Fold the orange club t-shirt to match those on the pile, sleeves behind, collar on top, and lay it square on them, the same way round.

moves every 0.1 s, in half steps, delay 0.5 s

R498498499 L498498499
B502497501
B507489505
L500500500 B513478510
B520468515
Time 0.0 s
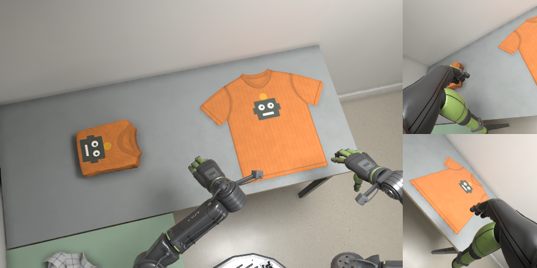C570 R627836341500600499449501586096t515488623i521606624m504606625r487607622l472604602e685785261 L517828335500600499551499414096t515512623i521394624m504394625r487393622l472396602e472798264

B526460519
B530453521
B532449523
B534447524
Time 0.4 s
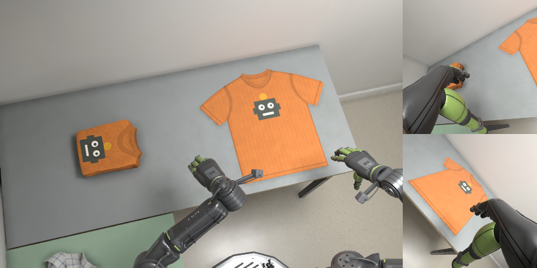C570 R627835344500600500448501586096t515488623i521606624m504606625r487607622l472604602e686785264 L517827336501600500552500414096t515512623i521394624m504394625r487393622l472396602e473798265

B534448525
B532450523
B529455521
B524461518
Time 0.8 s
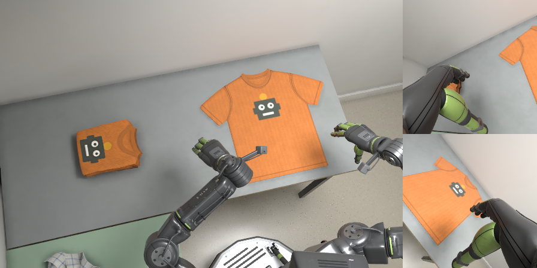C570 R630836368500600499443501582096t515488623i521606624m504606625r487607622l472604602e693785288 L521828353500600499557499418096t515512623i521394624m504394625r487393622l472396602e480798277

B518470514
B512480509
B506490505
hold
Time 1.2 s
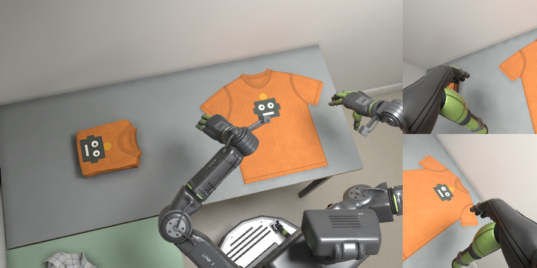C570 R631836396500600499438501578096t515488623i521606624m504606625r487607622l472604602e700785321 L523828374500600499562499422096t515512623i521394624m504394625r487393622l472396602e488798295

hold
hold
hold
hold
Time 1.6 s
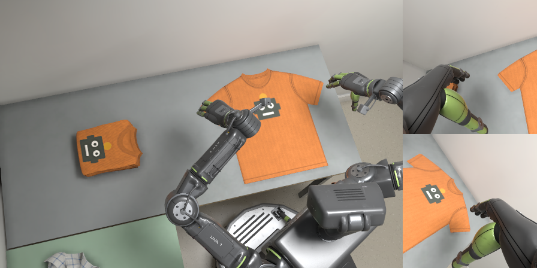C570 R631836411500600499435501576096t515488623i521606624m504606625r487607622l472604602e703784341 L524828384500600499565499424096t515512623i521394624m504394625r487393622l472396602e492798305

hold
hold
hold
hold
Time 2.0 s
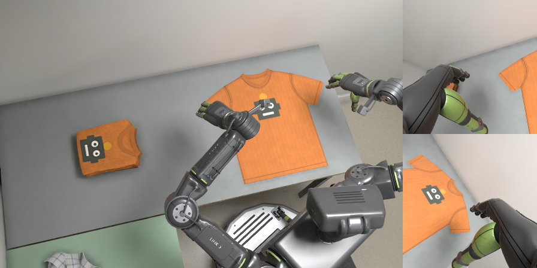C570 R631836410501600499435501576096t515488623i521606624m504606625r487607622l472604602e703785342 L524828383501600500566499424096t515512623i521394624m504394625r487393622l472396602e493798305

R495500502500498500500m500499500r500499500 L506502496500506500500m500501500r500501500
R491502507500496500500t500501500m500499500l500499500 L513504494500510500500t500499500i500501500l500501500
R490502509500494500500t500505502i500497501m500499500 L517506494500512500500t500494502i500503501m500502500r500501500
R490502509500494500500t500502501i500498501m500498500r500499500l500499501 L517506494500512500500t500498501i500502501r500501500l500501501
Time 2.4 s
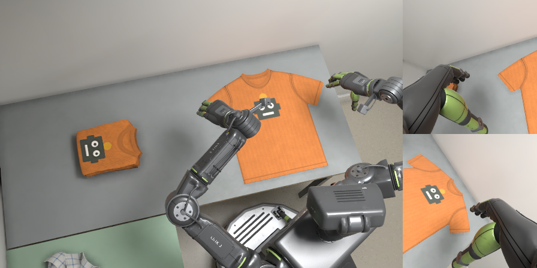C570 R631836410500600499435501576096t515488623i521606624m504606625r487607622l472604602e703785342 L524828384500600499566499424096t515512623i521394624m504394625r487393622l472396602e493798306

R488502508500494500500l500498501 L518506492500514500500i500501500r500501500l500502501
R488504510502494501500i500499500m500498500r500498500l501497502 L519506490500514500500i500501500m500501500r500502500l501503502
R488504510502494501500l500499501 L521508491500516500500m500501500l500501501
R487506512500492500500t500502500i500502499r500498500 L524508492500518500500t500498500i500497499r500502500
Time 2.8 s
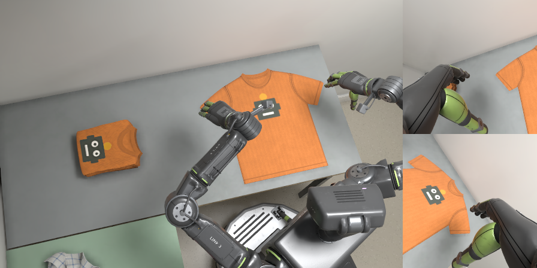C570 R630836411500600499433501574096t515489623i521606624m504606625r487606622l472603603e703785344 L526829383500600499562499421096t515511623i521395624m504395625r488394622l472397603e493798306

R484506513500492500500t500501500i500502499m500499500 L527510491500520500500t500494501i500498499m500502500
R484506515500490500500t500502500i500501499m500497500r500498500l500499501 L530512490500520500500t500498500m500503500r500502500l500501501
R481506516500490500500t500506501i500502499m500498500 L533512487500522500500t500495501m500502500
R480508518502490501500t500502501i500503499m500497500r500497500l500498501 L535514487501526498500t499500500i500497499m500503500r500503500l500502501
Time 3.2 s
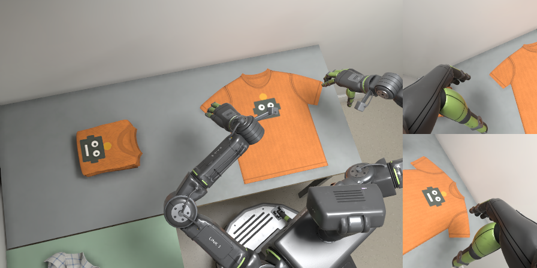C570 R628838414500600499429500571096t515491624i521601626m504604625r488604622l472601604e702786348 L530830382500600499553499415096t515509624i521401626m504396625r488396622l472399604e492800305

R480510518502488501500t500501500i500503498 L537516486501528498500i500497499
R478512519500486500500t500501500m500496500r500497500 L540518485500528500500t500500499m500504500r500503500
R477514521500486500500l500499501 L544518487500530500500t500499500l500501501
R476514523502486501500t500503500m500496500r500497500 L546520485500532500500t500497500m500503500r500503500
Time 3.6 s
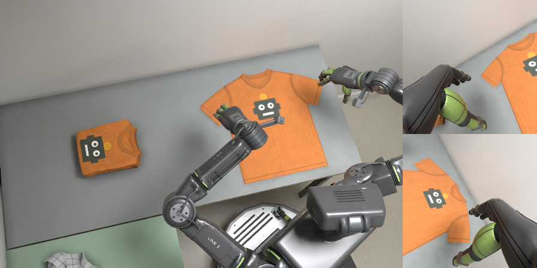C570 R625839417500600499425501566091t515493624i521597627m504601625r488602622l472601604e702788354 L537833380500600499540499408090t515505624i521403627m504398625r488398622l472399604e491802305

R476516523502484501500m500498500l500497501 L546522485500532500500m500502500l500503501e502512507
R476518525500484500500t500502500i500506498r500497500l500497501 L549524484500534500500t500496500i500494498m500501500r500503500l500502501
R475518527500484500500t500512501i500501500m500496500r500497500 L551526483500536500500t500487501i500499500m500504500l500501501
R475520527502482501500t500503499i501498498r500496500l500499500 L552528486501536498500t500496500i501503498m500505500r500504500l500502501
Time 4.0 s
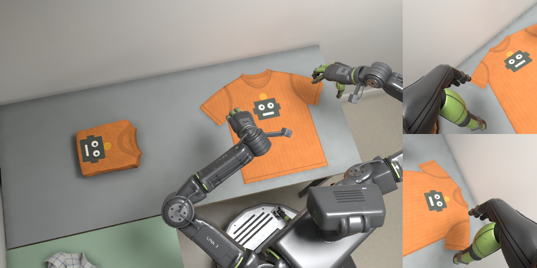C570 R620842422500600499419501558086t515496625i521596627m504598625r488599622l472599605e700792363 L546837377500600500519500402086t515504624i521404627m504402625r488401622l472401605e491805306

R475520527502482501500t500502499i501496498 L552530486501536498500i501504498m500504500l500502501
R476520525500482500500t500499499i500495498m500497500r500496500l499500500e479562545 L553530484500534500500t500502499i500505498m500504500r500505500l500503501
R479520522500484500500t500506500i500503500m500497500e477554538 L546526485500530500500t500494500i500497500l500502501
R485518518502488501500t500513500i500499501m500495500 L538522489500526500500t501485500i500501502m500505500
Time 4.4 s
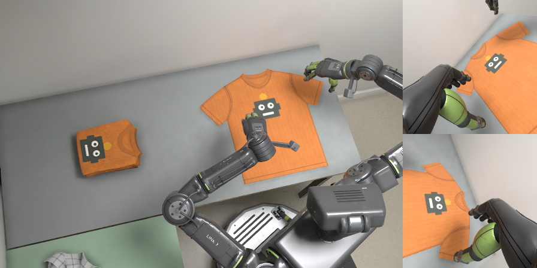C570 R615847428500600499412501548082t515499625i520596627m504596625r488596622l473593608e698799373 L557842374499600500493500400081t515500625i520403627m504404625r488404622l472405607e491808308

R485516518502488501500t500501500i500499500m499500500r500497500l500501500 L537522488500526500500t500499500i500502500m500501500r500502500l500502501
R480518520500484500500t500502500i500494500m500499500 L544526487500530500500t500498500i500507500m500501500
R476526523500482500500t500496500i500498499m500498500r500497500l500499500 L548530486500532500500t500505500i500499499m500502500r500503500l500503501
R478530524500482500500i500497500 L549534489500532500500i500502499
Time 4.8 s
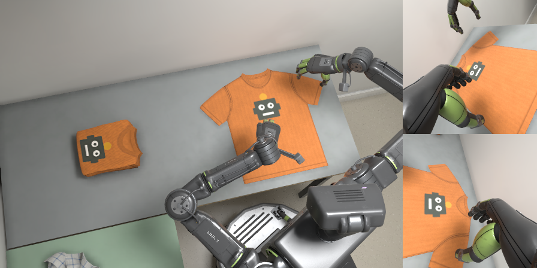C570 R609852434500600499406500535072t515504624i521591625m504591625r488591622l473589609e693812383 L568849371500600500467500406072t515496624i521409625m504410625r488409621l472408608e493814311

R478530524500482500500t499500500i500497500m500496500r500497500l500497500 L551534489500532500500t500501499m500503500r500504500l500503500
R481530523502484501500t500501500i500500499m500499500 L549534489500532500500t500499500i500504500
R482530519502484501500t500506500i500498500m500499500r500497500l500498500 L545534489501530498500t500498500i500505500m500503500r500503500l500503500
R483530517500484500500t500502500i500496500m500497500 L543532488501528498500t500494500
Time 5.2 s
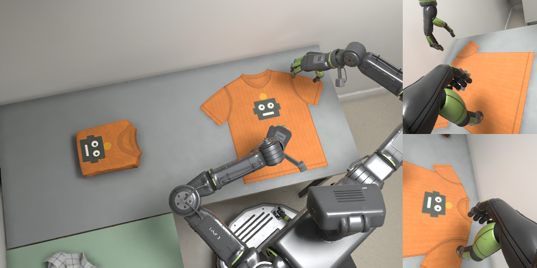C570 R606856439500600500403500524064t515509624i521589626m504589625r488588622l473590609e688809387 L578855369499600500447500415063t515490625i521411626m504412625r488411621l472410609e496819315

R483528517500484500500t500506500m500498500r500497500l500498500 L541530488500526500500t500497500i500505500m500503500r500503500l500503500e523514517
R485528518502486501500t501513499i500492500m500495500 L538530491500524500500t500495500l500502500e523498517
R485526516502486501500t500502500i500499500m500499500r500497500l500498500 L535530492500522500500t500490499i500506500m500504500r500502500l500502500e525488518
R489526513500488500500t500505500i500496500m500496500 L533528491500520500500t500498500i500501500m500501500
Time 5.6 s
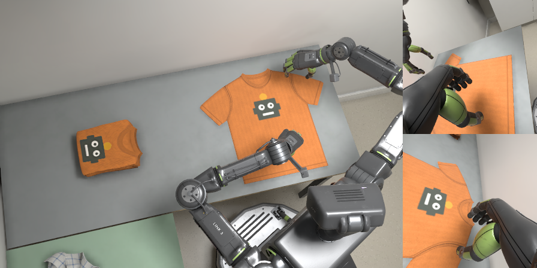C570 R601864445500600500401500511062t515509624i521587625m504585625r488585622l473586609e680803393 L588863367499600500428500430061t515491624i521413625m504415625r488415621l472414609e501824320

R489522511500488500500t499495500i500499500m500498500r500498500l500498500 L531524492500520500500t500494500i500504500m500503500r500502500l500502500
R489522511500490500500 L528524494501518498500t500505500i500499500m500501500
R489520511500490500500t500497500i500499500m500499500r500498500l500498500 L526522493501516498500t500503500i500501500r500502500
R493518508500490500500m500499500 L524522494500514500500m500501500
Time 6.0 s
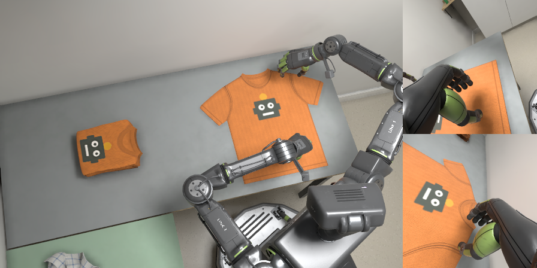C570 R597871449500600500400500499046t516519624i521580625m504582625r488582622l473584609e671803398 L597870366500600500416500446052t515485625i521419625m504418625r488418622l472417609e506827324

R493516506502492501500t500501500l500499500 L521520495500514500500r500501500l500501500
R493516506502492501500t500506500i500497500m500498500 L519516494500512500500
R493514506500494500500t500501500i500499500m500499500r500499500l500499500 L517514494500510500500t500498500i500501500r500501500l500501500
R494512504500494500500t500505500i500497500m500498500 L515514495500508500500t500499500m500501500
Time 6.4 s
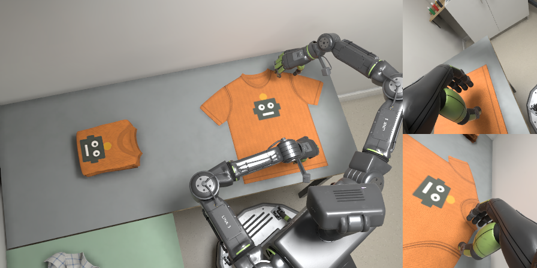C570 R595876452500600499400500490048t515516624i521579625m504579625r488580622l473582609e665805402 L604876364500600500409500458046t515482624i521422625m504421625r488420622l472419609e510830327

R495512502500494500500t500498500i501500500m500499500l500499500 L512514496500508500500t500499500r499502500l500501500
R497512503500494500500i501500500e478502507 L512512496500508500500i500501500
R497510503t500498500i500501500r500499500l500499500e476494506 L512510496500508500500t500499500r500501500l500501500
R495508502502496501500i499500500e476494506 L512510496500508500500m500501500
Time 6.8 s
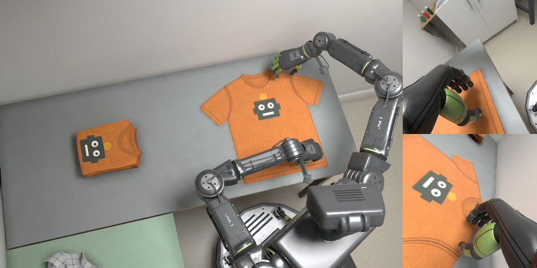C570 R593881454500600500401500484044t515518624i521577626m504578625r488579622l473581609e660808405 L609880364500600500405500468047t515484624i521422625m504422625r488421622l472420609e515833329

R497506501502496501500e481498506 L510508497
Re488498504 L505504498502502501500
hold
R499496497
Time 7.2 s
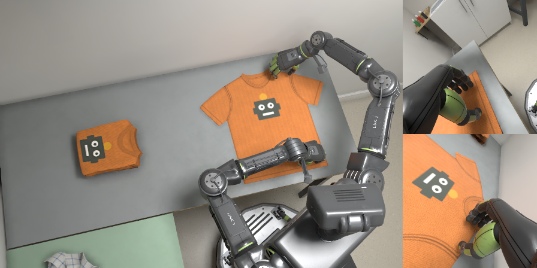C570 R592884456500600499402500479044t515518624i522576626m504577625r488578622l473580609e656809406 L612883363500600500403500474045t515483624i521423625m504423625r487423622l472420609e518835330

hold
hold
hold
L500496496
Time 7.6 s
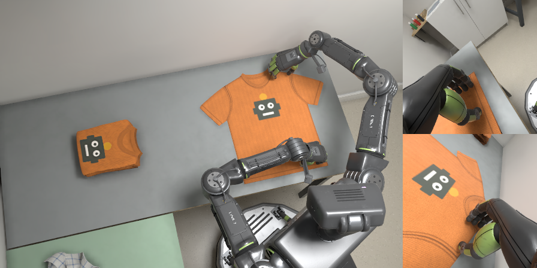C570 R592885456500600500403500477044t515517624i521576626m504577625r488577622l473579609e652808407 L614885363499600500403499477044t515483624i521423625m504424625r488423622l472421609e520836331

R500494496
hold
L499498497
hold
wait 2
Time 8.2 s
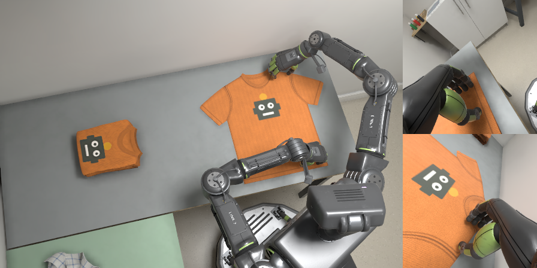C570 R592885456500600500403500478044t515517624i521576626m504577625r488577622l473579609e652808407 L614885363499600500403500477044t515483624i521423625m504424625r488423622l472421609e520836331

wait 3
R500490496
R500482494
R502472490e515494495
R503466486499502497500e520494493
R501460485501504498500e522490491
R501462485500504500500e521486489
R500468487
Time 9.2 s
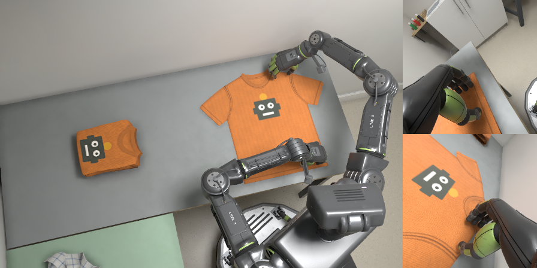C570 R592884456500600500403500478044t515517624i521576626m504577625r488577622l473579609e652807407 L613885363499600500403499477044t515483624i521423625m504424625r488423622l472421609e519836331

R501480492
R501488496
hold
hold
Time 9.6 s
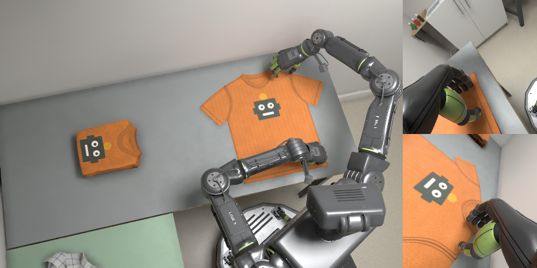C570 R592878454501600500402501479044t515517624i521576626m504577625r488577622l473579609e656805405 L614885363499600500403499477044t515483624i521423625m504424625r488423622l472421609e519836331

hold
hold
R504494500
R510490502503502499500
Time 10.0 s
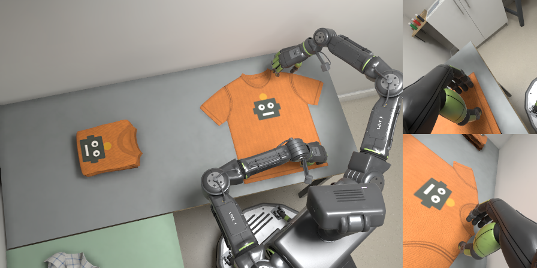C570 R592874453500600500402500480044t515517624i521576626m504577625r488577622l473579609e658803404 L613885363499600500403499477044t515483624i521423625m504424625r488423622l472421609e519836331

R519484505504504500500
R527480508504504500500
R534476511504504500500
R542472514506506500500e523492490
R549470517508506501500e529492485
R555468514508508501500e536498484
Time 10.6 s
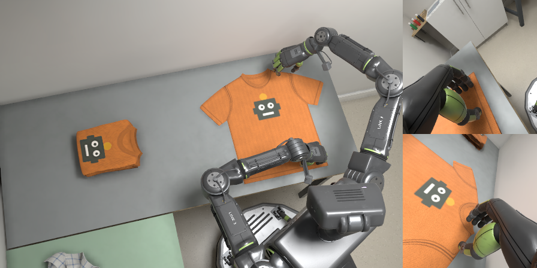C570 R594873453501600500402501481044t515517624i521576626m504577625r488577622l473579609e659803404 L613885363499600500403499477044t515483624i521423625m504424625r488423622l472421609e519836331

R562470513506508500500e539502481
R564472511506510502500e540504479
R567476510506510502500e541506477
R571480505504510501500e543514478
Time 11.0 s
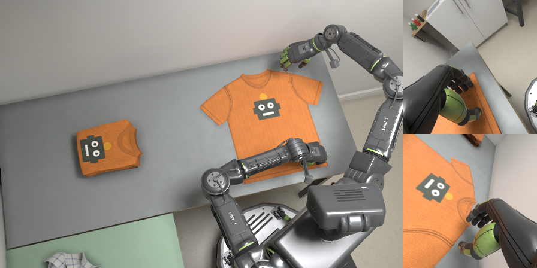C570 R601868457500600504401501484044t515517624i521576626m504577625r488577622l473579609e664801401 L614885363499600500403499477044t515483624i521423625m504424625r488423622l472421609e519836331

R570486501501512503500e543520476
R567494498499514502500e541524477
R564502494497512503500e539532476
R557510491497512503500e535536481
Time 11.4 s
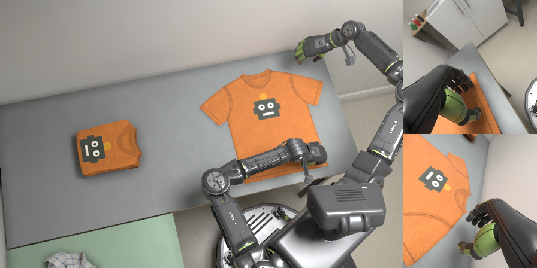C570 R614862461499600509400500491044t515517624i521576626m504577625r488577622l473579609e673801397 L614885363499600500403500477044t515483624i521423625m504424625r488423622l472421609e519836330

R547520488495510502500e530542482
R535524486492508503500e521542489
R525530486492506505500 L499498497
R510532485492506505500e513552494
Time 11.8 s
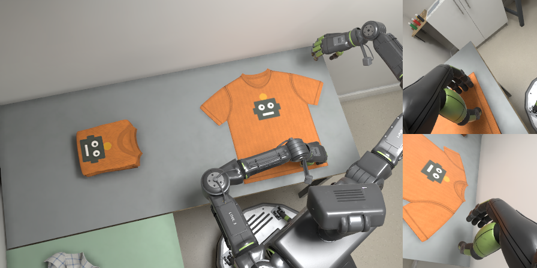C570 R630860462498599511400498500044t515517624i521576626m504577625r488577622l473579609e683805391 L614885363499600500403499477044t515483624i521423625m504424625r488423622l472421609e519837330

R496534483490502505500
R482532485490500505500
R473534488490498503500e488550510
R459528489492494503500e480548514
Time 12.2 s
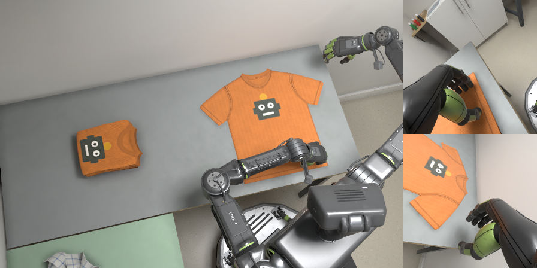C570 R640864460495600507400495508044t515517624i521576626m504577625r488577622l473579609e690814388 L614885363499600500403499477044t515483624i521423625m504424625r488423622l472421609e519836330

R448520491494492504500e474546518
R442516491495490502500e468540522
R437508491496488500500e463532524
R434500494498488499500e461524524
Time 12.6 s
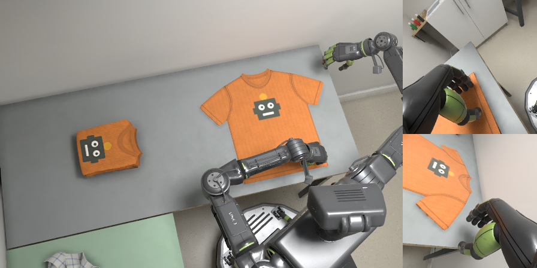C570 R640872457491600499401491511044t515517624i521576626m504577625r488577622l473579609e691826387 L614885363499600500403499477044t515483624i521423625m504424625r488423622l472421609e519836330

R432494494501488498500e458522527
R432488494501488496500e456516526
R434484494503488497500e456510526
R439480496505488498500e459502525
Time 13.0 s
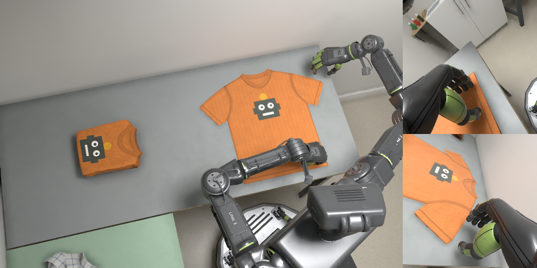C570 R629878455489599493401490505044t515517624i521576626m504577625r488577622l473579609e685836391 L613885363499600500403499477044t515483624i521423625m504424625r488423622l472421609e519837330

R444478496504490495500e460500521
R448474495506490496500e462496520
R453474495506490496500e465490519
R459474495506492496500e471488515
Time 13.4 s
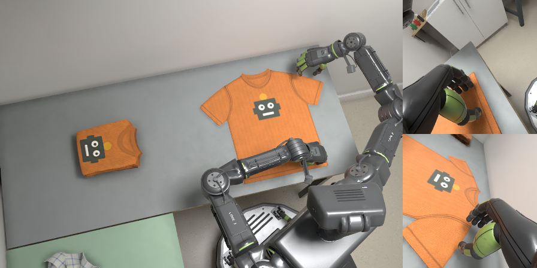C570 R614878454492599491400491496044t515517624i521576626m504577625r488577622l473579609e676840397 L613885363499600500403499477044t515483624i521423625m504424625r488423622l472421609e519836330

R465476495506494496500e477490510
R472480496506496496500
R478482496505496498500
R484486496
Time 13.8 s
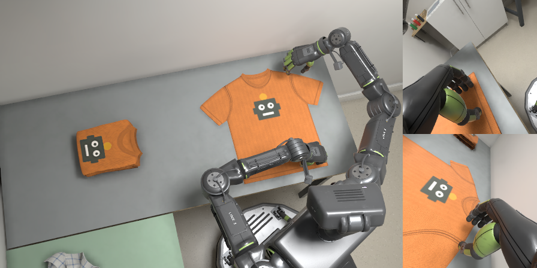C570 R602873454495600494401495487044t515517624i521576626m504577625r488577622l473579609e667840402 L613885363499600500403499477044t515483624i521423625m504424625r488423622l472421609e519836330

R493490497501498498500
R497494497
hold
hold
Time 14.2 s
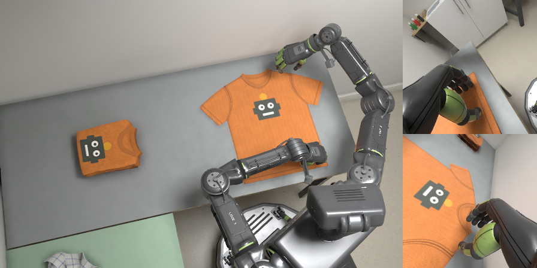C570 R594869454499600498402499482044t515517624i521576626m504577625r488577622l473579609e661838405 L613885363499600500403499477044t515483624i521423625m504424625r488423622l472421609e519836330

R501504498502500501500
R500512500 L501500498
R500520500 L500504500
R499528502500498500500 L502504501501500498500
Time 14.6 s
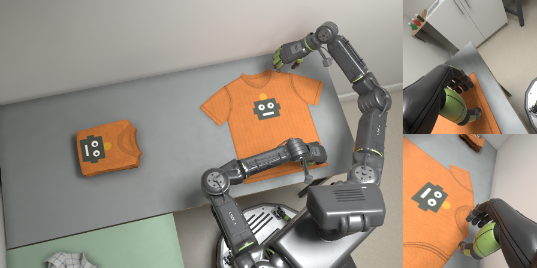C570 R592867454500600499402500480044t515517624i521576626m504577625r488577622l473579609e659837406 L613885363499600500403499477044t515483624i521423625m504424625r488423622l472421609e519836331

R499538504 L502504501
R499544504500498500500 L501506503
R499544504 L501508503
R499544504502498501500 L502506501e505520498
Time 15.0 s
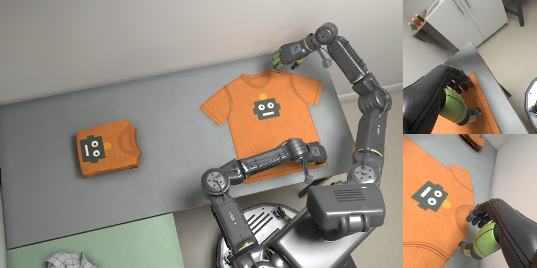C570 R592869454500600500402500480044t515517624i521576626m504577625r488577622l473579609e659838405 L614885363499600500403499477044t515483624i521423625m504424625r488423622l472421609e519836331

R499538504 L502506501e509522499
R499532502 L500504500500500500500e507520498
R500524500500498500500 L501502498
R500514500 L500502500
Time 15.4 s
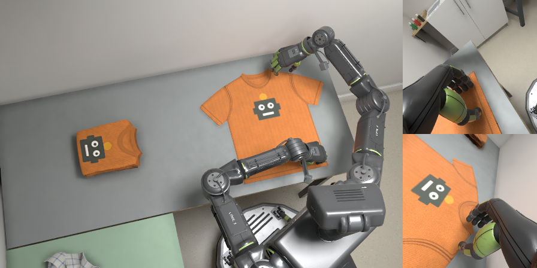C570 R592877455500600500402500479044t515517624i521576626m504577625r488577622l473579609e659841405 L614887364500600500403500477044t515482624i521423625m504424625r488423622l472421609e520838330

R500506500
hold
hold
hold
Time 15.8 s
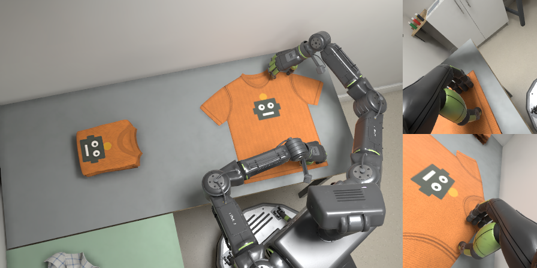C570 R592887456500600500402500478044t515517624i521576626m504577625r488577622l473579609e657844405 L614888365500600500403500477044t515482624i521423625m504424625r488423622l472421609e521842330

Lm499500500
R499500497 L499502497t499500500
R499502497 L499504497
R500504496 Lm500499500
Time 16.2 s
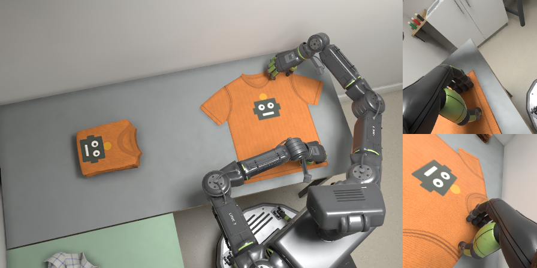C570 R592889457500600500403500477044t515517624i521576626m504577625r488577622l473579609e657845405 L614889365500600500403500477044t515483624i521424625m504424625r488423622l472421609e521842330

R501504498
R501504498 L501504498
R501506498
Ri501500500 L499506497m500499501
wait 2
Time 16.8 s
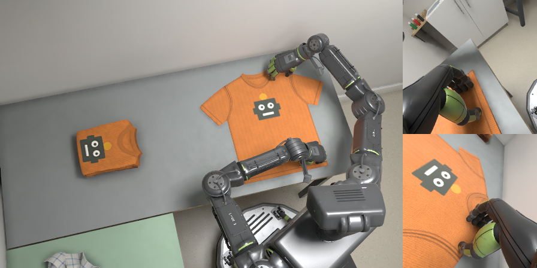C570 R592890456500600501403500477044t515517624i521576626m504577625r488577622l473579609e657845404 L614889365501600500403501477044t515483624i521424625m504424625r488423622l472421609e521843330

hold
L499504497
hold
Li501500500
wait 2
Rt500503500i500498500m500499500r499494500l500494500 Lt500497500i500501500m500501500r500506500l500506500
Rt500509499i500495499m500498499 Lt501492499i500504500m500502500
Rt501514498i499492499m500496499r500495500 Lt501487498i500507499m500504499r500505500
Rt501514498l500498500 Lt501487498r500503500l500503500
Rt501516497i500492499m500495500r500498500l500498500 Lt501487497i500508499m500505499r500503500l500503500
Rt501510498m500495500r500496500l500496500 L498504499t500493499m500504500r500503500l500503500
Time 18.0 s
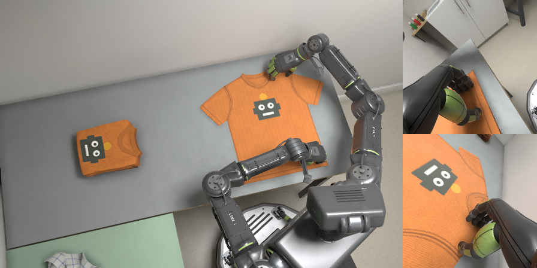C570 R592890457500600501403500477044t515517624i521576626m504577625r488577622l473579609e656845405 L614889365501600500403501477044t515483624i521424625m504424625r488423622l472421609e521843330

Rt500503500r500495500l500496500 Lt500498500r500503500l500503500
Rt499497501i500498500m500497500r500495500l500495500 L499504497t499503501i500502500r500503500l501504500
R503504497t499495502l500496500 L497506497t499504501m500502500r500504500
R503506497t499495502i500500501m500499501r500497500 Lt500504502i500500501m500501501l500503500
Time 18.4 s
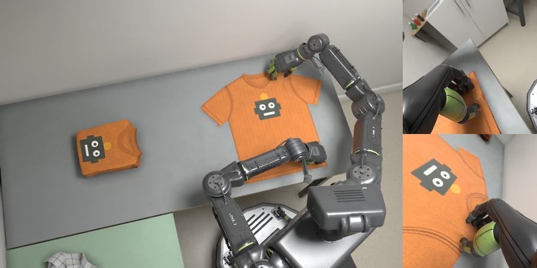C570 R592890457500600501403500477030t516527623i521570625m504573624r488571622l472573609e656845405 L615889365501600500403501477030t516473623i521428625m504427624r488429622l472427609e521843330

Rt499495502l500498500 Lt500504502
Rr500498500l500498500 Lt500504501
Rt500495501r500499500l500499500 L497506497
Rt499494501i500502500m500501500r500503500l500503500 Lt500505500i500499500m500499500r500497500l500497500
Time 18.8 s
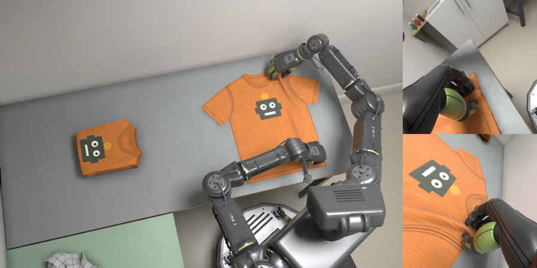C570 R591890457499600501403499477017t516535622i521566624m504569624r488566622l472568609e656845404 L615889365501600500403501477021t516467622i521432624m504431624r488433622l472431609e521843330

Rt499492501i500504500m500502500r500507500l500507500 Lt500505501i500498500r500494500l500494500
Rt499491501i500505500r500508500l500508500 L497504497t500505501i500497500m500498500r500494500l500494500
R503506499t499491502i500505501m500502501 Lt500505501
Rt500490502m500502501 Lt500505501i500497501
Rt500495502i500500501m500499501r500498500l500498500 Lt500498500i500499500m500500501r500505500l500505500
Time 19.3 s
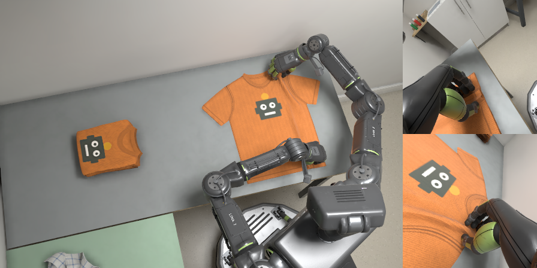C570 R591890456499600501403499477019t516533623i521566625m504568625r488563622l472565609e656845404 L615889365501600500403501477024t515471624i521432625m504431625r488436622l472434609e521843330

Rt500495501r500498500 L499506497t500493499i500502500m500501500
Ri500499500 Lt501491498i500503499m500502499
Ri500499500 L501504498
Rt500502500i500497500m500498500r500493500l500494500 Lt501491497i500506499m500503499r500501500l501501500
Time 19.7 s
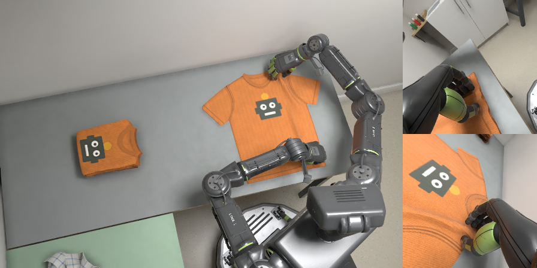C570 R591890457499600501403499477025t515529623i521569625m504569625r487570622l472572609e656845404 L615889365501600500403501477028t515474624i521431625m504430625r488430622l472428609e521843330

R503506497t500507499i500495499m500497499 L498504499t501490497i500507499m500503500
Rt501510498i500494499m500496499 Lm500503500
Ri500495499l501497500 L497504497t500495499r500501500l500501500
Rt500504499i500498499r500499500 Lt500500501i500502500m500502500r500502500l500502500
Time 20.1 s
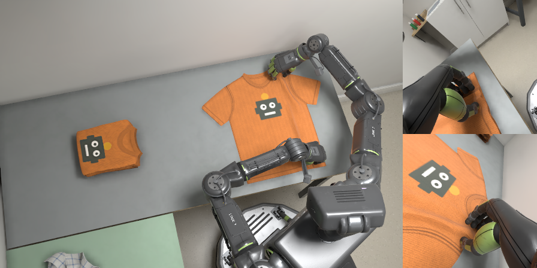C570 R591890456499600501403499477027t515527624i521569626m504569626r488569622l472571609e656845405 L614889365501600500403501477023t515470623i521432625m504431625r488434622l472433610e521843330

Rt500499500i500499500r500498500l500498500 L497506497t499503502i500500501r500503500
Rt500501500i500498500m500499500 Lt500501501i500501500l500502500
R503506499m500499500 Li500502500m500502500r500502500l500502500
Rt500507498i500495499m500497499l500499500 L496504499t501495498i500504499m500503500r500502500l500502500
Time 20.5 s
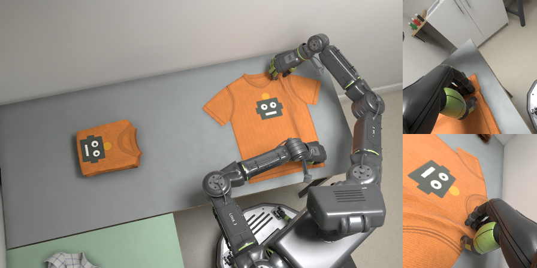C570 R592890457499600501403500477019t515531624i521565625m504567625r488563622l472565609e656845404 L615889365501600500403501477009t516459620i521437624m504434624r488435622l473433609e521843330

Rt501511496i500493498m500496499r500499500
Rt502518493i500489496m500494498l500499500 L496506499t501489496i500508498m500504499l500501500
Rm500495499r500499500l500499500 Lt501489496i500508498m500504499l500501500
Rt501515494i499490497m500495499r500499500l500498500 Lt502485494i500510497m500505499r500501500
R503506497t501516493i499489496m500495499r500498500 Lt502485493i499512496m500505499r500502500l500502500
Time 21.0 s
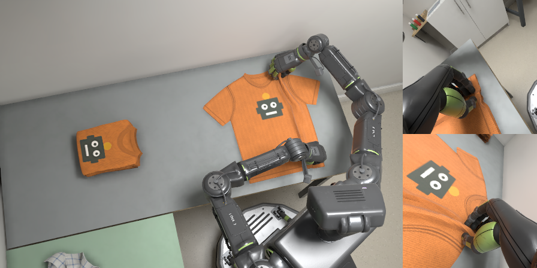C570 R591890456499600501403499477013t516535623i521563625m504565625r488560622l472563609e656845404 L615889365501600500403501477008t516460621i521438624m504436624r488438622l473436609e521843330

Rt501517492i499487496m500494498l501498500 Lt502485493i499513496l500502500
Rt502517492r500498500l501498500 Lt502484492m500504499r500502500l500503500
Ri500486495m500494498r500498500 Li500514496r500502500
Rt502518491m501494498l500498500 Lt503483492i500515495m501504499r500502500l500502500
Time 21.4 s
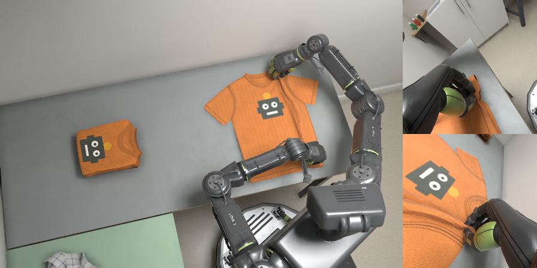C570 R591890457499600501403499477001t517544620i521559624m504560623r488559622l472562609e656846404 L615889365501600500403501477000t516454620i521440624m504440623r488440622l473438609e521843330

Ri499486495m501493498r500498500 Lm501505499r500502500
Rt502519491 L498506495t503482491m500505498l500502500
R503506497i499485495 L498504495i498516495r500502500
Rl500499500 Lt502481491m500505498
Rm500493497r500499500 Li499516494l500501500
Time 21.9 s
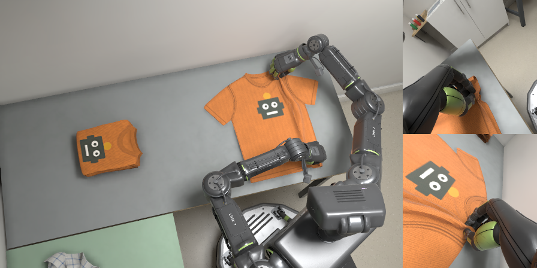C570 R591890456499600501403499477000t517544621i521559624m504559624r488557622l473559609e656846404 L615889365501600500403501477000t516453620i521440624m504443623r488443622l472441609e521843330

Rt502520490i499484494m500492497l500499500 Lt503480490i499517493m501505498r500501500l500501500
Lm500506498r500502500
Ll500501500
Rt502521490l500499500 L498506499
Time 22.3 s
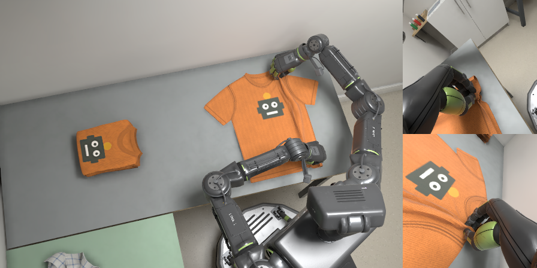C570 R591890456499600501403499477000t517544621i520559625m505559624r488555622l473557609e656846404 L615889365501600500403501477000t516453621i521441625m504444624r488445622l472443609e521843330

Lt504480489i500518493
R503504499r500499500 L498504499
R503500499 L498500499
R503494497i499483494m500492497 L498492499500500500500
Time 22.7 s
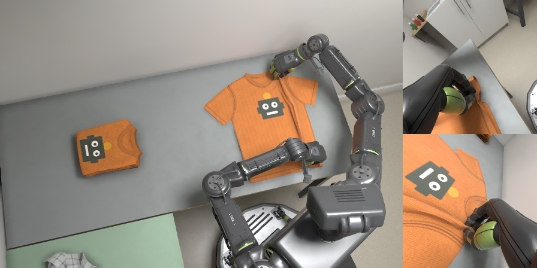C570 R591890456499600501403499477000t517544621i521559625m504558624r488554622l472556609e656846404 L615889365501600500403501477000t515453621i520441625m504444624r488446622l472444609e521843330

R503486497500502500500 L499484497t503479489m501506497l500501500
R501476496t502521489l500499500 L500476496
R500468496t503522489i500482493m501492497r500499500 L500470494
R501464496499500502500 L500466496501500498500
R501460498 L500464496
R501462498499502502500t502523489m500491496 L500464496
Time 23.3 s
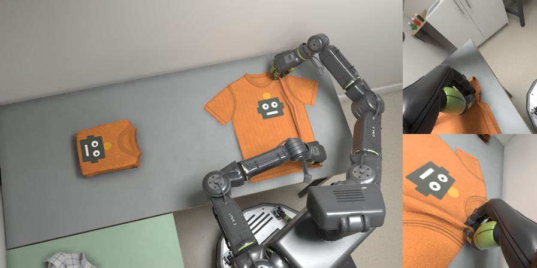C570 R592890456500600500403500477000t517544621i520559625m504558625r488553622l472555609e656845404 L615888365501600500403501477000t515453621i520441625m503445624r488447622l472445609e521843330

R501464496 L501464496501500498500e499476504
R501468496 L501468496e500464506
R499472497r500499500l500499500 L500474496e497468503
R499478497 L500480496e499480502
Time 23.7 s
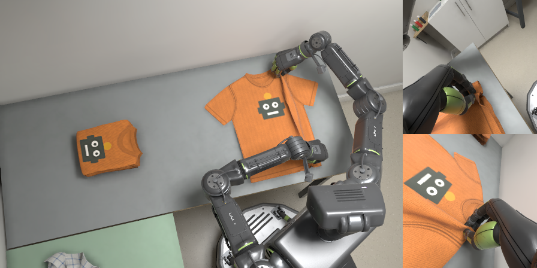C570 R592884456499600500402499478000t516544622i520558625m504557625r488552622l472554609e657844405 L614883365502600500403502477000t515453621i520441625m504445624r488447622l472446609e520840330

R501482498 L501484498e503484503
R501490496 L501492498
L501494498
R499496497499500502500
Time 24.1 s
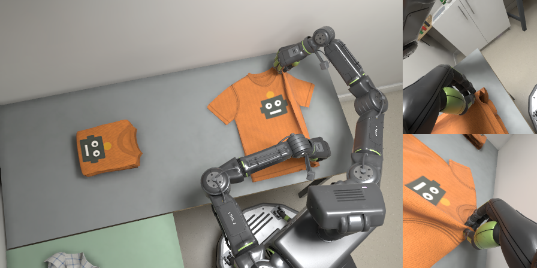C570 R592877456498600500402498479000t516544622i520559626m504557625r488552622l472554609e658841405 L615876364503600501403503477000t515453621i520441625m504445624r488447622l472446609e520834331

hold
hold
hold
hold
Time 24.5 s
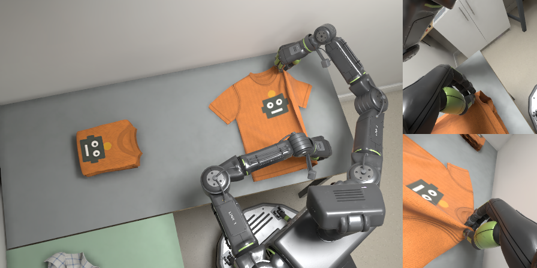C570 R592874456498600499402498479000t516544622i520559626m504557625r488551622l472553609e657840406 L614873364503600500403503477000t515453621i520441625m504445624r488447622l472446609e519831331

hold
L503500497
L507504498
L513508500
L515510499501500503500
L517514500500500504500
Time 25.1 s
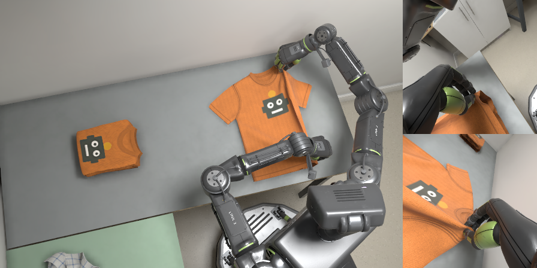C570 R592874456497600499402497479000t516544622i520559626m504557625r488551622l472553609e657840406 L615872364503600500403503477000t515453621i520441625m504445624r488447622l472446609e519831331

L517518500
L513524499
L509528499
L504530500
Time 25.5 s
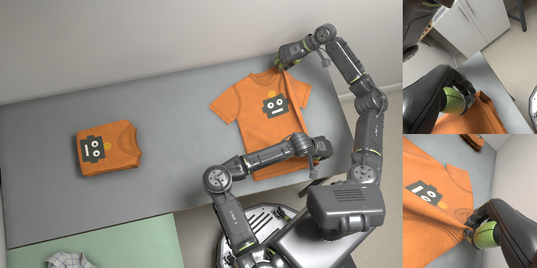C570 R592874456497600499402497479000t516544622i520559626m504557625r488551622l472553609e657840406 L617874365502600500403502477000t515453621i520441625m504445624r488447622l472446609e521831332

L503528499
L503526499
L503522499e509524499
L501518498e508530497
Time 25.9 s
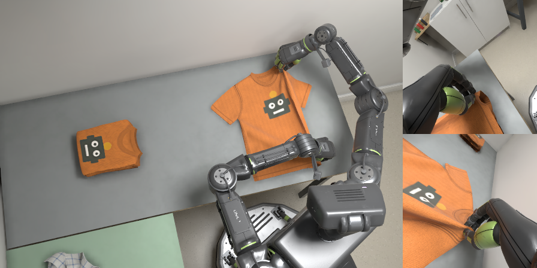C570 R592874456497600499402497479000t516544622i520559626m504557625r488551622l472553609e657840406 L620879365500600500403501477000t515453621i520441625m504445624r488447622l472446609e525833333

L499512497e508528497
L499506497
hold
hold
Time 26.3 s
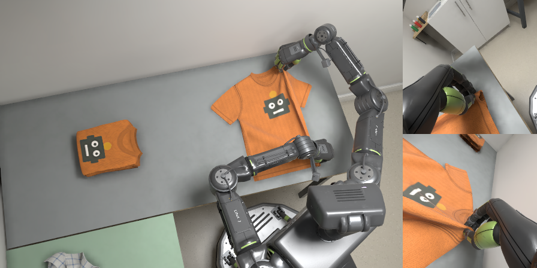C570 R592874456497600499402497479000t516544622i520559626m504557625r488551622l472553609e657840406 L621885365501600500403501477000t515453621i520441625m504445624r488447622l472446609e526836333

hold
L495494496
L489488496499500502500
L485484494
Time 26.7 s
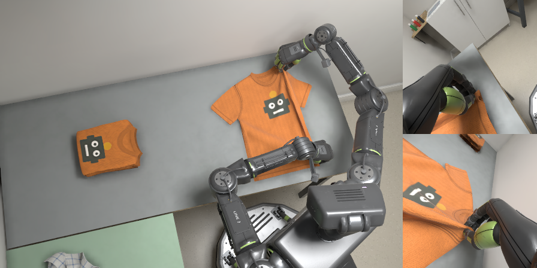C570 R592874456497600499402497479000t516544622i520559626m504557625r488551622l472553609e657840405 L621888366501600500403501477000t515453621i520441625m504445624r488447622l472446609e526842332

L481482493
L478482492
L474482490
L467484490
L465488491
L463496490
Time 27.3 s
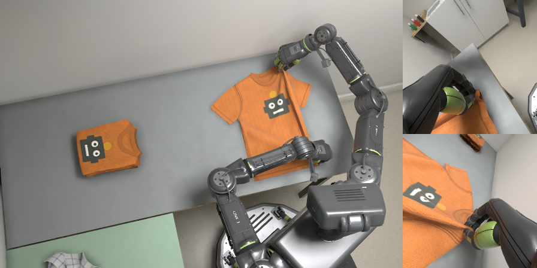C570 R592874456497600499402497479000t516544622i520559626m504557625r488551622l472553609e657840405 L619886365500600500403500477000t515453621i520441625m504445624r488447622l472446609e525840332

L464502488
L468506488
L472508489
L475510493
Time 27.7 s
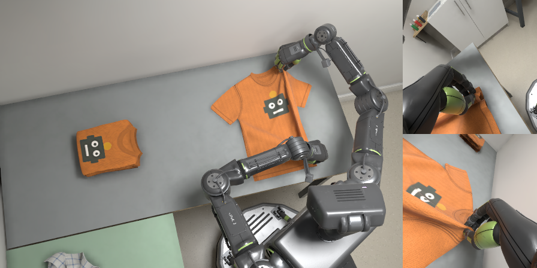C570 R592874456497600499402497479000t516544622i520559626m504557625r488551622l472553609e657840405 L613883364500600500403500477000t515453621i520441625m504445624r488447622l472446609e519839330

L479510492
L486510492499502502500
L489508496
L493504497
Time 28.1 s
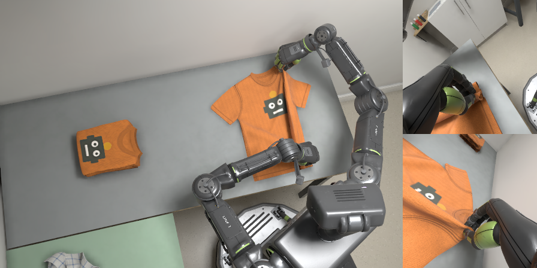C570 R592874456497600499402497479000t516544622i520559626m504557625r488551622l472553609e657840405 L605883362500600500403500477000t515453621i520441625m504445624r488447622l472446609e513840326

hold
hold
hold
L501498498501498498500t503482491i500517494m501505498l500499500
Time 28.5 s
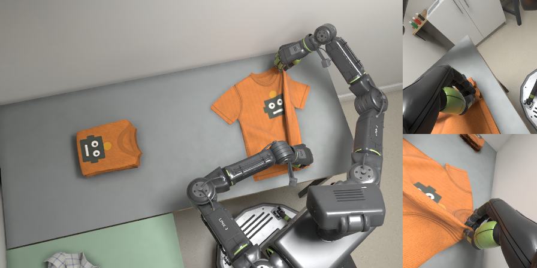C570 R592874456497600499402497479000t516544622i520559626m504557625r488551622l472553609e657840405 L601886361500600500403500478000t515453621i520441625m504445624r488447622l472446609e509841324

Lt502494497i500510496m500501499r500497500l500496500
L500496496t500508502i500502499m500497501r500493500l500495500
Lt499515503i500497500m500493501r500493499l500493500
Lt500516503i500495500m500493501r500493500l500494500
L501496498t500512502i500493501m500494501r500494500l500493500
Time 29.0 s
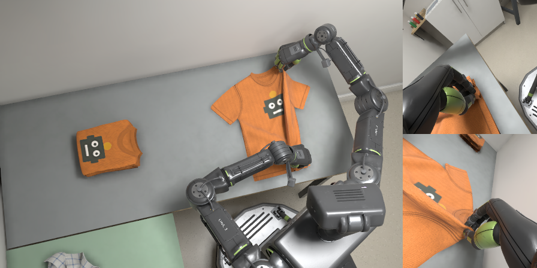C570 R592874456497600499402497479000t516544622i520559626m504557625r488551622l472553609e657840405 L600886361499600500402499478000t515453621i520441625m504445624r488447622l472446609e508842323

L501492498m500496500r500495500l501494500
L503486499t500504500i500495500m500495500r500494500l501493500
L503480497t500503500i500496500
L505478498t500504500i500496500m500496500r500496500l500496500
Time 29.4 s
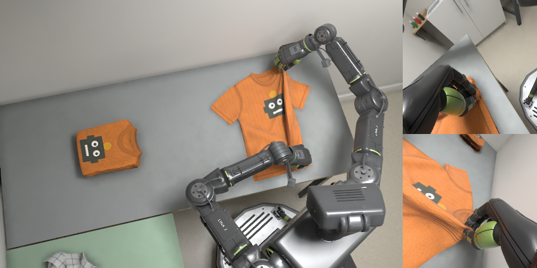C570 R592874456497600499402497479000t516544622i520559626m504557625r488551622l472553609e657840405 L600886361500600500403500477008t515463623i521441625m504440625r488441621l472439609e508842323

L506480500t500504500i500497500m500497500r500497500l500497500
L506482500t500504500i500496500m500496500r500496500l500496500
L507488498
L509494499t500503500i500497500m500497500r500497500l500497500
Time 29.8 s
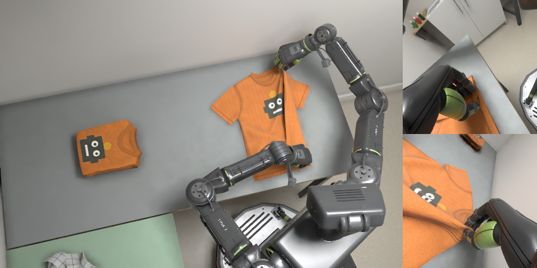C570 R592874456497600499402497479000t516544622i520559626m504557625r488551622l472553609e657840405 L600885361500600500403500477022t515472625i521435626m504434625r488434621l473432609e508841323

L510498502
L513498500t500503500i500498500m500498500r500498500l500497500
L515498499l500498500
L518498503t500502500i500498500m500498500r500498500l500498500
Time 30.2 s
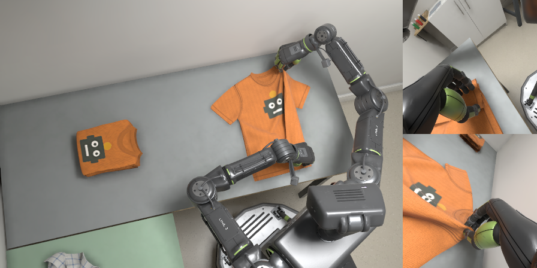C570 R592874456497600499402497479000t516544622i520559626m504557625r488551622l472553609e657840405 L601881361500600500403500477032t515476625i521430625m504430625r488429621l473428609e509839324

L520498503
L521496501t500501500e517494511
L523496502e519494512
L523498502e523494513
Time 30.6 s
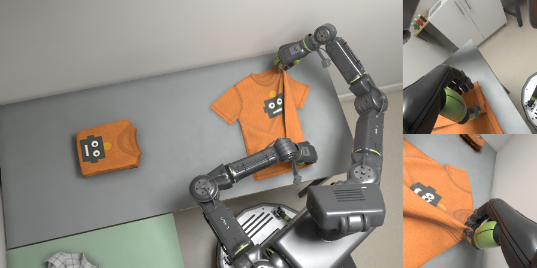C570 R592874456497600499402497479000t516544622i520559626m504557625r488551622l472553609e657840405 L604880362500600500403500477037t515479625i521427625m504427625r488426621l473424610e511839326

L515498501
hold
hold
hold
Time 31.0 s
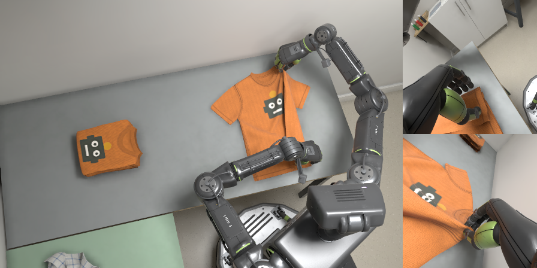C570 R592874456497600499402497479000t516544622i520559626m504557625r488551622l472553609e657840405 L608880362500600500403500477041t515481625i521425626m504425626r488425622l473423610e515838328

L502502501t500499500i500501500m500501500r500501500l500501500
L506506502
L509508504
L511512506
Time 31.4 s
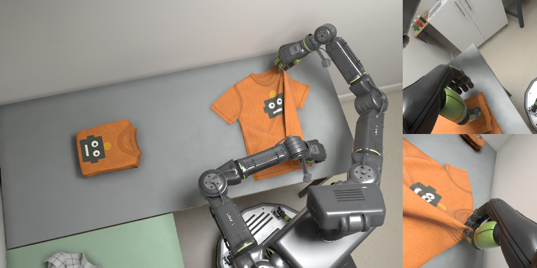C570 R592874456497600499402497479000t516544622i520559626m504557625r488551622l472553609e657840406 L611880363500600500403500477041t515481625i521425626m504425626r488424622l473423610e518837330

L509514504
L506516502
L502514501
L501512498
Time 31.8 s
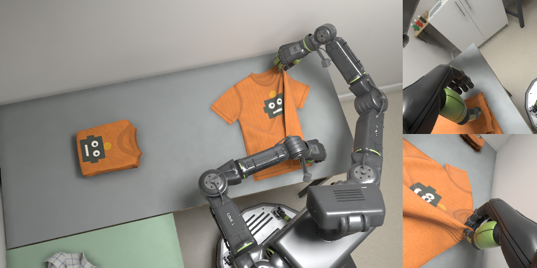C570 R592874456497600499402497479000t516544622i520559626m504557625r488551622l472553609e657840406 L612881364500600500403500477040t515481625i521426626m504425625r488425622l473423610e518838330

L501508498
L501504498
hold
L499500497
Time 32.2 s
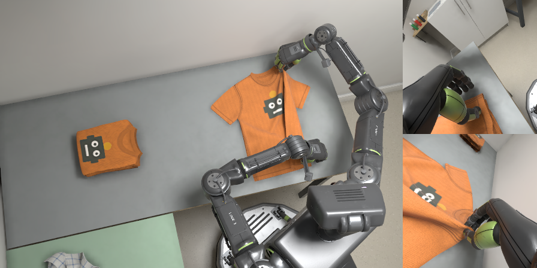C570 R592874456497600499402497479000t516544622i520559626m504557625r488551622l472553609e657840406 L614884365500600500403500477040t515480625i521426626m504426625r488425622l473423610e521839330

hold
hold
hold
hold
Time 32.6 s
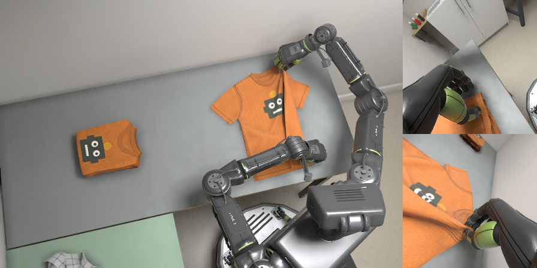C570 R592874456497600499402497479000t516544622i520559626m504557625r488551622l472553609e657840406 L614886365500600500403500477040t515480625i521426626m504426625r488425622l473423610e521841330

L499500497
L499504497
L501506496
L501506498
L501504498
L499504497t500501500
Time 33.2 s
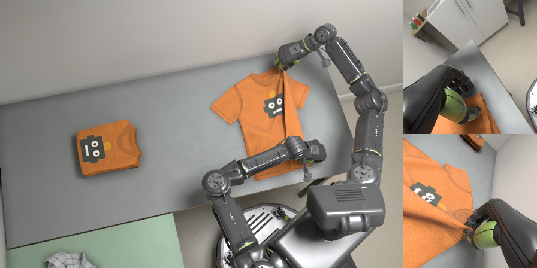C570 R592874456497600499402497479000t516544622i520559626m504557625r488551622l472553609e657840406 L614887365500600500403500477040t515480625i521426626m504426625r488425622l473423610e521841330

L499504497
L499504497
L499504497
L499504497
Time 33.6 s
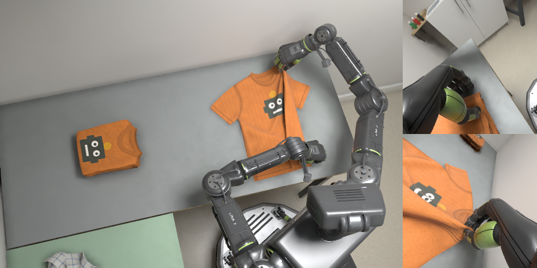C570 R592874456497600499402497479000t516544622i520559626m504557625r488551622l472553609e657840406 L614888365500600500403500477039t515480624i521426626m504426625r488425622l473423610e521842330

hold
Lt501502500
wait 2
Lt501498500i500502500m500501500r500506500l500506500
L499504497t501493499i500504499m500502499
Lt500499500i500502500m500501500r500505500l500505500
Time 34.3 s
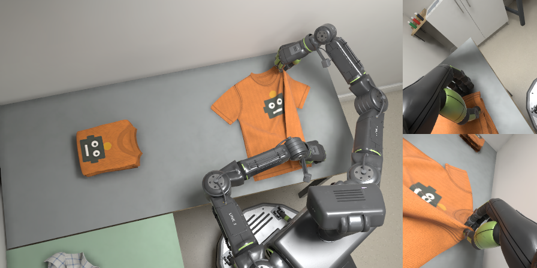C570 R592874456497600499402497479000t516544622i520559626m504557625r488551622l472553609e657840406 L614889365500600500403500477039t515480624i521426626m504426625r488425622l473423610e521842330

Lt500494500i500503500m500502500r500503500l500502500
Lt500498500i500501500m500501500
Lt501490499i500505499m500503499l500502500
Lt502482496i500509498m500505499r500502500
Ll500502500
L501504496t502484496i500507498m500505499r500503500l500503500
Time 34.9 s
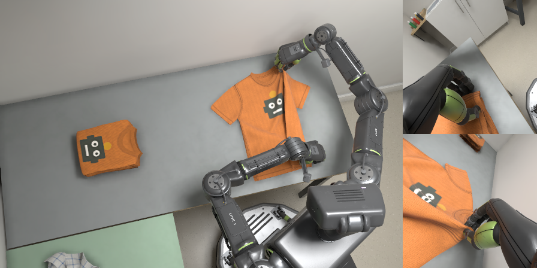C570 R592874456497600499402497479000t516544622i520559626m504557625r488551622l472553609e657840406 L614889365500600500403500477036t515479624i521429625m504427625r488432622l472429610e521842330

Lt501493499i500504500r500503500l500504500
L500502496t500499500i500501500m500502500r500503500
Lt500503502i500500501r500503500l500503500
L501504498t500505502i500499501r500503500l500503500
Lt500506502i500498501m500500501
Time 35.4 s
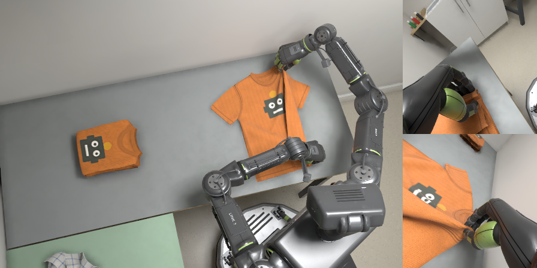C570 R592874456497600499402497479000t516544622i520559626m504557625r488551622l472553609e657840406 L614889365500600500403500477017t516466622i521437624m504432624r488434622l472431610e521842330

L499506497i500499501m500501501r500502500l500502500
Lt500506502r500502500
L497504497500500500500i500498500r500501500
Lt499507502i500497500m500499500r500497500l500497500
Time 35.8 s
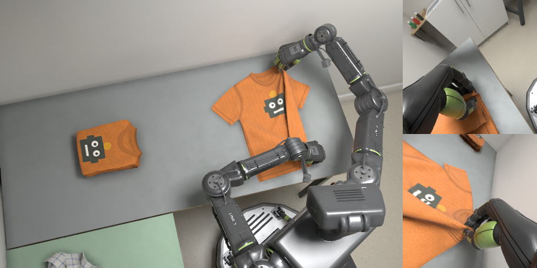C570 R592874456497600499402497479000t516544622i520559626m504557625r488551622l472553609e657840406 L614889365500600500403500477010t516462621i521439624m504435624r488437622l472435610e521842330

Lm500500501r500496500l500496500
Li500498501m500500501r500496500l500495500
Lt500503502m500501500r500502500l500502500
Lt501495499i500504499m500502499
Lt501488497i500508498m500505498r500504500l501504500
hold
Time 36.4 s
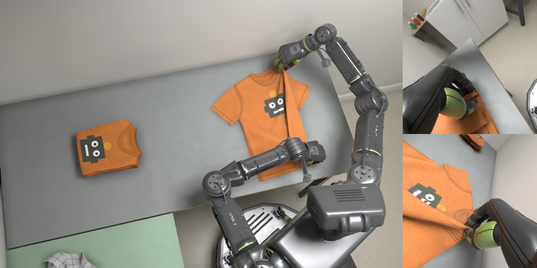C570 R592874456497600499402497479000t516544622i520559626m504557625r488551622l472553609e657840406 L614889365501600500403501477013t515464622i521437625m504436625r488440622l472438610e521843330

Lt502485495i500508498m500505499l500501500
Lr500502500l500502500
Lt502484493i499509496m500505498r500502500
Lr500503500l500503500
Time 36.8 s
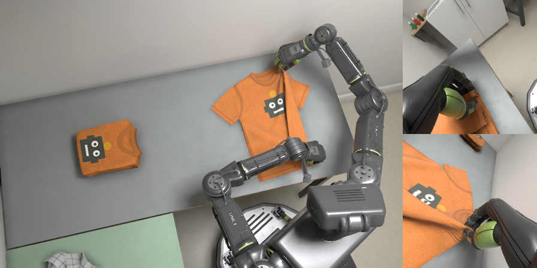C570 R592874456497600499402497479000t516544622i520559626m504557625r488551622l472553609e657840406 L614889365501600500403501477013t515464623i521436625m504436625r488439622l472437610e521843330

Lt503480491i499512496m500506498
L501504498t503480491
Lm501506498
L501506498t503479490i500514495m501507498r500502500l500501500
Lt503478490
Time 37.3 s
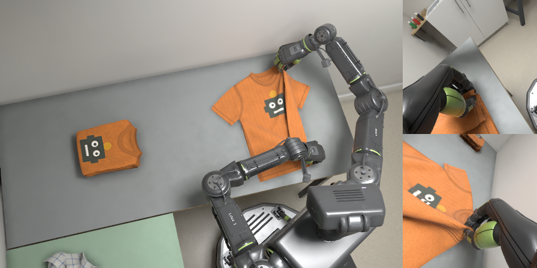C570 R592874456497600499402497479000t516544622i520559626m504557625r488551622l472553609e657840406 L614890365500600500403500477002t515458621i521441624m504441624r488442622l473440610e521843330

Ll500501500
L500504496i499515495m500507497l500501500
Lt503477489r500501500l500502500
Li499516494m500508497r500502500
hold
Lt503476489
Lm501508497
Li498516494l500501500
L501502496t503476488r500501499
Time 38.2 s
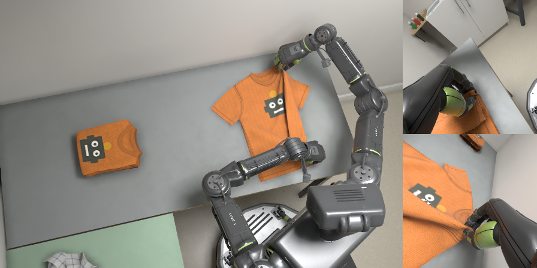C570 R592874456497600499402497479000t516544622i520559626m504557625r488551622l472553609e657840406 L614889365501600500403501477001t516458622i521442625m504442625r488445622l472444610e521843330

L501494496m500509496
R503496497 L501486498i499517493r500502500
L501480498501500498500t503476488
L501476496
L501474496501500498500
R501496498 L503472497501500498500i501518493
R501494498 L503468497501500498500
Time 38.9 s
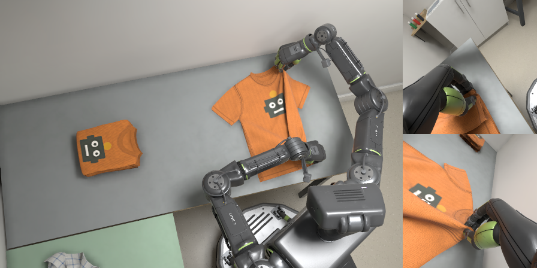C570 R592874456497600499402497479000t516544622i520559626m504557625r488551622l472553609e657840406 L614888365500600500403500477000t515457622i520441625m504443625r488447621l472446610e521842330

R501492496 L503466497501500498500l500501500
R501492496 L501464496501500498500e500476504
R503492497 L501460496501500496500t503475488e496460505
R503490497 L503456497501500496500e494450504
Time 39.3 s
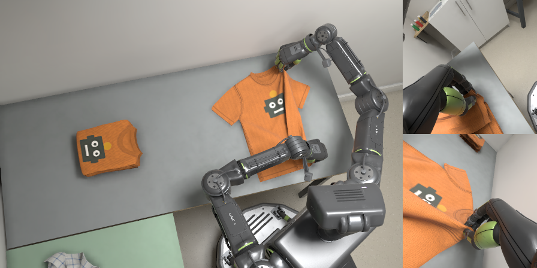C570 R592873456497600499402497479000t516544622i520559626m504557625r488551622l472553609e658840405 L614884365502600500403502477000t515457622i519441625m503443625r488448622l472446610e521841330

R501488496 L504452495501500496500e497448503
R501486496501502503500 L504448495501500496500e497442503
R504486495 L502446494500500496500m501509496e496436499
R505486493499500502500e504498500 L503442493500500494500e498434495
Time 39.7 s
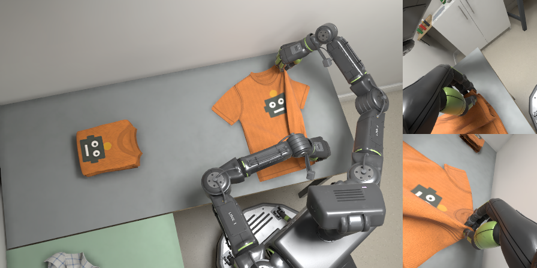C570 R593872456497600499402497479000t516544622i520559626m504557625r488551622l472553609e658840405 L615876365503600501403503477000t516457622i522442626m503443625r488448622l472446610e520837331

R504476495 L505436493502502494500e498430493
R502474494499500502500 L503436493502502494500e500428489
R504468491499502504500 L501436492500500494500e499432485
R505454491500502506500 L504430491501500492500e500436483
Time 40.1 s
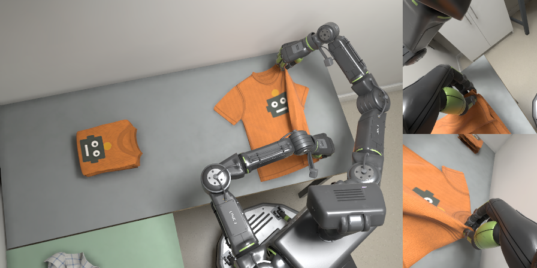C570 R593871456496600499402496480000t516544622i520559626m504557625r488551622l472553609e659839405 L616866365506600502403506477000t516457623i522441626m503443625r488448622l472447610e519825331

R506442489499502508500 L504428489502500490500e501440481
R507434488499502508500 L503430486504502491500e500440477
R508430486499502508500 L503430486503502493500e501444475
R506426485499504508500 L503430486501500492500e503448475
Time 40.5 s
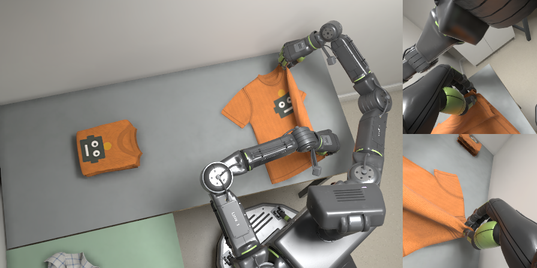C570 R594866455494600498402494480000t516544622i520559626m504557625r488551622l472553609e660838405 L617853364510599502403511478000t516457623i522441626m503443625r488448622l472447610e518809330

R505428487499504508500 L502430488502500490500e500458478
R505430487498502510500 L501432485502502490500e500464478
R505434487498502510500 L501434485502502490500e501470481
R505438487497504507500 L500436487501500492500e500476483
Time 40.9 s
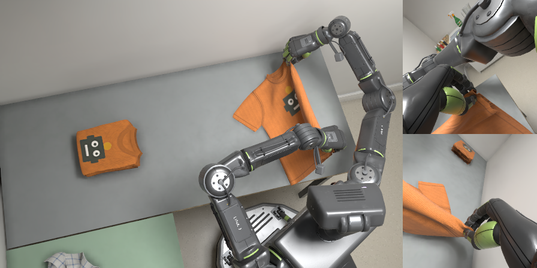C570 R595854453488599498402488481000t516544622i520559626m504557625r488551622l472553609e662835405 L617838362517599504404517479000t516457623i522441626m503443625r488448622l472447610e517795325

R503442486498502506500 L500440487501502492500e502476484
R500446487500502506500 L500444487503502493500e502478484
R502448488500502506500 L500446487503502493500e500486489
R502450488500500506500 L500450487501502492500e501488492
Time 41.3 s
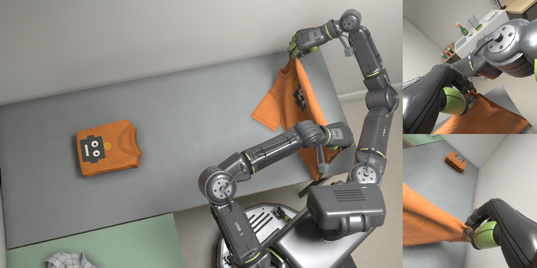C570 R596839451481598497403481484000t516544622i520559626m504557625r488551622l472553609e663831405 L618823360523597505405524480000t516456623i522441626m503443625r488448622l472447610e517785319

R502452490500500506500 L502452490501500492500e505482487
R502456490500502506500 L502456490500500494500e505482487
R502460490 L500460489502502494500e503490493
R502462490499502504500 L500462489502502494500
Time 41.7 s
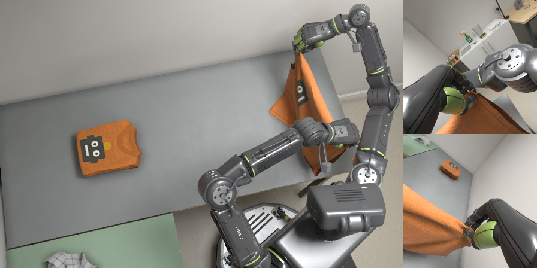C570 R596827449476597497404476486000t516544622i520559626m504557625r488551622l472553609e663827405 L619810358529595506407530481000t516456623i522441626m503443625r488448622l472447610e517779314

R502466490499500504500 L499466491500502494500
R502470490500500504500 L501470492
R501472492 L501474492501500496500
R503474493501502503500 L502476490501500496500
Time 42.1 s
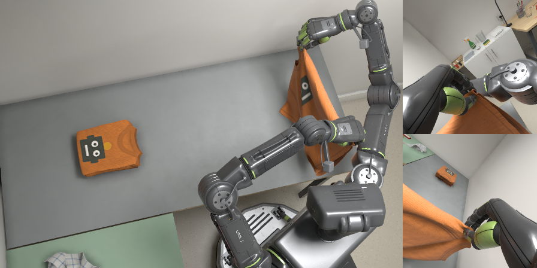C570 R597816447472596496405472487000t516544622i520559626m504557625r488551622l472553609e661823406 L619799356535593507408535482000t516456623i522441626m503443625r488448622l472447610e516775311

R502474494 L501478492501500496500
R500478494499500502500t503523488 L500480494501502496500
R500480494499500504500 L500480494
R500482494 L500482494501500498500
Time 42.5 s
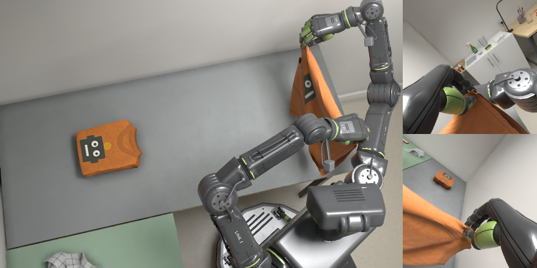C570 R597810446469595496406469488000t516544622i520559626m504557625r488551622l472553609e660822406 L619793355538592507409538483000t516456622i522441626m503443625r488448622l472447610e516775311

R500484494 L500486494501500498500e504492495
hold
hold
hold
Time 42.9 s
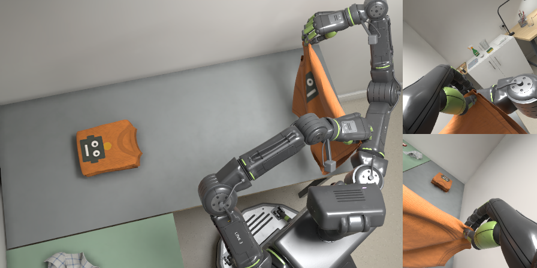C570 R597805445468595496406467488000t516544622i520559626m504557625r488551622l472553609e659820407 L620789354540591507410541484000t516456622i522441626m503443625r488448622l472447610e516775310

hold
hold
hold
hold
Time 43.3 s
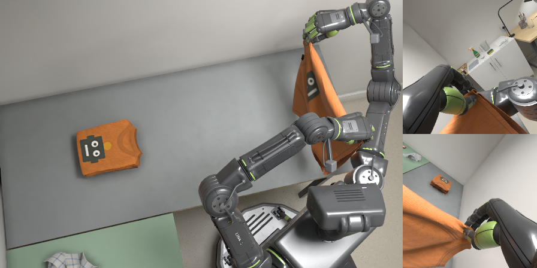C570 R597803445467594496406467489000t516544622i520559626m504557625r488551622l472553609e658819407 L620787354541591507411542484000t516456622i522441626m503443625r488448622l472447610e517774309

hold
R500496496 L500498494
hold
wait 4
R496500494 L496500494
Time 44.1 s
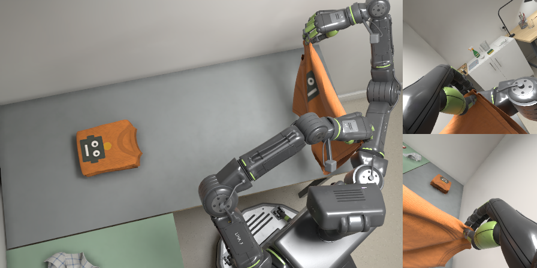C570 R597803445467594496406467489000t516544622i520559626m504557625r488551622l472553609e658819407 L620787354541591507411542484000t516456622i522441626m503443625r488448622l472447610e516774309

R489502494 L489504494e492512505
R488502493 L486504492e486518508
R486504492501500498500 L484504492e487516506
R486506492 L484504492e488514504
R486506492501500498500 L485506490e488516504
R484506492 L482508491499502502500e487516506
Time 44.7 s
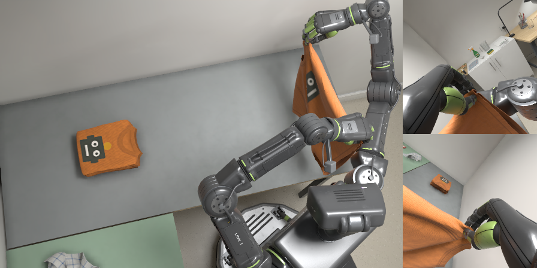C570 R597804444467594496406467489000t516544622i520559626m504557625r488551622l472553609e658819407 L619787353541591507411542484000t516456622i522441626m503443625r488448622l472447610e516774309

R482506491501500498500 L480508490e486516503
R482508491 L478508490e484514498
R480510490501500498500 L476510489e482512496
R476510491501500498500 L475512488499500502500e481512493
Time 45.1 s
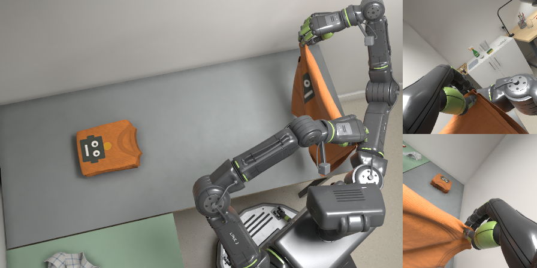C570 R594805443468595496406468489000t516544622i520559626m504557625r488551622l472553609e658820407 L616789352541591507411542484000t516456622i522441626m503443625r488448622l472447610e513777310

R474512490501500498500 L473516488
R472516489501500496500 L470518489499500502500
R470516489 L468518488501500503500
R466520487501500496500 L464520487500502504500
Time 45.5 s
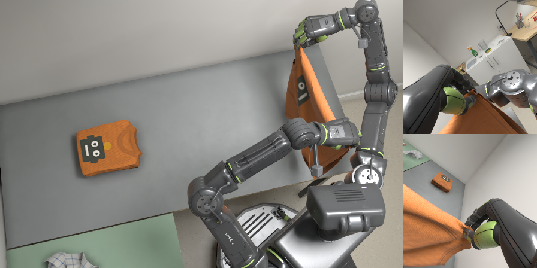C570 R590808442469595496406469488000t516544622i520559626m504557625r488551622l472553609e657821407 L611791351541591507410541485000t516456622i522441626m503443625r488448622l472447610e509781310

R466522487500500496500 L463522486
R463524486500500496500 L459526484499500504500
R459528484501500496500 L457530484499500504500
R457530484501500496500 L455532483499502504500e468538488
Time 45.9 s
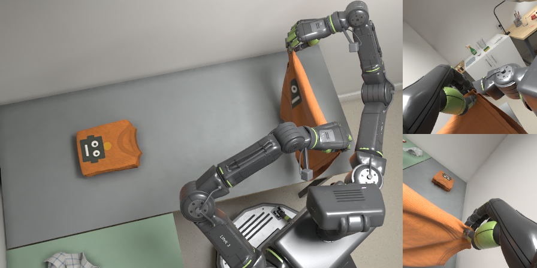C570 R584811441471596497405471488000t516544622i520559626m504557625r488551622l472553609e656823408 L605795349539592506410540484000t516456622i522441626m503443625r488448622l472447610e503784308

R454536485500500494500 L453536482500502506500e467540485
R451540483500498494500 L451542483500500506500e468534477
R451544483502500494500 L449546483499500508500
R447548482503500493500e480510503 L448550480499502508500
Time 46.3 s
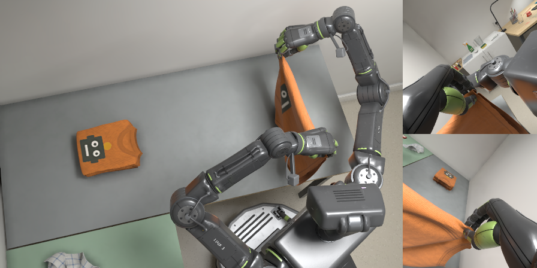C570 R576817438474597497404474488000t516544622i520559626m504557625r488551622l472553609e653825408 L596801346537593506409537485000t516456622i522441626m503443625r488448622l472447610e497789304

R447548482501500492500e473512503 L446554480499502508500
R445550481501500492500e464516504 L445556481499500508500
R444554483501500492500e465518502 L444556483499500508500
R444552483502498494500e465514502 L444558483499502508500
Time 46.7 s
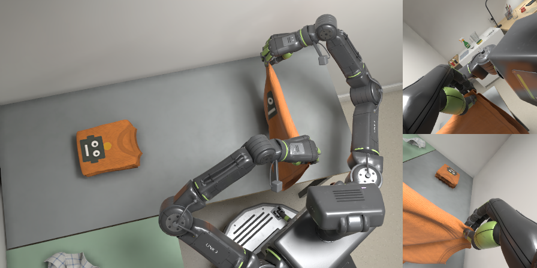C570 R566826435479598497403479487000t516544622i520559626m504557625r488551622l472553609e649828409 L586810343533594505407534485000t516456623i522441626m503443625r488448622l472447610e489796300

R446552484502498494500e461518500 L445558481498502510500
R449552483502500494500e460518500 L447556482499500508500
R448548485502500494500 L448552485499500508500
R450546485501500496500 L450550485
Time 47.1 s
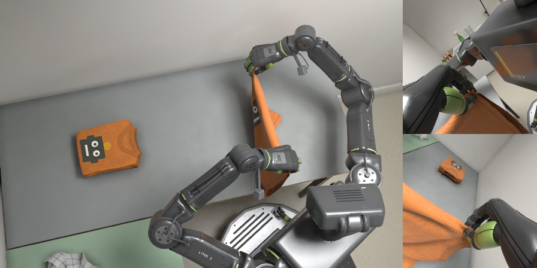C570 R554838432485599498402485487000t516544622i520559626m504557625r488551622l472553609e643831410 L573822340528596504405528486000t516456623i522441626m503443625r488448622l472447610e482804292

R452546486500500496500 L453550484498500506500r500501500
R456544487 L454548485498500506500
R457540488501498496500 L456546486500500506500
R460540487 L457544488500500506500e494518466
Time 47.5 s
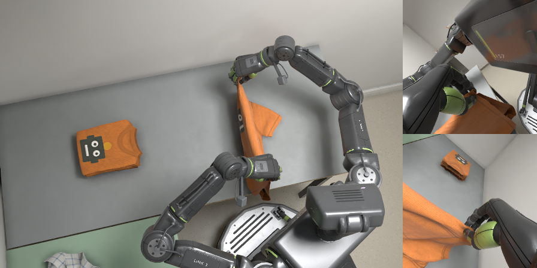C570 R543850429490600499401490486000t516544622i520559626m504557625r488551622l472553609e635835410 L561835336522597503404522486000t516456623i522441626m503443625r488448622l472447610e477812283

R460538487501500498500e464510493 L460542487500500506500e496514466
R464536488501500496500 L462540488e495518468
R465532491 L464538488499500504500
R469534491501498498500 L467536490499500504500
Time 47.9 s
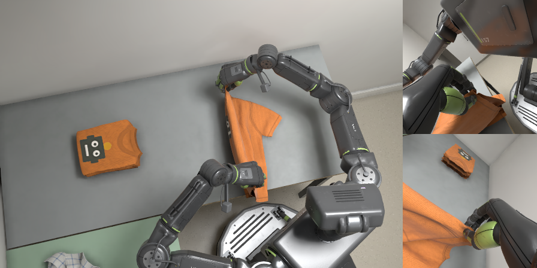C570 R533861426493600499401493485000t516544622i520559626m504557625r488551622l472553609e626838409 L550847333518598502403519486000t516456623i522441626m503443625r488449622l472447610e474819275

R471528491 L471532493500500504500
R473526492501500498500 L473530492500500504500
R475526493 L474528490499500504500
R477522493 L477526493
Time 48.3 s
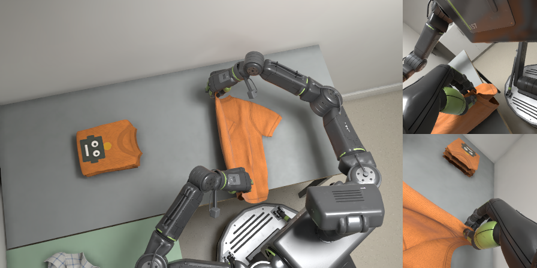C570 R524869424496600500401496484000t516544622i520559626m504557625r488551622l472553609e618841407 L541856331515599502402515486000t516456623i522441626m503443625r488449622l472447610e473823267

R481520495501498498500 L481524495499500502500
R483518494 L481520495
R483516494 L483518494501500503500
R485516494 L485518494
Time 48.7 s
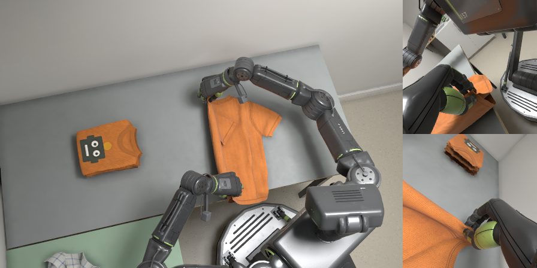C570 R517876422498600500401498484000t516544622i520559626m504557625r488551622l472553609e611843405 L534864329512599502402512486000t516456623i522441626m503443625r488449622l472447610e473827262

R487514495 L487516495499500502500
R489512496 L487514495499500502500
R489510496 L489514496499500502500
R491510496501500498500 L491514496
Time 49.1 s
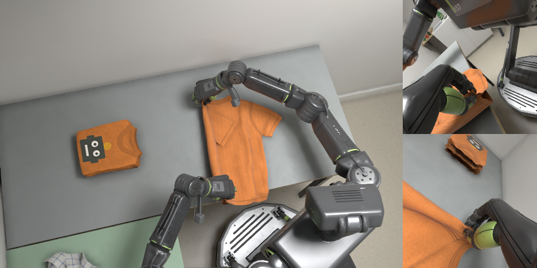C570 R513881421499600500402499483000t516544622i520559626m504557625r488551622l472553609e606844403 L529869328511599501402511486000t516456623i522441626m503443625r488449622l472447610e473830258

R493510497 L491510496499500502500e500496496
R494504498 L494506498
hold
hold
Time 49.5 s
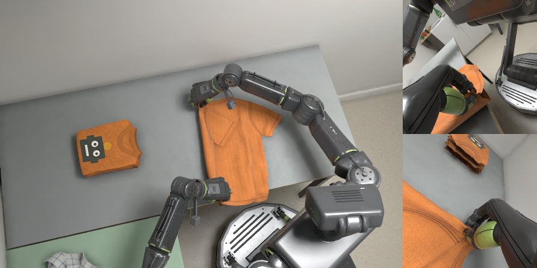C570 R509885420499600500402499483000t516544622i520559626m504557625r488551622l472553609e603845401 L526873327510599501402510486000t516456623i522441626m503443625r488449622l472447610e473831256

hold
hold
hold
R504500501 L503498503
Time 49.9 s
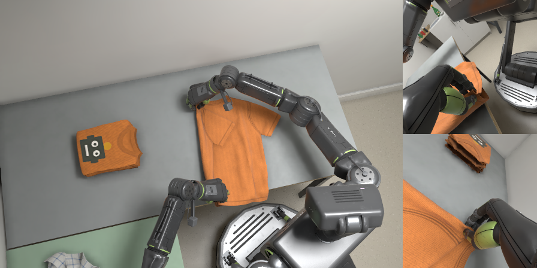C570 R508887420500600500402500483000t516544622i520559626m504557625r488551622l472553609e600845400 L524876327509600501401509486000t516456623i522441626m503443625r488449622l472447610e473831255

R506500502
R504498501
hold
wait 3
R500498500 L500496500
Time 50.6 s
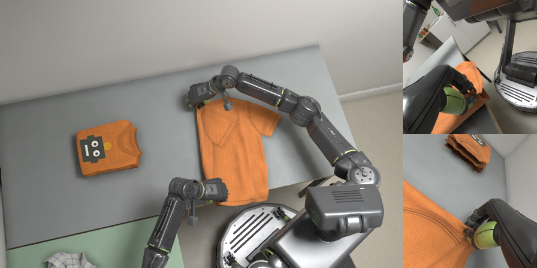C570 R508887420500600500401500483000t516544622i520559626m504557625r488551622l472553609e600846400 L524876327509600501401509486000t516456623i522441626m503443625r488449622l472447610e473831256

R499498502499500502500 L496496500
R497498501 L491498501
R497498501499502502500 L489498500
R495496502 L489498500
R493498502499502502500 L487498500501500503500
R489498500499504502500 L483498500
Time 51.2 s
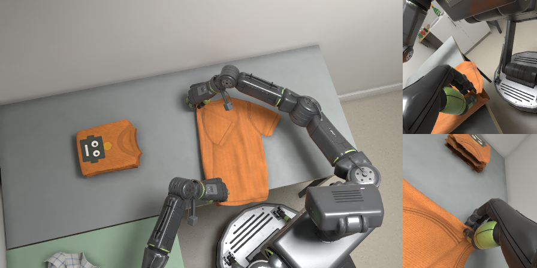C570 R508887421500600500401500483000t516544622i520559626m504557625r488551622l472553609e600845400 L524876327509600501401509486000t516456623i522441626m503443625r488449622l472447610e473831256

R489498502501504503500 L478498500
R486498503501504503500 L474498501
R483498504499506504500 L473496503
R480498503499506504500 L471496502
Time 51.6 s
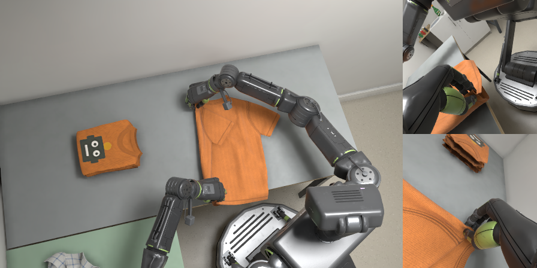C570 R507887421499600500401499484000t516544622i520559626m504557625r488551622l472553609e599845399 L522875327509600501401509486000t516456623i522441626m503443625r488449622l472447610e473831255

R480498503500506504500 L470498501
R478498500500506504500 L468498501
R476498502500506504500 L468498501
R474498501500506504500 L470498499
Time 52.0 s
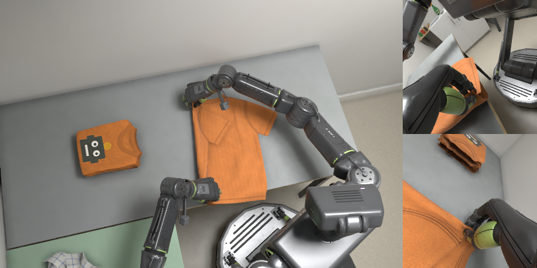C570 R504887422497600500401497486000t516544622i520559626m504557625r488551622l472553609e597845398 L516876328508600501401509486000t516456623i522441626m503443625r488449622l472447610e473831254

R475498499499508504500 L472498500
R477498498499506502500 L474496501
R478496500501506503500 L477496500
R481496499501506503500 L479496499
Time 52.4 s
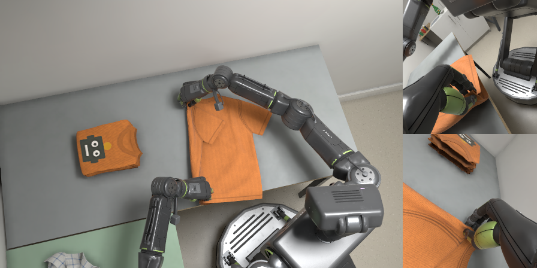C570 R498887423494600499401494491000t516544622i520559626m504557625r488551622l472553609e592844396 L509875328509600501401509486000t516456623i522441626m503443625r488449622l472447610e473831254

R484498498501504503500 L483498500
R485498499501502503500 L487498501
R490498498499502502500 L489498502
R493498497499504502500 L489498500
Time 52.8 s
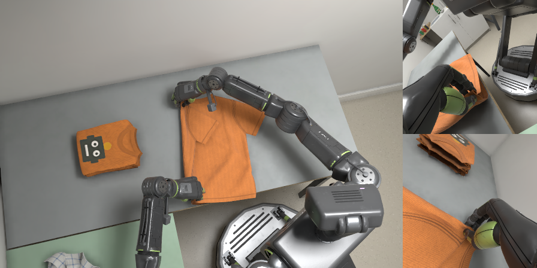C570 R492887423492600499400492496000t516544622i520559626m504557625r488551622l472553609e586842392 L502875328509600501401509486000t516456623i522441626m503443625r488449622l472447610e473831254

R494498498 L492496499e499492502
hold
hold
L503500499
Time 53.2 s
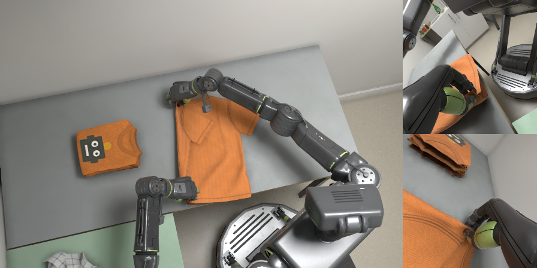C570 R488887423490600500400490499000t516544622i520559626m504557625r488551622l472553609e581839388 L498875328509600501401509486000t516456623i522441626m503443625r488449622l472447610e473831254

hold
hold
hold
hold
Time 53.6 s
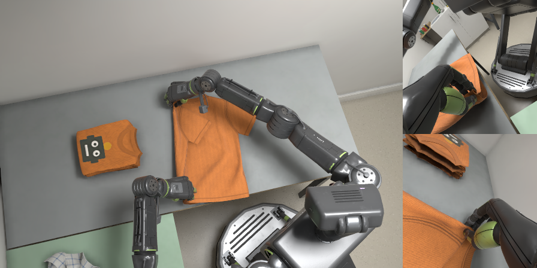C570 R486887423490599500401490501000t516544622i520559626m504557625r488551622l472553609e578838386 L496875328508600501401509486000t516456623i522441626m503443625r488449622l472447610e473830254

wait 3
R505494498 L504494500
R504490500 L506488502
R506486500 L509484504
R508482501 L512480502
R510480502499500502500 L514476503501500498500
R512476502499498502500 L515472506
R514472503e520490516 L519468505
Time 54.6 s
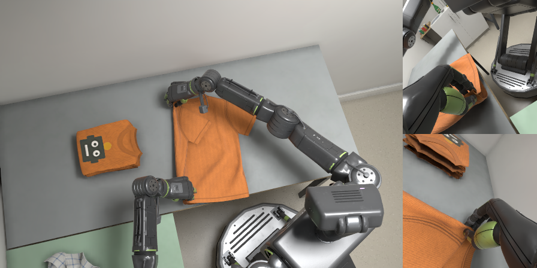C570 R486887423490599500401490501000t516544622i520559626m504557625r488551622l472553609e579838386 L496875328508600501401509486000t516456623i522441626m503443625r488449622l472447610e473830254

R516468504501498503500e522492521 L523464507501500498500
R520464503 L525460507
R520462503 L527458508501500498500
R521462506499500504500 L531458508500500496500
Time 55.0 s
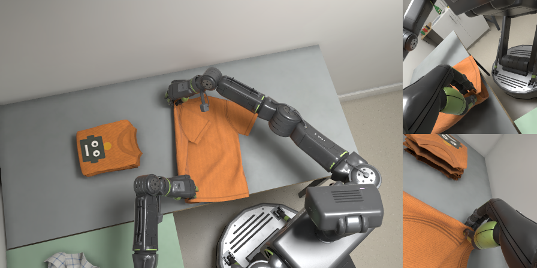C570 R486884423489599500401489501000t516544622i520559626m504557625r488551622l472553609e581838388 L498871329509600502401509486000t516456623i522441626m503443625r488449622l472447610e473829255

R523460507 L531456508
R527462508501498503500 L533456510501500496500e499482515
R528460506501498503500 L533456510e501480515
R528458506499500504500 L535456509501500496500e501484515
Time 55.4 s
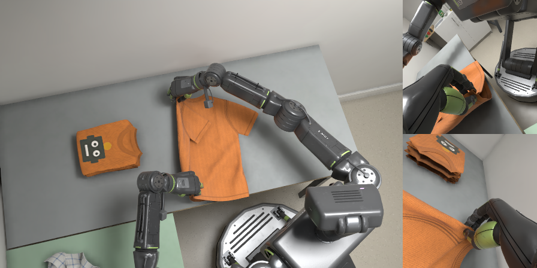C570 R489878424488599500401488499000t516544622i520559626m504557625r488551622l472553609e586837393 L502864331510599502402510486000t516456623i522441626m503443625r488449622l472447610e473827256

R529458507499500504500 L537456510500500496500e501484520
R529458507 L537454510500500496500
R529456509501500503500 L537454510
R531456508500500504500 L538454508501500496500
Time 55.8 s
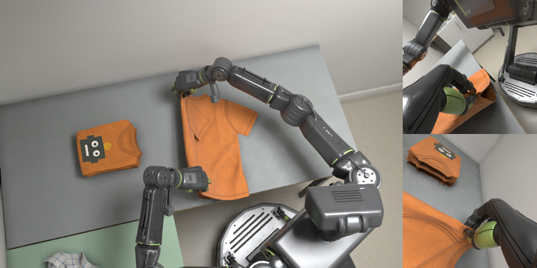C570 R494870426486599500401486499000t516544622i520559626m504557625r488551622l472553609e591835397 L508855333513599502402513486000t516456623i522441626m503443625r488449622l472447610e472824259

R533456508 L540452509501500496500
R535450509499500504500 L541448509500500496500
R538446508500500504500 L545444511500500494500
R543442510500500504500 L547440511502498494500e507470526
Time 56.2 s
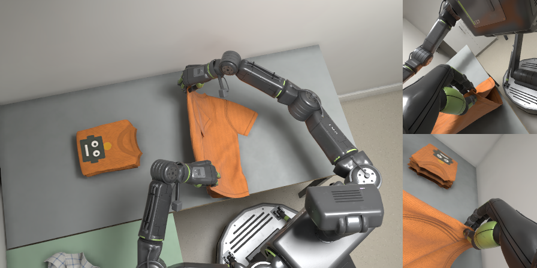C570 R499861427484599499401484498000t516544622i520559626m504557625r488551622l472553609e598834401 L516845335516599502402516486000t516456623i522441626m503443625r488449622l472447610e473820263

R545438511500498506500 L549438512502498494500e509466527
R549436512 L551436511500500494500e511468532
R551436513500500504500 L553434512501500492500e513468533
R553434512500500506500 L555434512503498493500
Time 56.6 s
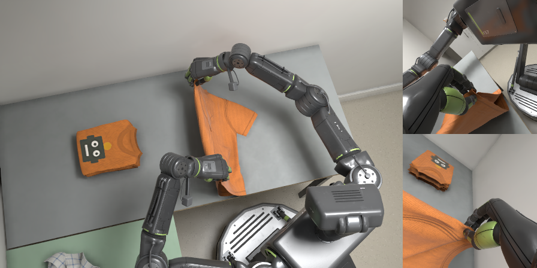C570 R506851429481598499402481498000t516544622i520559626m504557625r488551622l472553609e604831404 L524835337518598503403518486000t516456623i522441626m503443625r488449622l472447610e473816268

R555436512500500506500e539476510 L555436512503498493500
R557436513500500506500 L557438513501500492500e519478546
R559438514500500506500 L557438513500500494500e521486551
R559442514500500504500 L559442514500498494500e524486550
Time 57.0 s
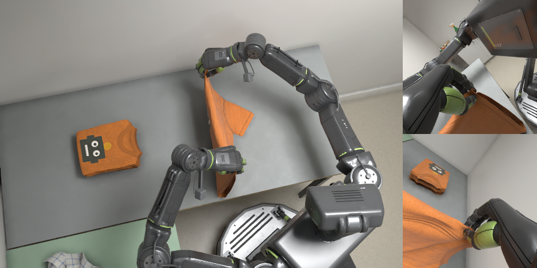C570 R515839432478597499403478498000t516544622i520559626m504557625r488551622l472553609e611828407 L534822340523597503404523486000t516456623i522441626m503443625r488449622l472447610e475809274

R560444512500500504500 L560446512503498493500e525488548
R558450511500500506500 L558454509503498493500e524486543
R558458511 L558458511501498492500e525480535
R557464513500500504500 L558464511502498494500e527482536
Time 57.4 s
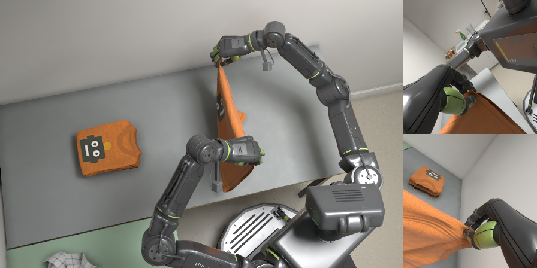C570 R527825435473596499404473498000t516544622i520559626m504557625r488551622l472553609e620823409 L547808344528596505405528485000t516456623i522441626m503443625r488449622l472447610e479802282

R557470513 L558472511502498494500e529494543
R558480511499500502500 L558480511502500494500
R556488510499500504500 L556488510502500494500
R554492510 L554490510502498494500
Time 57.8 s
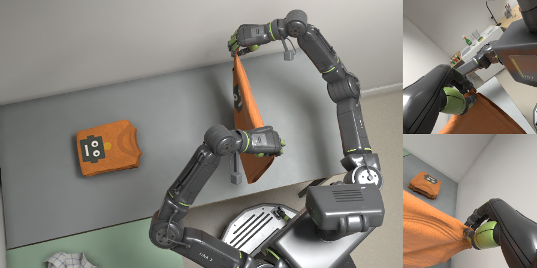C570 R539813439468595499405468498000t516544622i520559626m504557625r488551622l472553609e628819410 L560796347532594506407533484000t516456623i522441626m503443625r488449622l472447610e484799293

R554492510501498503500 L556490510
R554490510501498503500 L556492510501498496500
R558492511 L558492511500498494500
R558494511501498503500 L558492511502498494500e530484522
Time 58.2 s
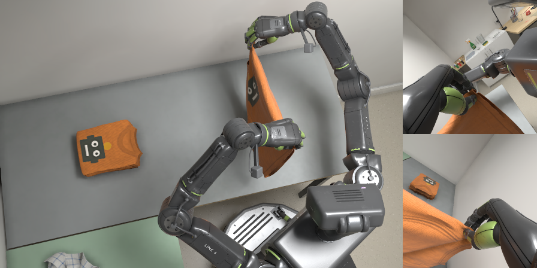C570 R554807442465594499406465498000t516544622i520559626m504557625r488551622l472553609e637818410 L575790351537593507409537484000t516456623i522441626m503443625r488449622l472447610e492796303

R556494510 L558492509501498496500e533480521
R558492511499498502500 L558494509501498496500e535482522
R560494512499496502500 L558494511502498494500e535486522
R560494512499496502500 L558494511
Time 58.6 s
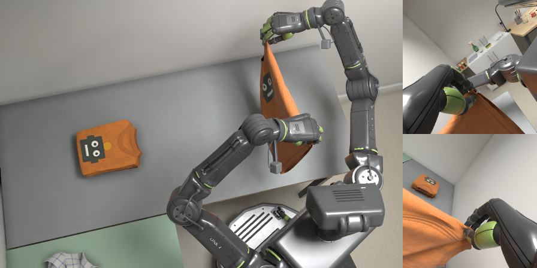C570 R564806445463593499407463498000t516544622i520559626m504557625r488551622l472553609e643819410 L586788354539592508410540483000t516456622i522441626m503443625r488449622l472447610e496793307

R558494511499498502500 L558496509501498496500
R556496510501498503500 L558496509501498496500e539472510
R554496510502498501500 L554496510501498496500e539460500
R548496508500496500500 L548496508e537462499
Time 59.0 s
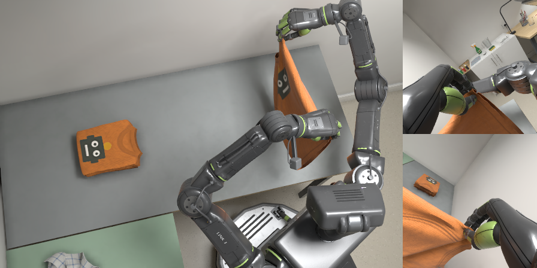C570 R577805448462592498408462496000t516544622i520559626m504557625r488551622l472553609e649820409 L599787357541591509411542482000t516456622i522441626m503443625r488449622l472447610e503790312

R543496505 L541496505501498496500e534470500
R537496505500498500500 L535496505e530474499
R528498504 L528498504e529478498
R523496502 L523498500e524482498
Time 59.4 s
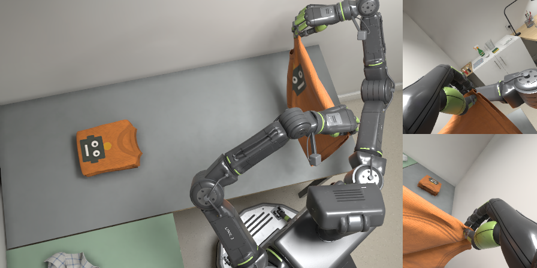C570 R590804452460591497409460494000t516544622i520559626m504557625r488551622l472553609e654819408 L612786360544589510413545481000t516456622i522441626m503443625r488449622l472447610e512785316

R517498500 L517498500e520488499
R507498498500498500500 L507496498501498498500e511494500
L501498496
hold
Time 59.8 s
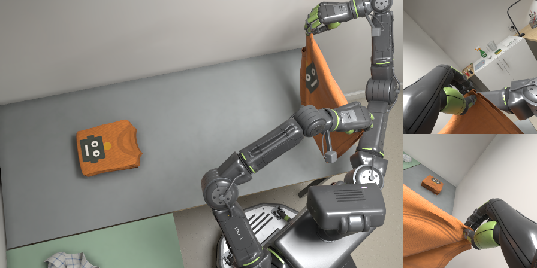C570 R600804454459591496409459493000t516544622i520559626m504557625r488551622l472553609e657818407 L622786362545589511414546480000t516456622i522441626m503443625r488449622l472447610e519778315

R500496496
hold
hold
hold
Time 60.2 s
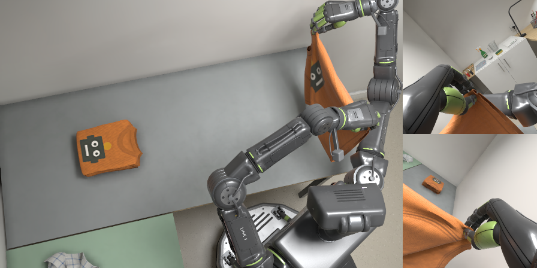C570 R604804455459591496409459492000t516544622i520559626m504557625r488551622l472553609e658817407 L626786363545588511414547480000t516456622i522441626m503443625r488449622l472447610e522775314

hold
hold
hold
R495498496 L498498495
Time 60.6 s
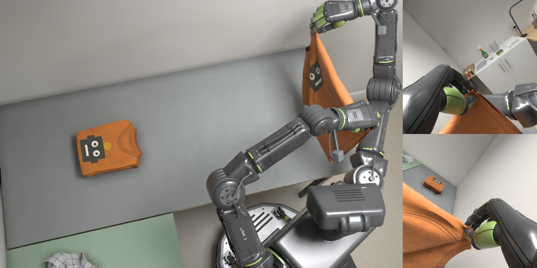C570 R604804455459591496409459492000t516544622i520559626m504557625r488551622l472553609e657817407 L626786363546588511414547480000t516456622i522441626m503443625r488449622l472447610e522775314

L497498492
R498496495
hold
hold
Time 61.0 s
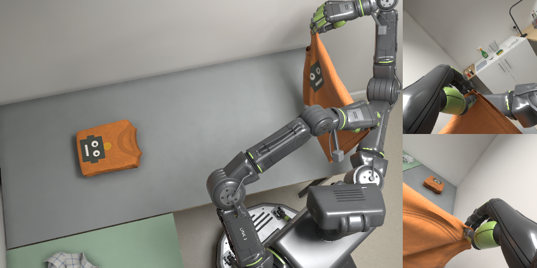C570 R604804455459591496409459492000t516544622i520559626m504557625r488551622l472553609e657817407 L626786363546588511414547480000t516456622i522441626m503443625r488449622l472447610e522775314

hold
hold
hold
hold
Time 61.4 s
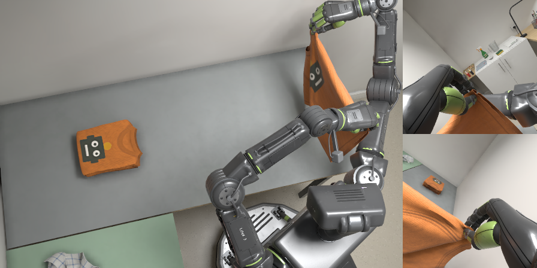C570 R603804454459591496409459492000t516544622i520559626m504557625r488551622l472553609e657817407 L625786363546588511414547480000t516456622i522441626m503443625r488449622l472447610e521775314

hold
hold
hold
hold
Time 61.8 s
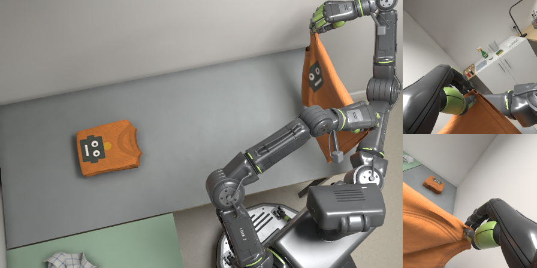C570 R603804454459591496409459492000t516544622i520559626m504557625r488551622l472553609e657817407 L625786363546588511414547480000t516456622i522441626m503443625r488449622l472447610e521775314

R497498497 L498498495499500502500
R495500496 L496500494e503492497
R491502495 L493502495499502502500e503490493
R489504494501502498500 L490504492e500492494
R487506495 L488506491501502503500
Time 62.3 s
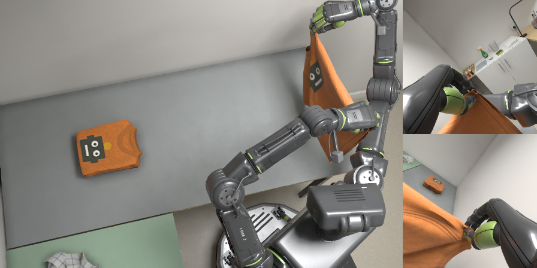C570 R603804454459591496409459492000t516544622i520559626m504557625r488551622l472553609e657817407 L625786363546588511414547480000t516456622i522441626m503443625r488449622l472447610e521775314

R485506494503500499500 L486508491500502504500
R481510495501500498500 L482512491
R477514493501500496500 L478514490499500504500
R473516492501500496500 L475516488498502506500
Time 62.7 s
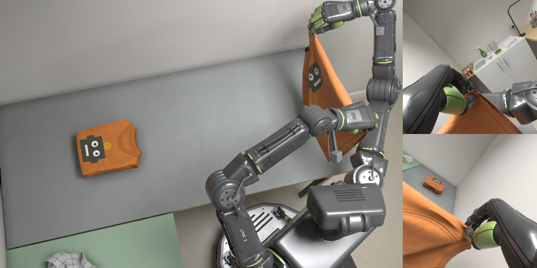C570 R602805454459591496409459492000t516544622i520559626m504557625r488551622l472553609e657817407 L624787362545589510413546480000t516456622i522441626m503443625r488449622l472447610e521774313

R473518492501500496500e505508498 L475520488498502506500
R472520494501500496500e503508499 L475522488500502504500e479522505
R473520492501502496500 L475522488500502504500e477530510
R473520492 L476522489499500504500e479528509
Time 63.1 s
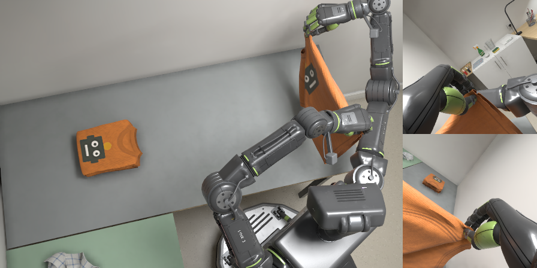C570 R599807454461592496408461492000t516544622i520559626m504557625r488551622l472553609e657819407 L621789361543590510412544481000t516456622i522441626m503443625r488449622l472447610e519774312

R477518493499500497500 L478520490499500504500
R481516495499500497500 L482518491
R483514494501500496500 L484514492499502502500
R487510495 L488510491499502502500
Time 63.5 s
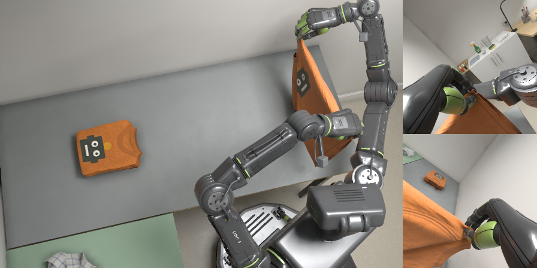C570 R592813452465593498407464492000t516544622i520559626m504557625r488551622l472553609e657822407 L614795359539592508410540482000t516456623i522441626m503443625r488449622l472447610e513779311

R489508496 L490508492
hold
hold
hold
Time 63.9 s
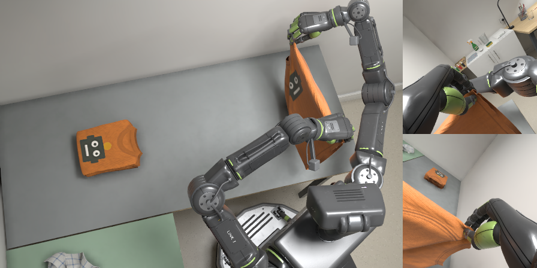C570 R588817452466594497406466492000t516544622i520559626m504557625r488551622l472553609e657823408 L610799358537592508409538482000t516456623i522441626m503443625r488449622l472447610e509782311

hold
hold
hold
hold
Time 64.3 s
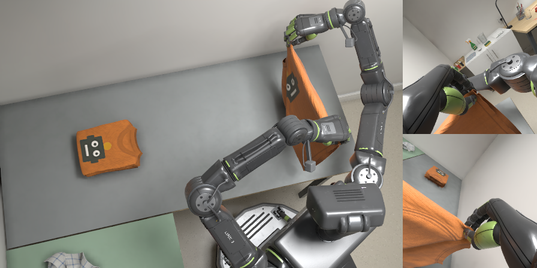C570 R586819452467594497406467492000t516544622i520559626m504557625r488551622l472553609e656824408 L609801357537593507409537482000t516456623i522441626m503443625r488449622l472447610e507783311

hold
hold
hold
hold
hold
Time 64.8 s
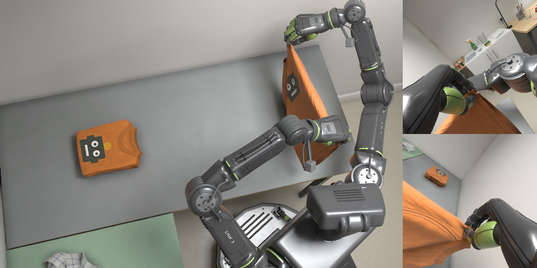C570 R586818452467594498406467492000t516544622i520559626m504557625r488551622l472553609e656824408 L609801357537593507409537482000t516456623i522441626m503443625r488449622l472447610e508783311

hold
R497502497 L495504496501500503500
R493508495501500498500 L491510495
R489512494 L489514494499500502500
R485516494501500498500 L486518492499500502500
R483520494499500497500 L482524491499500504500
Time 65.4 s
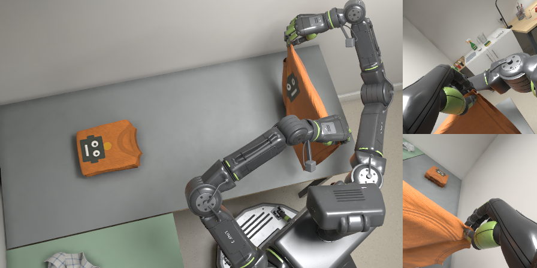C570 R586818452467594498406467492000t516544622i520559626m504557625r488551622l472553609e656824408 L609801357537593507409537482000t516456623i522441626m503443625r488449622l472447610e508783311

R479522492500500496500 L479528492499502504500
R474526490 L476532491500502504500
R472528489501500496500 L470534489500500504500e479510488
R468526488 L466532487500500504500
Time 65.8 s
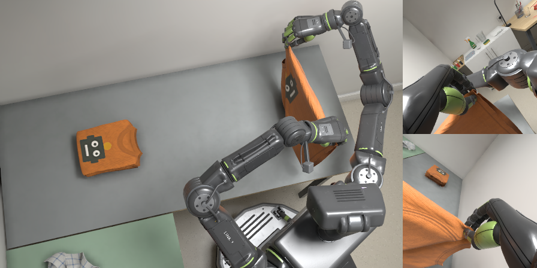C570 R584821451468595498406468492000t516544622i520559626m504557625r488551622l472553609e656825408 L607804357535593507408536482000t516456623i522441626m503443625r488449622l472447610e506784310

R466524489501500496500 L464530487499502504500
R464524488 L462528488499502504500
R462522488499500497500 L459526489500500504500
R461520490499500497500 L460524487500500504500
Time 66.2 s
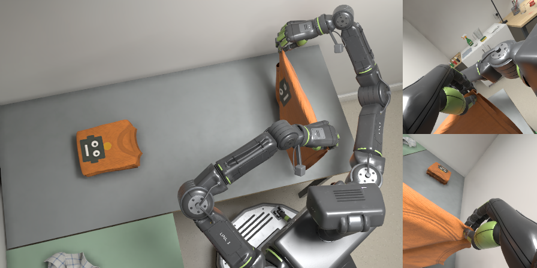C570 R579827450471596497405470492000t516544622i520559626m504557625r488551622l472553609e655828408 L602811355532594506407533483000t516456623i522441626m503443625r488449622l472447610e503787309

R459518489501500498500 L460522487499502504500e478514479
R458518486501502496500 L458520486499502504500
R456516486 L456520487
R456514487 L454518487499500502500
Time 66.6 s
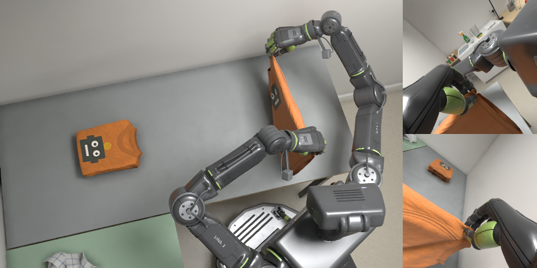C570 R572833448473596498404473491000t516544622i520559626m504557625r488551622l472553609e653830408 L593818353530595506406530483000t516456623i522441626m503443625r488449622l472447610e497791306

R454514487501502498500 L452518486
R456512487e475496503 L454514485499500504500
R457510488501502498500e475494503 L456510486
R464506488e473500503 L460508487501502503500
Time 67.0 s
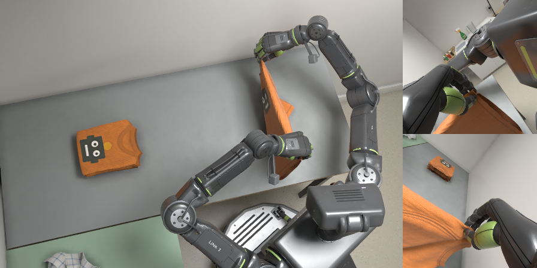C570 R563838446476597498403476492000t516544622i520559626m504557625r488551622l472553609e648832409 L584823351527596505405528484000t516456623i522441626m503443625r488449622l472447610e491795301

R466504489 L464508488
R469502491500502500500 L469504491
R474502490 L476502491
R479500492 L481500493
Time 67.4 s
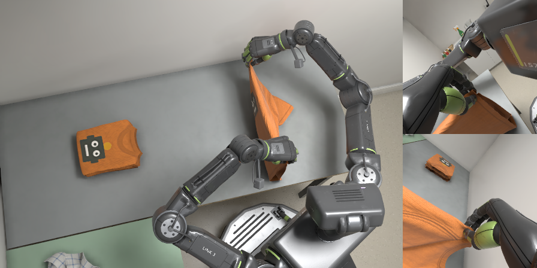C570 R553842443477597498403477493000t516544622i520559626m504557625r488551622l472553609e642833410 L574827349526597505405526484000t516456623i522441626m503443625r488449622l472447610e485800295

R485498494 L485500494
L491498495
hold
hold
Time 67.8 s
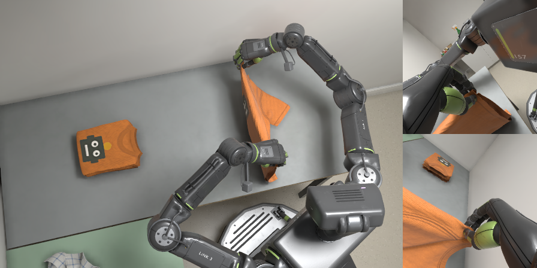C570 R546843442478597498403478494000t516544622i520559626m504557625r488551622l472553609e637833410 L566829347525597505405526485000t516456623i522441626m503443625r488449622l472447610e482803290

hold
hold
hold
hold
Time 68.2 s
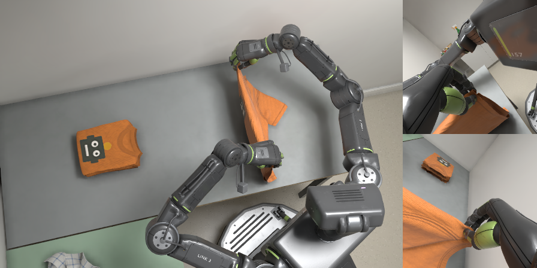C570 R543843441478597498403478494000t516544622i520559626m504557625r488551622l472553609e634833410 L564829346525597505405526485000t516456623i522441626m503443625r488449622l472447610e480804288

hold
hold
R499498497 L499500497
R495502496 L495502496
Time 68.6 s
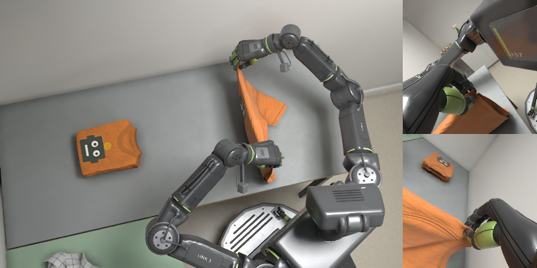C570 R543843441478597498403477494000t516544622i520559626m504557625r488551622l472553609e634833410 L564829346525597505405526484000t516456623i522441626m503443625r488449622l472447610e480804288

R491506495501502498500 L489506494499500502500e498498493
R486508492 L486510492e496498488
R481510493 L481514493499500502500e493508489
R478516492501500498500 L476518491e492518488
R475522493 L471522491499500502500e489520483
R471524491501502498500 L467526490499500504500e489516479
R467526490501502498500 L464530488e490516477
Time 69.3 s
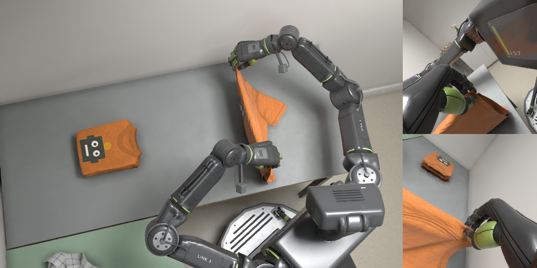C570 R542845441478598499403478495000t516544622i520559626m504557625r488551622l472553609e634834410 L562830346524597504404525484000t516456623i522441626m503443625r488449622l472447610e480804287

R464528488501502498500 L462532488500502504500
R462530488501502498500 L460534487500502504500
R462532488501502498500 L458534486499500504500
R463532490501502496500 L458534486499500504500
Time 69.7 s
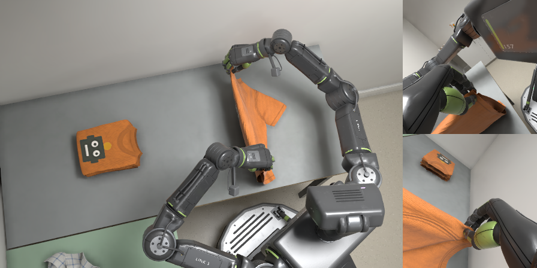C570 R537849440479598499402479495000t516544622i520559626m504557625r488551622l472553609e631835410 L557835345523597504404523484000t516456623i522441626m503443625r488449622l472447610e478807283

R462530488 L457534488500500504500
R462530488501502498500 L459534489500500506500
R464532488499502497500 L460534487
R463532490499502497500 L459534489499500504500e495512474
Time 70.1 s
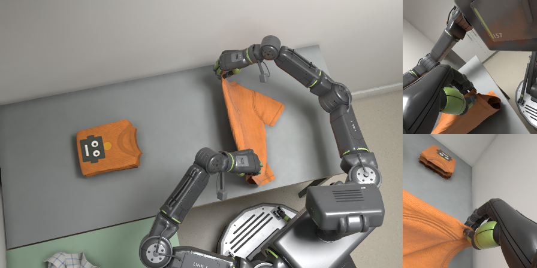C570 R529856438481598499402481497000t516544622i520559626m504557625r488551622l472553609e625837409 L548843343521598503403521485000t516456623i522441626m503443625r488449622l472447610e476811278

R463532490501502498500 L459534489499500504500
R463532490501502498500 L459532489500500504500
R464530488501502498500 L459534489500502504500
R464532488501502496500 L457536488498502506500
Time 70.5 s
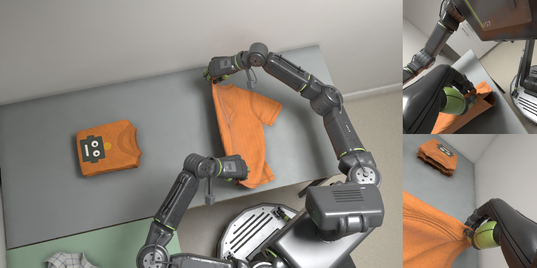C570 R521864435483599500401483498000t516544622i520559626m504557625r488551622l472553609e618839407 L538851340517598503403518485000t516456623i522441626m503443625r488449622l472447610e474816272

R463532490 L459534489
R464530488501502498500 L461532490499500504500
R466530489 L461532490500500504500
R467528490501502498500 L464530488500500504500e499506485
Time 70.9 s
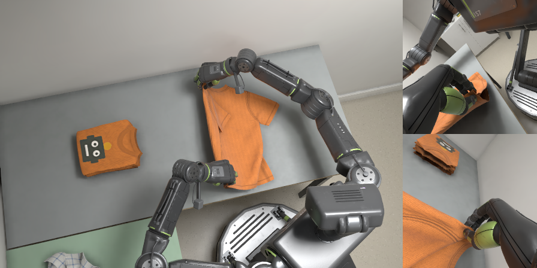C570 R512871434485599500401485499000t516544622i520559626m504557625r488551622l472553609e610841405 L529858338515599503402515485000t516456623i522441626m503443625r488449622l472447610e473820267

R471526491501502498500 L469526491499500504500e500502489
R475522493501502498500 L472522494499500504500
R481518495 L477520493
R483512494 L481516493500500504500
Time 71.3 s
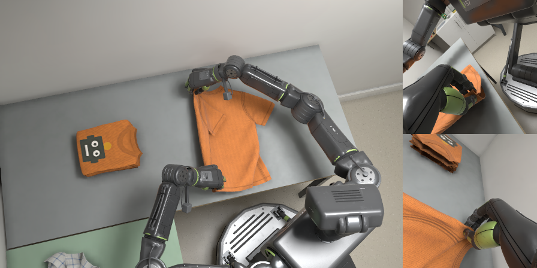C570 R504879431488599500401488500000t516544622i520559626m504557625r488551622l472553609e602842401 L519867336512599502402512486000t516456623i522441626m503443625r488449622l472447610e473823263

R487510495500502500500 L487512495
R493508497 L493506497
R497502497500500500500 L496502499
hold
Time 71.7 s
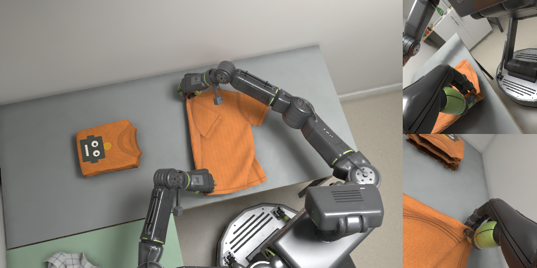C570 R498885430489599501401489501000t516544622i520559626m504557625r488551622l472553609e593843397 L512873334510599501402510486000t516456623i522441626m503443625r488449622l472447610e472825260

hold
hold
hold
R504498500
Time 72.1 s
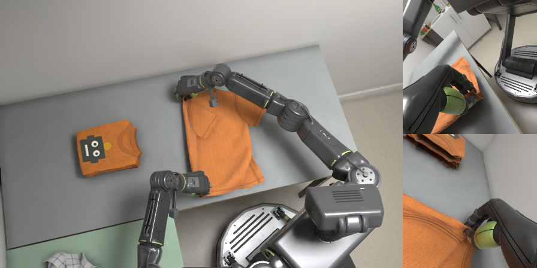C570 R495887429490599501401490502000t516544622i520559626m504557625r488551622l472553609e589842394 L509875333508600501401509485000t516456623i522441626m503443625r488449622l472447610e473826259

R506498502 L506498502
R507498503
L506498502
hold
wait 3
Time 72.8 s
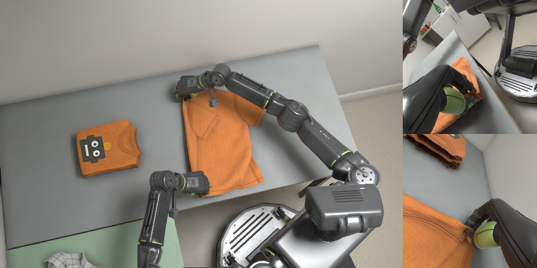C570 R495887429490599501401490502000t516544622i520559626m504557625r488551622l472553609e589842393 L509876333508600501401508485000t516456623i522441626m503443625r488449622l472447610e472826259

hold
hold
hold
L504496500499500502500
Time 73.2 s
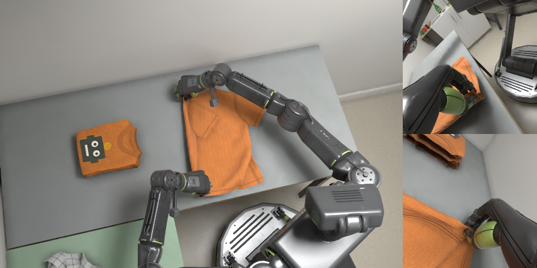C570 R495887430490599501401490502000t516544622i520559626m504557625r488551622l472553609e589842394 L509876334508600501401508485000t516456623i522441626m503443625r488449622l472447610e473826259

R503496499499500497500 L510498502499500504500
L515498501498500506500
R501498496 L518498503500500506500
L520500503499500508500
R501498498501498498500 L524502505498500510500
L526504504500498513500
R501498498499500497500 L528504504500498513500
L530506505497498514500
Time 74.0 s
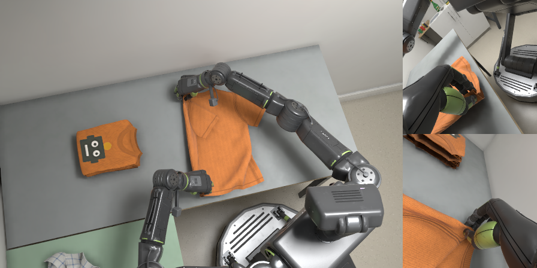C570 R495887430491600500400491502000t516544622i520559626m504557625r488551622l472553609e588841393 L511876334506600500401506485000t516456623i522441626m503443625r488449622l472447610e473825260

R503498497501500498500 L530510505497500514500e503482527
R503498499501500498500 L530512505498500512500e503486527
L528512504500498513500
R501496496501500498500 L525514503500498513500
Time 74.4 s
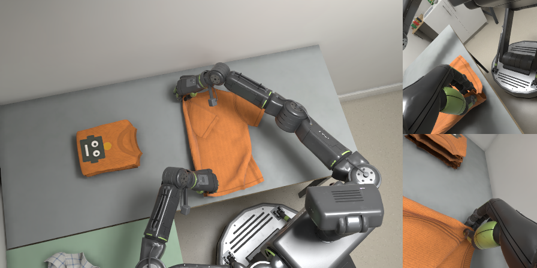C570 R495887429492600500400492501000t516544622i520559626m504557625r488551622l472553609e586840392 L515877335498600500401498485000t516456623i522441626m503443625r488449622l472447610e473824263

L523518502498500512500
L520518503498498510500
R504498500 L518516503499498508500
L515514501500500506500
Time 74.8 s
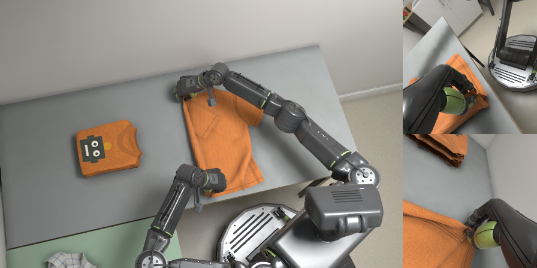C570 R495888430494600500400494501000t516544622i520559626m504557625r488551622l472553609e585840391 L521879336488599497402488485000t516456623i522441626m503443625r488449622l472447610e473821268

L513512500500500506500
R503498499498500499500 L509510499
L506508500499500504500
hold
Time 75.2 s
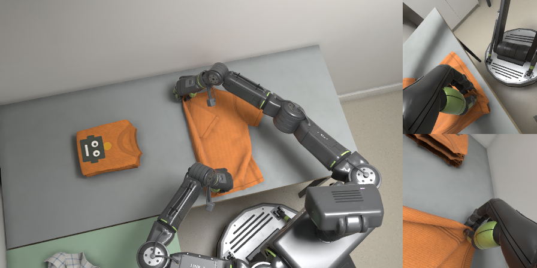C570 R495888429495600500400495501000t516544622i520559626m504557625r488551622l472553609e584839391 L525883337480598496404479484000t516456623i522441626m503443625r488449622l472447610e474821274

hold
hold
hold
R503498497502500501500t502521490i500483493m501492496r500501500 L503498499t502478489i498517493m501508496
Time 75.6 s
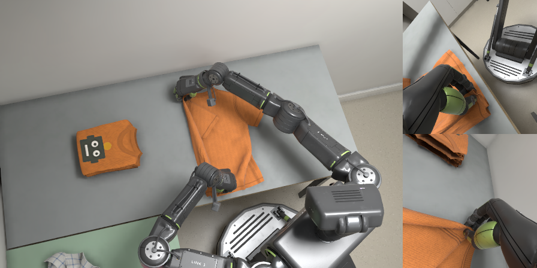C570 R495888430495600500400495501000t516544622i520559626m504557625r488551622l472553609e584839391 L527886337476597496405475483000t516456623i522441626m503443625r488449622l472447610e474821277

Rt501509496i500490496m501496498r500504500l500504500 Lt501490496i499510496m501504498r500496500l500496500
R503496499t499495501i501498499m500501500r500508500l500506500 L503496499501498498500t499505501i500502499m501498500r500493500l500495500
Rt499487502i500503500m500505500r500510500l500511500 Lt499512502i500497500m500495500r500494499l500492500
R501494496t498486503i500504500m500505500 Lt499513502i500496500m500494500r500493499
Rt499488502i500506500m500506500r500506500l500507500 L503496499501500498500t500511501i500494500m500495500r500493500l501494500
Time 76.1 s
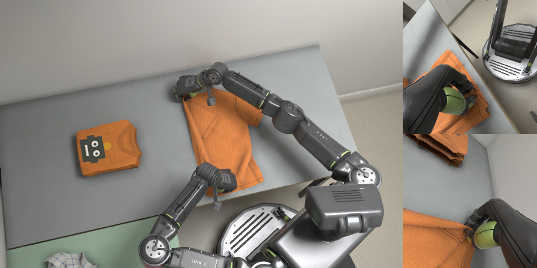C570 R495888429495600499400495501000t516544622i520559626m504557625r488551622l472553609e583838390 L527887337475597495405474484000t516456623i522441626m503443625r488449622l472447610e475821278

R503492497i500505500m500504500r500504500l500504500 L503492499501500496500t500506500i500495500m500496500r500492500l501493500
R503488497t500496500i500505500m500504500r500505500l500505500 L503488499501498496500t500504500i500496500m500496500r500494500l500493500
R501482496503500499500t500497499i500504500m500504500r500505500l500504500 L502484501501498496500t500503500i500496500m500495500r500495500l500494500
R501478496t500496500i500504500m500504500r500505500l500505500 L502480501502500494500t500504500i500495500m500495500r500495500l500495500
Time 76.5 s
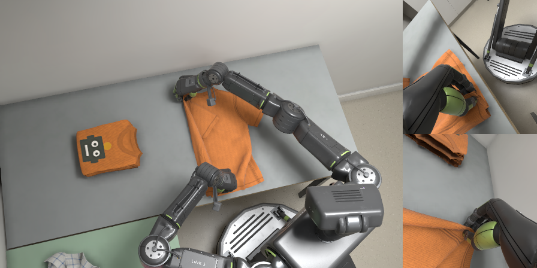C570 R495888430495600500400495501004t516539623i521558625m504559625r488559622l472560609e584839391 L528886337475597495405475483005t515461624i521442625m504441625r488443622l472441610e475821277

R501476496500500500500i500503500m500504500r500504500 L503476499503498493500t500504500m500496500r500496500l500496500
R503476497t500496500i500504500m500504500r500503500l500504500 L503476499501498492500t500504500i500496500m500497500r500496500l500496500
R508472495r500502500 L506476500501498492500m500498500
R513470494t500497500i500503500m500502500r500502500l500503500 L509474504501498492500t500503500i500498500m500498500r500497500l500498500
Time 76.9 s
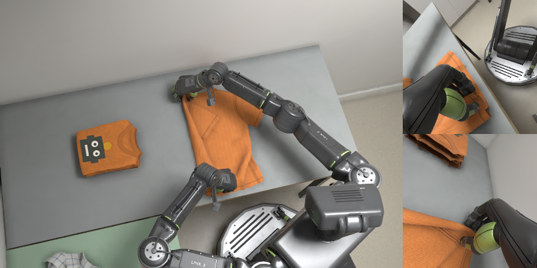C570 R494886429495600500400495501023t515528625i521566625m504565625r488565622l472568609e584838391 L528885337478597496404477482022t515472624i521435625m504435625r488435621l473433610e474822276

R519468494501498498500e521490517 L517472506502498490500
R524466492500496496500m500502500r500502500e523486517 L522470508502498490500t500502500i500498500m500498500l500498500
R530462490500496496500i500501500 L528468511504498491500r500499500e503490510
R535464487500496496500t501499500i500501500r500502500l500501500 L531468509502498488500t500502500m500498500r500499500
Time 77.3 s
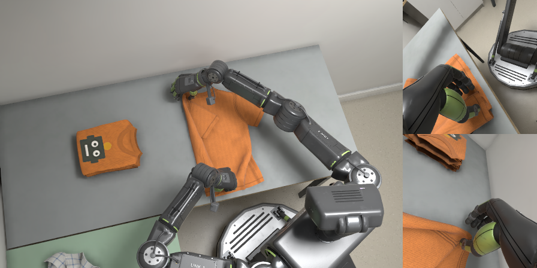C570 R494882429495600501400495501031t515524625i521570625m504570625r488571622l472573609e585837392 L528881337483598497403483481032t515476624i521430625m504430625r487429621l472427610e474821274

R538462489501496498500r500501500 L533470510502498488500m500499500
R540468490499496497500 L532474512504498491500
R538474491499494497500t500499500 L530480511502498494500
R536478490 L528484511
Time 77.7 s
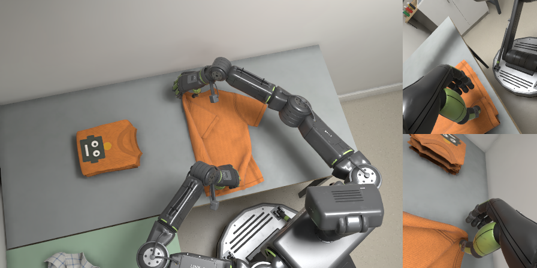C570 R498876428497600501400497500037t514521625i521573625m504573625r488573622l472575609e590835396 L531875339490600498403490479037t515479624i521427625m504427625r487426621l472425610e474821273

R537482488501496498500 L526486510501500498500
R538486489500496500500 L524490509
R538486491500496500500 L525492507
R538488491500496500500 L523492507
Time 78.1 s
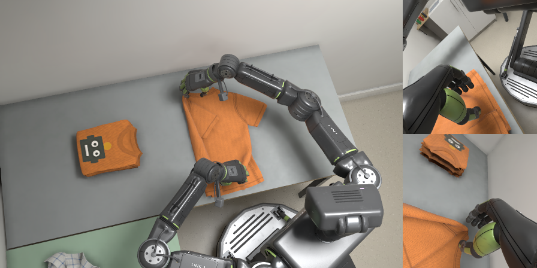C570 R505868425499600501400499497038t515520625i521574625m504574625r487575622l472576609e598834401 L538869341498600500403498477040t515481624i521426625m504426625r487426621l472424610e474819276

R538488489500494500500 L523492507
R540490490498494499500 L522494508e509490522
R542492490498496499500 L522494508e507488520
R542492490500496500500 L521496506
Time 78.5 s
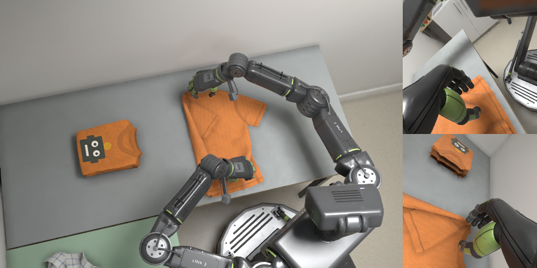C570 R513865423500600501400500493039t515520625i521574625m504574625r487575622l472576609e606835405 L544866344500600500403500477040t515481624i521426625m504426625r487426621l472424610e476818280

R543496488500494500500 L519498505
R541496488 L518496504
R526496493501498498500 L512496502
hold
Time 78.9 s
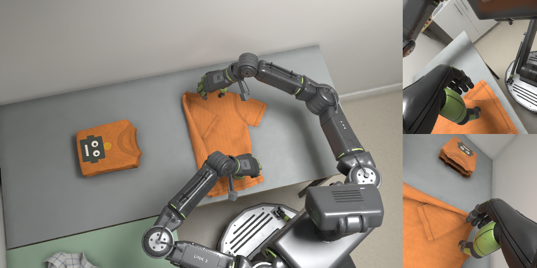C570 R522863421500600501401500490039t515520625i521574625m504574625r487575622l472576609e614836407 L549865346500600500403500477040t515481624i521426625m504426625r487426621l472424610e477817285

hold
hold
hold
R501498496
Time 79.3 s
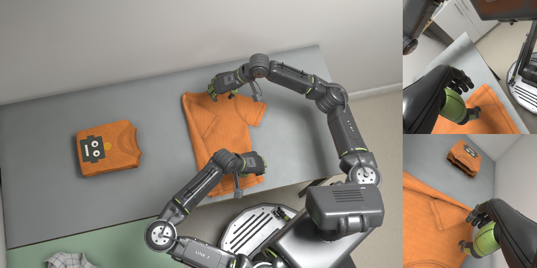C570 R531862419500600501401500486039t515520625i521574625m504574625r487575622l472576609e623838409 L553864348500600500403500477040t515481624i521426625m504426625r487426621l472424610e479815289

R500498496 L499500497
R497498497
hold
hold
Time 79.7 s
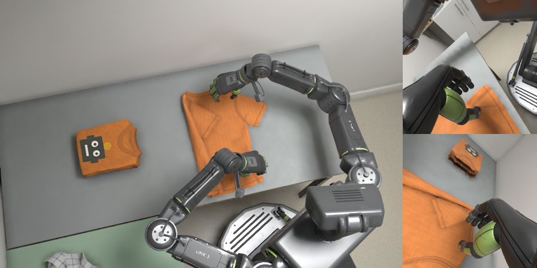C570 R532862419501600501401501486039t515520625i521574625m504574625r487575622l472576609e624837409 L554864348500600500403500477040t515481624i521426625m504426625r487426621l472424610e479815289

hold
R497500492t500501500r500499500 L505502498500498500500t500499500
R490506486499500502500 L507506498
R484512481 L511510500500496500500
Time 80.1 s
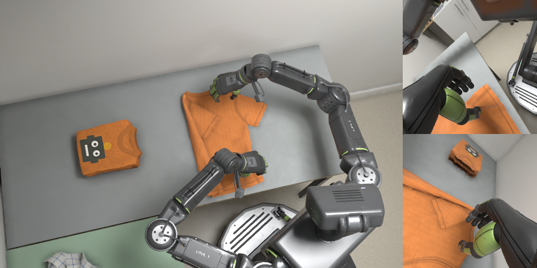C570 R532862419501600501401501486039t515520625i521574625m504574625r487575622l472576609e623837409 L553865348500600500403500477040t515481624i521426625m504426625r487426621l472424610e479815289

R479514477t500499500r500501500 L512514502500494500500
R475518471t500499500r500501500 L516518502500494500500t500501500
R472522468 L518522503500494500500
R472528468e481508495 L518526503500494500500
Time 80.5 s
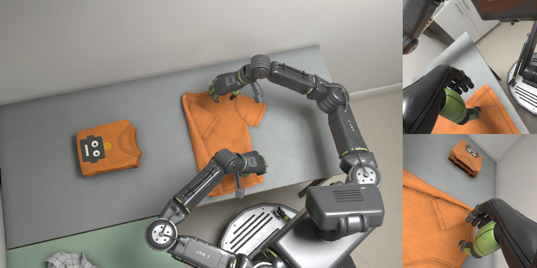C570 R531862418500600501401501486039t515520625i521574625m504574625r487574622l472576609e623837409 L554865348500600500403500476039t515480624i521426625m504426625r487426621l472424610e479815289

R472532468 L518530503500492500500
R473534469499498502500 L518532503500492500500e504508512
R476538472 L516534502501494498500i500499500e506510513
R482538478 L510534502503496499500e503510508
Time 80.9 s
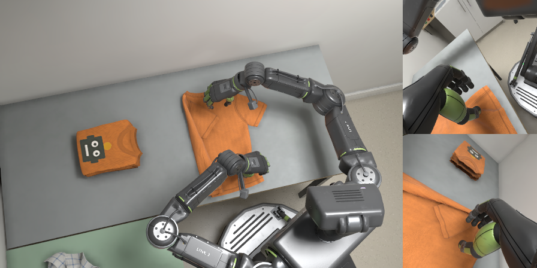C570 R526867413500600500401500486039t515520625i521574625m504574625r487575622l472576609e620840408 L557869348500600500404500472039t515480624i521426625m504426625r487426621l472424610e480816291

R487536482 L508532501502496501500e503516508
R490532486 L507528498e503514508
R493528489 L505524498500498500500
R497524492 L503520499
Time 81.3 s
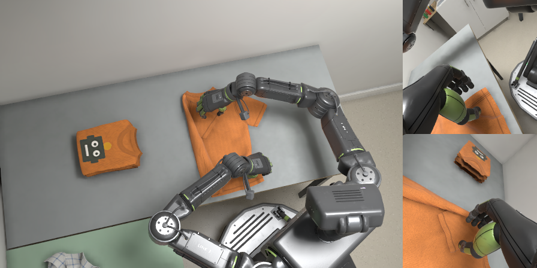C570 R519874406500600500401500485039t515520625i521574625m504574625r487575622l472576609e616842406 L561876349500600499406500467040t515481624i521426625m504426625r487426621l472424610e481818294

R498520495 L503520499
R500514496 L503514499
R500510496 L500508500
R501504498
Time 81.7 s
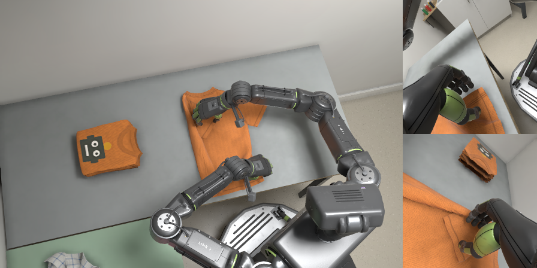C570 R517882403500600500401500485039t515519625i521574625m504574625r487575622l472576609e614846405 L562883350500600500406500465040t515481624i521425625m504426625r487426621l472424610e482821296

L501500498
R501498498
hold
hold
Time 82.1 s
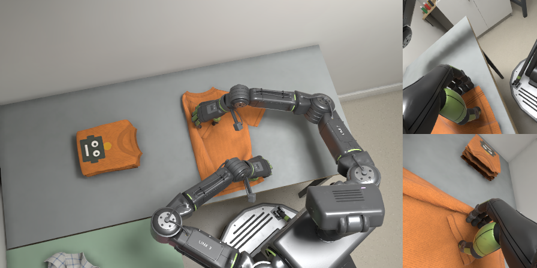C570 R516887402500600500401500485039t515519625i521574625m504574625r487575622l472576609e614849404 L563887350500600500407500464040t515481624i521425625m504426625r487426621l472424610e482823297

R501500498 L501500498
R501502498 L501504498
R501504498 L501504498
R501504498 L501504498
R501504498 L501504498
R501504498 L501504498
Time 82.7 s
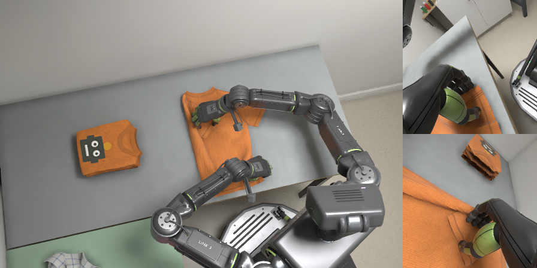C570 R516888402499600500401499485039t515519625i521574625m504574625r487575622l472576609e614849403 L563888350500600500407500464040t515481624i521425625m504426625r487426621l472424610e482824297

R501502498 L501504498
R501502498 L501504498
R501504498 Lt501500500
R501506498
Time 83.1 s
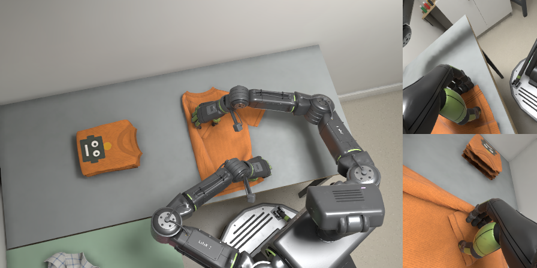C570 R516889402499600500401499485039t515520625i521574625m504574625r487575622l472576609e614850403 L563889350500600500407500464040t515481624i521425625m504426625r487426621l472424610e482824297

hold
Rm500501500
hold
hold
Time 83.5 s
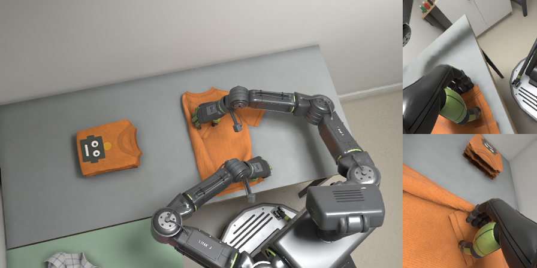C570 R516890402499600500401499485039t515520625i521574625m504574625r487575622l472576609e614850403 L563889350500600500407500464040t514481624i521425625m504426625r487426621l472424610e482825297

hold
Rt500504499i500498500m500499500r500494500l501494500 Lt501497500i500502500m500501500r500506500l500505500
Rt500508499i500496500m500498500 Lt501491499i500505499m500502499
Rt501512498i500495499m500497499 Lt501486498i500507499m500504499
Ri500495499r500498500 Lt501486497i500506499l500502499
Rt501512498i500494499m500496500r500498500l500498500 Lt502485497i499507499m500505500r500502500l500503499
Rm500497500r500498500 Lt501490498m500504500r500503500l500503500
R503504499t500505499m500497500r500497500l500497500 L501502498t500497500i500503500r500504500l500503500
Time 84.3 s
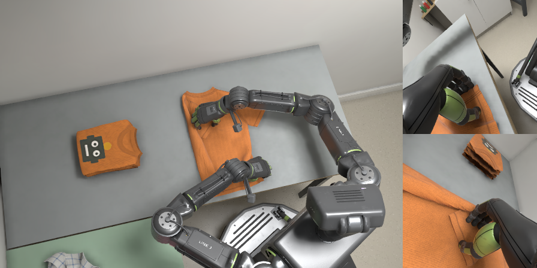C570 R516890402500600500401500485038t515520624i521573625m504574625r487572622l472573610e614850403 L563889350500600500407500464039t515481624i521426625m504426625r487429621l472427610e482825297

Rt500500501r500496500l500497500 Lt500502501m500502500r500504500l500504500
Rt499497501l500497500 L499502497t500505502r500504500l500504500
R501504498t499496501i500500501 Lt500505502i500499501
Rm500499501r500498500l500498500 L499504497t499506502r500502500
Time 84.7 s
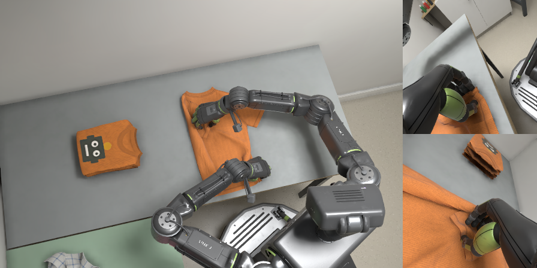C570 R516890402499600500401499485022t516532623i521567624m504570625r488568622l473570610e614850403 L563890350500600500407500464018t516465622i521434624m504431625r487432621l472431609e482825297

Rt500496501 Ll500501500
Rt500496501i500501500r500499500 L499504497i500498501
R503506499t500495501i500502500r500503500l500503500 Lt500507502i500497501m500499501r500497500l500497500
Rt499494501i500503500r500505500l500505500 Lt499509502i500496501m500498501r500494500l500494500
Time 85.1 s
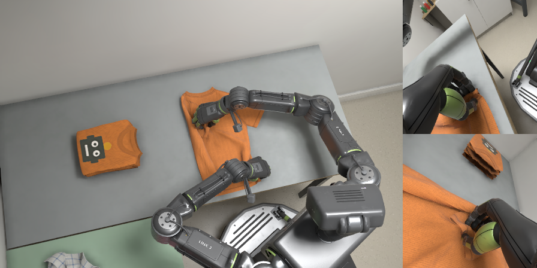C570 R516890402499600500401499485018t516533623i521565624m504568624r488564622l473566610e614851403 L563890350500600500407500464015t516464622i521436624m504434624r487437621l472435609e482825297

Rt499493501m500501500r500506500l500506500 L499504497i500495501r500494500l500493500
Ri500503500 Lt500510501r500496500
Rt499493502i500502501 L499502497t500510502i501495501
Rt499492502i501502501 Lt500510502i501495501
R503504499 Lt500509502
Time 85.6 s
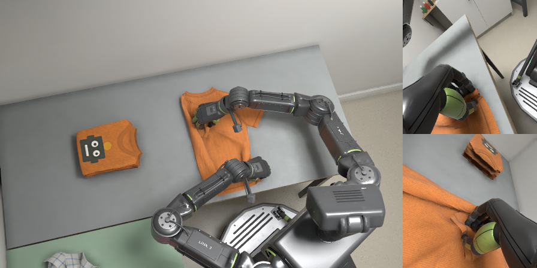C570 R516890402499600500401499485020t516532623i521565625m504568625r488564622l473566610e614851403 L563890350501600500407501464016t515466623i521436625m504433625r487437621l472435609e482825297

Rt500499501i500499500r500494500l500494500 Lt501500500i500502499m500501499r500507500l500507500
Rt501506499i500496499m500498500 Lt501494499i499506499m500502499
Rt501511497i499493498m500497499 Lt501492498m500502499
Rt501509498r500497500l500497500 Lt501491498i500505499m500502500
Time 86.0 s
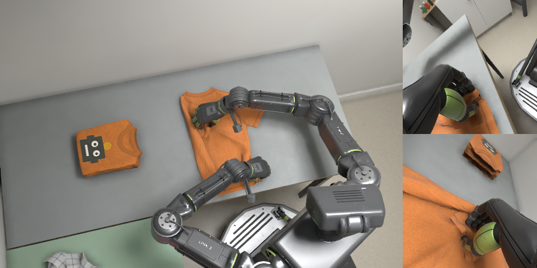C570 R516890402499600500401499485023t515529623i521568625m504568625r487569622l473571610e614851403 L563889350500600500407500464024t515472624i521433625m504432625r487431621l472429609e482825297

Rt501512496i500494498m500496499 Lt501486496i500506498m500503499
Rt501509497i500495499 Lt501487496i500507498m500504499l501501500
Rt501515495i500492498m500495499r500499500 L503502499t502484494i500509497m500505498r500501500l501502500
Ri500493498m500495499r500499500l500499500 Lt501489496i500507498m500505499r500502500
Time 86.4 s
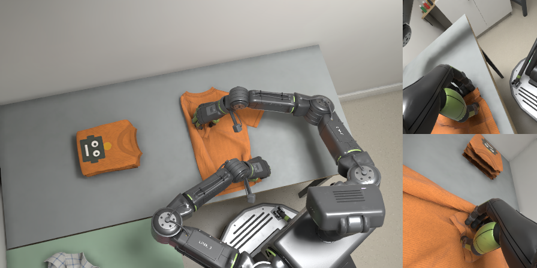C570 R516890402499600500401499485022t515530624i521566625m504567625r487564622l472566610e614850403 L563889350500600500407500464023t515472624i521435625m504433625r487437622l472435609e482825297

R503504499r500498500l500498500 L501502498t501492498i500506499m500503500r500502500l500502500
Rt501507498i500493499r500497500l500497500 Lt501493498r500502500l500502500
Rt500504499i500495499m500498500 Lt500495498i500505499r500503500l500502500
Rt500502499r500498500l500498500 L501504498t500498500i500503500r500503500l500503500
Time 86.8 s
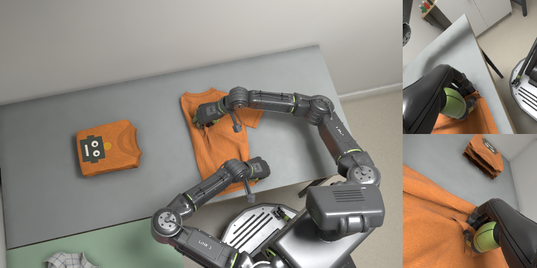C570 R516890402499600500401499485006t516541620i521560623m504564624r487562622l472564610e614851403 L563890350500600500407500464004t516459620i521441623m504437624r487438621l472436609e482825297

R503506499t500504499m500497500r500498500l500498500
Rt500504499m500498500 Lm500501500
Rt501510496i499492498m500496499 Lt501490497i499506498m500503500r500501500l500501500
Rt501514494i499490497m500495499 L499504497t501489496i499507498l500501500
Rt502518492i499487496m500494498r500499500 Lt502482492i499511496m500506499r500502500
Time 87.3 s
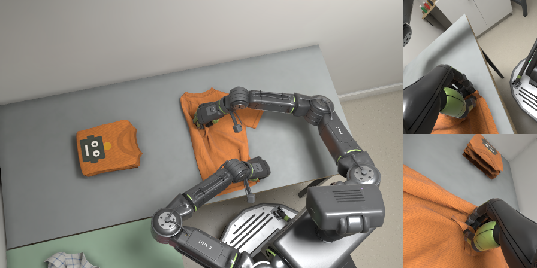C570 R516890402499600500401499485003t516543621i521560624m504561624r487559622l472561610e614851403 L563890350500600500407500464002t516458621i521442624m504440624r487442622l473440609e482825297

Rt502520491i499486495m501494498r500498500l500499500 Lt502481491i499512495m500506498l500501500
Rm501494498 L501502498t502479490i499514495r500502500l500501500
R504504501t503521490i500485495m501493498r500498499l500498500 Lt503478490m501506498l500502500
L500504500i500515494
Ri500484494m500493497r500498500 Lt503477489i500516494m501506497r500502500
R503506499t502522489m500492497r500498500l501499500 L500504500m500507497l500501500
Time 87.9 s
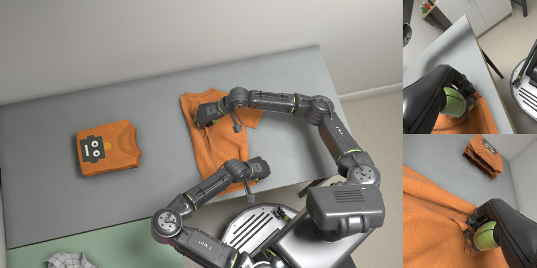C570 R516890402499600500401499485001t516543621i521559625m504559624r487557622l472559610e614851403 L563890350501600500407501464001t516458622i521443624m504442624r487444622l472442609e482825297

L501502498l500501500
Rl500499500 Lt503476489
Rt502522489i498483494 Li500517493r500501500l500501500
hold
Rr500499500l500499500 Lm501507497l500501500
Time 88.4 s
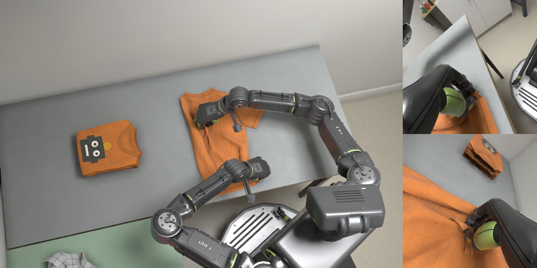C570 R516890402499600500401499485000t516543622i522559625m504558624r487555622l472557610e614851403 L563890350501600500407501464000t516458622i520443625m504443624r487446622l472444609e482825297

Rt502523489i499483493m500492497 Lt502476488r500501500
Rr500499500
Rr500499500l500499500 Lm500507497
hold
R504502500t503524488i499482493r500499500
R504498500499502497500 L501500496
R504494500 L501496496
R506488500m501493497r500499500 L504494495499502502500
R508480501501500498500 L506490496
R507478503m501493497l500499500 L508488497500504500500i497518493
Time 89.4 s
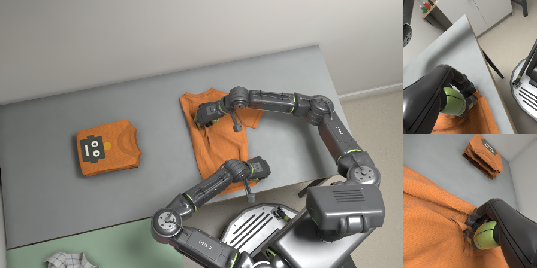C570 R516890402499600500401499485000t516543622i521558625m503557625r487553622l472554610e614851403 L563890350500600500407501464000t517458622i523443625m504444625r487449622l472446609e482825297

R509480505 L508490495500504500500
R512484507501502498500 L509494493500506500500l500501500
R516490508501500498500 L511494493500506500500t502475488m500507497r500501500
R518496509 L514496492500506500500
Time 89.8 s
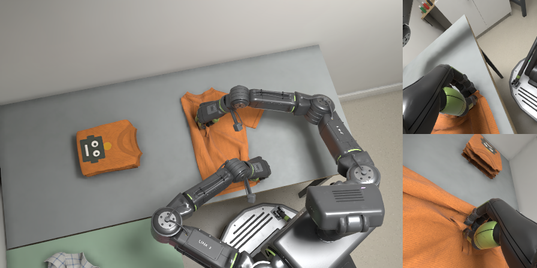C570 R517889402500600499401500486000t517544622i523558626m504556624r487552622l472554610e614850403 L563889350500600500406500465000t517458622i523442625m504444625r487449622l472446609e482825297

R519500507500496500500 L514498492500508500500
R519502507 L514500492500508500500i499519492m501508496
R516504508500496500500 L514500492500506500500t502475487l500501500
R514506508500496500500 L512500492500506500500
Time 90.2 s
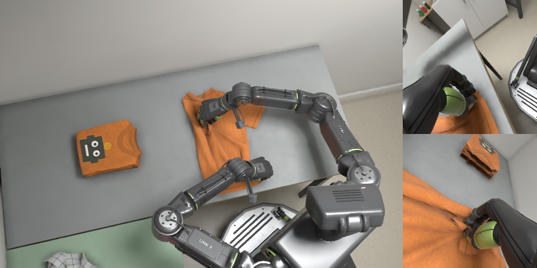C570 R519885404501600500401501486000t517544622i524558626m504555624r487552622l472553610e615848404 L565887349500600500405500469000t517458622i521443626m504445625r487449622l472447609e483824298

R513506505500496500500 L509500493
R511504504 L508500495500504500500
L506500496
R503500499
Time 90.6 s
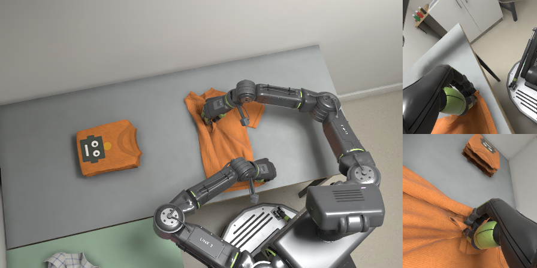C570 R523886406501600500401501484000t517544622i524558626m504555624r487552622l472553610e619848405 L568887347500600500404500474000t517457623i522442626m504445625r487449622l472447609e484824300

hold
hold
hold
R497496497
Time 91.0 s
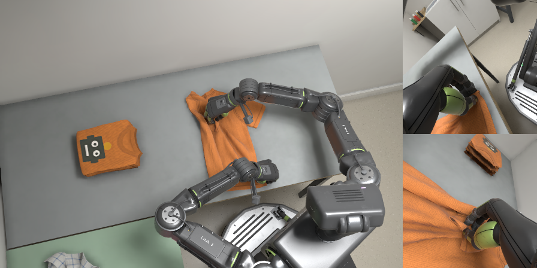C570 R525887407501600499402501482000t517544622i524558626m504555624r487552622l472553610e621849405 L570888347500600500403500477000t518457623i523443626m504445625r487449622l472448609e485825301

R493496495
R489496494502498501500
R488494493
R484494492
R481494493499502502500
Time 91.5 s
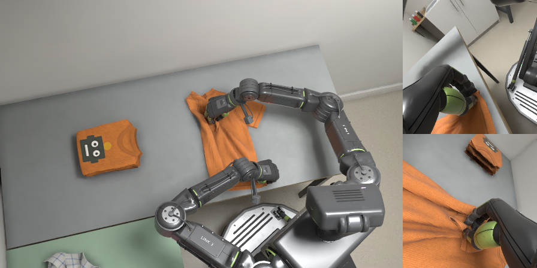C570 R526887407501600499402501482000t517544622i524558626m504555624r487552622l472553610e622849405 L570888347500600499403500477000t518457623i523443626m504445625r487449622l472448609e485825302

R478496492
R476496491
R476496489
R476498491502502501500
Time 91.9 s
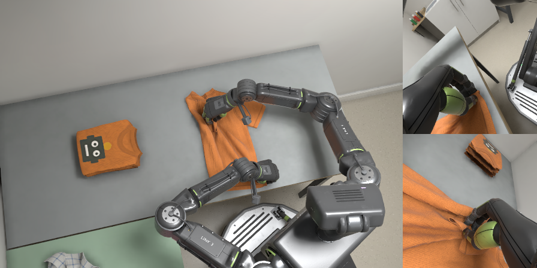C570 R523887406501600500402501481000t517544622i524558626m504555624r487552622l472553610e620849405 L570888347500600499403500477000t518457623i523443626m504445625r487449622l472448609e485825302

R478500492
R479500492
R485498494500502500500
R487498495
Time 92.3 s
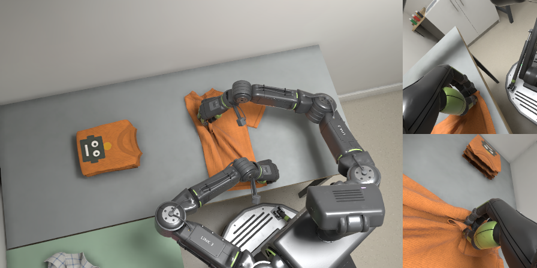C570 R518886405500600500402500481000t517544622i524558626m504555624r487552622l472553610e615849404 L570888347500600500403500477000t517457623i523443626m504445625r487449622l472448609e485825302

R491500496
R493500497
hold
R499498497
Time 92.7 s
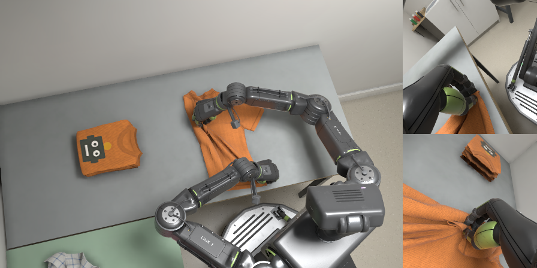C570 R513887403500600500402500482000t517544622i524558626m504555624r487552622l472553610e611849403 L570888347500600500403500477000t517457623i523442626m504445625r487450622l472448609e485825302

hold
hold
hold
hold
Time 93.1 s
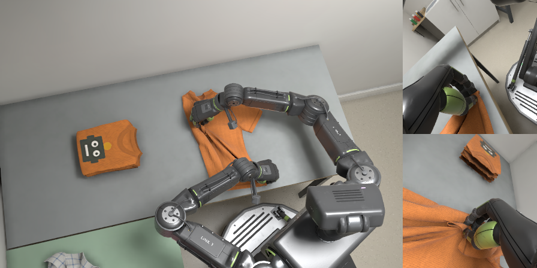C570 R511887403500600500401500483000t517544622i524558626m504555624r487552622l472553610e608849402 L570888347500600500403500477000t517457623i523442626m504445625r487450622l472448609e485825302

R503498499t501520490i496484493m500494497l500501500
Rt500508496i497491496m500499499r500504500l500504500
R504498500500502500500t499494501i498499499m500503500r500508500l500507500
R505498498t499487503i500504500m500507501r501507499l500509500
R505498498t499487503i500505500m500507501r500508500l500508500
R503496497t499487502i500507501m500507501r500507500l501507500
R503492499t500494500i500504500r500506500l501505500
R503488499500502500500t500496500i500504500m500504500r500505500l500505500
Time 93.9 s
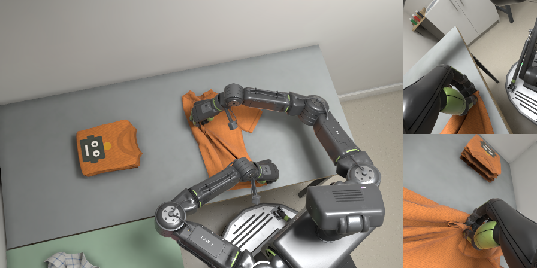C570 R511887403500600500401500483000t516543622i521558625m504556624r487554622l472556610e609849402 L570888347500600500403500477000t517457623i523442626m504445625r487450622l472448609e485825302

R503482499t500498500i500504500m500504500r500504500l500505500
R503478499t500496500i500505500m500505500r500505500l500505500
R503474497500502500500
R503474497t500496500i500503500m500503500r500504500l500503500
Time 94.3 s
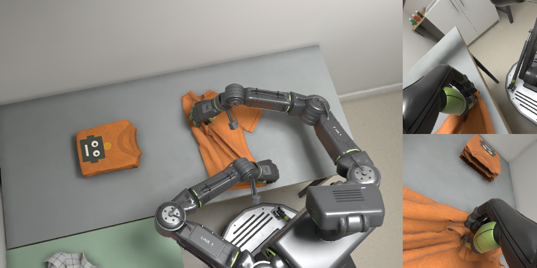C570 R512887403500600500401500484020t515529625i521564626m504564625r487564621l472566610e609849402 L570888346500600499403500477000t518457623i523442626m504445625r487450622l472448609e485825302

R508472501500504500500
R516472502500506500500t500497500i500502500m500502500r500502500l500503500
R528470504500508500500
R538466506500510500500i500502500m500502500r500502500
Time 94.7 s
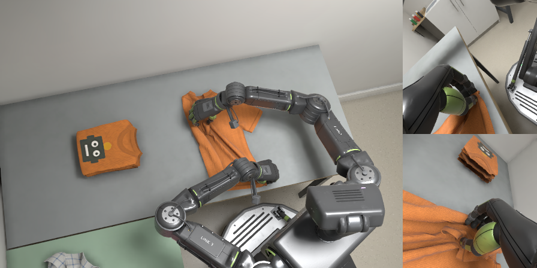C570 R513883403500600500401500485029t515525625i521569626m504569625r488569621l473572610e609847403 L570888346500600499403500477000t518457623i523442626m504445625r487450622l472448609e485825302

R546466509500512500500e545482517
R552466509500514500500t500499500i500502500m500502500l500501500
R557470509500514500500
R556474510500514500500
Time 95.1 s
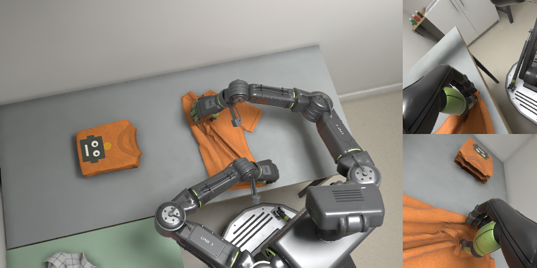C570 R515878403500600500401500489035t515522625i521572626m504572626r488573621l473575610e611845404 L570888346500600499403500477000t518457623i523442626m504445625r487450622l472448609e485825302

R554482510500514500500
R550488508500514500500
R548494508500512500500
R548496508499510497500
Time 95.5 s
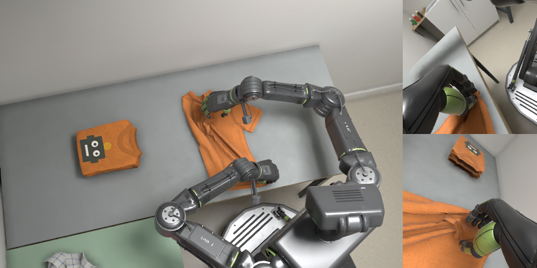C570 R527870406500600500400500500038t514520625i521574626m504574626r488574621l472576610e624842408 L570888347500600500403500477000t518457623i523442626m504445625r487450622l472448609e485825301

R547498507499510497500
R547500507500512500500
R547504507500512500500
R547506507500510500500
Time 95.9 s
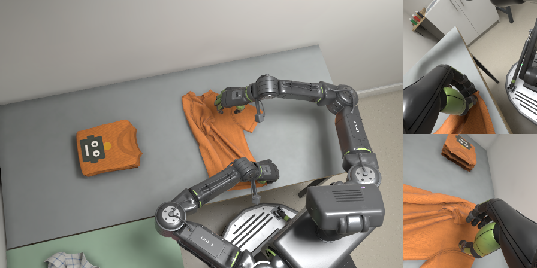C570 R537867408499600500400499509039t514520625i521574626m504574626r488574621l472576610e632841409 L570888347500600499403500477000t518457623i523442626m504445625r487450622l472448609e485825301

R547508507500510500500
R547508507500510500500
R548512508500510500500
R548516508501510498500
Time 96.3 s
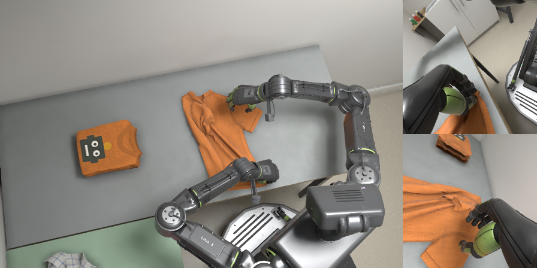C570 R548868410500600500402500518039t514520625i521574626m504574626r488574621l472576610e643841408 L570888347500600499403500477000t518457623i523442626m504445625r487450622l472448609e485825301

R548520508501510498500
R545520506500508500500
R529514502500506500500
hold
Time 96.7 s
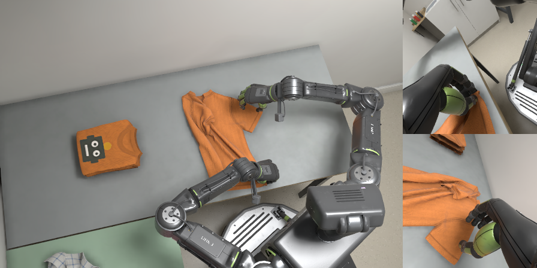C570 R558870412499600500403499525039t514520625i521574626m504574626r488574621l472576610e654840406 L570888347500600499403500477000t518457623i523442626m504445625r487450622l472448609e485825301

hold
R498496499
Ri500499500m500499500r500499500
R501502498
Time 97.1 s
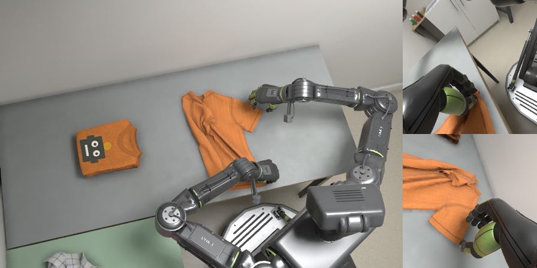C570 R568875414500600500405500532039t514520625i521574626m504574626r488574621l472576610e665839403 L570888347500600499403500477000t518457623i523442626m504445625r487450622l472448609e485825301

R499510497500502500500r500500501
R499518497500506500500r500501500
R499524497500506500500
R499532497500508500500
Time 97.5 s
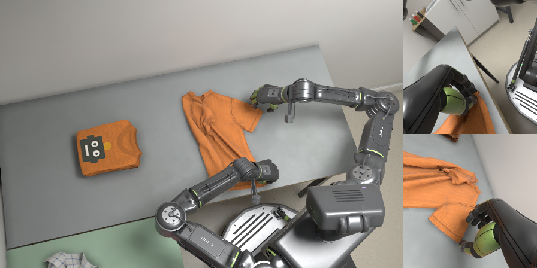C570 R569875414500600500405500533039t514520625i521574626m504574626r488574621l472576610e666839402 L570888347500600499403500477000t518457623i523442626m504445625r487450622l472448609e485825301

R498536499500510500500i500501500m500501500
R498534499500510500500e498504499
R499526497500508500500e498504499
R499518497
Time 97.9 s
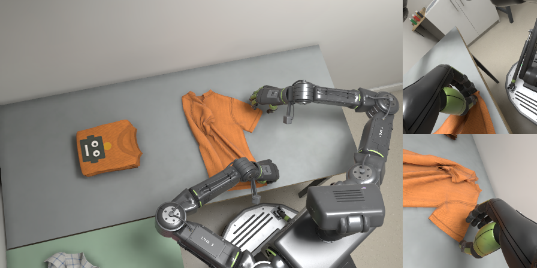C570 R569878415500600500406500535038t514520625i521573626m504574626r488574622l472576610e666840402 L570888347500600499403500477000t518457623i523442626m504445625r487450622l472448609e485825301

R499512497502502501500
R501506498
R499500497500502500500
hold
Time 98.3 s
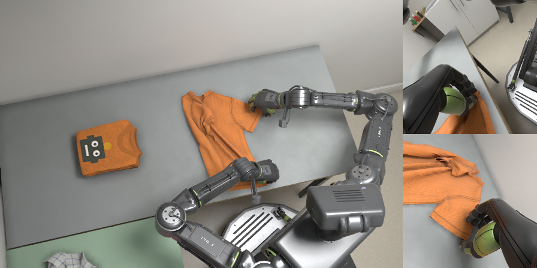C570 R568886415500600500409500541039t514520625i521574626m504574626r488575621l472576610e666842402 L570888347500600499403500477000t518457623i523442626m504445625r487450622l472448609e485825301

hold
hold
R501500498
R501504498
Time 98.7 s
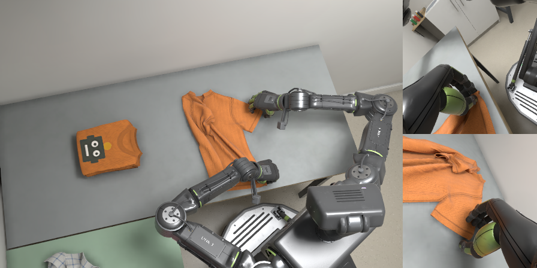C570 R568889415500600500410500543039t514520625i521574626m504574626r488575621l472576610e666843401 L570888347500600499403500477000t518457623i523442626m504445625r487450622l472448609e485825301

R501504498
R499504497
R499504497
R500504496
R501504496
R501506498
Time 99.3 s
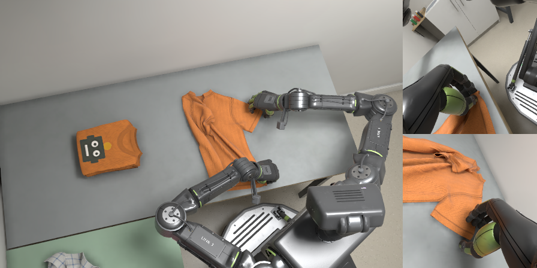C570 R568889415500600500410500543039t514520625i521574626m504574626r488575621l472576610e666843401 L570888347500600499403500477000t518457623i523442626m504445625r487450622l472448609e485825301

Rt501499500
hold
hold
Rt501504500i500498500m500499500r500494500l500494500
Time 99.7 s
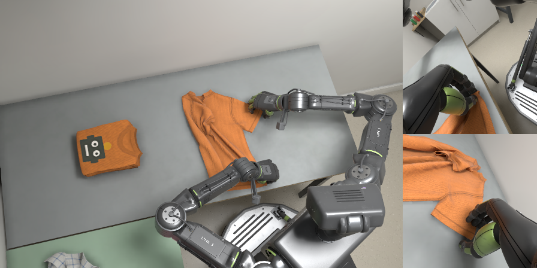C570 R568890415500600500410500544039t514520625i521574625m504574625r488575621l472576610e666844401 L570888347500600499403500477000t518457623i523442626m504445625r487450622l472448609e485825301

Rt501508499i500496500m500498500
Rt501514497i500493499m500497499
Rt502521495i499489498m500494499r500498500
R501504496r500498500l500498500
Rt500501500i500496499m500497500r500497500l500497500
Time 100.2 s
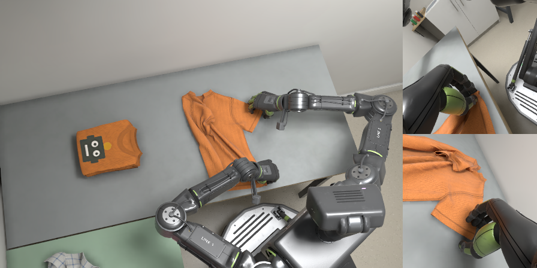C570 R568890415499600500410499543039t515520624i521574625m504574625r488574621l472576610e666844401 L570888347500600499403500477000t518457623i523442626m504445625r487450622l472448609e485825301

R502504494t499497502i500499500m500498500r500496500l500496500
Rt499495502r500496500
R501504496t499496502i500500501m500499501
R501506496t499496501r500498500l500498500
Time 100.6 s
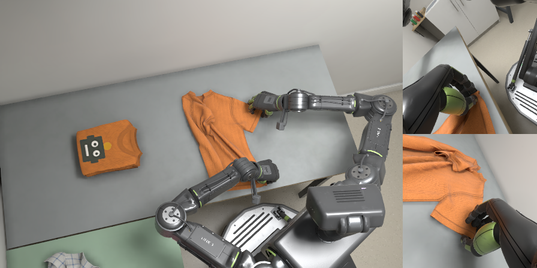C570 R568891415499600500410499543022t516533622i521569625m504571624r488569621l472570610e666844401 L570888347500600499403500477000t518457623i523442626m504445625r487450622l472448609e485825301

Rt500501500i500499500m500498500
Rt500502500m500498500r500498500l500498500
Rt501506499i500497500m500497500
Rt501509497i500495499m500496499
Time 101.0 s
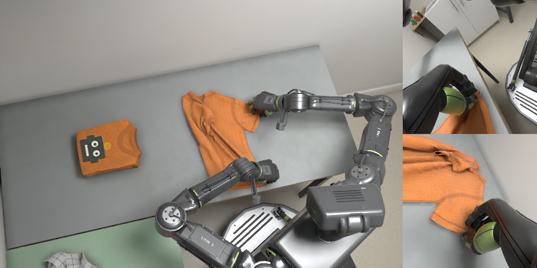C570 R568891415499600500410499544016t516535622i520565624m504568624r488564621l472566610e666844401 L570888347500600499403500477000t518457623i523442626m504445625r487450622l472448609e485825301

Rt501515495i500491498m500494499l500499500
R504506495t501513495i500490497r500499500l500498500
Rt501515494i500489497m501494499r500498500
Rt501512495r500497500l500498500
Rt502514494i500488496m500496499l500498500
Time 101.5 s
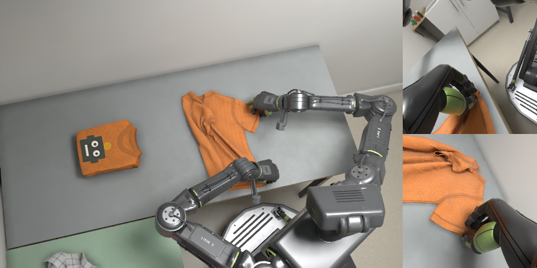C570 R568891415499600501410499543013t516536623i520564625m504566624r488561621l472564610e666844401 L570888347500600499403500477000t518457623i523442626m504445625r487450622l472448609e485825301

Ri500487496m500496499r500497500l500497500
Rt502515493i499486496m500495499
Rt501516492i499485495r500498500l501498500
Ri499484495m500495499r500498500l501498500
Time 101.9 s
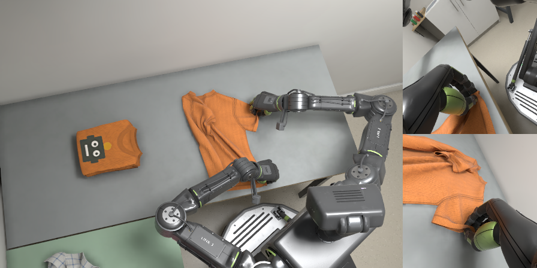C570 R568891415499600500410499543000t517546620i521560624m504559623r488560621l472562610e666844401 L570888347500600499403500477000t518457623i523442626m504445625r487450622l472448609e485825301

Rt502517491
Rt502518491m500495498r500498500l500498500
Ri499483494m500495498
Rt502519491l500498500
Rm501495498r500499500
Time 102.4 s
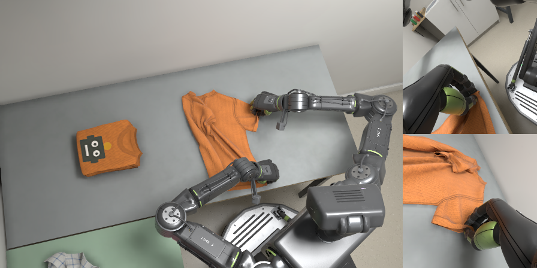C570 R568891415499600500410499544000t517546620i520560625m504557623r488556621l472559610e666844401 L570888346500600499403500477000t518457623i523442626m504445625r487450622l472448609e485825301

R503506497t502520490i500482493m501494498r500499500
Rl500499500
Rr500499500
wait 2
R501500498
R498494499501498498500
R495484502500496500500 L499496497
R492474503502496501500 L500492496
R488466504502494501500 L500490496
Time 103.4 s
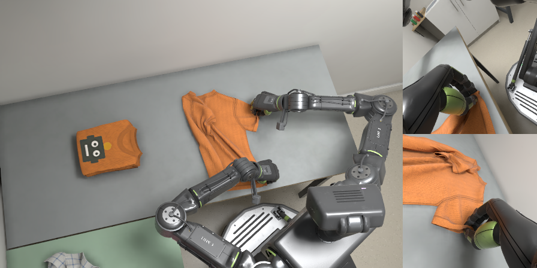C570 R568891415499600500410499543000t516546621i520559625m504556624r488553622l473555610e666844401 L570888347500600499403500477000t518457623i523442626m504445625r487450622l472448609e485825301

R486460503501494503500 L497490497
R485454507502494505500 L497486497501500498500
R482448508502494505500 L497482497
R478446507502494505500 L495480496501500498500
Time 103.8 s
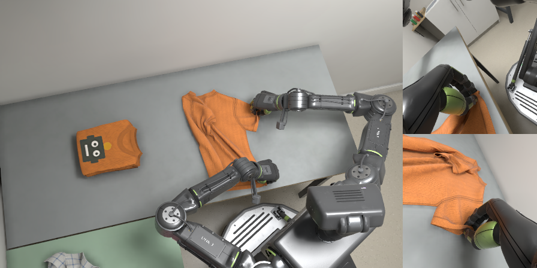C570 R567889415499600500409499542000t516546621i520559625m504555624r488553621l473555610e666844401 L570888347500600499403500477000t518457623i523442626m504445625r487450622l472448609e485825301

R476444506502492505500 L495478496501500496500
R476442506502492505500 L495476496
R475442503502494505500e486494508 L493472495501500496500e493486489
R475444503502494505500e477486510 L491472495
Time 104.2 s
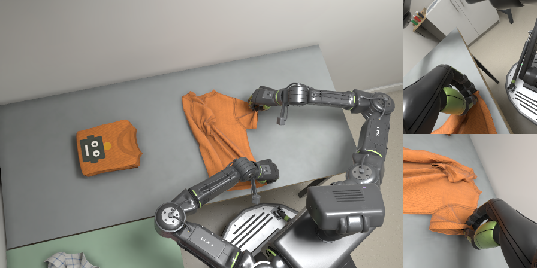C570 R564881417497600501408497538000t517546621i520559625m504555624r488553621l473555610e664842403 L569885346500600500403500477000t518457623i523442626m504445625r487450622l472448609e484824301

R474444501502494505500 L491472496501500496500
R474444501502494505500 L491470495
R473440498502494507500 L491464495501500496500
R473442498502496507500 L488462493501500496500
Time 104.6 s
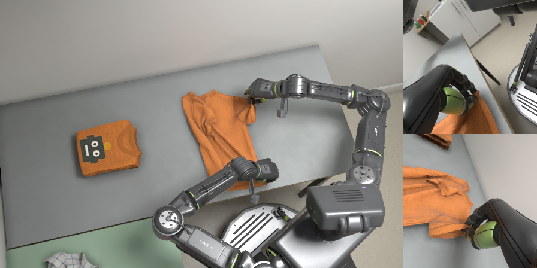C570 R559870419493600502406493533000t517546621i520559625m504555624r488553621l473555610e659840405 L568881346502600500403502477000t518457623i523442626m504445625r487450622l472448609e483823298

R471442498503496508500 L481458493502500494500
R469440497504496506500 L478452492500500494500
R468440494502494507500 L474448490500502494500e488484470
R466442494502494507500m500494497 L471444491503500493500
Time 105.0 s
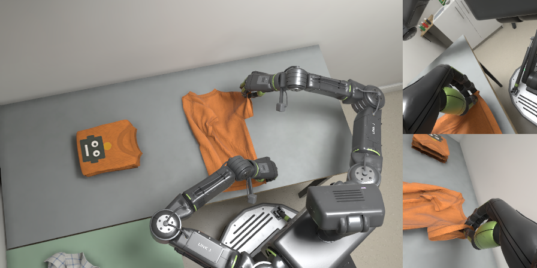C570 R553858420489599504405488528000t517546621i520559625m504555624r488553621l473555610e653837407 L567875346505600501403505477000t518457623i523442626m504445625r487450622l472448609e481821295

R466442494502496507500 L469440491503500493500
R466440494502496507500 L466438489501500492500
R465442495502496507500t502520490r500499500 L464438488501500492500
R464442493502496507500 L464438488501500492500
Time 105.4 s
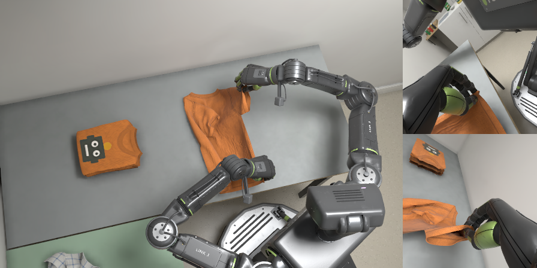C570 R546845420484599505405483525000t517546621i520559625m504555624r488553621l473555610e645834409 L563866345509600502403509477000t518457623i523442626m504445625r487450622l472448609e479819290

R464442493502498507500 L464438488501500492500
R464444493503498510500l500499500 L464438488501500492500e495486473
R467444492503498510500 L466440489501500492500e497484475
R469446491502498507500i500481493 L467442490502500494500
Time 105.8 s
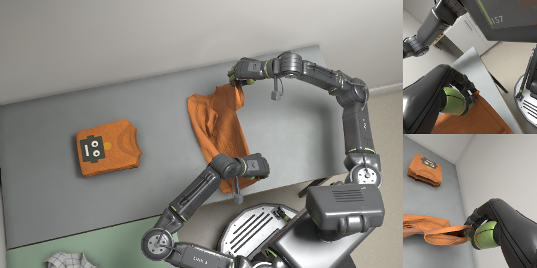C570 R539833420478597505405478521000t516546621i520559625m504555624r488553621l473555610e637830410 L556853343515599504404515477000t518457623i523442626m504445625r487450622l472448609e476817282

R467446490501500509500 L467446490502500494500
R467446490501500509500t502520490 L469446491501500492500
R469442491503500510500m501494498 L469444491501500492500
R469440491503500510500r500499500e469464491 L469442491503502493500
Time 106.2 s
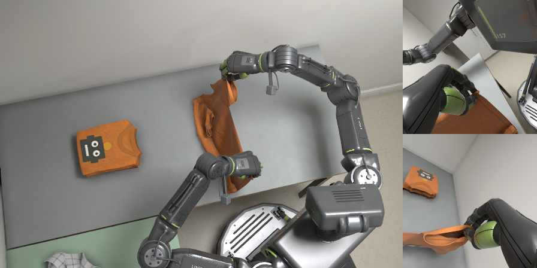C570 R530820419473596506406472518000t517546621i520559626m504555624r488552621l472554610e627824410 L548840341521598505405522477000t518457623i523442626m504445625r487450622l472448609e475815275

R471440491503500510500t501521489l500499500 L469440491503502493500
R471440491502500511500i497481492m500494497 L469440491501500492500
R469442491502500511500 L469442491501500492500
R469440491502500511500 L469440491501500492500
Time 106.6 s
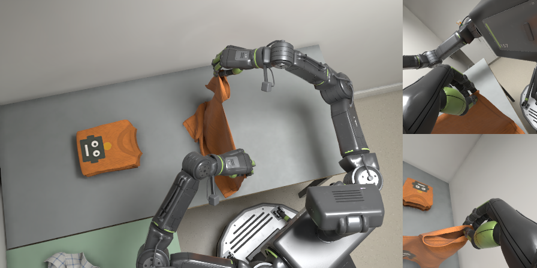C570 R521807417466594506408465517000t518547621i523559626m504554624r488552621l472554610e618817408 L540826339527596506407528477000t518457623i523442626m504445625r487450622l472448609e474813270

R471442491502500511500 L469442491502500490500e502498507
R472446489502500511500 L470446489503500493500m501508497e501512515
R470448489502500511500 L469448491501500492500
R469452491502500511500 L469452491501500492500
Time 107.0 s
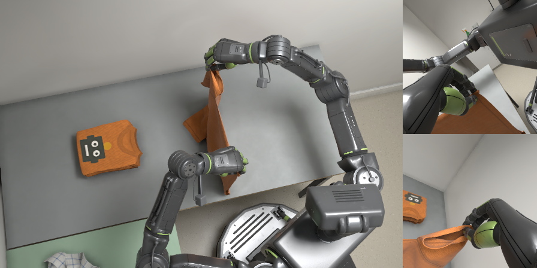C570 R515796416460591508410459517000t518547621i524558626m504554624r488551621l472553610e613811407 L534815338532594508408533478000t518457623i523442626m504445625r487450622l472448609e474811269

R471458491503502510500 L469458491502500494500m500508496r500501500
R471462491503502510500 L471462491502500494500
R471470491501500509500 L471468491500500494500
R471476491501500509500 L469476491t501475487
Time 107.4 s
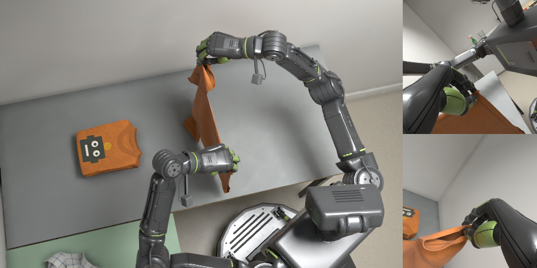C570 R508784414453588509414452516000t518547621i525558626m504553624r488551621l472553610e606805403 L527802336539592509411540479000t518457623i523442626m504445625r487450622l472448609e474811271

R471484491502500507500 L469484492501500498500
R471488491502500507500 L471486491501500496500
R469488491502502507500 L471488491
R471488491 L471490491501500498500
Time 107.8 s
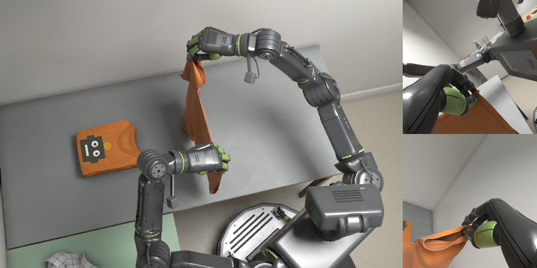C570 R500774412447584511418445516000t518547621i525558626m504553624r488551621l472553610e600800398 L519793334544589511413545479000t518457623i523442626m504445625r487450622l472448609e475809272

R474492490500502504500 L473490492
R478494492500504504500 L477492493
R481496495 L481494495500500500500
R485496494501502503500 L484496496
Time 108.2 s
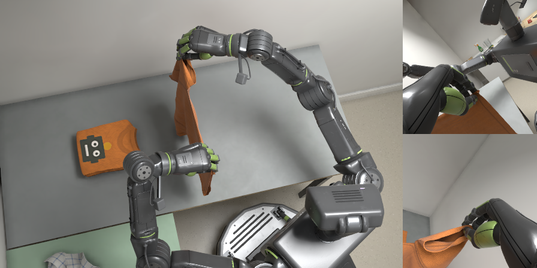C570 R492770410442580511421440515000t518547621i525558626m504553624r488551621l472553610e593797394 L511788332547587511415548480000t518457623i523442626m504445625r487450622l472448609e475808272

R488498498 L487496495e501492496
R491498496501502503500 L491496496
R495496496 L495498496500500500500
L501498498
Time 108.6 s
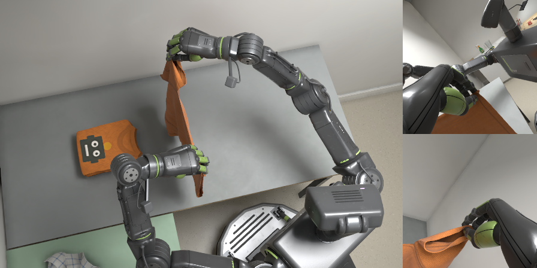C570 R486769409440579513423438516000t518547621i525558626m504553624r488551621l472553610e590796391 L505787331548587511415549480000t518457623i523442626m504445625r487450622l472448609e475808272

hold
hold
hold
hold
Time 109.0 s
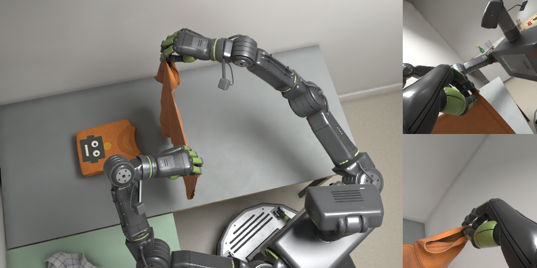C570 R482769408439578514424437517000t518547621i525558626m504553624r488551621l472553610e587795388 L501787330548587512415549480000t518457623i523442626m504445625r487450622l472448609e475806272

L503498499
hold
R506498500 L504498501
R508498501 L506498502
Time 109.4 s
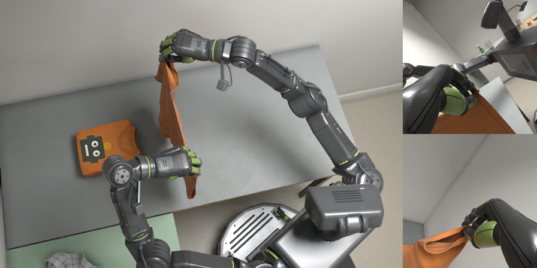C570 R482768408439578514424437517000t518547621i525558626m504553624r488551621l472553610e587795388 L501787330548587512416550480000t518457623i523442626m504445625r487450622l472448609e475806272

hold
hold
hold
hold
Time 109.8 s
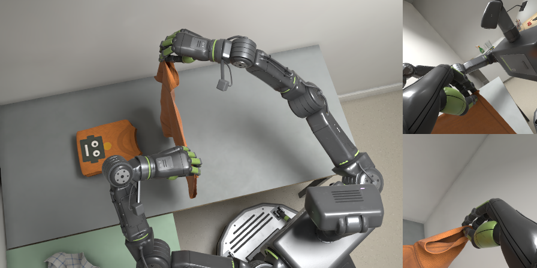C570 R482768408439578514424437517000t518547621i525558626m504553624r488551621l472553610e587795388 L501787330548587511416550480000t518457623i523442626m504445625r487450622l472448609e475806272

hold
hold
hold
hold
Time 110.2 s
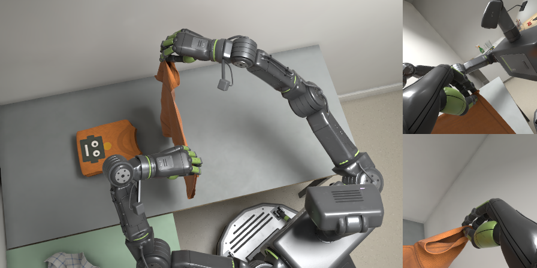C570 R482769408439578514424437517000t518547621i525558626m504553624r488551621l472553610e587795388 L501787330548587511416550480000t518457623i523442626m504445625r487450622l472448609e475806272

hold
hold
hold
hold
hold
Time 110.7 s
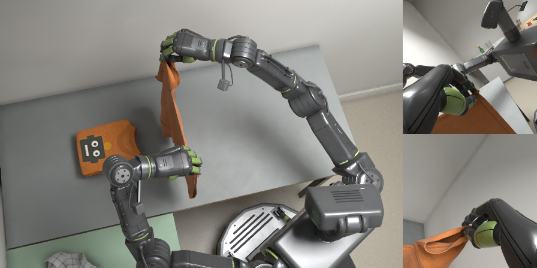C570 R482769408439578514424437517000t518547621i525558626m504553624r488551621l472553610e587795388 L501787330548587511416550480000t518457623i523442626m504445625r487450622l472448609e475807272

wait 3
R506500507 L507500505
R510500512499502502500 L508502512
R514502518499504502500 L510504519
R517504523499506502500 L512504524
R520508527501506503500 L517508528499502502500
R523508530501506503500 L519510529
R527510530e523510519 L523512530501500503500
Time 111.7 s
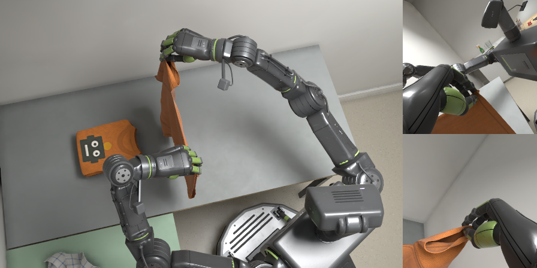C570 R482769409439578514424437517000t518547621i525558626m504553624r488551621l472553610e587795388 L502787331548587512416550480000t518457623i523442626m504445625r487450622l472448609e475807272

R531512527500504500500 L528514528500500504500
R538514519 L535516520
R543518512498500499500 L541518511499500502500e497508497
R543518510499496497500 L542522507499498504500
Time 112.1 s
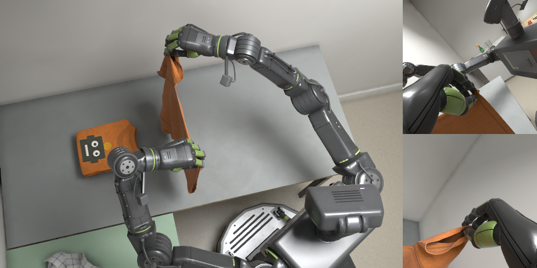C570 R486771414438577517426436520000t518547621i525558626m504553624r488551621l472553610e590797391 L504789336548587511415549480000t518457623i523442626m504445625r487450622l472448609e476807276

R542520507498494493500 L542522507500500504500
R542522507497494490500 L543524505500500504500
R542522507497492490500 L545524506499500504500
R543522505497492490500 L545524506499500504500
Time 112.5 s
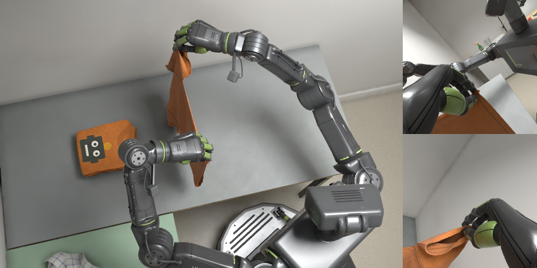C570 R492774420439577519426436522000t518547621i525558626m504553624r488551621l472553610e596801397 L510793342546588511414547481000t518457623i523442626m504445625r487450622l472448609e477808279

R543524505498492489500 L545526504499500504500
R541524505498492489500 L542526503500500504500
R540524502499492491500 L540526502500500504500
R539526500499492491500 L541528498498500506500e499504497
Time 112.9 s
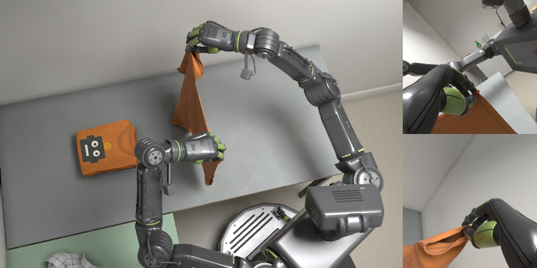C570 R501779422442580515422440520000t518547621i525558626m504553624r488551621l472553610e603805402 L519798343543590510413544480000t518457623i523442626m504445625r487450622l472448609e476811278

R539528498497492490500 L543530495498500506500e498500493
R540526496499492491500 L541528492500500504500e498506495
R539524493499494491500 L541526494500500504500
R540522496499494491500 L540524496499500504500
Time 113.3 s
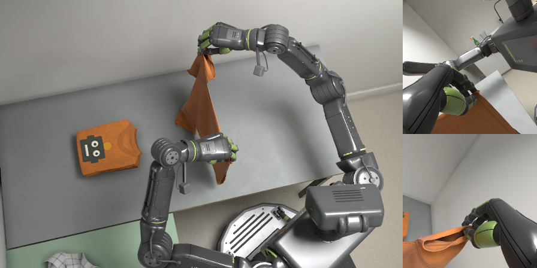C570 R510785423448585510417447516000t518547621i525558626m504553624r488551621l472553610e609808405 L528805345540591510411541480000t518457623i523442626m504445625r487450622l472448609e476813279

R540522500499494491500 L541524498499500504500
R540522500498494493500 L542522501
R540518500498496493500 L542522501499500504500
R540518500500496494500 L543520499
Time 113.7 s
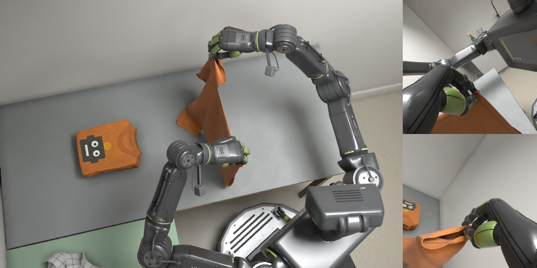C570 R519792422453588506413453511000t518547621i525558626m504553624r488551621l472553610e615812407 L537811344536593509410537479000t518457623i523442626m504445625r487450622l472448609e475814278

R540518500500496494500e535508505 L543518499501500503500
R540516502500496494500 L540516502501500503500
R538514501500496494500 L540514502
R533512502500498496500 L535512503499500502500e505494515
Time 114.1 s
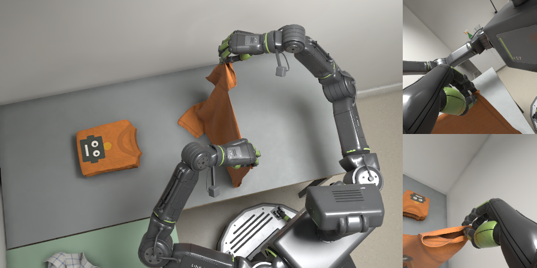C570 R528797422458591503410458508000t518548621i525558626m504553624r488551621l472553610e621816409 L546817344534594508409535479000t518457623i523442626m504445625r487450622l472448609e476815280

R531510503500498496500 L530510501e505490510
R525506501 L525508501
R521504501499500497500 L521504501
R515502499499500497500 L517502500
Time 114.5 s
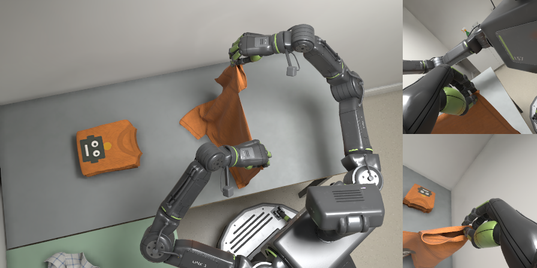C570 R537802423462592503408462506000t518548621i525558626m504553624r488551621l472553610e629818410 L555821345532595507408532479000t518457623i523442626m504445625r487450622l472448609e477815284

R511502500 L513502499
R507500498501500498500
hold
hold
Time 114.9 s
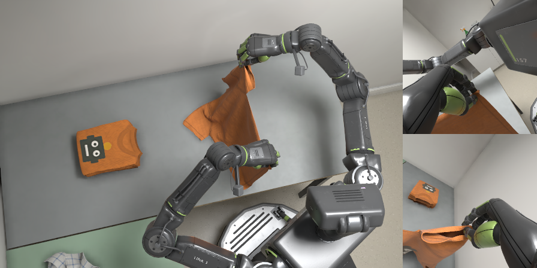C570 R543804424464593502407464504000t518548621i525558626m504553624r488551621l472553610e634820411 L561824346531595507408532479000t518457623i523442626m504445625r487450622l472448609e478814287

L499498497
hold
hold
R497496497
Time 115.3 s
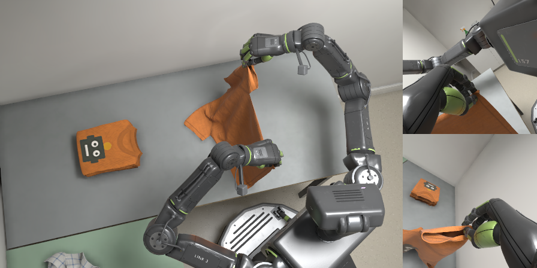C570 R545805424466594501406466505000t518548621i525558626m504553624r488551621l472553610e636820411 L563824346531595507408532479000t518457623i523442626m504445625r487450622l472448609e479814288

R495496496 L498498495
hold
R500498496
hold
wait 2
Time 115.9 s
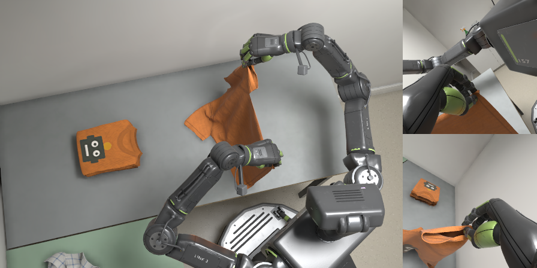C570 R545805424466594501406466505000t518548621i525558626m504553624r488551621l472553610e635820411 L563824346531595507408532479000t518457623i523442626m504445625r487450622l472448609e479814288

hold
hold
hold
hold
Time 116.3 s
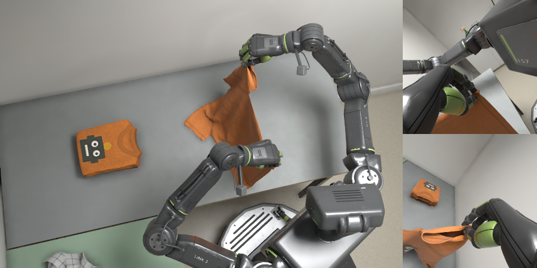C570 R545805424466594501406466505000t518548621i525558626m504553624r488551621l472553610e635820411 L563824346531595507408532479000t518457623i523442626m504445625r487450622l472448609e479814288

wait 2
R503500499 L503502499499500502500
R506504500 L506506500
R508508501501498498500 L509508504501498503500
R512510502501498496500 L511512504501498503500
R514512503500498496500 L514516503499500504500
R518516504500498496500 L518518504499500504500
R521520506500498496500 L521520506500500504500
R526520505500498494500 L525522507500500504500
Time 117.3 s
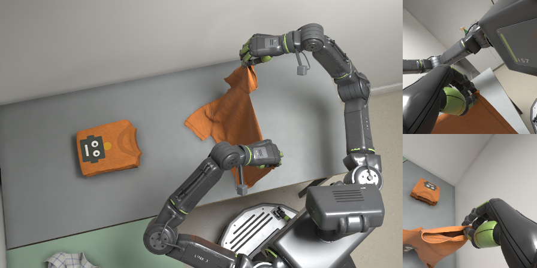C570 R545806424466594501406466505000t518548621i525558626m504553624r488551621l472553610e636820411 L563825346530595507407531479000t518457623i523442626m504445625r487450622l472448609e479814289

R528522504502498494500 L529524507499500504500
R530522505501498496500 L530524505499500504500
R532522506500496496500 L533524504500500504500e513492522
R535522505500496494500 L535524505500498504500e515488523
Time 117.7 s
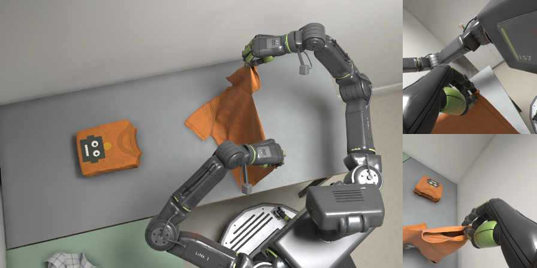C570 R548809426469595501405469503000t518548621i525558626m504553624r488551621l472553610e638822411 L566829348528596506407528478000t518457623i523442626m504445625r487450622l472448609e480813292

R535522503500496494500 L537524503e518492526
R535520503500496496500 L538522501499500502500
R536520501500496496500 L536520501500500504500
R536518501501496496500 L536520501
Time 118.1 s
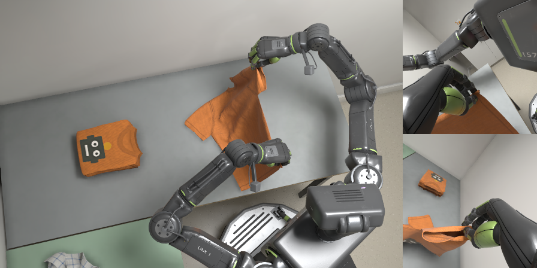C570 R555815428472596501404472502000t518548621i525558626m504553624r488551621l472553610e643825410 L573834350525597505406525478000t518457623i523442626m504445625r487450622l472448609e483813297

R532516499501496496500 L534516500
R529512498 L529514498500500500500
R525510497499498497500 L524510498499500502500
R520508497499498497500 L522508498
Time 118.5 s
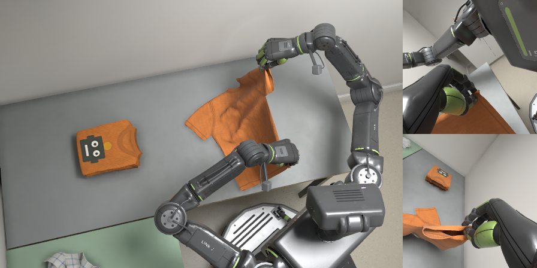C570 R563820429476597500403476499000t518548621i525558626m504553624r488551621l472553610e649827409 L581840351522597505405523477000t518457623i523442626m504445625r487450622l472448609e486811302

R516506497501498498500 L518506498
R513502499 L511504498
R507500498 L505500498
L501498496
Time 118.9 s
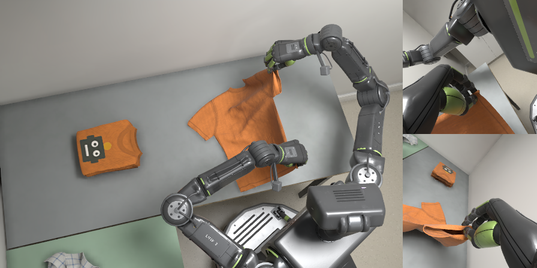C570 R570824430478598500403478496000t518548621i525558626m504553624r488551621l472553610e656829408 L588844352520598505405521477000t518457623i523442626m504445625r487450622l472448609e490810307

hold
hold
hold
hold
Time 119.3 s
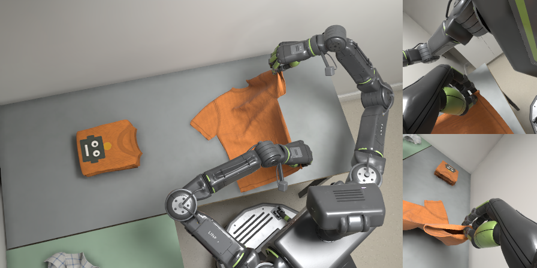C570 R574826430479598499402479495000t518548621i525558626m504553624r488551621l472553610e659829406 L592846352520598505405520477000t518457623i523442626m504445625r487450622l472448609e493810310

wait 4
R505500498501498498500 L503502499
R509504499 L507506498499500502500
R515508501501498498500 L513510500
R518512503501498498500 L515512501500500504500e518490515
R524516505500498496500 L516516502500500504500e520488516
R528518504500498496500 L521520501500500504500e521492519
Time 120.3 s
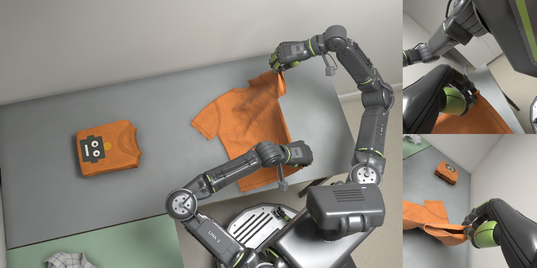C570 R574826430479598499402479495000t518548621i525558626m504553624r488551621l472553610e659830407 L592846352520598505405520477000t518457623i523442626m504445625r487450622l472448609e493810310

R532524506500496494500 L525524503500500506500e524492522
R534526506502496494500 L528526504498500506500e529494526
R538528508502496494500 L528530504498500506500
R540530509500496494500 L530530505500500504500
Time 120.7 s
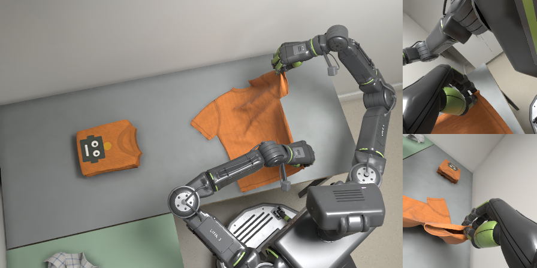C570 R578829431481598499402481493000t518548621i525558626m504553624r488551621l472553610e662830405 L595849353517598504404518477000t518457623i523442626m504445625r487450622l472448609e496808313

R540532509501496492500 L530532505500500504500
R538532506501496492500 L530532505
R540530507501496492500 L530532505501500503500e533516525
R540530509500496494500e527494485 L530532505500500504500e532532527
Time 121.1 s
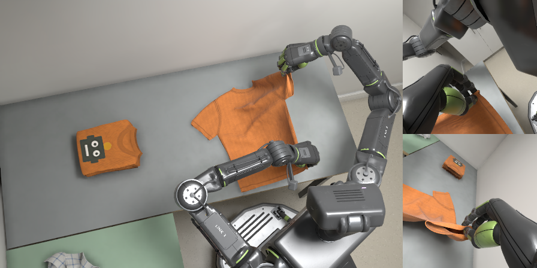C570 R584834432484599499402484491000t518548621i525558626m504553624r488551621l472553610e666831404 L600854354514599503404514477000t518457623i523442626m504445625r487450622l472448609e500807317

R538532508500494494500 L530532505e531542527
R538530508502496494500 L530530505499500502500e529544524
R536530507502496494500 L528530504e531534520
R532528506502496494500e517498489 L528526504501500503500e529536519
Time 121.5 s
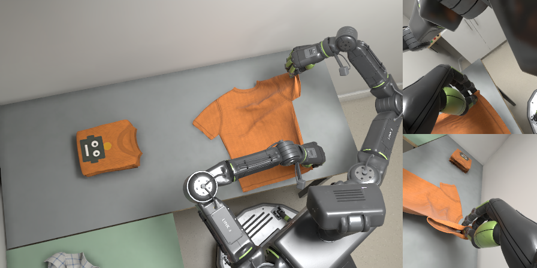C570 R593842435489599499401489488000t518548621i525558626m504553624r488551621l472553610e672831401 L606862355511599502403511477000t518457623i523442626m504445625r487450622l472448609e507808323

R530526505500496494500e514494490 L525524503e526544516
R526520505502498494500e508496495 L520522503e524544511
R520518503501498496500e509498493 L516520502e520540510
R516514502501498496500 L515514501500500500500e519530507
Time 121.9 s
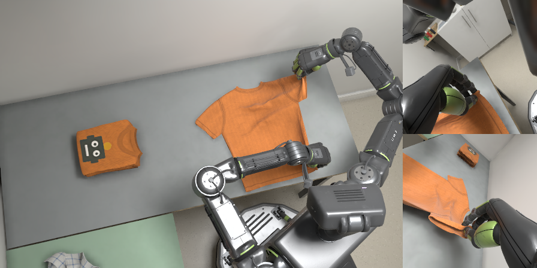C570 R602849437494600499401494484000t518548621i525558626m504553624r488551621l472553610e678830397 L613869357508600502403508477000t518457623i523442626m504445625r487450622l472448609e513816328

R515510501 L511510500
R511508500501498498500 L509508499
hold
L501500498
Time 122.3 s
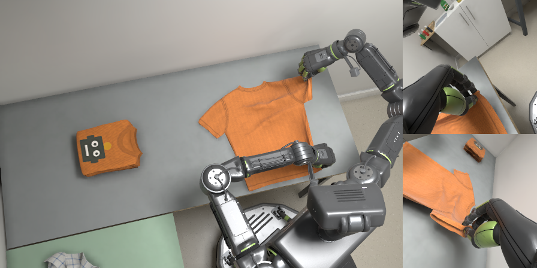C570 R609855439498600500402498482000t518548621i525558626m504553624r488551621l472553610e681830395 L618875358507600502403507477000t518457623i523442626m504445625r487450622l472448609e518825331

hold
hold
hold
hold
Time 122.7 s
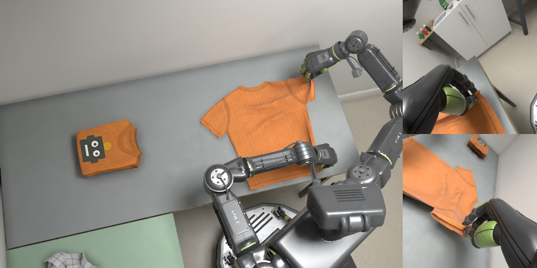C570 R613858440500600500402500480000t518548621i525558626m504553624r488551621l472553610e683830394 L621878359507600502403507477000t518457623i523442626m504445625r487450622l472448609e521829332

hold
R496496499 L499498497
R493496497501498498500 L497498497
R487498495 L495498496501498498500
R483498494501498498500 L495500496
R479498492501496496500 L495500496501498498500
R478498492501494496500 L495500496
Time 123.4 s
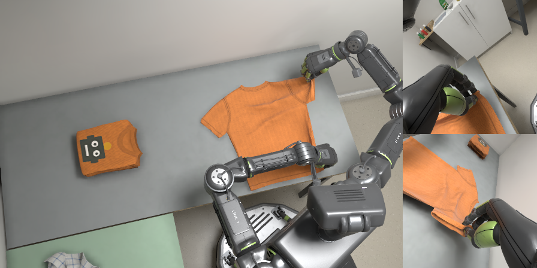C570 R613858440500600500402500480000t518548621i525558626m504553624r488551621l472553610e682830394 L621878359507600502403507477000t518457623i523442626m504445625r487450622l472448609e521829332

R472500489501494496500 L493500495501498496500e493516495
R470500489500494496500 L491502495e490528492
R466500489500492496500 L489502494500498496500e490528492
R463500490501492496500 L489502494500498496500e490524492
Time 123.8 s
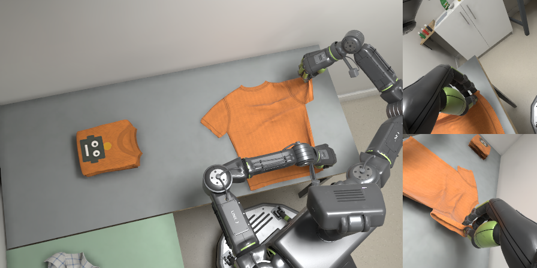C570 R610858439501600501402502478000t518548621i525558626m504553624r488551621l472553610e680831396 L621878359508600502403508476000t517457623i523442626m504445625r487450622l472448609e520829332

R462502488502492494500 L489502494501498496500e488518491
R462500488502492494500 L489502494
R463504486502492494500 L488504493501498496500
R460506487501492496500 L488504493
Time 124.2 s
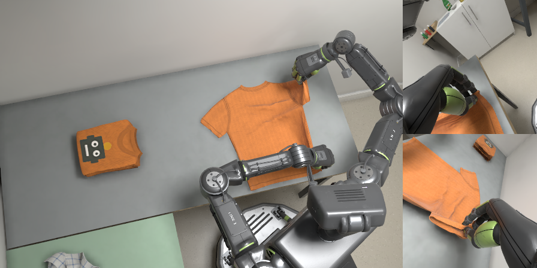C570 R604859438505600501404505474000t518548621i525558626m504553624r488551621l472553610e676833399 L619879358510599503404511475000t517457623i523442626m504445625r487450622l472448609e518833330

R458508486503492497500 L488502493501498496500
R458510486504492495500 L487502495501498496500
R456514486502490494500 L488504493501500496500
R456516486501490496500 L486504492501500496500
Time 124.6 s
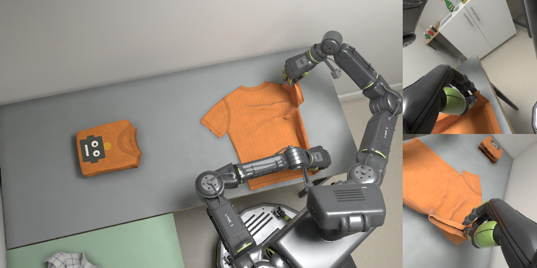C570 R595860436509600502406509467000t518548621i525558626m504553624r488551621l472553610e668835402 L617880358513599503404513474000t517457623i523442626m504445625r487450622l472448609e515837328

R456518486501490496500 L485504494501500496500
R459520484503492497500 L487504495501500496500
R463520486503492497500 L488504493501500496500
R464522487502492494500 L488506493501498496500
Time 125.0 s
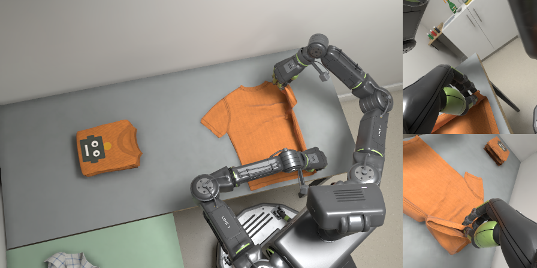C570 R586863433512599505409513462000t518548621i525558626m504553624r488551621l472553610e660837405 L614881357516599505405516473000t517457623i523442626m504445625r487450622l472448609e511838326

R466524487501492496500 L489506496501498496500
R468524488503492497500 L489506494501500496500
R470528489503492497500 L489506494
R470530489503492497500 L489506494501500498500
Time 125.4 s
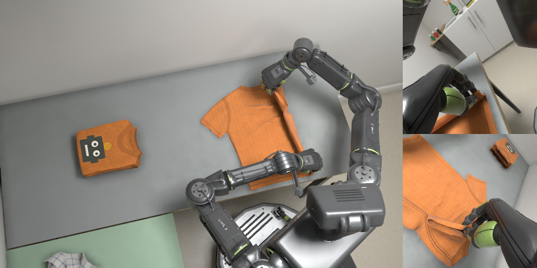C570 R577867431514599507412516456000t518548621i525558626m504553624r488551621l472553610e652839407 L611882356519598505406520473000t517457623i523442626m504445625r487450622l472448609e508841323

R475532488501494496500 L489508494500500496500
R476532489503494497500 L491508496
R478530490503494499500e483508500 L493506497501500498500
R483526494501496498500e485504501 L493506495
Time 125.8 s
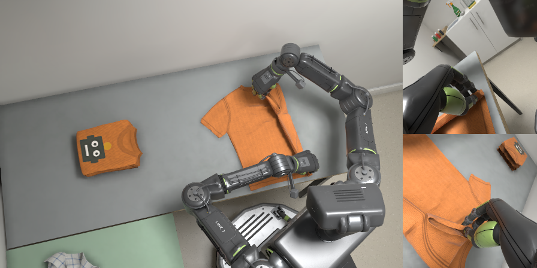C570 R570873428517598510415520450000t518548621i525558626m504553624r488551621l472553610e645842408 L609884355521597507407522472000t517457623i523442626m504445625r487450622l472448609e505843320

R487520495501498498500 L495506496
R488516493503496499500 L495504496501500498500
R491514495
R493510495 L497500497
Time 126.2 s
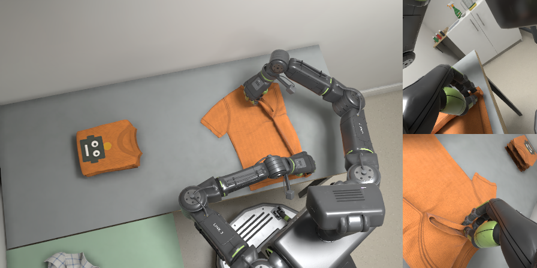C570 R564882426519597513419523446000t518548621i525558626m504553624r488551621l472553610e639845408 L607886355524597507407525472000t517457623i523442626m504445625r487450622l472448609e502845317

L499500497
hold
hold
hold
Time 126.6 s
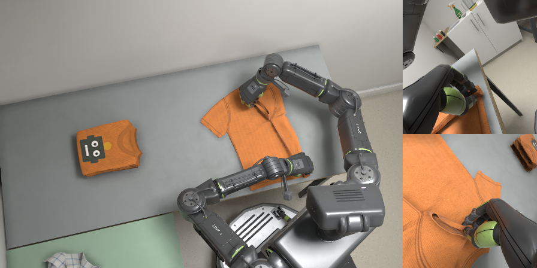C570 R562886426520597514421524444000t518548621i525558626m504553624r488551621l472553610e637846408 L606887355525597507407526472000t517457623i523442626m504445625r487450622l472448609e502846316

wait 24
Rt501519490i495482493 Lt501476488
Rt500509495i495488495m501498499r500503500l500503500 L499498497501500503500t500485494i497513495m501504498r500496500l500497500
R499498497499498502500t498495501i497496498m500504501r500507500l500505500 L499496497500502504500t498500499i497503498m500498499r500493500l500493500
R500496496t498485503i498503499m500508501r500510500l500509500 L501496496500502504500t498510501i498497499m500494500r500490500l500490500
R500496496497500503500t498482504i498505499m500509501r500508500l500506499 L501496498500500504500t498513501i499495499m500493500r500493499l500491500
R499494497497500503500t499483503i498506500m500507501r500507500l500508500 L499496497498500506500t499513502i500493500m500493501r500492500l500493500
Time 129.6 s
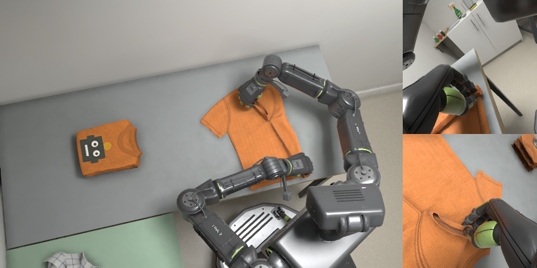C570 R561887426520597514420524444000t518548621i525558626m504553624r488551621l472553610e636847407 L606887355525597507407526472000t517457623i523442626m504445625r487450622l472448609e501847316

R497494497497500503500t500491501i499506501m500505501r500506500l500507500 L497494497498500506500m500495500r500493500l500494500
R496494494496500505500t500495500i500505500m500505500r500506500l500508500 L497494497499500508500t500506500i500494500m500494500r500492500l501493500
R494494493495500507500i500504500m500504500r500505500l500506500 L495494496498500510500t500503500i500496500r500495500
R493494495495500509500t500497500i500504500m500504500r500505500l500505500 L493492495496500509500t500504500i500495500m500495500r500495500l500494500
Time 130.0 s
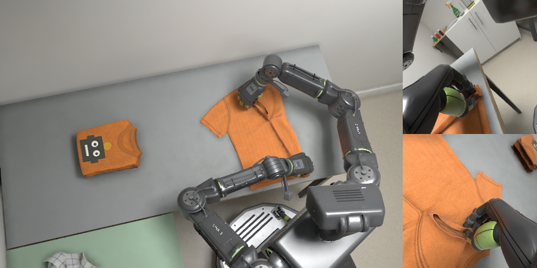C570 R561887425518597513421523443004t515539623i522558625m504559625r488559621l472559610e636847407 L605887354522597507406523473006t516462623i521441625m504441625r487442622l472440609e502846317

R489492494495500509500t500497500i500504500m500504500l500504500 L491492496497500507500
R488490493495500509500t500495500i500504500m500504500r500504500l500504500 L489492496499500508500t500504500i500496500m500496500r500496500l500496500
R485490490495500507500i500503500m500503500 L485490494499500508500
R483488489495498507500t500496500i500503500m500503500r500503500l500503500 L484486492497500507500t500504500i500497500m500497500r500497500l500497500
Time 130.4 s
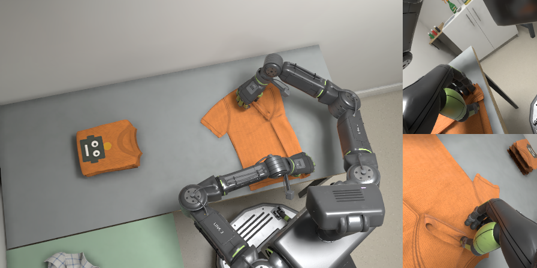C570 R560886425514599509420517443025t515527624i521567625m504567625r488567621l472569609e637847407 L604886354515599505405516473026t515474624i521433625m504433625r487432621l473431609e503842319

R479486488496498505500r500502500 L478486492497500507500r500498500
R475484486498498506500t500498500i500502500m500502500r500502500l500502500 L474484490500502506500i500498500m500498500r500498500l500498500
R471482485498496506500 L472484489500502506500
R471482485499496504500 L469484491499502504500
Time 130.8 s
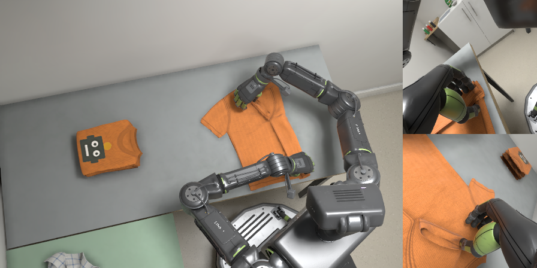C570 R557885424509599506419510442033t515523624i521571625m504571625r488572621l472574609e636848407 L602885354510599504404511473033t515477624i521429625m504429625r487429621l472426609e503839320

R471482485499496502500 L467484490499502504500
R472484483497496501500 L468484488499502504500
R470484482497496501500 L466482487
R468482484499496502500 L464482488499502502500
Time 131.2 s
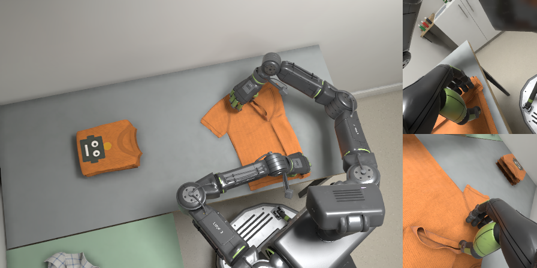C570 R552883421504600503420505441038t515520624i521573625m504574625r488574621l472576609e634848407 L597882352505600502404505473039t515480624i521426625m504426625r487426621l472424609e501835319

R468482484499496502500 L460482487499504502500e472484472
R468482482499496502500 L458482486499504502500
R465480480499496502500 L458482486
R465480480499494502500 L456482486499504502500
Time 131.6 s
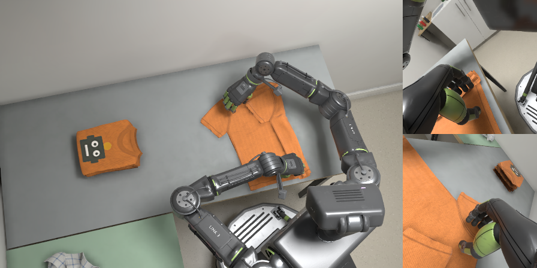C570 R546879418503600501421503438039t515520624i521574625m504574625r488575621l472576609e628848407 L590879350502600501403503475040t515480624i521426625m504426625r487425621l472424609e496832315

R465480480 L453480484499504502500
R464478478499496502500 L451480483499504502500
R462478477500494500500 L451480483
R463480480500494500500 L453480484500504500500
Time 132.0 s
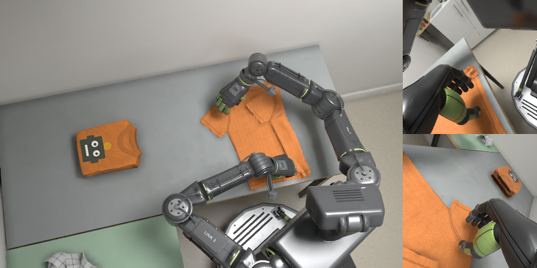C570 R539876415501600501423501436039t515520624i521574625m504574625r488575621l472576609e621846406 L581875348501600501403501477040t515480624i521426625m504426625r487425621l472424609e490829309

R477488487 L470488489
R494494493 L491496496
hold
R503498499
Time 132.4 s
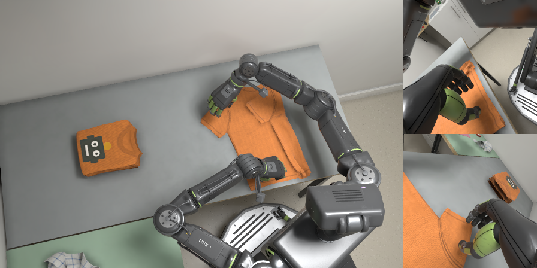C570 R530872411500600500426500433039t515520624i521574625m504574625r488575621l472576609e613844405 L570872345500600501402500479040t515480624i521426625m504426625r487425621l472424609e485828301

hold
hold
hold
hold
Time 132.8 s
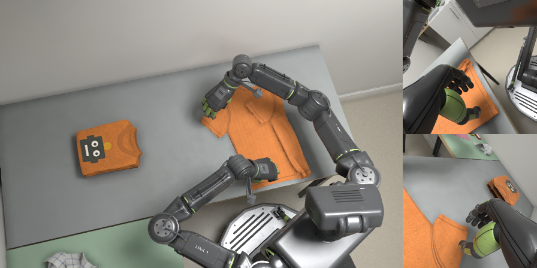C570 R526870409501600500427500431039t515520624i521574625m504574625r488575621l472576609e608842404 L564870343501600501402501481040t515480624i521426625m504426625r487425621l472424609e481828295

R502500501
hold
R501498498
hold
R498500495 L497500497
R491504495500498500500 L493506497500498500500
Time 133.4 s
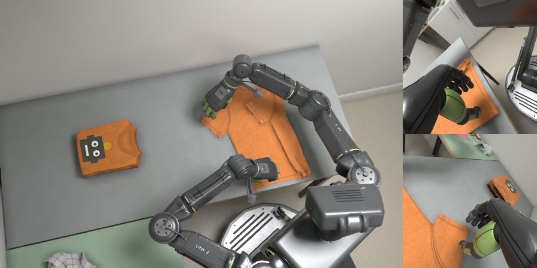C570 R526870409501600500427500431039t515520624i521574625m504574625r488575621l472576609e608842404 L565870344500600501402500481040t515480624i521426625m504426625r487425621l472424609e481828295

R486510492500496500500 L486512497499496502500
R480516490502494501500 L482518497499494502500
R477522487502494501500 L477524498500494500500
R475526486500494500500 L475528497500494500500
R475530488500494500500 L477532498500494500500e491512478
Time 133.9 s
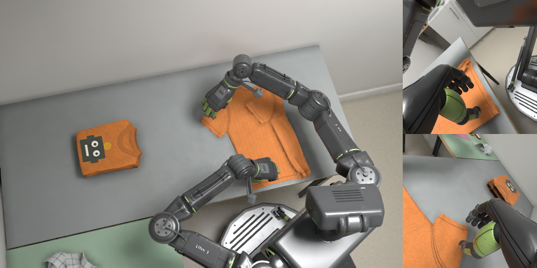C570 R526870409500600500427500431039t515520624i521574625m504574625r488575621l472576609e608842404 L564870344500600501402500481040t515480624i521426625m504426625r487425621l472424609e481828295

R478536490 L483536500500494500500
R486536491e490508492 L487536500
R491532495 L494530500500498500500
R495528496 L496524499502498501500
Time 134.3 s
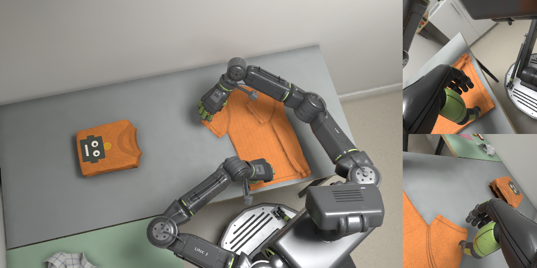C570 R522874407500600500430500429039t515520624i521574625m504574625r488575621l472576609e603843402 L560874343500600500403500477040t515480624i521426625m504426625r487425621l472424609e480830292

R497524497 L499522497
R501516498 L500516500500498500500
R501512498 L500510500
R503508499 L501506498
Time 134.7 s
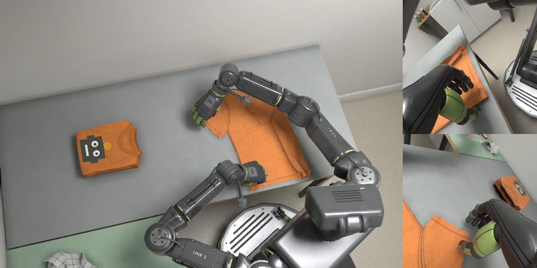C570 R517882405501600500432501427039t515520624i521574625m504574625r488575621l472576609e599845399 L556882343500600500404500473040t515480624i521426625m504426625r487425621l472424609e478834288

hold
hold
hold
hold
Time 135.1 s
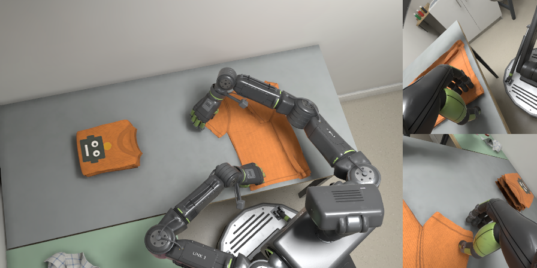C570 R516887405500600500432501427039t515520624i521574625m504574625r488575621l472576609e598847398 L556887343500600500404500472040t515480624i521426625m504426625r487425621l472424609e478837286

hold
L502498501
R503496499
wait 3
R500500500
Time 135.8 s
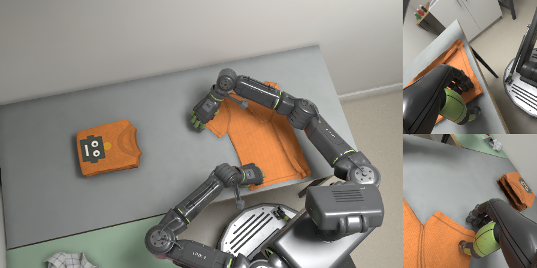C570 R516889405500600500432500427039t515520624i521574625m504574625r488575621l472576609e598848398 L555888343500600500404500472040t515480624i521426625m504426625r487425621l472424609e478837286

R500502500 L503502499
R501504498 L503504499
R501504496 L501504498
R501504498 L501504498
R503504499 L501506498
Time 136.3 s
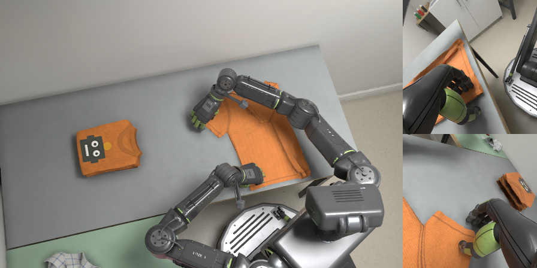C570 R516889405500600500432500427039t515520624i521574625m504574625r488575621l472576609e599848398 L556888344500600500404500472040t515480624i521426625m504426625r487425621l472424609e479837286

R503506499 L501506498
hold
Rt501500500 Li500499501
Lm500499501
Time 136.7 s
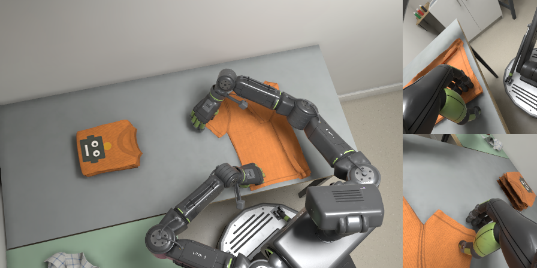C570 R516890405500600500432500427039t515520624i521574625m504574625r488575621l472576609e598848398 L556889344500600500404500472040t515480624i521426625m504426625r487425621l472424609e479838286

hold
hold
Rt501503500i500499500m500499500r500494500l500494500 Lt501497500i500502500m500501500r500506500l500506500
Rt501507499i500496499m500498499 Lt501492499i500504500
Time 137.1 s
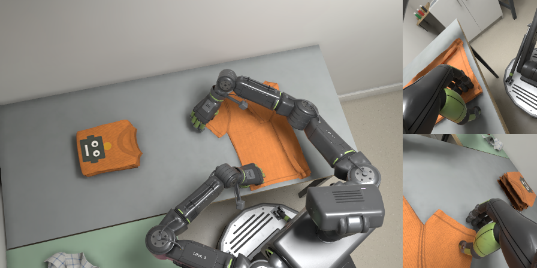C570 R516890405500600501432501427039t514519624i521574625m504574625r488575621l472576609e598848398 L556889344500600500404500472039t515480624i521426625m504426625r487425621l472424609e479838286

Rt501503500i500499500m500499500 Lt500497500i500502500r500505500l500505500
R501506498499498502500t501507499i500497500m500498500r500498500 Lt500501500i500501500m500501500r500497500l500497500
Rt500502500i500501500m500500501 Lt499500500i500502500r500502500l500502500
Rt501510498i500496499m500498499r500499500l500499500 L499504497t500494499i500504499m500501500
R501504496t500503500i500499500m500499500r500498500l500498500 Lt500499500i500501500m500500501l500503500
Rt501510499i500495500m500497499 Lt501496499i500504499m500502500l500501500
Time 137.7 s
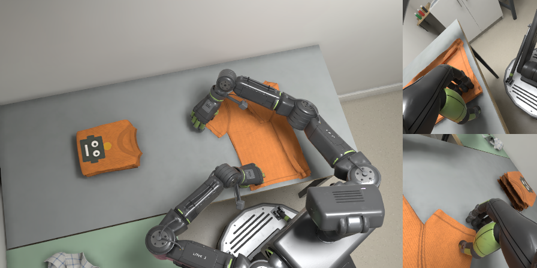C570 R516890405500600501432501427037t515520624i521573625m504573625r488570621l472572609e598848398 L556889344501600500404501472036t515477624i521427625m504427625r487430621l472428609e479838286

Rt500501500i500501500m500500501 Lt500504501i500501500r500496500l500496500
Rt501506500i500499500m500498500r500499500l501499500 Lt500503501i500502500m500503500r500496500
R500506496t501511498i500496499m500496499r500498500l501498500 Lt500501500i500500501m500501500r500501500l500501500
Rt501515497i500493499 L499506497t501492499i500503500m500502500r500504500l500504500
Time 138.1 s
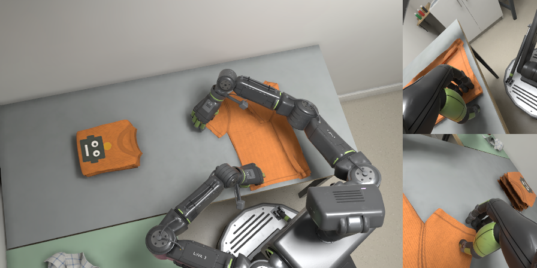C570 R516890405500600501432501426034t515522624i521571625m504572625r488568621l472570609e598848398 L556889344501600500404501472032t515475624i521428625m504427625r487432621l472430609e479838286

Rm500496499r500498500l500498500 Lt500497500i500501500m500501500
R501504498t501506499r500498500l500498500 L497504497t500493499i500503499m500502500
Rm500498500r500497500l500497500 Lt500501500i500501500m500501500r500501500l500502500
Rt500500501 Lt500494498i500505499m500502499r500501500
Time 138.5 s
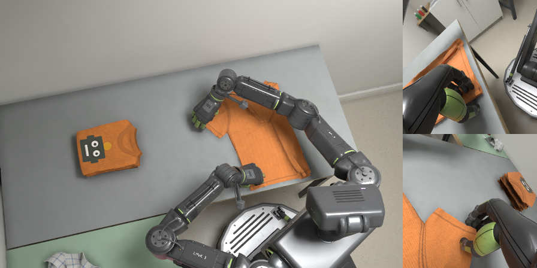C570 R516890405500600501432501426029t515525624i521569625m504570625r488566621l472569609e598848398 L556889344501600500404501472032t515475624i521429625m504429625r487430621l472428609e479838286

R501504498t500498501i500500501r500498500l500498500 L499504497t500502500i500499500m500500501l500501500
Rt500497501i500501501m500499501l500498500 Lt500495499i500503499m500502500
Rt499496502r500498500 L499506497t501490498i500506499m500503500
R501506498t499495502l500498500 Lt501486496i500508499m500504499
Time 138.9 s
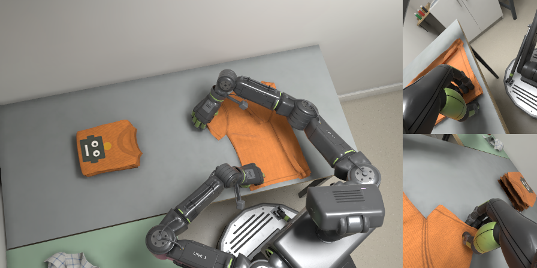C570 R516891405500600501432500426011t516537621i521562624m504565624r488564621l473566609e598848397 L556889344501600500404501472026t515471624i521429625m504430625r487434621l472432609e479838286

Rr500498500 Lt501492498i500505499
L498504499t500498500i500503500r500502500l500502500
R503506499t499495501 L498504499t500500501i500503500m500502500
Rt499494501i500501500r500502500l500502500 Lt500499500m500502500r500502500
Rt500497501r500501500l500500499 L499506497t501493497i499507498m500504499r500502500l501502500
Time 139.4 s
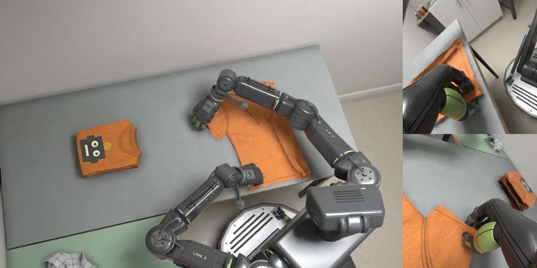C570 R516891405500600500432500426011t516537622i521562624m504564625r488561621l473563609e598848397 L556889344501600500404501472018t516465622i521432624m504431625r487435621l472433609e479838286

Rt500502500i500499500m500499500 Lr500502500
Rt500507498i500496499m500497499r500499500l500499500 Lt500496499m500503500
Rt501510498i500494499 Lt500499500i500503500l500501500
Rt502516494i500492497m500495498 Lt501492497i500507499m500503500r500501500
Ri499493498r500499500l500499500 Lt501490496i500508498m500504499l500501500
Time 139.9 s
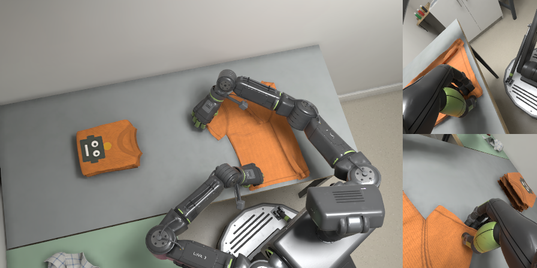C570 R516890405499600500432500426012t516536623i521563625m504564625r488559621l473562609e598848397 L556889344501600500404501472007t516458621i521436624m504435624r487437621l472435609e479838286

R501504498t502515494i499490497m500495499r500498500l500498500 Lt502485493i500511496m500505498r500502500l500502500
hold
R501506498t502517492i500489496m500495499 Lt502484492i500512496m501505498
Rt502518491i500487496m501495498r500498500l500498500 Lr500501500l500501500
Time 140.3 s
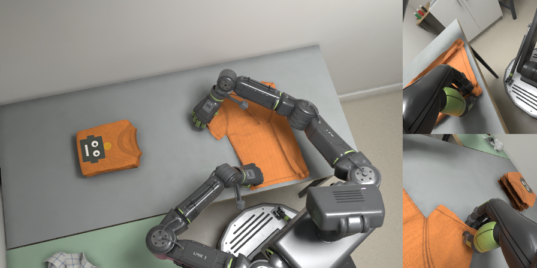C570 R516891405500600501432500426006t516540622i521560624m504561624r488560621l472561609e598849397 L556890344500600500404501472001t516454620i520439623m504438624r487438621l473436609e479839286

R501506498t502519490 L499504497i499513496m500505499
Rt502519491r500498500 Lt501484492m500505499r500501500
Ri498486495m500495498l500499500 Ll500501500
R503506499t502520490r500499500l500499500 Lt502483491i500514495m500506498r500501500
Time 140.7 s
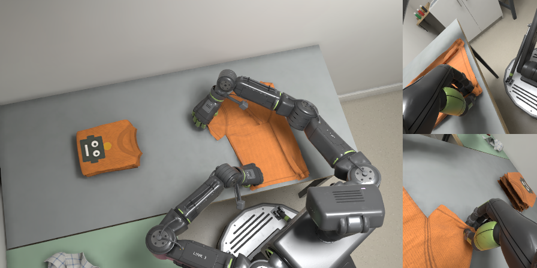C570 R516891405499600500432500426000t516545621i521559624m504557624r488558621l472559609e598849397 L556890344500600500404500472000t517453620i521439624m504439623r487440621l473439609e479838286

Rr500499500 Ll500501500
Rm500495498l500499500 Lr500501500
L499506497
Rt503521490
Ri500485495r500499500
hold
R501506498m500494498l500499500 Li499515495
Rr500499500 Lt501482491
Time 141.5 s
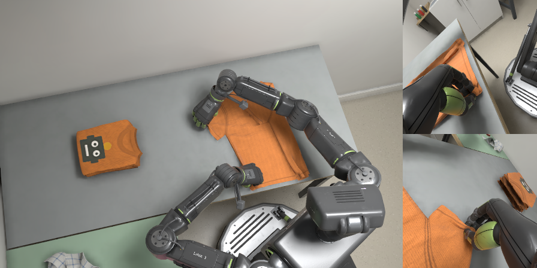C570 R516891405499600500433500426000t516545621i520559624m504556624r488555621l472556609e598849397 L556889344500600500404501472000t517453620i521439624m504441624r487442621l472440609e479838286

Rt503522489i498485494
R503504499501502498500l500499500 L499504497l500501500
R503498499i499484494 Lr500501500
R503490499500504500500t503522489 L501500498499500504500m501506498
R504480500500506500500m501494498 L501496498
R506470500500506500500t503522489r500499500 L503494497
R508464501499508502500l500499500 L505490498501502503500t502481491i499516495
R510462502499510502500m501493497 L506486500500502504500
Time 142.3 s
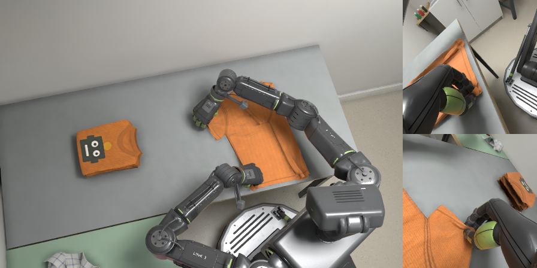C570 R516890405500600500432500427000t516545622i521558625m503555624r488553621l472555609e598849397 L556889344500600500404501472000t517453620i521438625m504441624r487442621l472441609e479838286

R514460503499512502500 L508484501499500504500m500506497r500501500l500501500
R518458504497512501500t502522489 L510484502499500504500t502480490i500517494m500507497
R521458506497514501500 L510486502499500504500
R522460504497516501500 L511486500499500504500r500501500l500501500
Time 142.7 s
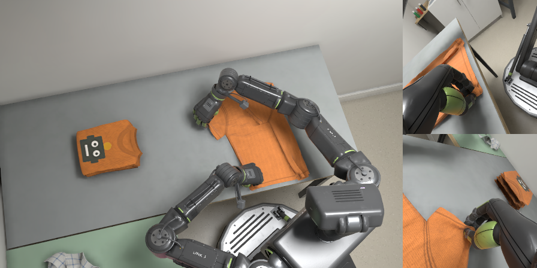C570 R517887405500600500429500429000t516545622i523558625m504555624r488553621l472555609e600848399 L556889344499600499404499472000t517453621i521439625m505441624r487443621l472441609e479838287

R524464505499516502500i497483493r500499500 L511486500499500504500
R528466506499514502500 L512488502t501480489
R533466508497514503500 L516490504500500504500
R541466511497516503500 L518490503
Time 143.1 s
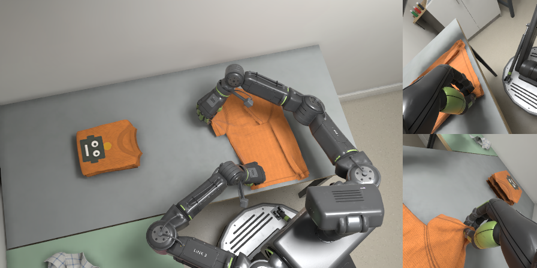C570 R519879406499600499424498436000t516545622i523558625m504555625r488552621l472554609e605846401 L557886344496600499404496472000t517453621i521438625m504441624r487444621l472442609e480835290

R546468513499518504500e555494514 L518490503499500504500
R551468513499518504500e560494512 L519490505499500504500
R553472513498516506500e561498508 L521490506
R553476513498516506500 L521492506499500504500
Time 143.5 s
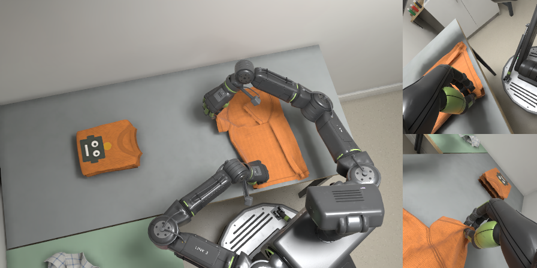C570 R524871408497600498417497445000t516546622i522559625m504555625r488551621l472554609e612845404 L559884345494600498404493472000t518453621i522438626m504442624r487445621l472443609e481833293

R553482513497516503500 L522494504499500504500
R551486513499516504500 L520494503500500504500
R547492511499518504500 L518496503500500504500
R545498511499518504500 L516500502499500504500
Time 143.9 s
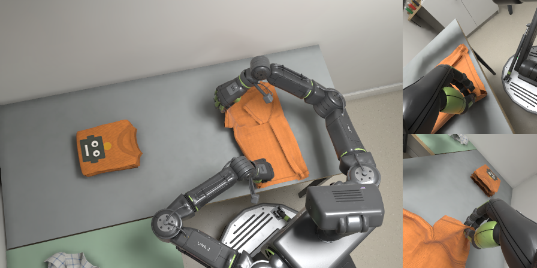C570 R534864411494600497410493456000t516546622i521559625m504555625r488551621l472554609e624845407 L563882346491600497404490473000t518453621i522438626m504442624r487445621l472443609e483831298

R544504513499516504500 L516502502499500504500
R544508513498516506500 L516504504500500504500
R545512511500518506500 L516504504500500504500
R545516511500518504500 L516506502499500504500
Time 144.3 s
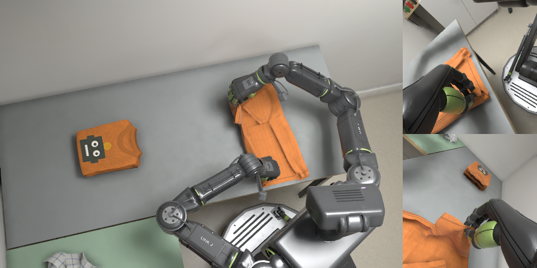C570 R545860414490599497406489468000t516546622i521559625m504555625r488551621l472554609e637845408 L568880347488599497405487473000t518453621i522438626m504442624r487445621l472443609e486829304

R543518510500518504500 L516506502499500504500
R539520510499516504500 L516506502499500504500
R537522510499516504500 L515506501498500506500
R533524508500514504500 L512508502
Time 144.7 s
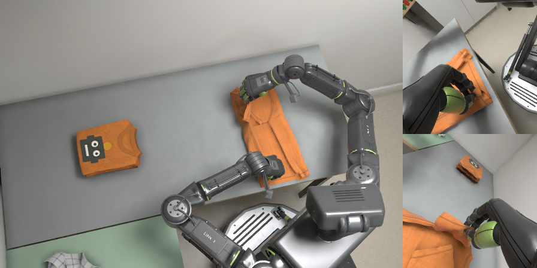C570 R556862417485599497403485483000t516546622i521559625m504555625r488551621l472554609e654846405 L572881349484599496405484473000t518453621i522438626m504442624r487445621l472443609e491828309

R529524507500514504500 L512508502500500504500
R528526506501514503500 L511506500500500504500
R526528504501512503500e541478481 L511506500
R522532504500512504500 L508506501499500502500
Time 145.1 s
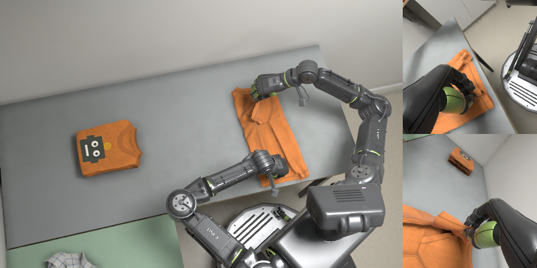C570 R565866420482598499402482494000t516546622i521559625m504555625r488551621l472554609e664846402 L575883349482598495406481473000t518453621i522438626m504442624r487445621l472443609e493828313

R520534503500512504500 L508508501499500504500e516492515
R516534502501510503500 L509508499
R515532501501508503500 L506506500501500503500
R510528502499506502500 L504504500
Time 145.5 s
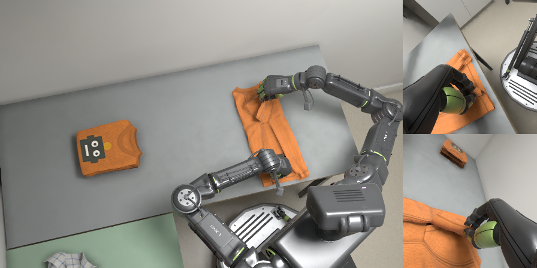C570 R572872422479598501402479505000t516546622i521559625m504555625r488551621l472554609e674844397 L578885350478597494406477473000t518453621i522438626m504442624r487445621l472443609e497828316

R506522500500506500500 L503502499499500502500
R506518500502504501500 L503502499
R504514500501502503500 L503502499
R503508499500502500500
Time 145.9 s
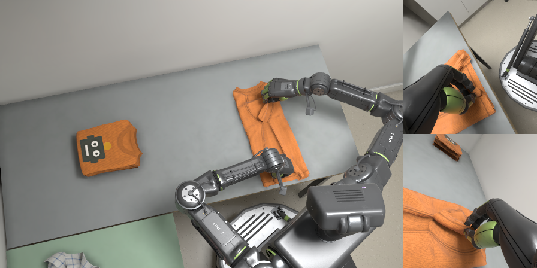C570 R576879424476597504404476513000t516546622i521559625m504555625r488551621l472554609e681840394 L580887351476597493407475473000t518453621i522438626m504442624r487445621l472443609e499827318

hold
R500498496
hold
hold
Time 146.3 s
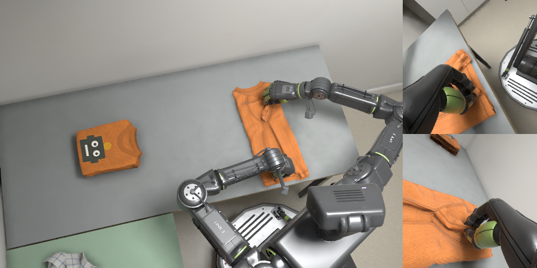C570 R578886424475597505405475518000t516546622i521559625m504555625r488551621l472554609e683839392 L580888351475596493407474474000t518453621i522438626m504442624r487445621l472443609e501828320

hold
R499498497
R497498497 L500500496
hold
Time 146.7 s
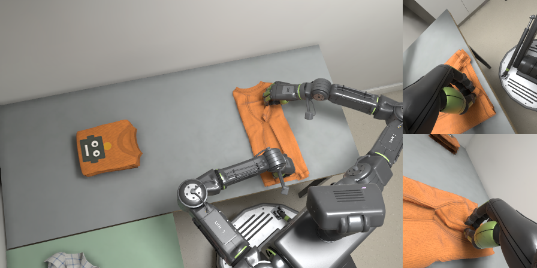C570 R579887424475597505405475518000t516546622i521559625m504555625r488551621l472554609e683840392 L581888351475596493407474474000t518453621i522438626m504442624r487445621l472443609e501828320

L499498497
L499498497
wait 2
Rt502515493i499486495m500495497r500502500l500501500 Lt500487494i498514495m500505498r500499500l500499500
Rt500500499i499495498m500501499r500506500l500506500 Lt498503500i498506498m500501500r500496500l500496500
R501496498t499489502i500501499m500505500r500508500 L499496497501498498500t497514503i499501500m500497501r500494500l500494500
R501496498499500497500t499485503i500503500m500507501r500508500l500507500 L501494498501498496500t497517503i500498500m500495501r500492500l500493500
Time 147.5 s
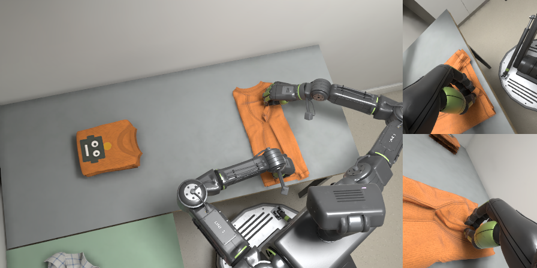C570 R578887424475597505405475518000t516546622i521559625m504555625r488551621l472554609e683840392 L580888351475596493407474473000t518453621i522438626m504442624r487445621l472443609e500828320

R501494498t500485503i500505501m500507501r500507500l500507500 L501494498501500496500t498516503l500495500
R501494498500500496500t500490501i500506500m500506500r500507500l500507500 L501494498501500496500t500509501i500495500m500495500r500495500l500495500
R505494498500500496500t500496500i500504500m500503500l501505500 L503494499502500494500
R505494498500500496500t500497500i500504500m500504500r500505500l501505500 L504494500503500493500t500503500i500495500m500496500r500496500l500495500
R507492498498500493500t500498500i500503500l500504500 L504492500504500491500m500497500
R507492498499500491500t500495500i500505500m500505500r500505500l500506500 L505492498504500491500t500505500i500495500m500495500r500495500l500495500
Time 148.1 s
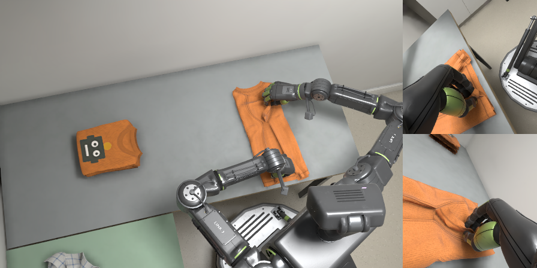C570 R579887424476597504405476518007t515537623i521559625m504560625r488559621l472560609e683840392 L580888351476597493407475473010t515464624i521439625m504439625r487439621l472437609e500828319

R509490499499500491500l500504500 L507492498504500491500
R511488498499500491500t500495500i500505500m500505500r500505500l500505500 L509488499504500491500t500505500i500496500m500496500r500495500l500496500
R513482499499500491500 L508482501504498491500m500497500
R513476499498500493500t500496500i500504500m500504500r500504500l500504500 L508474501502496490500t500504500i500496500m500496500r500496500l500496500
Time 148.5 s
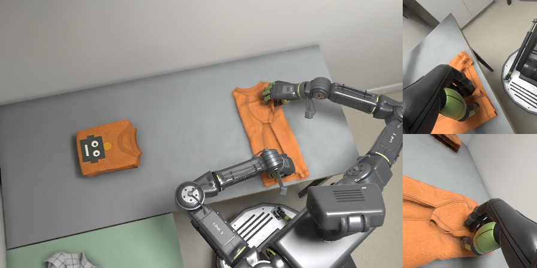C570 R579886424479598504404479519022t515528624i521565625m504565625r488566621l473567609e682839393 L581887351480598494406479472024t515473625i521434625m504434625r487434621l472432609e499829318

R513470499498502493500 L507468498501492492500
R514464497499502491500t500496500i500503500m500503500r500503500l500503500 L506464500503488493500t500503500i500497500m500497500r500497500l501496500
R512464496499502491500 L506464500505486493500
R508470495498502493500i500502500m500502500r500502500l500502500 L504468501504486495500t500502500i500498500m500498500r500498500
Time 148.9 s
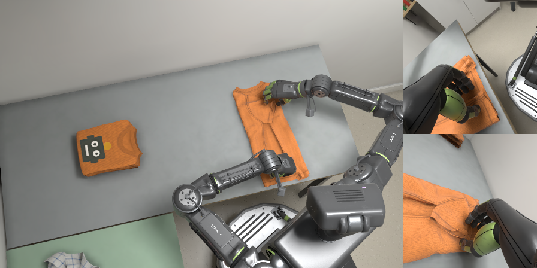C570 R582884425486599503403486519032t515523624i521571625m504571625r488571621l472573609e682839393 L583885352487599497405487472034t515478625i521429625m504429625r487428621l472427609e497831316

R504476491 L498474499501486496500l500499500
R499478487499502497500t500499500i500502500m500502500r500502500l500502500 L492478499501484498500t500502500r500499500l500499500
R495480479 L485480499501482498500i500499500m500499500r500499500
R493480474500502496500t500498500 L480482497501482498500i500499500m500499500r500499500l500499500
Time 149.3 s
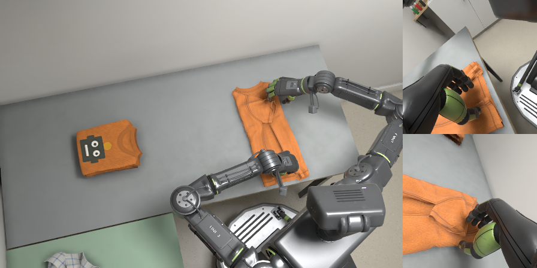C570 R585878425492600502402492520040t515519624i521575625m504575625r488575621l472577609e682836393 L585879352494600498406493466041t515481625i521425625m504425625r487424621l472423609e496830315

R490482470500504496500 L472484496501480498500
R487484465i500501500m500501500r500501500l500501500 L467484496503478499500t501501500i500499500m500499500r500499500l500499500
R487484461501502498500 L463484497503476499500
R488484459501504498500 L461484496501476498500i500499500m500499500r500499500l500499500
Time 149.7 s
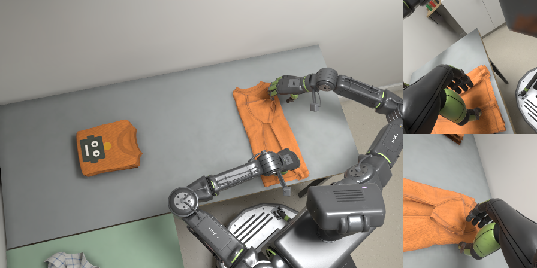C570 R586873423495600501402495521044t515517624i521577625m504577625r488577621l472579609e682835394 L585873353497600499411497455045t514483625i521423625m504423625r487423621l473421609e494827314

R486486458 L459486495501476498500t500501500
R484488458498502499500 L458488493500476500500
R482490457498502499500 L457490495502474501500e479484466
R484492458501502498500t501499500i500501500r500501500l500501500 L457492495502474501500i500499500r500499500l500499500
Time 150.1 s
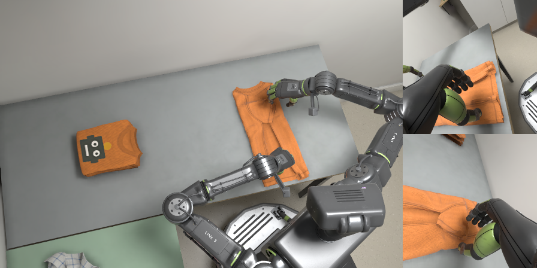C570 R584870417498600500403498523047t514515624i521578625m504578625r488579621l472581609e681836395 L579870353498600499419498442047t515484625i521422625m504422625r487422621l473420609e490825309

R484494458501502498500 L460494493500476500500
R483494461500504500500 L462494494500476500500
R482496463 L463496495500474500500
R483498461 L464498493500474500500
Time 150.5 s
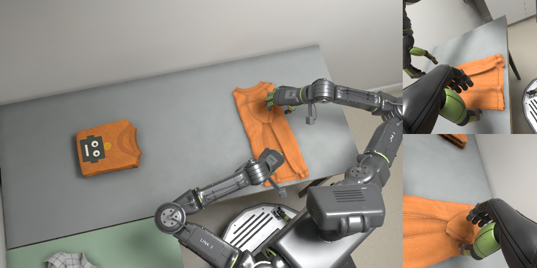C570 R581867408499600500403499525048t514515624i521578625m504579625r487579621l472581609e678837396 L570867352499600499431499428049t515485625i521421625m504421625r487421621l473419609e484823301

R480498462498502499500 L464498493500474500500
R478498462 L464498493500474500500
R476498461500502500500 L463498495502474501500
R476498461 L464498493502472501500
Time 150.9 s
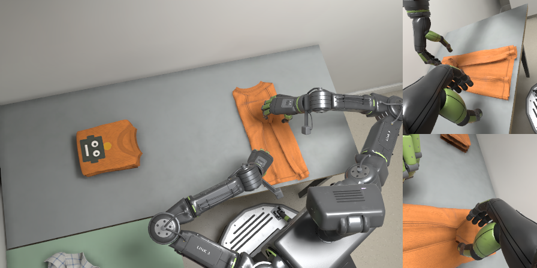C570 R578866400500600501404500527049t515515624i521579625m504579625r487580621l472582609e673840399 L561866351500600500446500416049t515485625i521421625m504421625r487420621l473418609e480821294

R476498461500502500500 L463500490500472500500
R474500460 L462500492500472500500
R472500460500502500500 L462500492500472500500
R472498460 L462500492500472500500
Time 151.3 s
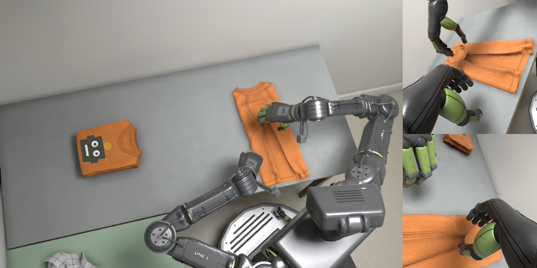C570 R573866392500600500404500529049t515515624i521579625m504579625r487580621l472582609e666843401 L553866350500600500464500407049t515485625i521421625m504421625r487420621l473418609e478821288

R472500460500502500500 L462500492500472500500
R471502459 L462500492500470500500
R471502459 L462502492500470500500e496496483
R471500463499502502500 L465502491499472502500e495492485
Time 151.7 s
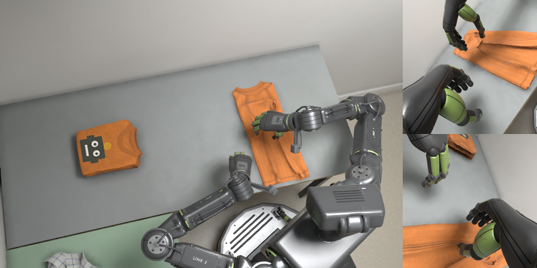C570 R568866384500600500405500530049t515515624i521579625m504579625r487580621l472582609e656847404 L545866349500600500485500401049t515485625i521421625m504421625r487420621l473418609e476822283

R483500477 L479500494501482503500
R495498490500500500500
L503498499500500500500
hold
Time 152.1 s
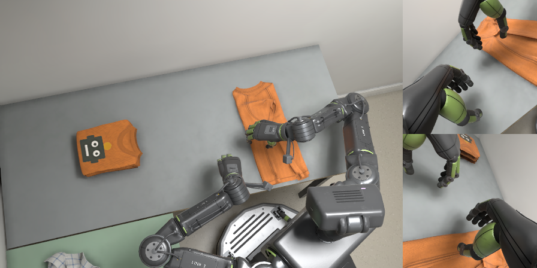C570 R562867375500600500405500531049t515515624i521579625m504579625r487580621l472582609e643850406 L536866348500600500507500400049t515485625i521421625m504421625r487420621l473418609e475822278

hold
hold
R502500501
hold
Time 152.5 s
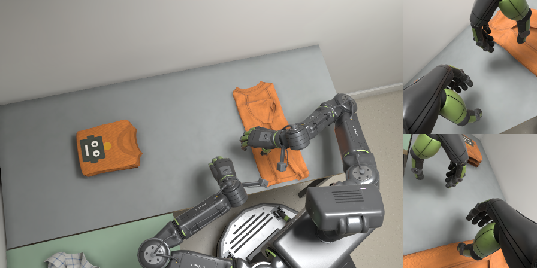C570 R558867370500600500405500532049t515515624i521579625m504579625r487580621l472582609e635852406 L531867347499600500521500402049t515485625i521421625m504421625r487420621l473418609e474821276

L503498499
hold
hold
hold
B499500496
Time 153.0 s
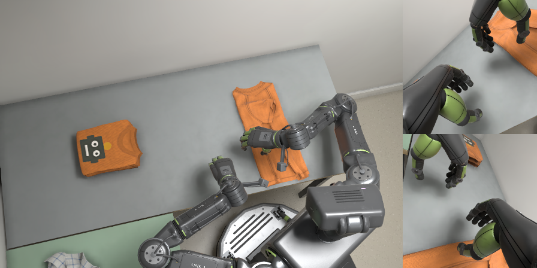C570 R558867370500600500405500532049t515515624i521579625m504579625r487580621l472582609e635852406 L531867347500600500521500402049t515485625i521421625m504421625r487420621l473418609e474821276

B494500485
B488501470
B482502455
B478502443
B474503435
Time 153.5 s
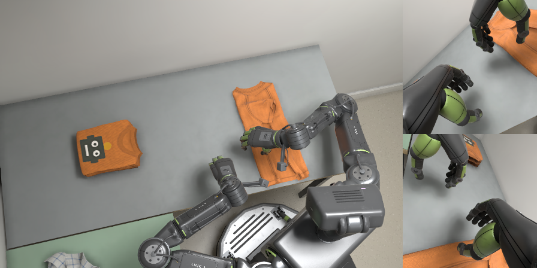C570 R558867370500600500405500532049t515515624i521579625m504579625r487580621l472582609e635852405 L531867347500600500521500402049t515485625i521421625m504421625r487420621l473418609e474821277

B473503431
B473503431
B475503435
B478503442
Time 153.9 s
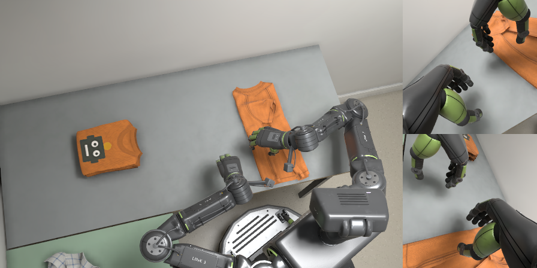C570 R567867370500600500408500540049t515515624i521579625m504579625r487580621l472582609e648852398 L539867349500600500512500401049t515485625i521421625m504421625r487420621l473418609e477821283

B482502453
B487501468
B494500484
hold
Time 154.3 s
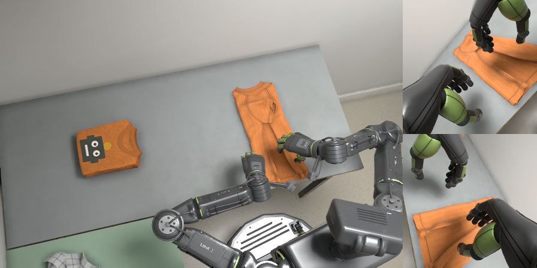C570 R592867365500600500418500558049t515515624i521579625m504579625r487580621l472582609e676852376 L560867350500600500492500400049t515485625i521421625m504421625r487420621l473418609e485821299

hold
hold
hold
hold
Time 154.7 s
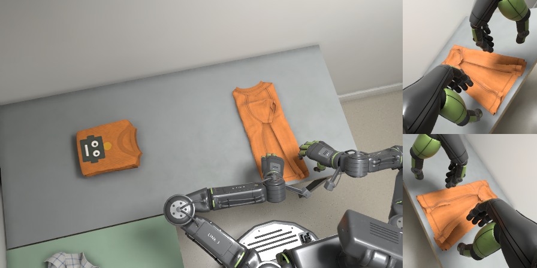C570 R607867358500600500428500569049t515515624i521579625m504579625r487580621l472582609e692852358 L574867348500600500477500403049t515485625i521421625m504421625r487420621l473418609e492821309

R501504496 L501504496i500501500r500501500l500501500
R500514496 L499512497
R500522496 L499522497
R500528494502500501500t500502500i500499500r500499500l500499500 L499528497503500499500t500499500
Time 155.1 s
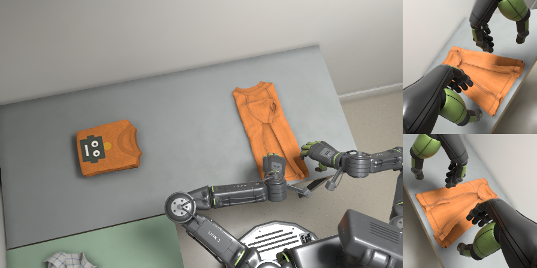C570 R608867359500600500428500569049t515515624i521579625m504579625r487580621l472582609e693852357 L574867349500600500477500403049t515485625i521421625m504421625r487420621l473418609e492821309

R501536492t500501500 L499536497
R501542492501500503500t500502500 L500542496i500501500m500501500
R501546492t499500500m500499500 L498544495502498501500
R501546492504502501500 L498544495504498500500
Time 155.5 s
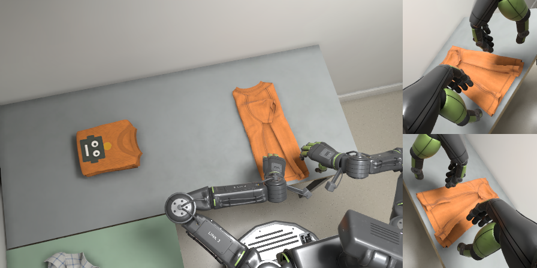C570 R608869358500600500428500569049t515515624i521579625m504579625r487580621l472582609e693853356 L574868348500600500477500403049t515485625i521421625m504421625r487421621l473419609e492822309

R500538494 L499538497
R500530494501500503500r500499500 L499532497r500501500l500501500
R500524496 L499524497
R501516496 L499516497e499506497
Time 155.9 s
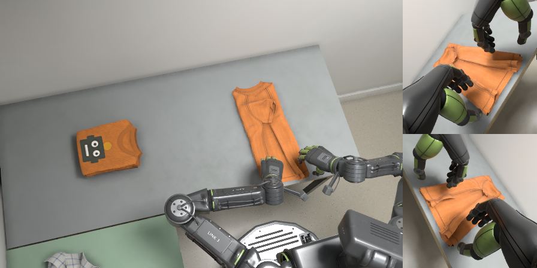C570 R608878357499600501428498569047t515516625i521578625m504579625r487579621l472581609e697859351 L574878348500600501477501403048t515485625i521422625m504421625r487421621l473419609e492830308

R501508496 L499506497e498498499
hold
R499498497
hold
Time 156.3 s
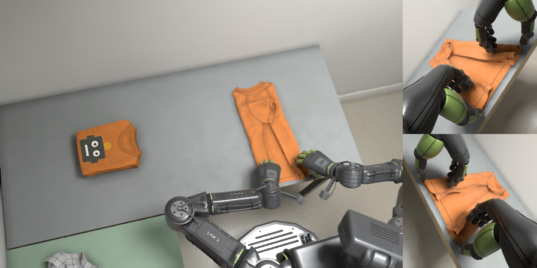C570 R608886356498600502428497570047t515516625i521578625m504578625r488579621l472581609e699862348 L574885348501600503477503403048t515485625i521422625m504422625r487421621l473419609e492834307

hold
hold
hold
R501500498 L501500498
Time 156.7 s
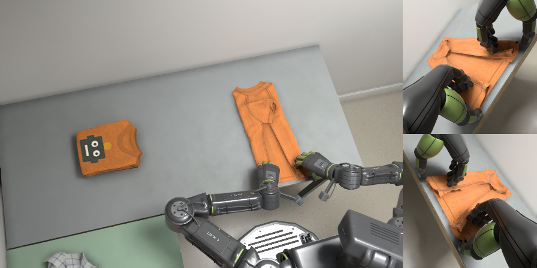C570 R608888355497600502428497570047t515516625i521578625m504578625r488578621l472581609e700863347 L573888347501600503477503403047t515485625i521422625m504422625r487422621l472420609e492835307

R501502498 L501504498
R500504500 L500506500
R500506500 L500506500
R501506498 L501506498
R501506498 L501506498
R500506500 L501506498
R500508500i500499500 L499506497500500500500
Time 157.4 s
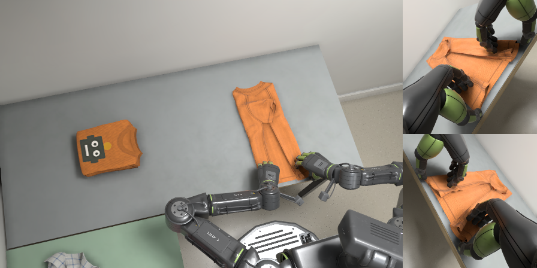C570 R608889355497600502428496570047t515516625i521578625m504578625r488578621l472581609e700863347 L574888348501600503477503403047t515485625i521422625m504422625r487422621l472420609e492835307

hold
R501506498t501501500
hold
hold
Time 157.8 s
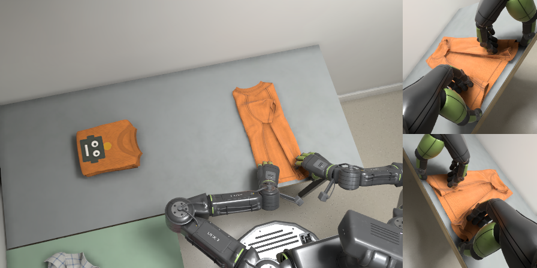C570 R608890355497600502428496570047t515516625i521578625m504578625r488578621l472581609e700864346 L574889348501600504477504403047t515485625i521423625m504423625r487422621l472420609e492836307

Rt501504500i500499500m500499500r500494500l500494500 Lt500496500i500502500m500501500r500506500l500506500
Rt501510499i500496500m500498500 Lt500491499i500504500m500502500
Rt501515497i500493499m500496499 Lt501486498i500507499m500504499
Rt501515497i500492499m500496499l501498500 Lt501486498i500508499r500502500l500502500
Rt501512498i500490499m500494500r500497500l501497500 Lt501488498i500509499m500505500r500503500l500503500
Rt500506499m500495500r500497500l500496500 Lt500495499m500504500r500504500l500504500
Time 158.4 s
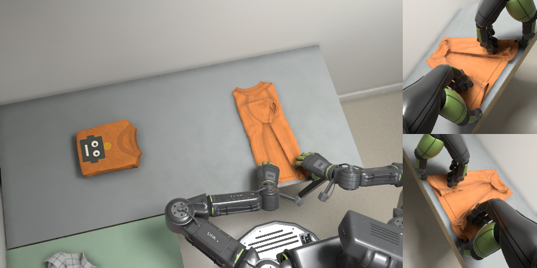C570 R608890355497600503428496570047t515516624i521578625m504578625r488578621l472581609e700864346 L574889348501600504477504403047t515484624i521422625m504422625r487422621l472420609e492836307

R501506496t500505499i499492499m500495499r500496500l500496500 Lt500497499i499507499m500505500r500504500l500504500
Rt500501500m500496499r500496500l500496500 L500506496t499501501r500504500l500504500
R501506496499500497500i500494500m500497500l500497500 Lt500500501i500505500m500504500r500503500
R503506497t500499501r500497500l500497500 Lr500503500l500502500
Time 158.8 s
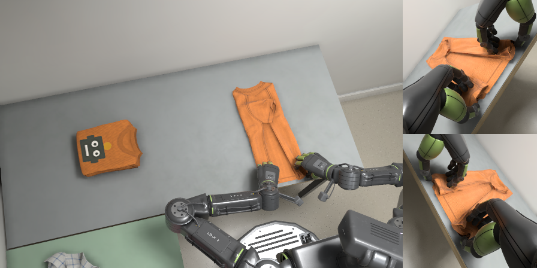C570 R608890356497600503428496570031t516529622i521575625m504575624r488573621l472575609e700864346 L574889348501600504477504403032t516472623i521425625m504425624r487428621l472426609e492837306

Rt500505499i500491499m500496500 Lt500493498i500508499m500504500l500502500
Rt500506499r500498500l500498500 L500508496m500505500r500503500l500503500
Rt501511497i499488497m500495499r500498500l500498500 Lt500492497i500509498m500505499
Rt501507498m500496500r500497500l500497500 L498506495t500495499r500502500l500502500
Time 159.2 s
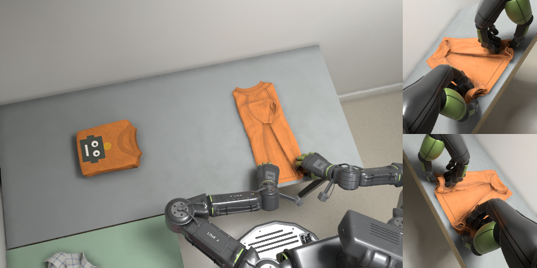C570 R608890356496600503428495570020t516535621i521571624m504570624r488568621l472570609e700864346 L574889348501600505477505403022t516467622i521430624m504429624r487432621l472430609e492837306

Rt501509497i500488497m500495499r500497500l500497500 Lt501491497i500510498m500505499r500502500l500502500
Rt500505498m500495499r500497500l500497500 Lt501492497
Rt500508497i500491498m500495499 Lt501487495i499511497m500506499r500502500l500502500
Rm500495499r500498500l500498500 L500508496i499511497r500502500l500502500
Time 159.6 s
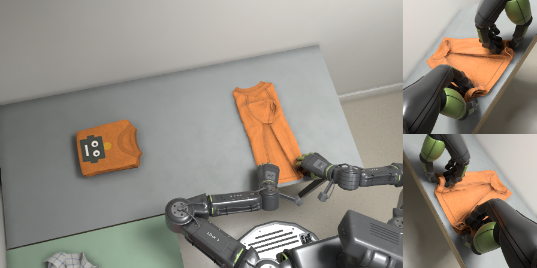C570 R608890356496600503428495569014t516538621i521568625m504567624r488565621l472567609e700864346 L574889348501600505477505403015t516463622i521433625m504432625r487435621l472433610e492837307

Rt501512495i499488497m500495499r500498500l500498500 Lt501486494i499513496m501506498r500502500l500502500
Rm500494499r500498500l500498500 L498506495m501506498r500502500l501502500
Rt501513494i500486496m501494498r500498500l500498500 Lt502484493i500514496m501507499r500502500l501502500
Rt501514493i500485495m501493498r500497500l500497500 Lm500507498r500502500
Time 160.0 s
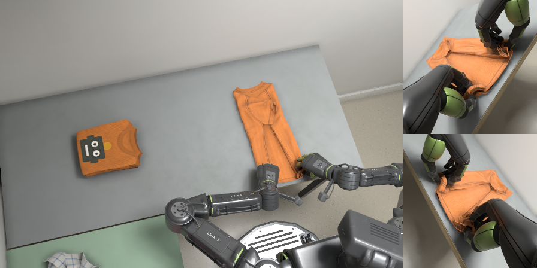C570 R608890356497600503428495570001t517545619i521561623m504562623r488561621l472563609e700864346 L574889348501600505477505403005t517457620i521438624m504437624r487438621l472436609e492837306

Rt502515493 Lt502483492i499515495m500507498r500502500l500502500
Ri499485495m500493498 Li499516495m500508498r500502500l500502500
Rr500499500 Lt502482492
Rt501516492i499484494m500492497r500499500l501499500 Lt502482491l500501500
Lt502481491i499517494m500508497r500502500l500502500
Rr500499500l500499500 L498506493t502480491m500509497
Rt502516492
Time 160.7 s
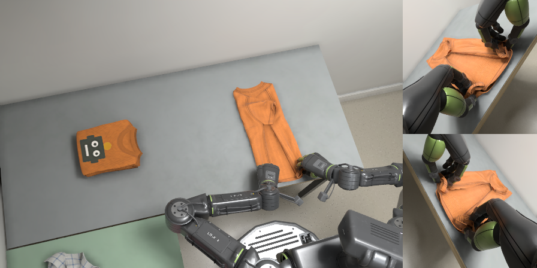C570 R608890356496600503428495570000t517546620i521561625m504560624r488557621l472559609e700864346 L574889348501600505477505403002t517456621i521439625m504439624r487442621l473440609e492837306

R503506497i500483494 Lt502480490r500501500l500501500
Lt502479490i499518494r500501500l500501500
Lm501509496
Rt501517492m500492497r500499500l500499500 Lr500501500l500501500
Lt502478489i498518493m501510496r500501500l500501500
Li498519493r500501500
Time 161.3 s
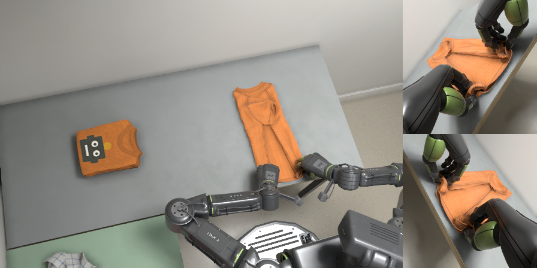C570 R608890356497600503428495570000t517546620i521561625m504560625r488555621l472557609e700864346 L574889348501600505477505403002t517456622i522439625m504440625r487445622l473444609e492837306

Ri498483494m501492497 Lr500501500
Ll500501500
Lr500501500
Ri499482494r500499500l500499500 Lt501477489
hold
R501508496t502518491m501492497
Ri498482493 Lm500510496
Rm500491497
Rt502519491r500499500l501499500
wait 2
Ri499481493m501491496
hold
R503504499t503519490 L500504496
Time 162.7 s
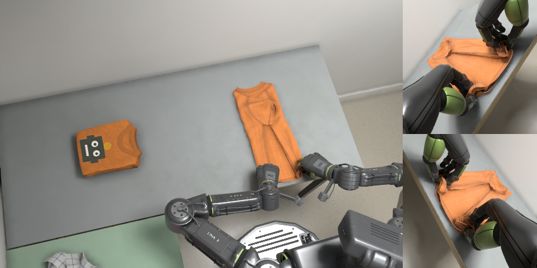C570 R608890356496600503428495570000t516546620i521560626m504558625r488553621l472555609e700864346 L574889348501600505477505403001t517457622i522440626m504441625r487448621l472446609e492836306

R503498499t503520490r500499500l500499500 L500498496
R502492501500500500500 L499490497500500500500l500501500
R501482503 L498482499t502476488i497520492r500501500
R500474504502500501500m501491496 L497474501503500499500m501510496
R500468506503500503500 L496470505
R498462510503500503500i500480492 L495464509504500500500
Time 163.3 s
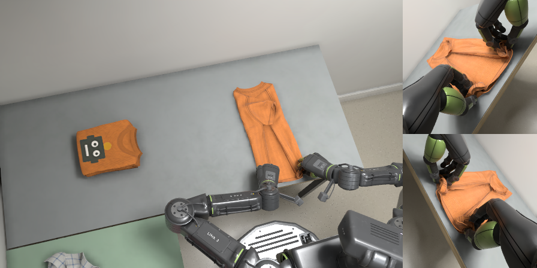C570 R608890355497600503428496569000t516546621i520560626m503558625r488553621l473554609e700864346 L574889348501600504477505403001t517457622i522440626m504441626r487448621l472446609e492836306

R497460514503500503500 L494460511504500500500
R496458518503500503500 L493456512504500500500
R497454520503500503500 L492454516504500500500e491470495
R495452526505500504500 L492452522505500498500e492470493
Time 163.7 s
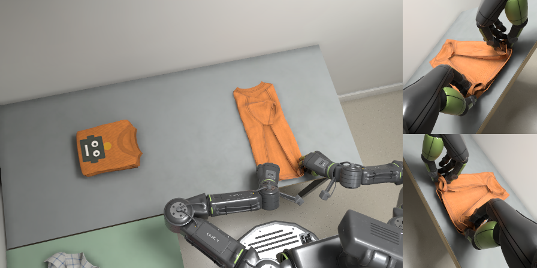C570 R608886357496600504428495569000t516546621i520560626m504558625r488552621l473554609e700863347 L573885348502600505477506403001t516457622i519440626m504443625r487449622l472447609e491835306

R492450531505500504500 L489450528507500498500e492472493
R491450535505500504500 L487450534507500498500
R490452539505500504500 L488452538507500498500
R487452544505500504500 L486452544
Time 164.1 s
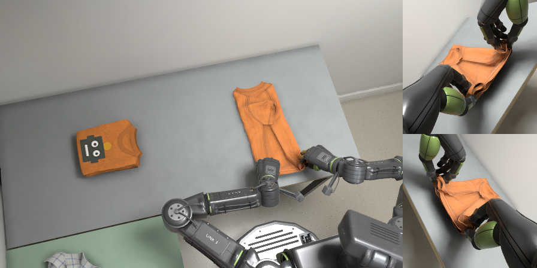C570 R607877360493600506428491569000t516546621i520560626m504558626r488552621l473554609e699859350 L572876352502600508477509403001t516457622i519440626m504443626r487449621l472447609e490830305

R485458546503500503500 L486458544504500500500
R486464548 L485464546
R485468550 L484468547
R485474550 L483472549
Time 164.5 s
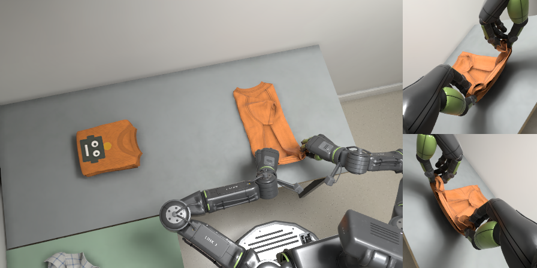C570 R605867368490599509429487569000t516546621i520560626m504558626r488552621l473554609e697854354 L569866359503599513477513404001t516457622i519440626m504443626r487449621l472447609e489824304

R485478552 L483476551e507484509
R486480548 L485482550
R487484544 L486484544
R488488538 L488488536
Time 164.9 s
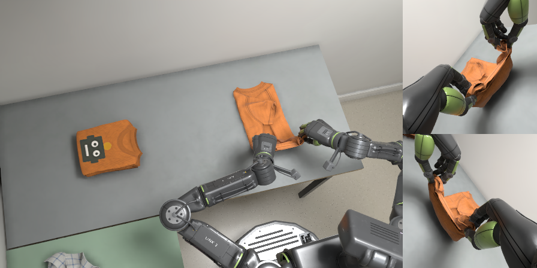C570 R601858379489599511429484569000t516546621i520560626m504558626r488552621l473554609e693850358 L566858369504599515477516404001t516457622i519440626m504443626r487449621l472447609e489820304

R490492533 L490490533
R493494525 L493492525
R496494518 L493494519
R498496510 L496496509
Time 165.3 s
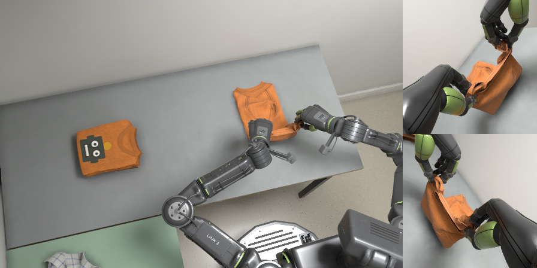C570 R598854391489599511429484569000t516546621i520560626m504558626r488552621l473554609e688847361 L562853381504599515477516404001t516457622i519440626m504443626r487449621l472447609e491818307

hold
hold
hold
hold
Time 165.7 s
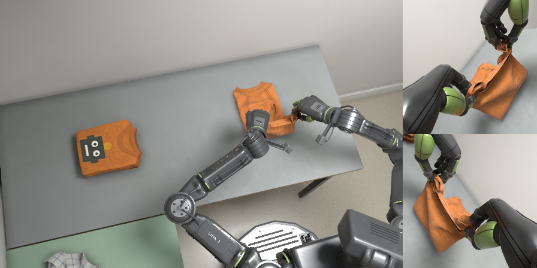C570 R596853398489599511429484569000t516546621i520560626m504558626r488552621l473554609e684846362 L560852388504599515477516404001t516457622i519440626m504443626r487449621l472447609e492817309

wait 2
R499498504 L498500506
R495500513 L495500513
R492500521498500499500 L495500519498500499500
R493502525 L493502525
R491504531 L491504531497500501500
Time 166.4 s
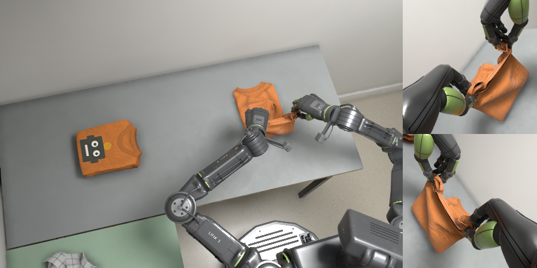C570 R596852399489599511429484569000t516546621i520560626m504558626r488552621l473554609e683846363 L560852389504599516477516404001t516457622i519440626m504443626r487449621l472447609e493818309

R488506536499500497500 L488506536
R486508542 L487508540497500501500
R487510546499500497500 L487510544497500501500
R487514546497500497500 L487512546497500501500
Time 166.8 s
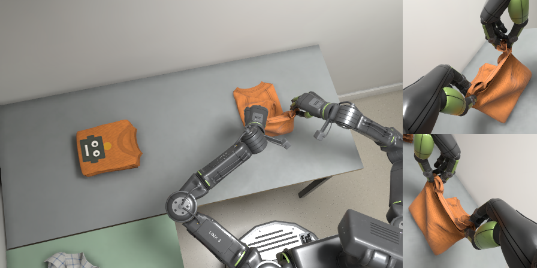C570 R595853402489599511429485569000t516546621i520560626m504558626r488552621l473554609e682845363 L559852392504599515477516404001t516457622i519440626m504443626r487449621l472447609e494818310

R487514546 L487514546497500501500e525502524
R486516544499500497500 L486516544497498501500e524504522
R487518540499500497500 L487518540497498501500e526504523
R488522538497500497500 L488522538497500501500e529510526
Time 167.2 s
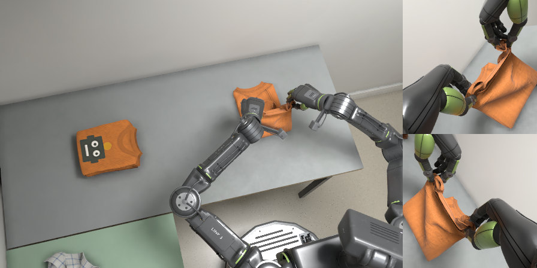C570 R592855410490599509429486569000t516546621i520560626m504558626r488552621l473554609e677845365 L557854400503599513477513404001t516457622i519440626m504443626r487449621l472447609e497819314

R488526538497500497500 L488524536497500501500
R488528536499500497500 L488528536496500500500
R490530533499502497500 L489530534495500502500
R491532529497502497500 L491530529497500503500
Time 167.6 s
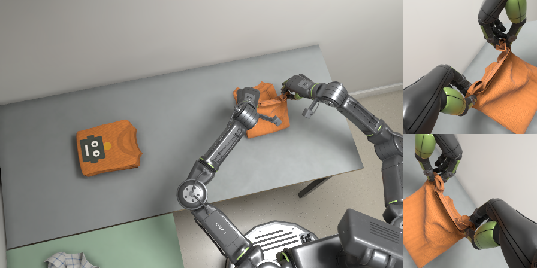C570 R589858420492599507429490569000t516546621i520560626m504558626r488552621l473554609e671843366 L554858410503599510477510403001t516457622i519440626m504443626r487449621l472447609e502820319

R492532527497500497500 L493532525497500501500
R494534521 L492532522497500501500
R494532517499500497500 L493532519497500501500
R495532513 L496532516497498501500
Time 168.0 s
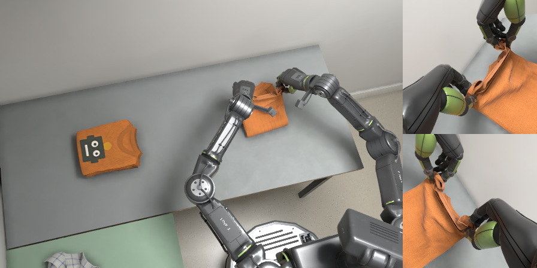C570 R586864429495600505428493569000t516546621i520560626m504558626r488552621l473554609e663842367 L551864419502600507477507403001t516457622i519440626m504443626r487449621l472447609e508822324

R495530513499500497500 L498530512
R498530510 L498528510497500501500
R498524506 L497524507
R499522502498500499500 L499520504
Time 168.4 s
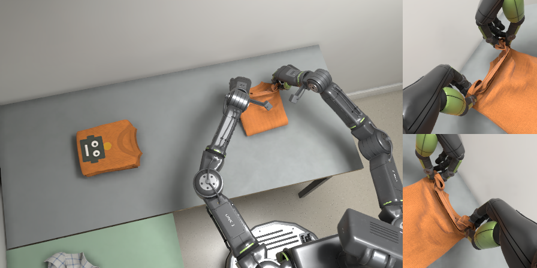C570 R584872436497600502428496570000t516546621i520560626m504558626r488552621l473554609e657842367 L549871425501600503477503403001t516457622i519440626m504443626r487449621l472447609e515826329

R499516502 L497516501
R497510501 L500512500
R498508499501500498500 L501508498499500502500
R501504498
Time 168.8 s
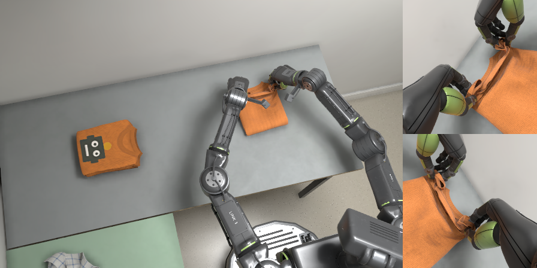C570 R583879439499600501428498570000t516546621i520560626m504558626r488552621l473554609e652843367 L548879428501600501477501403001t516457622i519440626m504443626r487449621l472447609e520829331

hold
L501498498
hold
hold
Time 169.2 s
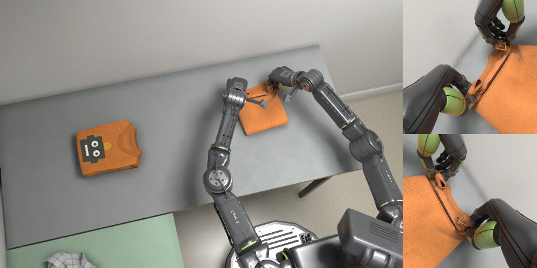C570 R583883440499600500428499570000t516546621i520560626m504557626r488552621l473554609e650844366 L548883430500600501477501403001t516457622i519440626m504443626r487449621l472447609e522832332

hold
hold
hold
hold
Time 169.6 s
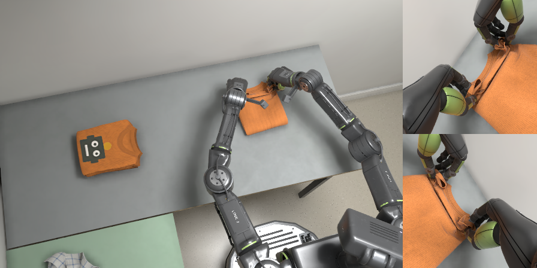C570 R583884440500600500428500570000t516546621i520560626m504557626r488552621l473554609e649844366 L548884430500600500477500403001t516457622i519440626m504443626r487449621l472447609e523832332

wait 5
Rt503517491i500482493m501492496r500501500l500501500 Lt502478490i501519493m500508496
R501498498t501505498i501490496m501497498r500505500l499505500 L499498497501500498500t501491496i501511496m500503498r500496500l500496500
R500498500t500491502i501498498m500502499r500508500l501506500 L498496499t499505501i501502499m500498499r500492500l500495500
R500496500501500503500t499485504i501503500m500505500r500510500l500508500 Lt498511502i500498500m500495500r500490500l500491500
R499496502t499482503i500505500m500507500r500508500l500507500 L502496501t498513502i501496500m500494500r500491500l500494500
R501498503t499487502i500507501m500507501r500507500l500507500 L499496502503500499500t498512501i501495499m500494500r500494500l500493500
R499496504502500501500t500494500m500504500r500505500l500507500 L499494504504500500500t500506500i500496499m500496500r500495500l500493500
R498496506503500503500t500496500i500504500m500504500r500505500l500507500 L498496506504500500500t500503500i500496500m500496500r500495500l500493500
R497494507503500503500i500503500 L499496508504500500500t501502500i500496500m500497500r500496500l500495500
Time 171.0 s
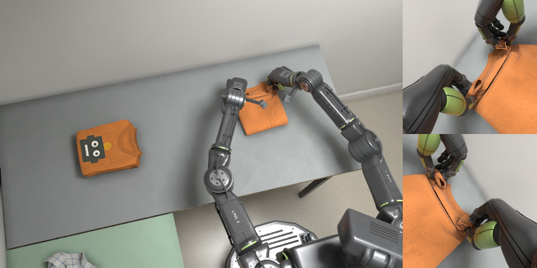C570 R583884440500600500428500570000t516544621i521560625m504558625r488556621l472558609e649843366 L547884430500600500477501403003t517459623i521440626m504442625r487445621l472444609e523832332

R498496510503500503500t500496500i500504500m500504500r500504500l500505500 L498496510504500500500t500504500i500495500m500495500r500495500l500495500
R498494512505500504500m500503500l500503500 L498494512504500500500
R500494511505500504500t500496500i500504500m500504500r500504500l500504500 L498492510505500498500t500505500i500496500m500496500r500496500l500495500
R500488511505500504500 L496488509507500498500m500497500r500497500
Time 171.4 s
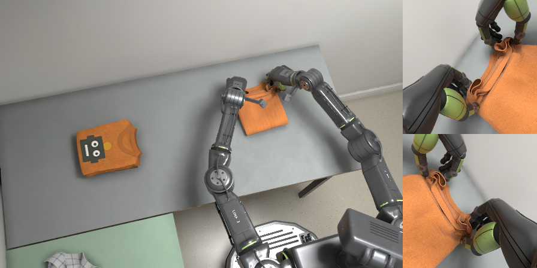C570 R583884442499600501428498570023t515527625i521566626m504566626r488566621l473566609e648843366 L547883431501600502477502403022t514473625i521436625m504435625r487436621l472435610e523832333

R499484508507500505500t500496500i500504500m500504500r500504500l500504500 L496486509509500499500t500504500i500496500m500496500r500496500l500496500
R497478507506500507500l500502500 L499480508509500499500
R500478506506500507500t500497500i500503500m500503500r500503500l500503500 L498476506507500498500t500503500i500497500m500497500r500497500l500497500
R501474503 L500472500505500498500
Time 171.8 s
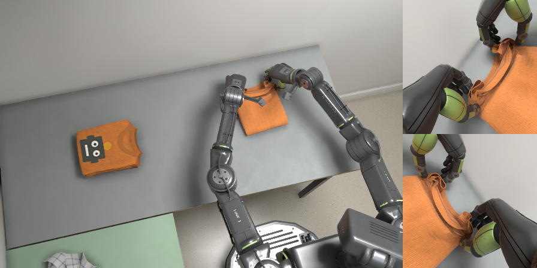C570 R582884444496600503428495570031t515524624i521570626m504570625r488570621l473573609e646842366 L547883434501600505477505403030t515476624i521430625m504430625r487430621l472428610e526832334

R503472497t500498500i500502500m500502500r500502500l500502500 L500472494t500503500i500498500m500498500r500498500l500498500
R505464487 L504468484e481482493
R507462475t500498500i500501500m500502500r500502500l500501500 L507462475i500498500m500498500r500498500l500498500e470478489
R511460466i500501500m500501500l500501500e538500506 L510460467e463478486
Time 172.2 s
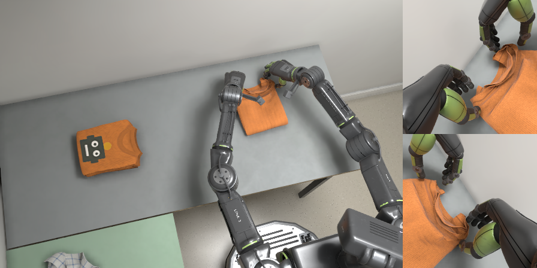C570 R581881447492599507429489569039t515520624i521574626m504574625r488575621l472577609e646841366 L546880437503599510478511403039t515480624i521426625m504426625r487425621l472424610e526832334

R513462460498500499500t500498500i500501500m500501500l500502500 L511462459497500501500t500501500
R514464458497500497500l500501500 L513468456
R513472456i500501500m500501500r500501500l500501500 L514472456496500500500t500501500i500499500m500499500r500499500
R512482457 L512484457
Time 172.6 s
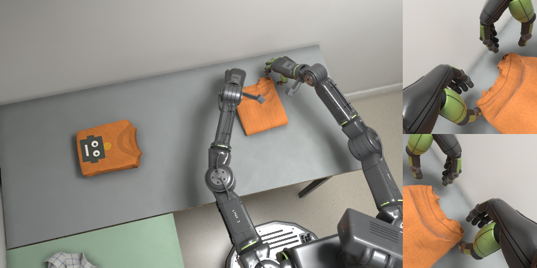C570 R582875447490599509429487569044t515518624i521577626m504577625r488577621l472579609e648840367 L546874437504599513478513403044t515483624i521424625m504423625r487423621l472421610e523830333

R513490460496500499500i500501500 L511490459497500501500t501501500l501499500
R512496462 L511496459497500501500
R510498461497500497500 L513498460496500500500
R511498459 L514500458
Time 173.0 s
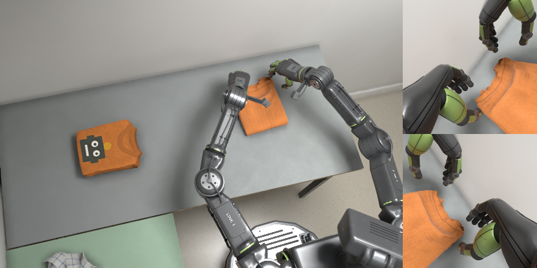C570 R584867439491599508429488569047t515516624i521577626m504578625r488578621l472581609e658841367 L548867429503599512478512403046t514484624i521423625m504422625r487422621l472420610e514825328

R510500457t500499500i500501500m500501500r500501500l500501500 L513500456496502500500t500501500i500499500r500499500
R513500456496500499500 L513502456
R513500454497500497500 L514500456497500501500e481492482
R513502454497500497500e526504495 L513504454496500500500
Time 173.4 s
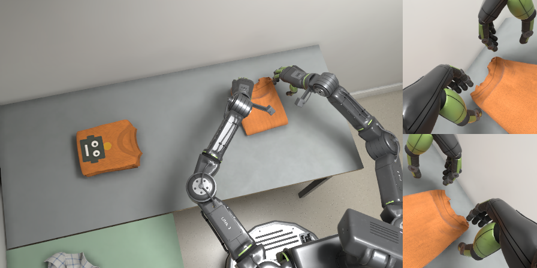C570 R587865430493600506429490569048t515515624i521578626m504579625r487579621l472581609e666844367 L551865419502600509478510403048t515485624i521422625m504421625r487421621l473419610e507823323

R512504451497500497500 L514504452496500500500
R512504451497500497500 L514504452496500500500
R511508455 L513508454496500500500
R506504472 L509504471
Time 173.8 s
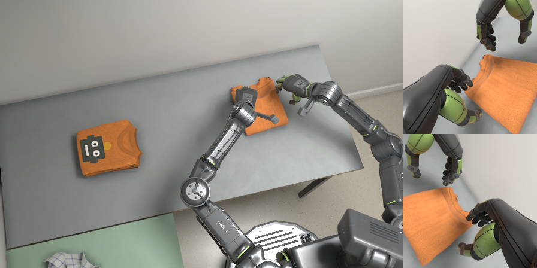C570 R589865422494600505429492570049t514515624i521579626m504579625r487579621l472581609e670846366 L554865411502600507477507403049t515485624i521421625m504421625r487421621l473419610e503823320

R504500491498500499500
hold
hold
L501498498
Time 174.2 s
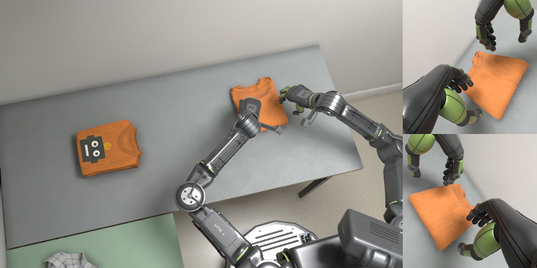C570 R592867411497600503429495570049t514515624i521579626m504579625r487580621l472582609e676847364 L556866401501600504477505403049t515485624i521421625m504421625r487420621l473419610e499821317

hold
hold
R499496497
hold
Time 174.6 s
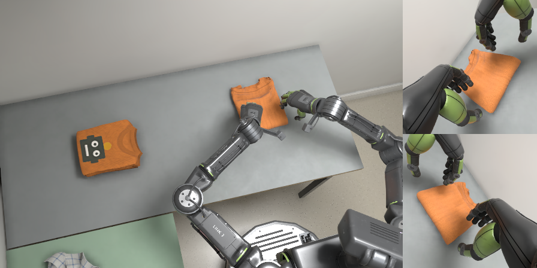C570 R593868408497600502429497570049t514515624i521579626m504579625r487580621l472582609e677848364 L558867397501600503477504403049t515485624i521421625m504421625r487420621l473419610e498822316

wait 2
R501504496i500499500m500499500 L501504496
R500510496502502501500t501501500r500499500l500499500 L501510496502502501500t500499500i500501500r500501500
R498518493502504501500 L501518496502504501500
R498524493501506503500t500502500i500499500 L502524494503504499500i499500500l500501500
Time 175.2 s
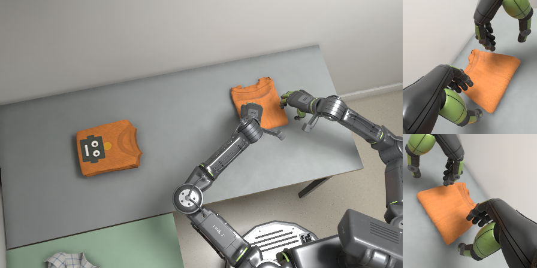C570 R593867408497600502429497570049t514515624i521579626m504579625r487580621l472582609e677848364 L558867397501600503477504403049t515485624i521421625m504421625r487420621l473419610e498822316

R498532493503508503500t500501500m500499500 L503534493504506500500i500501500m500501500
R497538490505510504500t500501500i500499500r500499500l500499500 L501538492504506500500t500499500i500500501r500501500
R496540488503510503500 L501540492504506500500t500495499i500502500
R495540490503508503500t500501500i500499500 L502538494505508498500t500499500i500501500l500501500
R497534490503506503500m500499500 L502534494m500501500
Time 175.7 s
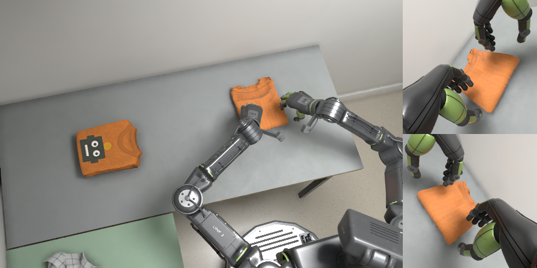C570 R592870407497600503430496571048t515515624i521578626m504579625r487579621l472581609e677850363 L558869397501600504476504403049t515485624i521422625m504421625r487421621l473419610e498823315

R498528493504506501500 L502528494503504499500
R500520494502506501500 L502520494504504500500
R498514495502504501500 L502514494
R499506497
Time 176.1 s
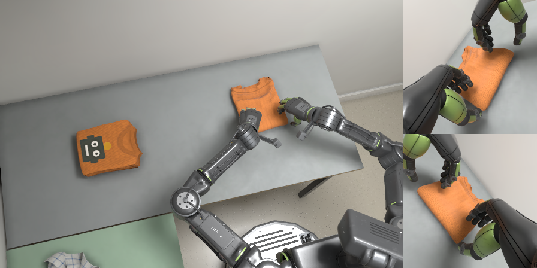C570 R592878405495600505435492575046t515516624i521578626m504578625r488578621l472580609e679855361 L558878396502600507472507404046t515483624i521422626m504422625r487422621l473420610e496828313

R501500498 L501500498
hold
hold
hold
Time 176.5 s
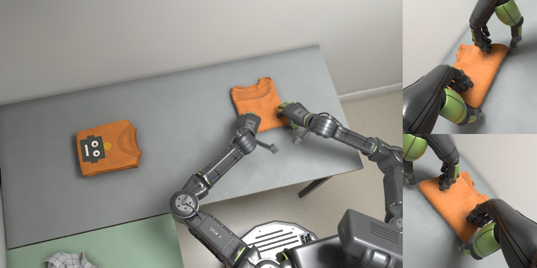C570 R591885404494599508439490578045t515517624i521577626m504577625r488578621l472580609e680859358 L559885395503599510468510406046t515484624i521423625m504423625r487422621l473420610e495833312

R501500498 L500500500
R501502498 L500502500
R500504500 L501504498
R500506500 L501504498
R499506497 L501504498
R499504497 L503504499
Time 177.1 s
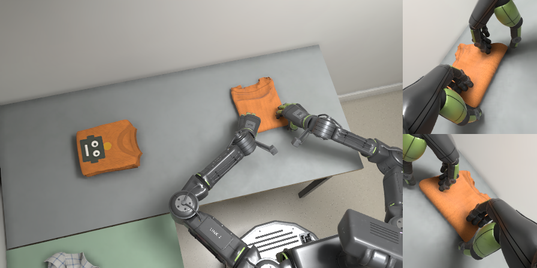C570 R591886404494599509439489578045t515517624i521577626m504577625r488578621l472580609e680860358 L559886395503599510468511406046t515484624i521423625m504423625r487422621l473420610e495833312

R501504498 L503504499
R500504500 L500504500
R500506500 L500504500
R501506498 L501504498
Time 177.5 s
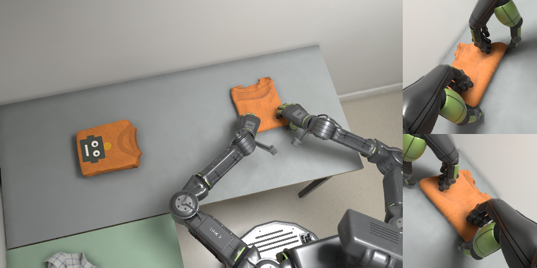C570 R591887404494599509439489578045t515517624i521577626m504577625r488578621l472580609e680861358 L558887395504599510468510406046t515484624i521423625m504423625r487422621l473420610e495834312

L501504498
hold
R500502500
hold
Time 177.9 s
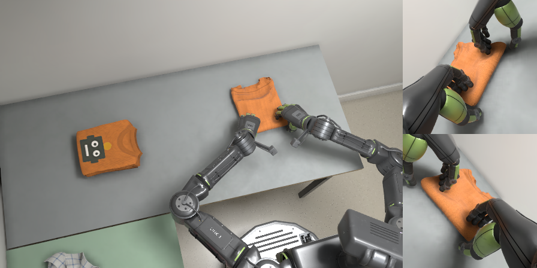C570 R591889404494599509439489578045t515517624i521577626m504577625r488578621l472580609e679861357 L559888395504599510468511406046t515484624i521423625m504423625r487422621l473420610e496835312

R501500498
hold
hold
hold
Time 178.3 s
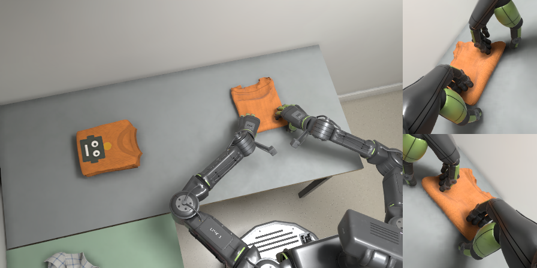C570 R591889404494599509439489578045t515517624i521577626m504577625r488578621l472580609e679862357 L559889395504599510468511406046t515484624i521423625m504423625r487422621l473420610e496835312

hold
Ri500501499 Lm501500500
Rm500501500
hold
hold
hold
Ri500500501 Lm500499500
Lm499499500
Li500500501
Rm500499500
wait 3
Rm500500501 Li500500499m500501500
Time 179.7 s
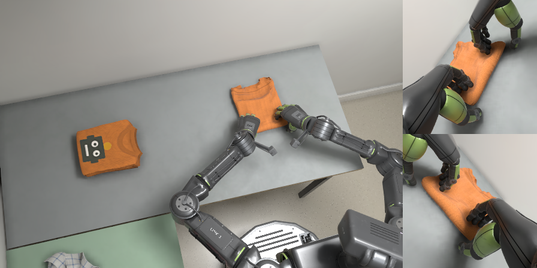C570 R591889404494599509439489578045t515517624i521577625m504578625r488578621l472580609e679862357 L559889395504599510468511406046t515484624i521423625m504423625r487422621l473420610e496835312

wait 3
R500502500 L501502498
hold
R501502498 L500502500
R501502498 L500504500m500500501
R501504498t500502500i500498500m500498500r500498500l500498500 Lt500498500i500502500m500502500r500502500
Rt500504500r500493500l500493500 Lt500496500i500501500m500501500r500506500l500506500
Rt500501500r500497500l500498500 L501504498t500491499i500504500m500502500r500506500
Rt500503500i500498500r500494500l501495500 Lt501487498i500506500m500503500r500505500l500505500
R501504498t500501500i500497500m500497500r500499500l501500500 Lt499500500i500500501m500501500r500502500l500501500
Rt500503500i500498500m500499500r500497500l500497500 L499506497t500504501i500502500m500502500r501500500l500499500
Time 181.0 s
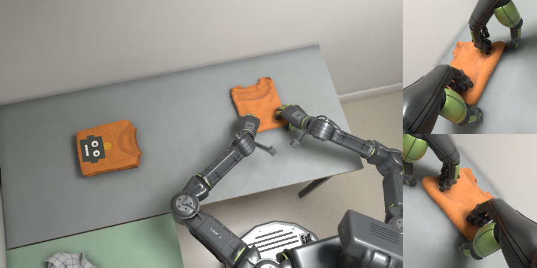C570 R591890404493599509439489578045t515517624i521577625m504577626r488578621l472580609e679862357 L559889395504599510468511406045t515484624i521423625m504423625r487422621l473420610e496835312

Rt500501500m500499500r500499500l500499500 Lt499504501i500503500m500502500l500500499
Rt500504500i500497500m500499500r500497500l500497500 Lt500498500m500501500r500503500l500503500
Rt500501500i500498500r500500501l500500499 Lt500499500i500502500m500501500r500501500l500501500
Rt500504500i500497500r500498500l500498500 Lt500496500i500503500r500503500l500503500
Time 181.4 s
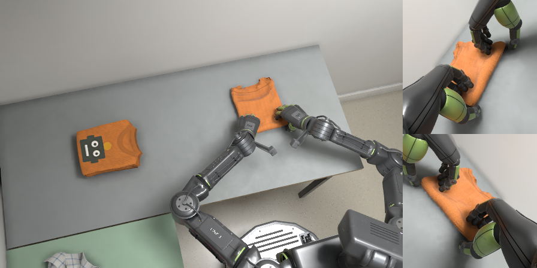C570 R591890404493599509439489578041t515519624i521576626m504576625r488573621l472575609e679862357 L559889395504599511468511406035t515475624i521426625m504425625r487428621l473426610e496836312

Rt500501500r500499500l500499500 Lt500499500i500502500r500501500l500501500
Rt500502500i500495500m500495500 Li500505500m500505500
hold
Rm500495500 Li500502499m500502500r500501500l500501500
Rt500503499i500496499m500499500r500497500l500497500 L500506496t500494499i500505499r500503500l500503500
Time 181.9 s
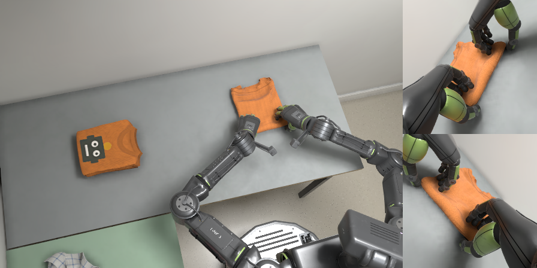C570 R591890404493599509439488578037t515523624i521574626m504575625r487571622l472572609e679862357 L559889395504599511468512406035t515476624i521426626m504426625r488430621l473428609e496836312

R501506496t499500500i500497499m500499500r500499500l500500499 Lt501490498i500507498m500501499
Rt500502499i500496499r500496500l500497500 Lt501486497i500509498m500503499
Rt500499500i500499500r500499500l500500501 Lt502483495i499512498m500505499
Rt500501500i500496500m500495500l500500501 Lt501486495m500505499r500501500l500501500
Rr500501500 Lt501492497m500505499r500502500l500502500
Rm500495500 Lt500499500i500506499r500503500l500503500
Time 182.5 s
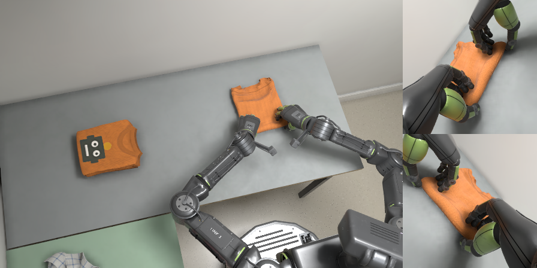C570 R591890404493599509439488578030t516526624i521571626m504573625r488568622l472570609e679862357 L559889395504599511468512406030t515473624i521428625m504428625r488432622l472431609e496836312

Rt500505499i500496499m500498499r500497500l500497499 Lt499503502i500504499m500502500r500503500
Rt501510498i500493499m500496499l500496499 Lt499506503i500503500m500500501l500502500
Rt501512497i500492498 Lt499506502i500502500r500502500
R503504497t501510497m500496499 Lt499505502l500502500
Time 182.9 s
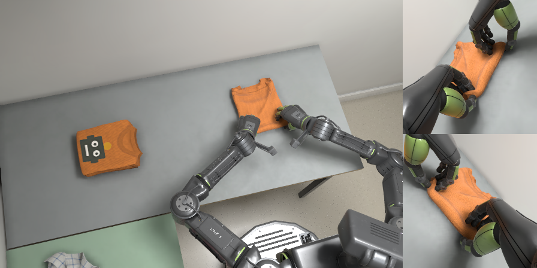C570 R591890404493599509439488578029t515526624i521570626m504572626r487567622l472569610e679862357 L559889395504599511468511406008t517457619i520435625m504432624r488434621l472432609e496836312

Rt501510497i499491498m500495499r500498500l500498500 Lm500501500r500502500
Rt500508498m500495499
R501506498t501513495i499489497m500493498r500498500 Lt501496499i500505499m500502500
Rt501513495i500489497m500493499r500498500l500498500 Lt501490497i500507499m500503500
Rt501514494i500487496m500493499r500497500 Lt502483494i500511497m500505499l500501500
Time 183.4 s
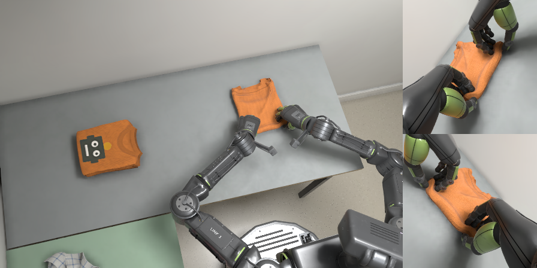C570 R591890404493599509439488578018t516535622i521566625m504570625r487564622l472566609e679862357 L559889395504599511468511406013t516462622i520435625m504433625r488437622l472435609e496836312

R503504497t501514494m500493499l500498500 Lt502483493i500513496m500506498r500501500
Rt501516493i499486495m500492498r500497500l500498500 Lt502482492i500515495m501507498r500502500l500502500
R503506497i499485495l500498500 Lt502484492m501507498
Rt502517492i499484495m501492498r500497499l500498500 Lt502483492i499515495
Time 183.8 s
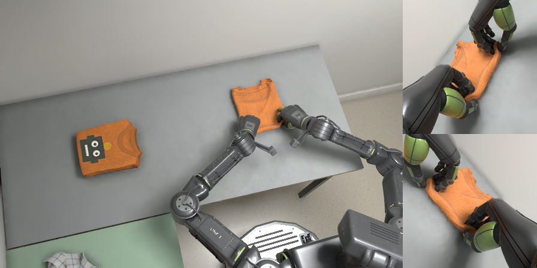C570 R590890404493599509439488578006t517543620i521562625m504566624r487563622l472564609e679862357 L559889395504599511468511406015t515464623i521435625m504433625r488439622l472437609e496836312

Lt502483491i499516495m500507498r500501500l500501500
Rt502518491i500483494m500492497r500497499l501498500 L500506496t502482491r500501500
Rt502519491m500491497 Li499517494m500507498r500502500l500502500
R503506497i499483494 Lm500507498
Rr500498500l500499500 L500506496t502481491
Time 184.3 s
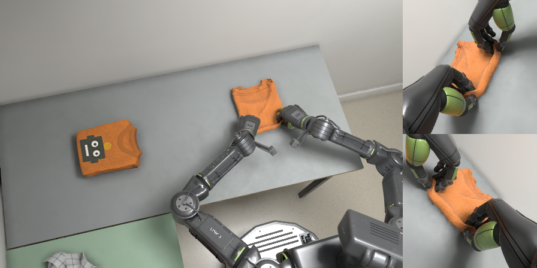C570 R590890405493599509439488578003t517544621i521561625m504563625r487559622l472561609e679862357 L559889396504599511468512406002t517455621i521438625m504437624r488441622l472439609e496836312

Li499517494r500501500
Rt501520490i499482493m500491497l500499500 Lm500507497
R503506497 Lt502481490i499518494m500508497r500501500l500501500
hold
Rr501498500 Lr500501500
Rt502520490 Lt502480490
Lr500501500
Li499518493m501508497l501501500
Rl500499500
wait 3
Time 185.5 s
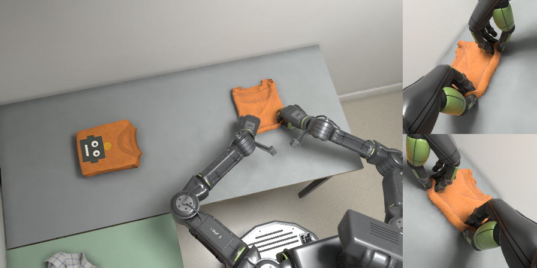C570 R590889405493599509439488578002t517544621i521561625m504562625r488556622l473557609e679862357 L559889395504599511468512406001t517455621i521438625m504438625r488444622l472442609e496835312

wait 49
R503502497 L500502496497502501500
R503498497 L499498497
R503492499498502499500 L498492499
R502486501 L500486500
R502478501 L500478500
R502472501m501492497 L500470500502502501500
R502466501 L499464502
R502460501502500501500 L499462502503500499500
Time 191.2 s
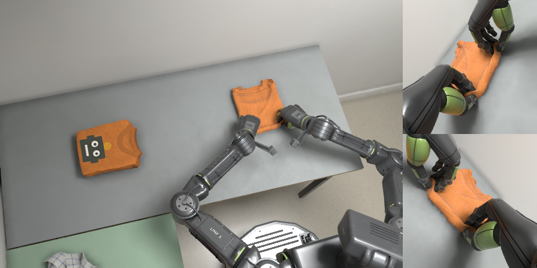C570 R590889404493599509439489578002t517544621i521561626m504562625r488556622l473557609e679862357 L559889395504599510467511406001t517455621i521438625m504439625r488444622l473443609e496835312

R502456501t502521490i499482493 L500458500
R502454501502502501500 L500454500
R501452503r500499499 L502450501503502499500r500501500
R502450501501500503500i499481493m500491497 L503448499
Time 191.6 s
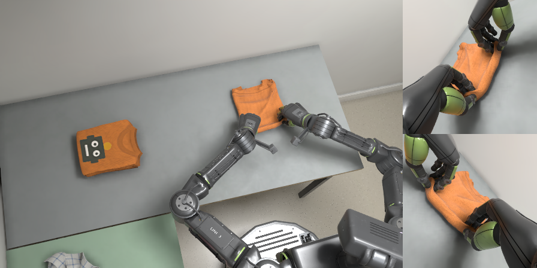C570 R591885405493599508440489579001t517544621i521561625m504561625r488556622l473557609e679860358 L559885396503599510466511406001t517455621i521439625m504439625r488444622l473443609e496833312

R504446501m500491496r500499500 L501448496502500501500e499470502
R506444502502498501500l500499500 L503444499503498499500
R506440500504498501500t501522489i498481493r500499500 L505440498503498499500
R506436500503498503500e498466510 L507436498503498499500
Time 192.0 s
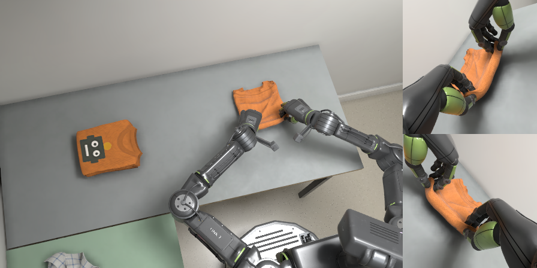C570 R591876406493599510440488579001t517544621i521561626m504561625r488555622l473557609e678856360 L558876396504599511467512407001t517455621i521439625m504439625r488444622l473443609e495830312

R508436501503496503500e503464510 L509436499504496500500
R510436502504496501500i497481492m501490496r500499500 L511436498504496500500
R510438502504496501500 L514438497503496499500
R510438502l500499500 L513438499503496499500
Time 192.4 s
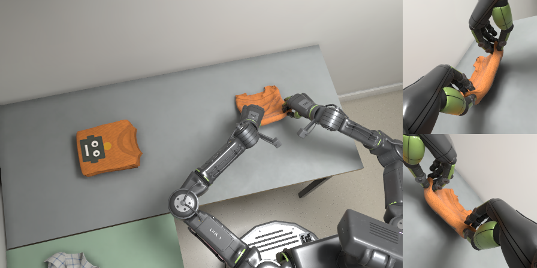C570 R591865406492599510440487579001t518544622i523560626m504561625r488554622l473556609e677852363 L559865397505599513466514407001t517455621i521439625m504439625r488445622l473443609e495824312

R513442500501496503500 L511442498503496499500
R513444499503496503500 L512442496504498500500
R514444497504496501500i498480492 L518444492504498500500
R517444496504496501500 L521444491504496500500
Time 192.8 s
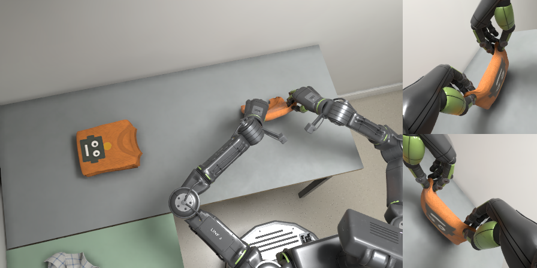C570 R593852407490599513438484577001t518544622i523560626m504561625r488554622l473556609e677845365 L561851397505599516469516406001t517455621i521439625m504439625r488445622l473443609e496818313

R519448494 L519448490503496499500e513468505
R519454494501496503500 L519454490503496499500
R517458496501496503500 L519458490503496499500
R515464495502496501500 L518464492503496499500
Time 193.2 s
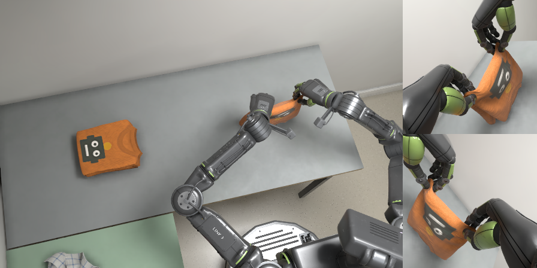C570 R595839408487598514437481575001t518544622i522560626m505560626r488553622l472555609e677839366 L563839397505598518471519406001t517455621i521439625m504439625r488445622l473443609e498812314

R513468494 L514468492
R512474496502498501500 L512474492502498501500
R510480495502498501500 L509480493502498501500
R506486496 L508484495
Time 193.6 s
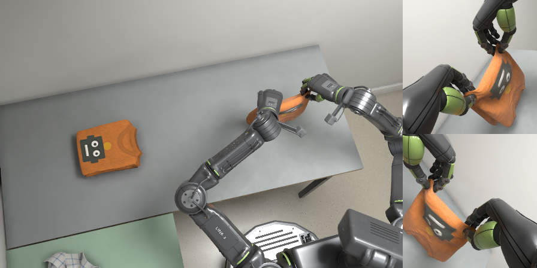C570 R599828407486598515435479573001t517544622i521560626m505560626r488553622l473555609e679833367 L567827395505598520474521406001t517455621i521439625m504439625r488445622l473443609e501806315

R503490497
hold
hold
R499498497
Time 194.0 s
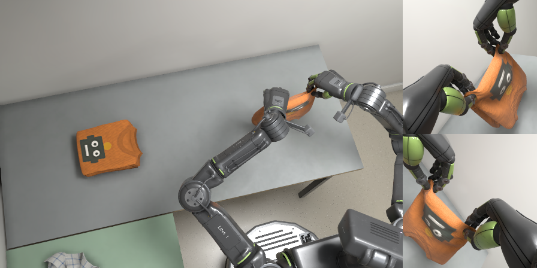C570 R602821407485597516433478571001t517544622i521560626m505560626r488553622l473555609e680830367 L571821394505597522477522405001t517455621i521439625m504439625r488445622l473443609e503802316

hold
hold
R499498497
hold
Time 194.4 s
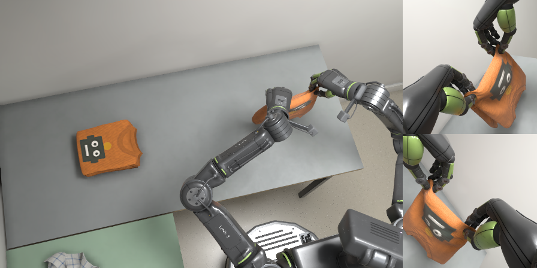C570 R603820407484597516433477571001t517544622i521560626m505560626r488553622l473555609e680829367 L572819394505597522477523405001t517455621i521439625m504439625r488445622l473443609e504801317

R499498497
hold
hold
R499498497
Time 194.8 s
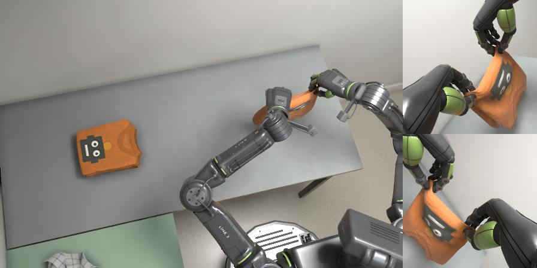C570 R603820407484597516433477571001t517544622i521560626m505560626r488553622l473555609e680829367 L572819394505597522477523405001t517455621i521439625m504439625r488445622l473443609e504801317

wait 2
R506498496502498501500 L504496495501498498500
R510498495 L511496493
R517496494 L520496493502498501500
R524496494500498500500 L525496490502498501500
R530496494502496501500 L532496489503496499500
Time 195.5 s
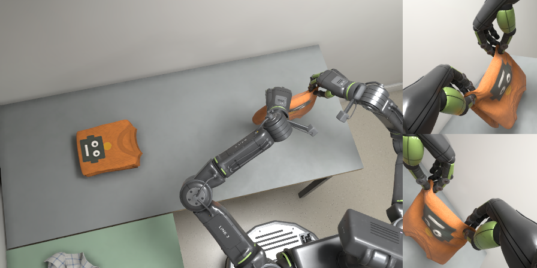C570 R602820407484597516433477571001t517544622i521560626m505560626r488553622l473555609e680829367 L572819394505597522477523405001t517455621i521439625m504439625r488445622l473443609e504801317

R535496492501494503500 L538494489503496499500
R542494490501494503500 L544494487502494501500e527480512
R547494490502494501500 L549494484502494501500
R551494489502494501500 L554492482503494499500
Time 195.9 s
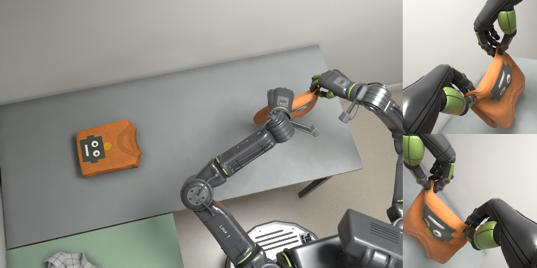C570 R604820406484597517432477570001t517544622i521560626m505560626r488553622l473555609e682830366 L574819393505597523478523405001t517455621i521439625m504439625r488445622l473443609e505800317

R554492488502494501500 L556494483503494499500
R554494488504494501500 L558494481504492500500
R553494490503492503500 L556494481504492500500
R554492488501492503500 L556494481503494499500
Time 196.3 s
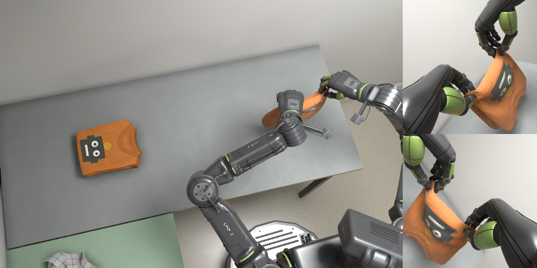C570 R612819405482597517430475567001t517544622i521560626m505560626r488553622l473555609e688832364 L582818391504597524481525405001t517455621i521439625m504439625r488445622l473443609e510798320

R554494488502494501500 L556492483503494499500
R554494488502494501500e544500469 L556492481503492499500e554476510
R554494488502492501500 L556494481504492500500
R554494488502492501500 L558492481504494500500
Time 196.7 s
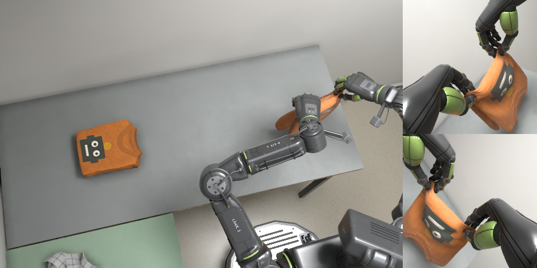C570 R624818403480596518428473563001t517544622i521560626m505560626r488553622l473555609e698833359 L595817388503596527487527405001t517455621i521439625m504439625r488445622l473443609e519794324

R551494489501494503500 L556492481503494499500
R553492490501494503500 L556492481503494499500e563470498
R554492488502492501500 L556494481504494500500e564452484
R552494487502492501500 L556492481504494500500e567450476
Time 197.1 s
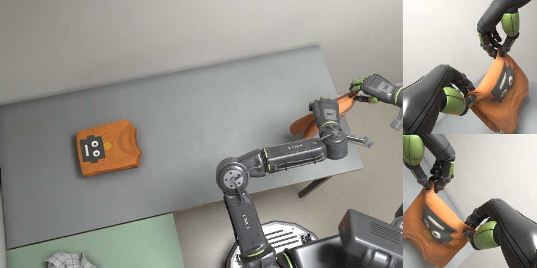C570 R636817401477596518425471559001t518544622i521560626m505560626r488553622l473555609e707834353 L608816384502596529492529405001t516455621i521439625m504439625r488445622l473443609e530789327

R549496489501494503500 L552492481503494499500e565468482
R544494491501496503500 L546494485503494499500e559478484
R537494493502496501500 L539494487503494499500e554476482
R531494492502496501500 L533494487503496499500e547480483
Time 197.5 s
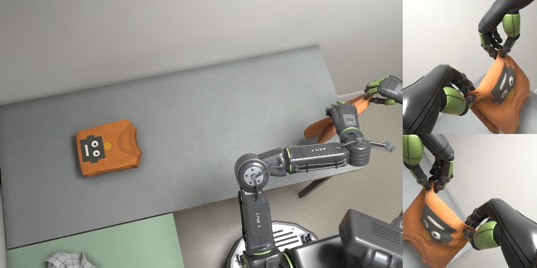C570 R648816400474595518422469555001t518544622i521560626m505560626r488553622l473555609e715835347 L621815381501595531497531405001t516455621i521439625m504438625r488445622l473443609e543784328

R527494491502496501500 L528494487503496499500
R520496493500496500500 L523496490
R515496495 L517496494502498501500
R508498497 L508498495
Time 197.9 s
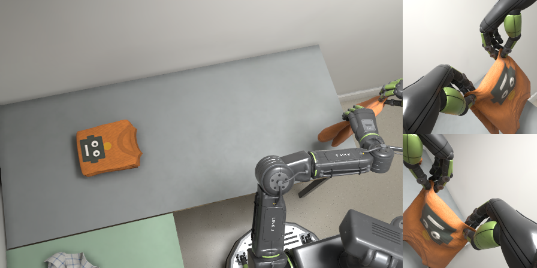C570 R659816398472594518420467550001t518544622i521560626m505560626r488553622l473555609e721835341 L633814378500594533501533406001t516455621i521439625m504438625r488445622l473443609e556776324

hold
hold
hold
hold
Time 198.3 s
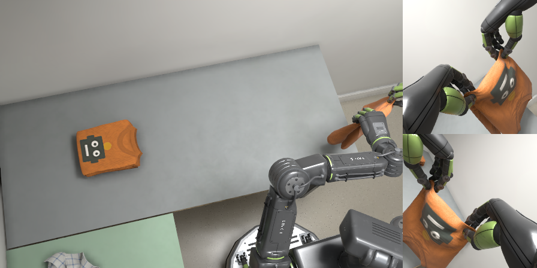C570 R666815396470594518419465548001t518544622i521560626m505560626r488553622l473555609e723835337 L639814376499594534504534406001t516455621i521439625m504438625r488445622l473443609e564774321

hold
hold
L497496497
hold
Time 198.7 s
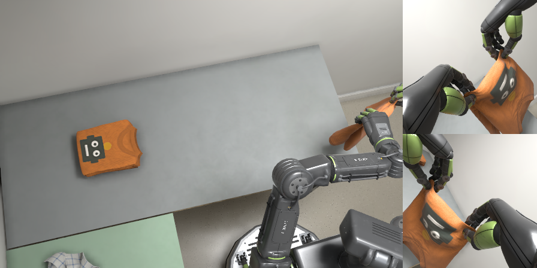C570 R667815396470594517419466547001t518544622i521560626m505560626r488553622l473555609e724835337 L641814376498594535505535406001t516455621i521439625m504438625r488445622l473443609e565774321

hold
hold
hold
hold
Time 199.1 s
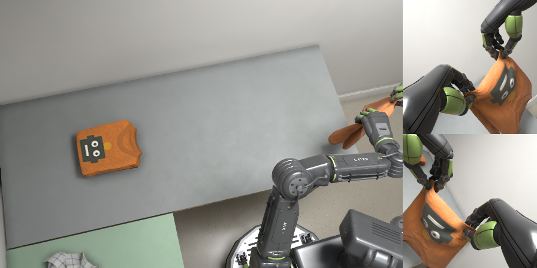C570 R667815396470594517419466548001t518544622i521560626m505560626r488553622l473555609e724834337 L641814376498594535505535406001t516455621i521439625m504438625r488445622l473443609e565774321

hold
hold
hold
hold
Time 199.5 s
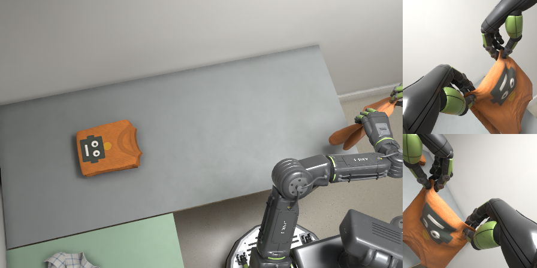C570 R667815396470594517419466547001t518544622i521560626m505560626r488553622l473555609e724835337 L641814375498594535505535406001t516455621i521439625m504438625r488445622l473443609e565774321

hold
hold
hold
hold
B501501503
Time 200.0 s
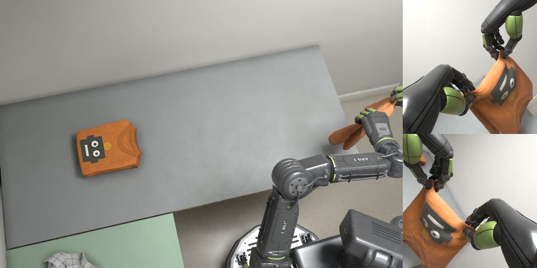C570 R667815396470594517419466547001t518544622i521560626m505560626r488553622l473555609e724835337 L641813375498594535505535406001t516455621i521439625m504438625r488445622l473443609e565774321

B504502509
L496498499 B507504518
B511506528
R495498502 B515508537
B518510545
B520512552
B522514558
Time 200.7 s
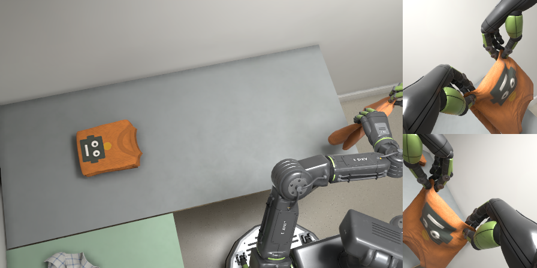C570 R665815397470594517418465547001t518544622i521560626m505560626r488553622l473555609e722835339 L639813376498594535506535406001t516455621i521439625m504438625r488445622l473443609e564774321

B524515564
B527517570
B528518574
B529519577
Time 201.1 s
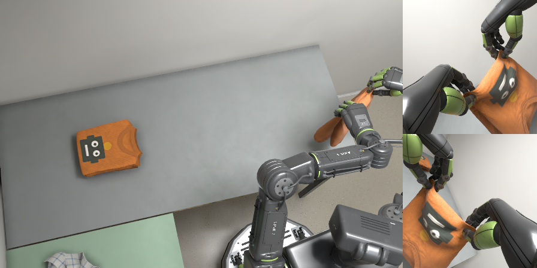C570 R642815409468594513413466536001t518544622i521560626m505560625r488553622l473555609e703834361 L618813385493594534518535408001t516455621i521439625m504438625r488445622l473443609e549774320

B530519579
B530519580
B530519581
B530519579
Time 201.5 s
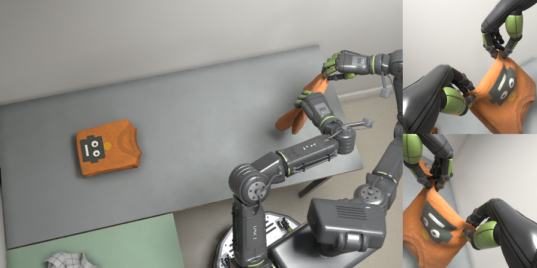C570 R602815421466594506408466517001t518544622i521560626m505560625r488553622l473555609e670834387 L584813392487594532536535413001t516455621i521439625m504438625r488445622l473443609e528774315

B529519577
B527518573
B526517570
B525515564
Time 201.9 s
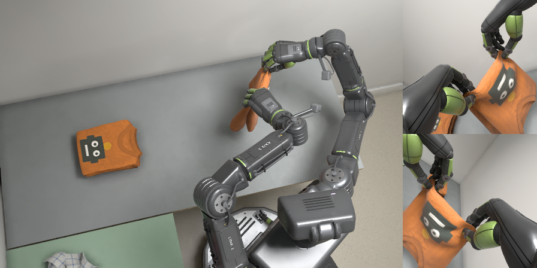C570 R552815424466594498406466495001t519544622i521560626m505559625r488553622l473555609e627834408 L542814392480594528556535425001t515455621i521439625m504438625r488445622l473443609e507774303

B522513558
Rt500523489 B519512551
Rr500499500 B517510544
B514508535
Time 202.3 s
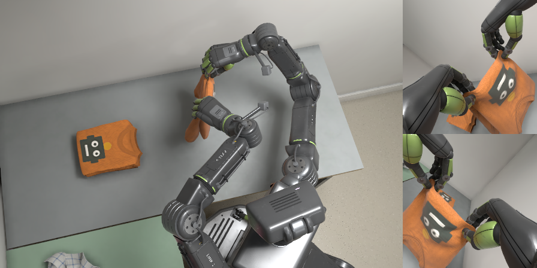C570 R511815417467594491409466475001t519544622i521560626m505559625r488553622l473555609e593834416 L507814384474594523570535438001t515455621i521439625m504438625r488445622l473443609e493774292

Ri499479492 B510506526
B506504517
R504496500499500502500m500491496l500499500 B503501509
Rt499523488
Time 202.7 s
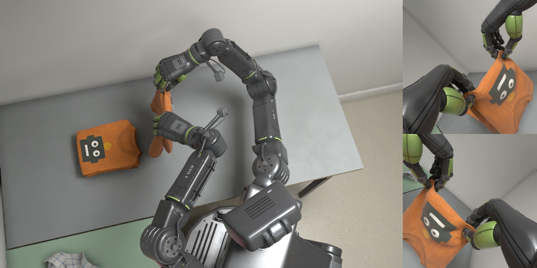C570 R476815404469594485415466459000t519544622i521561626m505559625r488553622l473555609e558834418 L479814371470594518580535451001t515455621i521439625m504438625r488445622l473443609e482774278

R503498499
hold
hold
hold
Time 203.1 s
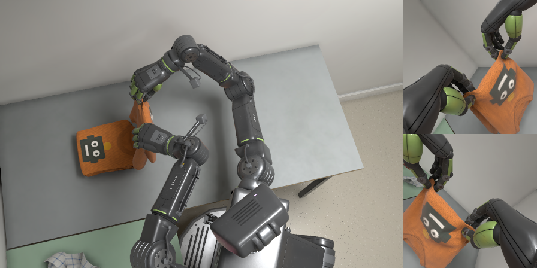C570 R461815396471594483419466452000t520545622i522561627m505559625r488552622l473555609e541834416 L466814362469594516584535458001t514455621i521439625m504438625r488445622l473443609e477774270

hold
hold
hold
hold
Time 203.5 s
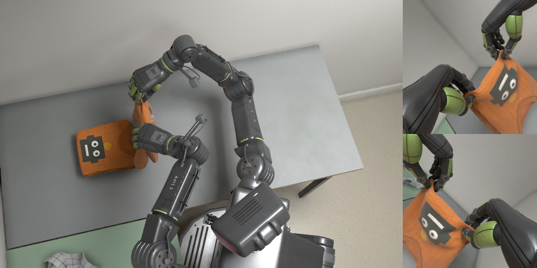C570 R460815396470594482419465452000t520545622i522561627m504559625r488552622l472554609e540835417 L466814363469594515584535459001t514455621i521439625m504438625r488445622l473443609e477774270

hold
hold
hold
hold
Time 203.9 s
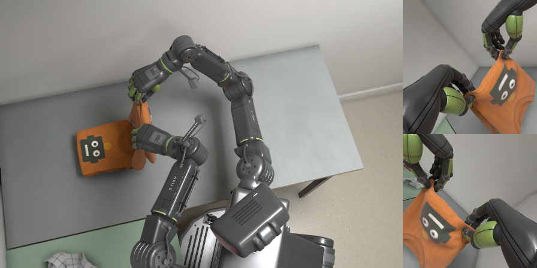C570 R460815395470594482420465452000t520545622i522561627m504559625r488552622l472554609e540835416 L466814362469594515584535459001t514455621i521439625m504438625r488445622l473443609e477774270

hold
hold
hold
hold
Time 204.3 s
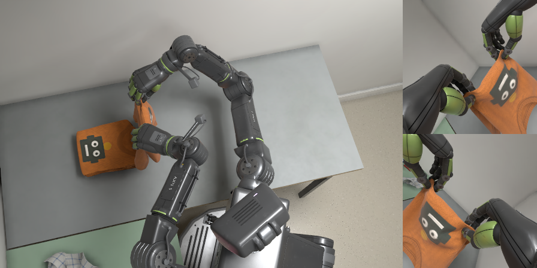C570 R460815395470594482419465452000t520545622i522561627m504559625r488552622l472554609e540835416 L466814362469594515584535459001t514455621i521439625m504438625r488445622l473443609e477774270

hold
hold
hold
hold
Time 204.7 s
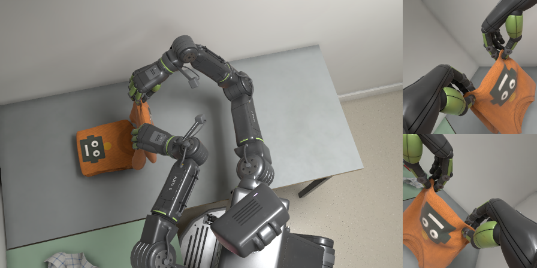C570 R460815395470594482419465452000t520545622i522561627m504559625r488552622l472554609e540835416 L466814362469594515584535459001t514455621i521439625m504438625r488445622l473443609e477774270

hold
hold
hold
hold
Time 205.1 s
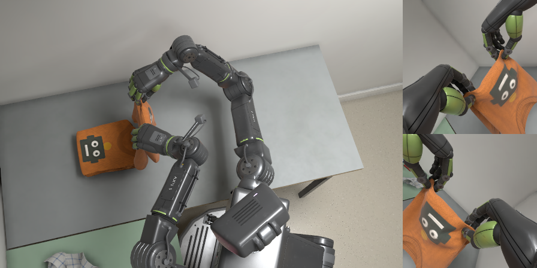C570 R460815395470594482419465452000t520545622i522561627m504559625r488552622l472554609e540835416 L466814362469594515584535459001t514455621i521439625m504438625r488445622l473443609e477774270

hold
hold
hold
hold
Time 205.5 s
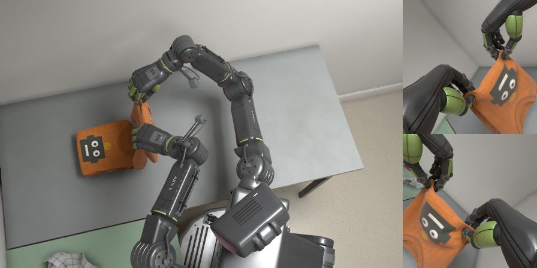C570 R460815395470594482419465452000t520545622i522561627m504559625r488552622l472554609e540835416 L466814362469594515584535459001t514455621i521439625m504438625r488445622l473443609e477774270

hold
R501500498 L501502498
R499504502 L500504500
R499506504501500498500 L500508504
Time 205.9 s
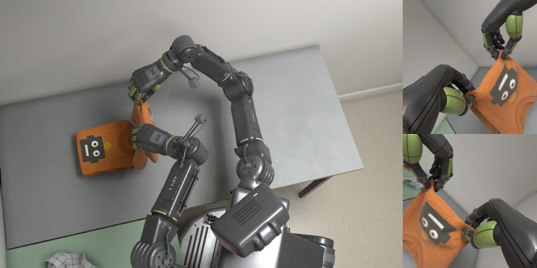C570 R460815395470594482419465452000t520545622i522561627m504559625r488552622l472554609e540835416 L466814362469594515584535459001t514455621i521439625m504438625r488445622l473443609e477774270

R498508506 L500510506499500497500
R497512507503500499500 L498514506
R497514507503500499500 L498518506499498497500
R495516507503500497500 L497520507499498497500
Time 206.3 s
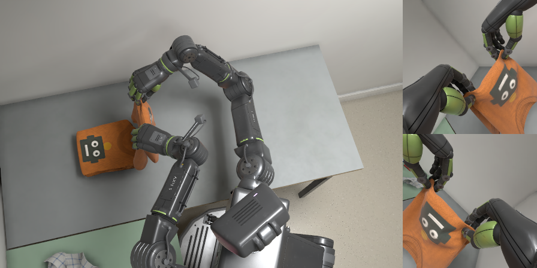C570 R460815396470594482420465452000t520545622i522561627m504559625r488552622l472554609e540835416 L466814362469594515584535459001t514455621i521439625m504438625r488445622l473443609e477774270

R493520508 L497522507499498497500e493524519
R490524505501500496500 L495524507499498497500e486534520
R488524504501498496500 L493526506499498497500e484540520
R484526503503498497500 L488526504498498495500
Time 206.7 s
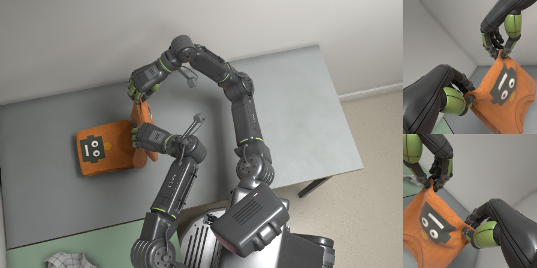C570 R459818398471594483419467452000t520545622i522561627m504559625r488552622l472554609e541835416 L465817364470594515585533458001t514455621i521439625m504438625r488445622l473443609e477775272

R481524499504498495500 L485524501
R479516494 L481518495499498497500
R475508493503500497500 L478510492499498497500
R471504491503500497500 L471504491500500496500
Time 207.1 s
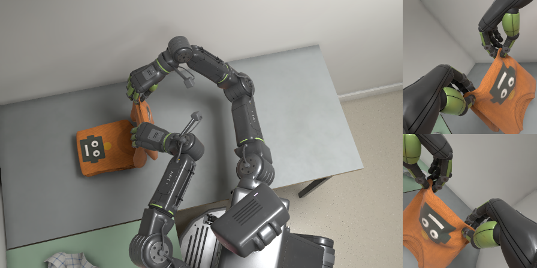C570 R458824399474595484418469451000t520545622i522561627m504559625r488552622l472554609e541837416 L464823367472595513586531459001t514455621i521439625m504438625r488445622l473443609e475780275

R468502488503500497500 L467502490500500496500
R468502488503500497500 L466502489499500497500
R467502490 L468504488497500497500
R469504491501500498500 L468504488i499517494
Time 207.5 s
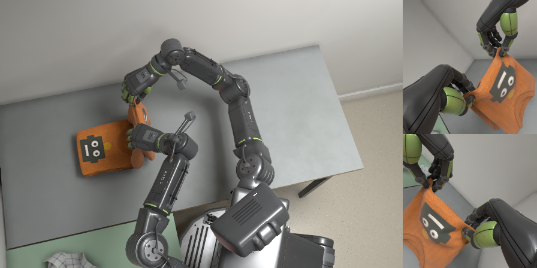C570 R453829400477596485418473449000t520545622i522561627m504559625r488552622l472554609e538838415 L460828367475596511588528460001t514455621i521439625m504438625r488445622l473443609e472786276

R469504491501500496500 L469504491499500497500
R470504489 L471506491m500509497
R470506489503500499500 L472508489499500497500t504479489i498517493
R472508489503500499500 L470508489499500497500t504478489l500501500
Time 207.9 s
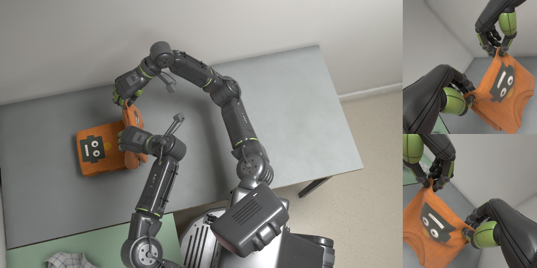C570 R446830398479597488418476449000t520545622i522561627m504559625r488552622l472554609e530839414 L453829365478597510588525460001t514455621i521439625m504438625r488445622l473443609e469788274

R472510489503500499500 L471510491499500497500i498517493m501509496
R473512492503500497500 L474514490499500497500r500501500
R473514492 L474514490499500497500
R476514491501500498500 L474514490499500497500
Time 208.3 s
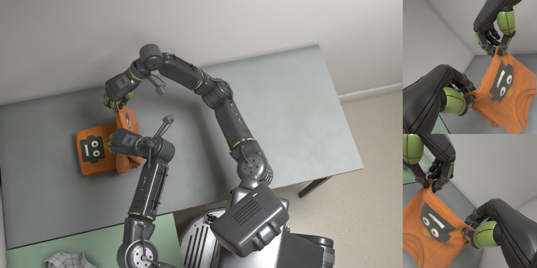C570 R439832396482598488417478449000t520545622i522561627m504559625r488552622l472554609e522838411 L446831364480598509589522459001t515455622i522440625m504438625r488445622l473443609e466790272

R478516492501500496500 L478516492i499518493
R479516492 L481516493501500498500
R481514493503500499500 L483516494499500497500
R486512492 L485512494499500497500
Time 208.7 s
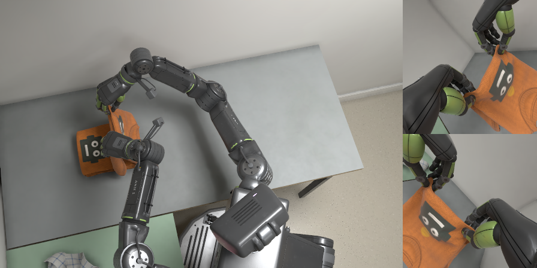C570 R432835395484598490417481448000t520545622i522561627m504559625r488552622l472554609e517838409 L440834362482598508589519459001t514455622i521440625m504438625r488445622l473444609e463793270

R489510494 L489510494
R493508495501502498500 L491508495
R495504496 L495504496
R497500497 L498500495
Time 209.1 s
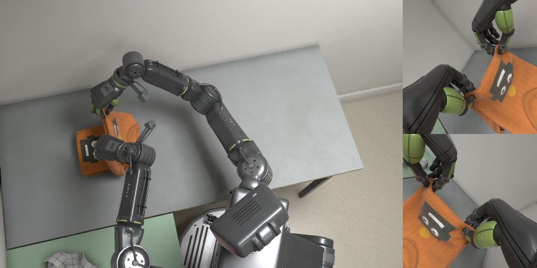C570 R427839394486599491416483448000t520544622i522561627m504559625r488552622l472554609e513839407 L435838361484598507589517459001t515455622i522440625m504438625r488446622l473444609e461796269

hold
hold
hold
hold
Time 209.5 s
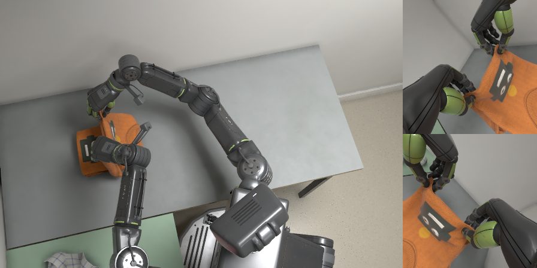C570 R425842393487599492416484448000t520544622i522561627m504559625r488552622l472554609e511840406 L432841360485599507590516459001t515455622i522441625m504438625r488446622l473444609e460798268

hold
L503496499
hold
L503496497
hold
L501498496501500498500
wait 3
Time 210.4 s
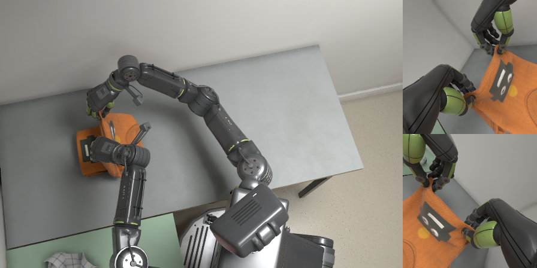C570 R424842393487599492416484448000t520544622i522561627m504559625r488552622l472554609e511840405 L432841360485599507590516459001t515455622i522441625m504438625r488446622l473444609e459798268

hold
R505492498 L505492498
R509488499500498500500 L507488498
R511482500499498502500 L511482498502500501500
R515478501497500501500 L513480499504500501500
R518474503497500501500 L516476497504500501500
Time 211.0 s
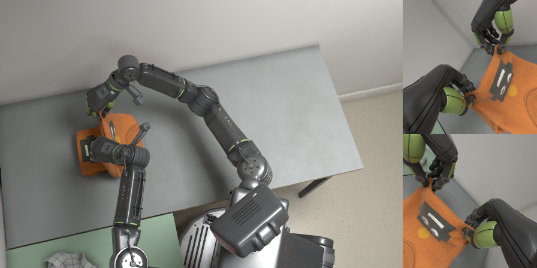C570 R424842393487599492416484448000t520544622i522561627m504559625r488552622l472554609e511840405 L432841360486599507590516459001t515455622i522441625m504438625r488446622l473444609e459798268

R520470503496498500500 L520472499506500500500
R525468503495498502500 L523468500508500501500
R527466502495500502500 L528466500508502501500
R531466503494500500500 L532464499509502499500
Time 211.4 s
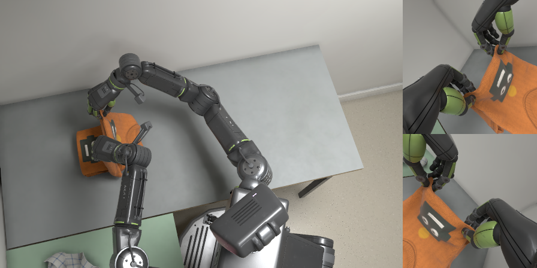C570 R426840393486599491416483448000t520544622i522561627m504559625r488552622l472554609e511839406 L433839360486599508590516459001t515455622i522441625m504438625r488446622l473444609e460797268

R535464505494498500500 L535464498511502498500
R539464504492498499500 L537464499511502498500
R540464502490498498500 L539466498513504499500e504480489
R542466503490496498500 L541468498514504497500e508472486
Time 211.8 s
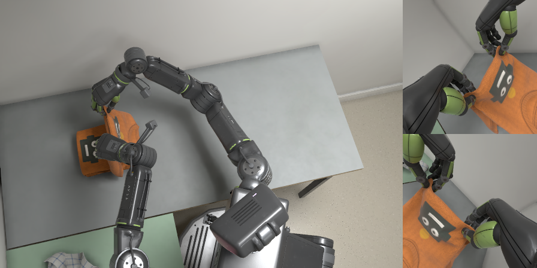C570 R430834394485598487417480448000t520544622i522561627m504559625r488552622l472554609e513837407 L437833361485598513589519460001t515455622i522441626m504438625r488446622l473444609e460795267

R542470501491496496500 L542470497514504497500e510468485
R542476501491498496500 L542476497514504497500e508476486
R540484500491498496500 L540482496514504497500e507478488
R537488499491496495500 L537486497512504496500e511474489
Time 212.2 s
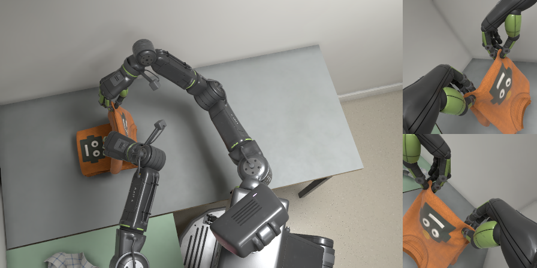C570 R438826395486597481417478448000t520545622i522561627m504559625r488552622l472554609e516835409 L445825362486597521589521460001t515455622i522440626m504438625r488446622l473444609e461792265

R533488498491496495500 L534490496510502495500e508482490
R529490498493498497500 L530492494510502495500e502494494
R526492499493498497500 L526492495510502497500
R522494498 L521494495507502498500
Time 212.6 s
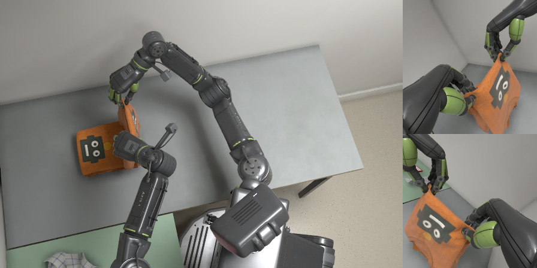C570 R447821396488596474418475448000t520545622i522561627m504559625r488552622l472554609e520834411 L454820362489594532588524459001t515455622i522440626m504438625r488446622l473444609e462786261

R519496496495498496500 L519496496505502498500
R516496497 L515496495505502498500
R511498498496500499500 L510498495
L506498496
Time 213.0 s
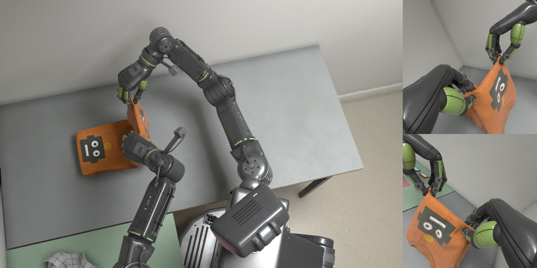C570 R454819396491594468418474448000t520544622i522561627m504558625r488552622l472554609e524834413 L461818362493591540588524460001t515455622i522440626m504438625r488446622l473444609e463782258

L505498498
hold
hold
hold
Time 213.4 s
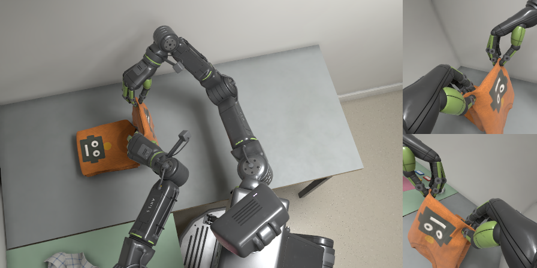C570 R458818396494593464418474449000t520544622i522561627m504558625r488552622l472554609e526835413 L464818362495590544588525460001t515455622i522440626m504438625r488446622l473444609e463782257

hold
hold
hold
hold
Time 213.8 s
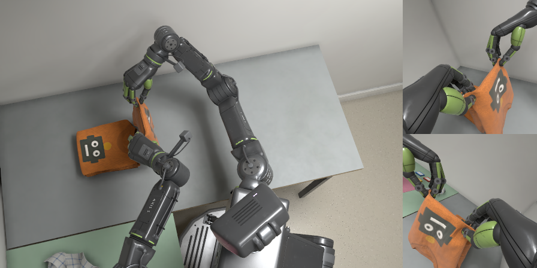C570 R458819396494593463418474449000t520544622i522561627m504558625r488552622l472554609e527835413 L465818362495590543588525460001t515455622i522440626m504438625r488446622l473444609e463782257

hold
hold
hold
hold
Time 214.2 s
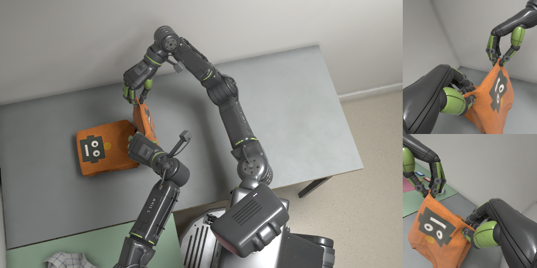C570 R458819396494593463418474449000t520544622i522561627m504558625r488552622l472554609e527835413 L465818362495590543588525460001t515455622i522440626m504438625r488446622l473444609e463782257

hold
hold
R505500498 L503500499502500501500
R509504499 L506504500
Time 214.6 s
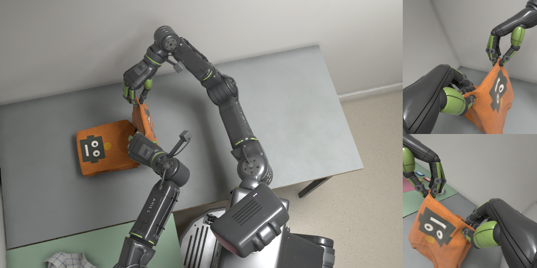C570 R458819396494593463418474449000t520544622i522561627m504558625r488552622l472554609e527835413 L465818362495590543588525460001t515455622i522440626m504438625r488446622l473444609e463782257

R510506502 L511508500
R511510504 L513510500502500501500
R511512504 L512514502
R512516502 L513518505502500501500
R512518502 L511520504
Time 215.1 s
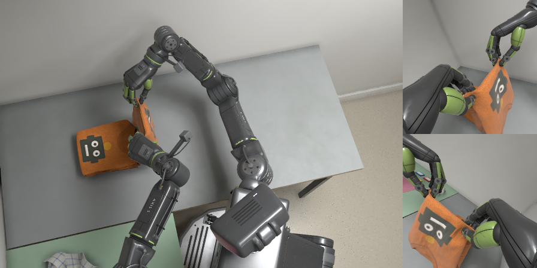C570 R458819396494593463418474449000t520544622i522561627m504558625r488552622l472554609e527835413 L465818362494590544588525460001t515455622i522440626m504438625r488446622l473444609e463782257

R509522504e528508504 L509522504503502499500
R507524505 L506524502m500510496
R506526502 L504526501504500500500
R504524501502500501500 L504526501e501508509
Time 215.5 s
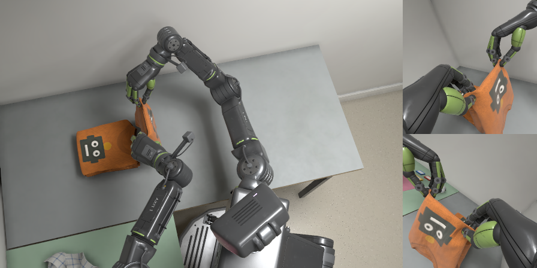C570 R460821397494593463418474449000t520544622i522561627m504558625r488552622l472554609e530837414 L467821363494589545588526460001t515455622i522440626m504438625r488446622l473444609e463783259

R502520501 L502522501
R496512499 L496512499
R486506497 L487506495
R475504493501500498500 L476504491501500498500
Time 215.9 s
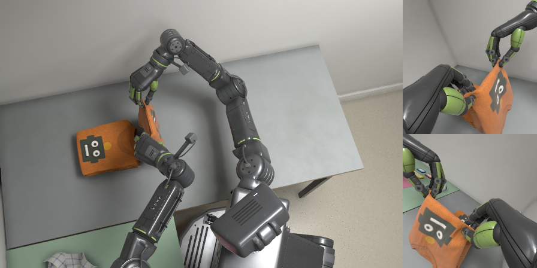C570 R462827398494593463418474449000t520544622i522561627m504558625r488552622l472554609e535839415 L469826364495589546588526460001t515455622i522440626m504438625r488446622l473444609e462785261

R467504490 L467504490
R466502489 L466502489499500497500
R466502489501500498500 L466502489
R467502490 L467502490
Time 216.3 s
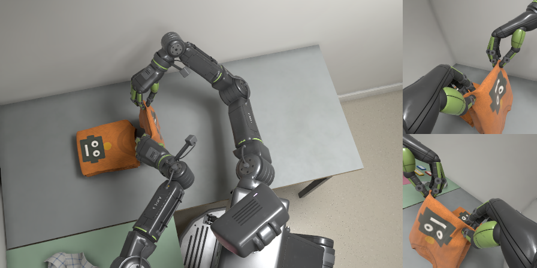C570 R462832399493593464418474449000t520544622i522561627m504558625r488552622l472554609e538841415 L469831365495588547588526460001t515455622i522440626m504439625r488446622l473444609e462787261

R469502491 L469504491500500500500
R469504491502500501500 L467504490
R467504490 L467504492e493504489
R467504490503500499500 L469504492499500497500
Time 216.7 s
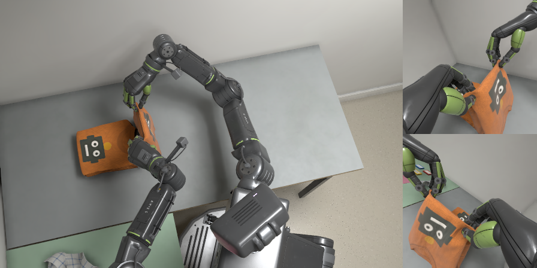C570 R455833397494593464418475448000t520544622i522561627m504558625r488552622l472554609e531841414 L462832364496588547588525460001t515455622i522440626m504439625r488446622l473444609e459789258

R469504492 L469504491
R469506492501502498500 L467508490
R469506492501502498500 L469508492498500499500
R469508491503500499500 L469506492499500497500
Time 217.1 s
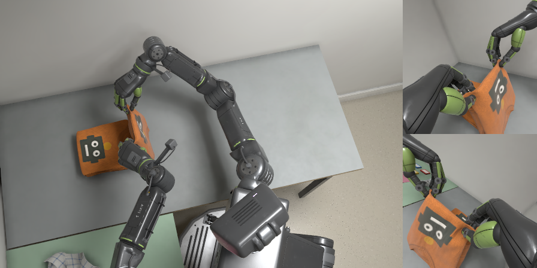C570 R448835396495593465418476448000t520544622i522561627m504558625r488552622l472554609e524841411 L455834362497589546588524460001t515455622i522440626m504439625r488446622l473444609e456792255

R469508491504500500500 L469506492499500497500
R469508491 L469508491
R471508491503500499500 L471510491496498499500
R471512491505500498500 L471510493
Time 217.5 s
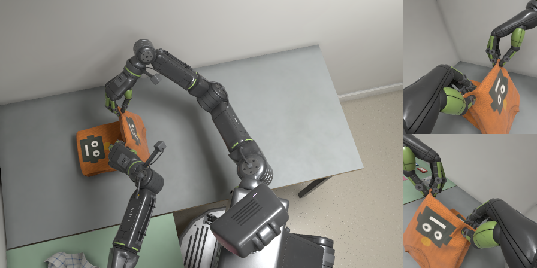C570 R440836395496594466417478448000t520544622i522561627m504558625r488552622l472554609e518840409 L447836361498589546589523460001t515455622i522440626m504439625r488446622l473444609e455794252

R471512491 L472512494496500499500e498506499
R472510494504502500500 L472512494e499506504
R475512493 L475512493498500499500
R479512494 L479512494498500499500
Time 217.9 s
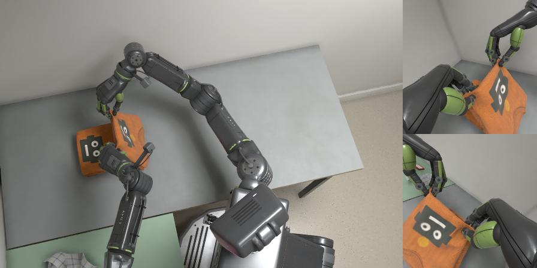C570 R433839393497595467417480448000t520544622i522561627m504558625r488552622l472554609e512839406 L440838360500590545589521459001t515455622i522440626m504439625r488446622l473444609e453796250

R481510493504500500500 L481510495496498499500
R485508494 L485508494
R489508496 L489508496
R491504495502500501500 L491506496498500499500
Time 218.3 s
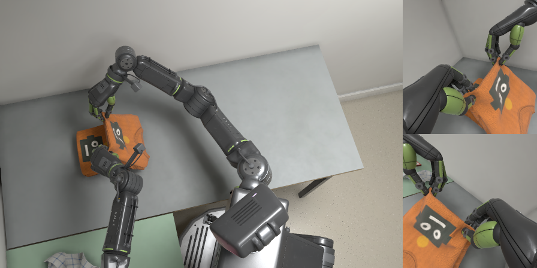C570 R426842392499595470417483448000t520544622i522561627m504558625r488552622l472554609e507838403 L433841359500591542589518459001t515455622i522440626m504439625r488446622l473444609e452798250

R493502495 L495502496
L499500497
hold
hold
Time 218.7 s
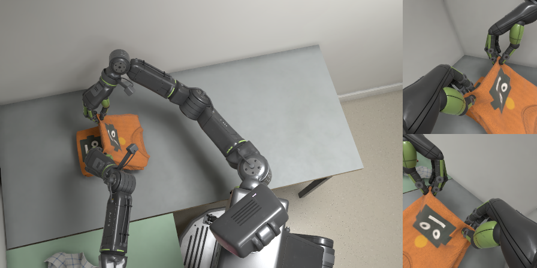C570 R422845392499596472416484448000t520544622i522561627m504558625r488552622l472554609e504838401 L429844358501592540590516459001t515455622i522440626m504439625r488446622l473444609e452800250

L501496496
hold
hold
hold
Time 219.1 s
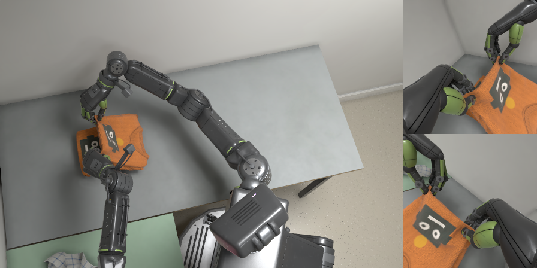C570 R420846391499596473416484447000t520544622i522561627m504558625r488552622l472554609e502838400 L427845358502592539590516459001t515455622i522441626m504439625r488446622l473444609e452801250

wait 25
L500498496
R500500496 L497502497
R495504496503500499500 L495506496497500501500
R493510495504500500500 L493508495496500500500
R491512495506502500500 L491512496496500500500
R488516493506502500500 L491516496494500500500
R486518492506500500500 L487518495492498499500
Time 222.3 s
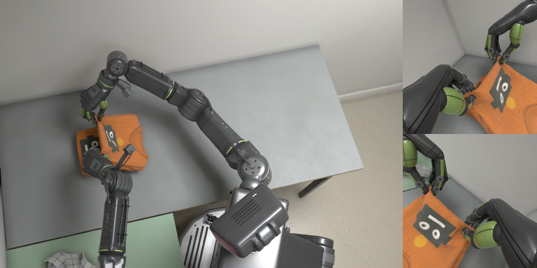C570 R420846391499596473416484447000t520544622i522561627m504558625r488552622l472554609e502838400 L427845357502592539590516459001t515455622i522441626m504439625r488446622l473444609e452801250

R484522492508500501500 L484522496491498501500
R482524491510502502500 L482524496491498501500
R480526490510502502500 L481528495489500500500e504508519
R480528490512502502500 L479528494489500500500e504510519
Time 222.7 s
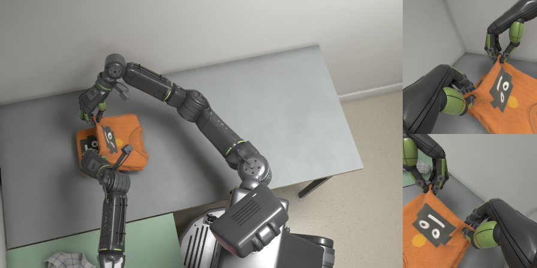C570 R418849391499597476416486448000t520544622i522561627m504558625r488552622l472554609e502838400 L425848357501593536590515459001t515456622i522441626m504439625r488446622l473444609e451802251

R481528493512502502500r500499500 L481526495491498501500e500524517
R484524492510500502500 L482526496492498499500e498536516
R486520492510500502500 L484522496492498499500e499534519
R488518493510500502500 L487518495491500501500e501526513
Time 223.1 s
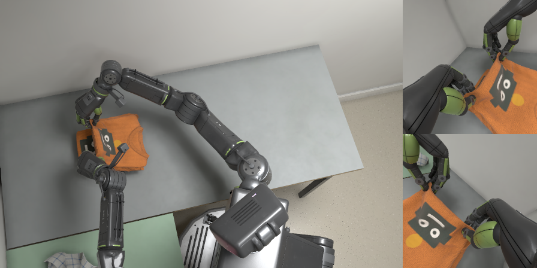C570 R414855390498598483416489447000t520544622i522561627m504558625r488552622l472554609e500840398 L421854356501596529590511459001t515456622i522441626m504439625r488446622l473444609e452804254

R489516494507502503500 L489514494493500502500e501522515
R493514495506502502500 L493514495496500500500e500522511
R495508496506500502500 L494510498e500518511
R498504495 L496506499498500499500e502518507
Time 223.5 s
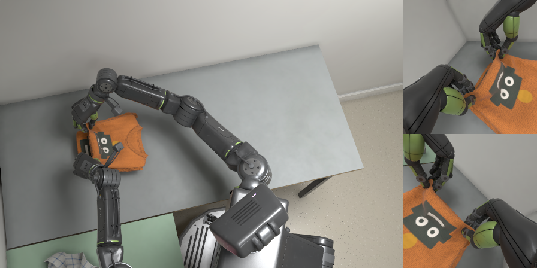C570 R409861389497599490416492447000t520544622i522561627m504558625r488551622l472554609e498841396 L416861356502597522591508459001t515456622i522441626m504439625r488446622l473444609e452809257

R500502496503500499500
hold
hold
hold
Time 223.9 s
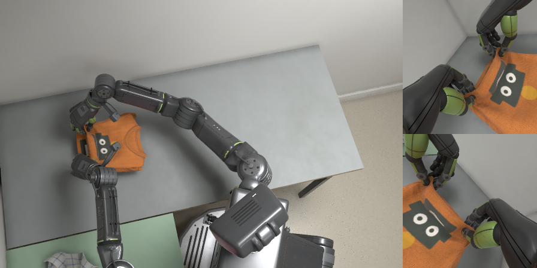C570 R407865388496600496415494447000t520544622i522561627m504558625r488551622l472554609e498843395 L414864355502598517591506458001t515456622i522441626m504439625r488446622l473444609e452814259

L501498496
hold
hold
hold
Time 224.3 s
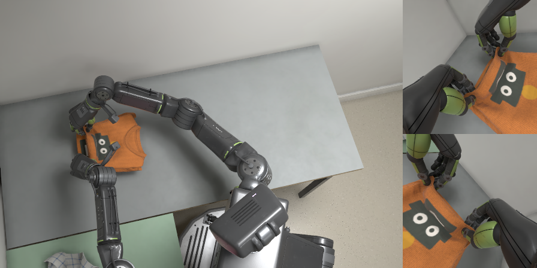C570 R407866388496600497415495447000t520544622i522561627m504558625r488551622l472554609e497843394 L413865355502599517591505458001t515456622i522441626m504439625r488446622l473444609e452816260

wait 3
R499500497 L499500497
R497502497 L497502497497498501500
R494506498 L495506496
R493508497499500502500 L493508497497500503500e502518511
R491510496 L491510496495500502500e503522514
R489512496 L491510496495500502500e505518510
R487512495 L489512496495500502500
R485512494 L487514495495500502500
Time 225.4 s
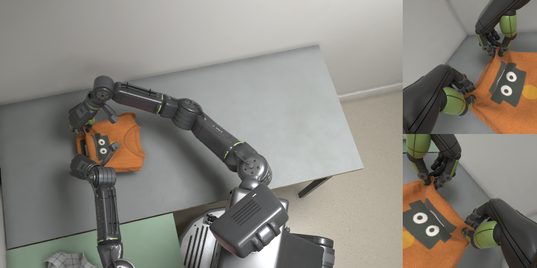C570 R406867388496600497415495447000t520544622i522561627m504558625r488551622l472554609e497843394 L413866355502599516591505459001t515456622i522441626m504439625r488446622l473444609e452816261

R486510497 L487512495
R489508496503500499500 L491510496497500501500
R491506496 L493506497496500500500t504477488
R493504497 L493504497
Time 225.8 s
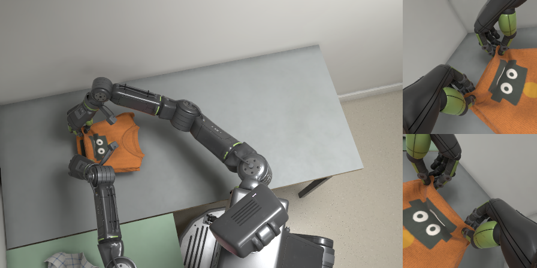C570 R404869388495600497415494447000t520544622i522561627m504558625r488551622l472554609e495843392 L411868355500599513591505459001t515456622i522441626m504439625r488446622l473444609e452820262

R494504498501500498500 L494504498498498499500
R497504497 L494502498
R499502497
hold
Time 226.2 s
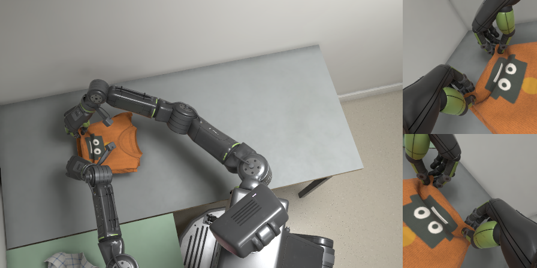C570 R400872387496600497415495447000t520544622i522561627m504558625r488551622l472554609e492842389 L408872354499600510591505458001t515456622i522441626m504439625r488446622l473444609e453821264

hold
hold
hold
hold
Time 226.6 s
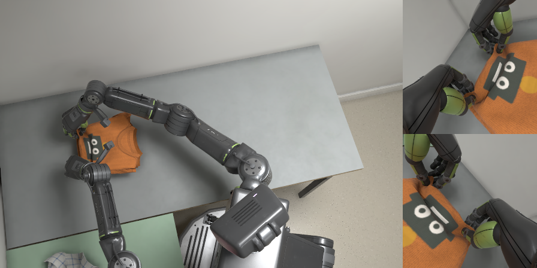C570 R399873387497600498415496447000t520545622i522561627m504558625r488551622l472554609e490841388 L406872354500600508591504459001t515456622i522441626m504439626r488446622l473444609e454822266

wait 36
R501498498
hold
hold
Ri497478491
Rt499522489i497479492 Lt504478489
R501502498t498514494i499484495m500494498r500502500l500502501 Lt502487494i498512496m501508497r500499500l500499500
Rt497499500i502493498m500498499r500506500l500506501 Lt501501501i499505499m501504499r500496500l500496500
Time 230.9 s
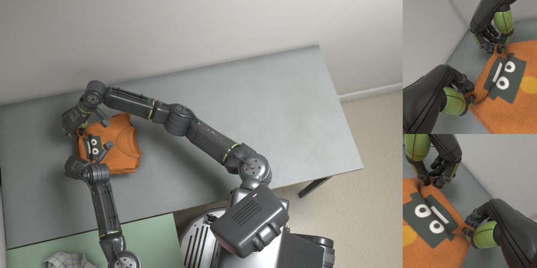C570 R399873387497600498415496447000t520545622i522561627m504558625r488551622l472554609e490841387 L406872354500600508591504459001t515456622i522441626m504439626r488446622l473444609e454822267

R501500498499500502500t496491502i502498499m500501500r500508500l500507500 L499500497499502502500t500510503i499500500m500502500r500494500l500495500
Rt495488502i501500499m500502500r500508500 Lt500512502i499499499m500500499r500494500l500494500
R501500498t495488502i501501499m500503500l500504500 L500498500t500511501i499498499
Rt496487502i501503499m500503500r500504500l500504500 L500496500501500503500t500510501i500497500m500498500r500497500l500497500
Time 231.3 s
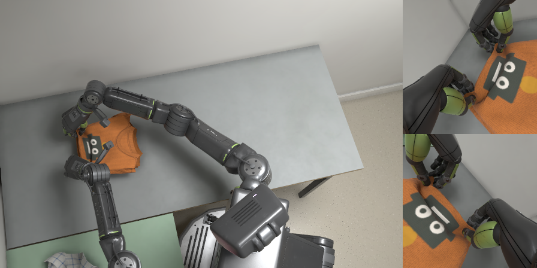C570 R399873387497600498415496447000t519545622i518561626m504558625r488551622l472554609e490841387 L406872354500600508591504459001t515456622i522441626m504439626r488446622l473444609e454822266

R501500498499500502500t496488502 Lt500508500m500498500l500498500
R501500498t496486501i500503500m500503500r500503500l500504500 L501496498501500503500t500508500i500497500m500497500r500497500l500497500
R501500498499500502500t497487501 L500496500t500507500i500498500
R501500498t497486500i500504500m500504500r500504500l500504500 L497496501501500503500t500507500i500497500m500496500r500496500l500496500
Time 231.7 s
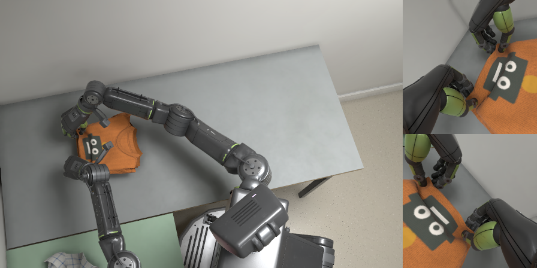C570 R398873387496600497415495447006t517538623i521560626m504560626r488560621l472561609e490841387 L405873354499600507591504458009t515464624i521440625m504440625r488440622l473438609e454822266

R499502497499500502500t498489500i500503500l500503500 L497498501
R500500496499500504500t499489500i500504500m500504500r500504500l500504500 L496498500500500504500t500505500i500496500m500496500r500496500l500496500
R500500496 L496496500
R499500497499500502500t500492500i500504500m500504500r500504500l500504500 L496494499500500504500t500504500i500496500m500496500r500496500l500496500
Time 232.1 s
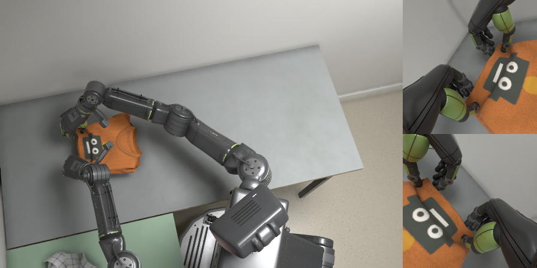C570 R398872386495600497415494447018t515530624i521563625m504563625r488564621l472565609e490841387 L405872354497600508591506458021t515473624i521437625m504437625r488437622l473434609e454822266

R497498497497500503500t500494501 L496494499
R496494494t500493501i500503500m500503500r500503500l500503500 L494494498500500504500i500497500m500497500r500497500l500497500
R496492494499500504500t500495501l500502500 L496490500500500504500t500501501m500498500r500498500l500498500
R497490497499500504500i500502500m500502500r500502500l500502500 L496488499500500504500t500499501i500498500m500498500r500498500l500498500
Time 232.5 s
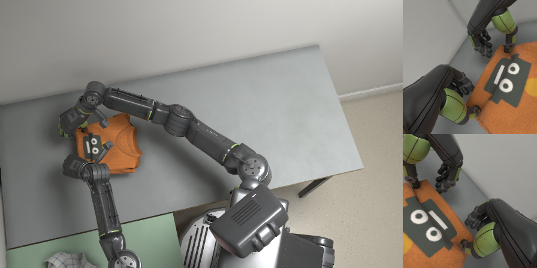C570 R397872386493600496416492447031t513521624i521567625m504567625r488568621l472570609e490841387 L404872355495600508590508458031t515479624i521433625m504433625r488432622l473430609e454822267

R501486498499500504500t501499500 L499486497500500504500t500497500
R501482496499500504500t501501500l500502500 L501482498499498504500i500498500m500499500r500498500l500498500
R503476497499500504500t501503500i500501500m500501500r500501500 L503478497498498506500i500499500m500499500r500499500l500499500
R504472500499500504500t500505500 L505474498498500506500
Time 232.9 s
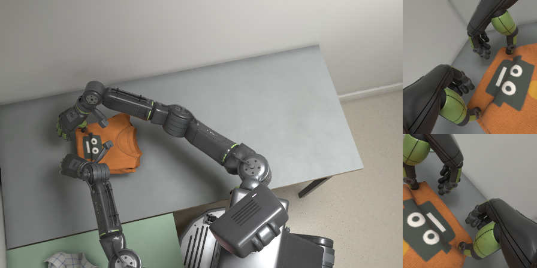C570 R395872385492600495416490447040t514516624i521571625m504571625r488572621l472573609e489841386 L403871356492599508590510458038t515482624i521429625m504429625r488429622l473427609e454822268

R504468501499500504500t500505500 L506470496498500506500
R504470500497500503500 L506470496
R504482500 L504482495499500502500
R503494499
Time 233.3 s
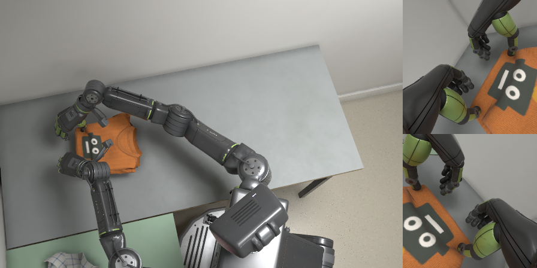C570 R395869385489599493416487448042t515515625i521572625m504573626r488573622l472575609e490841387 L402868356489599508590513459037t515480624i521427625m504427625r488427622l472425609e455820268

hold
hold
hold
hold
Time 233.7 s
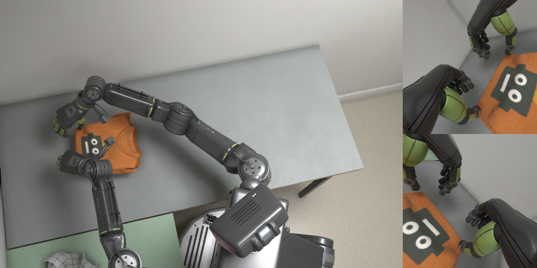C570 R395863386487599492416484448038t515520625i521573625m504573626r488574622l472576609e490839388 L402863355486599506590515459037t515479624i521427625m504427625r488426622l472424609e455817268

R503496497 L503498497
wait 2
R507494498 L505494498
R509490499 L509490499
R513484500499502502500 L515486499502500501500
R516482502 L520484499
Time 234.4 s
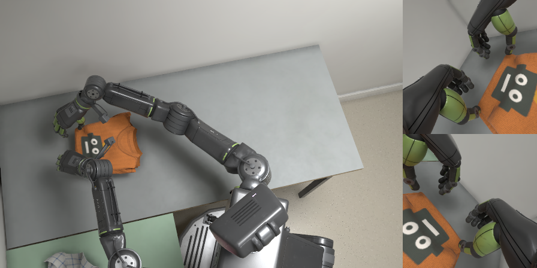C570 R395863386487599491416484448038t515520625i521573625m504573626r488574622l472576609e490839388 L402863355486599506590515458037t515479624i521427625m504427625r488426622l472424609e455817267

R520480503502502501500 L522482498501500503500
R524476505501504503500 L526480499
R529476507499504502500 L532478499501502503500e500480494
R536476512497504501500 L539476500
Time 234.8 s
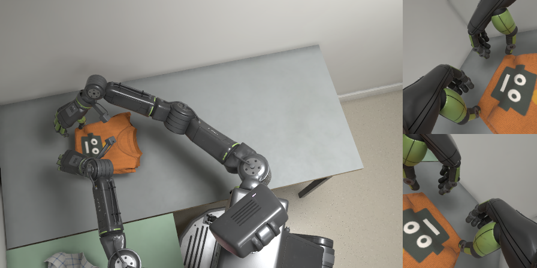C570 R396862386487599491416484448038t515520625i521573625m504573626r488574622l472576609e491839389 L404862356486599506590516459037t515479624i521427625m504427625r488426622l472424609e455817267

R542476514499504502500 L546480498502502501500
R546480513499504502500 L548482499502502501500
R550486515499506502500 L549486499
R551490517499506502500 L552490498500504500500
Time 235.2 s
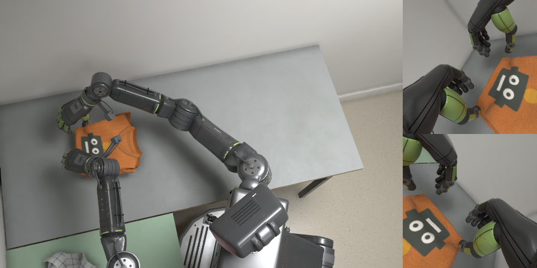C570 R401858388485599492415483450038t515520625i521573625m504573626r488574622l472576609e494841392 L408858356484598507589517459037t515479624i521427625m504427625r488426622l472424609e454815266

R555494519499506502500 L556494500501504503500
R559496518497504501500 L558498498501504503500e503488499
R564498522499504502500e569508532 L561500497500504500500
R570500524499506502500 L563500498500504500500
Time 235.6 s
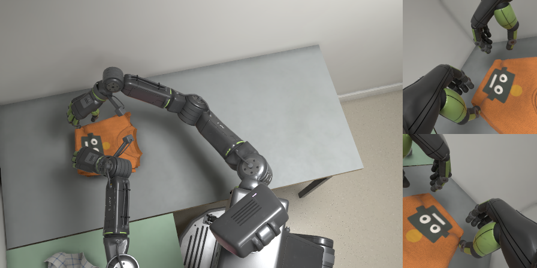C570 R410854391483598492414481453038t515520625i521573625m504573626r488574622l472576609e502843398 L418854356483598508589519457037t515479624i521427625m504427625r488426622l472424609e454810263

R572500525499506502500 L565498499500506500500
R570502524499506504500 L563500498500506500500
R564502522 L559500497500504500500
R559504518497504501500 L555502497500504500500
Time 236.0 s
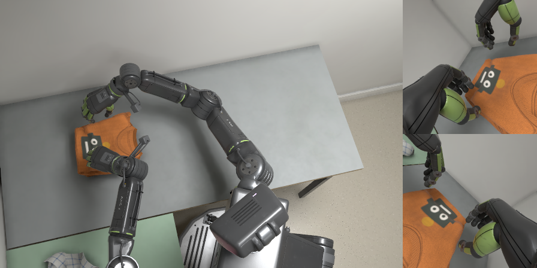C570 R424853396481598492412479457038t515520625i521573625m504573626r488574622l472576609e518847407 L432854356482598510587520455037t515479624i521427625m504427625r488426622l472424609e454807263

R553504518499504502500 L546502498500504500500
R546504515500504500500 L537502497500504500500e505496508
R534504511 L529500496e506490507
R525502507500502500500 L523500496500502500500e505496508
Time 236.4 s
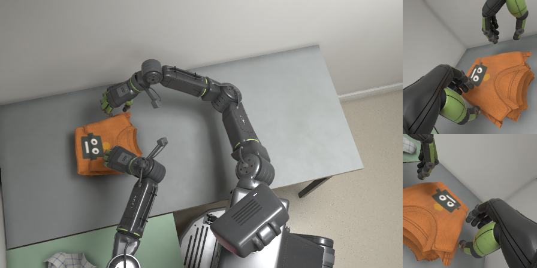C570 R437854401479597492411477461038t515520625i521573625m504573626r488574622l472576609e531848412 L444854357482598510585521452037t515479624i521427625m504427625r488426622l472424609e454807263

hold
R504498500 L505498498
hold
hold
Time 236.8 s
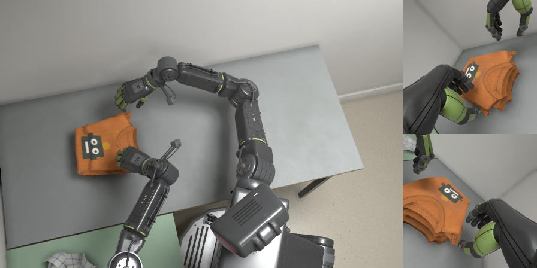C570 R448856405478597492410476464038t515520625i521573625m504573626r488574622l472576609e546845415 L453854357482598511584521449037t515479624i521427625m504427625r488426622l472424609e455806265

hold
Re504492501
R501498496 L501498498
Re504492500 L501500498e500498504
Re507490498 Le500494504
R501498498e507486498 Le500490506
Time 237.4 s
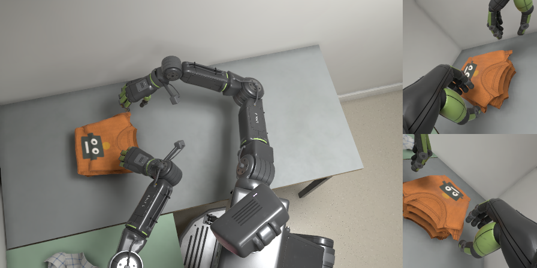C570 R450856406477597492410476465038t515520625i521573625m504573626r488574622l472576609e550843415 L455855356482598511583521449037t515479624i521427625m504427625r488426622l472424609e456806266

Re509482499 Le500490506
Re510478497 Le500488506
Re510476497 Le500486506
Re510474497 L501500498e500484506
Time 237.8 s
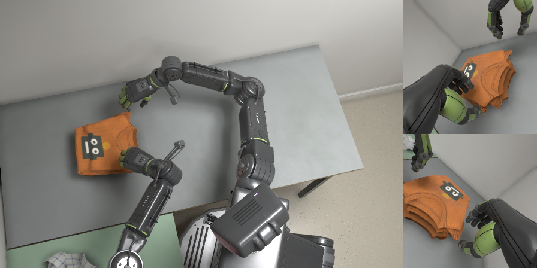C570 R450856406478597492410476465038t515520625i521573625m504573626r488574622l472576609e551842416 L455855356482598511583521449037t515479624i521427625m504427625r488426622l472424609e456806266

Re508476497 Le500484506
R501498498e506476496 Le500484506
Re506476496 Le500484506
R501498498e506476496 Le502484507
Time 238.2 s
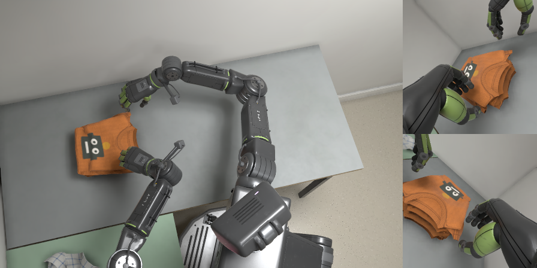C570 R450856406478597492410476465038t515520625i521573625m504573626r488574622l472576609e553838415 L455855356482598511583521449037t515479624i521427625m504427625r488426622l472424609e455803266

Re504478495 Le502486507
Re504478495 Le502484507
Re504478495 Le502484507
Re502480494 Le502486507
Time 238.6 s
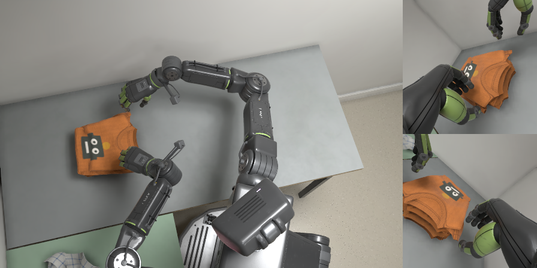C570 R450856406478597492410476465038t515520625i521573625m504573626r488574622l472576609e554832415 L455855357482598511583521449037t515479624i521427625m504427625r488426622l472424609e455799267

R501496498e501480492 Le502486507
Re501478492 L501496496e503482508
Re500482494 Le503484508
Re501490496 Le504492506
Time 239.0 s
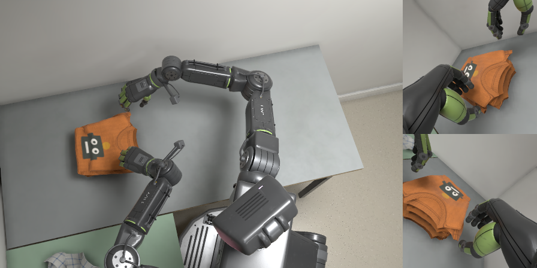C570 R450856407477597492410476465038t515520625i521573625m504573626r488574622l472576609e555827414 L455855357482598511583521449037t515479624i521427625m504427625r488426622l472424609e455796268

hold
hold
hold
hold
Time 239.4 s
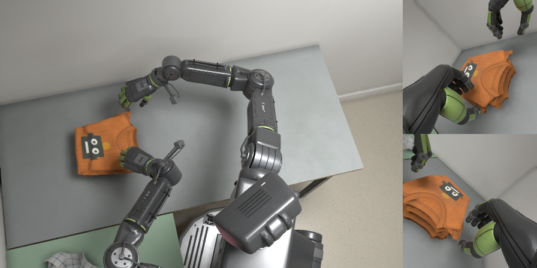C570 R450856407477597492410476465038t515520625i521573625m504573626r488574622l472576609e556822412 L455855356482598511583521449037t515479624i521427625m504427625r488426622l472424609e455792269

hold
hold
R503498499499500502500 L501498496501502503500
R503500499498502506500t500502500m500499500r500499500l500499500e501504496 L501502492502504505500t500499500e497516492
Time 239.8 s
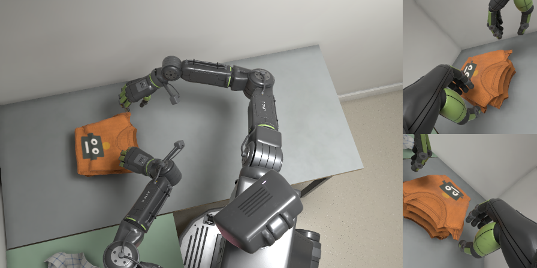C570 R450856406478597492410476465038t515520625i521573625m504573626r488574622l472576609e556820412 L455855356482598511583521449037t515479624i521427625m504427625r488426622l472424609e455791269

R504506500497502507500t500501500i500499500e511506493 L502506490504506506500t500500501e494526487
R504510500496502509500t500501500i499500500 L502508488506508507500t500499500r500501500l500501500e492524482
R506512502496502511500i500499500 L501510485505510508500i500501500m500501500e491530478
R507512503495504513500t500501500i500501500m500499500r500499500l500499500 L502510484507512511500t500498500m501500500r500502500e492544471
R507514505494504515500i500499500 L500512483510514512500t500494499i500502500m500501500r500501500l500501500e492548465
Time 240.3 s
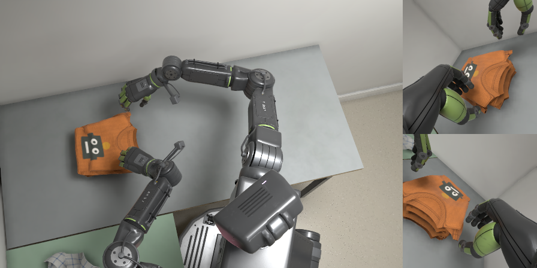C570 R450856407476597491410475465038t515520625i521573625m504573626r488574622l472576609e556820412 L455855356481597512583522448037t515479624i521427625m504427625r488426622l472424609e455791269

R507522505494504515500t500502500i500500501r500499500l500498500 L501520479511516515500t499500500i500501500m500499500r500501500e493550461
R506520507496504518500t500506499i500497500m500498500 L501520479511516515500t500496500i500503500m500502500l500501500
R507520505495504519500t500501500i500499500m500499500r500499500 L501520479514518514500t500501500i500501500m499500500r500501500l500501500
R507522505493504519500i500498500 L499520480514518514500t501496500i500502500m500501500
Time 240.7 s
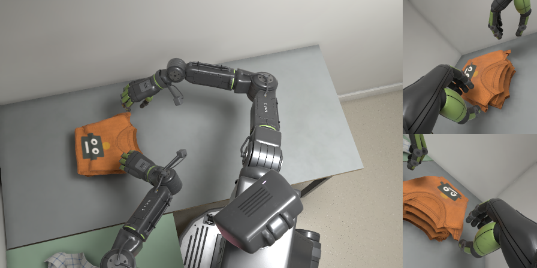C570 R450859407469594488412467467036t515521625i521573625m504572625r488573622l472575609e559823410 L455857354477596517577529444036t515478624i521427625m504427625r488427622l472425609e453797264

R506522502494504517500t500499500i500499500r500499500 L499520480514518514500t500502500i501500500m500502500r500501500l500501500
R506522502496504518500 L501520481514518514500i501500500
R504522501496502518500m500499500 L499522480517518513500t500502500i499500500l500501500e502538456
R504522501496502518500 L498522482517516513500i499500500e508552450
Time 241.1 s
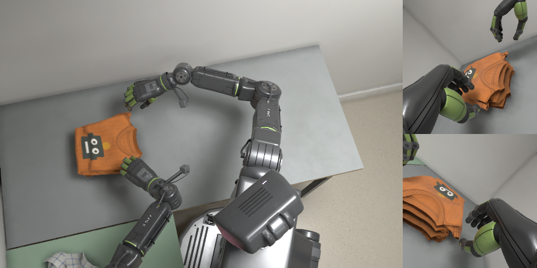C570 R451863408457589485416454472031t515525624i521571626m504571625r488572621l472573609e563830406 L455861351469591528567542438031t515475624i521430625m504428625r488428622l472426609e451806256

R503520499496502518500 L498522482517516513500e513556447
R504518501496502518500 L497520484517516511500e513544454
R504518501496502516500i500499500r500499500l501499500 L497520484515516510500r500501500e512532464
R502516501498502512500 L498516489514514509500
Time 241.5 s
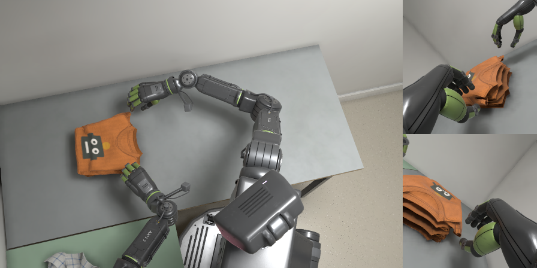C570 R451869409444581483422442476031t515524624i521570626m504570625r488571621l472573609e565841397 L454866348465583543552555435031t515476624i522430625m504430625r488429622l472427609e450811247

R503514499498502512500 L500516489512512507500
R503512499496502509500 L500514489511510504500
R501508498497500507500 L501510492509508504500
R501504498500500506500 L500506494507506505500
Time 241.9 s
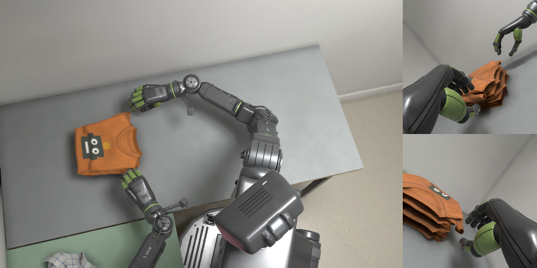C570 R451873410434572481430431480030t515524624i521570625m504570625r488571621l472573609e563850389 L454871345464574557539567437031t515476624i521430625m504430625r488429622l472428609e453822236

R503504497499500504500 L500504496505506504500
R503500499499500502500 L500502496
R501498498
hold
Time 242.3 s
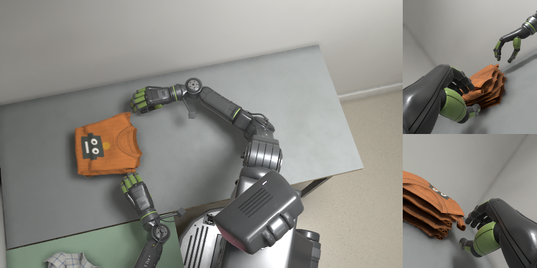C570 R451876410428566480436425483030t515524624i521569625m504569625r488570621l473572609e560855383 L453874343466567566531574440031t515476624i521430625m504430625r488430622l472428609e455826231

hold
hold
hold
hold
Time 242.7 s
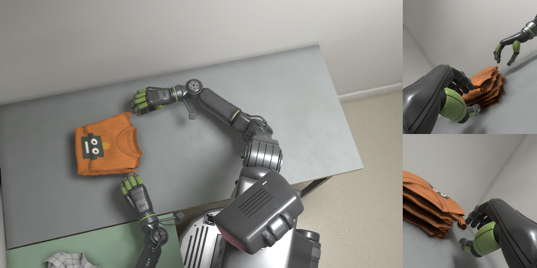C570 R451877410426564479438423483030t515524624i521569625m504569625r488570621l473572609e559856382 L453875343467564569527576442031t515476624i521430625m504430625r488430622l472428609e456828229

L500496500
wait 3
R499498497499500502500i500501500m500501500r500501500 L500498500502500501500t500501500r500499500
R496498499t500499500i500502500r500502500l500501500 L499500502
R493500497500500504500 L498502506504500501500
R489502496500500506500t500498500m500501500l500502500 L497504507
R486502497 L496506509504500501500
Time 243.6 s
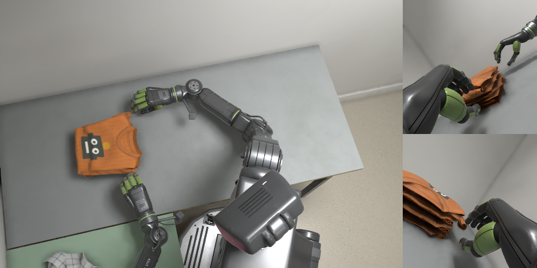C570 R451877410426564479438423483030t515524624i521569625m504569625r488570621l473572609e559856382 L453875343467565569527576442031t515476624i521430625m504430625r488430622l472428609e456828229

R484502496499500504500 L495506509504500501500
R483504494499500504500 L496504509504500501500
R483502494499500504500 L496504509504500501500t500499500r500501500
R487500495 L497504507
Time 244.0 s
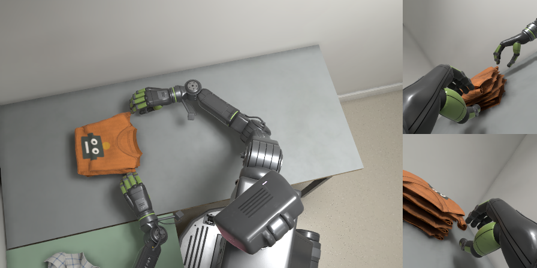C570 R450878410425562479440422483032t515523624i521571625m504570625r488572621l473573609e557856381 L452876344467563570527578443031t515477624i521430625m504430625r488429622l472428609e456829230

R491502495499500502500 L498502506
R493500495 L499500504
R495500496 L500500500502500501500
hold
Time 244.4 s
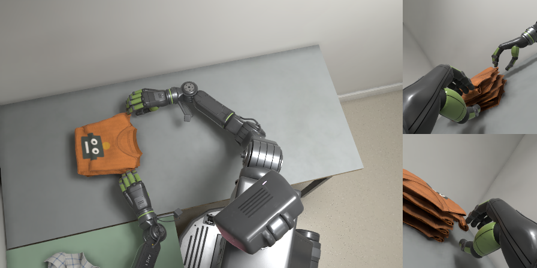C570 R446879409423560478442420484034t515522624i521571625m504571625r488572621l473574609e553858380 L451877347466561572526579445031t515477624i521430625m504430625r488429622l472428609e457831232

L501498498
hold
hold
hold
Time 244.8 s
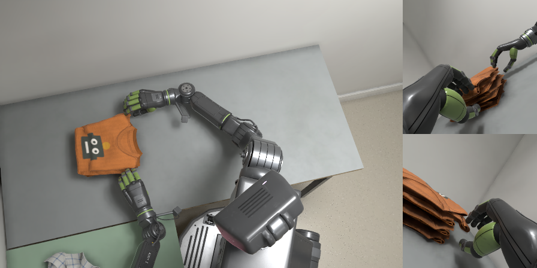C570 R443879409422559478443419485034t515522624i521571625m504571625r488572621l473574609e550858379 L450878348466560572526580446031t515476624i521430625m504430625r488430622l472428609e458832234

R501496498501500503500 L500494500r500499500
L499490502502500501500
R499498497 L499490502
R497498497499502502500 L499496502503500503500
L499500502
R499496497t500501500l500499500 L499504502502500501500
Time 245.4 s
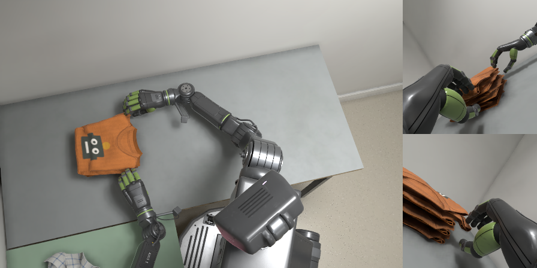C570 R443880409422559478443419485034t515522624i521571625m504571625r488572621l473574609e549858379 L450878348466560572526580446031t515476624i521430625m504430625r488430622l472428609e458832234

L502506501
R499496497501500503500i500499500m500499500r500496500l500495500 L503506499r500504500l500504500
R499496497r500499500l500499500 L501506496r500501500l500501500
R499496497499500502500r500496500l500497500 L501504496r500503500l500503500e500500506
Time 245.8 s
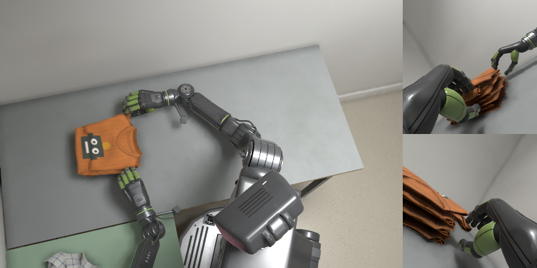C570 R442880409421557479445418485034t515522624i521571625m504571625r488572621l473574609e549858378 L450877349465558573525581447031t515476624i521430625m504430625r488429622l472428609e458832235

R499496497t500505499i500497499m500499499r500495500l500496500 L501502498502500501500t500495500i500502500m500501500r500504500l500503500e499498508
R499496497t500504500i500496500m500497500r500498500l500498500 L500500500t500497500i500504500m500504500r500502500l500502500
R499496497t500506499i500497499m500498499r500497500l500497500 L502500501t501493499m500502500r500503500l500503500
R499494497t500502500i500497500m500496500 L502498501t500497500i500504500m500504500
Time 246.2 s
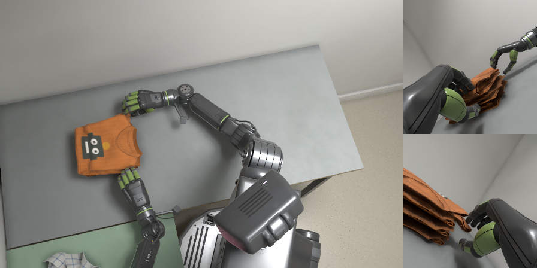C570 R442879409420556479446417485032t515523624i521571625m504571625r488570621l473571609e548859378 L450879350465558574525582448031t515476624i521430625m504430625r488431622l472430609e459833236

R499494497i500499500m500499500r500497500l500497500 L499498502t500496500m500501500r500504500l501504500
R499494497t501509498i500495499m500498500 L499498502t501490497i500506498m500503499
R499494497t500502501i500497501m500496501r500498500l500498500 Lt500499500i500501500m500501500r500504500l500504500
R499494497t499501501i500497501r500496500l500496500 Lt500493498i500505499m500503500
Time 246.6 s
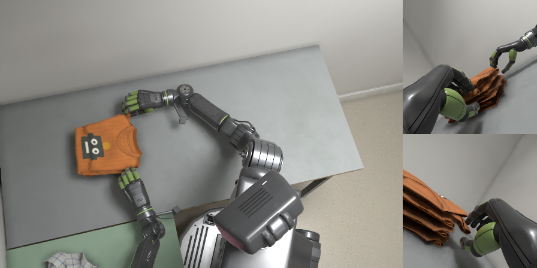C570 R441879409420556479446417485026t515527624i521567625m504568625r488566621l473568609e547859378 L450880350465557574525582448025t515473624i521433625m504432625r488434622l472432609e459833237

R499494497t499500501i500498501m500495500 L503498499t499502502i500501501m500503501
R499494497t500503501i500494500m500494500r500495500l500495500 L502498501t499500501i500503500m500504500r500503500l500503500
R500494496t500504500 L500496500t499501502i500503501m500504501
R500494496t500505500i500494500m500495500r500495500l500494500 Lt500497500i500504500m500505500r500505500l500506500
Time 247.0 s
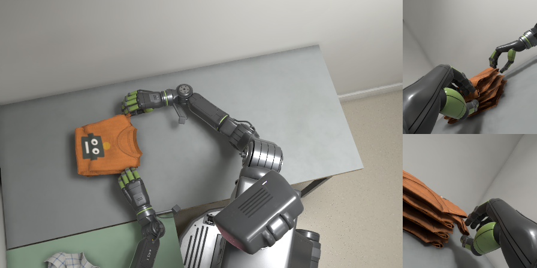C570 R441879408420556479446417485017t516532623i521563624m504566625r488563621l472565609e547859378 L449880351465557574525582448013t516465623i521438624m504435625r488438622l473436609e459834237

R501494498t500506500i500494500m500494500r500495500l500494500 L501496498t500496500i500504500m500505500r500505500l500506500
R501494498t500505500i500494500m500494500r500495500l500494500 L502496501t500495500i500505500m500506500r500505500l501506500
Rt500505500i500493499m500494500r500495500l500494500 Lt500496500i500505500m500505500r500505500l501506500
Rt500506500i500493498m500494499r500495500l501495500 L501496498t500496500i500505500m500505500r500505500l500505500
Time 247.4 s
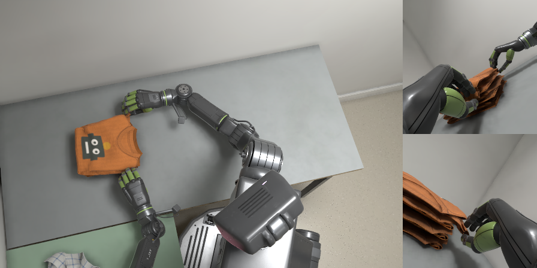C570 R440878408420556479446417485011t515533625i521559626m504559626r488559622l472560609e547858378 L450880351465557574525582448010t515465624i521440625m504439625r488441622l472439609e460834238

Rt500507499m500495499r500495500 Lt500495500i500505499m500506499r500505500
Ri500496499m500498499 Lt500495500i500506499m500506500
Rt502517494i499489496m500496498 Lt500494500
Rt503528488i498483493m501493496 Lt501492497m500502499
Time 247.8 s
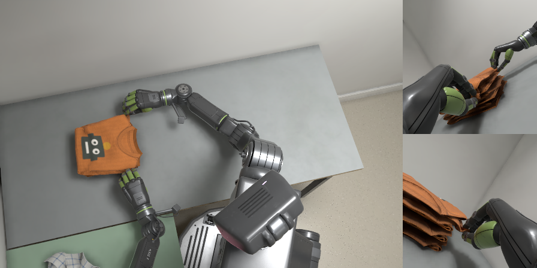C570 R440877408420556479446417485000t515538625i521554627m504553626r488553622l472553609e547858378 L449879351465557574525582448000t515461624i521446626m504445626r488447622l472446610e459834238

Rt504534483i497479491m501491495 Lt502479492i499511496m501505497
Rt504533483m501491495 Lt504466485i498519492m501510495
Rt504531484 Lt504465484i498521491m501510495
Ri496481491
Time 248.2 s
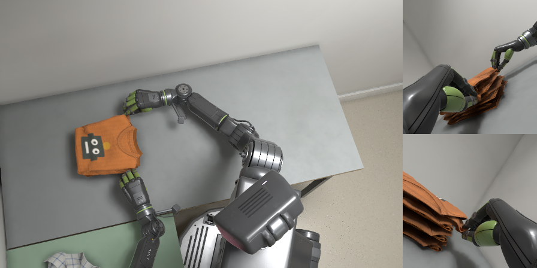C570 R440877408420556479446417485000t515539626i522553626m504549626r488547622l473549609e547858378 L449879351465557574525582448000t515459625i521449626m504451626r488453622l472451610e459833238

Lm501510494
hold
hold
R501496498 L501498496t505472487i498518492m502508495
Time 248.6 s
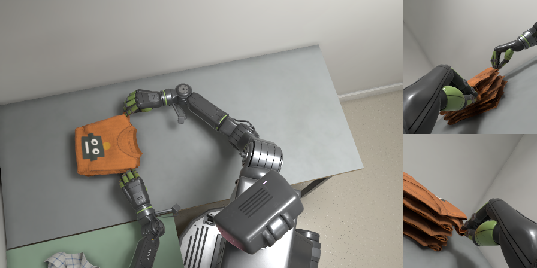C570 R440877408420556479446417485000t513546623i522551626m505547625r488547622l473549609e547858378 L449879351465557574525582448000t514455625i521449626m504452626r488453622l472451610e459833238

R501494496 L502498494t504485493i499511495m502503497r500497500l500498500
R503492497500498500500 L503498493t502507500i499499499m500493500r500491500l499489501
R503490497 L506496489500498500500t501506500i499499500m500495500r500494500l500496500
R504490495 L507496488t501512500i500493500m500491500r500490500l500491500
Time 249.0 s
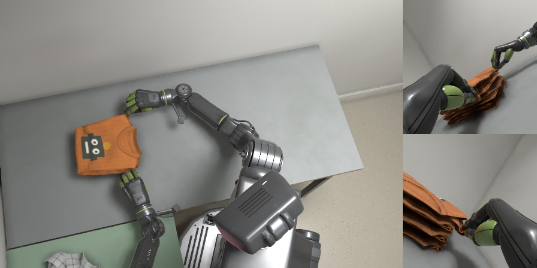C570 R440877408420556479446417485000t514546623i523551626m506548625r488547622l473549609e547858378 L449879351465557574525582448000t513453624i521449626m503453626r488453622l472451610e459833238

R505490493e511498504 L508494486500498500500t501506500i500494500m500495500r500496500l501496499
R507490492 L511492483500496500500t500509500i500491500m500491500r500492500l501494499
R508490490 L511492483500494500500t500504500i500496499m500495500r500496500l501495500
R506490489 L510492485498494499500t500506500i500495500m500494500r500494500l500493500
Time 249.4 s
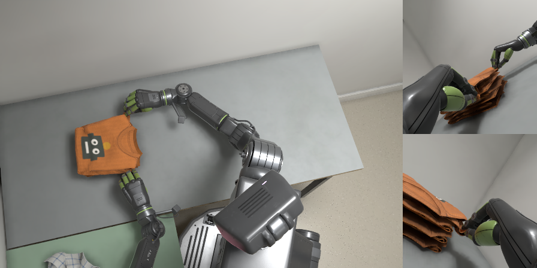C570 R440877408420556478446417485000t514546623i523551626m506548625r488547622l473549609e547858378 L450879350465557574525582448000t514456624i521447626m504449625r488448622l471445610e459833237

R504494491 L509490486t500505500i500496500m500496500r500496500l500494500
R504494491 L507492488498496499500
L506494489r500498500
L505494493500498500500
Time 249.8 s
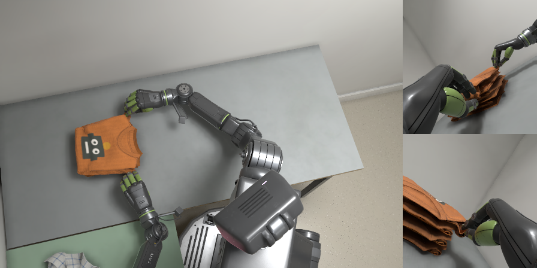C570 R441875407420556478446417485000t514546623i523551626m506548625r488547622l473549609e549858379 L451879347463558573526582449011t515466624i521439626m504440625r488440622l472439609e459834234

R501496496
hold
hold
L503498499
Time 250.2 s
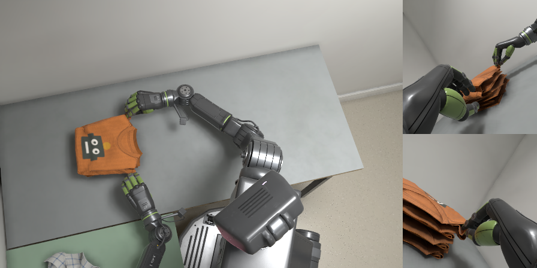C570 R442874405420556478446417485000t514546623i523551626m506548625r488547622l473549609e551859378 L453877345461559570529581448021t515471624i521435626m504435625r488435622l472432609e460834232

hold
L503500499
hold
hold
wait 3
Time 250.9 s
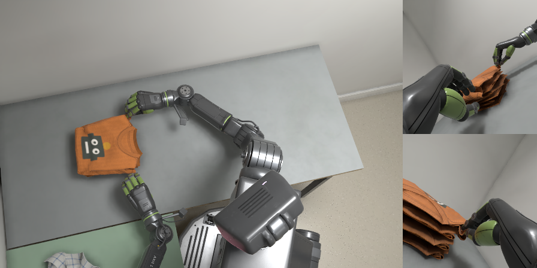C570 R442874405420556478446417485000t514546623i523551626m506548625r488547622l473549609e551859378 L453877344460559570529581449022t515472624i521435626m504435625r488434622l472432609e460834231

R501494496
R502492494
R505488493
R505486491
R505484487
R504484482
R505486481499500502500
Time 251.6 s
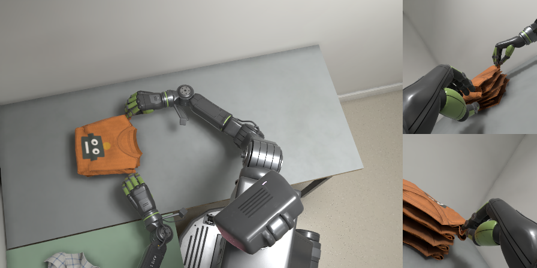C570 R442874405420556478446417485000t514546623i523551626m506548625r488547622l473549609e552859378 L453877344460559570529581449022t515472624i521435626m504435625r488434622l472432609e460835231

R508490479
R508492479
R507494481
R506496483
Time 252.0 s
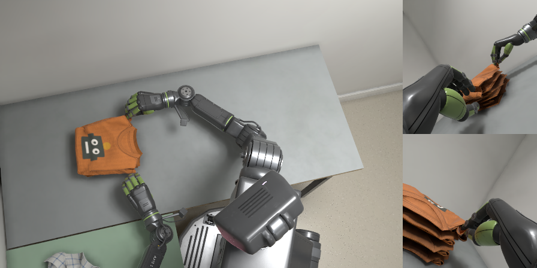C570 R443871403420556478446417485000t514546623i523551626m506548625r488547622l473549609e554859378 L453877344460559570529581449022t515472624i521435626m504435625r488434622l472432609e460835231

R503496486
hold
hold
hold
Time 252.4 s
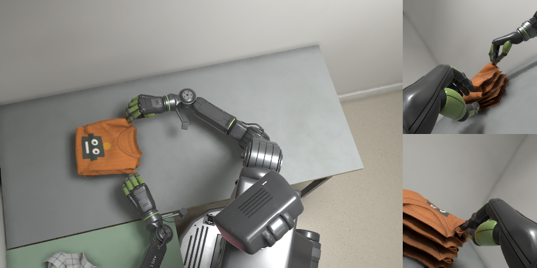C570 R444870399420556478446417485000t514546623i523551626m506548625r488547622l473549609e557860376 L453877344460559570529581449022t515472624i521435626m504435625r488434622l472432609e460835231

hold
hold
hold
hold
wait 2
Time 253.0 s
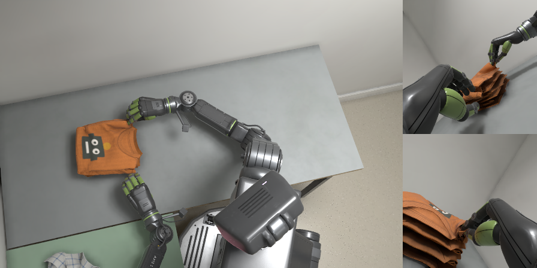C570 R444869397420555478447417485000t514546623i523551626m506548625r488547622l473549609e558860375 L453877344460559570529581449022t515472624i521435626m504435625r488434622l472432609e460835232

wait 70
R503498497
R502498494
R503500493
R502504490503500499500
R502506490
R502506490
R504508491
R503508493
R502508494
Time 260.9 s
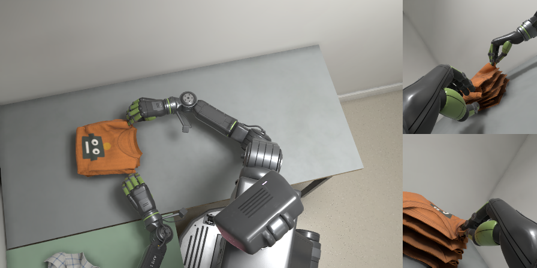C570 R444870396420556478446417485000t514546623i523551626m506548625r488547622l473549609e558860374 L453877344460559570529581449022t515472624i521435626m504435625r488434622l472432609e460835232

R500508494
R501508492
R501506492t505527486
R501496498
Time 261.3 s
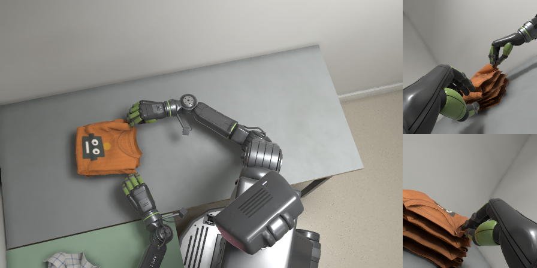C570 R445872394420556478446417485000t514546623i523551626m506548625r488547622l473549609e559861373 L453877344460559570529581449022t515472624i521435626m504435625r488434622l472432609e460835232

hold
hold
hold
hold
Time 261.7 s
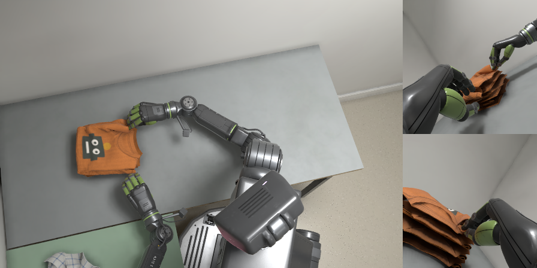C570 R445874393420556478446417485000t514547623i523551626m506548625r488547622l473549609e558862371 L453877344460559570529581449022t515472624i521435626m504435625r488434622l472432609e460835232

hold
R500496500t505526486i496481491
R501494503t503518492i497487495m499495497r500502500l499502500
R501494503498500499500t502501498i498498498m499504499r500507500l500505500
R500494500t501492501i499503499m499506500r500510501l500506500
R500494500t502487501i498506499m500510500r500507500l500508500
R500492500t502489502i498507499m500506501r500504500l500505500
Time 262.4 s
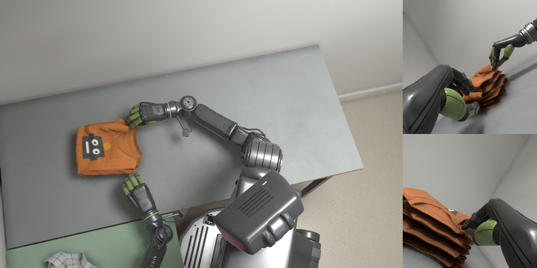C570 R445874394420556478446417485000t514547623i523551626m506548625r488547622l473549609e558862372 L453877344460559570529581449022t515472624i521435626m504435625r488434622l472432609e460835232

Rt502489501i498511499m500507501r500506499l500506500
R503494499t500494500i500507500m500505500r500507500l500506500
R503494499i501503500l500506500
R504496501t500496501i501500501m500503500l500504500
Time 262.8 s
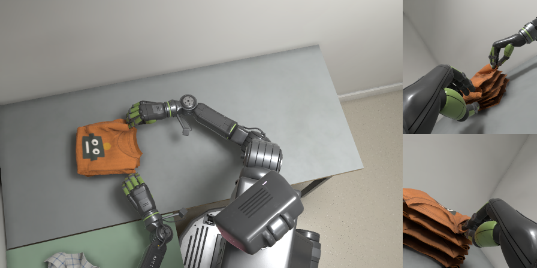C570 R445873394420556478446417485000t513545623i522552626m504551624r488553622l473553609e558861372 L453877344460559570529581449022t515472624i521435626m504435625r488434622l472432609e460835232

R507498503
R511498504t500497500i500501500r500501500l500501500
R517498506
R522498508t499496500
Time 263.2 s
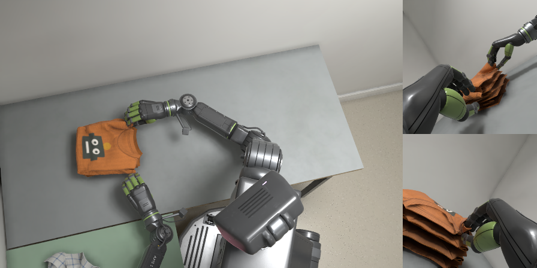C570 R444872395420556478446417485013t515533624i520563625m504560626r488561621l473561609e558861373 L453877344460559570529581449022t515472624i521435626m504435625r488434622l472432609e460835232

R525496507
R524494509t500501500
R525494512
R529492513501500498500
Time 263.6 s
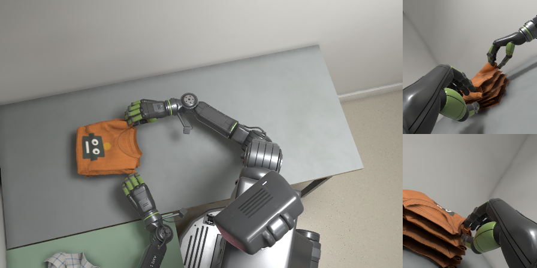C570 R446872396420556478446417485016t515531624i521563626m504563625r488563622l473565609e559861373 L453877344460559570529581449022t515472624i521435626m504435625r488434622l472432609e460835232

R531490514502500494500t500501500
R529490513
R519494507501500498500
R506496500
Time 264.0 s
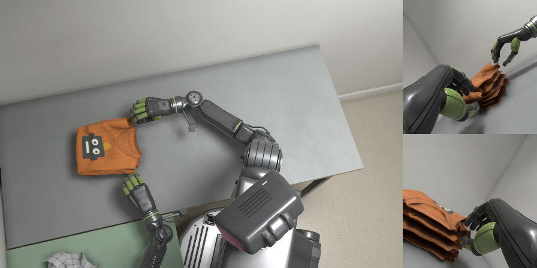C570 R451872398420556478446417485020t515528624i521564625m504563625r488564622l472565609e562860373 L453877344460559570529581449022t515472624i521435626m504435625r488434622l472432609e460835232

hold
hold
hold
hold
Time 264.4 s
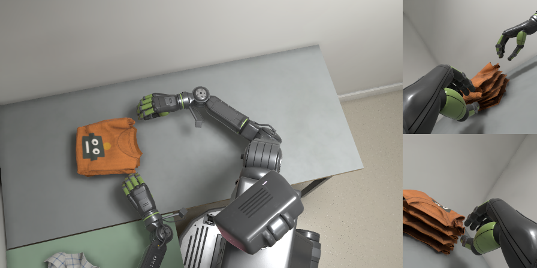C570 R457870402422558478444419485018t515530624i521564625m504563625r488564622l472565609e567858375 L453877344460559570529581449022t515472624i521435626m504435625r488434622l472432609e460835232

Rt514505500i500511502m500506502r500501500
Rt538523492i502540498m499521505r499512503l498505500
Rt548541477i504559487m499562496r497541501l494518499
Rt535554462i505563472m500575481r495567485l489541489
Rt504555456i503540476m501563472r496562475l488547480
Rt491535471i502518485r498538476l494536478
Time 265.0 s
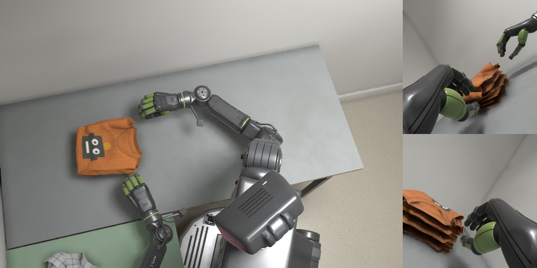C570 R457870402422559478443419485018t516530624i521564625m504563626r488564622l472565609e568858375 L453877344460559570529581449022t515472624i521435626m504435625r488434622l472432609e460835231

Rt491515488i501505494m501510491l499516487
Rt492504499i500503496m500503496r500506494l501506494
Rt496502499m500501498l500503497 Lr500501500l500501500
R499498497501500496500 L501500498
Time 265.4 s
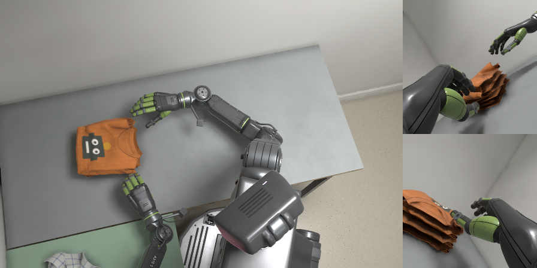C570 R457870402422559478443419485039t567568604i525623614m503621625r485605623l466586608e568858375 L453877344460559570529581449022t515472624i521435626m504435625r488434622l472432609e460835232

R497500497503500493500 Ll501500500
R494502493504500489500t498501500 L501502498502500501500l500499500
R492502493506500485500t500500501 L498504499i500499500m500499500r500499500
R489502494506500483500e510474536 L498506499
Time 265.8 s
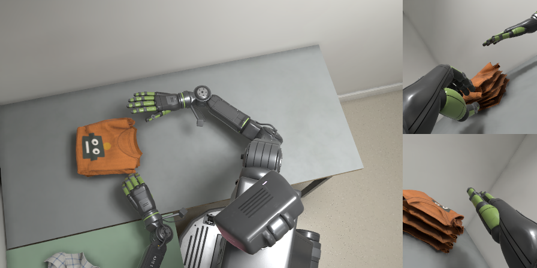C570 R457870402422559478443419485030t560602575i527642598m504652603r483643599l460621587e568858375 L453877344460559570529581449022t515472624i521435626m504435625r488434622l472432609e460835232

R488504491505500481500e508470541 L498506499502500501500t500501500
R486506491506500479500t501500500 L497506501r500499500
R483506489506500479500 L497506501
R483506489506500479500 L497504501
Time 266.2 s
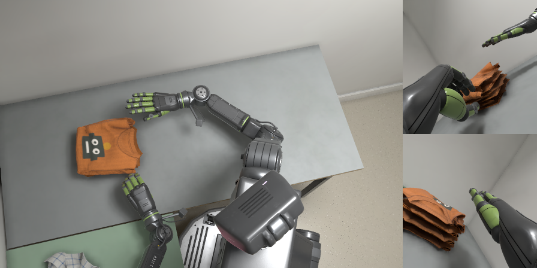C570 R457871401425563479439422483029t555604574i526643597m504653602r483645597l460623585e568857377 L453878345460559571529581449022t515472624i521435626m504435625r488435622l473432609e460835232

R482508487505500481500t497501500 L497504503502500501500
R481508488505500481500t496502500 L498504506
R481508488506500483500t497501500 L498502506
R485508490506500485500t501500500 L497500507
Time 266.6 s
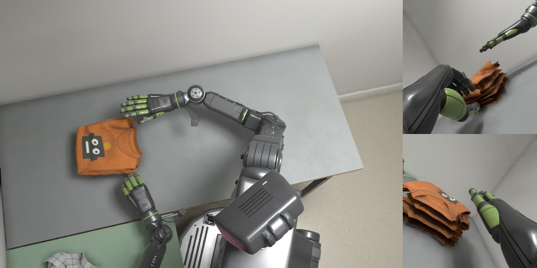C570 R454874400436574482428433480029t556603575i526643597m504653602r483645597l460623585e570851385 L452880345460558571528582450023t515472624i521434626m504434625r488434622l472432609e461836233

R488508491502500488500 L497502507
R493510495502500494500t501500500 L497500507
R497516497501500498500 L499498508
R499518497t501500500 L499498508
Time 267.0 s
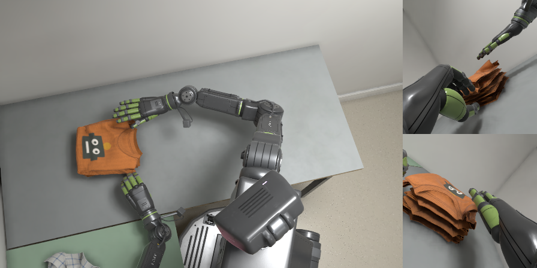C570 R451877398449584486419447478029t555604575i526643597m504653602r483645597l460623585e567843395 L451881346460557572528582450024t515473624i521434626m504434625r488433622l472432609e461837234

R501518498t499501500 L500498506
R502518501 L498498506
R501516503 L498498506
R501514503t501500500 L499496504
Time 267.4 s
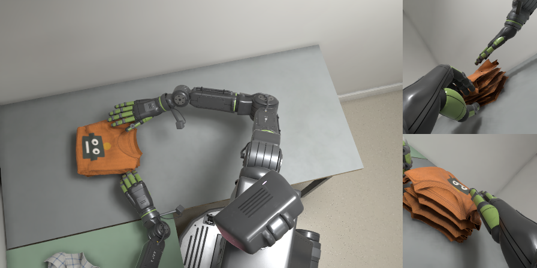C570 R448880397456589488414455476029t556604575i526643597m504653602r483645597l460623585e562841398 L450882349460557572528582450024t515473624i521434626m504434625r488433622l472432609e462837236

R499512502 L499496504
R499508502
R500506500t501500500 L501498503
Lm500499500
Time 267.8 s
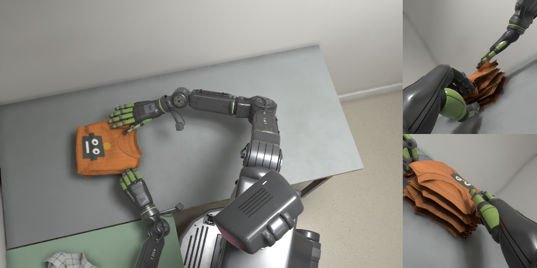C570 R448884398456589488414455476029t555604574i526643597m504653602r483645597l460623585e562843397 L450882350460557571528582450024t515473624i521434626m504434625r488433622l472432609e462837238

hold
Rt497501500
Rt496501500
Rt497501500
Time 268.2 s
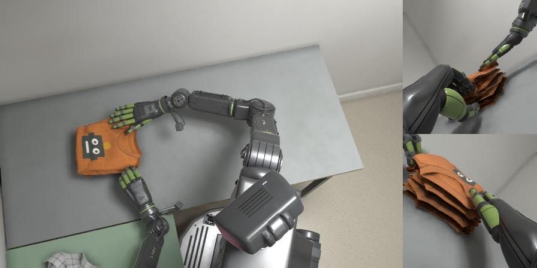C570 R448888399456589488414455476029t556604574i526643597m504653602r483645597l460623585e561845395 L450882351460557572528582450023t515473624i521434626m504434625r488433622l472432609e462837239

Rt501500500 Li499499499
Rt503499500 L499498497
Rt501500500 Li500499500
hold
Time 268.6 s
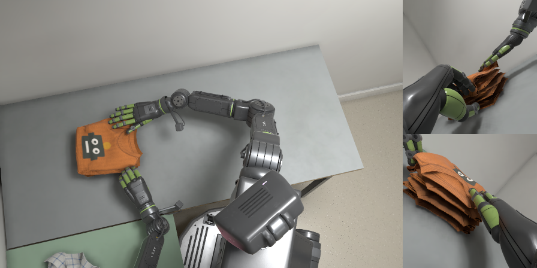C570 R448888399456589488414454476029t556604574i526643597m504653602r483645597l460623585e560845395 L450882352460557572528582450024t515473624i521434626m504434625r488433622l472432609e462838239

hold
Rt501499500
R502500501
R502502501t500499500
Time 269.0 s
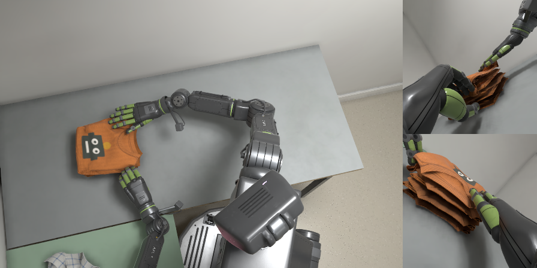C570 R448888399456589488414455476029t556604574i526643597m504653602r483645597l460623585e560845395 L449882352460557572528582450024t515473624i520434625m504434625r488433622l472432609e462838239

R501504498t499500500
R501504496 Lm500499501
R501506496t499501500
R501506498 Li500501500
R501504498
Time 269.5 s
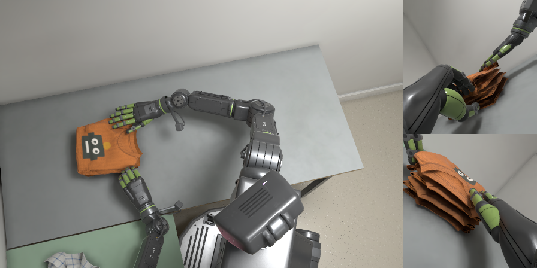C570 R448888399456589488414455476030t556603574i526643597m504653602r483645597l460623585e560845395 L449882352460557572528582450024t515473624i521434625m504434625r488433622l472432609e462838239

R501504496 Li500500501
R503504497501500498500t501500500i501500501 Li500499500
R503502499m500499502 Lm500500499
R501502498
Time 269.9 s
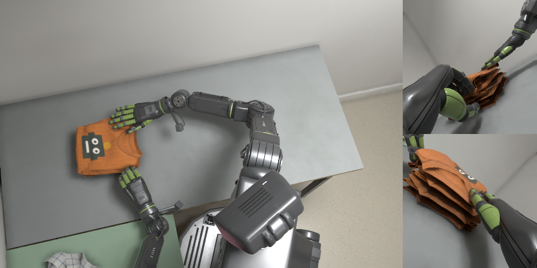C570 R448890399456589488414454476029t555604574i526644597m504654601r483645597l460623585e560846394 L449882352460557572528582450024t515473624i521434625m504433626r488433622l472432609e462838239

R501504498i500498502m500498503 L501498498
Rt501500500
R501504498m500497504
Ri500498502
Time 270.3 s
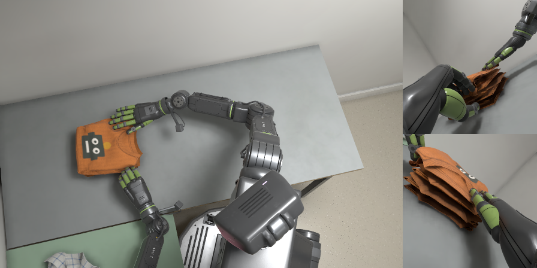C570 R448891399456589488414454476030t556604574i527645595m504655600r483645597l460623585e560847393 L449882352460557572528582450024t515473624i521434625m504433626r488433622l472432609e462838239

hold
Rt499500500i500497502m500496504
Ri500497502
hold
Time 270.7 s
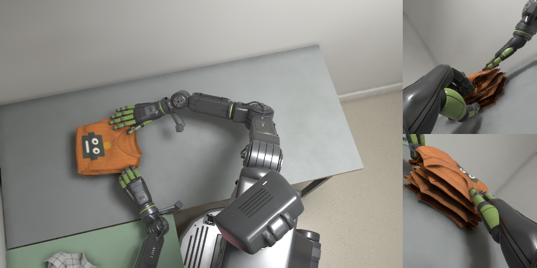C570 R448891399456589488414454476031t557604574i527644596m504655600r483645597l460623585e560847393 L449882352460557572528582450024t515473624i521434625m504434625r488433622l472432609e462838239

R503504497i500497503
Ri500497504m500496504
R503506497i500497505
hold
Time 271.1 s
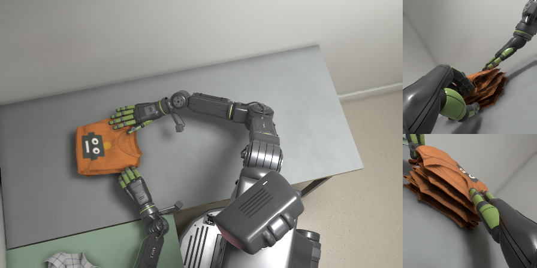C570 R447891399455589488415454476030t556604574i527644596m504654601r483645597l460623585e560847393 L449882352460557572528582450024t515473624i521434625m504433625r488433622l472432609e462838239

Ri500497504m500495505
hold
R503506499
Rm500496505
Rm500495506
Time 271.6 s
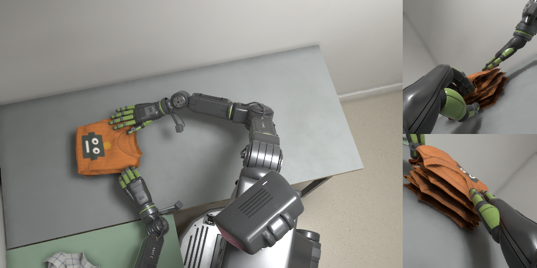C570 R447891399455589488415454476030t556604574i527644596m504654600r483645597l460623585e559847393 L449882352460557572528582450024t515473624i521434625m504433625r488433622l472432609e462838239

hold
R503508497 Lr500502500l500501500
Rm500495506 L500498500t501495499i500502500r500505500l500504500
L500498504t500498500m500502500r500502500l500502500
R503506499 L500496506501500503500t500496499m500501500r500503500l500503500
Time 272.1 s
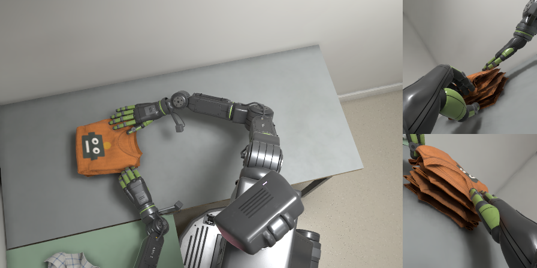C570 R447891399455589488415453476030t556604574i527644597m504654601r483645597l460623585e559847392 L449882352460557572528582450024t515473624i521434625m504433625r488433622l472432609e462838239

L500496504t500499500i500502500m500502500r500500499l500501500
Ri499496504m500494507 L499498504t500497499i500501500m500499500r500503500l500503500
R503508497 L498498506t500499501i500501501m500502501r500501500l500501500
L500496506502500501500t500497499i500501500m500500501r500503500l500503500
L500496506t500500501i500501501m500502501r500501500l500501500
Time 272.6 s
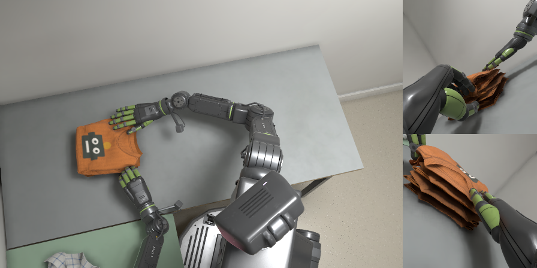C570 R447891399455588488415453476030t556604574i527644596m504654601r483645597l460623585e559848392 L449882352460557572528582450020t515470624i521436625m504435625r488436622l472434609e462838239

R503508499 L500496506502500501500t500497499i501500500r500504500l500504500
Lt501491498i500502500m500501500
Rm500494506 L500496506t500499500i500498501r500504500l501504500
L500494506t500495499i500501500m500501500
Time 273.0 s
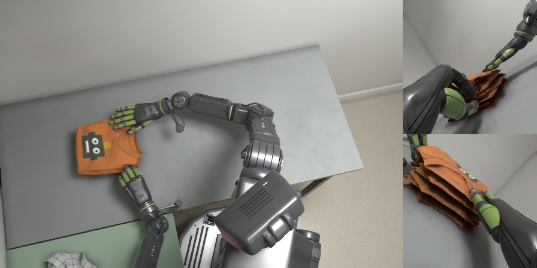C570 R447891399455588488415453476030t556604574i526643597m504654602r483645597l460623585e559848392 L449881353459556572527583451015t515468624i521440625m504437625r488438622l472437609e463838240

Ri500497504m501493506 L500494504502500501500t499503501i500497501m500499501e496494509
L499494504t501491498i500502500m500501500r500501500l500501500
L499492504t502482493i500507498m500504499r500501500
L499492504t503475489i500510496m500506498r500502500l500501500
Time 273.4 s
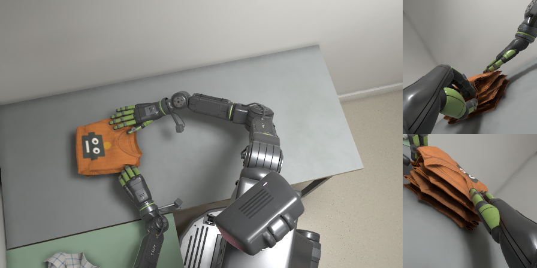C570 R447891399455588488415453476030t556604574i526643597m504654602r483645597l460623585e559848392 L449880354459555573527584452005t516462623i521444624m504440625r488442622l472441609e463838241

Ri500496504 L499492502t503478489i500510496m500505498r500502500l500502500
L499490502i499510496m500504499r500502500l500502500
Lt504481490r500502500l500502500
Rm501494507 L499494502t501504504i500499502m500500503r500505500l500505500
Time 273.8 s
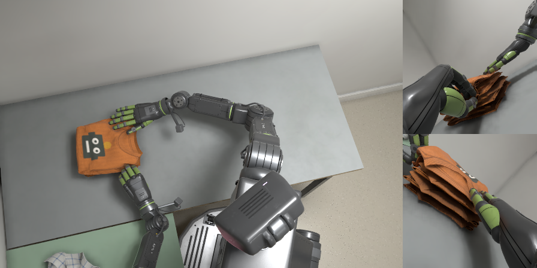C570 R447891399455588488415453476029t556604574i527644597m504653601r483645597l460623585e559848392 L449880355458554573527584453000t516459622i520447623m504443624r488444622l473443609e462837242

Lm500500503r500505500l500505500
Lt501501503i500501502m500502502r500505500l500505500
Lt501495500i500502501m500504500
Lt501493499i500503500m500505500
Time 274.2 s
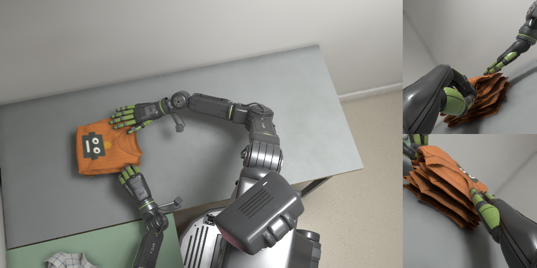C570 R447891399455588488415453477029t556604574i526643597m504653601r483645597l460623585e559848392 L449879355459555573527584453000t514454621i521448623m504447623r488447622l473445609e462837242

Lt502491497m500501499
Ri501497504 Lt503478492i499508497m501504498
Rm501494507 Lt505467485i498514493m501507496
Lt505467484m501508496
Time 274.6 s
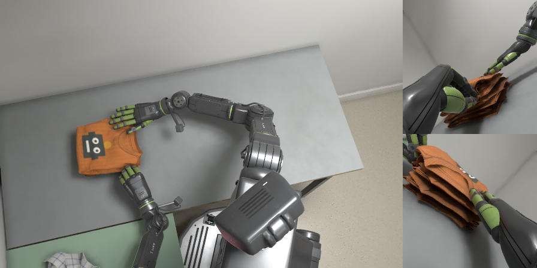C570 R447891399455588488415453477029t556604574i526643597m504653602r483645597l460623585e559848392 L449878355459555573527584453000t514460625i521451625m504449625r488453622l472451609e462837242

L499496497t505474488i499509496m500505497r500498500l500498500
Ri501496504 L502498494t503491496i498502498m500500499r500495500l500495500
L503498493500502500500t502507500i499492501m499493501r500490500l500492500
L501500492i499495500m500496500r500493500l500495500
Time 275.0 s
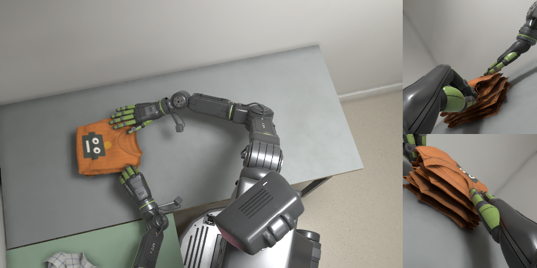C570 R447891399455588488415453477030t556604574i527644597m504654602r483645597l460623585e559848392 L449878355459555573527584453000t513457625i521452625m504451625r488453622l472451609e462837242

Rm500493507 L500502494t501509500i500492500m500493500r500492500l500494500
L501502496t500506501i499495500m500496500r500496500l500495500
L501502496t500506500i499494500m500494500r500495500l500493500
L501504498t500505500i499496500m500495500r500496500l500494500
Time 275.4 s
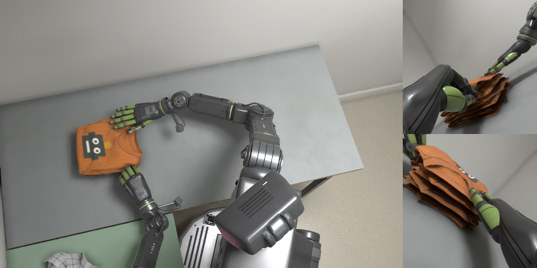C570 R447891399455588488415453477029t556604574i527643597m505654602r483645597l460623585e560848392 L449878355459554573527584453000t514456624i522449625m504449625r488450622l472448609e462837242

L501504498t500505500i500496500m500495500r500495500l500495500
L501502498t500504500i500496500m500496500r500496500l500496500
Ri500497503 Lt500503500i500496500m500496500r500496500l500496500
L502498501t500502500i500496500r500498500l500498500
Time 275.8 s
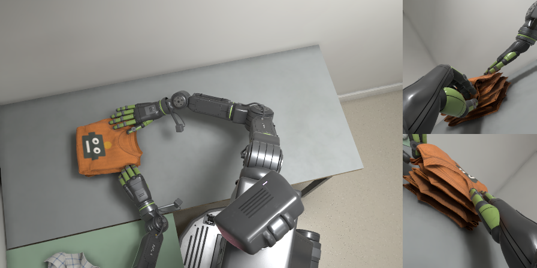C570 R447891399454588488415453477029t556604574i527643597m504653602r483645597l460623585e559848392 L449879354459555573526584452008t515465624i521442625m504442625r488441622l472440609e462837241

Li500496500
Lt500503500i500495500m500498500r500498500l500498500
Li501495501m500497501
L501496503i501496501
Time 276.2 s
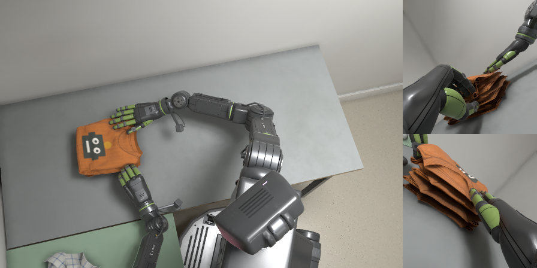C570 R447891399455588488415453477029t556604574i527643597m504653602r483645597l460623585e559848392 L449880354459555573527584452018t515470624i521437625m504437625r488436622l472434609e462837241

L500494504
L499496508m500498500
L500496511i500496501
L500496513
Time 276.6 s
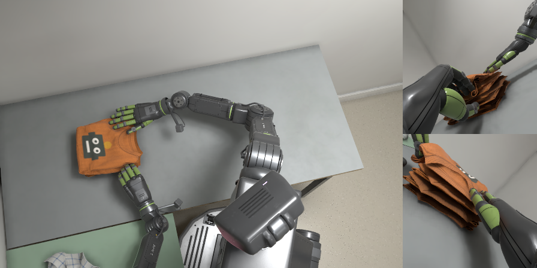C570 R447891399455588488415453477029t556604574i527643597m504653602r483645597l460623585e559848392 L449880354459555573527584452024t515472624i521433625m504434625r488433622l472431609e462837241

L497498514
Rm502494506 L497500514
Li500502500
Ri501497503 L499500502i500503499
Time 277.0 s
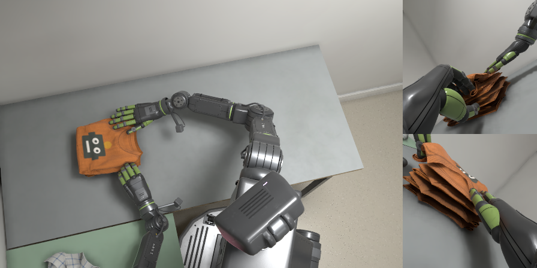C570 R447891399455588488415453477029t556604574i526643597m503653602r483645597l460623585e559848392 L449879355459554573526584453025t515474624i521434625m504433625r488432622l472431609e462837242

Lm500501500
Li500503499
Rm502493507 Lm500502501
Ri501497504 Lt500501500i500501500m500501501r500499500l500498500
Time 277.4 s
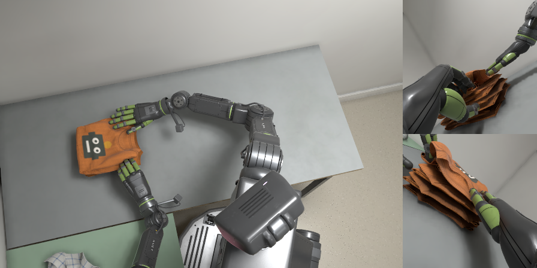C570 R447891399455588488415453477029t556604574i526643597m504654602r483645597l460623585e559848392 L449879358459554573526584453029t515474624i521429626m504431625r488432622l472431609e463837244

hold
L501500498
L501498498i499501500r500499500
L501494498498500499500t501501500
L500492500m499500499
Rm502494508 L500490500496498499500r500499500
L500486500i501499500m500499499
L499482497496500499500t500501500i501498500m501498500r500499500l500499500
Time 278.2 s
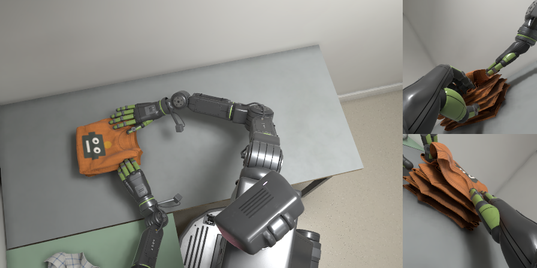C570 R447891399455588488415453477029t556604574i527643597m504653602r483645597l460623585e559848392 L449879358459554573526584453028t514475624i521431625m504431626r488431622l472429609e463837244

Rm501495505 L500478496495500496500e484480496
Ri501497503 L502474494493500495500t500502500i500498500m500498500r500498500l500498500
L505474491491500495500
Rm501495505 L505472487491500495500t500502500i500498500m500498500r500498500l500497500
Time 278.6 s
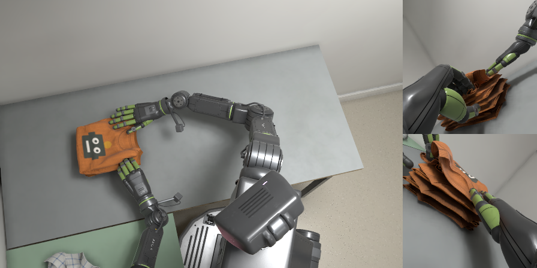C570 R447891399455588488415453477030t556604574i527644597m505654602r483645597l460623585e559848392 L449877358459556572528583451029t515475624i520432625m503432625r488430622l472429609e462837244

Rm501495504 L506468485491500495500
R504508495m501495504 L506468483491500496500t500503500i500497500m500497500r500498500l500497500
Ri501498502m501495503 L505470481493500497500r500498500
L505470481495500496500t500503500i500497500m500497500r500497500l501497500e483470487
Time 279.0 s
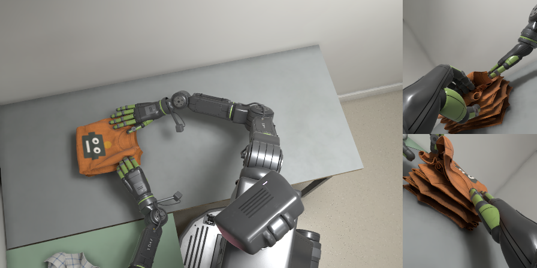C570 R447891399454588488415453477029t556604574i527643598m505653603r483645597l460623585e560848392 L449873358461561569530580447032t515477624i521430625m504429625r487429622l472427609e459833243

Ri501499502m501498500 L506472479495500496500
Rm501496502 L508474479t500502500i500498500m500498500r500498500l500498500
Rm501495504 L509478482496500499500t500502500l500499500
R504506495i500497503m501493506 L508480486t500502500i500499500m500499500r500498500l500499500
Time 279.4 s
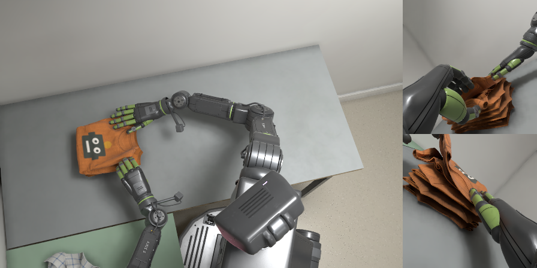C570 R447891399454588488415453477028t556604574i527642598m504652604r483645597l460623585e560848392 L450867354463567565532575442037t515479624i521427625m504427625r487427622l472424609e456828239

Rm501494507 L505484487498500499500i500499500r500499500
L502488488
Rm501494507
R503508497i500497503m501493508
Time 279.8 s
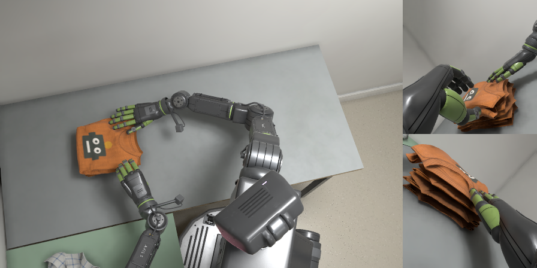C570 R447891399455588488415453477030t556604574i527644596m505653600r483645597l460623585e560848392 L451862350465569563534572440042t515482624i521424625m504424625r487424622l473422609e453822236

R503508497m501493509
hold
Ri500497503m501494507
hold
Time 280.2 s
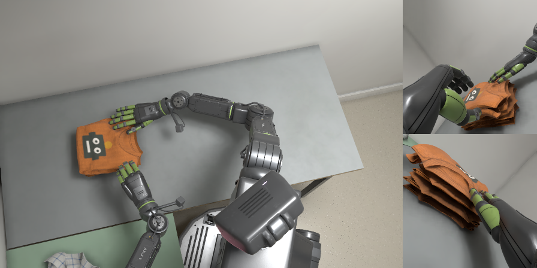C570 R447891399455588488415453477030t556604574i527644596m504653600r483645597l460623585e560848392 L452859348465571561535571438044t515483624i521423625m504424625r487423622l473421609e452819233

hold
R503506497m501494507
R503504497i499497504
R501500496
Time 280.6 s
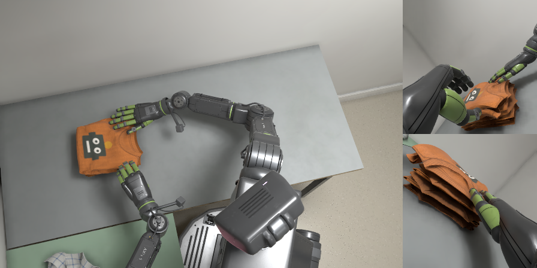C570 R447891399454588488415453477029t556604574i527644596m504653602r483645597l460623585e560848392 L452859348465571561535571438045t515483624i521423625m504424625r487423622l473421609e452819233

R501498496
R501494496
R503490497501498496500
R503482497i500499501m501496504
R501476496m501497503
R503470499i500501498m501499501
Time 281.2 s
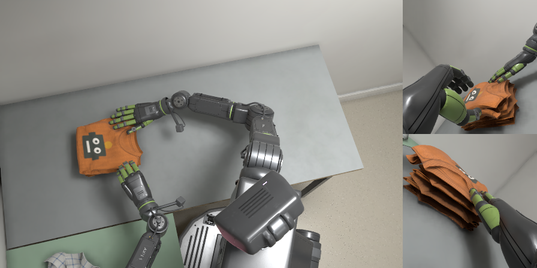C570 R447891399455588488415453477029t556604574i527643598m504653603r483645597l460623585e560848392 L452859348465571561535571438045t515483624i521423625m504424625r487423622l473421609e452819233

R504466500i500502497m501501499
R510462502501500498500m500504496
R518460504501500496500m499504495
R521462506502500494500i500501500m499503496
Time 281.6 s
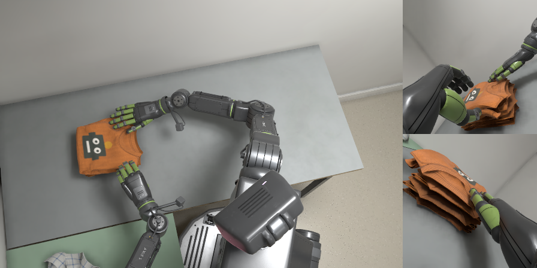C570 R448888399456589488414454476026t556604574i526641600m505649607r483645597l460623585e560846394 L452859348465571561535571438045t515483624i521423625m504424625r487423622l473421609e452819233

R522464508502500494500
R521468508500500494500
R519472505
R516478504501498496500
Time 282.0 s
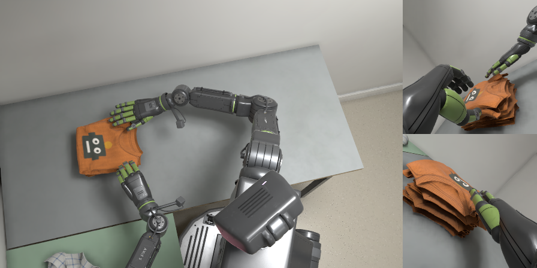C570 R449881400457590488414456476028t556604574i527643597m505651605r483645597l460623585e562842397 L452859348465571561535571438045t515483624i521423625m504424625r487423622l473421609e452819233

R512482502e507478511
R506488500
hold
hold
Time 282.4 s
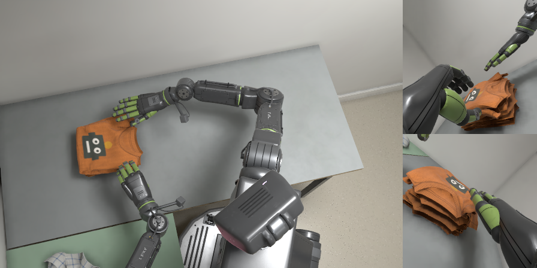C570 R454875402461592489412460476029t556604574i527644597m505653602r483645597l460623585e566835402 L452859348465571561535571438045t515483624i521423625m504424625r487423622l473421609e452819233

hold
Li500499500
Lt516495501i500489500m500495501r500499500
Lt541473493i502469496m500479503r499488501l499496499
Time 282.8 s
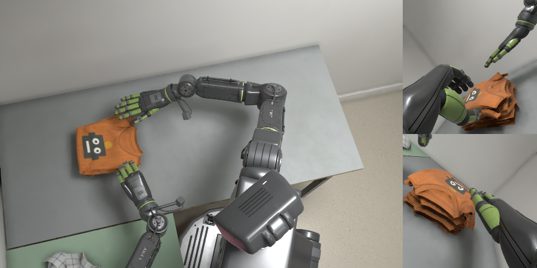C570 R456872403463592489411461475029t556604574i527644597m505653602r483645597l460623585e568831404 L452859348465571561535571438045t515483624i521423625m504424625r487423622l473421609e452819233

Lt552451477i504446481m500455498r498465498l496488498
Lt536435461i504451477m500441485r496448487l491470488
Lt501435454m500452480r496449476l490466482
Lt486459470i502489491l493475483
Lt485482488i501494494m501489491r499486488l497488490
Lt491496499i501496495m501492492r500495495l498493492
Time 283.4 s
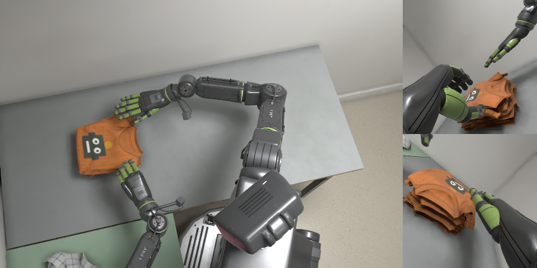C570 R456872403463592489411461475029t556604574i527644597m505653602r483645597l460623585e568831404 L452859348465571561535571438048t533476625i522410625m504416627r487420622l472420609e452819233

L501498496t496498500i500497496
L502502490498502499500m500497496
L504508484497502497500
L504512478495502496500i500499499
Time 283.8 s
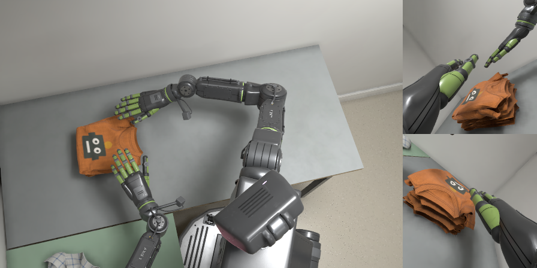C570 R456872403463592489411461475029t556604574i527644597m505653602r483645597l460623585e568831404 L452859348465571561535571438028t564400575i526362603m504354610r483360603l462385593e452819233

L506516472493504497500t501500500e496490483
L506520468491504496500e494486481
L507524464491506495500e498490478
L508530462489506494500t499500500
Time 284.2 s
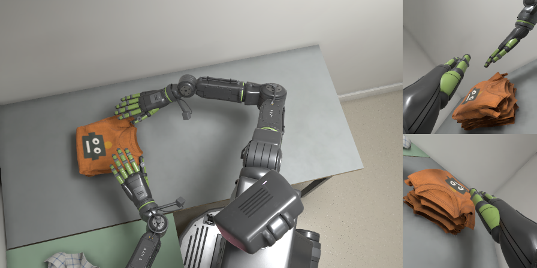C570 R456872403463592489411461475029t556604574i527644597m505653602r483645597l460623585e568831404 L452859347466571561534570438029t556396574i526357598m505347602r483355598l460378585e452819232

L507534460488506493500
L508538462488508493500
L506538468488508493500
L503540475487506495500t498499500e498492495
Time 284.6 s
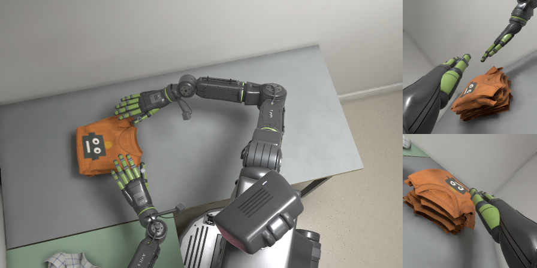C570 R456872403463592489411461475029t556604574i527644597m505653602r483645597l460623585e568831404 L453863342469575558535566433030t557396574i527356597m505347602r483355598l460378585e451818228

L500540483487506495500t501500500e497492503
L500538489489506496500e497496507
L499534491491506496500t500500501e498498510
L498530493491504496500t499500500
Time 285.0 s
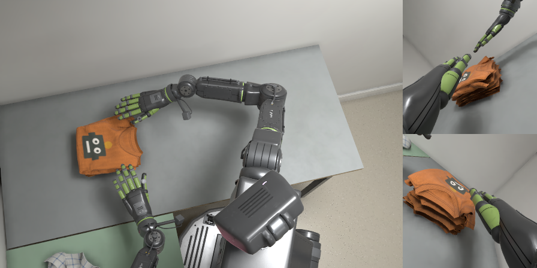C570 R456872403463592489411461475029t556604574i527644597m505653602r483645597l460623585e568831404 L455871333476581553534558426030t557397574i527356597m505347602r483355598l460378585e451816222

L498526495493504497500t501500500
L499524497494504498500t499499500
L501520498494502498500t501500500
L501514498496502499500
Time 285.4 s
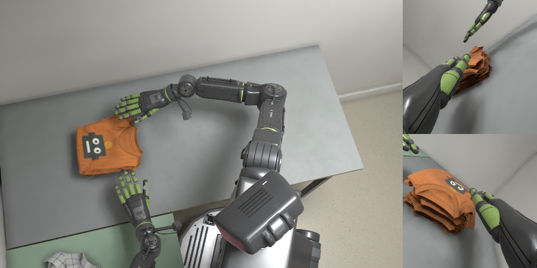C570 R456872403463592489411461475029t556604574i527644597m505653602r483645597l460623585e568831404 L455881329482587546532550419030t557396574i527356597m505347602r483355598l460378585e451816222

L499508497498502499500t500500501
Lt498499500
hold
L503498499t497499500
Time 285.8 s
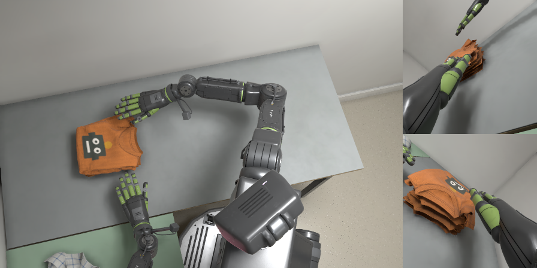C570 R456872403463592489411461475029t556604574i527644597m505653602r483645597l460623585e568831404 L455888329485590541531544416030t557396574i527356597m505347602r483355598l460378585e451816224

hold
Lt501501500
Lt501500500
L500500500
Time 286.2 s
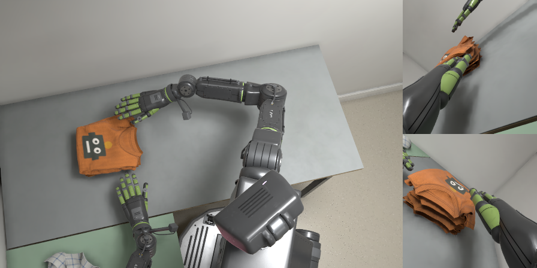C570 R456872403463592489411461475029t556604574i527644597m505653602r483645597l460623585e568831404 L455890328486591540530542414030t557397575i527356597m505347602r483355598l460378585e451817225

L499500504
L500498506
L500498506
L499500508t501500500
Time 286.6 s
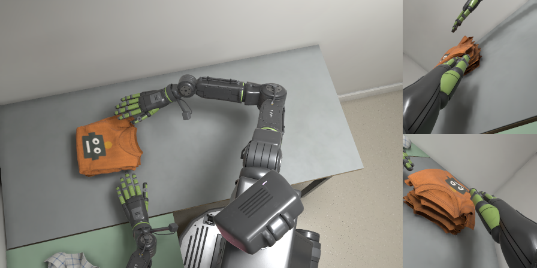C570 R456872403463592489411461475029t556604574i527644597m505653602r483645597l460623585e568831404 L455890329486591540530542414029t554396574i527356597m505347602r483355598l460378585e451817225

L499500508
L499500508
L496498509t497499500
L496498509t496499500
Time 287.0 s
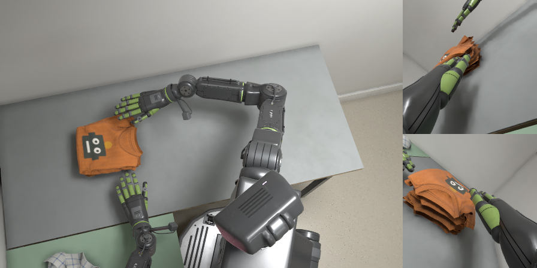C570 R456872403463592489411461475029t556604574i527644597m505653602r483645597l460623585e568831404 L455890330487591540530542414029t556396574i527356597m505347602r483355598l460378585e451817226

L498498510t497499500
L499498508t501500500
L499498508
L498498510e498496516
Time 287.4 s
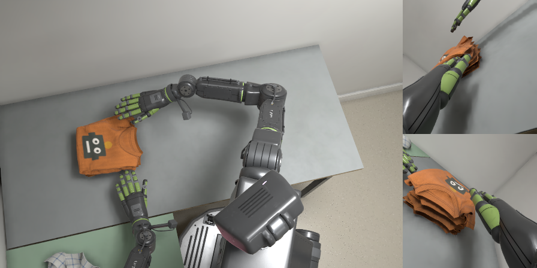C570 R456872403463592489411461475029t556604574i527644597m505653602r483645597l460623585e568831404 L454891332486591540530542414030t557396574i527356597m505347602r483355598l460378585e451817228

L498498510t501501500e498496516
L499496508e500498513
L499496508e500498511
L496498509e500500513
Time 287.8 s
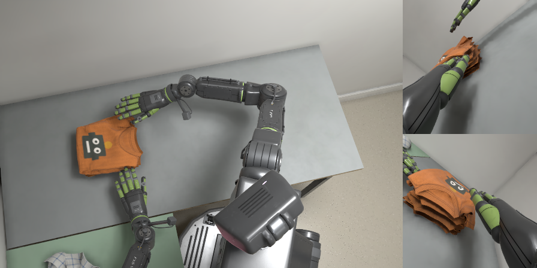C570 R456872403463592489411461475029t556604574i527644597m505653602r483645597l460623585e568831404 L453891334486591540530542414029t554395574i527356597m505347602r483355598l460378585e451818230

L496500509t500499500e500500513
L498498510
L499498508
L497498507
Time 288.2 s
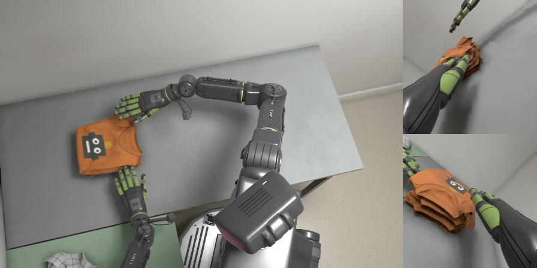C570 R456872403463592489411461475029t556604574i527644597m505653602r483645597l460623585e568831404 L453891337486591540530542414030t556396574i527356597m504347602r483355598l460378585e451817232

L497498507m499500501
L499498508
L500498506
L499498504
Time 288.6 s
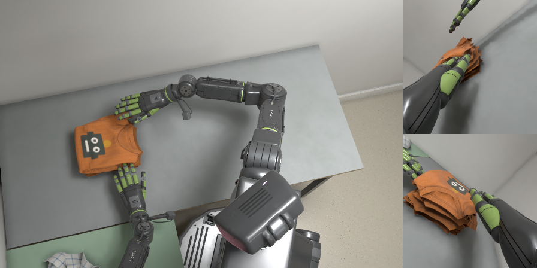C570 R456872403463592489411461475029t556604574i527644597m505653602r483645597l460623585e568831404 L452891339486591540530542414030t556396574i527356597m505347601r483355598l460378585e451817235

L499498502m499500500
hold
Lm500500499
hold
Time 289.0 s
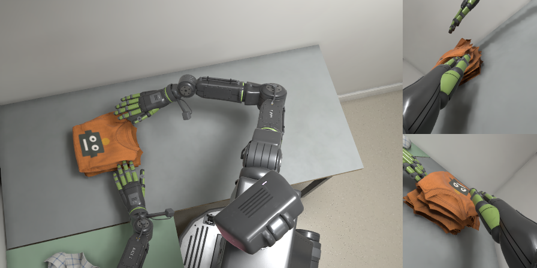C570 R456872403463592489411461475029t556604574i527644597m505653602r483645597l460623585e568831404 L451891341486591540530542414030t556396574i527356597m504346602r483355598l460378585e451817237

Lm500501501
hold
R498494499 Lm500502502
R492488505501502498500
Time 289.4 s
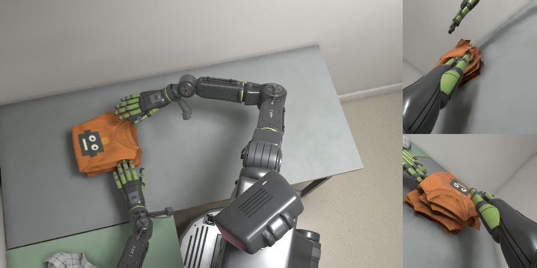C570 R456872403463592489411461475029t556604574i527644597m505653602r483645597l460623585e568831404 L451891342486591540530542414030t556396574i527356597m504346601r483355598l460378585e451817237

R483480511502502494500
R477474517503502493500
R469466525504502491500 Lm500501502
R461458530502504488500
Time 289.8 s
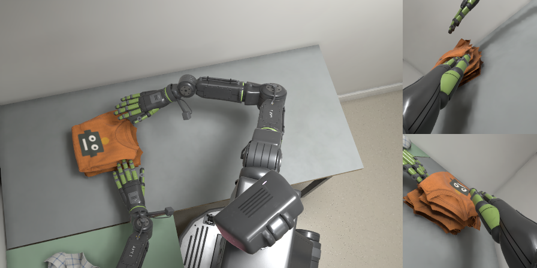C570 R456872403463592489411461475029t556604574i527644597m505653602r483645597l460623585e568831404 L451891342486591540530542414030t556396574i527356597m504346601r483355598l460378585e451817237

R461458530502504488500
R467464526502504490500
R474472518503502493500
R482478514502502494500 Lm500502501
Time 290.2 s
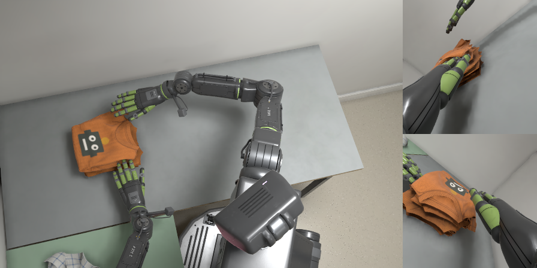C570 R452869405466594491410465475029t556604574i527644597m505653602r483645597l460623585e564828407 L451891342486591540530542414030t556396574i527356597m504347601r483355598l460378585e451817237

R489484507
hold
R501496498
hold
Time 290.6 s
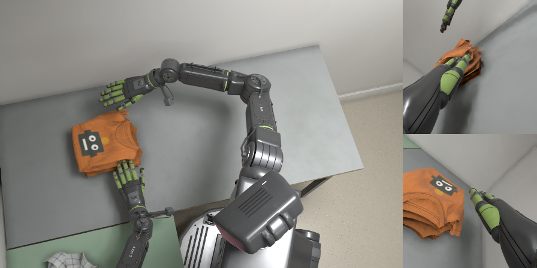C570 R444861412474596493406473477029t556604574i527644597m505653602r483645597l460623585e552825410 L451891342486591540530542414030t556396574i527356597m504346602r483355598l460378585e451818237

hold
Rt503498501i500498501
Rt518482511i498490510m500494506r500498503
Rt521454529i496478519m500482515r502490510l502497504 Lm500500502
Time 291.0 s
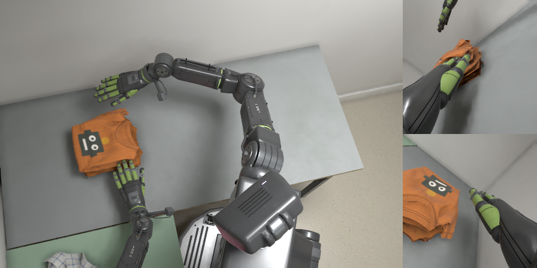C570 R441858415477597494405476478029t556604574i527644597m505653602r483645597l460623585e548824410 L451891342486591540530542414029t556396574i527356597m504347602r483355598l460378585e451818237

Rt501426543i495469522m499467519r503483515l505494507
Rt459411540m499464516r504471519l508488512
Rt443429522i499488507m500478508r503474514l509487511
Rt453458505i499493503m500486503r502482508 Lm500500499
Rt478481497i500495502m500493501r501491503l503496503
Rt491492498l501498502 Lm500501500
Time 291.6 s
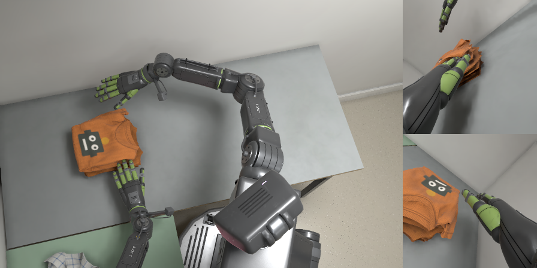C570 R441858415477597494405476478038t572586586i525633607m505646609r483642601l460623586e548824410 L451891342486591540530542414030t556396574i527356597m504347602r483355598l460378585e451817237

hold
Rr500499500l501497502
Ri500499501m500499500r500499500l501497502
R493498497501500498500r500499500
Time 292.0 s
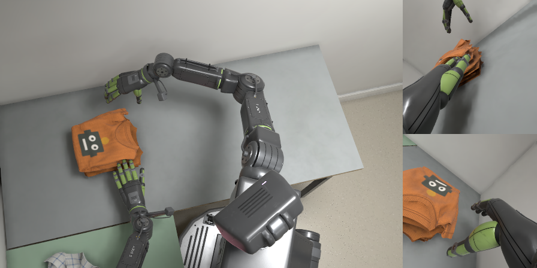C570 R441858415477597494405476478096t524496625i521610622m504611625r487611621l470609599e548824410 L451891342486591540530542414030t556396574i527356597m504347603r483355598l460378585e451817237

R484498498501502496500t500502500i500498501m500498500r500498500l501498501
R473498498502502494500m500498500
R466500500503502493500t500503501i500497501m500499500r500497500l500498501
R460502500501504492500m500497500
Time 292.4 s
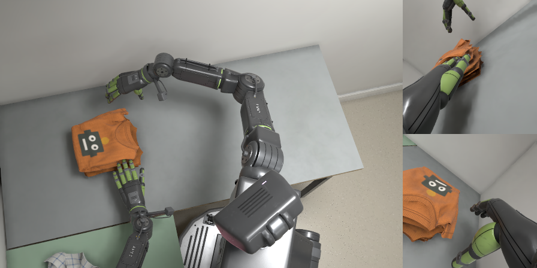C570 R441858415477597494405476478096t515488623i521606624m504607625r488607622l471606601e548824410 L451891342486591540530542414029t556396574i527356597m504347602r483355598l460378585e451817237

R456504498502504490500t500503501i500496500m500496500r500497500
R453506499504504491500t500507501i500499500m500499500l500498501
R453510499504504491500t499503500i500498500m500497500r500497500l500499501
R461514496502502490500t499503501i500498501l500498501
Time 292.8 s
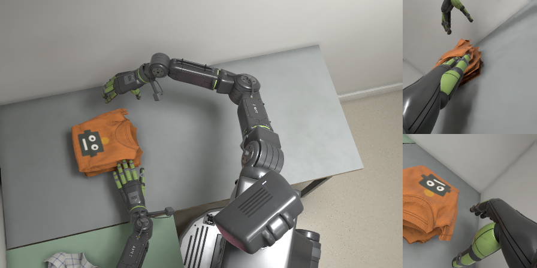C570 R438859415479598495405479479096t515490623i521604625m504605625r488605622l472603603e543825409 L451891342486591540530542414029t556396574i527356597m504347602r483355598l460378585e451817237

R472516496503502493500t500498500i500498500
R484522496502500494500
R493528497501500496500t500499499
R497534497 Lm499500502
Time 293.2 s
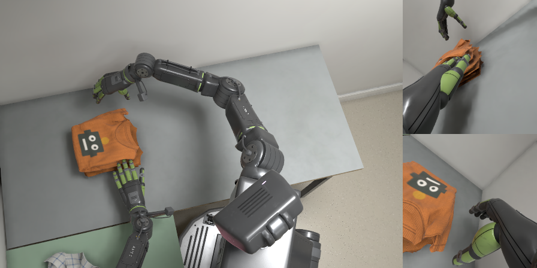C570 R428860416486599497403486481092t516494625i521600625m504602625r488602622l472601604e530826406 L451891342486591540530542414029t556396574i527356597m504347602r483355598l460378585e451817237

R499538497501500498500i500501500
R500540496
R499536497
R499534497
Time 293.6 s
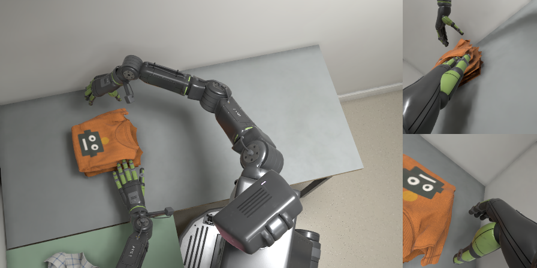C570 R421865416493600499402493482089t515495625i521598626m504599625r488600622l472599605e520826402 L451891342486591540530542414029t556396574i527356597m505347602r483355598l460378585e451817237

R501528496501502498500
R503522497
R501516498
R501506498
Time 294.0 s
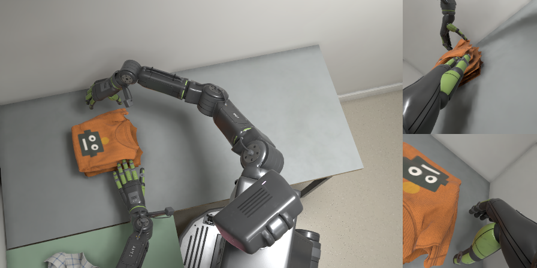C570 R421873415495600499402494482090t515494624i521600625m504599625r488600622l472599605e518828400 L451891342486591540530542414030t556396574i527356597m504347602r483355598l460378585e451817237

hold
hold
hold
Ri500499500
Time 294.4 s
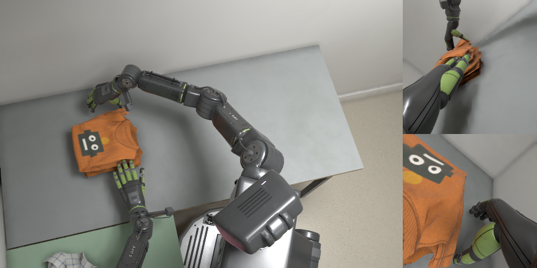C570 R421880415496600499402495482090t515494624i521600625m504599625r488600622l472599605e517830398 L451891342486591540530542414030t556396574i527356597m504347603r483355598l460378585e451817237

R501496496 Lm501500500
R502496494
R504498491 L501496498
R504498491
R504496489501498503500 Lm500500499
R505496487 L501496498
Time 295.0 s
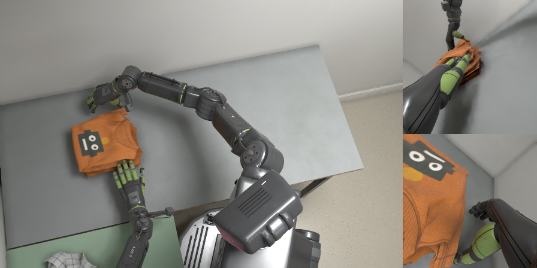C570 R421882415495600499402495482090t515494624i521599625m504599625r488600622l472599605e517831398 L451891342486591540530542414030t556396574i527356597m504347602r483355598l460378585e451817237

R505496487
R504496489 L501496498
R503496486 L501496498
R503498486
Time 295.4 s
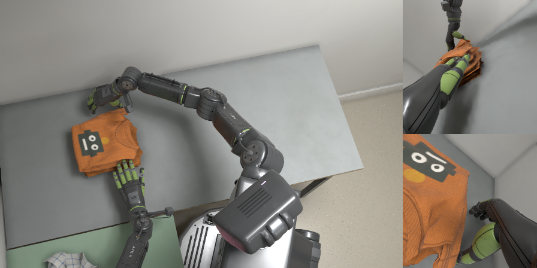C570 R421882414495600499402495482089t515494624i521599625m504599625r488600622l472599605e518831398 L451891342486591540530542414030t556396574i527356597m505347602r483355598l460378585e451817237

R505498487
R505496487
R505496487
R505496487
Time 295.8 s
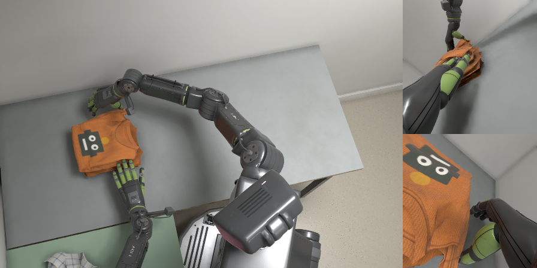C570 R421881412494600500402494482089t515494624i521599625m504599625r488600622l472599605e519832398 L451890342486591540530542414030t556396574i527356597m505347601r483355598l460378585e451817237

R505498487t502501501 Lm500500501
R506498485
R506498485
R507498488
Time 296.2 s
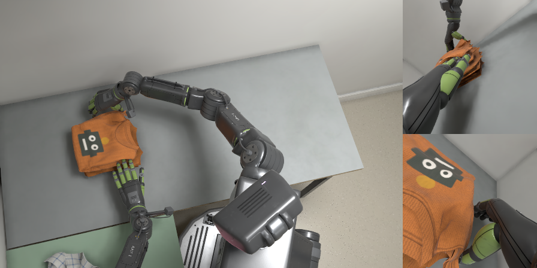C570 R422882410494600500402494481089t514494624i521599625m504599625r488600622l472599605e521833398 L451890342486591540530542414030t556396574i527356597m505347601r483355598l460378585e451817237

R505498487t504502500 Lm500501501
R505498487
R504498489t505501500
R504498491
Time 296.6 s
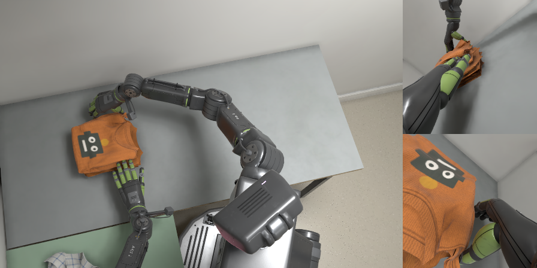C570 R423881407494600500402494481090t513494624i521599625m504599625r488600622l472599605e522833399 L451890342486591540530542414030t556396574i527356597m505346601r483355598l460378585e451817237

R505498493
R504498495
Rt504501500 Lm500501501
hold
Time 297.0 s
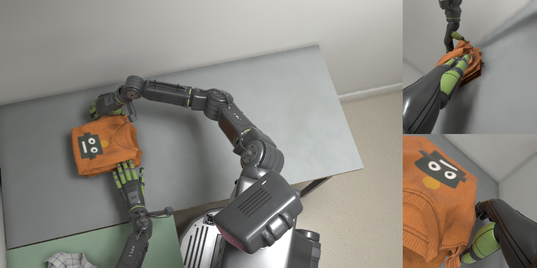C570 R424881405495600499402495481088t513495624i521599625m504599625r488600622l472599605e523834399 L451890342486591540530542415030t556396574i527356596m504346602r483355598l460378585e451817237

Rt504500501 Li501501501
Rt504500501
hold
Lm501501500
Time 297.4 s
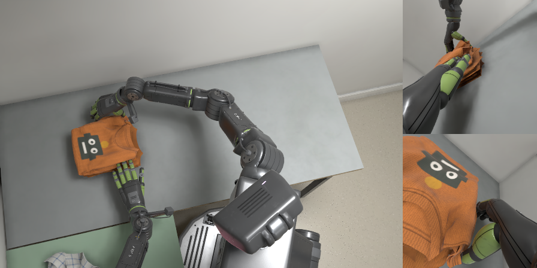C570 R424881405495600499402495481088t515495624i521599625m504599625r488600622l472599605e524834399 L451890342486591540530542415030t556396574i526356596m504347602r483355598l460378585e451817237

Rt502502500i500499500m500499500r500494500
Rt500507501i500497500m500498500l500495503
R500498494499504502500t500511502i500494501m500496500r500495500
R502498494499506502500t501511502r500497500l501495502 Li500501500
R501498496499506502500t502506501l501497501 Lm500501501
R501498496499508502500t502501500i500501500r500498500 Li499500500m500501502
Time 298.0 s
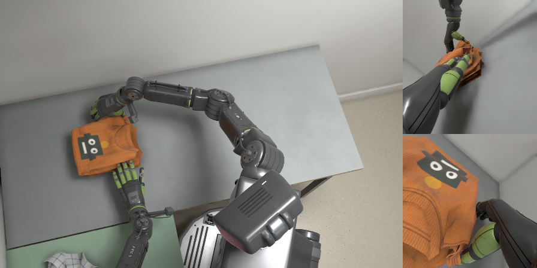C570 R424881405495600499402495481090t515494624i521599625m504599625r488600622l472599605e524834399 L451890342486591540530542415029t556396574i527357597m504347602r483355598l460378585e451817237

R501498496501508503500t502498499 Li499500501
R502498494501510503500 Lm500500501
R504496495499512502500t503498500i500501499r500499500
R504496495499510502500i500500499r500498500l500499501 L501498498500498500500
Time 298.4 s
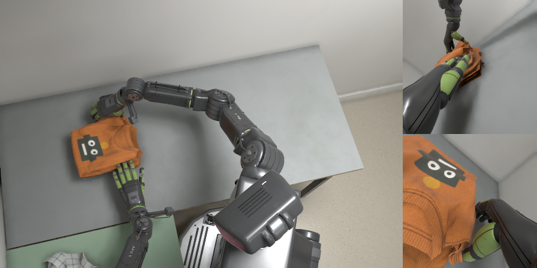C570 R425881404494600499402494483079t513501625i521593626m504596625r488593622l472594607e525834399 L451890342486591540530542415029t556396574i528357597m505347601r483355598l460378585e451817237

R504496495499508502500
R501498496499508502500t503500500
R501498496501508503500
Rt504496500i500504500m500502500r500508500l500507497
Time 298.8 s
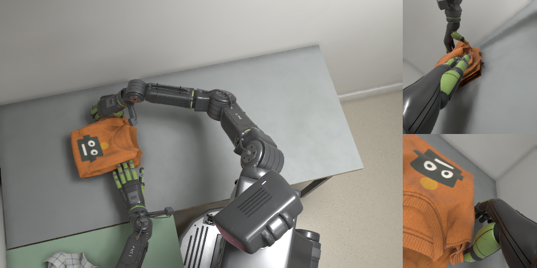C570 R425881404493600500401493488079t511500625i521594626m504595625r488592622l473593608e526835399 L451890342486591540530542415029t556396574i527356597m505347602r483355598l460378585e451817237

R501498496499504502500t505496500
Rt505496500
Rt505498500
R501496498t506499500 L501498498500500500500
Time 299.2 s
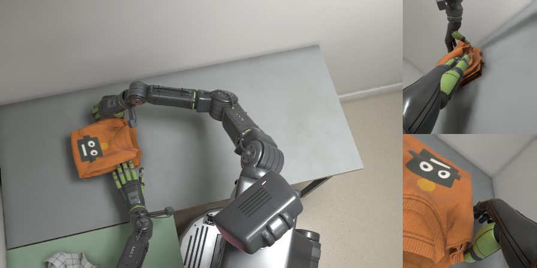C570 R425881404492600499400492495081t512499625i521594625m504595625r488590622l473592608e528836399 L451890342486590540531543415029t556396574i527356597m504347602r483355598l460378585e451817237

Rt506500500
hold
Rt505501500
hold
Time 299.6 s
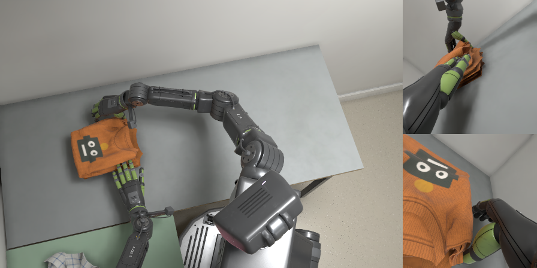C570 R425881404491600499400491498088t513494624i521598625m504597625r488598622l472599605e528836399 L451890342486590540531543415029t556396574i527356597m504347602r483355598l460378585e451817237

R501498496t504502500
R501498496500500500500 L503498499
R501498498t504502501 L505498498
R500496500t504502501 L507498498
R501496503 L509498499m500500499
R500496504 L513498499
R502496505502500501500 L516498497
R504496506502498501500t499501500 L517498496
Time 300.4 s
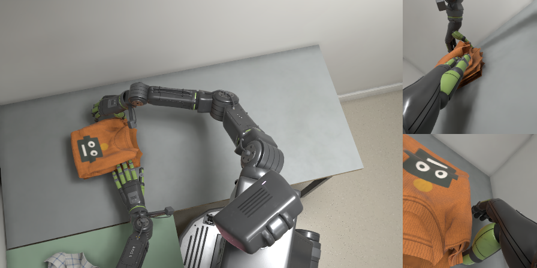C570 R425881404491600499400491497088t515495624i521598625m504597625r488598622l472599605e528836399 L451890342486590540531543415029t556396574i527357597m504347602r483355598l460378585e451817237

R505496508t497500500 L519498496498502499500
R505496510501496498500 L519496494e503510497
R505494510t498499500 L522496491i500500499m501500501
R508486512501494503500 L526496486
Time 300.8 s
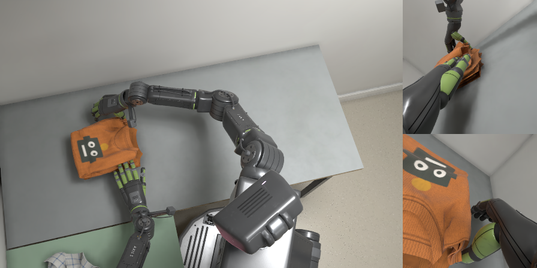C570 R425881404491600499400491497086t518496625i521598625m504597625r488598622l472599605e528836399 L453890342486590540531543415029t556396574i526357597m504347602r483355598l460378585e451817237

R511476515500492504500 L532492484
R517464517500492506500 L536490479
R521454517499492508500 L537490476
R527450514499490508500 L531488473
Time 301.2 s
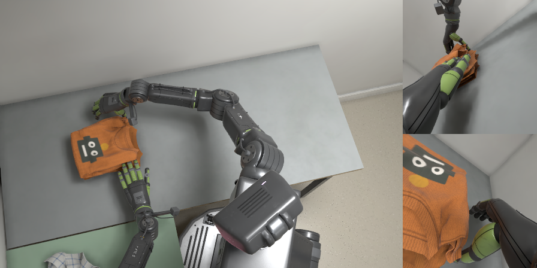C570 R425881407491600499400491495086t516496625i521598625m504597625r488598622l472599605e528835400 L456890342486591540530542414029t556396574i526357597m504347601r483355598l460378585e451818237

R529452513499490508500 L526486471
R536458512499492508500 L519480473e495486485
R544466508498494510500 L511474476
R552470509498494510500 L506466479497498501500
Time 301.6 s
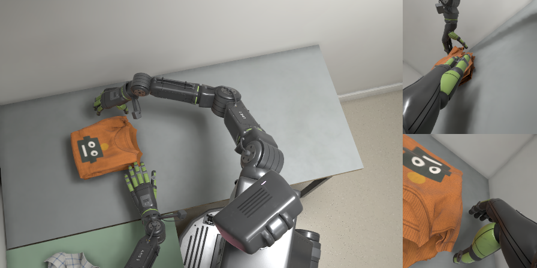C570 R427876410489599499401489490087t516496625i521598625m504597625r488598622l472599605e531833402 L463888339487591540530542414029t556396574i526357596m505346602r483355598l460378585e452820234

R560474510499494508500 L503462480496498500500
R563478509499496508500 L502458484496498499500
R560482506497496507500 L499458485496498499500e488458498
R552484503497496507500 L499462487496498499500e489458500
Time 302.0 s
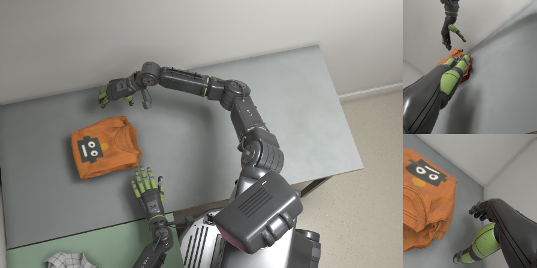C570 R434867414483598497403482484087t516496625i521598625m504597625r488598622l472599605e538829407 L468885333486591540530542414029t556396574i526357596m505347602r483355598l460378585e451819230

R546486502500496506500 L498466489e492464499
R540490502500498504500e540480502 L499472491498498499500
R531492503499498504500e530486501 L500480494
R517494500 L500486496
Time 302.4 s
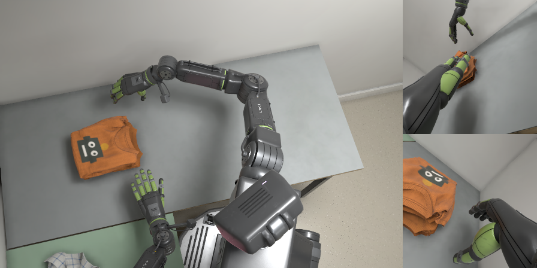C570 R447861416475597495405474480087t516496625i521598625m504597625r488598622l472599605e557822411 L469877329486592537532540414029t556396574i526357596m505347602r483355598l460378585e449810227

L499494497
hold
hold
L491498496
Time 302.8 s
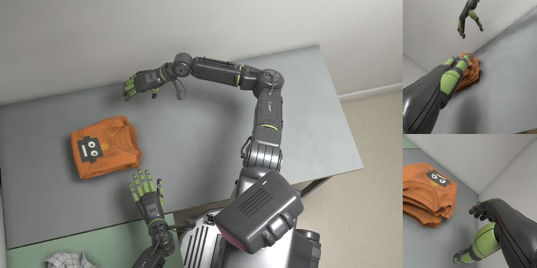C570 R455859417471595494407470478087t516496625i521598625m504597625r488598622l472599605e565819411 L468871327486593535533538414029t556396574i526357596m505347602r483355598l460378585e448805226

R501498498 L479498492498500499500
R499498497 L467498490
R496498499 L457498488
R494498498501498498500 L447498487499498502500
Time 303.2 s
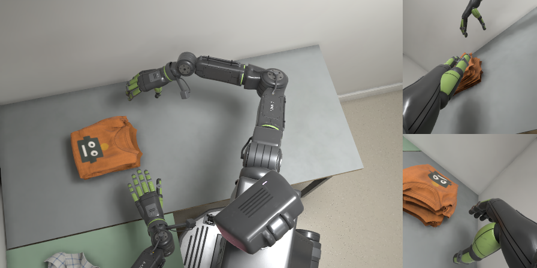C570 R457858417470595493408469478087t516496625i521598625m504597625r488598622l472599605e566818411 L468869326486593535533537414029t556396574i526357596m505347602r483355598l460378585e447803226

R494498498 L439498486e499476485
R492498499 L431500485497500501500e499470487
R490500498501498498500 L425502483497502501500
R488502498 L423502484497502503500
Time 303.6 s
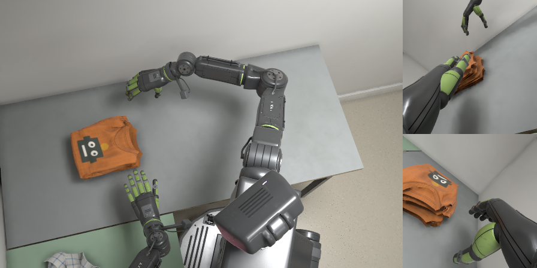C570 R457859417470595493408469478087t516496625i521598625m504597625r488598622l472599605e566818411 L464869325486593534534536413029t556396574i526357596m505347602r483355598l460378585e447802224

R486502497501498498500 L420502485497500503500
R486504497501498498500 L421502487497500503500
R486504497501498498500 L427504490497502503500
R484504496501496496500 L431506491497502503500
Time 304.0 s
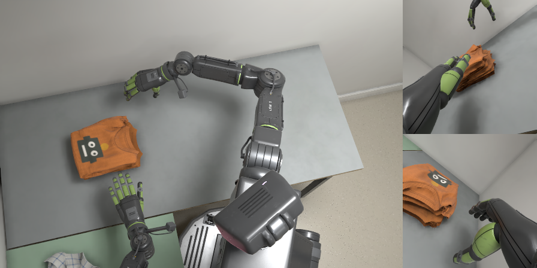C570 R455859417471595493407470477087t516496625i521598625m504597625r488598622l472599605e564818411 L450870323485593533534536413029t556396574i526357596m505347602r483355598l460378585e447797220

R484506496 L433506492497500503500
R482506496501498498500 L438506494497502503500
R484506496501498496500 L442506495496502505500
R483506494501498496500 L444506496496502505500
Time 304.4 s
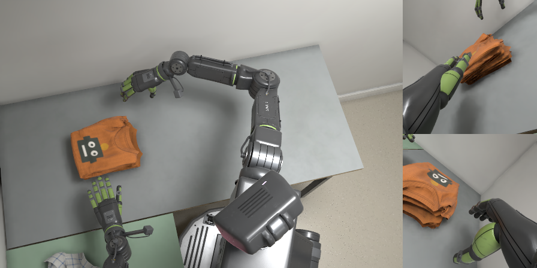C570 R452860417473596492407472475087t516496625i521598625m504597625r488598622l472599605e560820411 L433871320484594530532534412029t556396574i526357596m505347602r483355598l460378585e447794218

R481508493501496496500 L447508499496502505500
R477508493501496496500 L447514505494502504500
R472510494504496495500 L447516510494504504500
R473516492502498494500 L450518513495506507500
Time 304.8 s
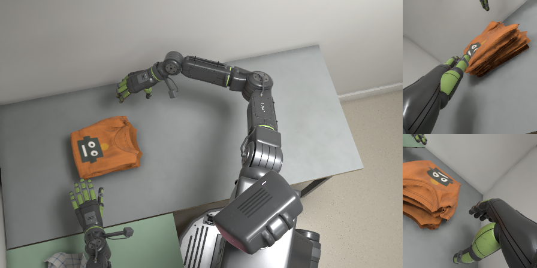C570 R448862417475597492407474473087t516496625i521598625m504597625r488598622l472599605e554823411 L417873318483595528530532410029t556396574i526357596m505347602r483355598l460378585e447793221

R478518492502498494500 L456522513497504507500
R483518494502498494500 L472524513499502504500
R489518494501498496500 L486524510499502502500
R493522495503500497500 L495524509
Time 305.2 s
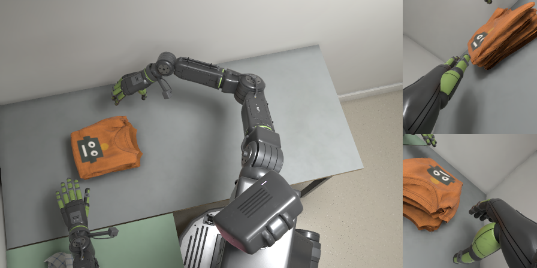C570 R444864416479597493407478470087t516496625i521598625m504597625r488598622l472599605e548825410 L405876319480595524527529408029t556396574i526357596m505347602r483355598l460378585e446794227

R498524495503500497500 L498526506
R500524496501500496500 L500528504
R500524496 L500526504
R498524495501500498500 L501524503
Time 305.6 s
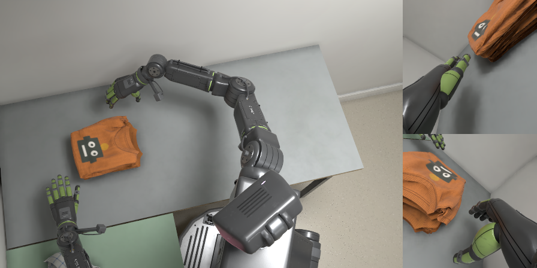C570 R438869415484598494407482468087t516496625i521598625m504597625r488598622l472599605e540828408 L395881322478595523523528407029t556396574i526357596m505347602r483355598l460378585e447800237

R500522496501500496500 L504522501
R502516494 L503518499
R502514494 L503514499
R501512496 L504512500
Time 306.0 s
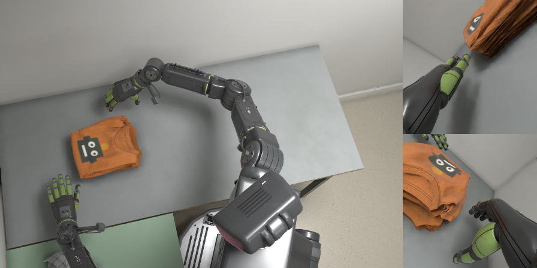C570 R438875415486599495407485467087t516496625i521598625m504597625r488598622l472599605e538830406 L394887324478595523523528407029t556396574i526357596m505347602r483355598l460378585e448807241

R501508496 L503508499
hold
hold
hold
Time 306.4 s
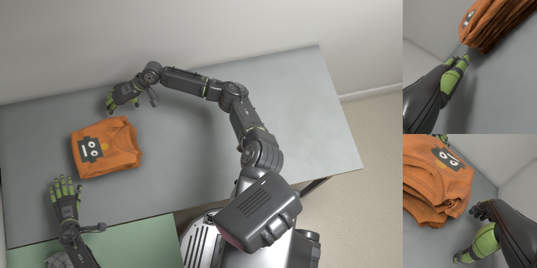C570 R437880414488599496406487467087t516496625i521598625m504597625r488598622l472599605e536831405 L394893325478595523523528407029t556396574i526357596m505347602r483355598l460378585e450812243

hold
hold
hold
L501496496
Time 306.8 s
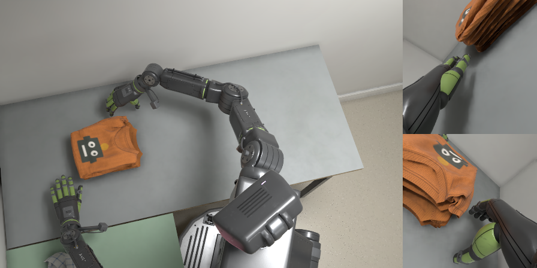C570 R437882414488599496406487467087t516496625i521598625m504597625r488598622l472599605e536832404 L394895325478595523523528407029t556396574i526357596m505347602r483355598l460378585e451814244

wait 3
L504498500
hold
R501498496501500498500 L506496500
L511496500
R501496496 L511496500499500502500
R504494495 L510496502
L512494502
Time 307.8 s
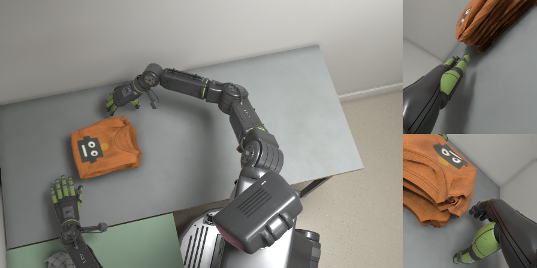C570 R437882414488599496406487467087t516496625i521598625m504597625r488598622l472599605e536832404 L394895325477595523523528407029t556396574i526357596m505347602r483355598l460378585e451814244

R501496496 L512494502
R502496494 L511496504
L511496504
R502498494 L513496505
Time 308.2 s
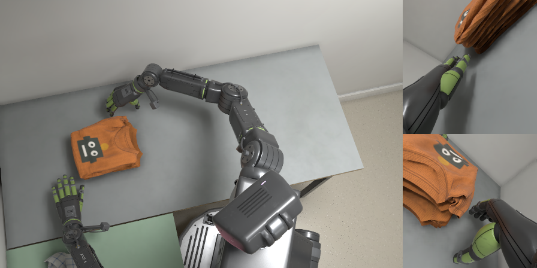C570 R437882414489599496406488467087t516496625i521598625m504597625r488598622l472599605e536832404 L396895326477595522522527407029t556396574i526357596m505347602r483355598l460378585e450813243

L512496502
R502496494 L509496504
R503496493 L509496505
L509496505
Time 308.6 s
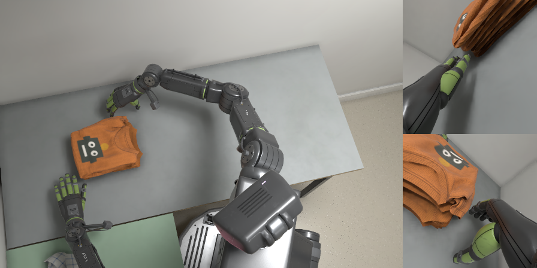C570 R438882413489599496406488467087t516496625i521598625m504597625r488598622l472599605e536832404 L398894327477595522523527407029t556396574i526357596m505347602r483355598l460378585e450812242

R504496495 L509498505
R505496493 L507498505
R505496493 L506498507
R507496494 L506498507
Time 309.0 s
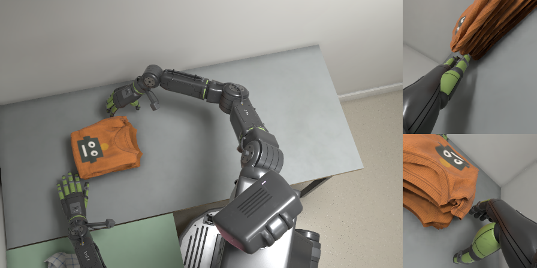C570 R438882413489599496406488467087t516496625i521598625m504597625r488598622l472599605e536832404 L400894328477595522522527407029t556396574i526357596m505347602r483355598l460378585e450812242

R508496495 L506498507
R508498495 L505498508
R508498495 L503498508
R508496495 L502498507t500500501
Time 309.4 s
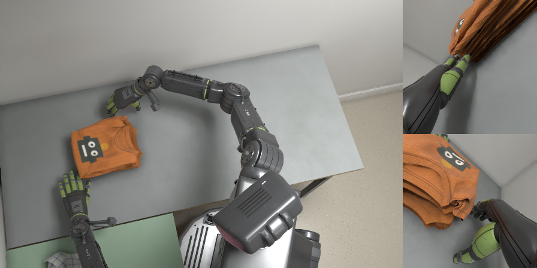C570 R438882412489599496406488467087t516496625i521598625m504597625r488598622l472599605e537832404 L401894330477595522523527407029t556396574i526357596m505347602r483355598l460378585e450811243

R508496497 L503496508
R508498497 L504496506
R508498495 L502498505t497499500i501499500
L500498504t496499500i501500500
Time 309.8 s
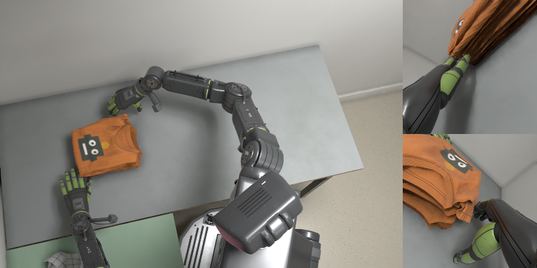C570 R440882411489599496406488467087t516496625i521598625m504597625r488598622l472599605e539832405 L402894332477595522522528407029t556396574i526357596m505347602r483355598l460378585e450812245

R504496495 L501498503t497499500
R504496495 L501498503t501500499
R503498497 Li501501502
Lt502501499
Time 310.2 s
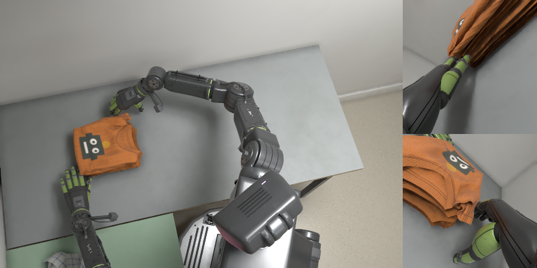C570 R441882411489599496406488467086t516496625i521598625m504597625r488598622l472599605e541832405 L402894334477595522522528407030t556396575i526357596m505347602r483355598l460378585e450812247

Ri501501500
Lt501500500i501500500
Lt500499500
R503496497 Lt501500500i502500500
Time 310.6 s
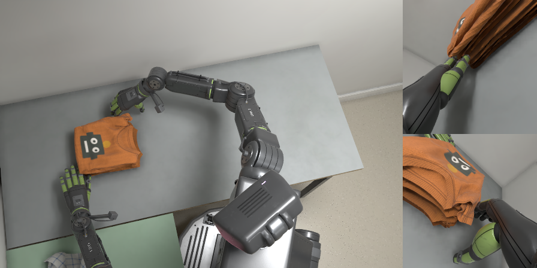C570 R442882410489599496406488467086t516496625i521597625m504597625r488598622l472599605e542832405 L402894335477595523522528407029t554396575i526357596m505347602r483355598l460378585e451812248

L503498499i502500500
R504496495
R505496493
R507496494502500501500 Li501500500
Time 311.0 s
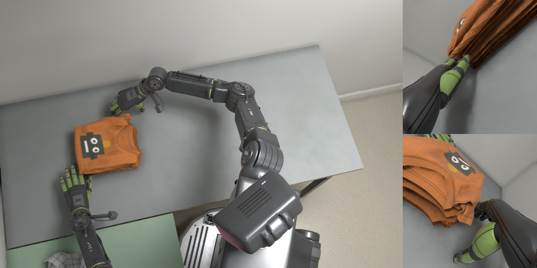C570 R442882410489599496406488467086t516496625i521598625m504597625r488598622l472599605e542832405 L402894335477595523523528407029t555396575i526357597m505347602r483355598l460378585e451812248

R508496495
R508496495
R507496494
R505496493500498500500
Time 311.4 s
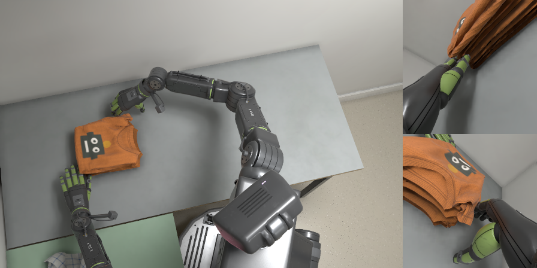C570 R442882410489599496406488467086t516496625i521597626m504597625r488598622l472599605e542832406 L402894335477595523523528407030t555396574i527357597m505347602r483355598l460378585e451812248

R505496493 Li499500500
hold
hold
Ri501502499 Lt502500499
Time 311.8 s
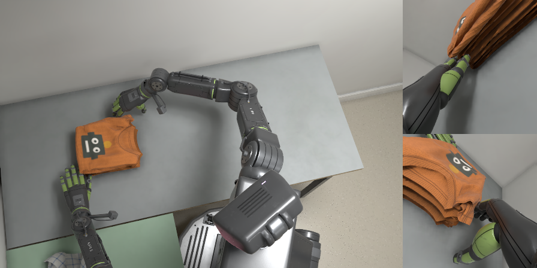C570 R443882409489599496406488467086t516496625i521598626m504597625r488598622l472599605e544831406 L402894335477595522523528407030t555396574i528356597m505347602r483355598l460378585e451812248

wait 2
R501496496
hold
Ri500501500 Lt500501501
hold
Lt499500501
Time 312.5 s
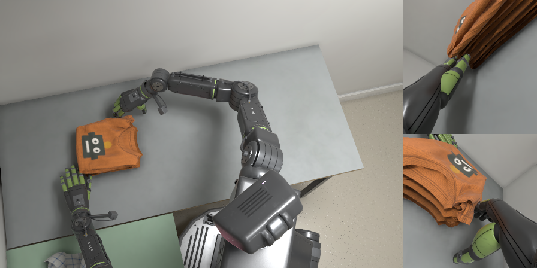C570 R444882409489599496406488467086t516496625i521598625m504597625r488598622l472599605e544831406 L402894335477595522522528407030t557396574i527356597m505347602r483355598l460378585e451812248

hold
hold
hold
R501498498 L500498496t500500501
R499498502i500500501 L498498495
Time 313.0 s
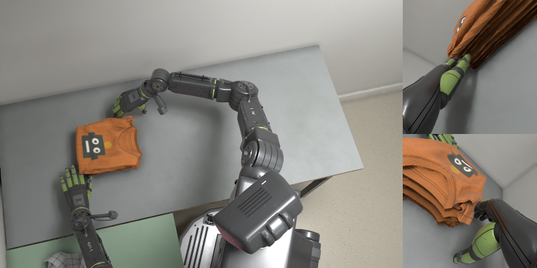C570 R444882409489599496406488467087t516496625i521598625m504597625r488598622l472599605e544831406 L402894335477595522522528407030t557397574i527357597m505347602r483355598l460378585e451812248

R500496504 L497496492t501500500
R500496506i500499500 L497496490
R500496511499502502500 L496496488
R500496511 L496494488t499500500
R500496511501502503500 L496492483t498499500
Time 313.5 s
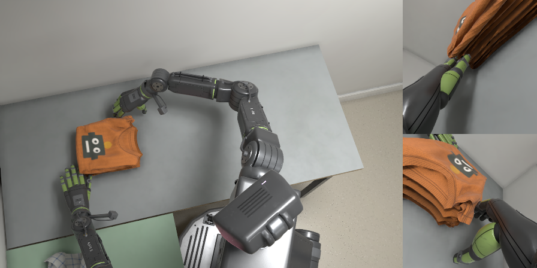C570 R444882409489599496406488467087t516496625i521598625m504597625r488598622l472599605e544831406 L402894335477595522522528407030t557397575i527356597m505347602r483355598l460378585e451812248

R500496511 L497492480
R503494510499502502500 L501490479t499500500
R503488508499502504500 L506484479
R510474508499504504500 L507470475t499500500
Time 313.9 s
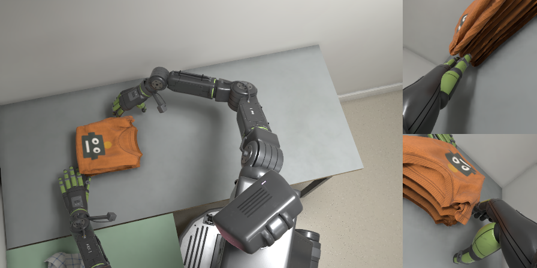C570 R443881411488599496406488467086t516496625i521597625m504597625r488598622l472599605e544831406 L400894333477595522522527407030t558397574i527356597m505347602r483355598l460378585e451812247

R515458506498504506500 L512456473
R521448506499502508500 L515446471
R525446507499502508500 L516442470
R527450508498504506500 L520446469
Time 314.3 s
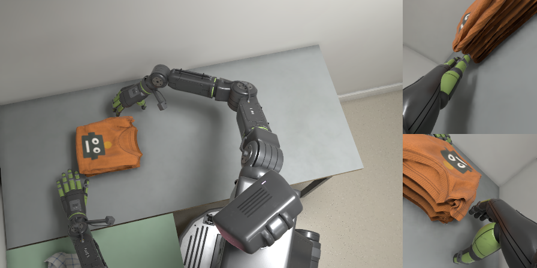C570 R443881413487599496406486468086t516496625i521598625m504597625r488598622l472599605e544831406 L400893330477595522522527407030t556396574i527356597m505347602r483355598l460378585e450811244

R530458505498504506500e537468514 L524454471
R535464503497504507500e544464513 L533460474501498498500
R542468503497502507500e550464508 L545462476503496497500
R548472503499502508500e526482505 L555464478506494496500e503468463
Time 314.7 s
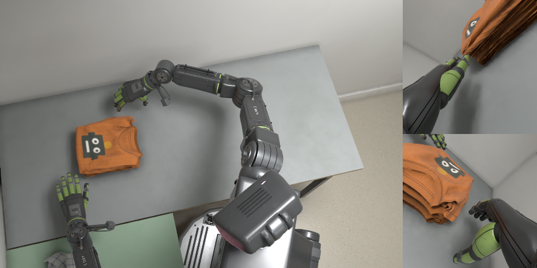C570 R446874415482598495406482471086t516496625i521598625m504597625r488598622l472599605e549828408 L402884324476595522522528407030t555396574i527356597m505347602r483355598l460378585e447802235

R549476501499504508500e556470500 L560468482507492494500e506474466
R548480499498504510500e555474497 L559472486507492494500
R546482498497502507500 L558476488507494494500
R540486500498502506500 L551480489506496496500
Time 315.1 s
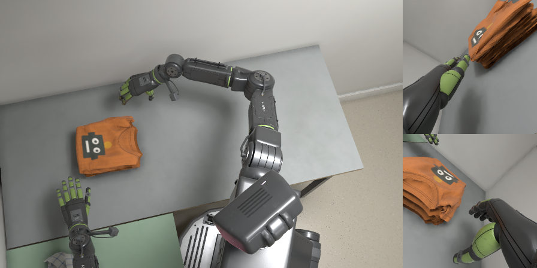C570 R452864417477597494406476474086t515496625i521598625m504597625r488598622l472599605e558821411 L407874318477595522523528407030t555396574i527356597m505347602r483355598l460378585e446791227

R534490500 L544486491503496497500
R528492500499502502500 L535490492503496497500
R522494500 L526490495503498497500
R513496499499500502500 L515494495
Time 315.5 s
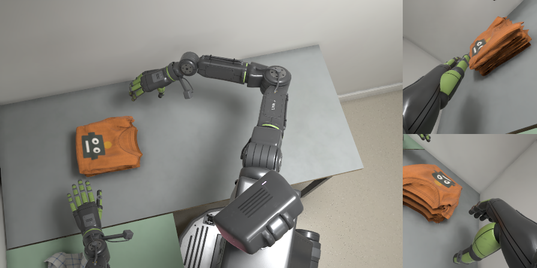C570 R461859418470595493408470476086t515496625i521598625m504597625r488598622l472599605e570814411 L420867315479594525529531410030t555396574i527356597m505347602r483355598l460378585e447786218

hold
hold
hold
L503498499
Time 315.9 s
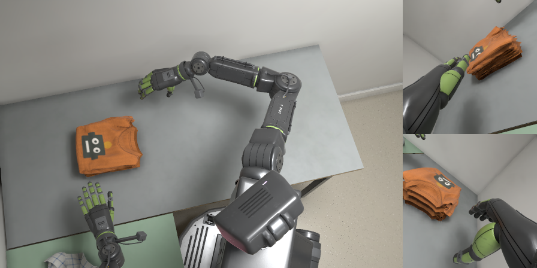C570 R468857418467594492409466478086t515496625i521598625m504597625r488598622l472599605e578818407 L429864313480594528534533412030t555396574i527356597m505347602r483355598l460378585e448786213

L503498499
L503500499
L502500501
hold
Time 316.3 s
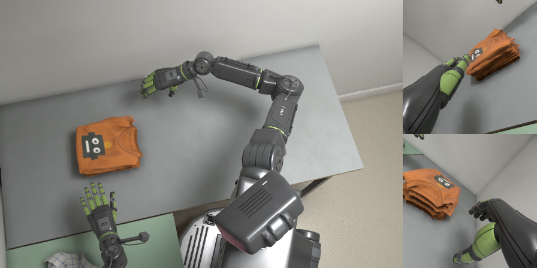C570 R470857418466594492409465478086t515496625i521598625m504597625r488598622l472599605e579820406 L431863313481594529534534412030t555396574i527356597m505347602r483355598l460378585e449786212

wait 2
R508492495m500501500r500501500 L504494495502498501500
R517486494501502498500t499499500i500502500m500502500r500502500l500501500 L505488491
R526480493501504498500 L506484489503498499500
R531476490501506498500t500497500i500503500m500503500r500503500l500502499 L505480487503496499500
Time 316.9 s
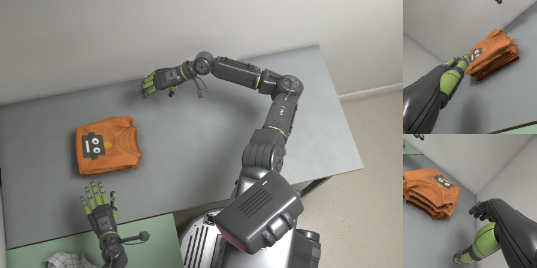C570 R470857418466594492409465478086t515496625i521598625m504597625r488598622l472599605e579820406 L431863313481594529534534412030t555396574i527356597m505347602r483355598l460378585e448786212

R539472487501506498500e537500482 L506474483505496498500
R546466485501506498500t500497499i500503500m500504500r500504500l499504498 L509470482505496498500
R555460484501508498500 L510464478505494498500e510478480
R559458484501508496500t500497499i500502499m500503500r500503500l500502499 L510462478507494498500e511478476
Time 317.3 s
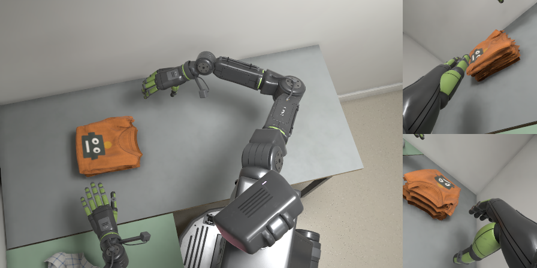C570 R472855417467594493408466479088t515495625i521599625m504599625r488599622l473599605e581820406 L432862313481594529535534413030t555396574i527356597m505347602r483355598l460378585e449786211

R555460484501508496500 L510464478507494498500e512484473
R548464486501506498500t500497499i500502499m500502500r500502500l500502499 L510468480504494500500e511488476
R541470488499504497500m500502500e521516474 L508474486503496499500
R534476489499504497500i500505498m500502500r500502500e507526477 L505478487503498499500
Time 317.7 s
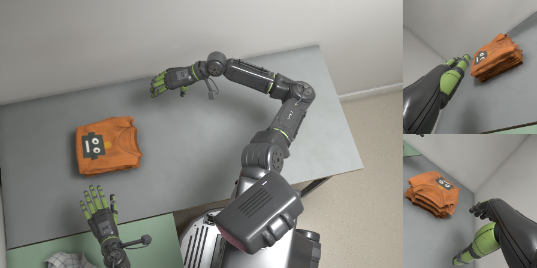C570 R481849415467594494407467484095t515492624i521603625m504602625r488603622l472602604e588821401 L433856309481593532538537415030t555396574i527356597m505347602r483355598l460378585e450784207

R524482492501504498500e504520482 L504484489503498499500
R517486494 L503488493503498499500
R508490495 L502492494
hold
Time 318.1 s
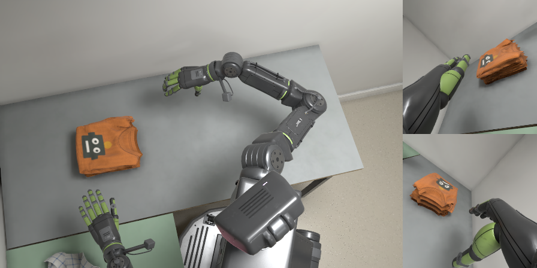C570 R494840412469595497406469489096t515489623i521601626m504605625r488606622l472604603e598823393 L435848305480592535543540419030t555396574i527356597m505347602r483355598l460378585e453779200

R501498498
hold
R501498498
R501498498500502500500
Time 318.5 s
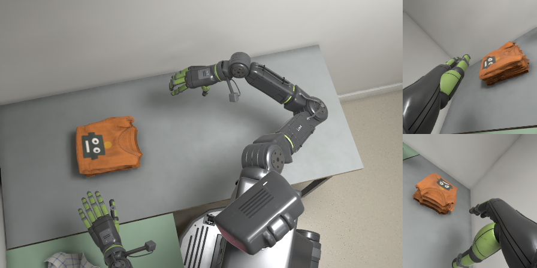C570 R497837411469595498405469491096t515488623i521601626m504606625r488607622l472604602e599826390 L436846304480591536544541420030t555396574i527356597m505347602r483355598l460378585e454778198

hold
R501496496500500500500 L499498497
hold
R499498497
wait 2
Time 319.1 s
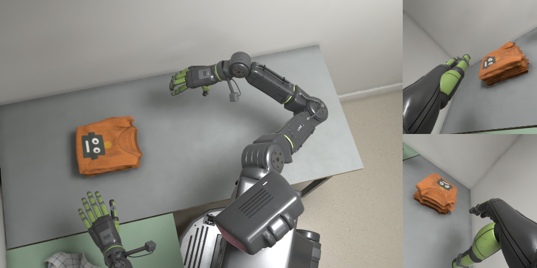C570 R497837411470595498405469491096t515488623i521601626m504606625r488607622l472604602e599826390 L436846304481591536544541420030t555396574i527356597m505347602r483355598l460378585e455778198

hold
hold
Lt501500500
Lt511507504i499505505m500502502
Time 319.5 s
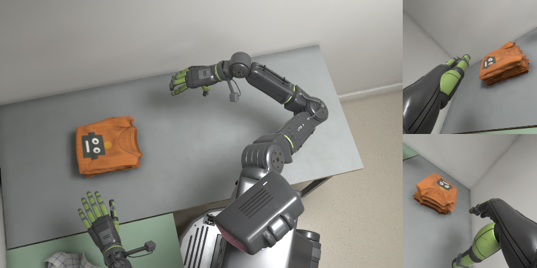C570 R497837411470595498405470491096t515488623i521601626m504606625r488607622l472604602e599826390 L435846304481591536544541420030t555396574i527356597m505347602r483355598l460378585e455778198

Lt523532520i498513514m499511510r501506506l501501502
Lt514562538i496528522m499524517r502515514l503503505
Lt480585545i496530521m499536519r504527519l507509510
Lt442586530i497520512m500532512r503524515l509513513
Li498510505m500522506r502515508l508515512
Lt471529499i499505502r501513505l505511508
Lt493511497m500504501r501509503l502505503
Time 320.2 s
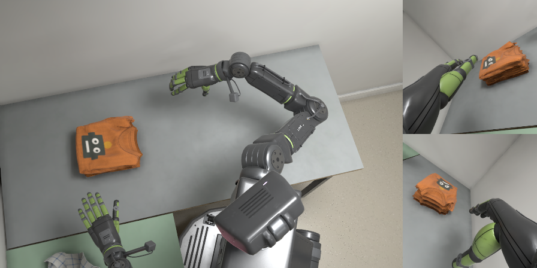C570 R497837411470595498405469491096t515488623i521601626m504606625r488607622l472604602e599826390 L435846304481591536544541420039t573413586i525365606m504354609r483359601l461378586e455778198

Lt494504498l501501501
Lt494501499l501500500
hold
Ll501500500
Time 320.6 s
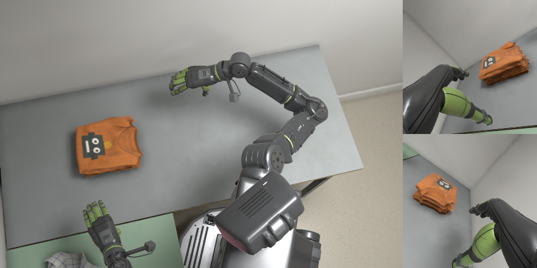C570 R497837411470595498405469491096t515488623i521601626m504606625r488607622l472604602e599826390 L435846304481591536544541420096t523506625i521392623m504391625r487385619l471393600e455778198

hold
hold
hold
Ll499500500
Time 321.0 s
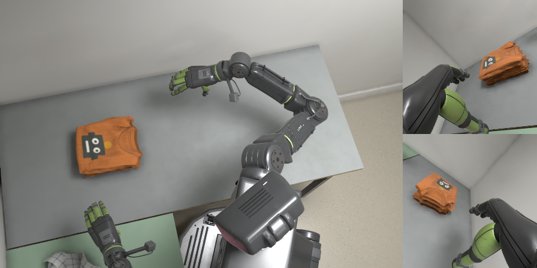C570 R497837411470595498405469491096t515488623i521601626m504606625r488607622l472604602e599826390 L435846304481591536544541420096t516512623i521394624m504393625r487393622l472396602e455778198

hold
hold
hold
hold
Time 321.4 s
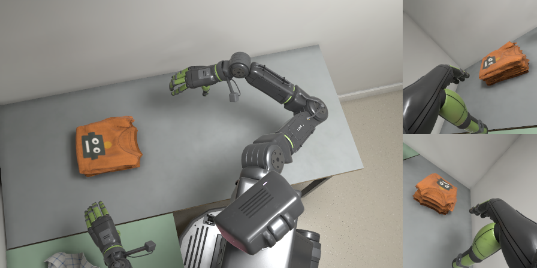C570 R497837411470595498405469491096t515488623i521601626m504606625r488607622l472604602e599826390 L435846304481591536544541420096t515512623i521394624m504393625r487393622l472396602e455778198

hold
hold
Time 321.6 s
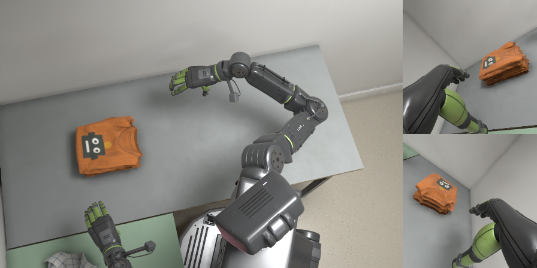C570 R497837411470595498405469491096t515488623i521601626m504606625r488607622l472604602e599826390 L435846304481591536544541420096t515512623i521394624m504393625r487393622l472396602e455778198

hold
hold
hold
hold
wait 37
done
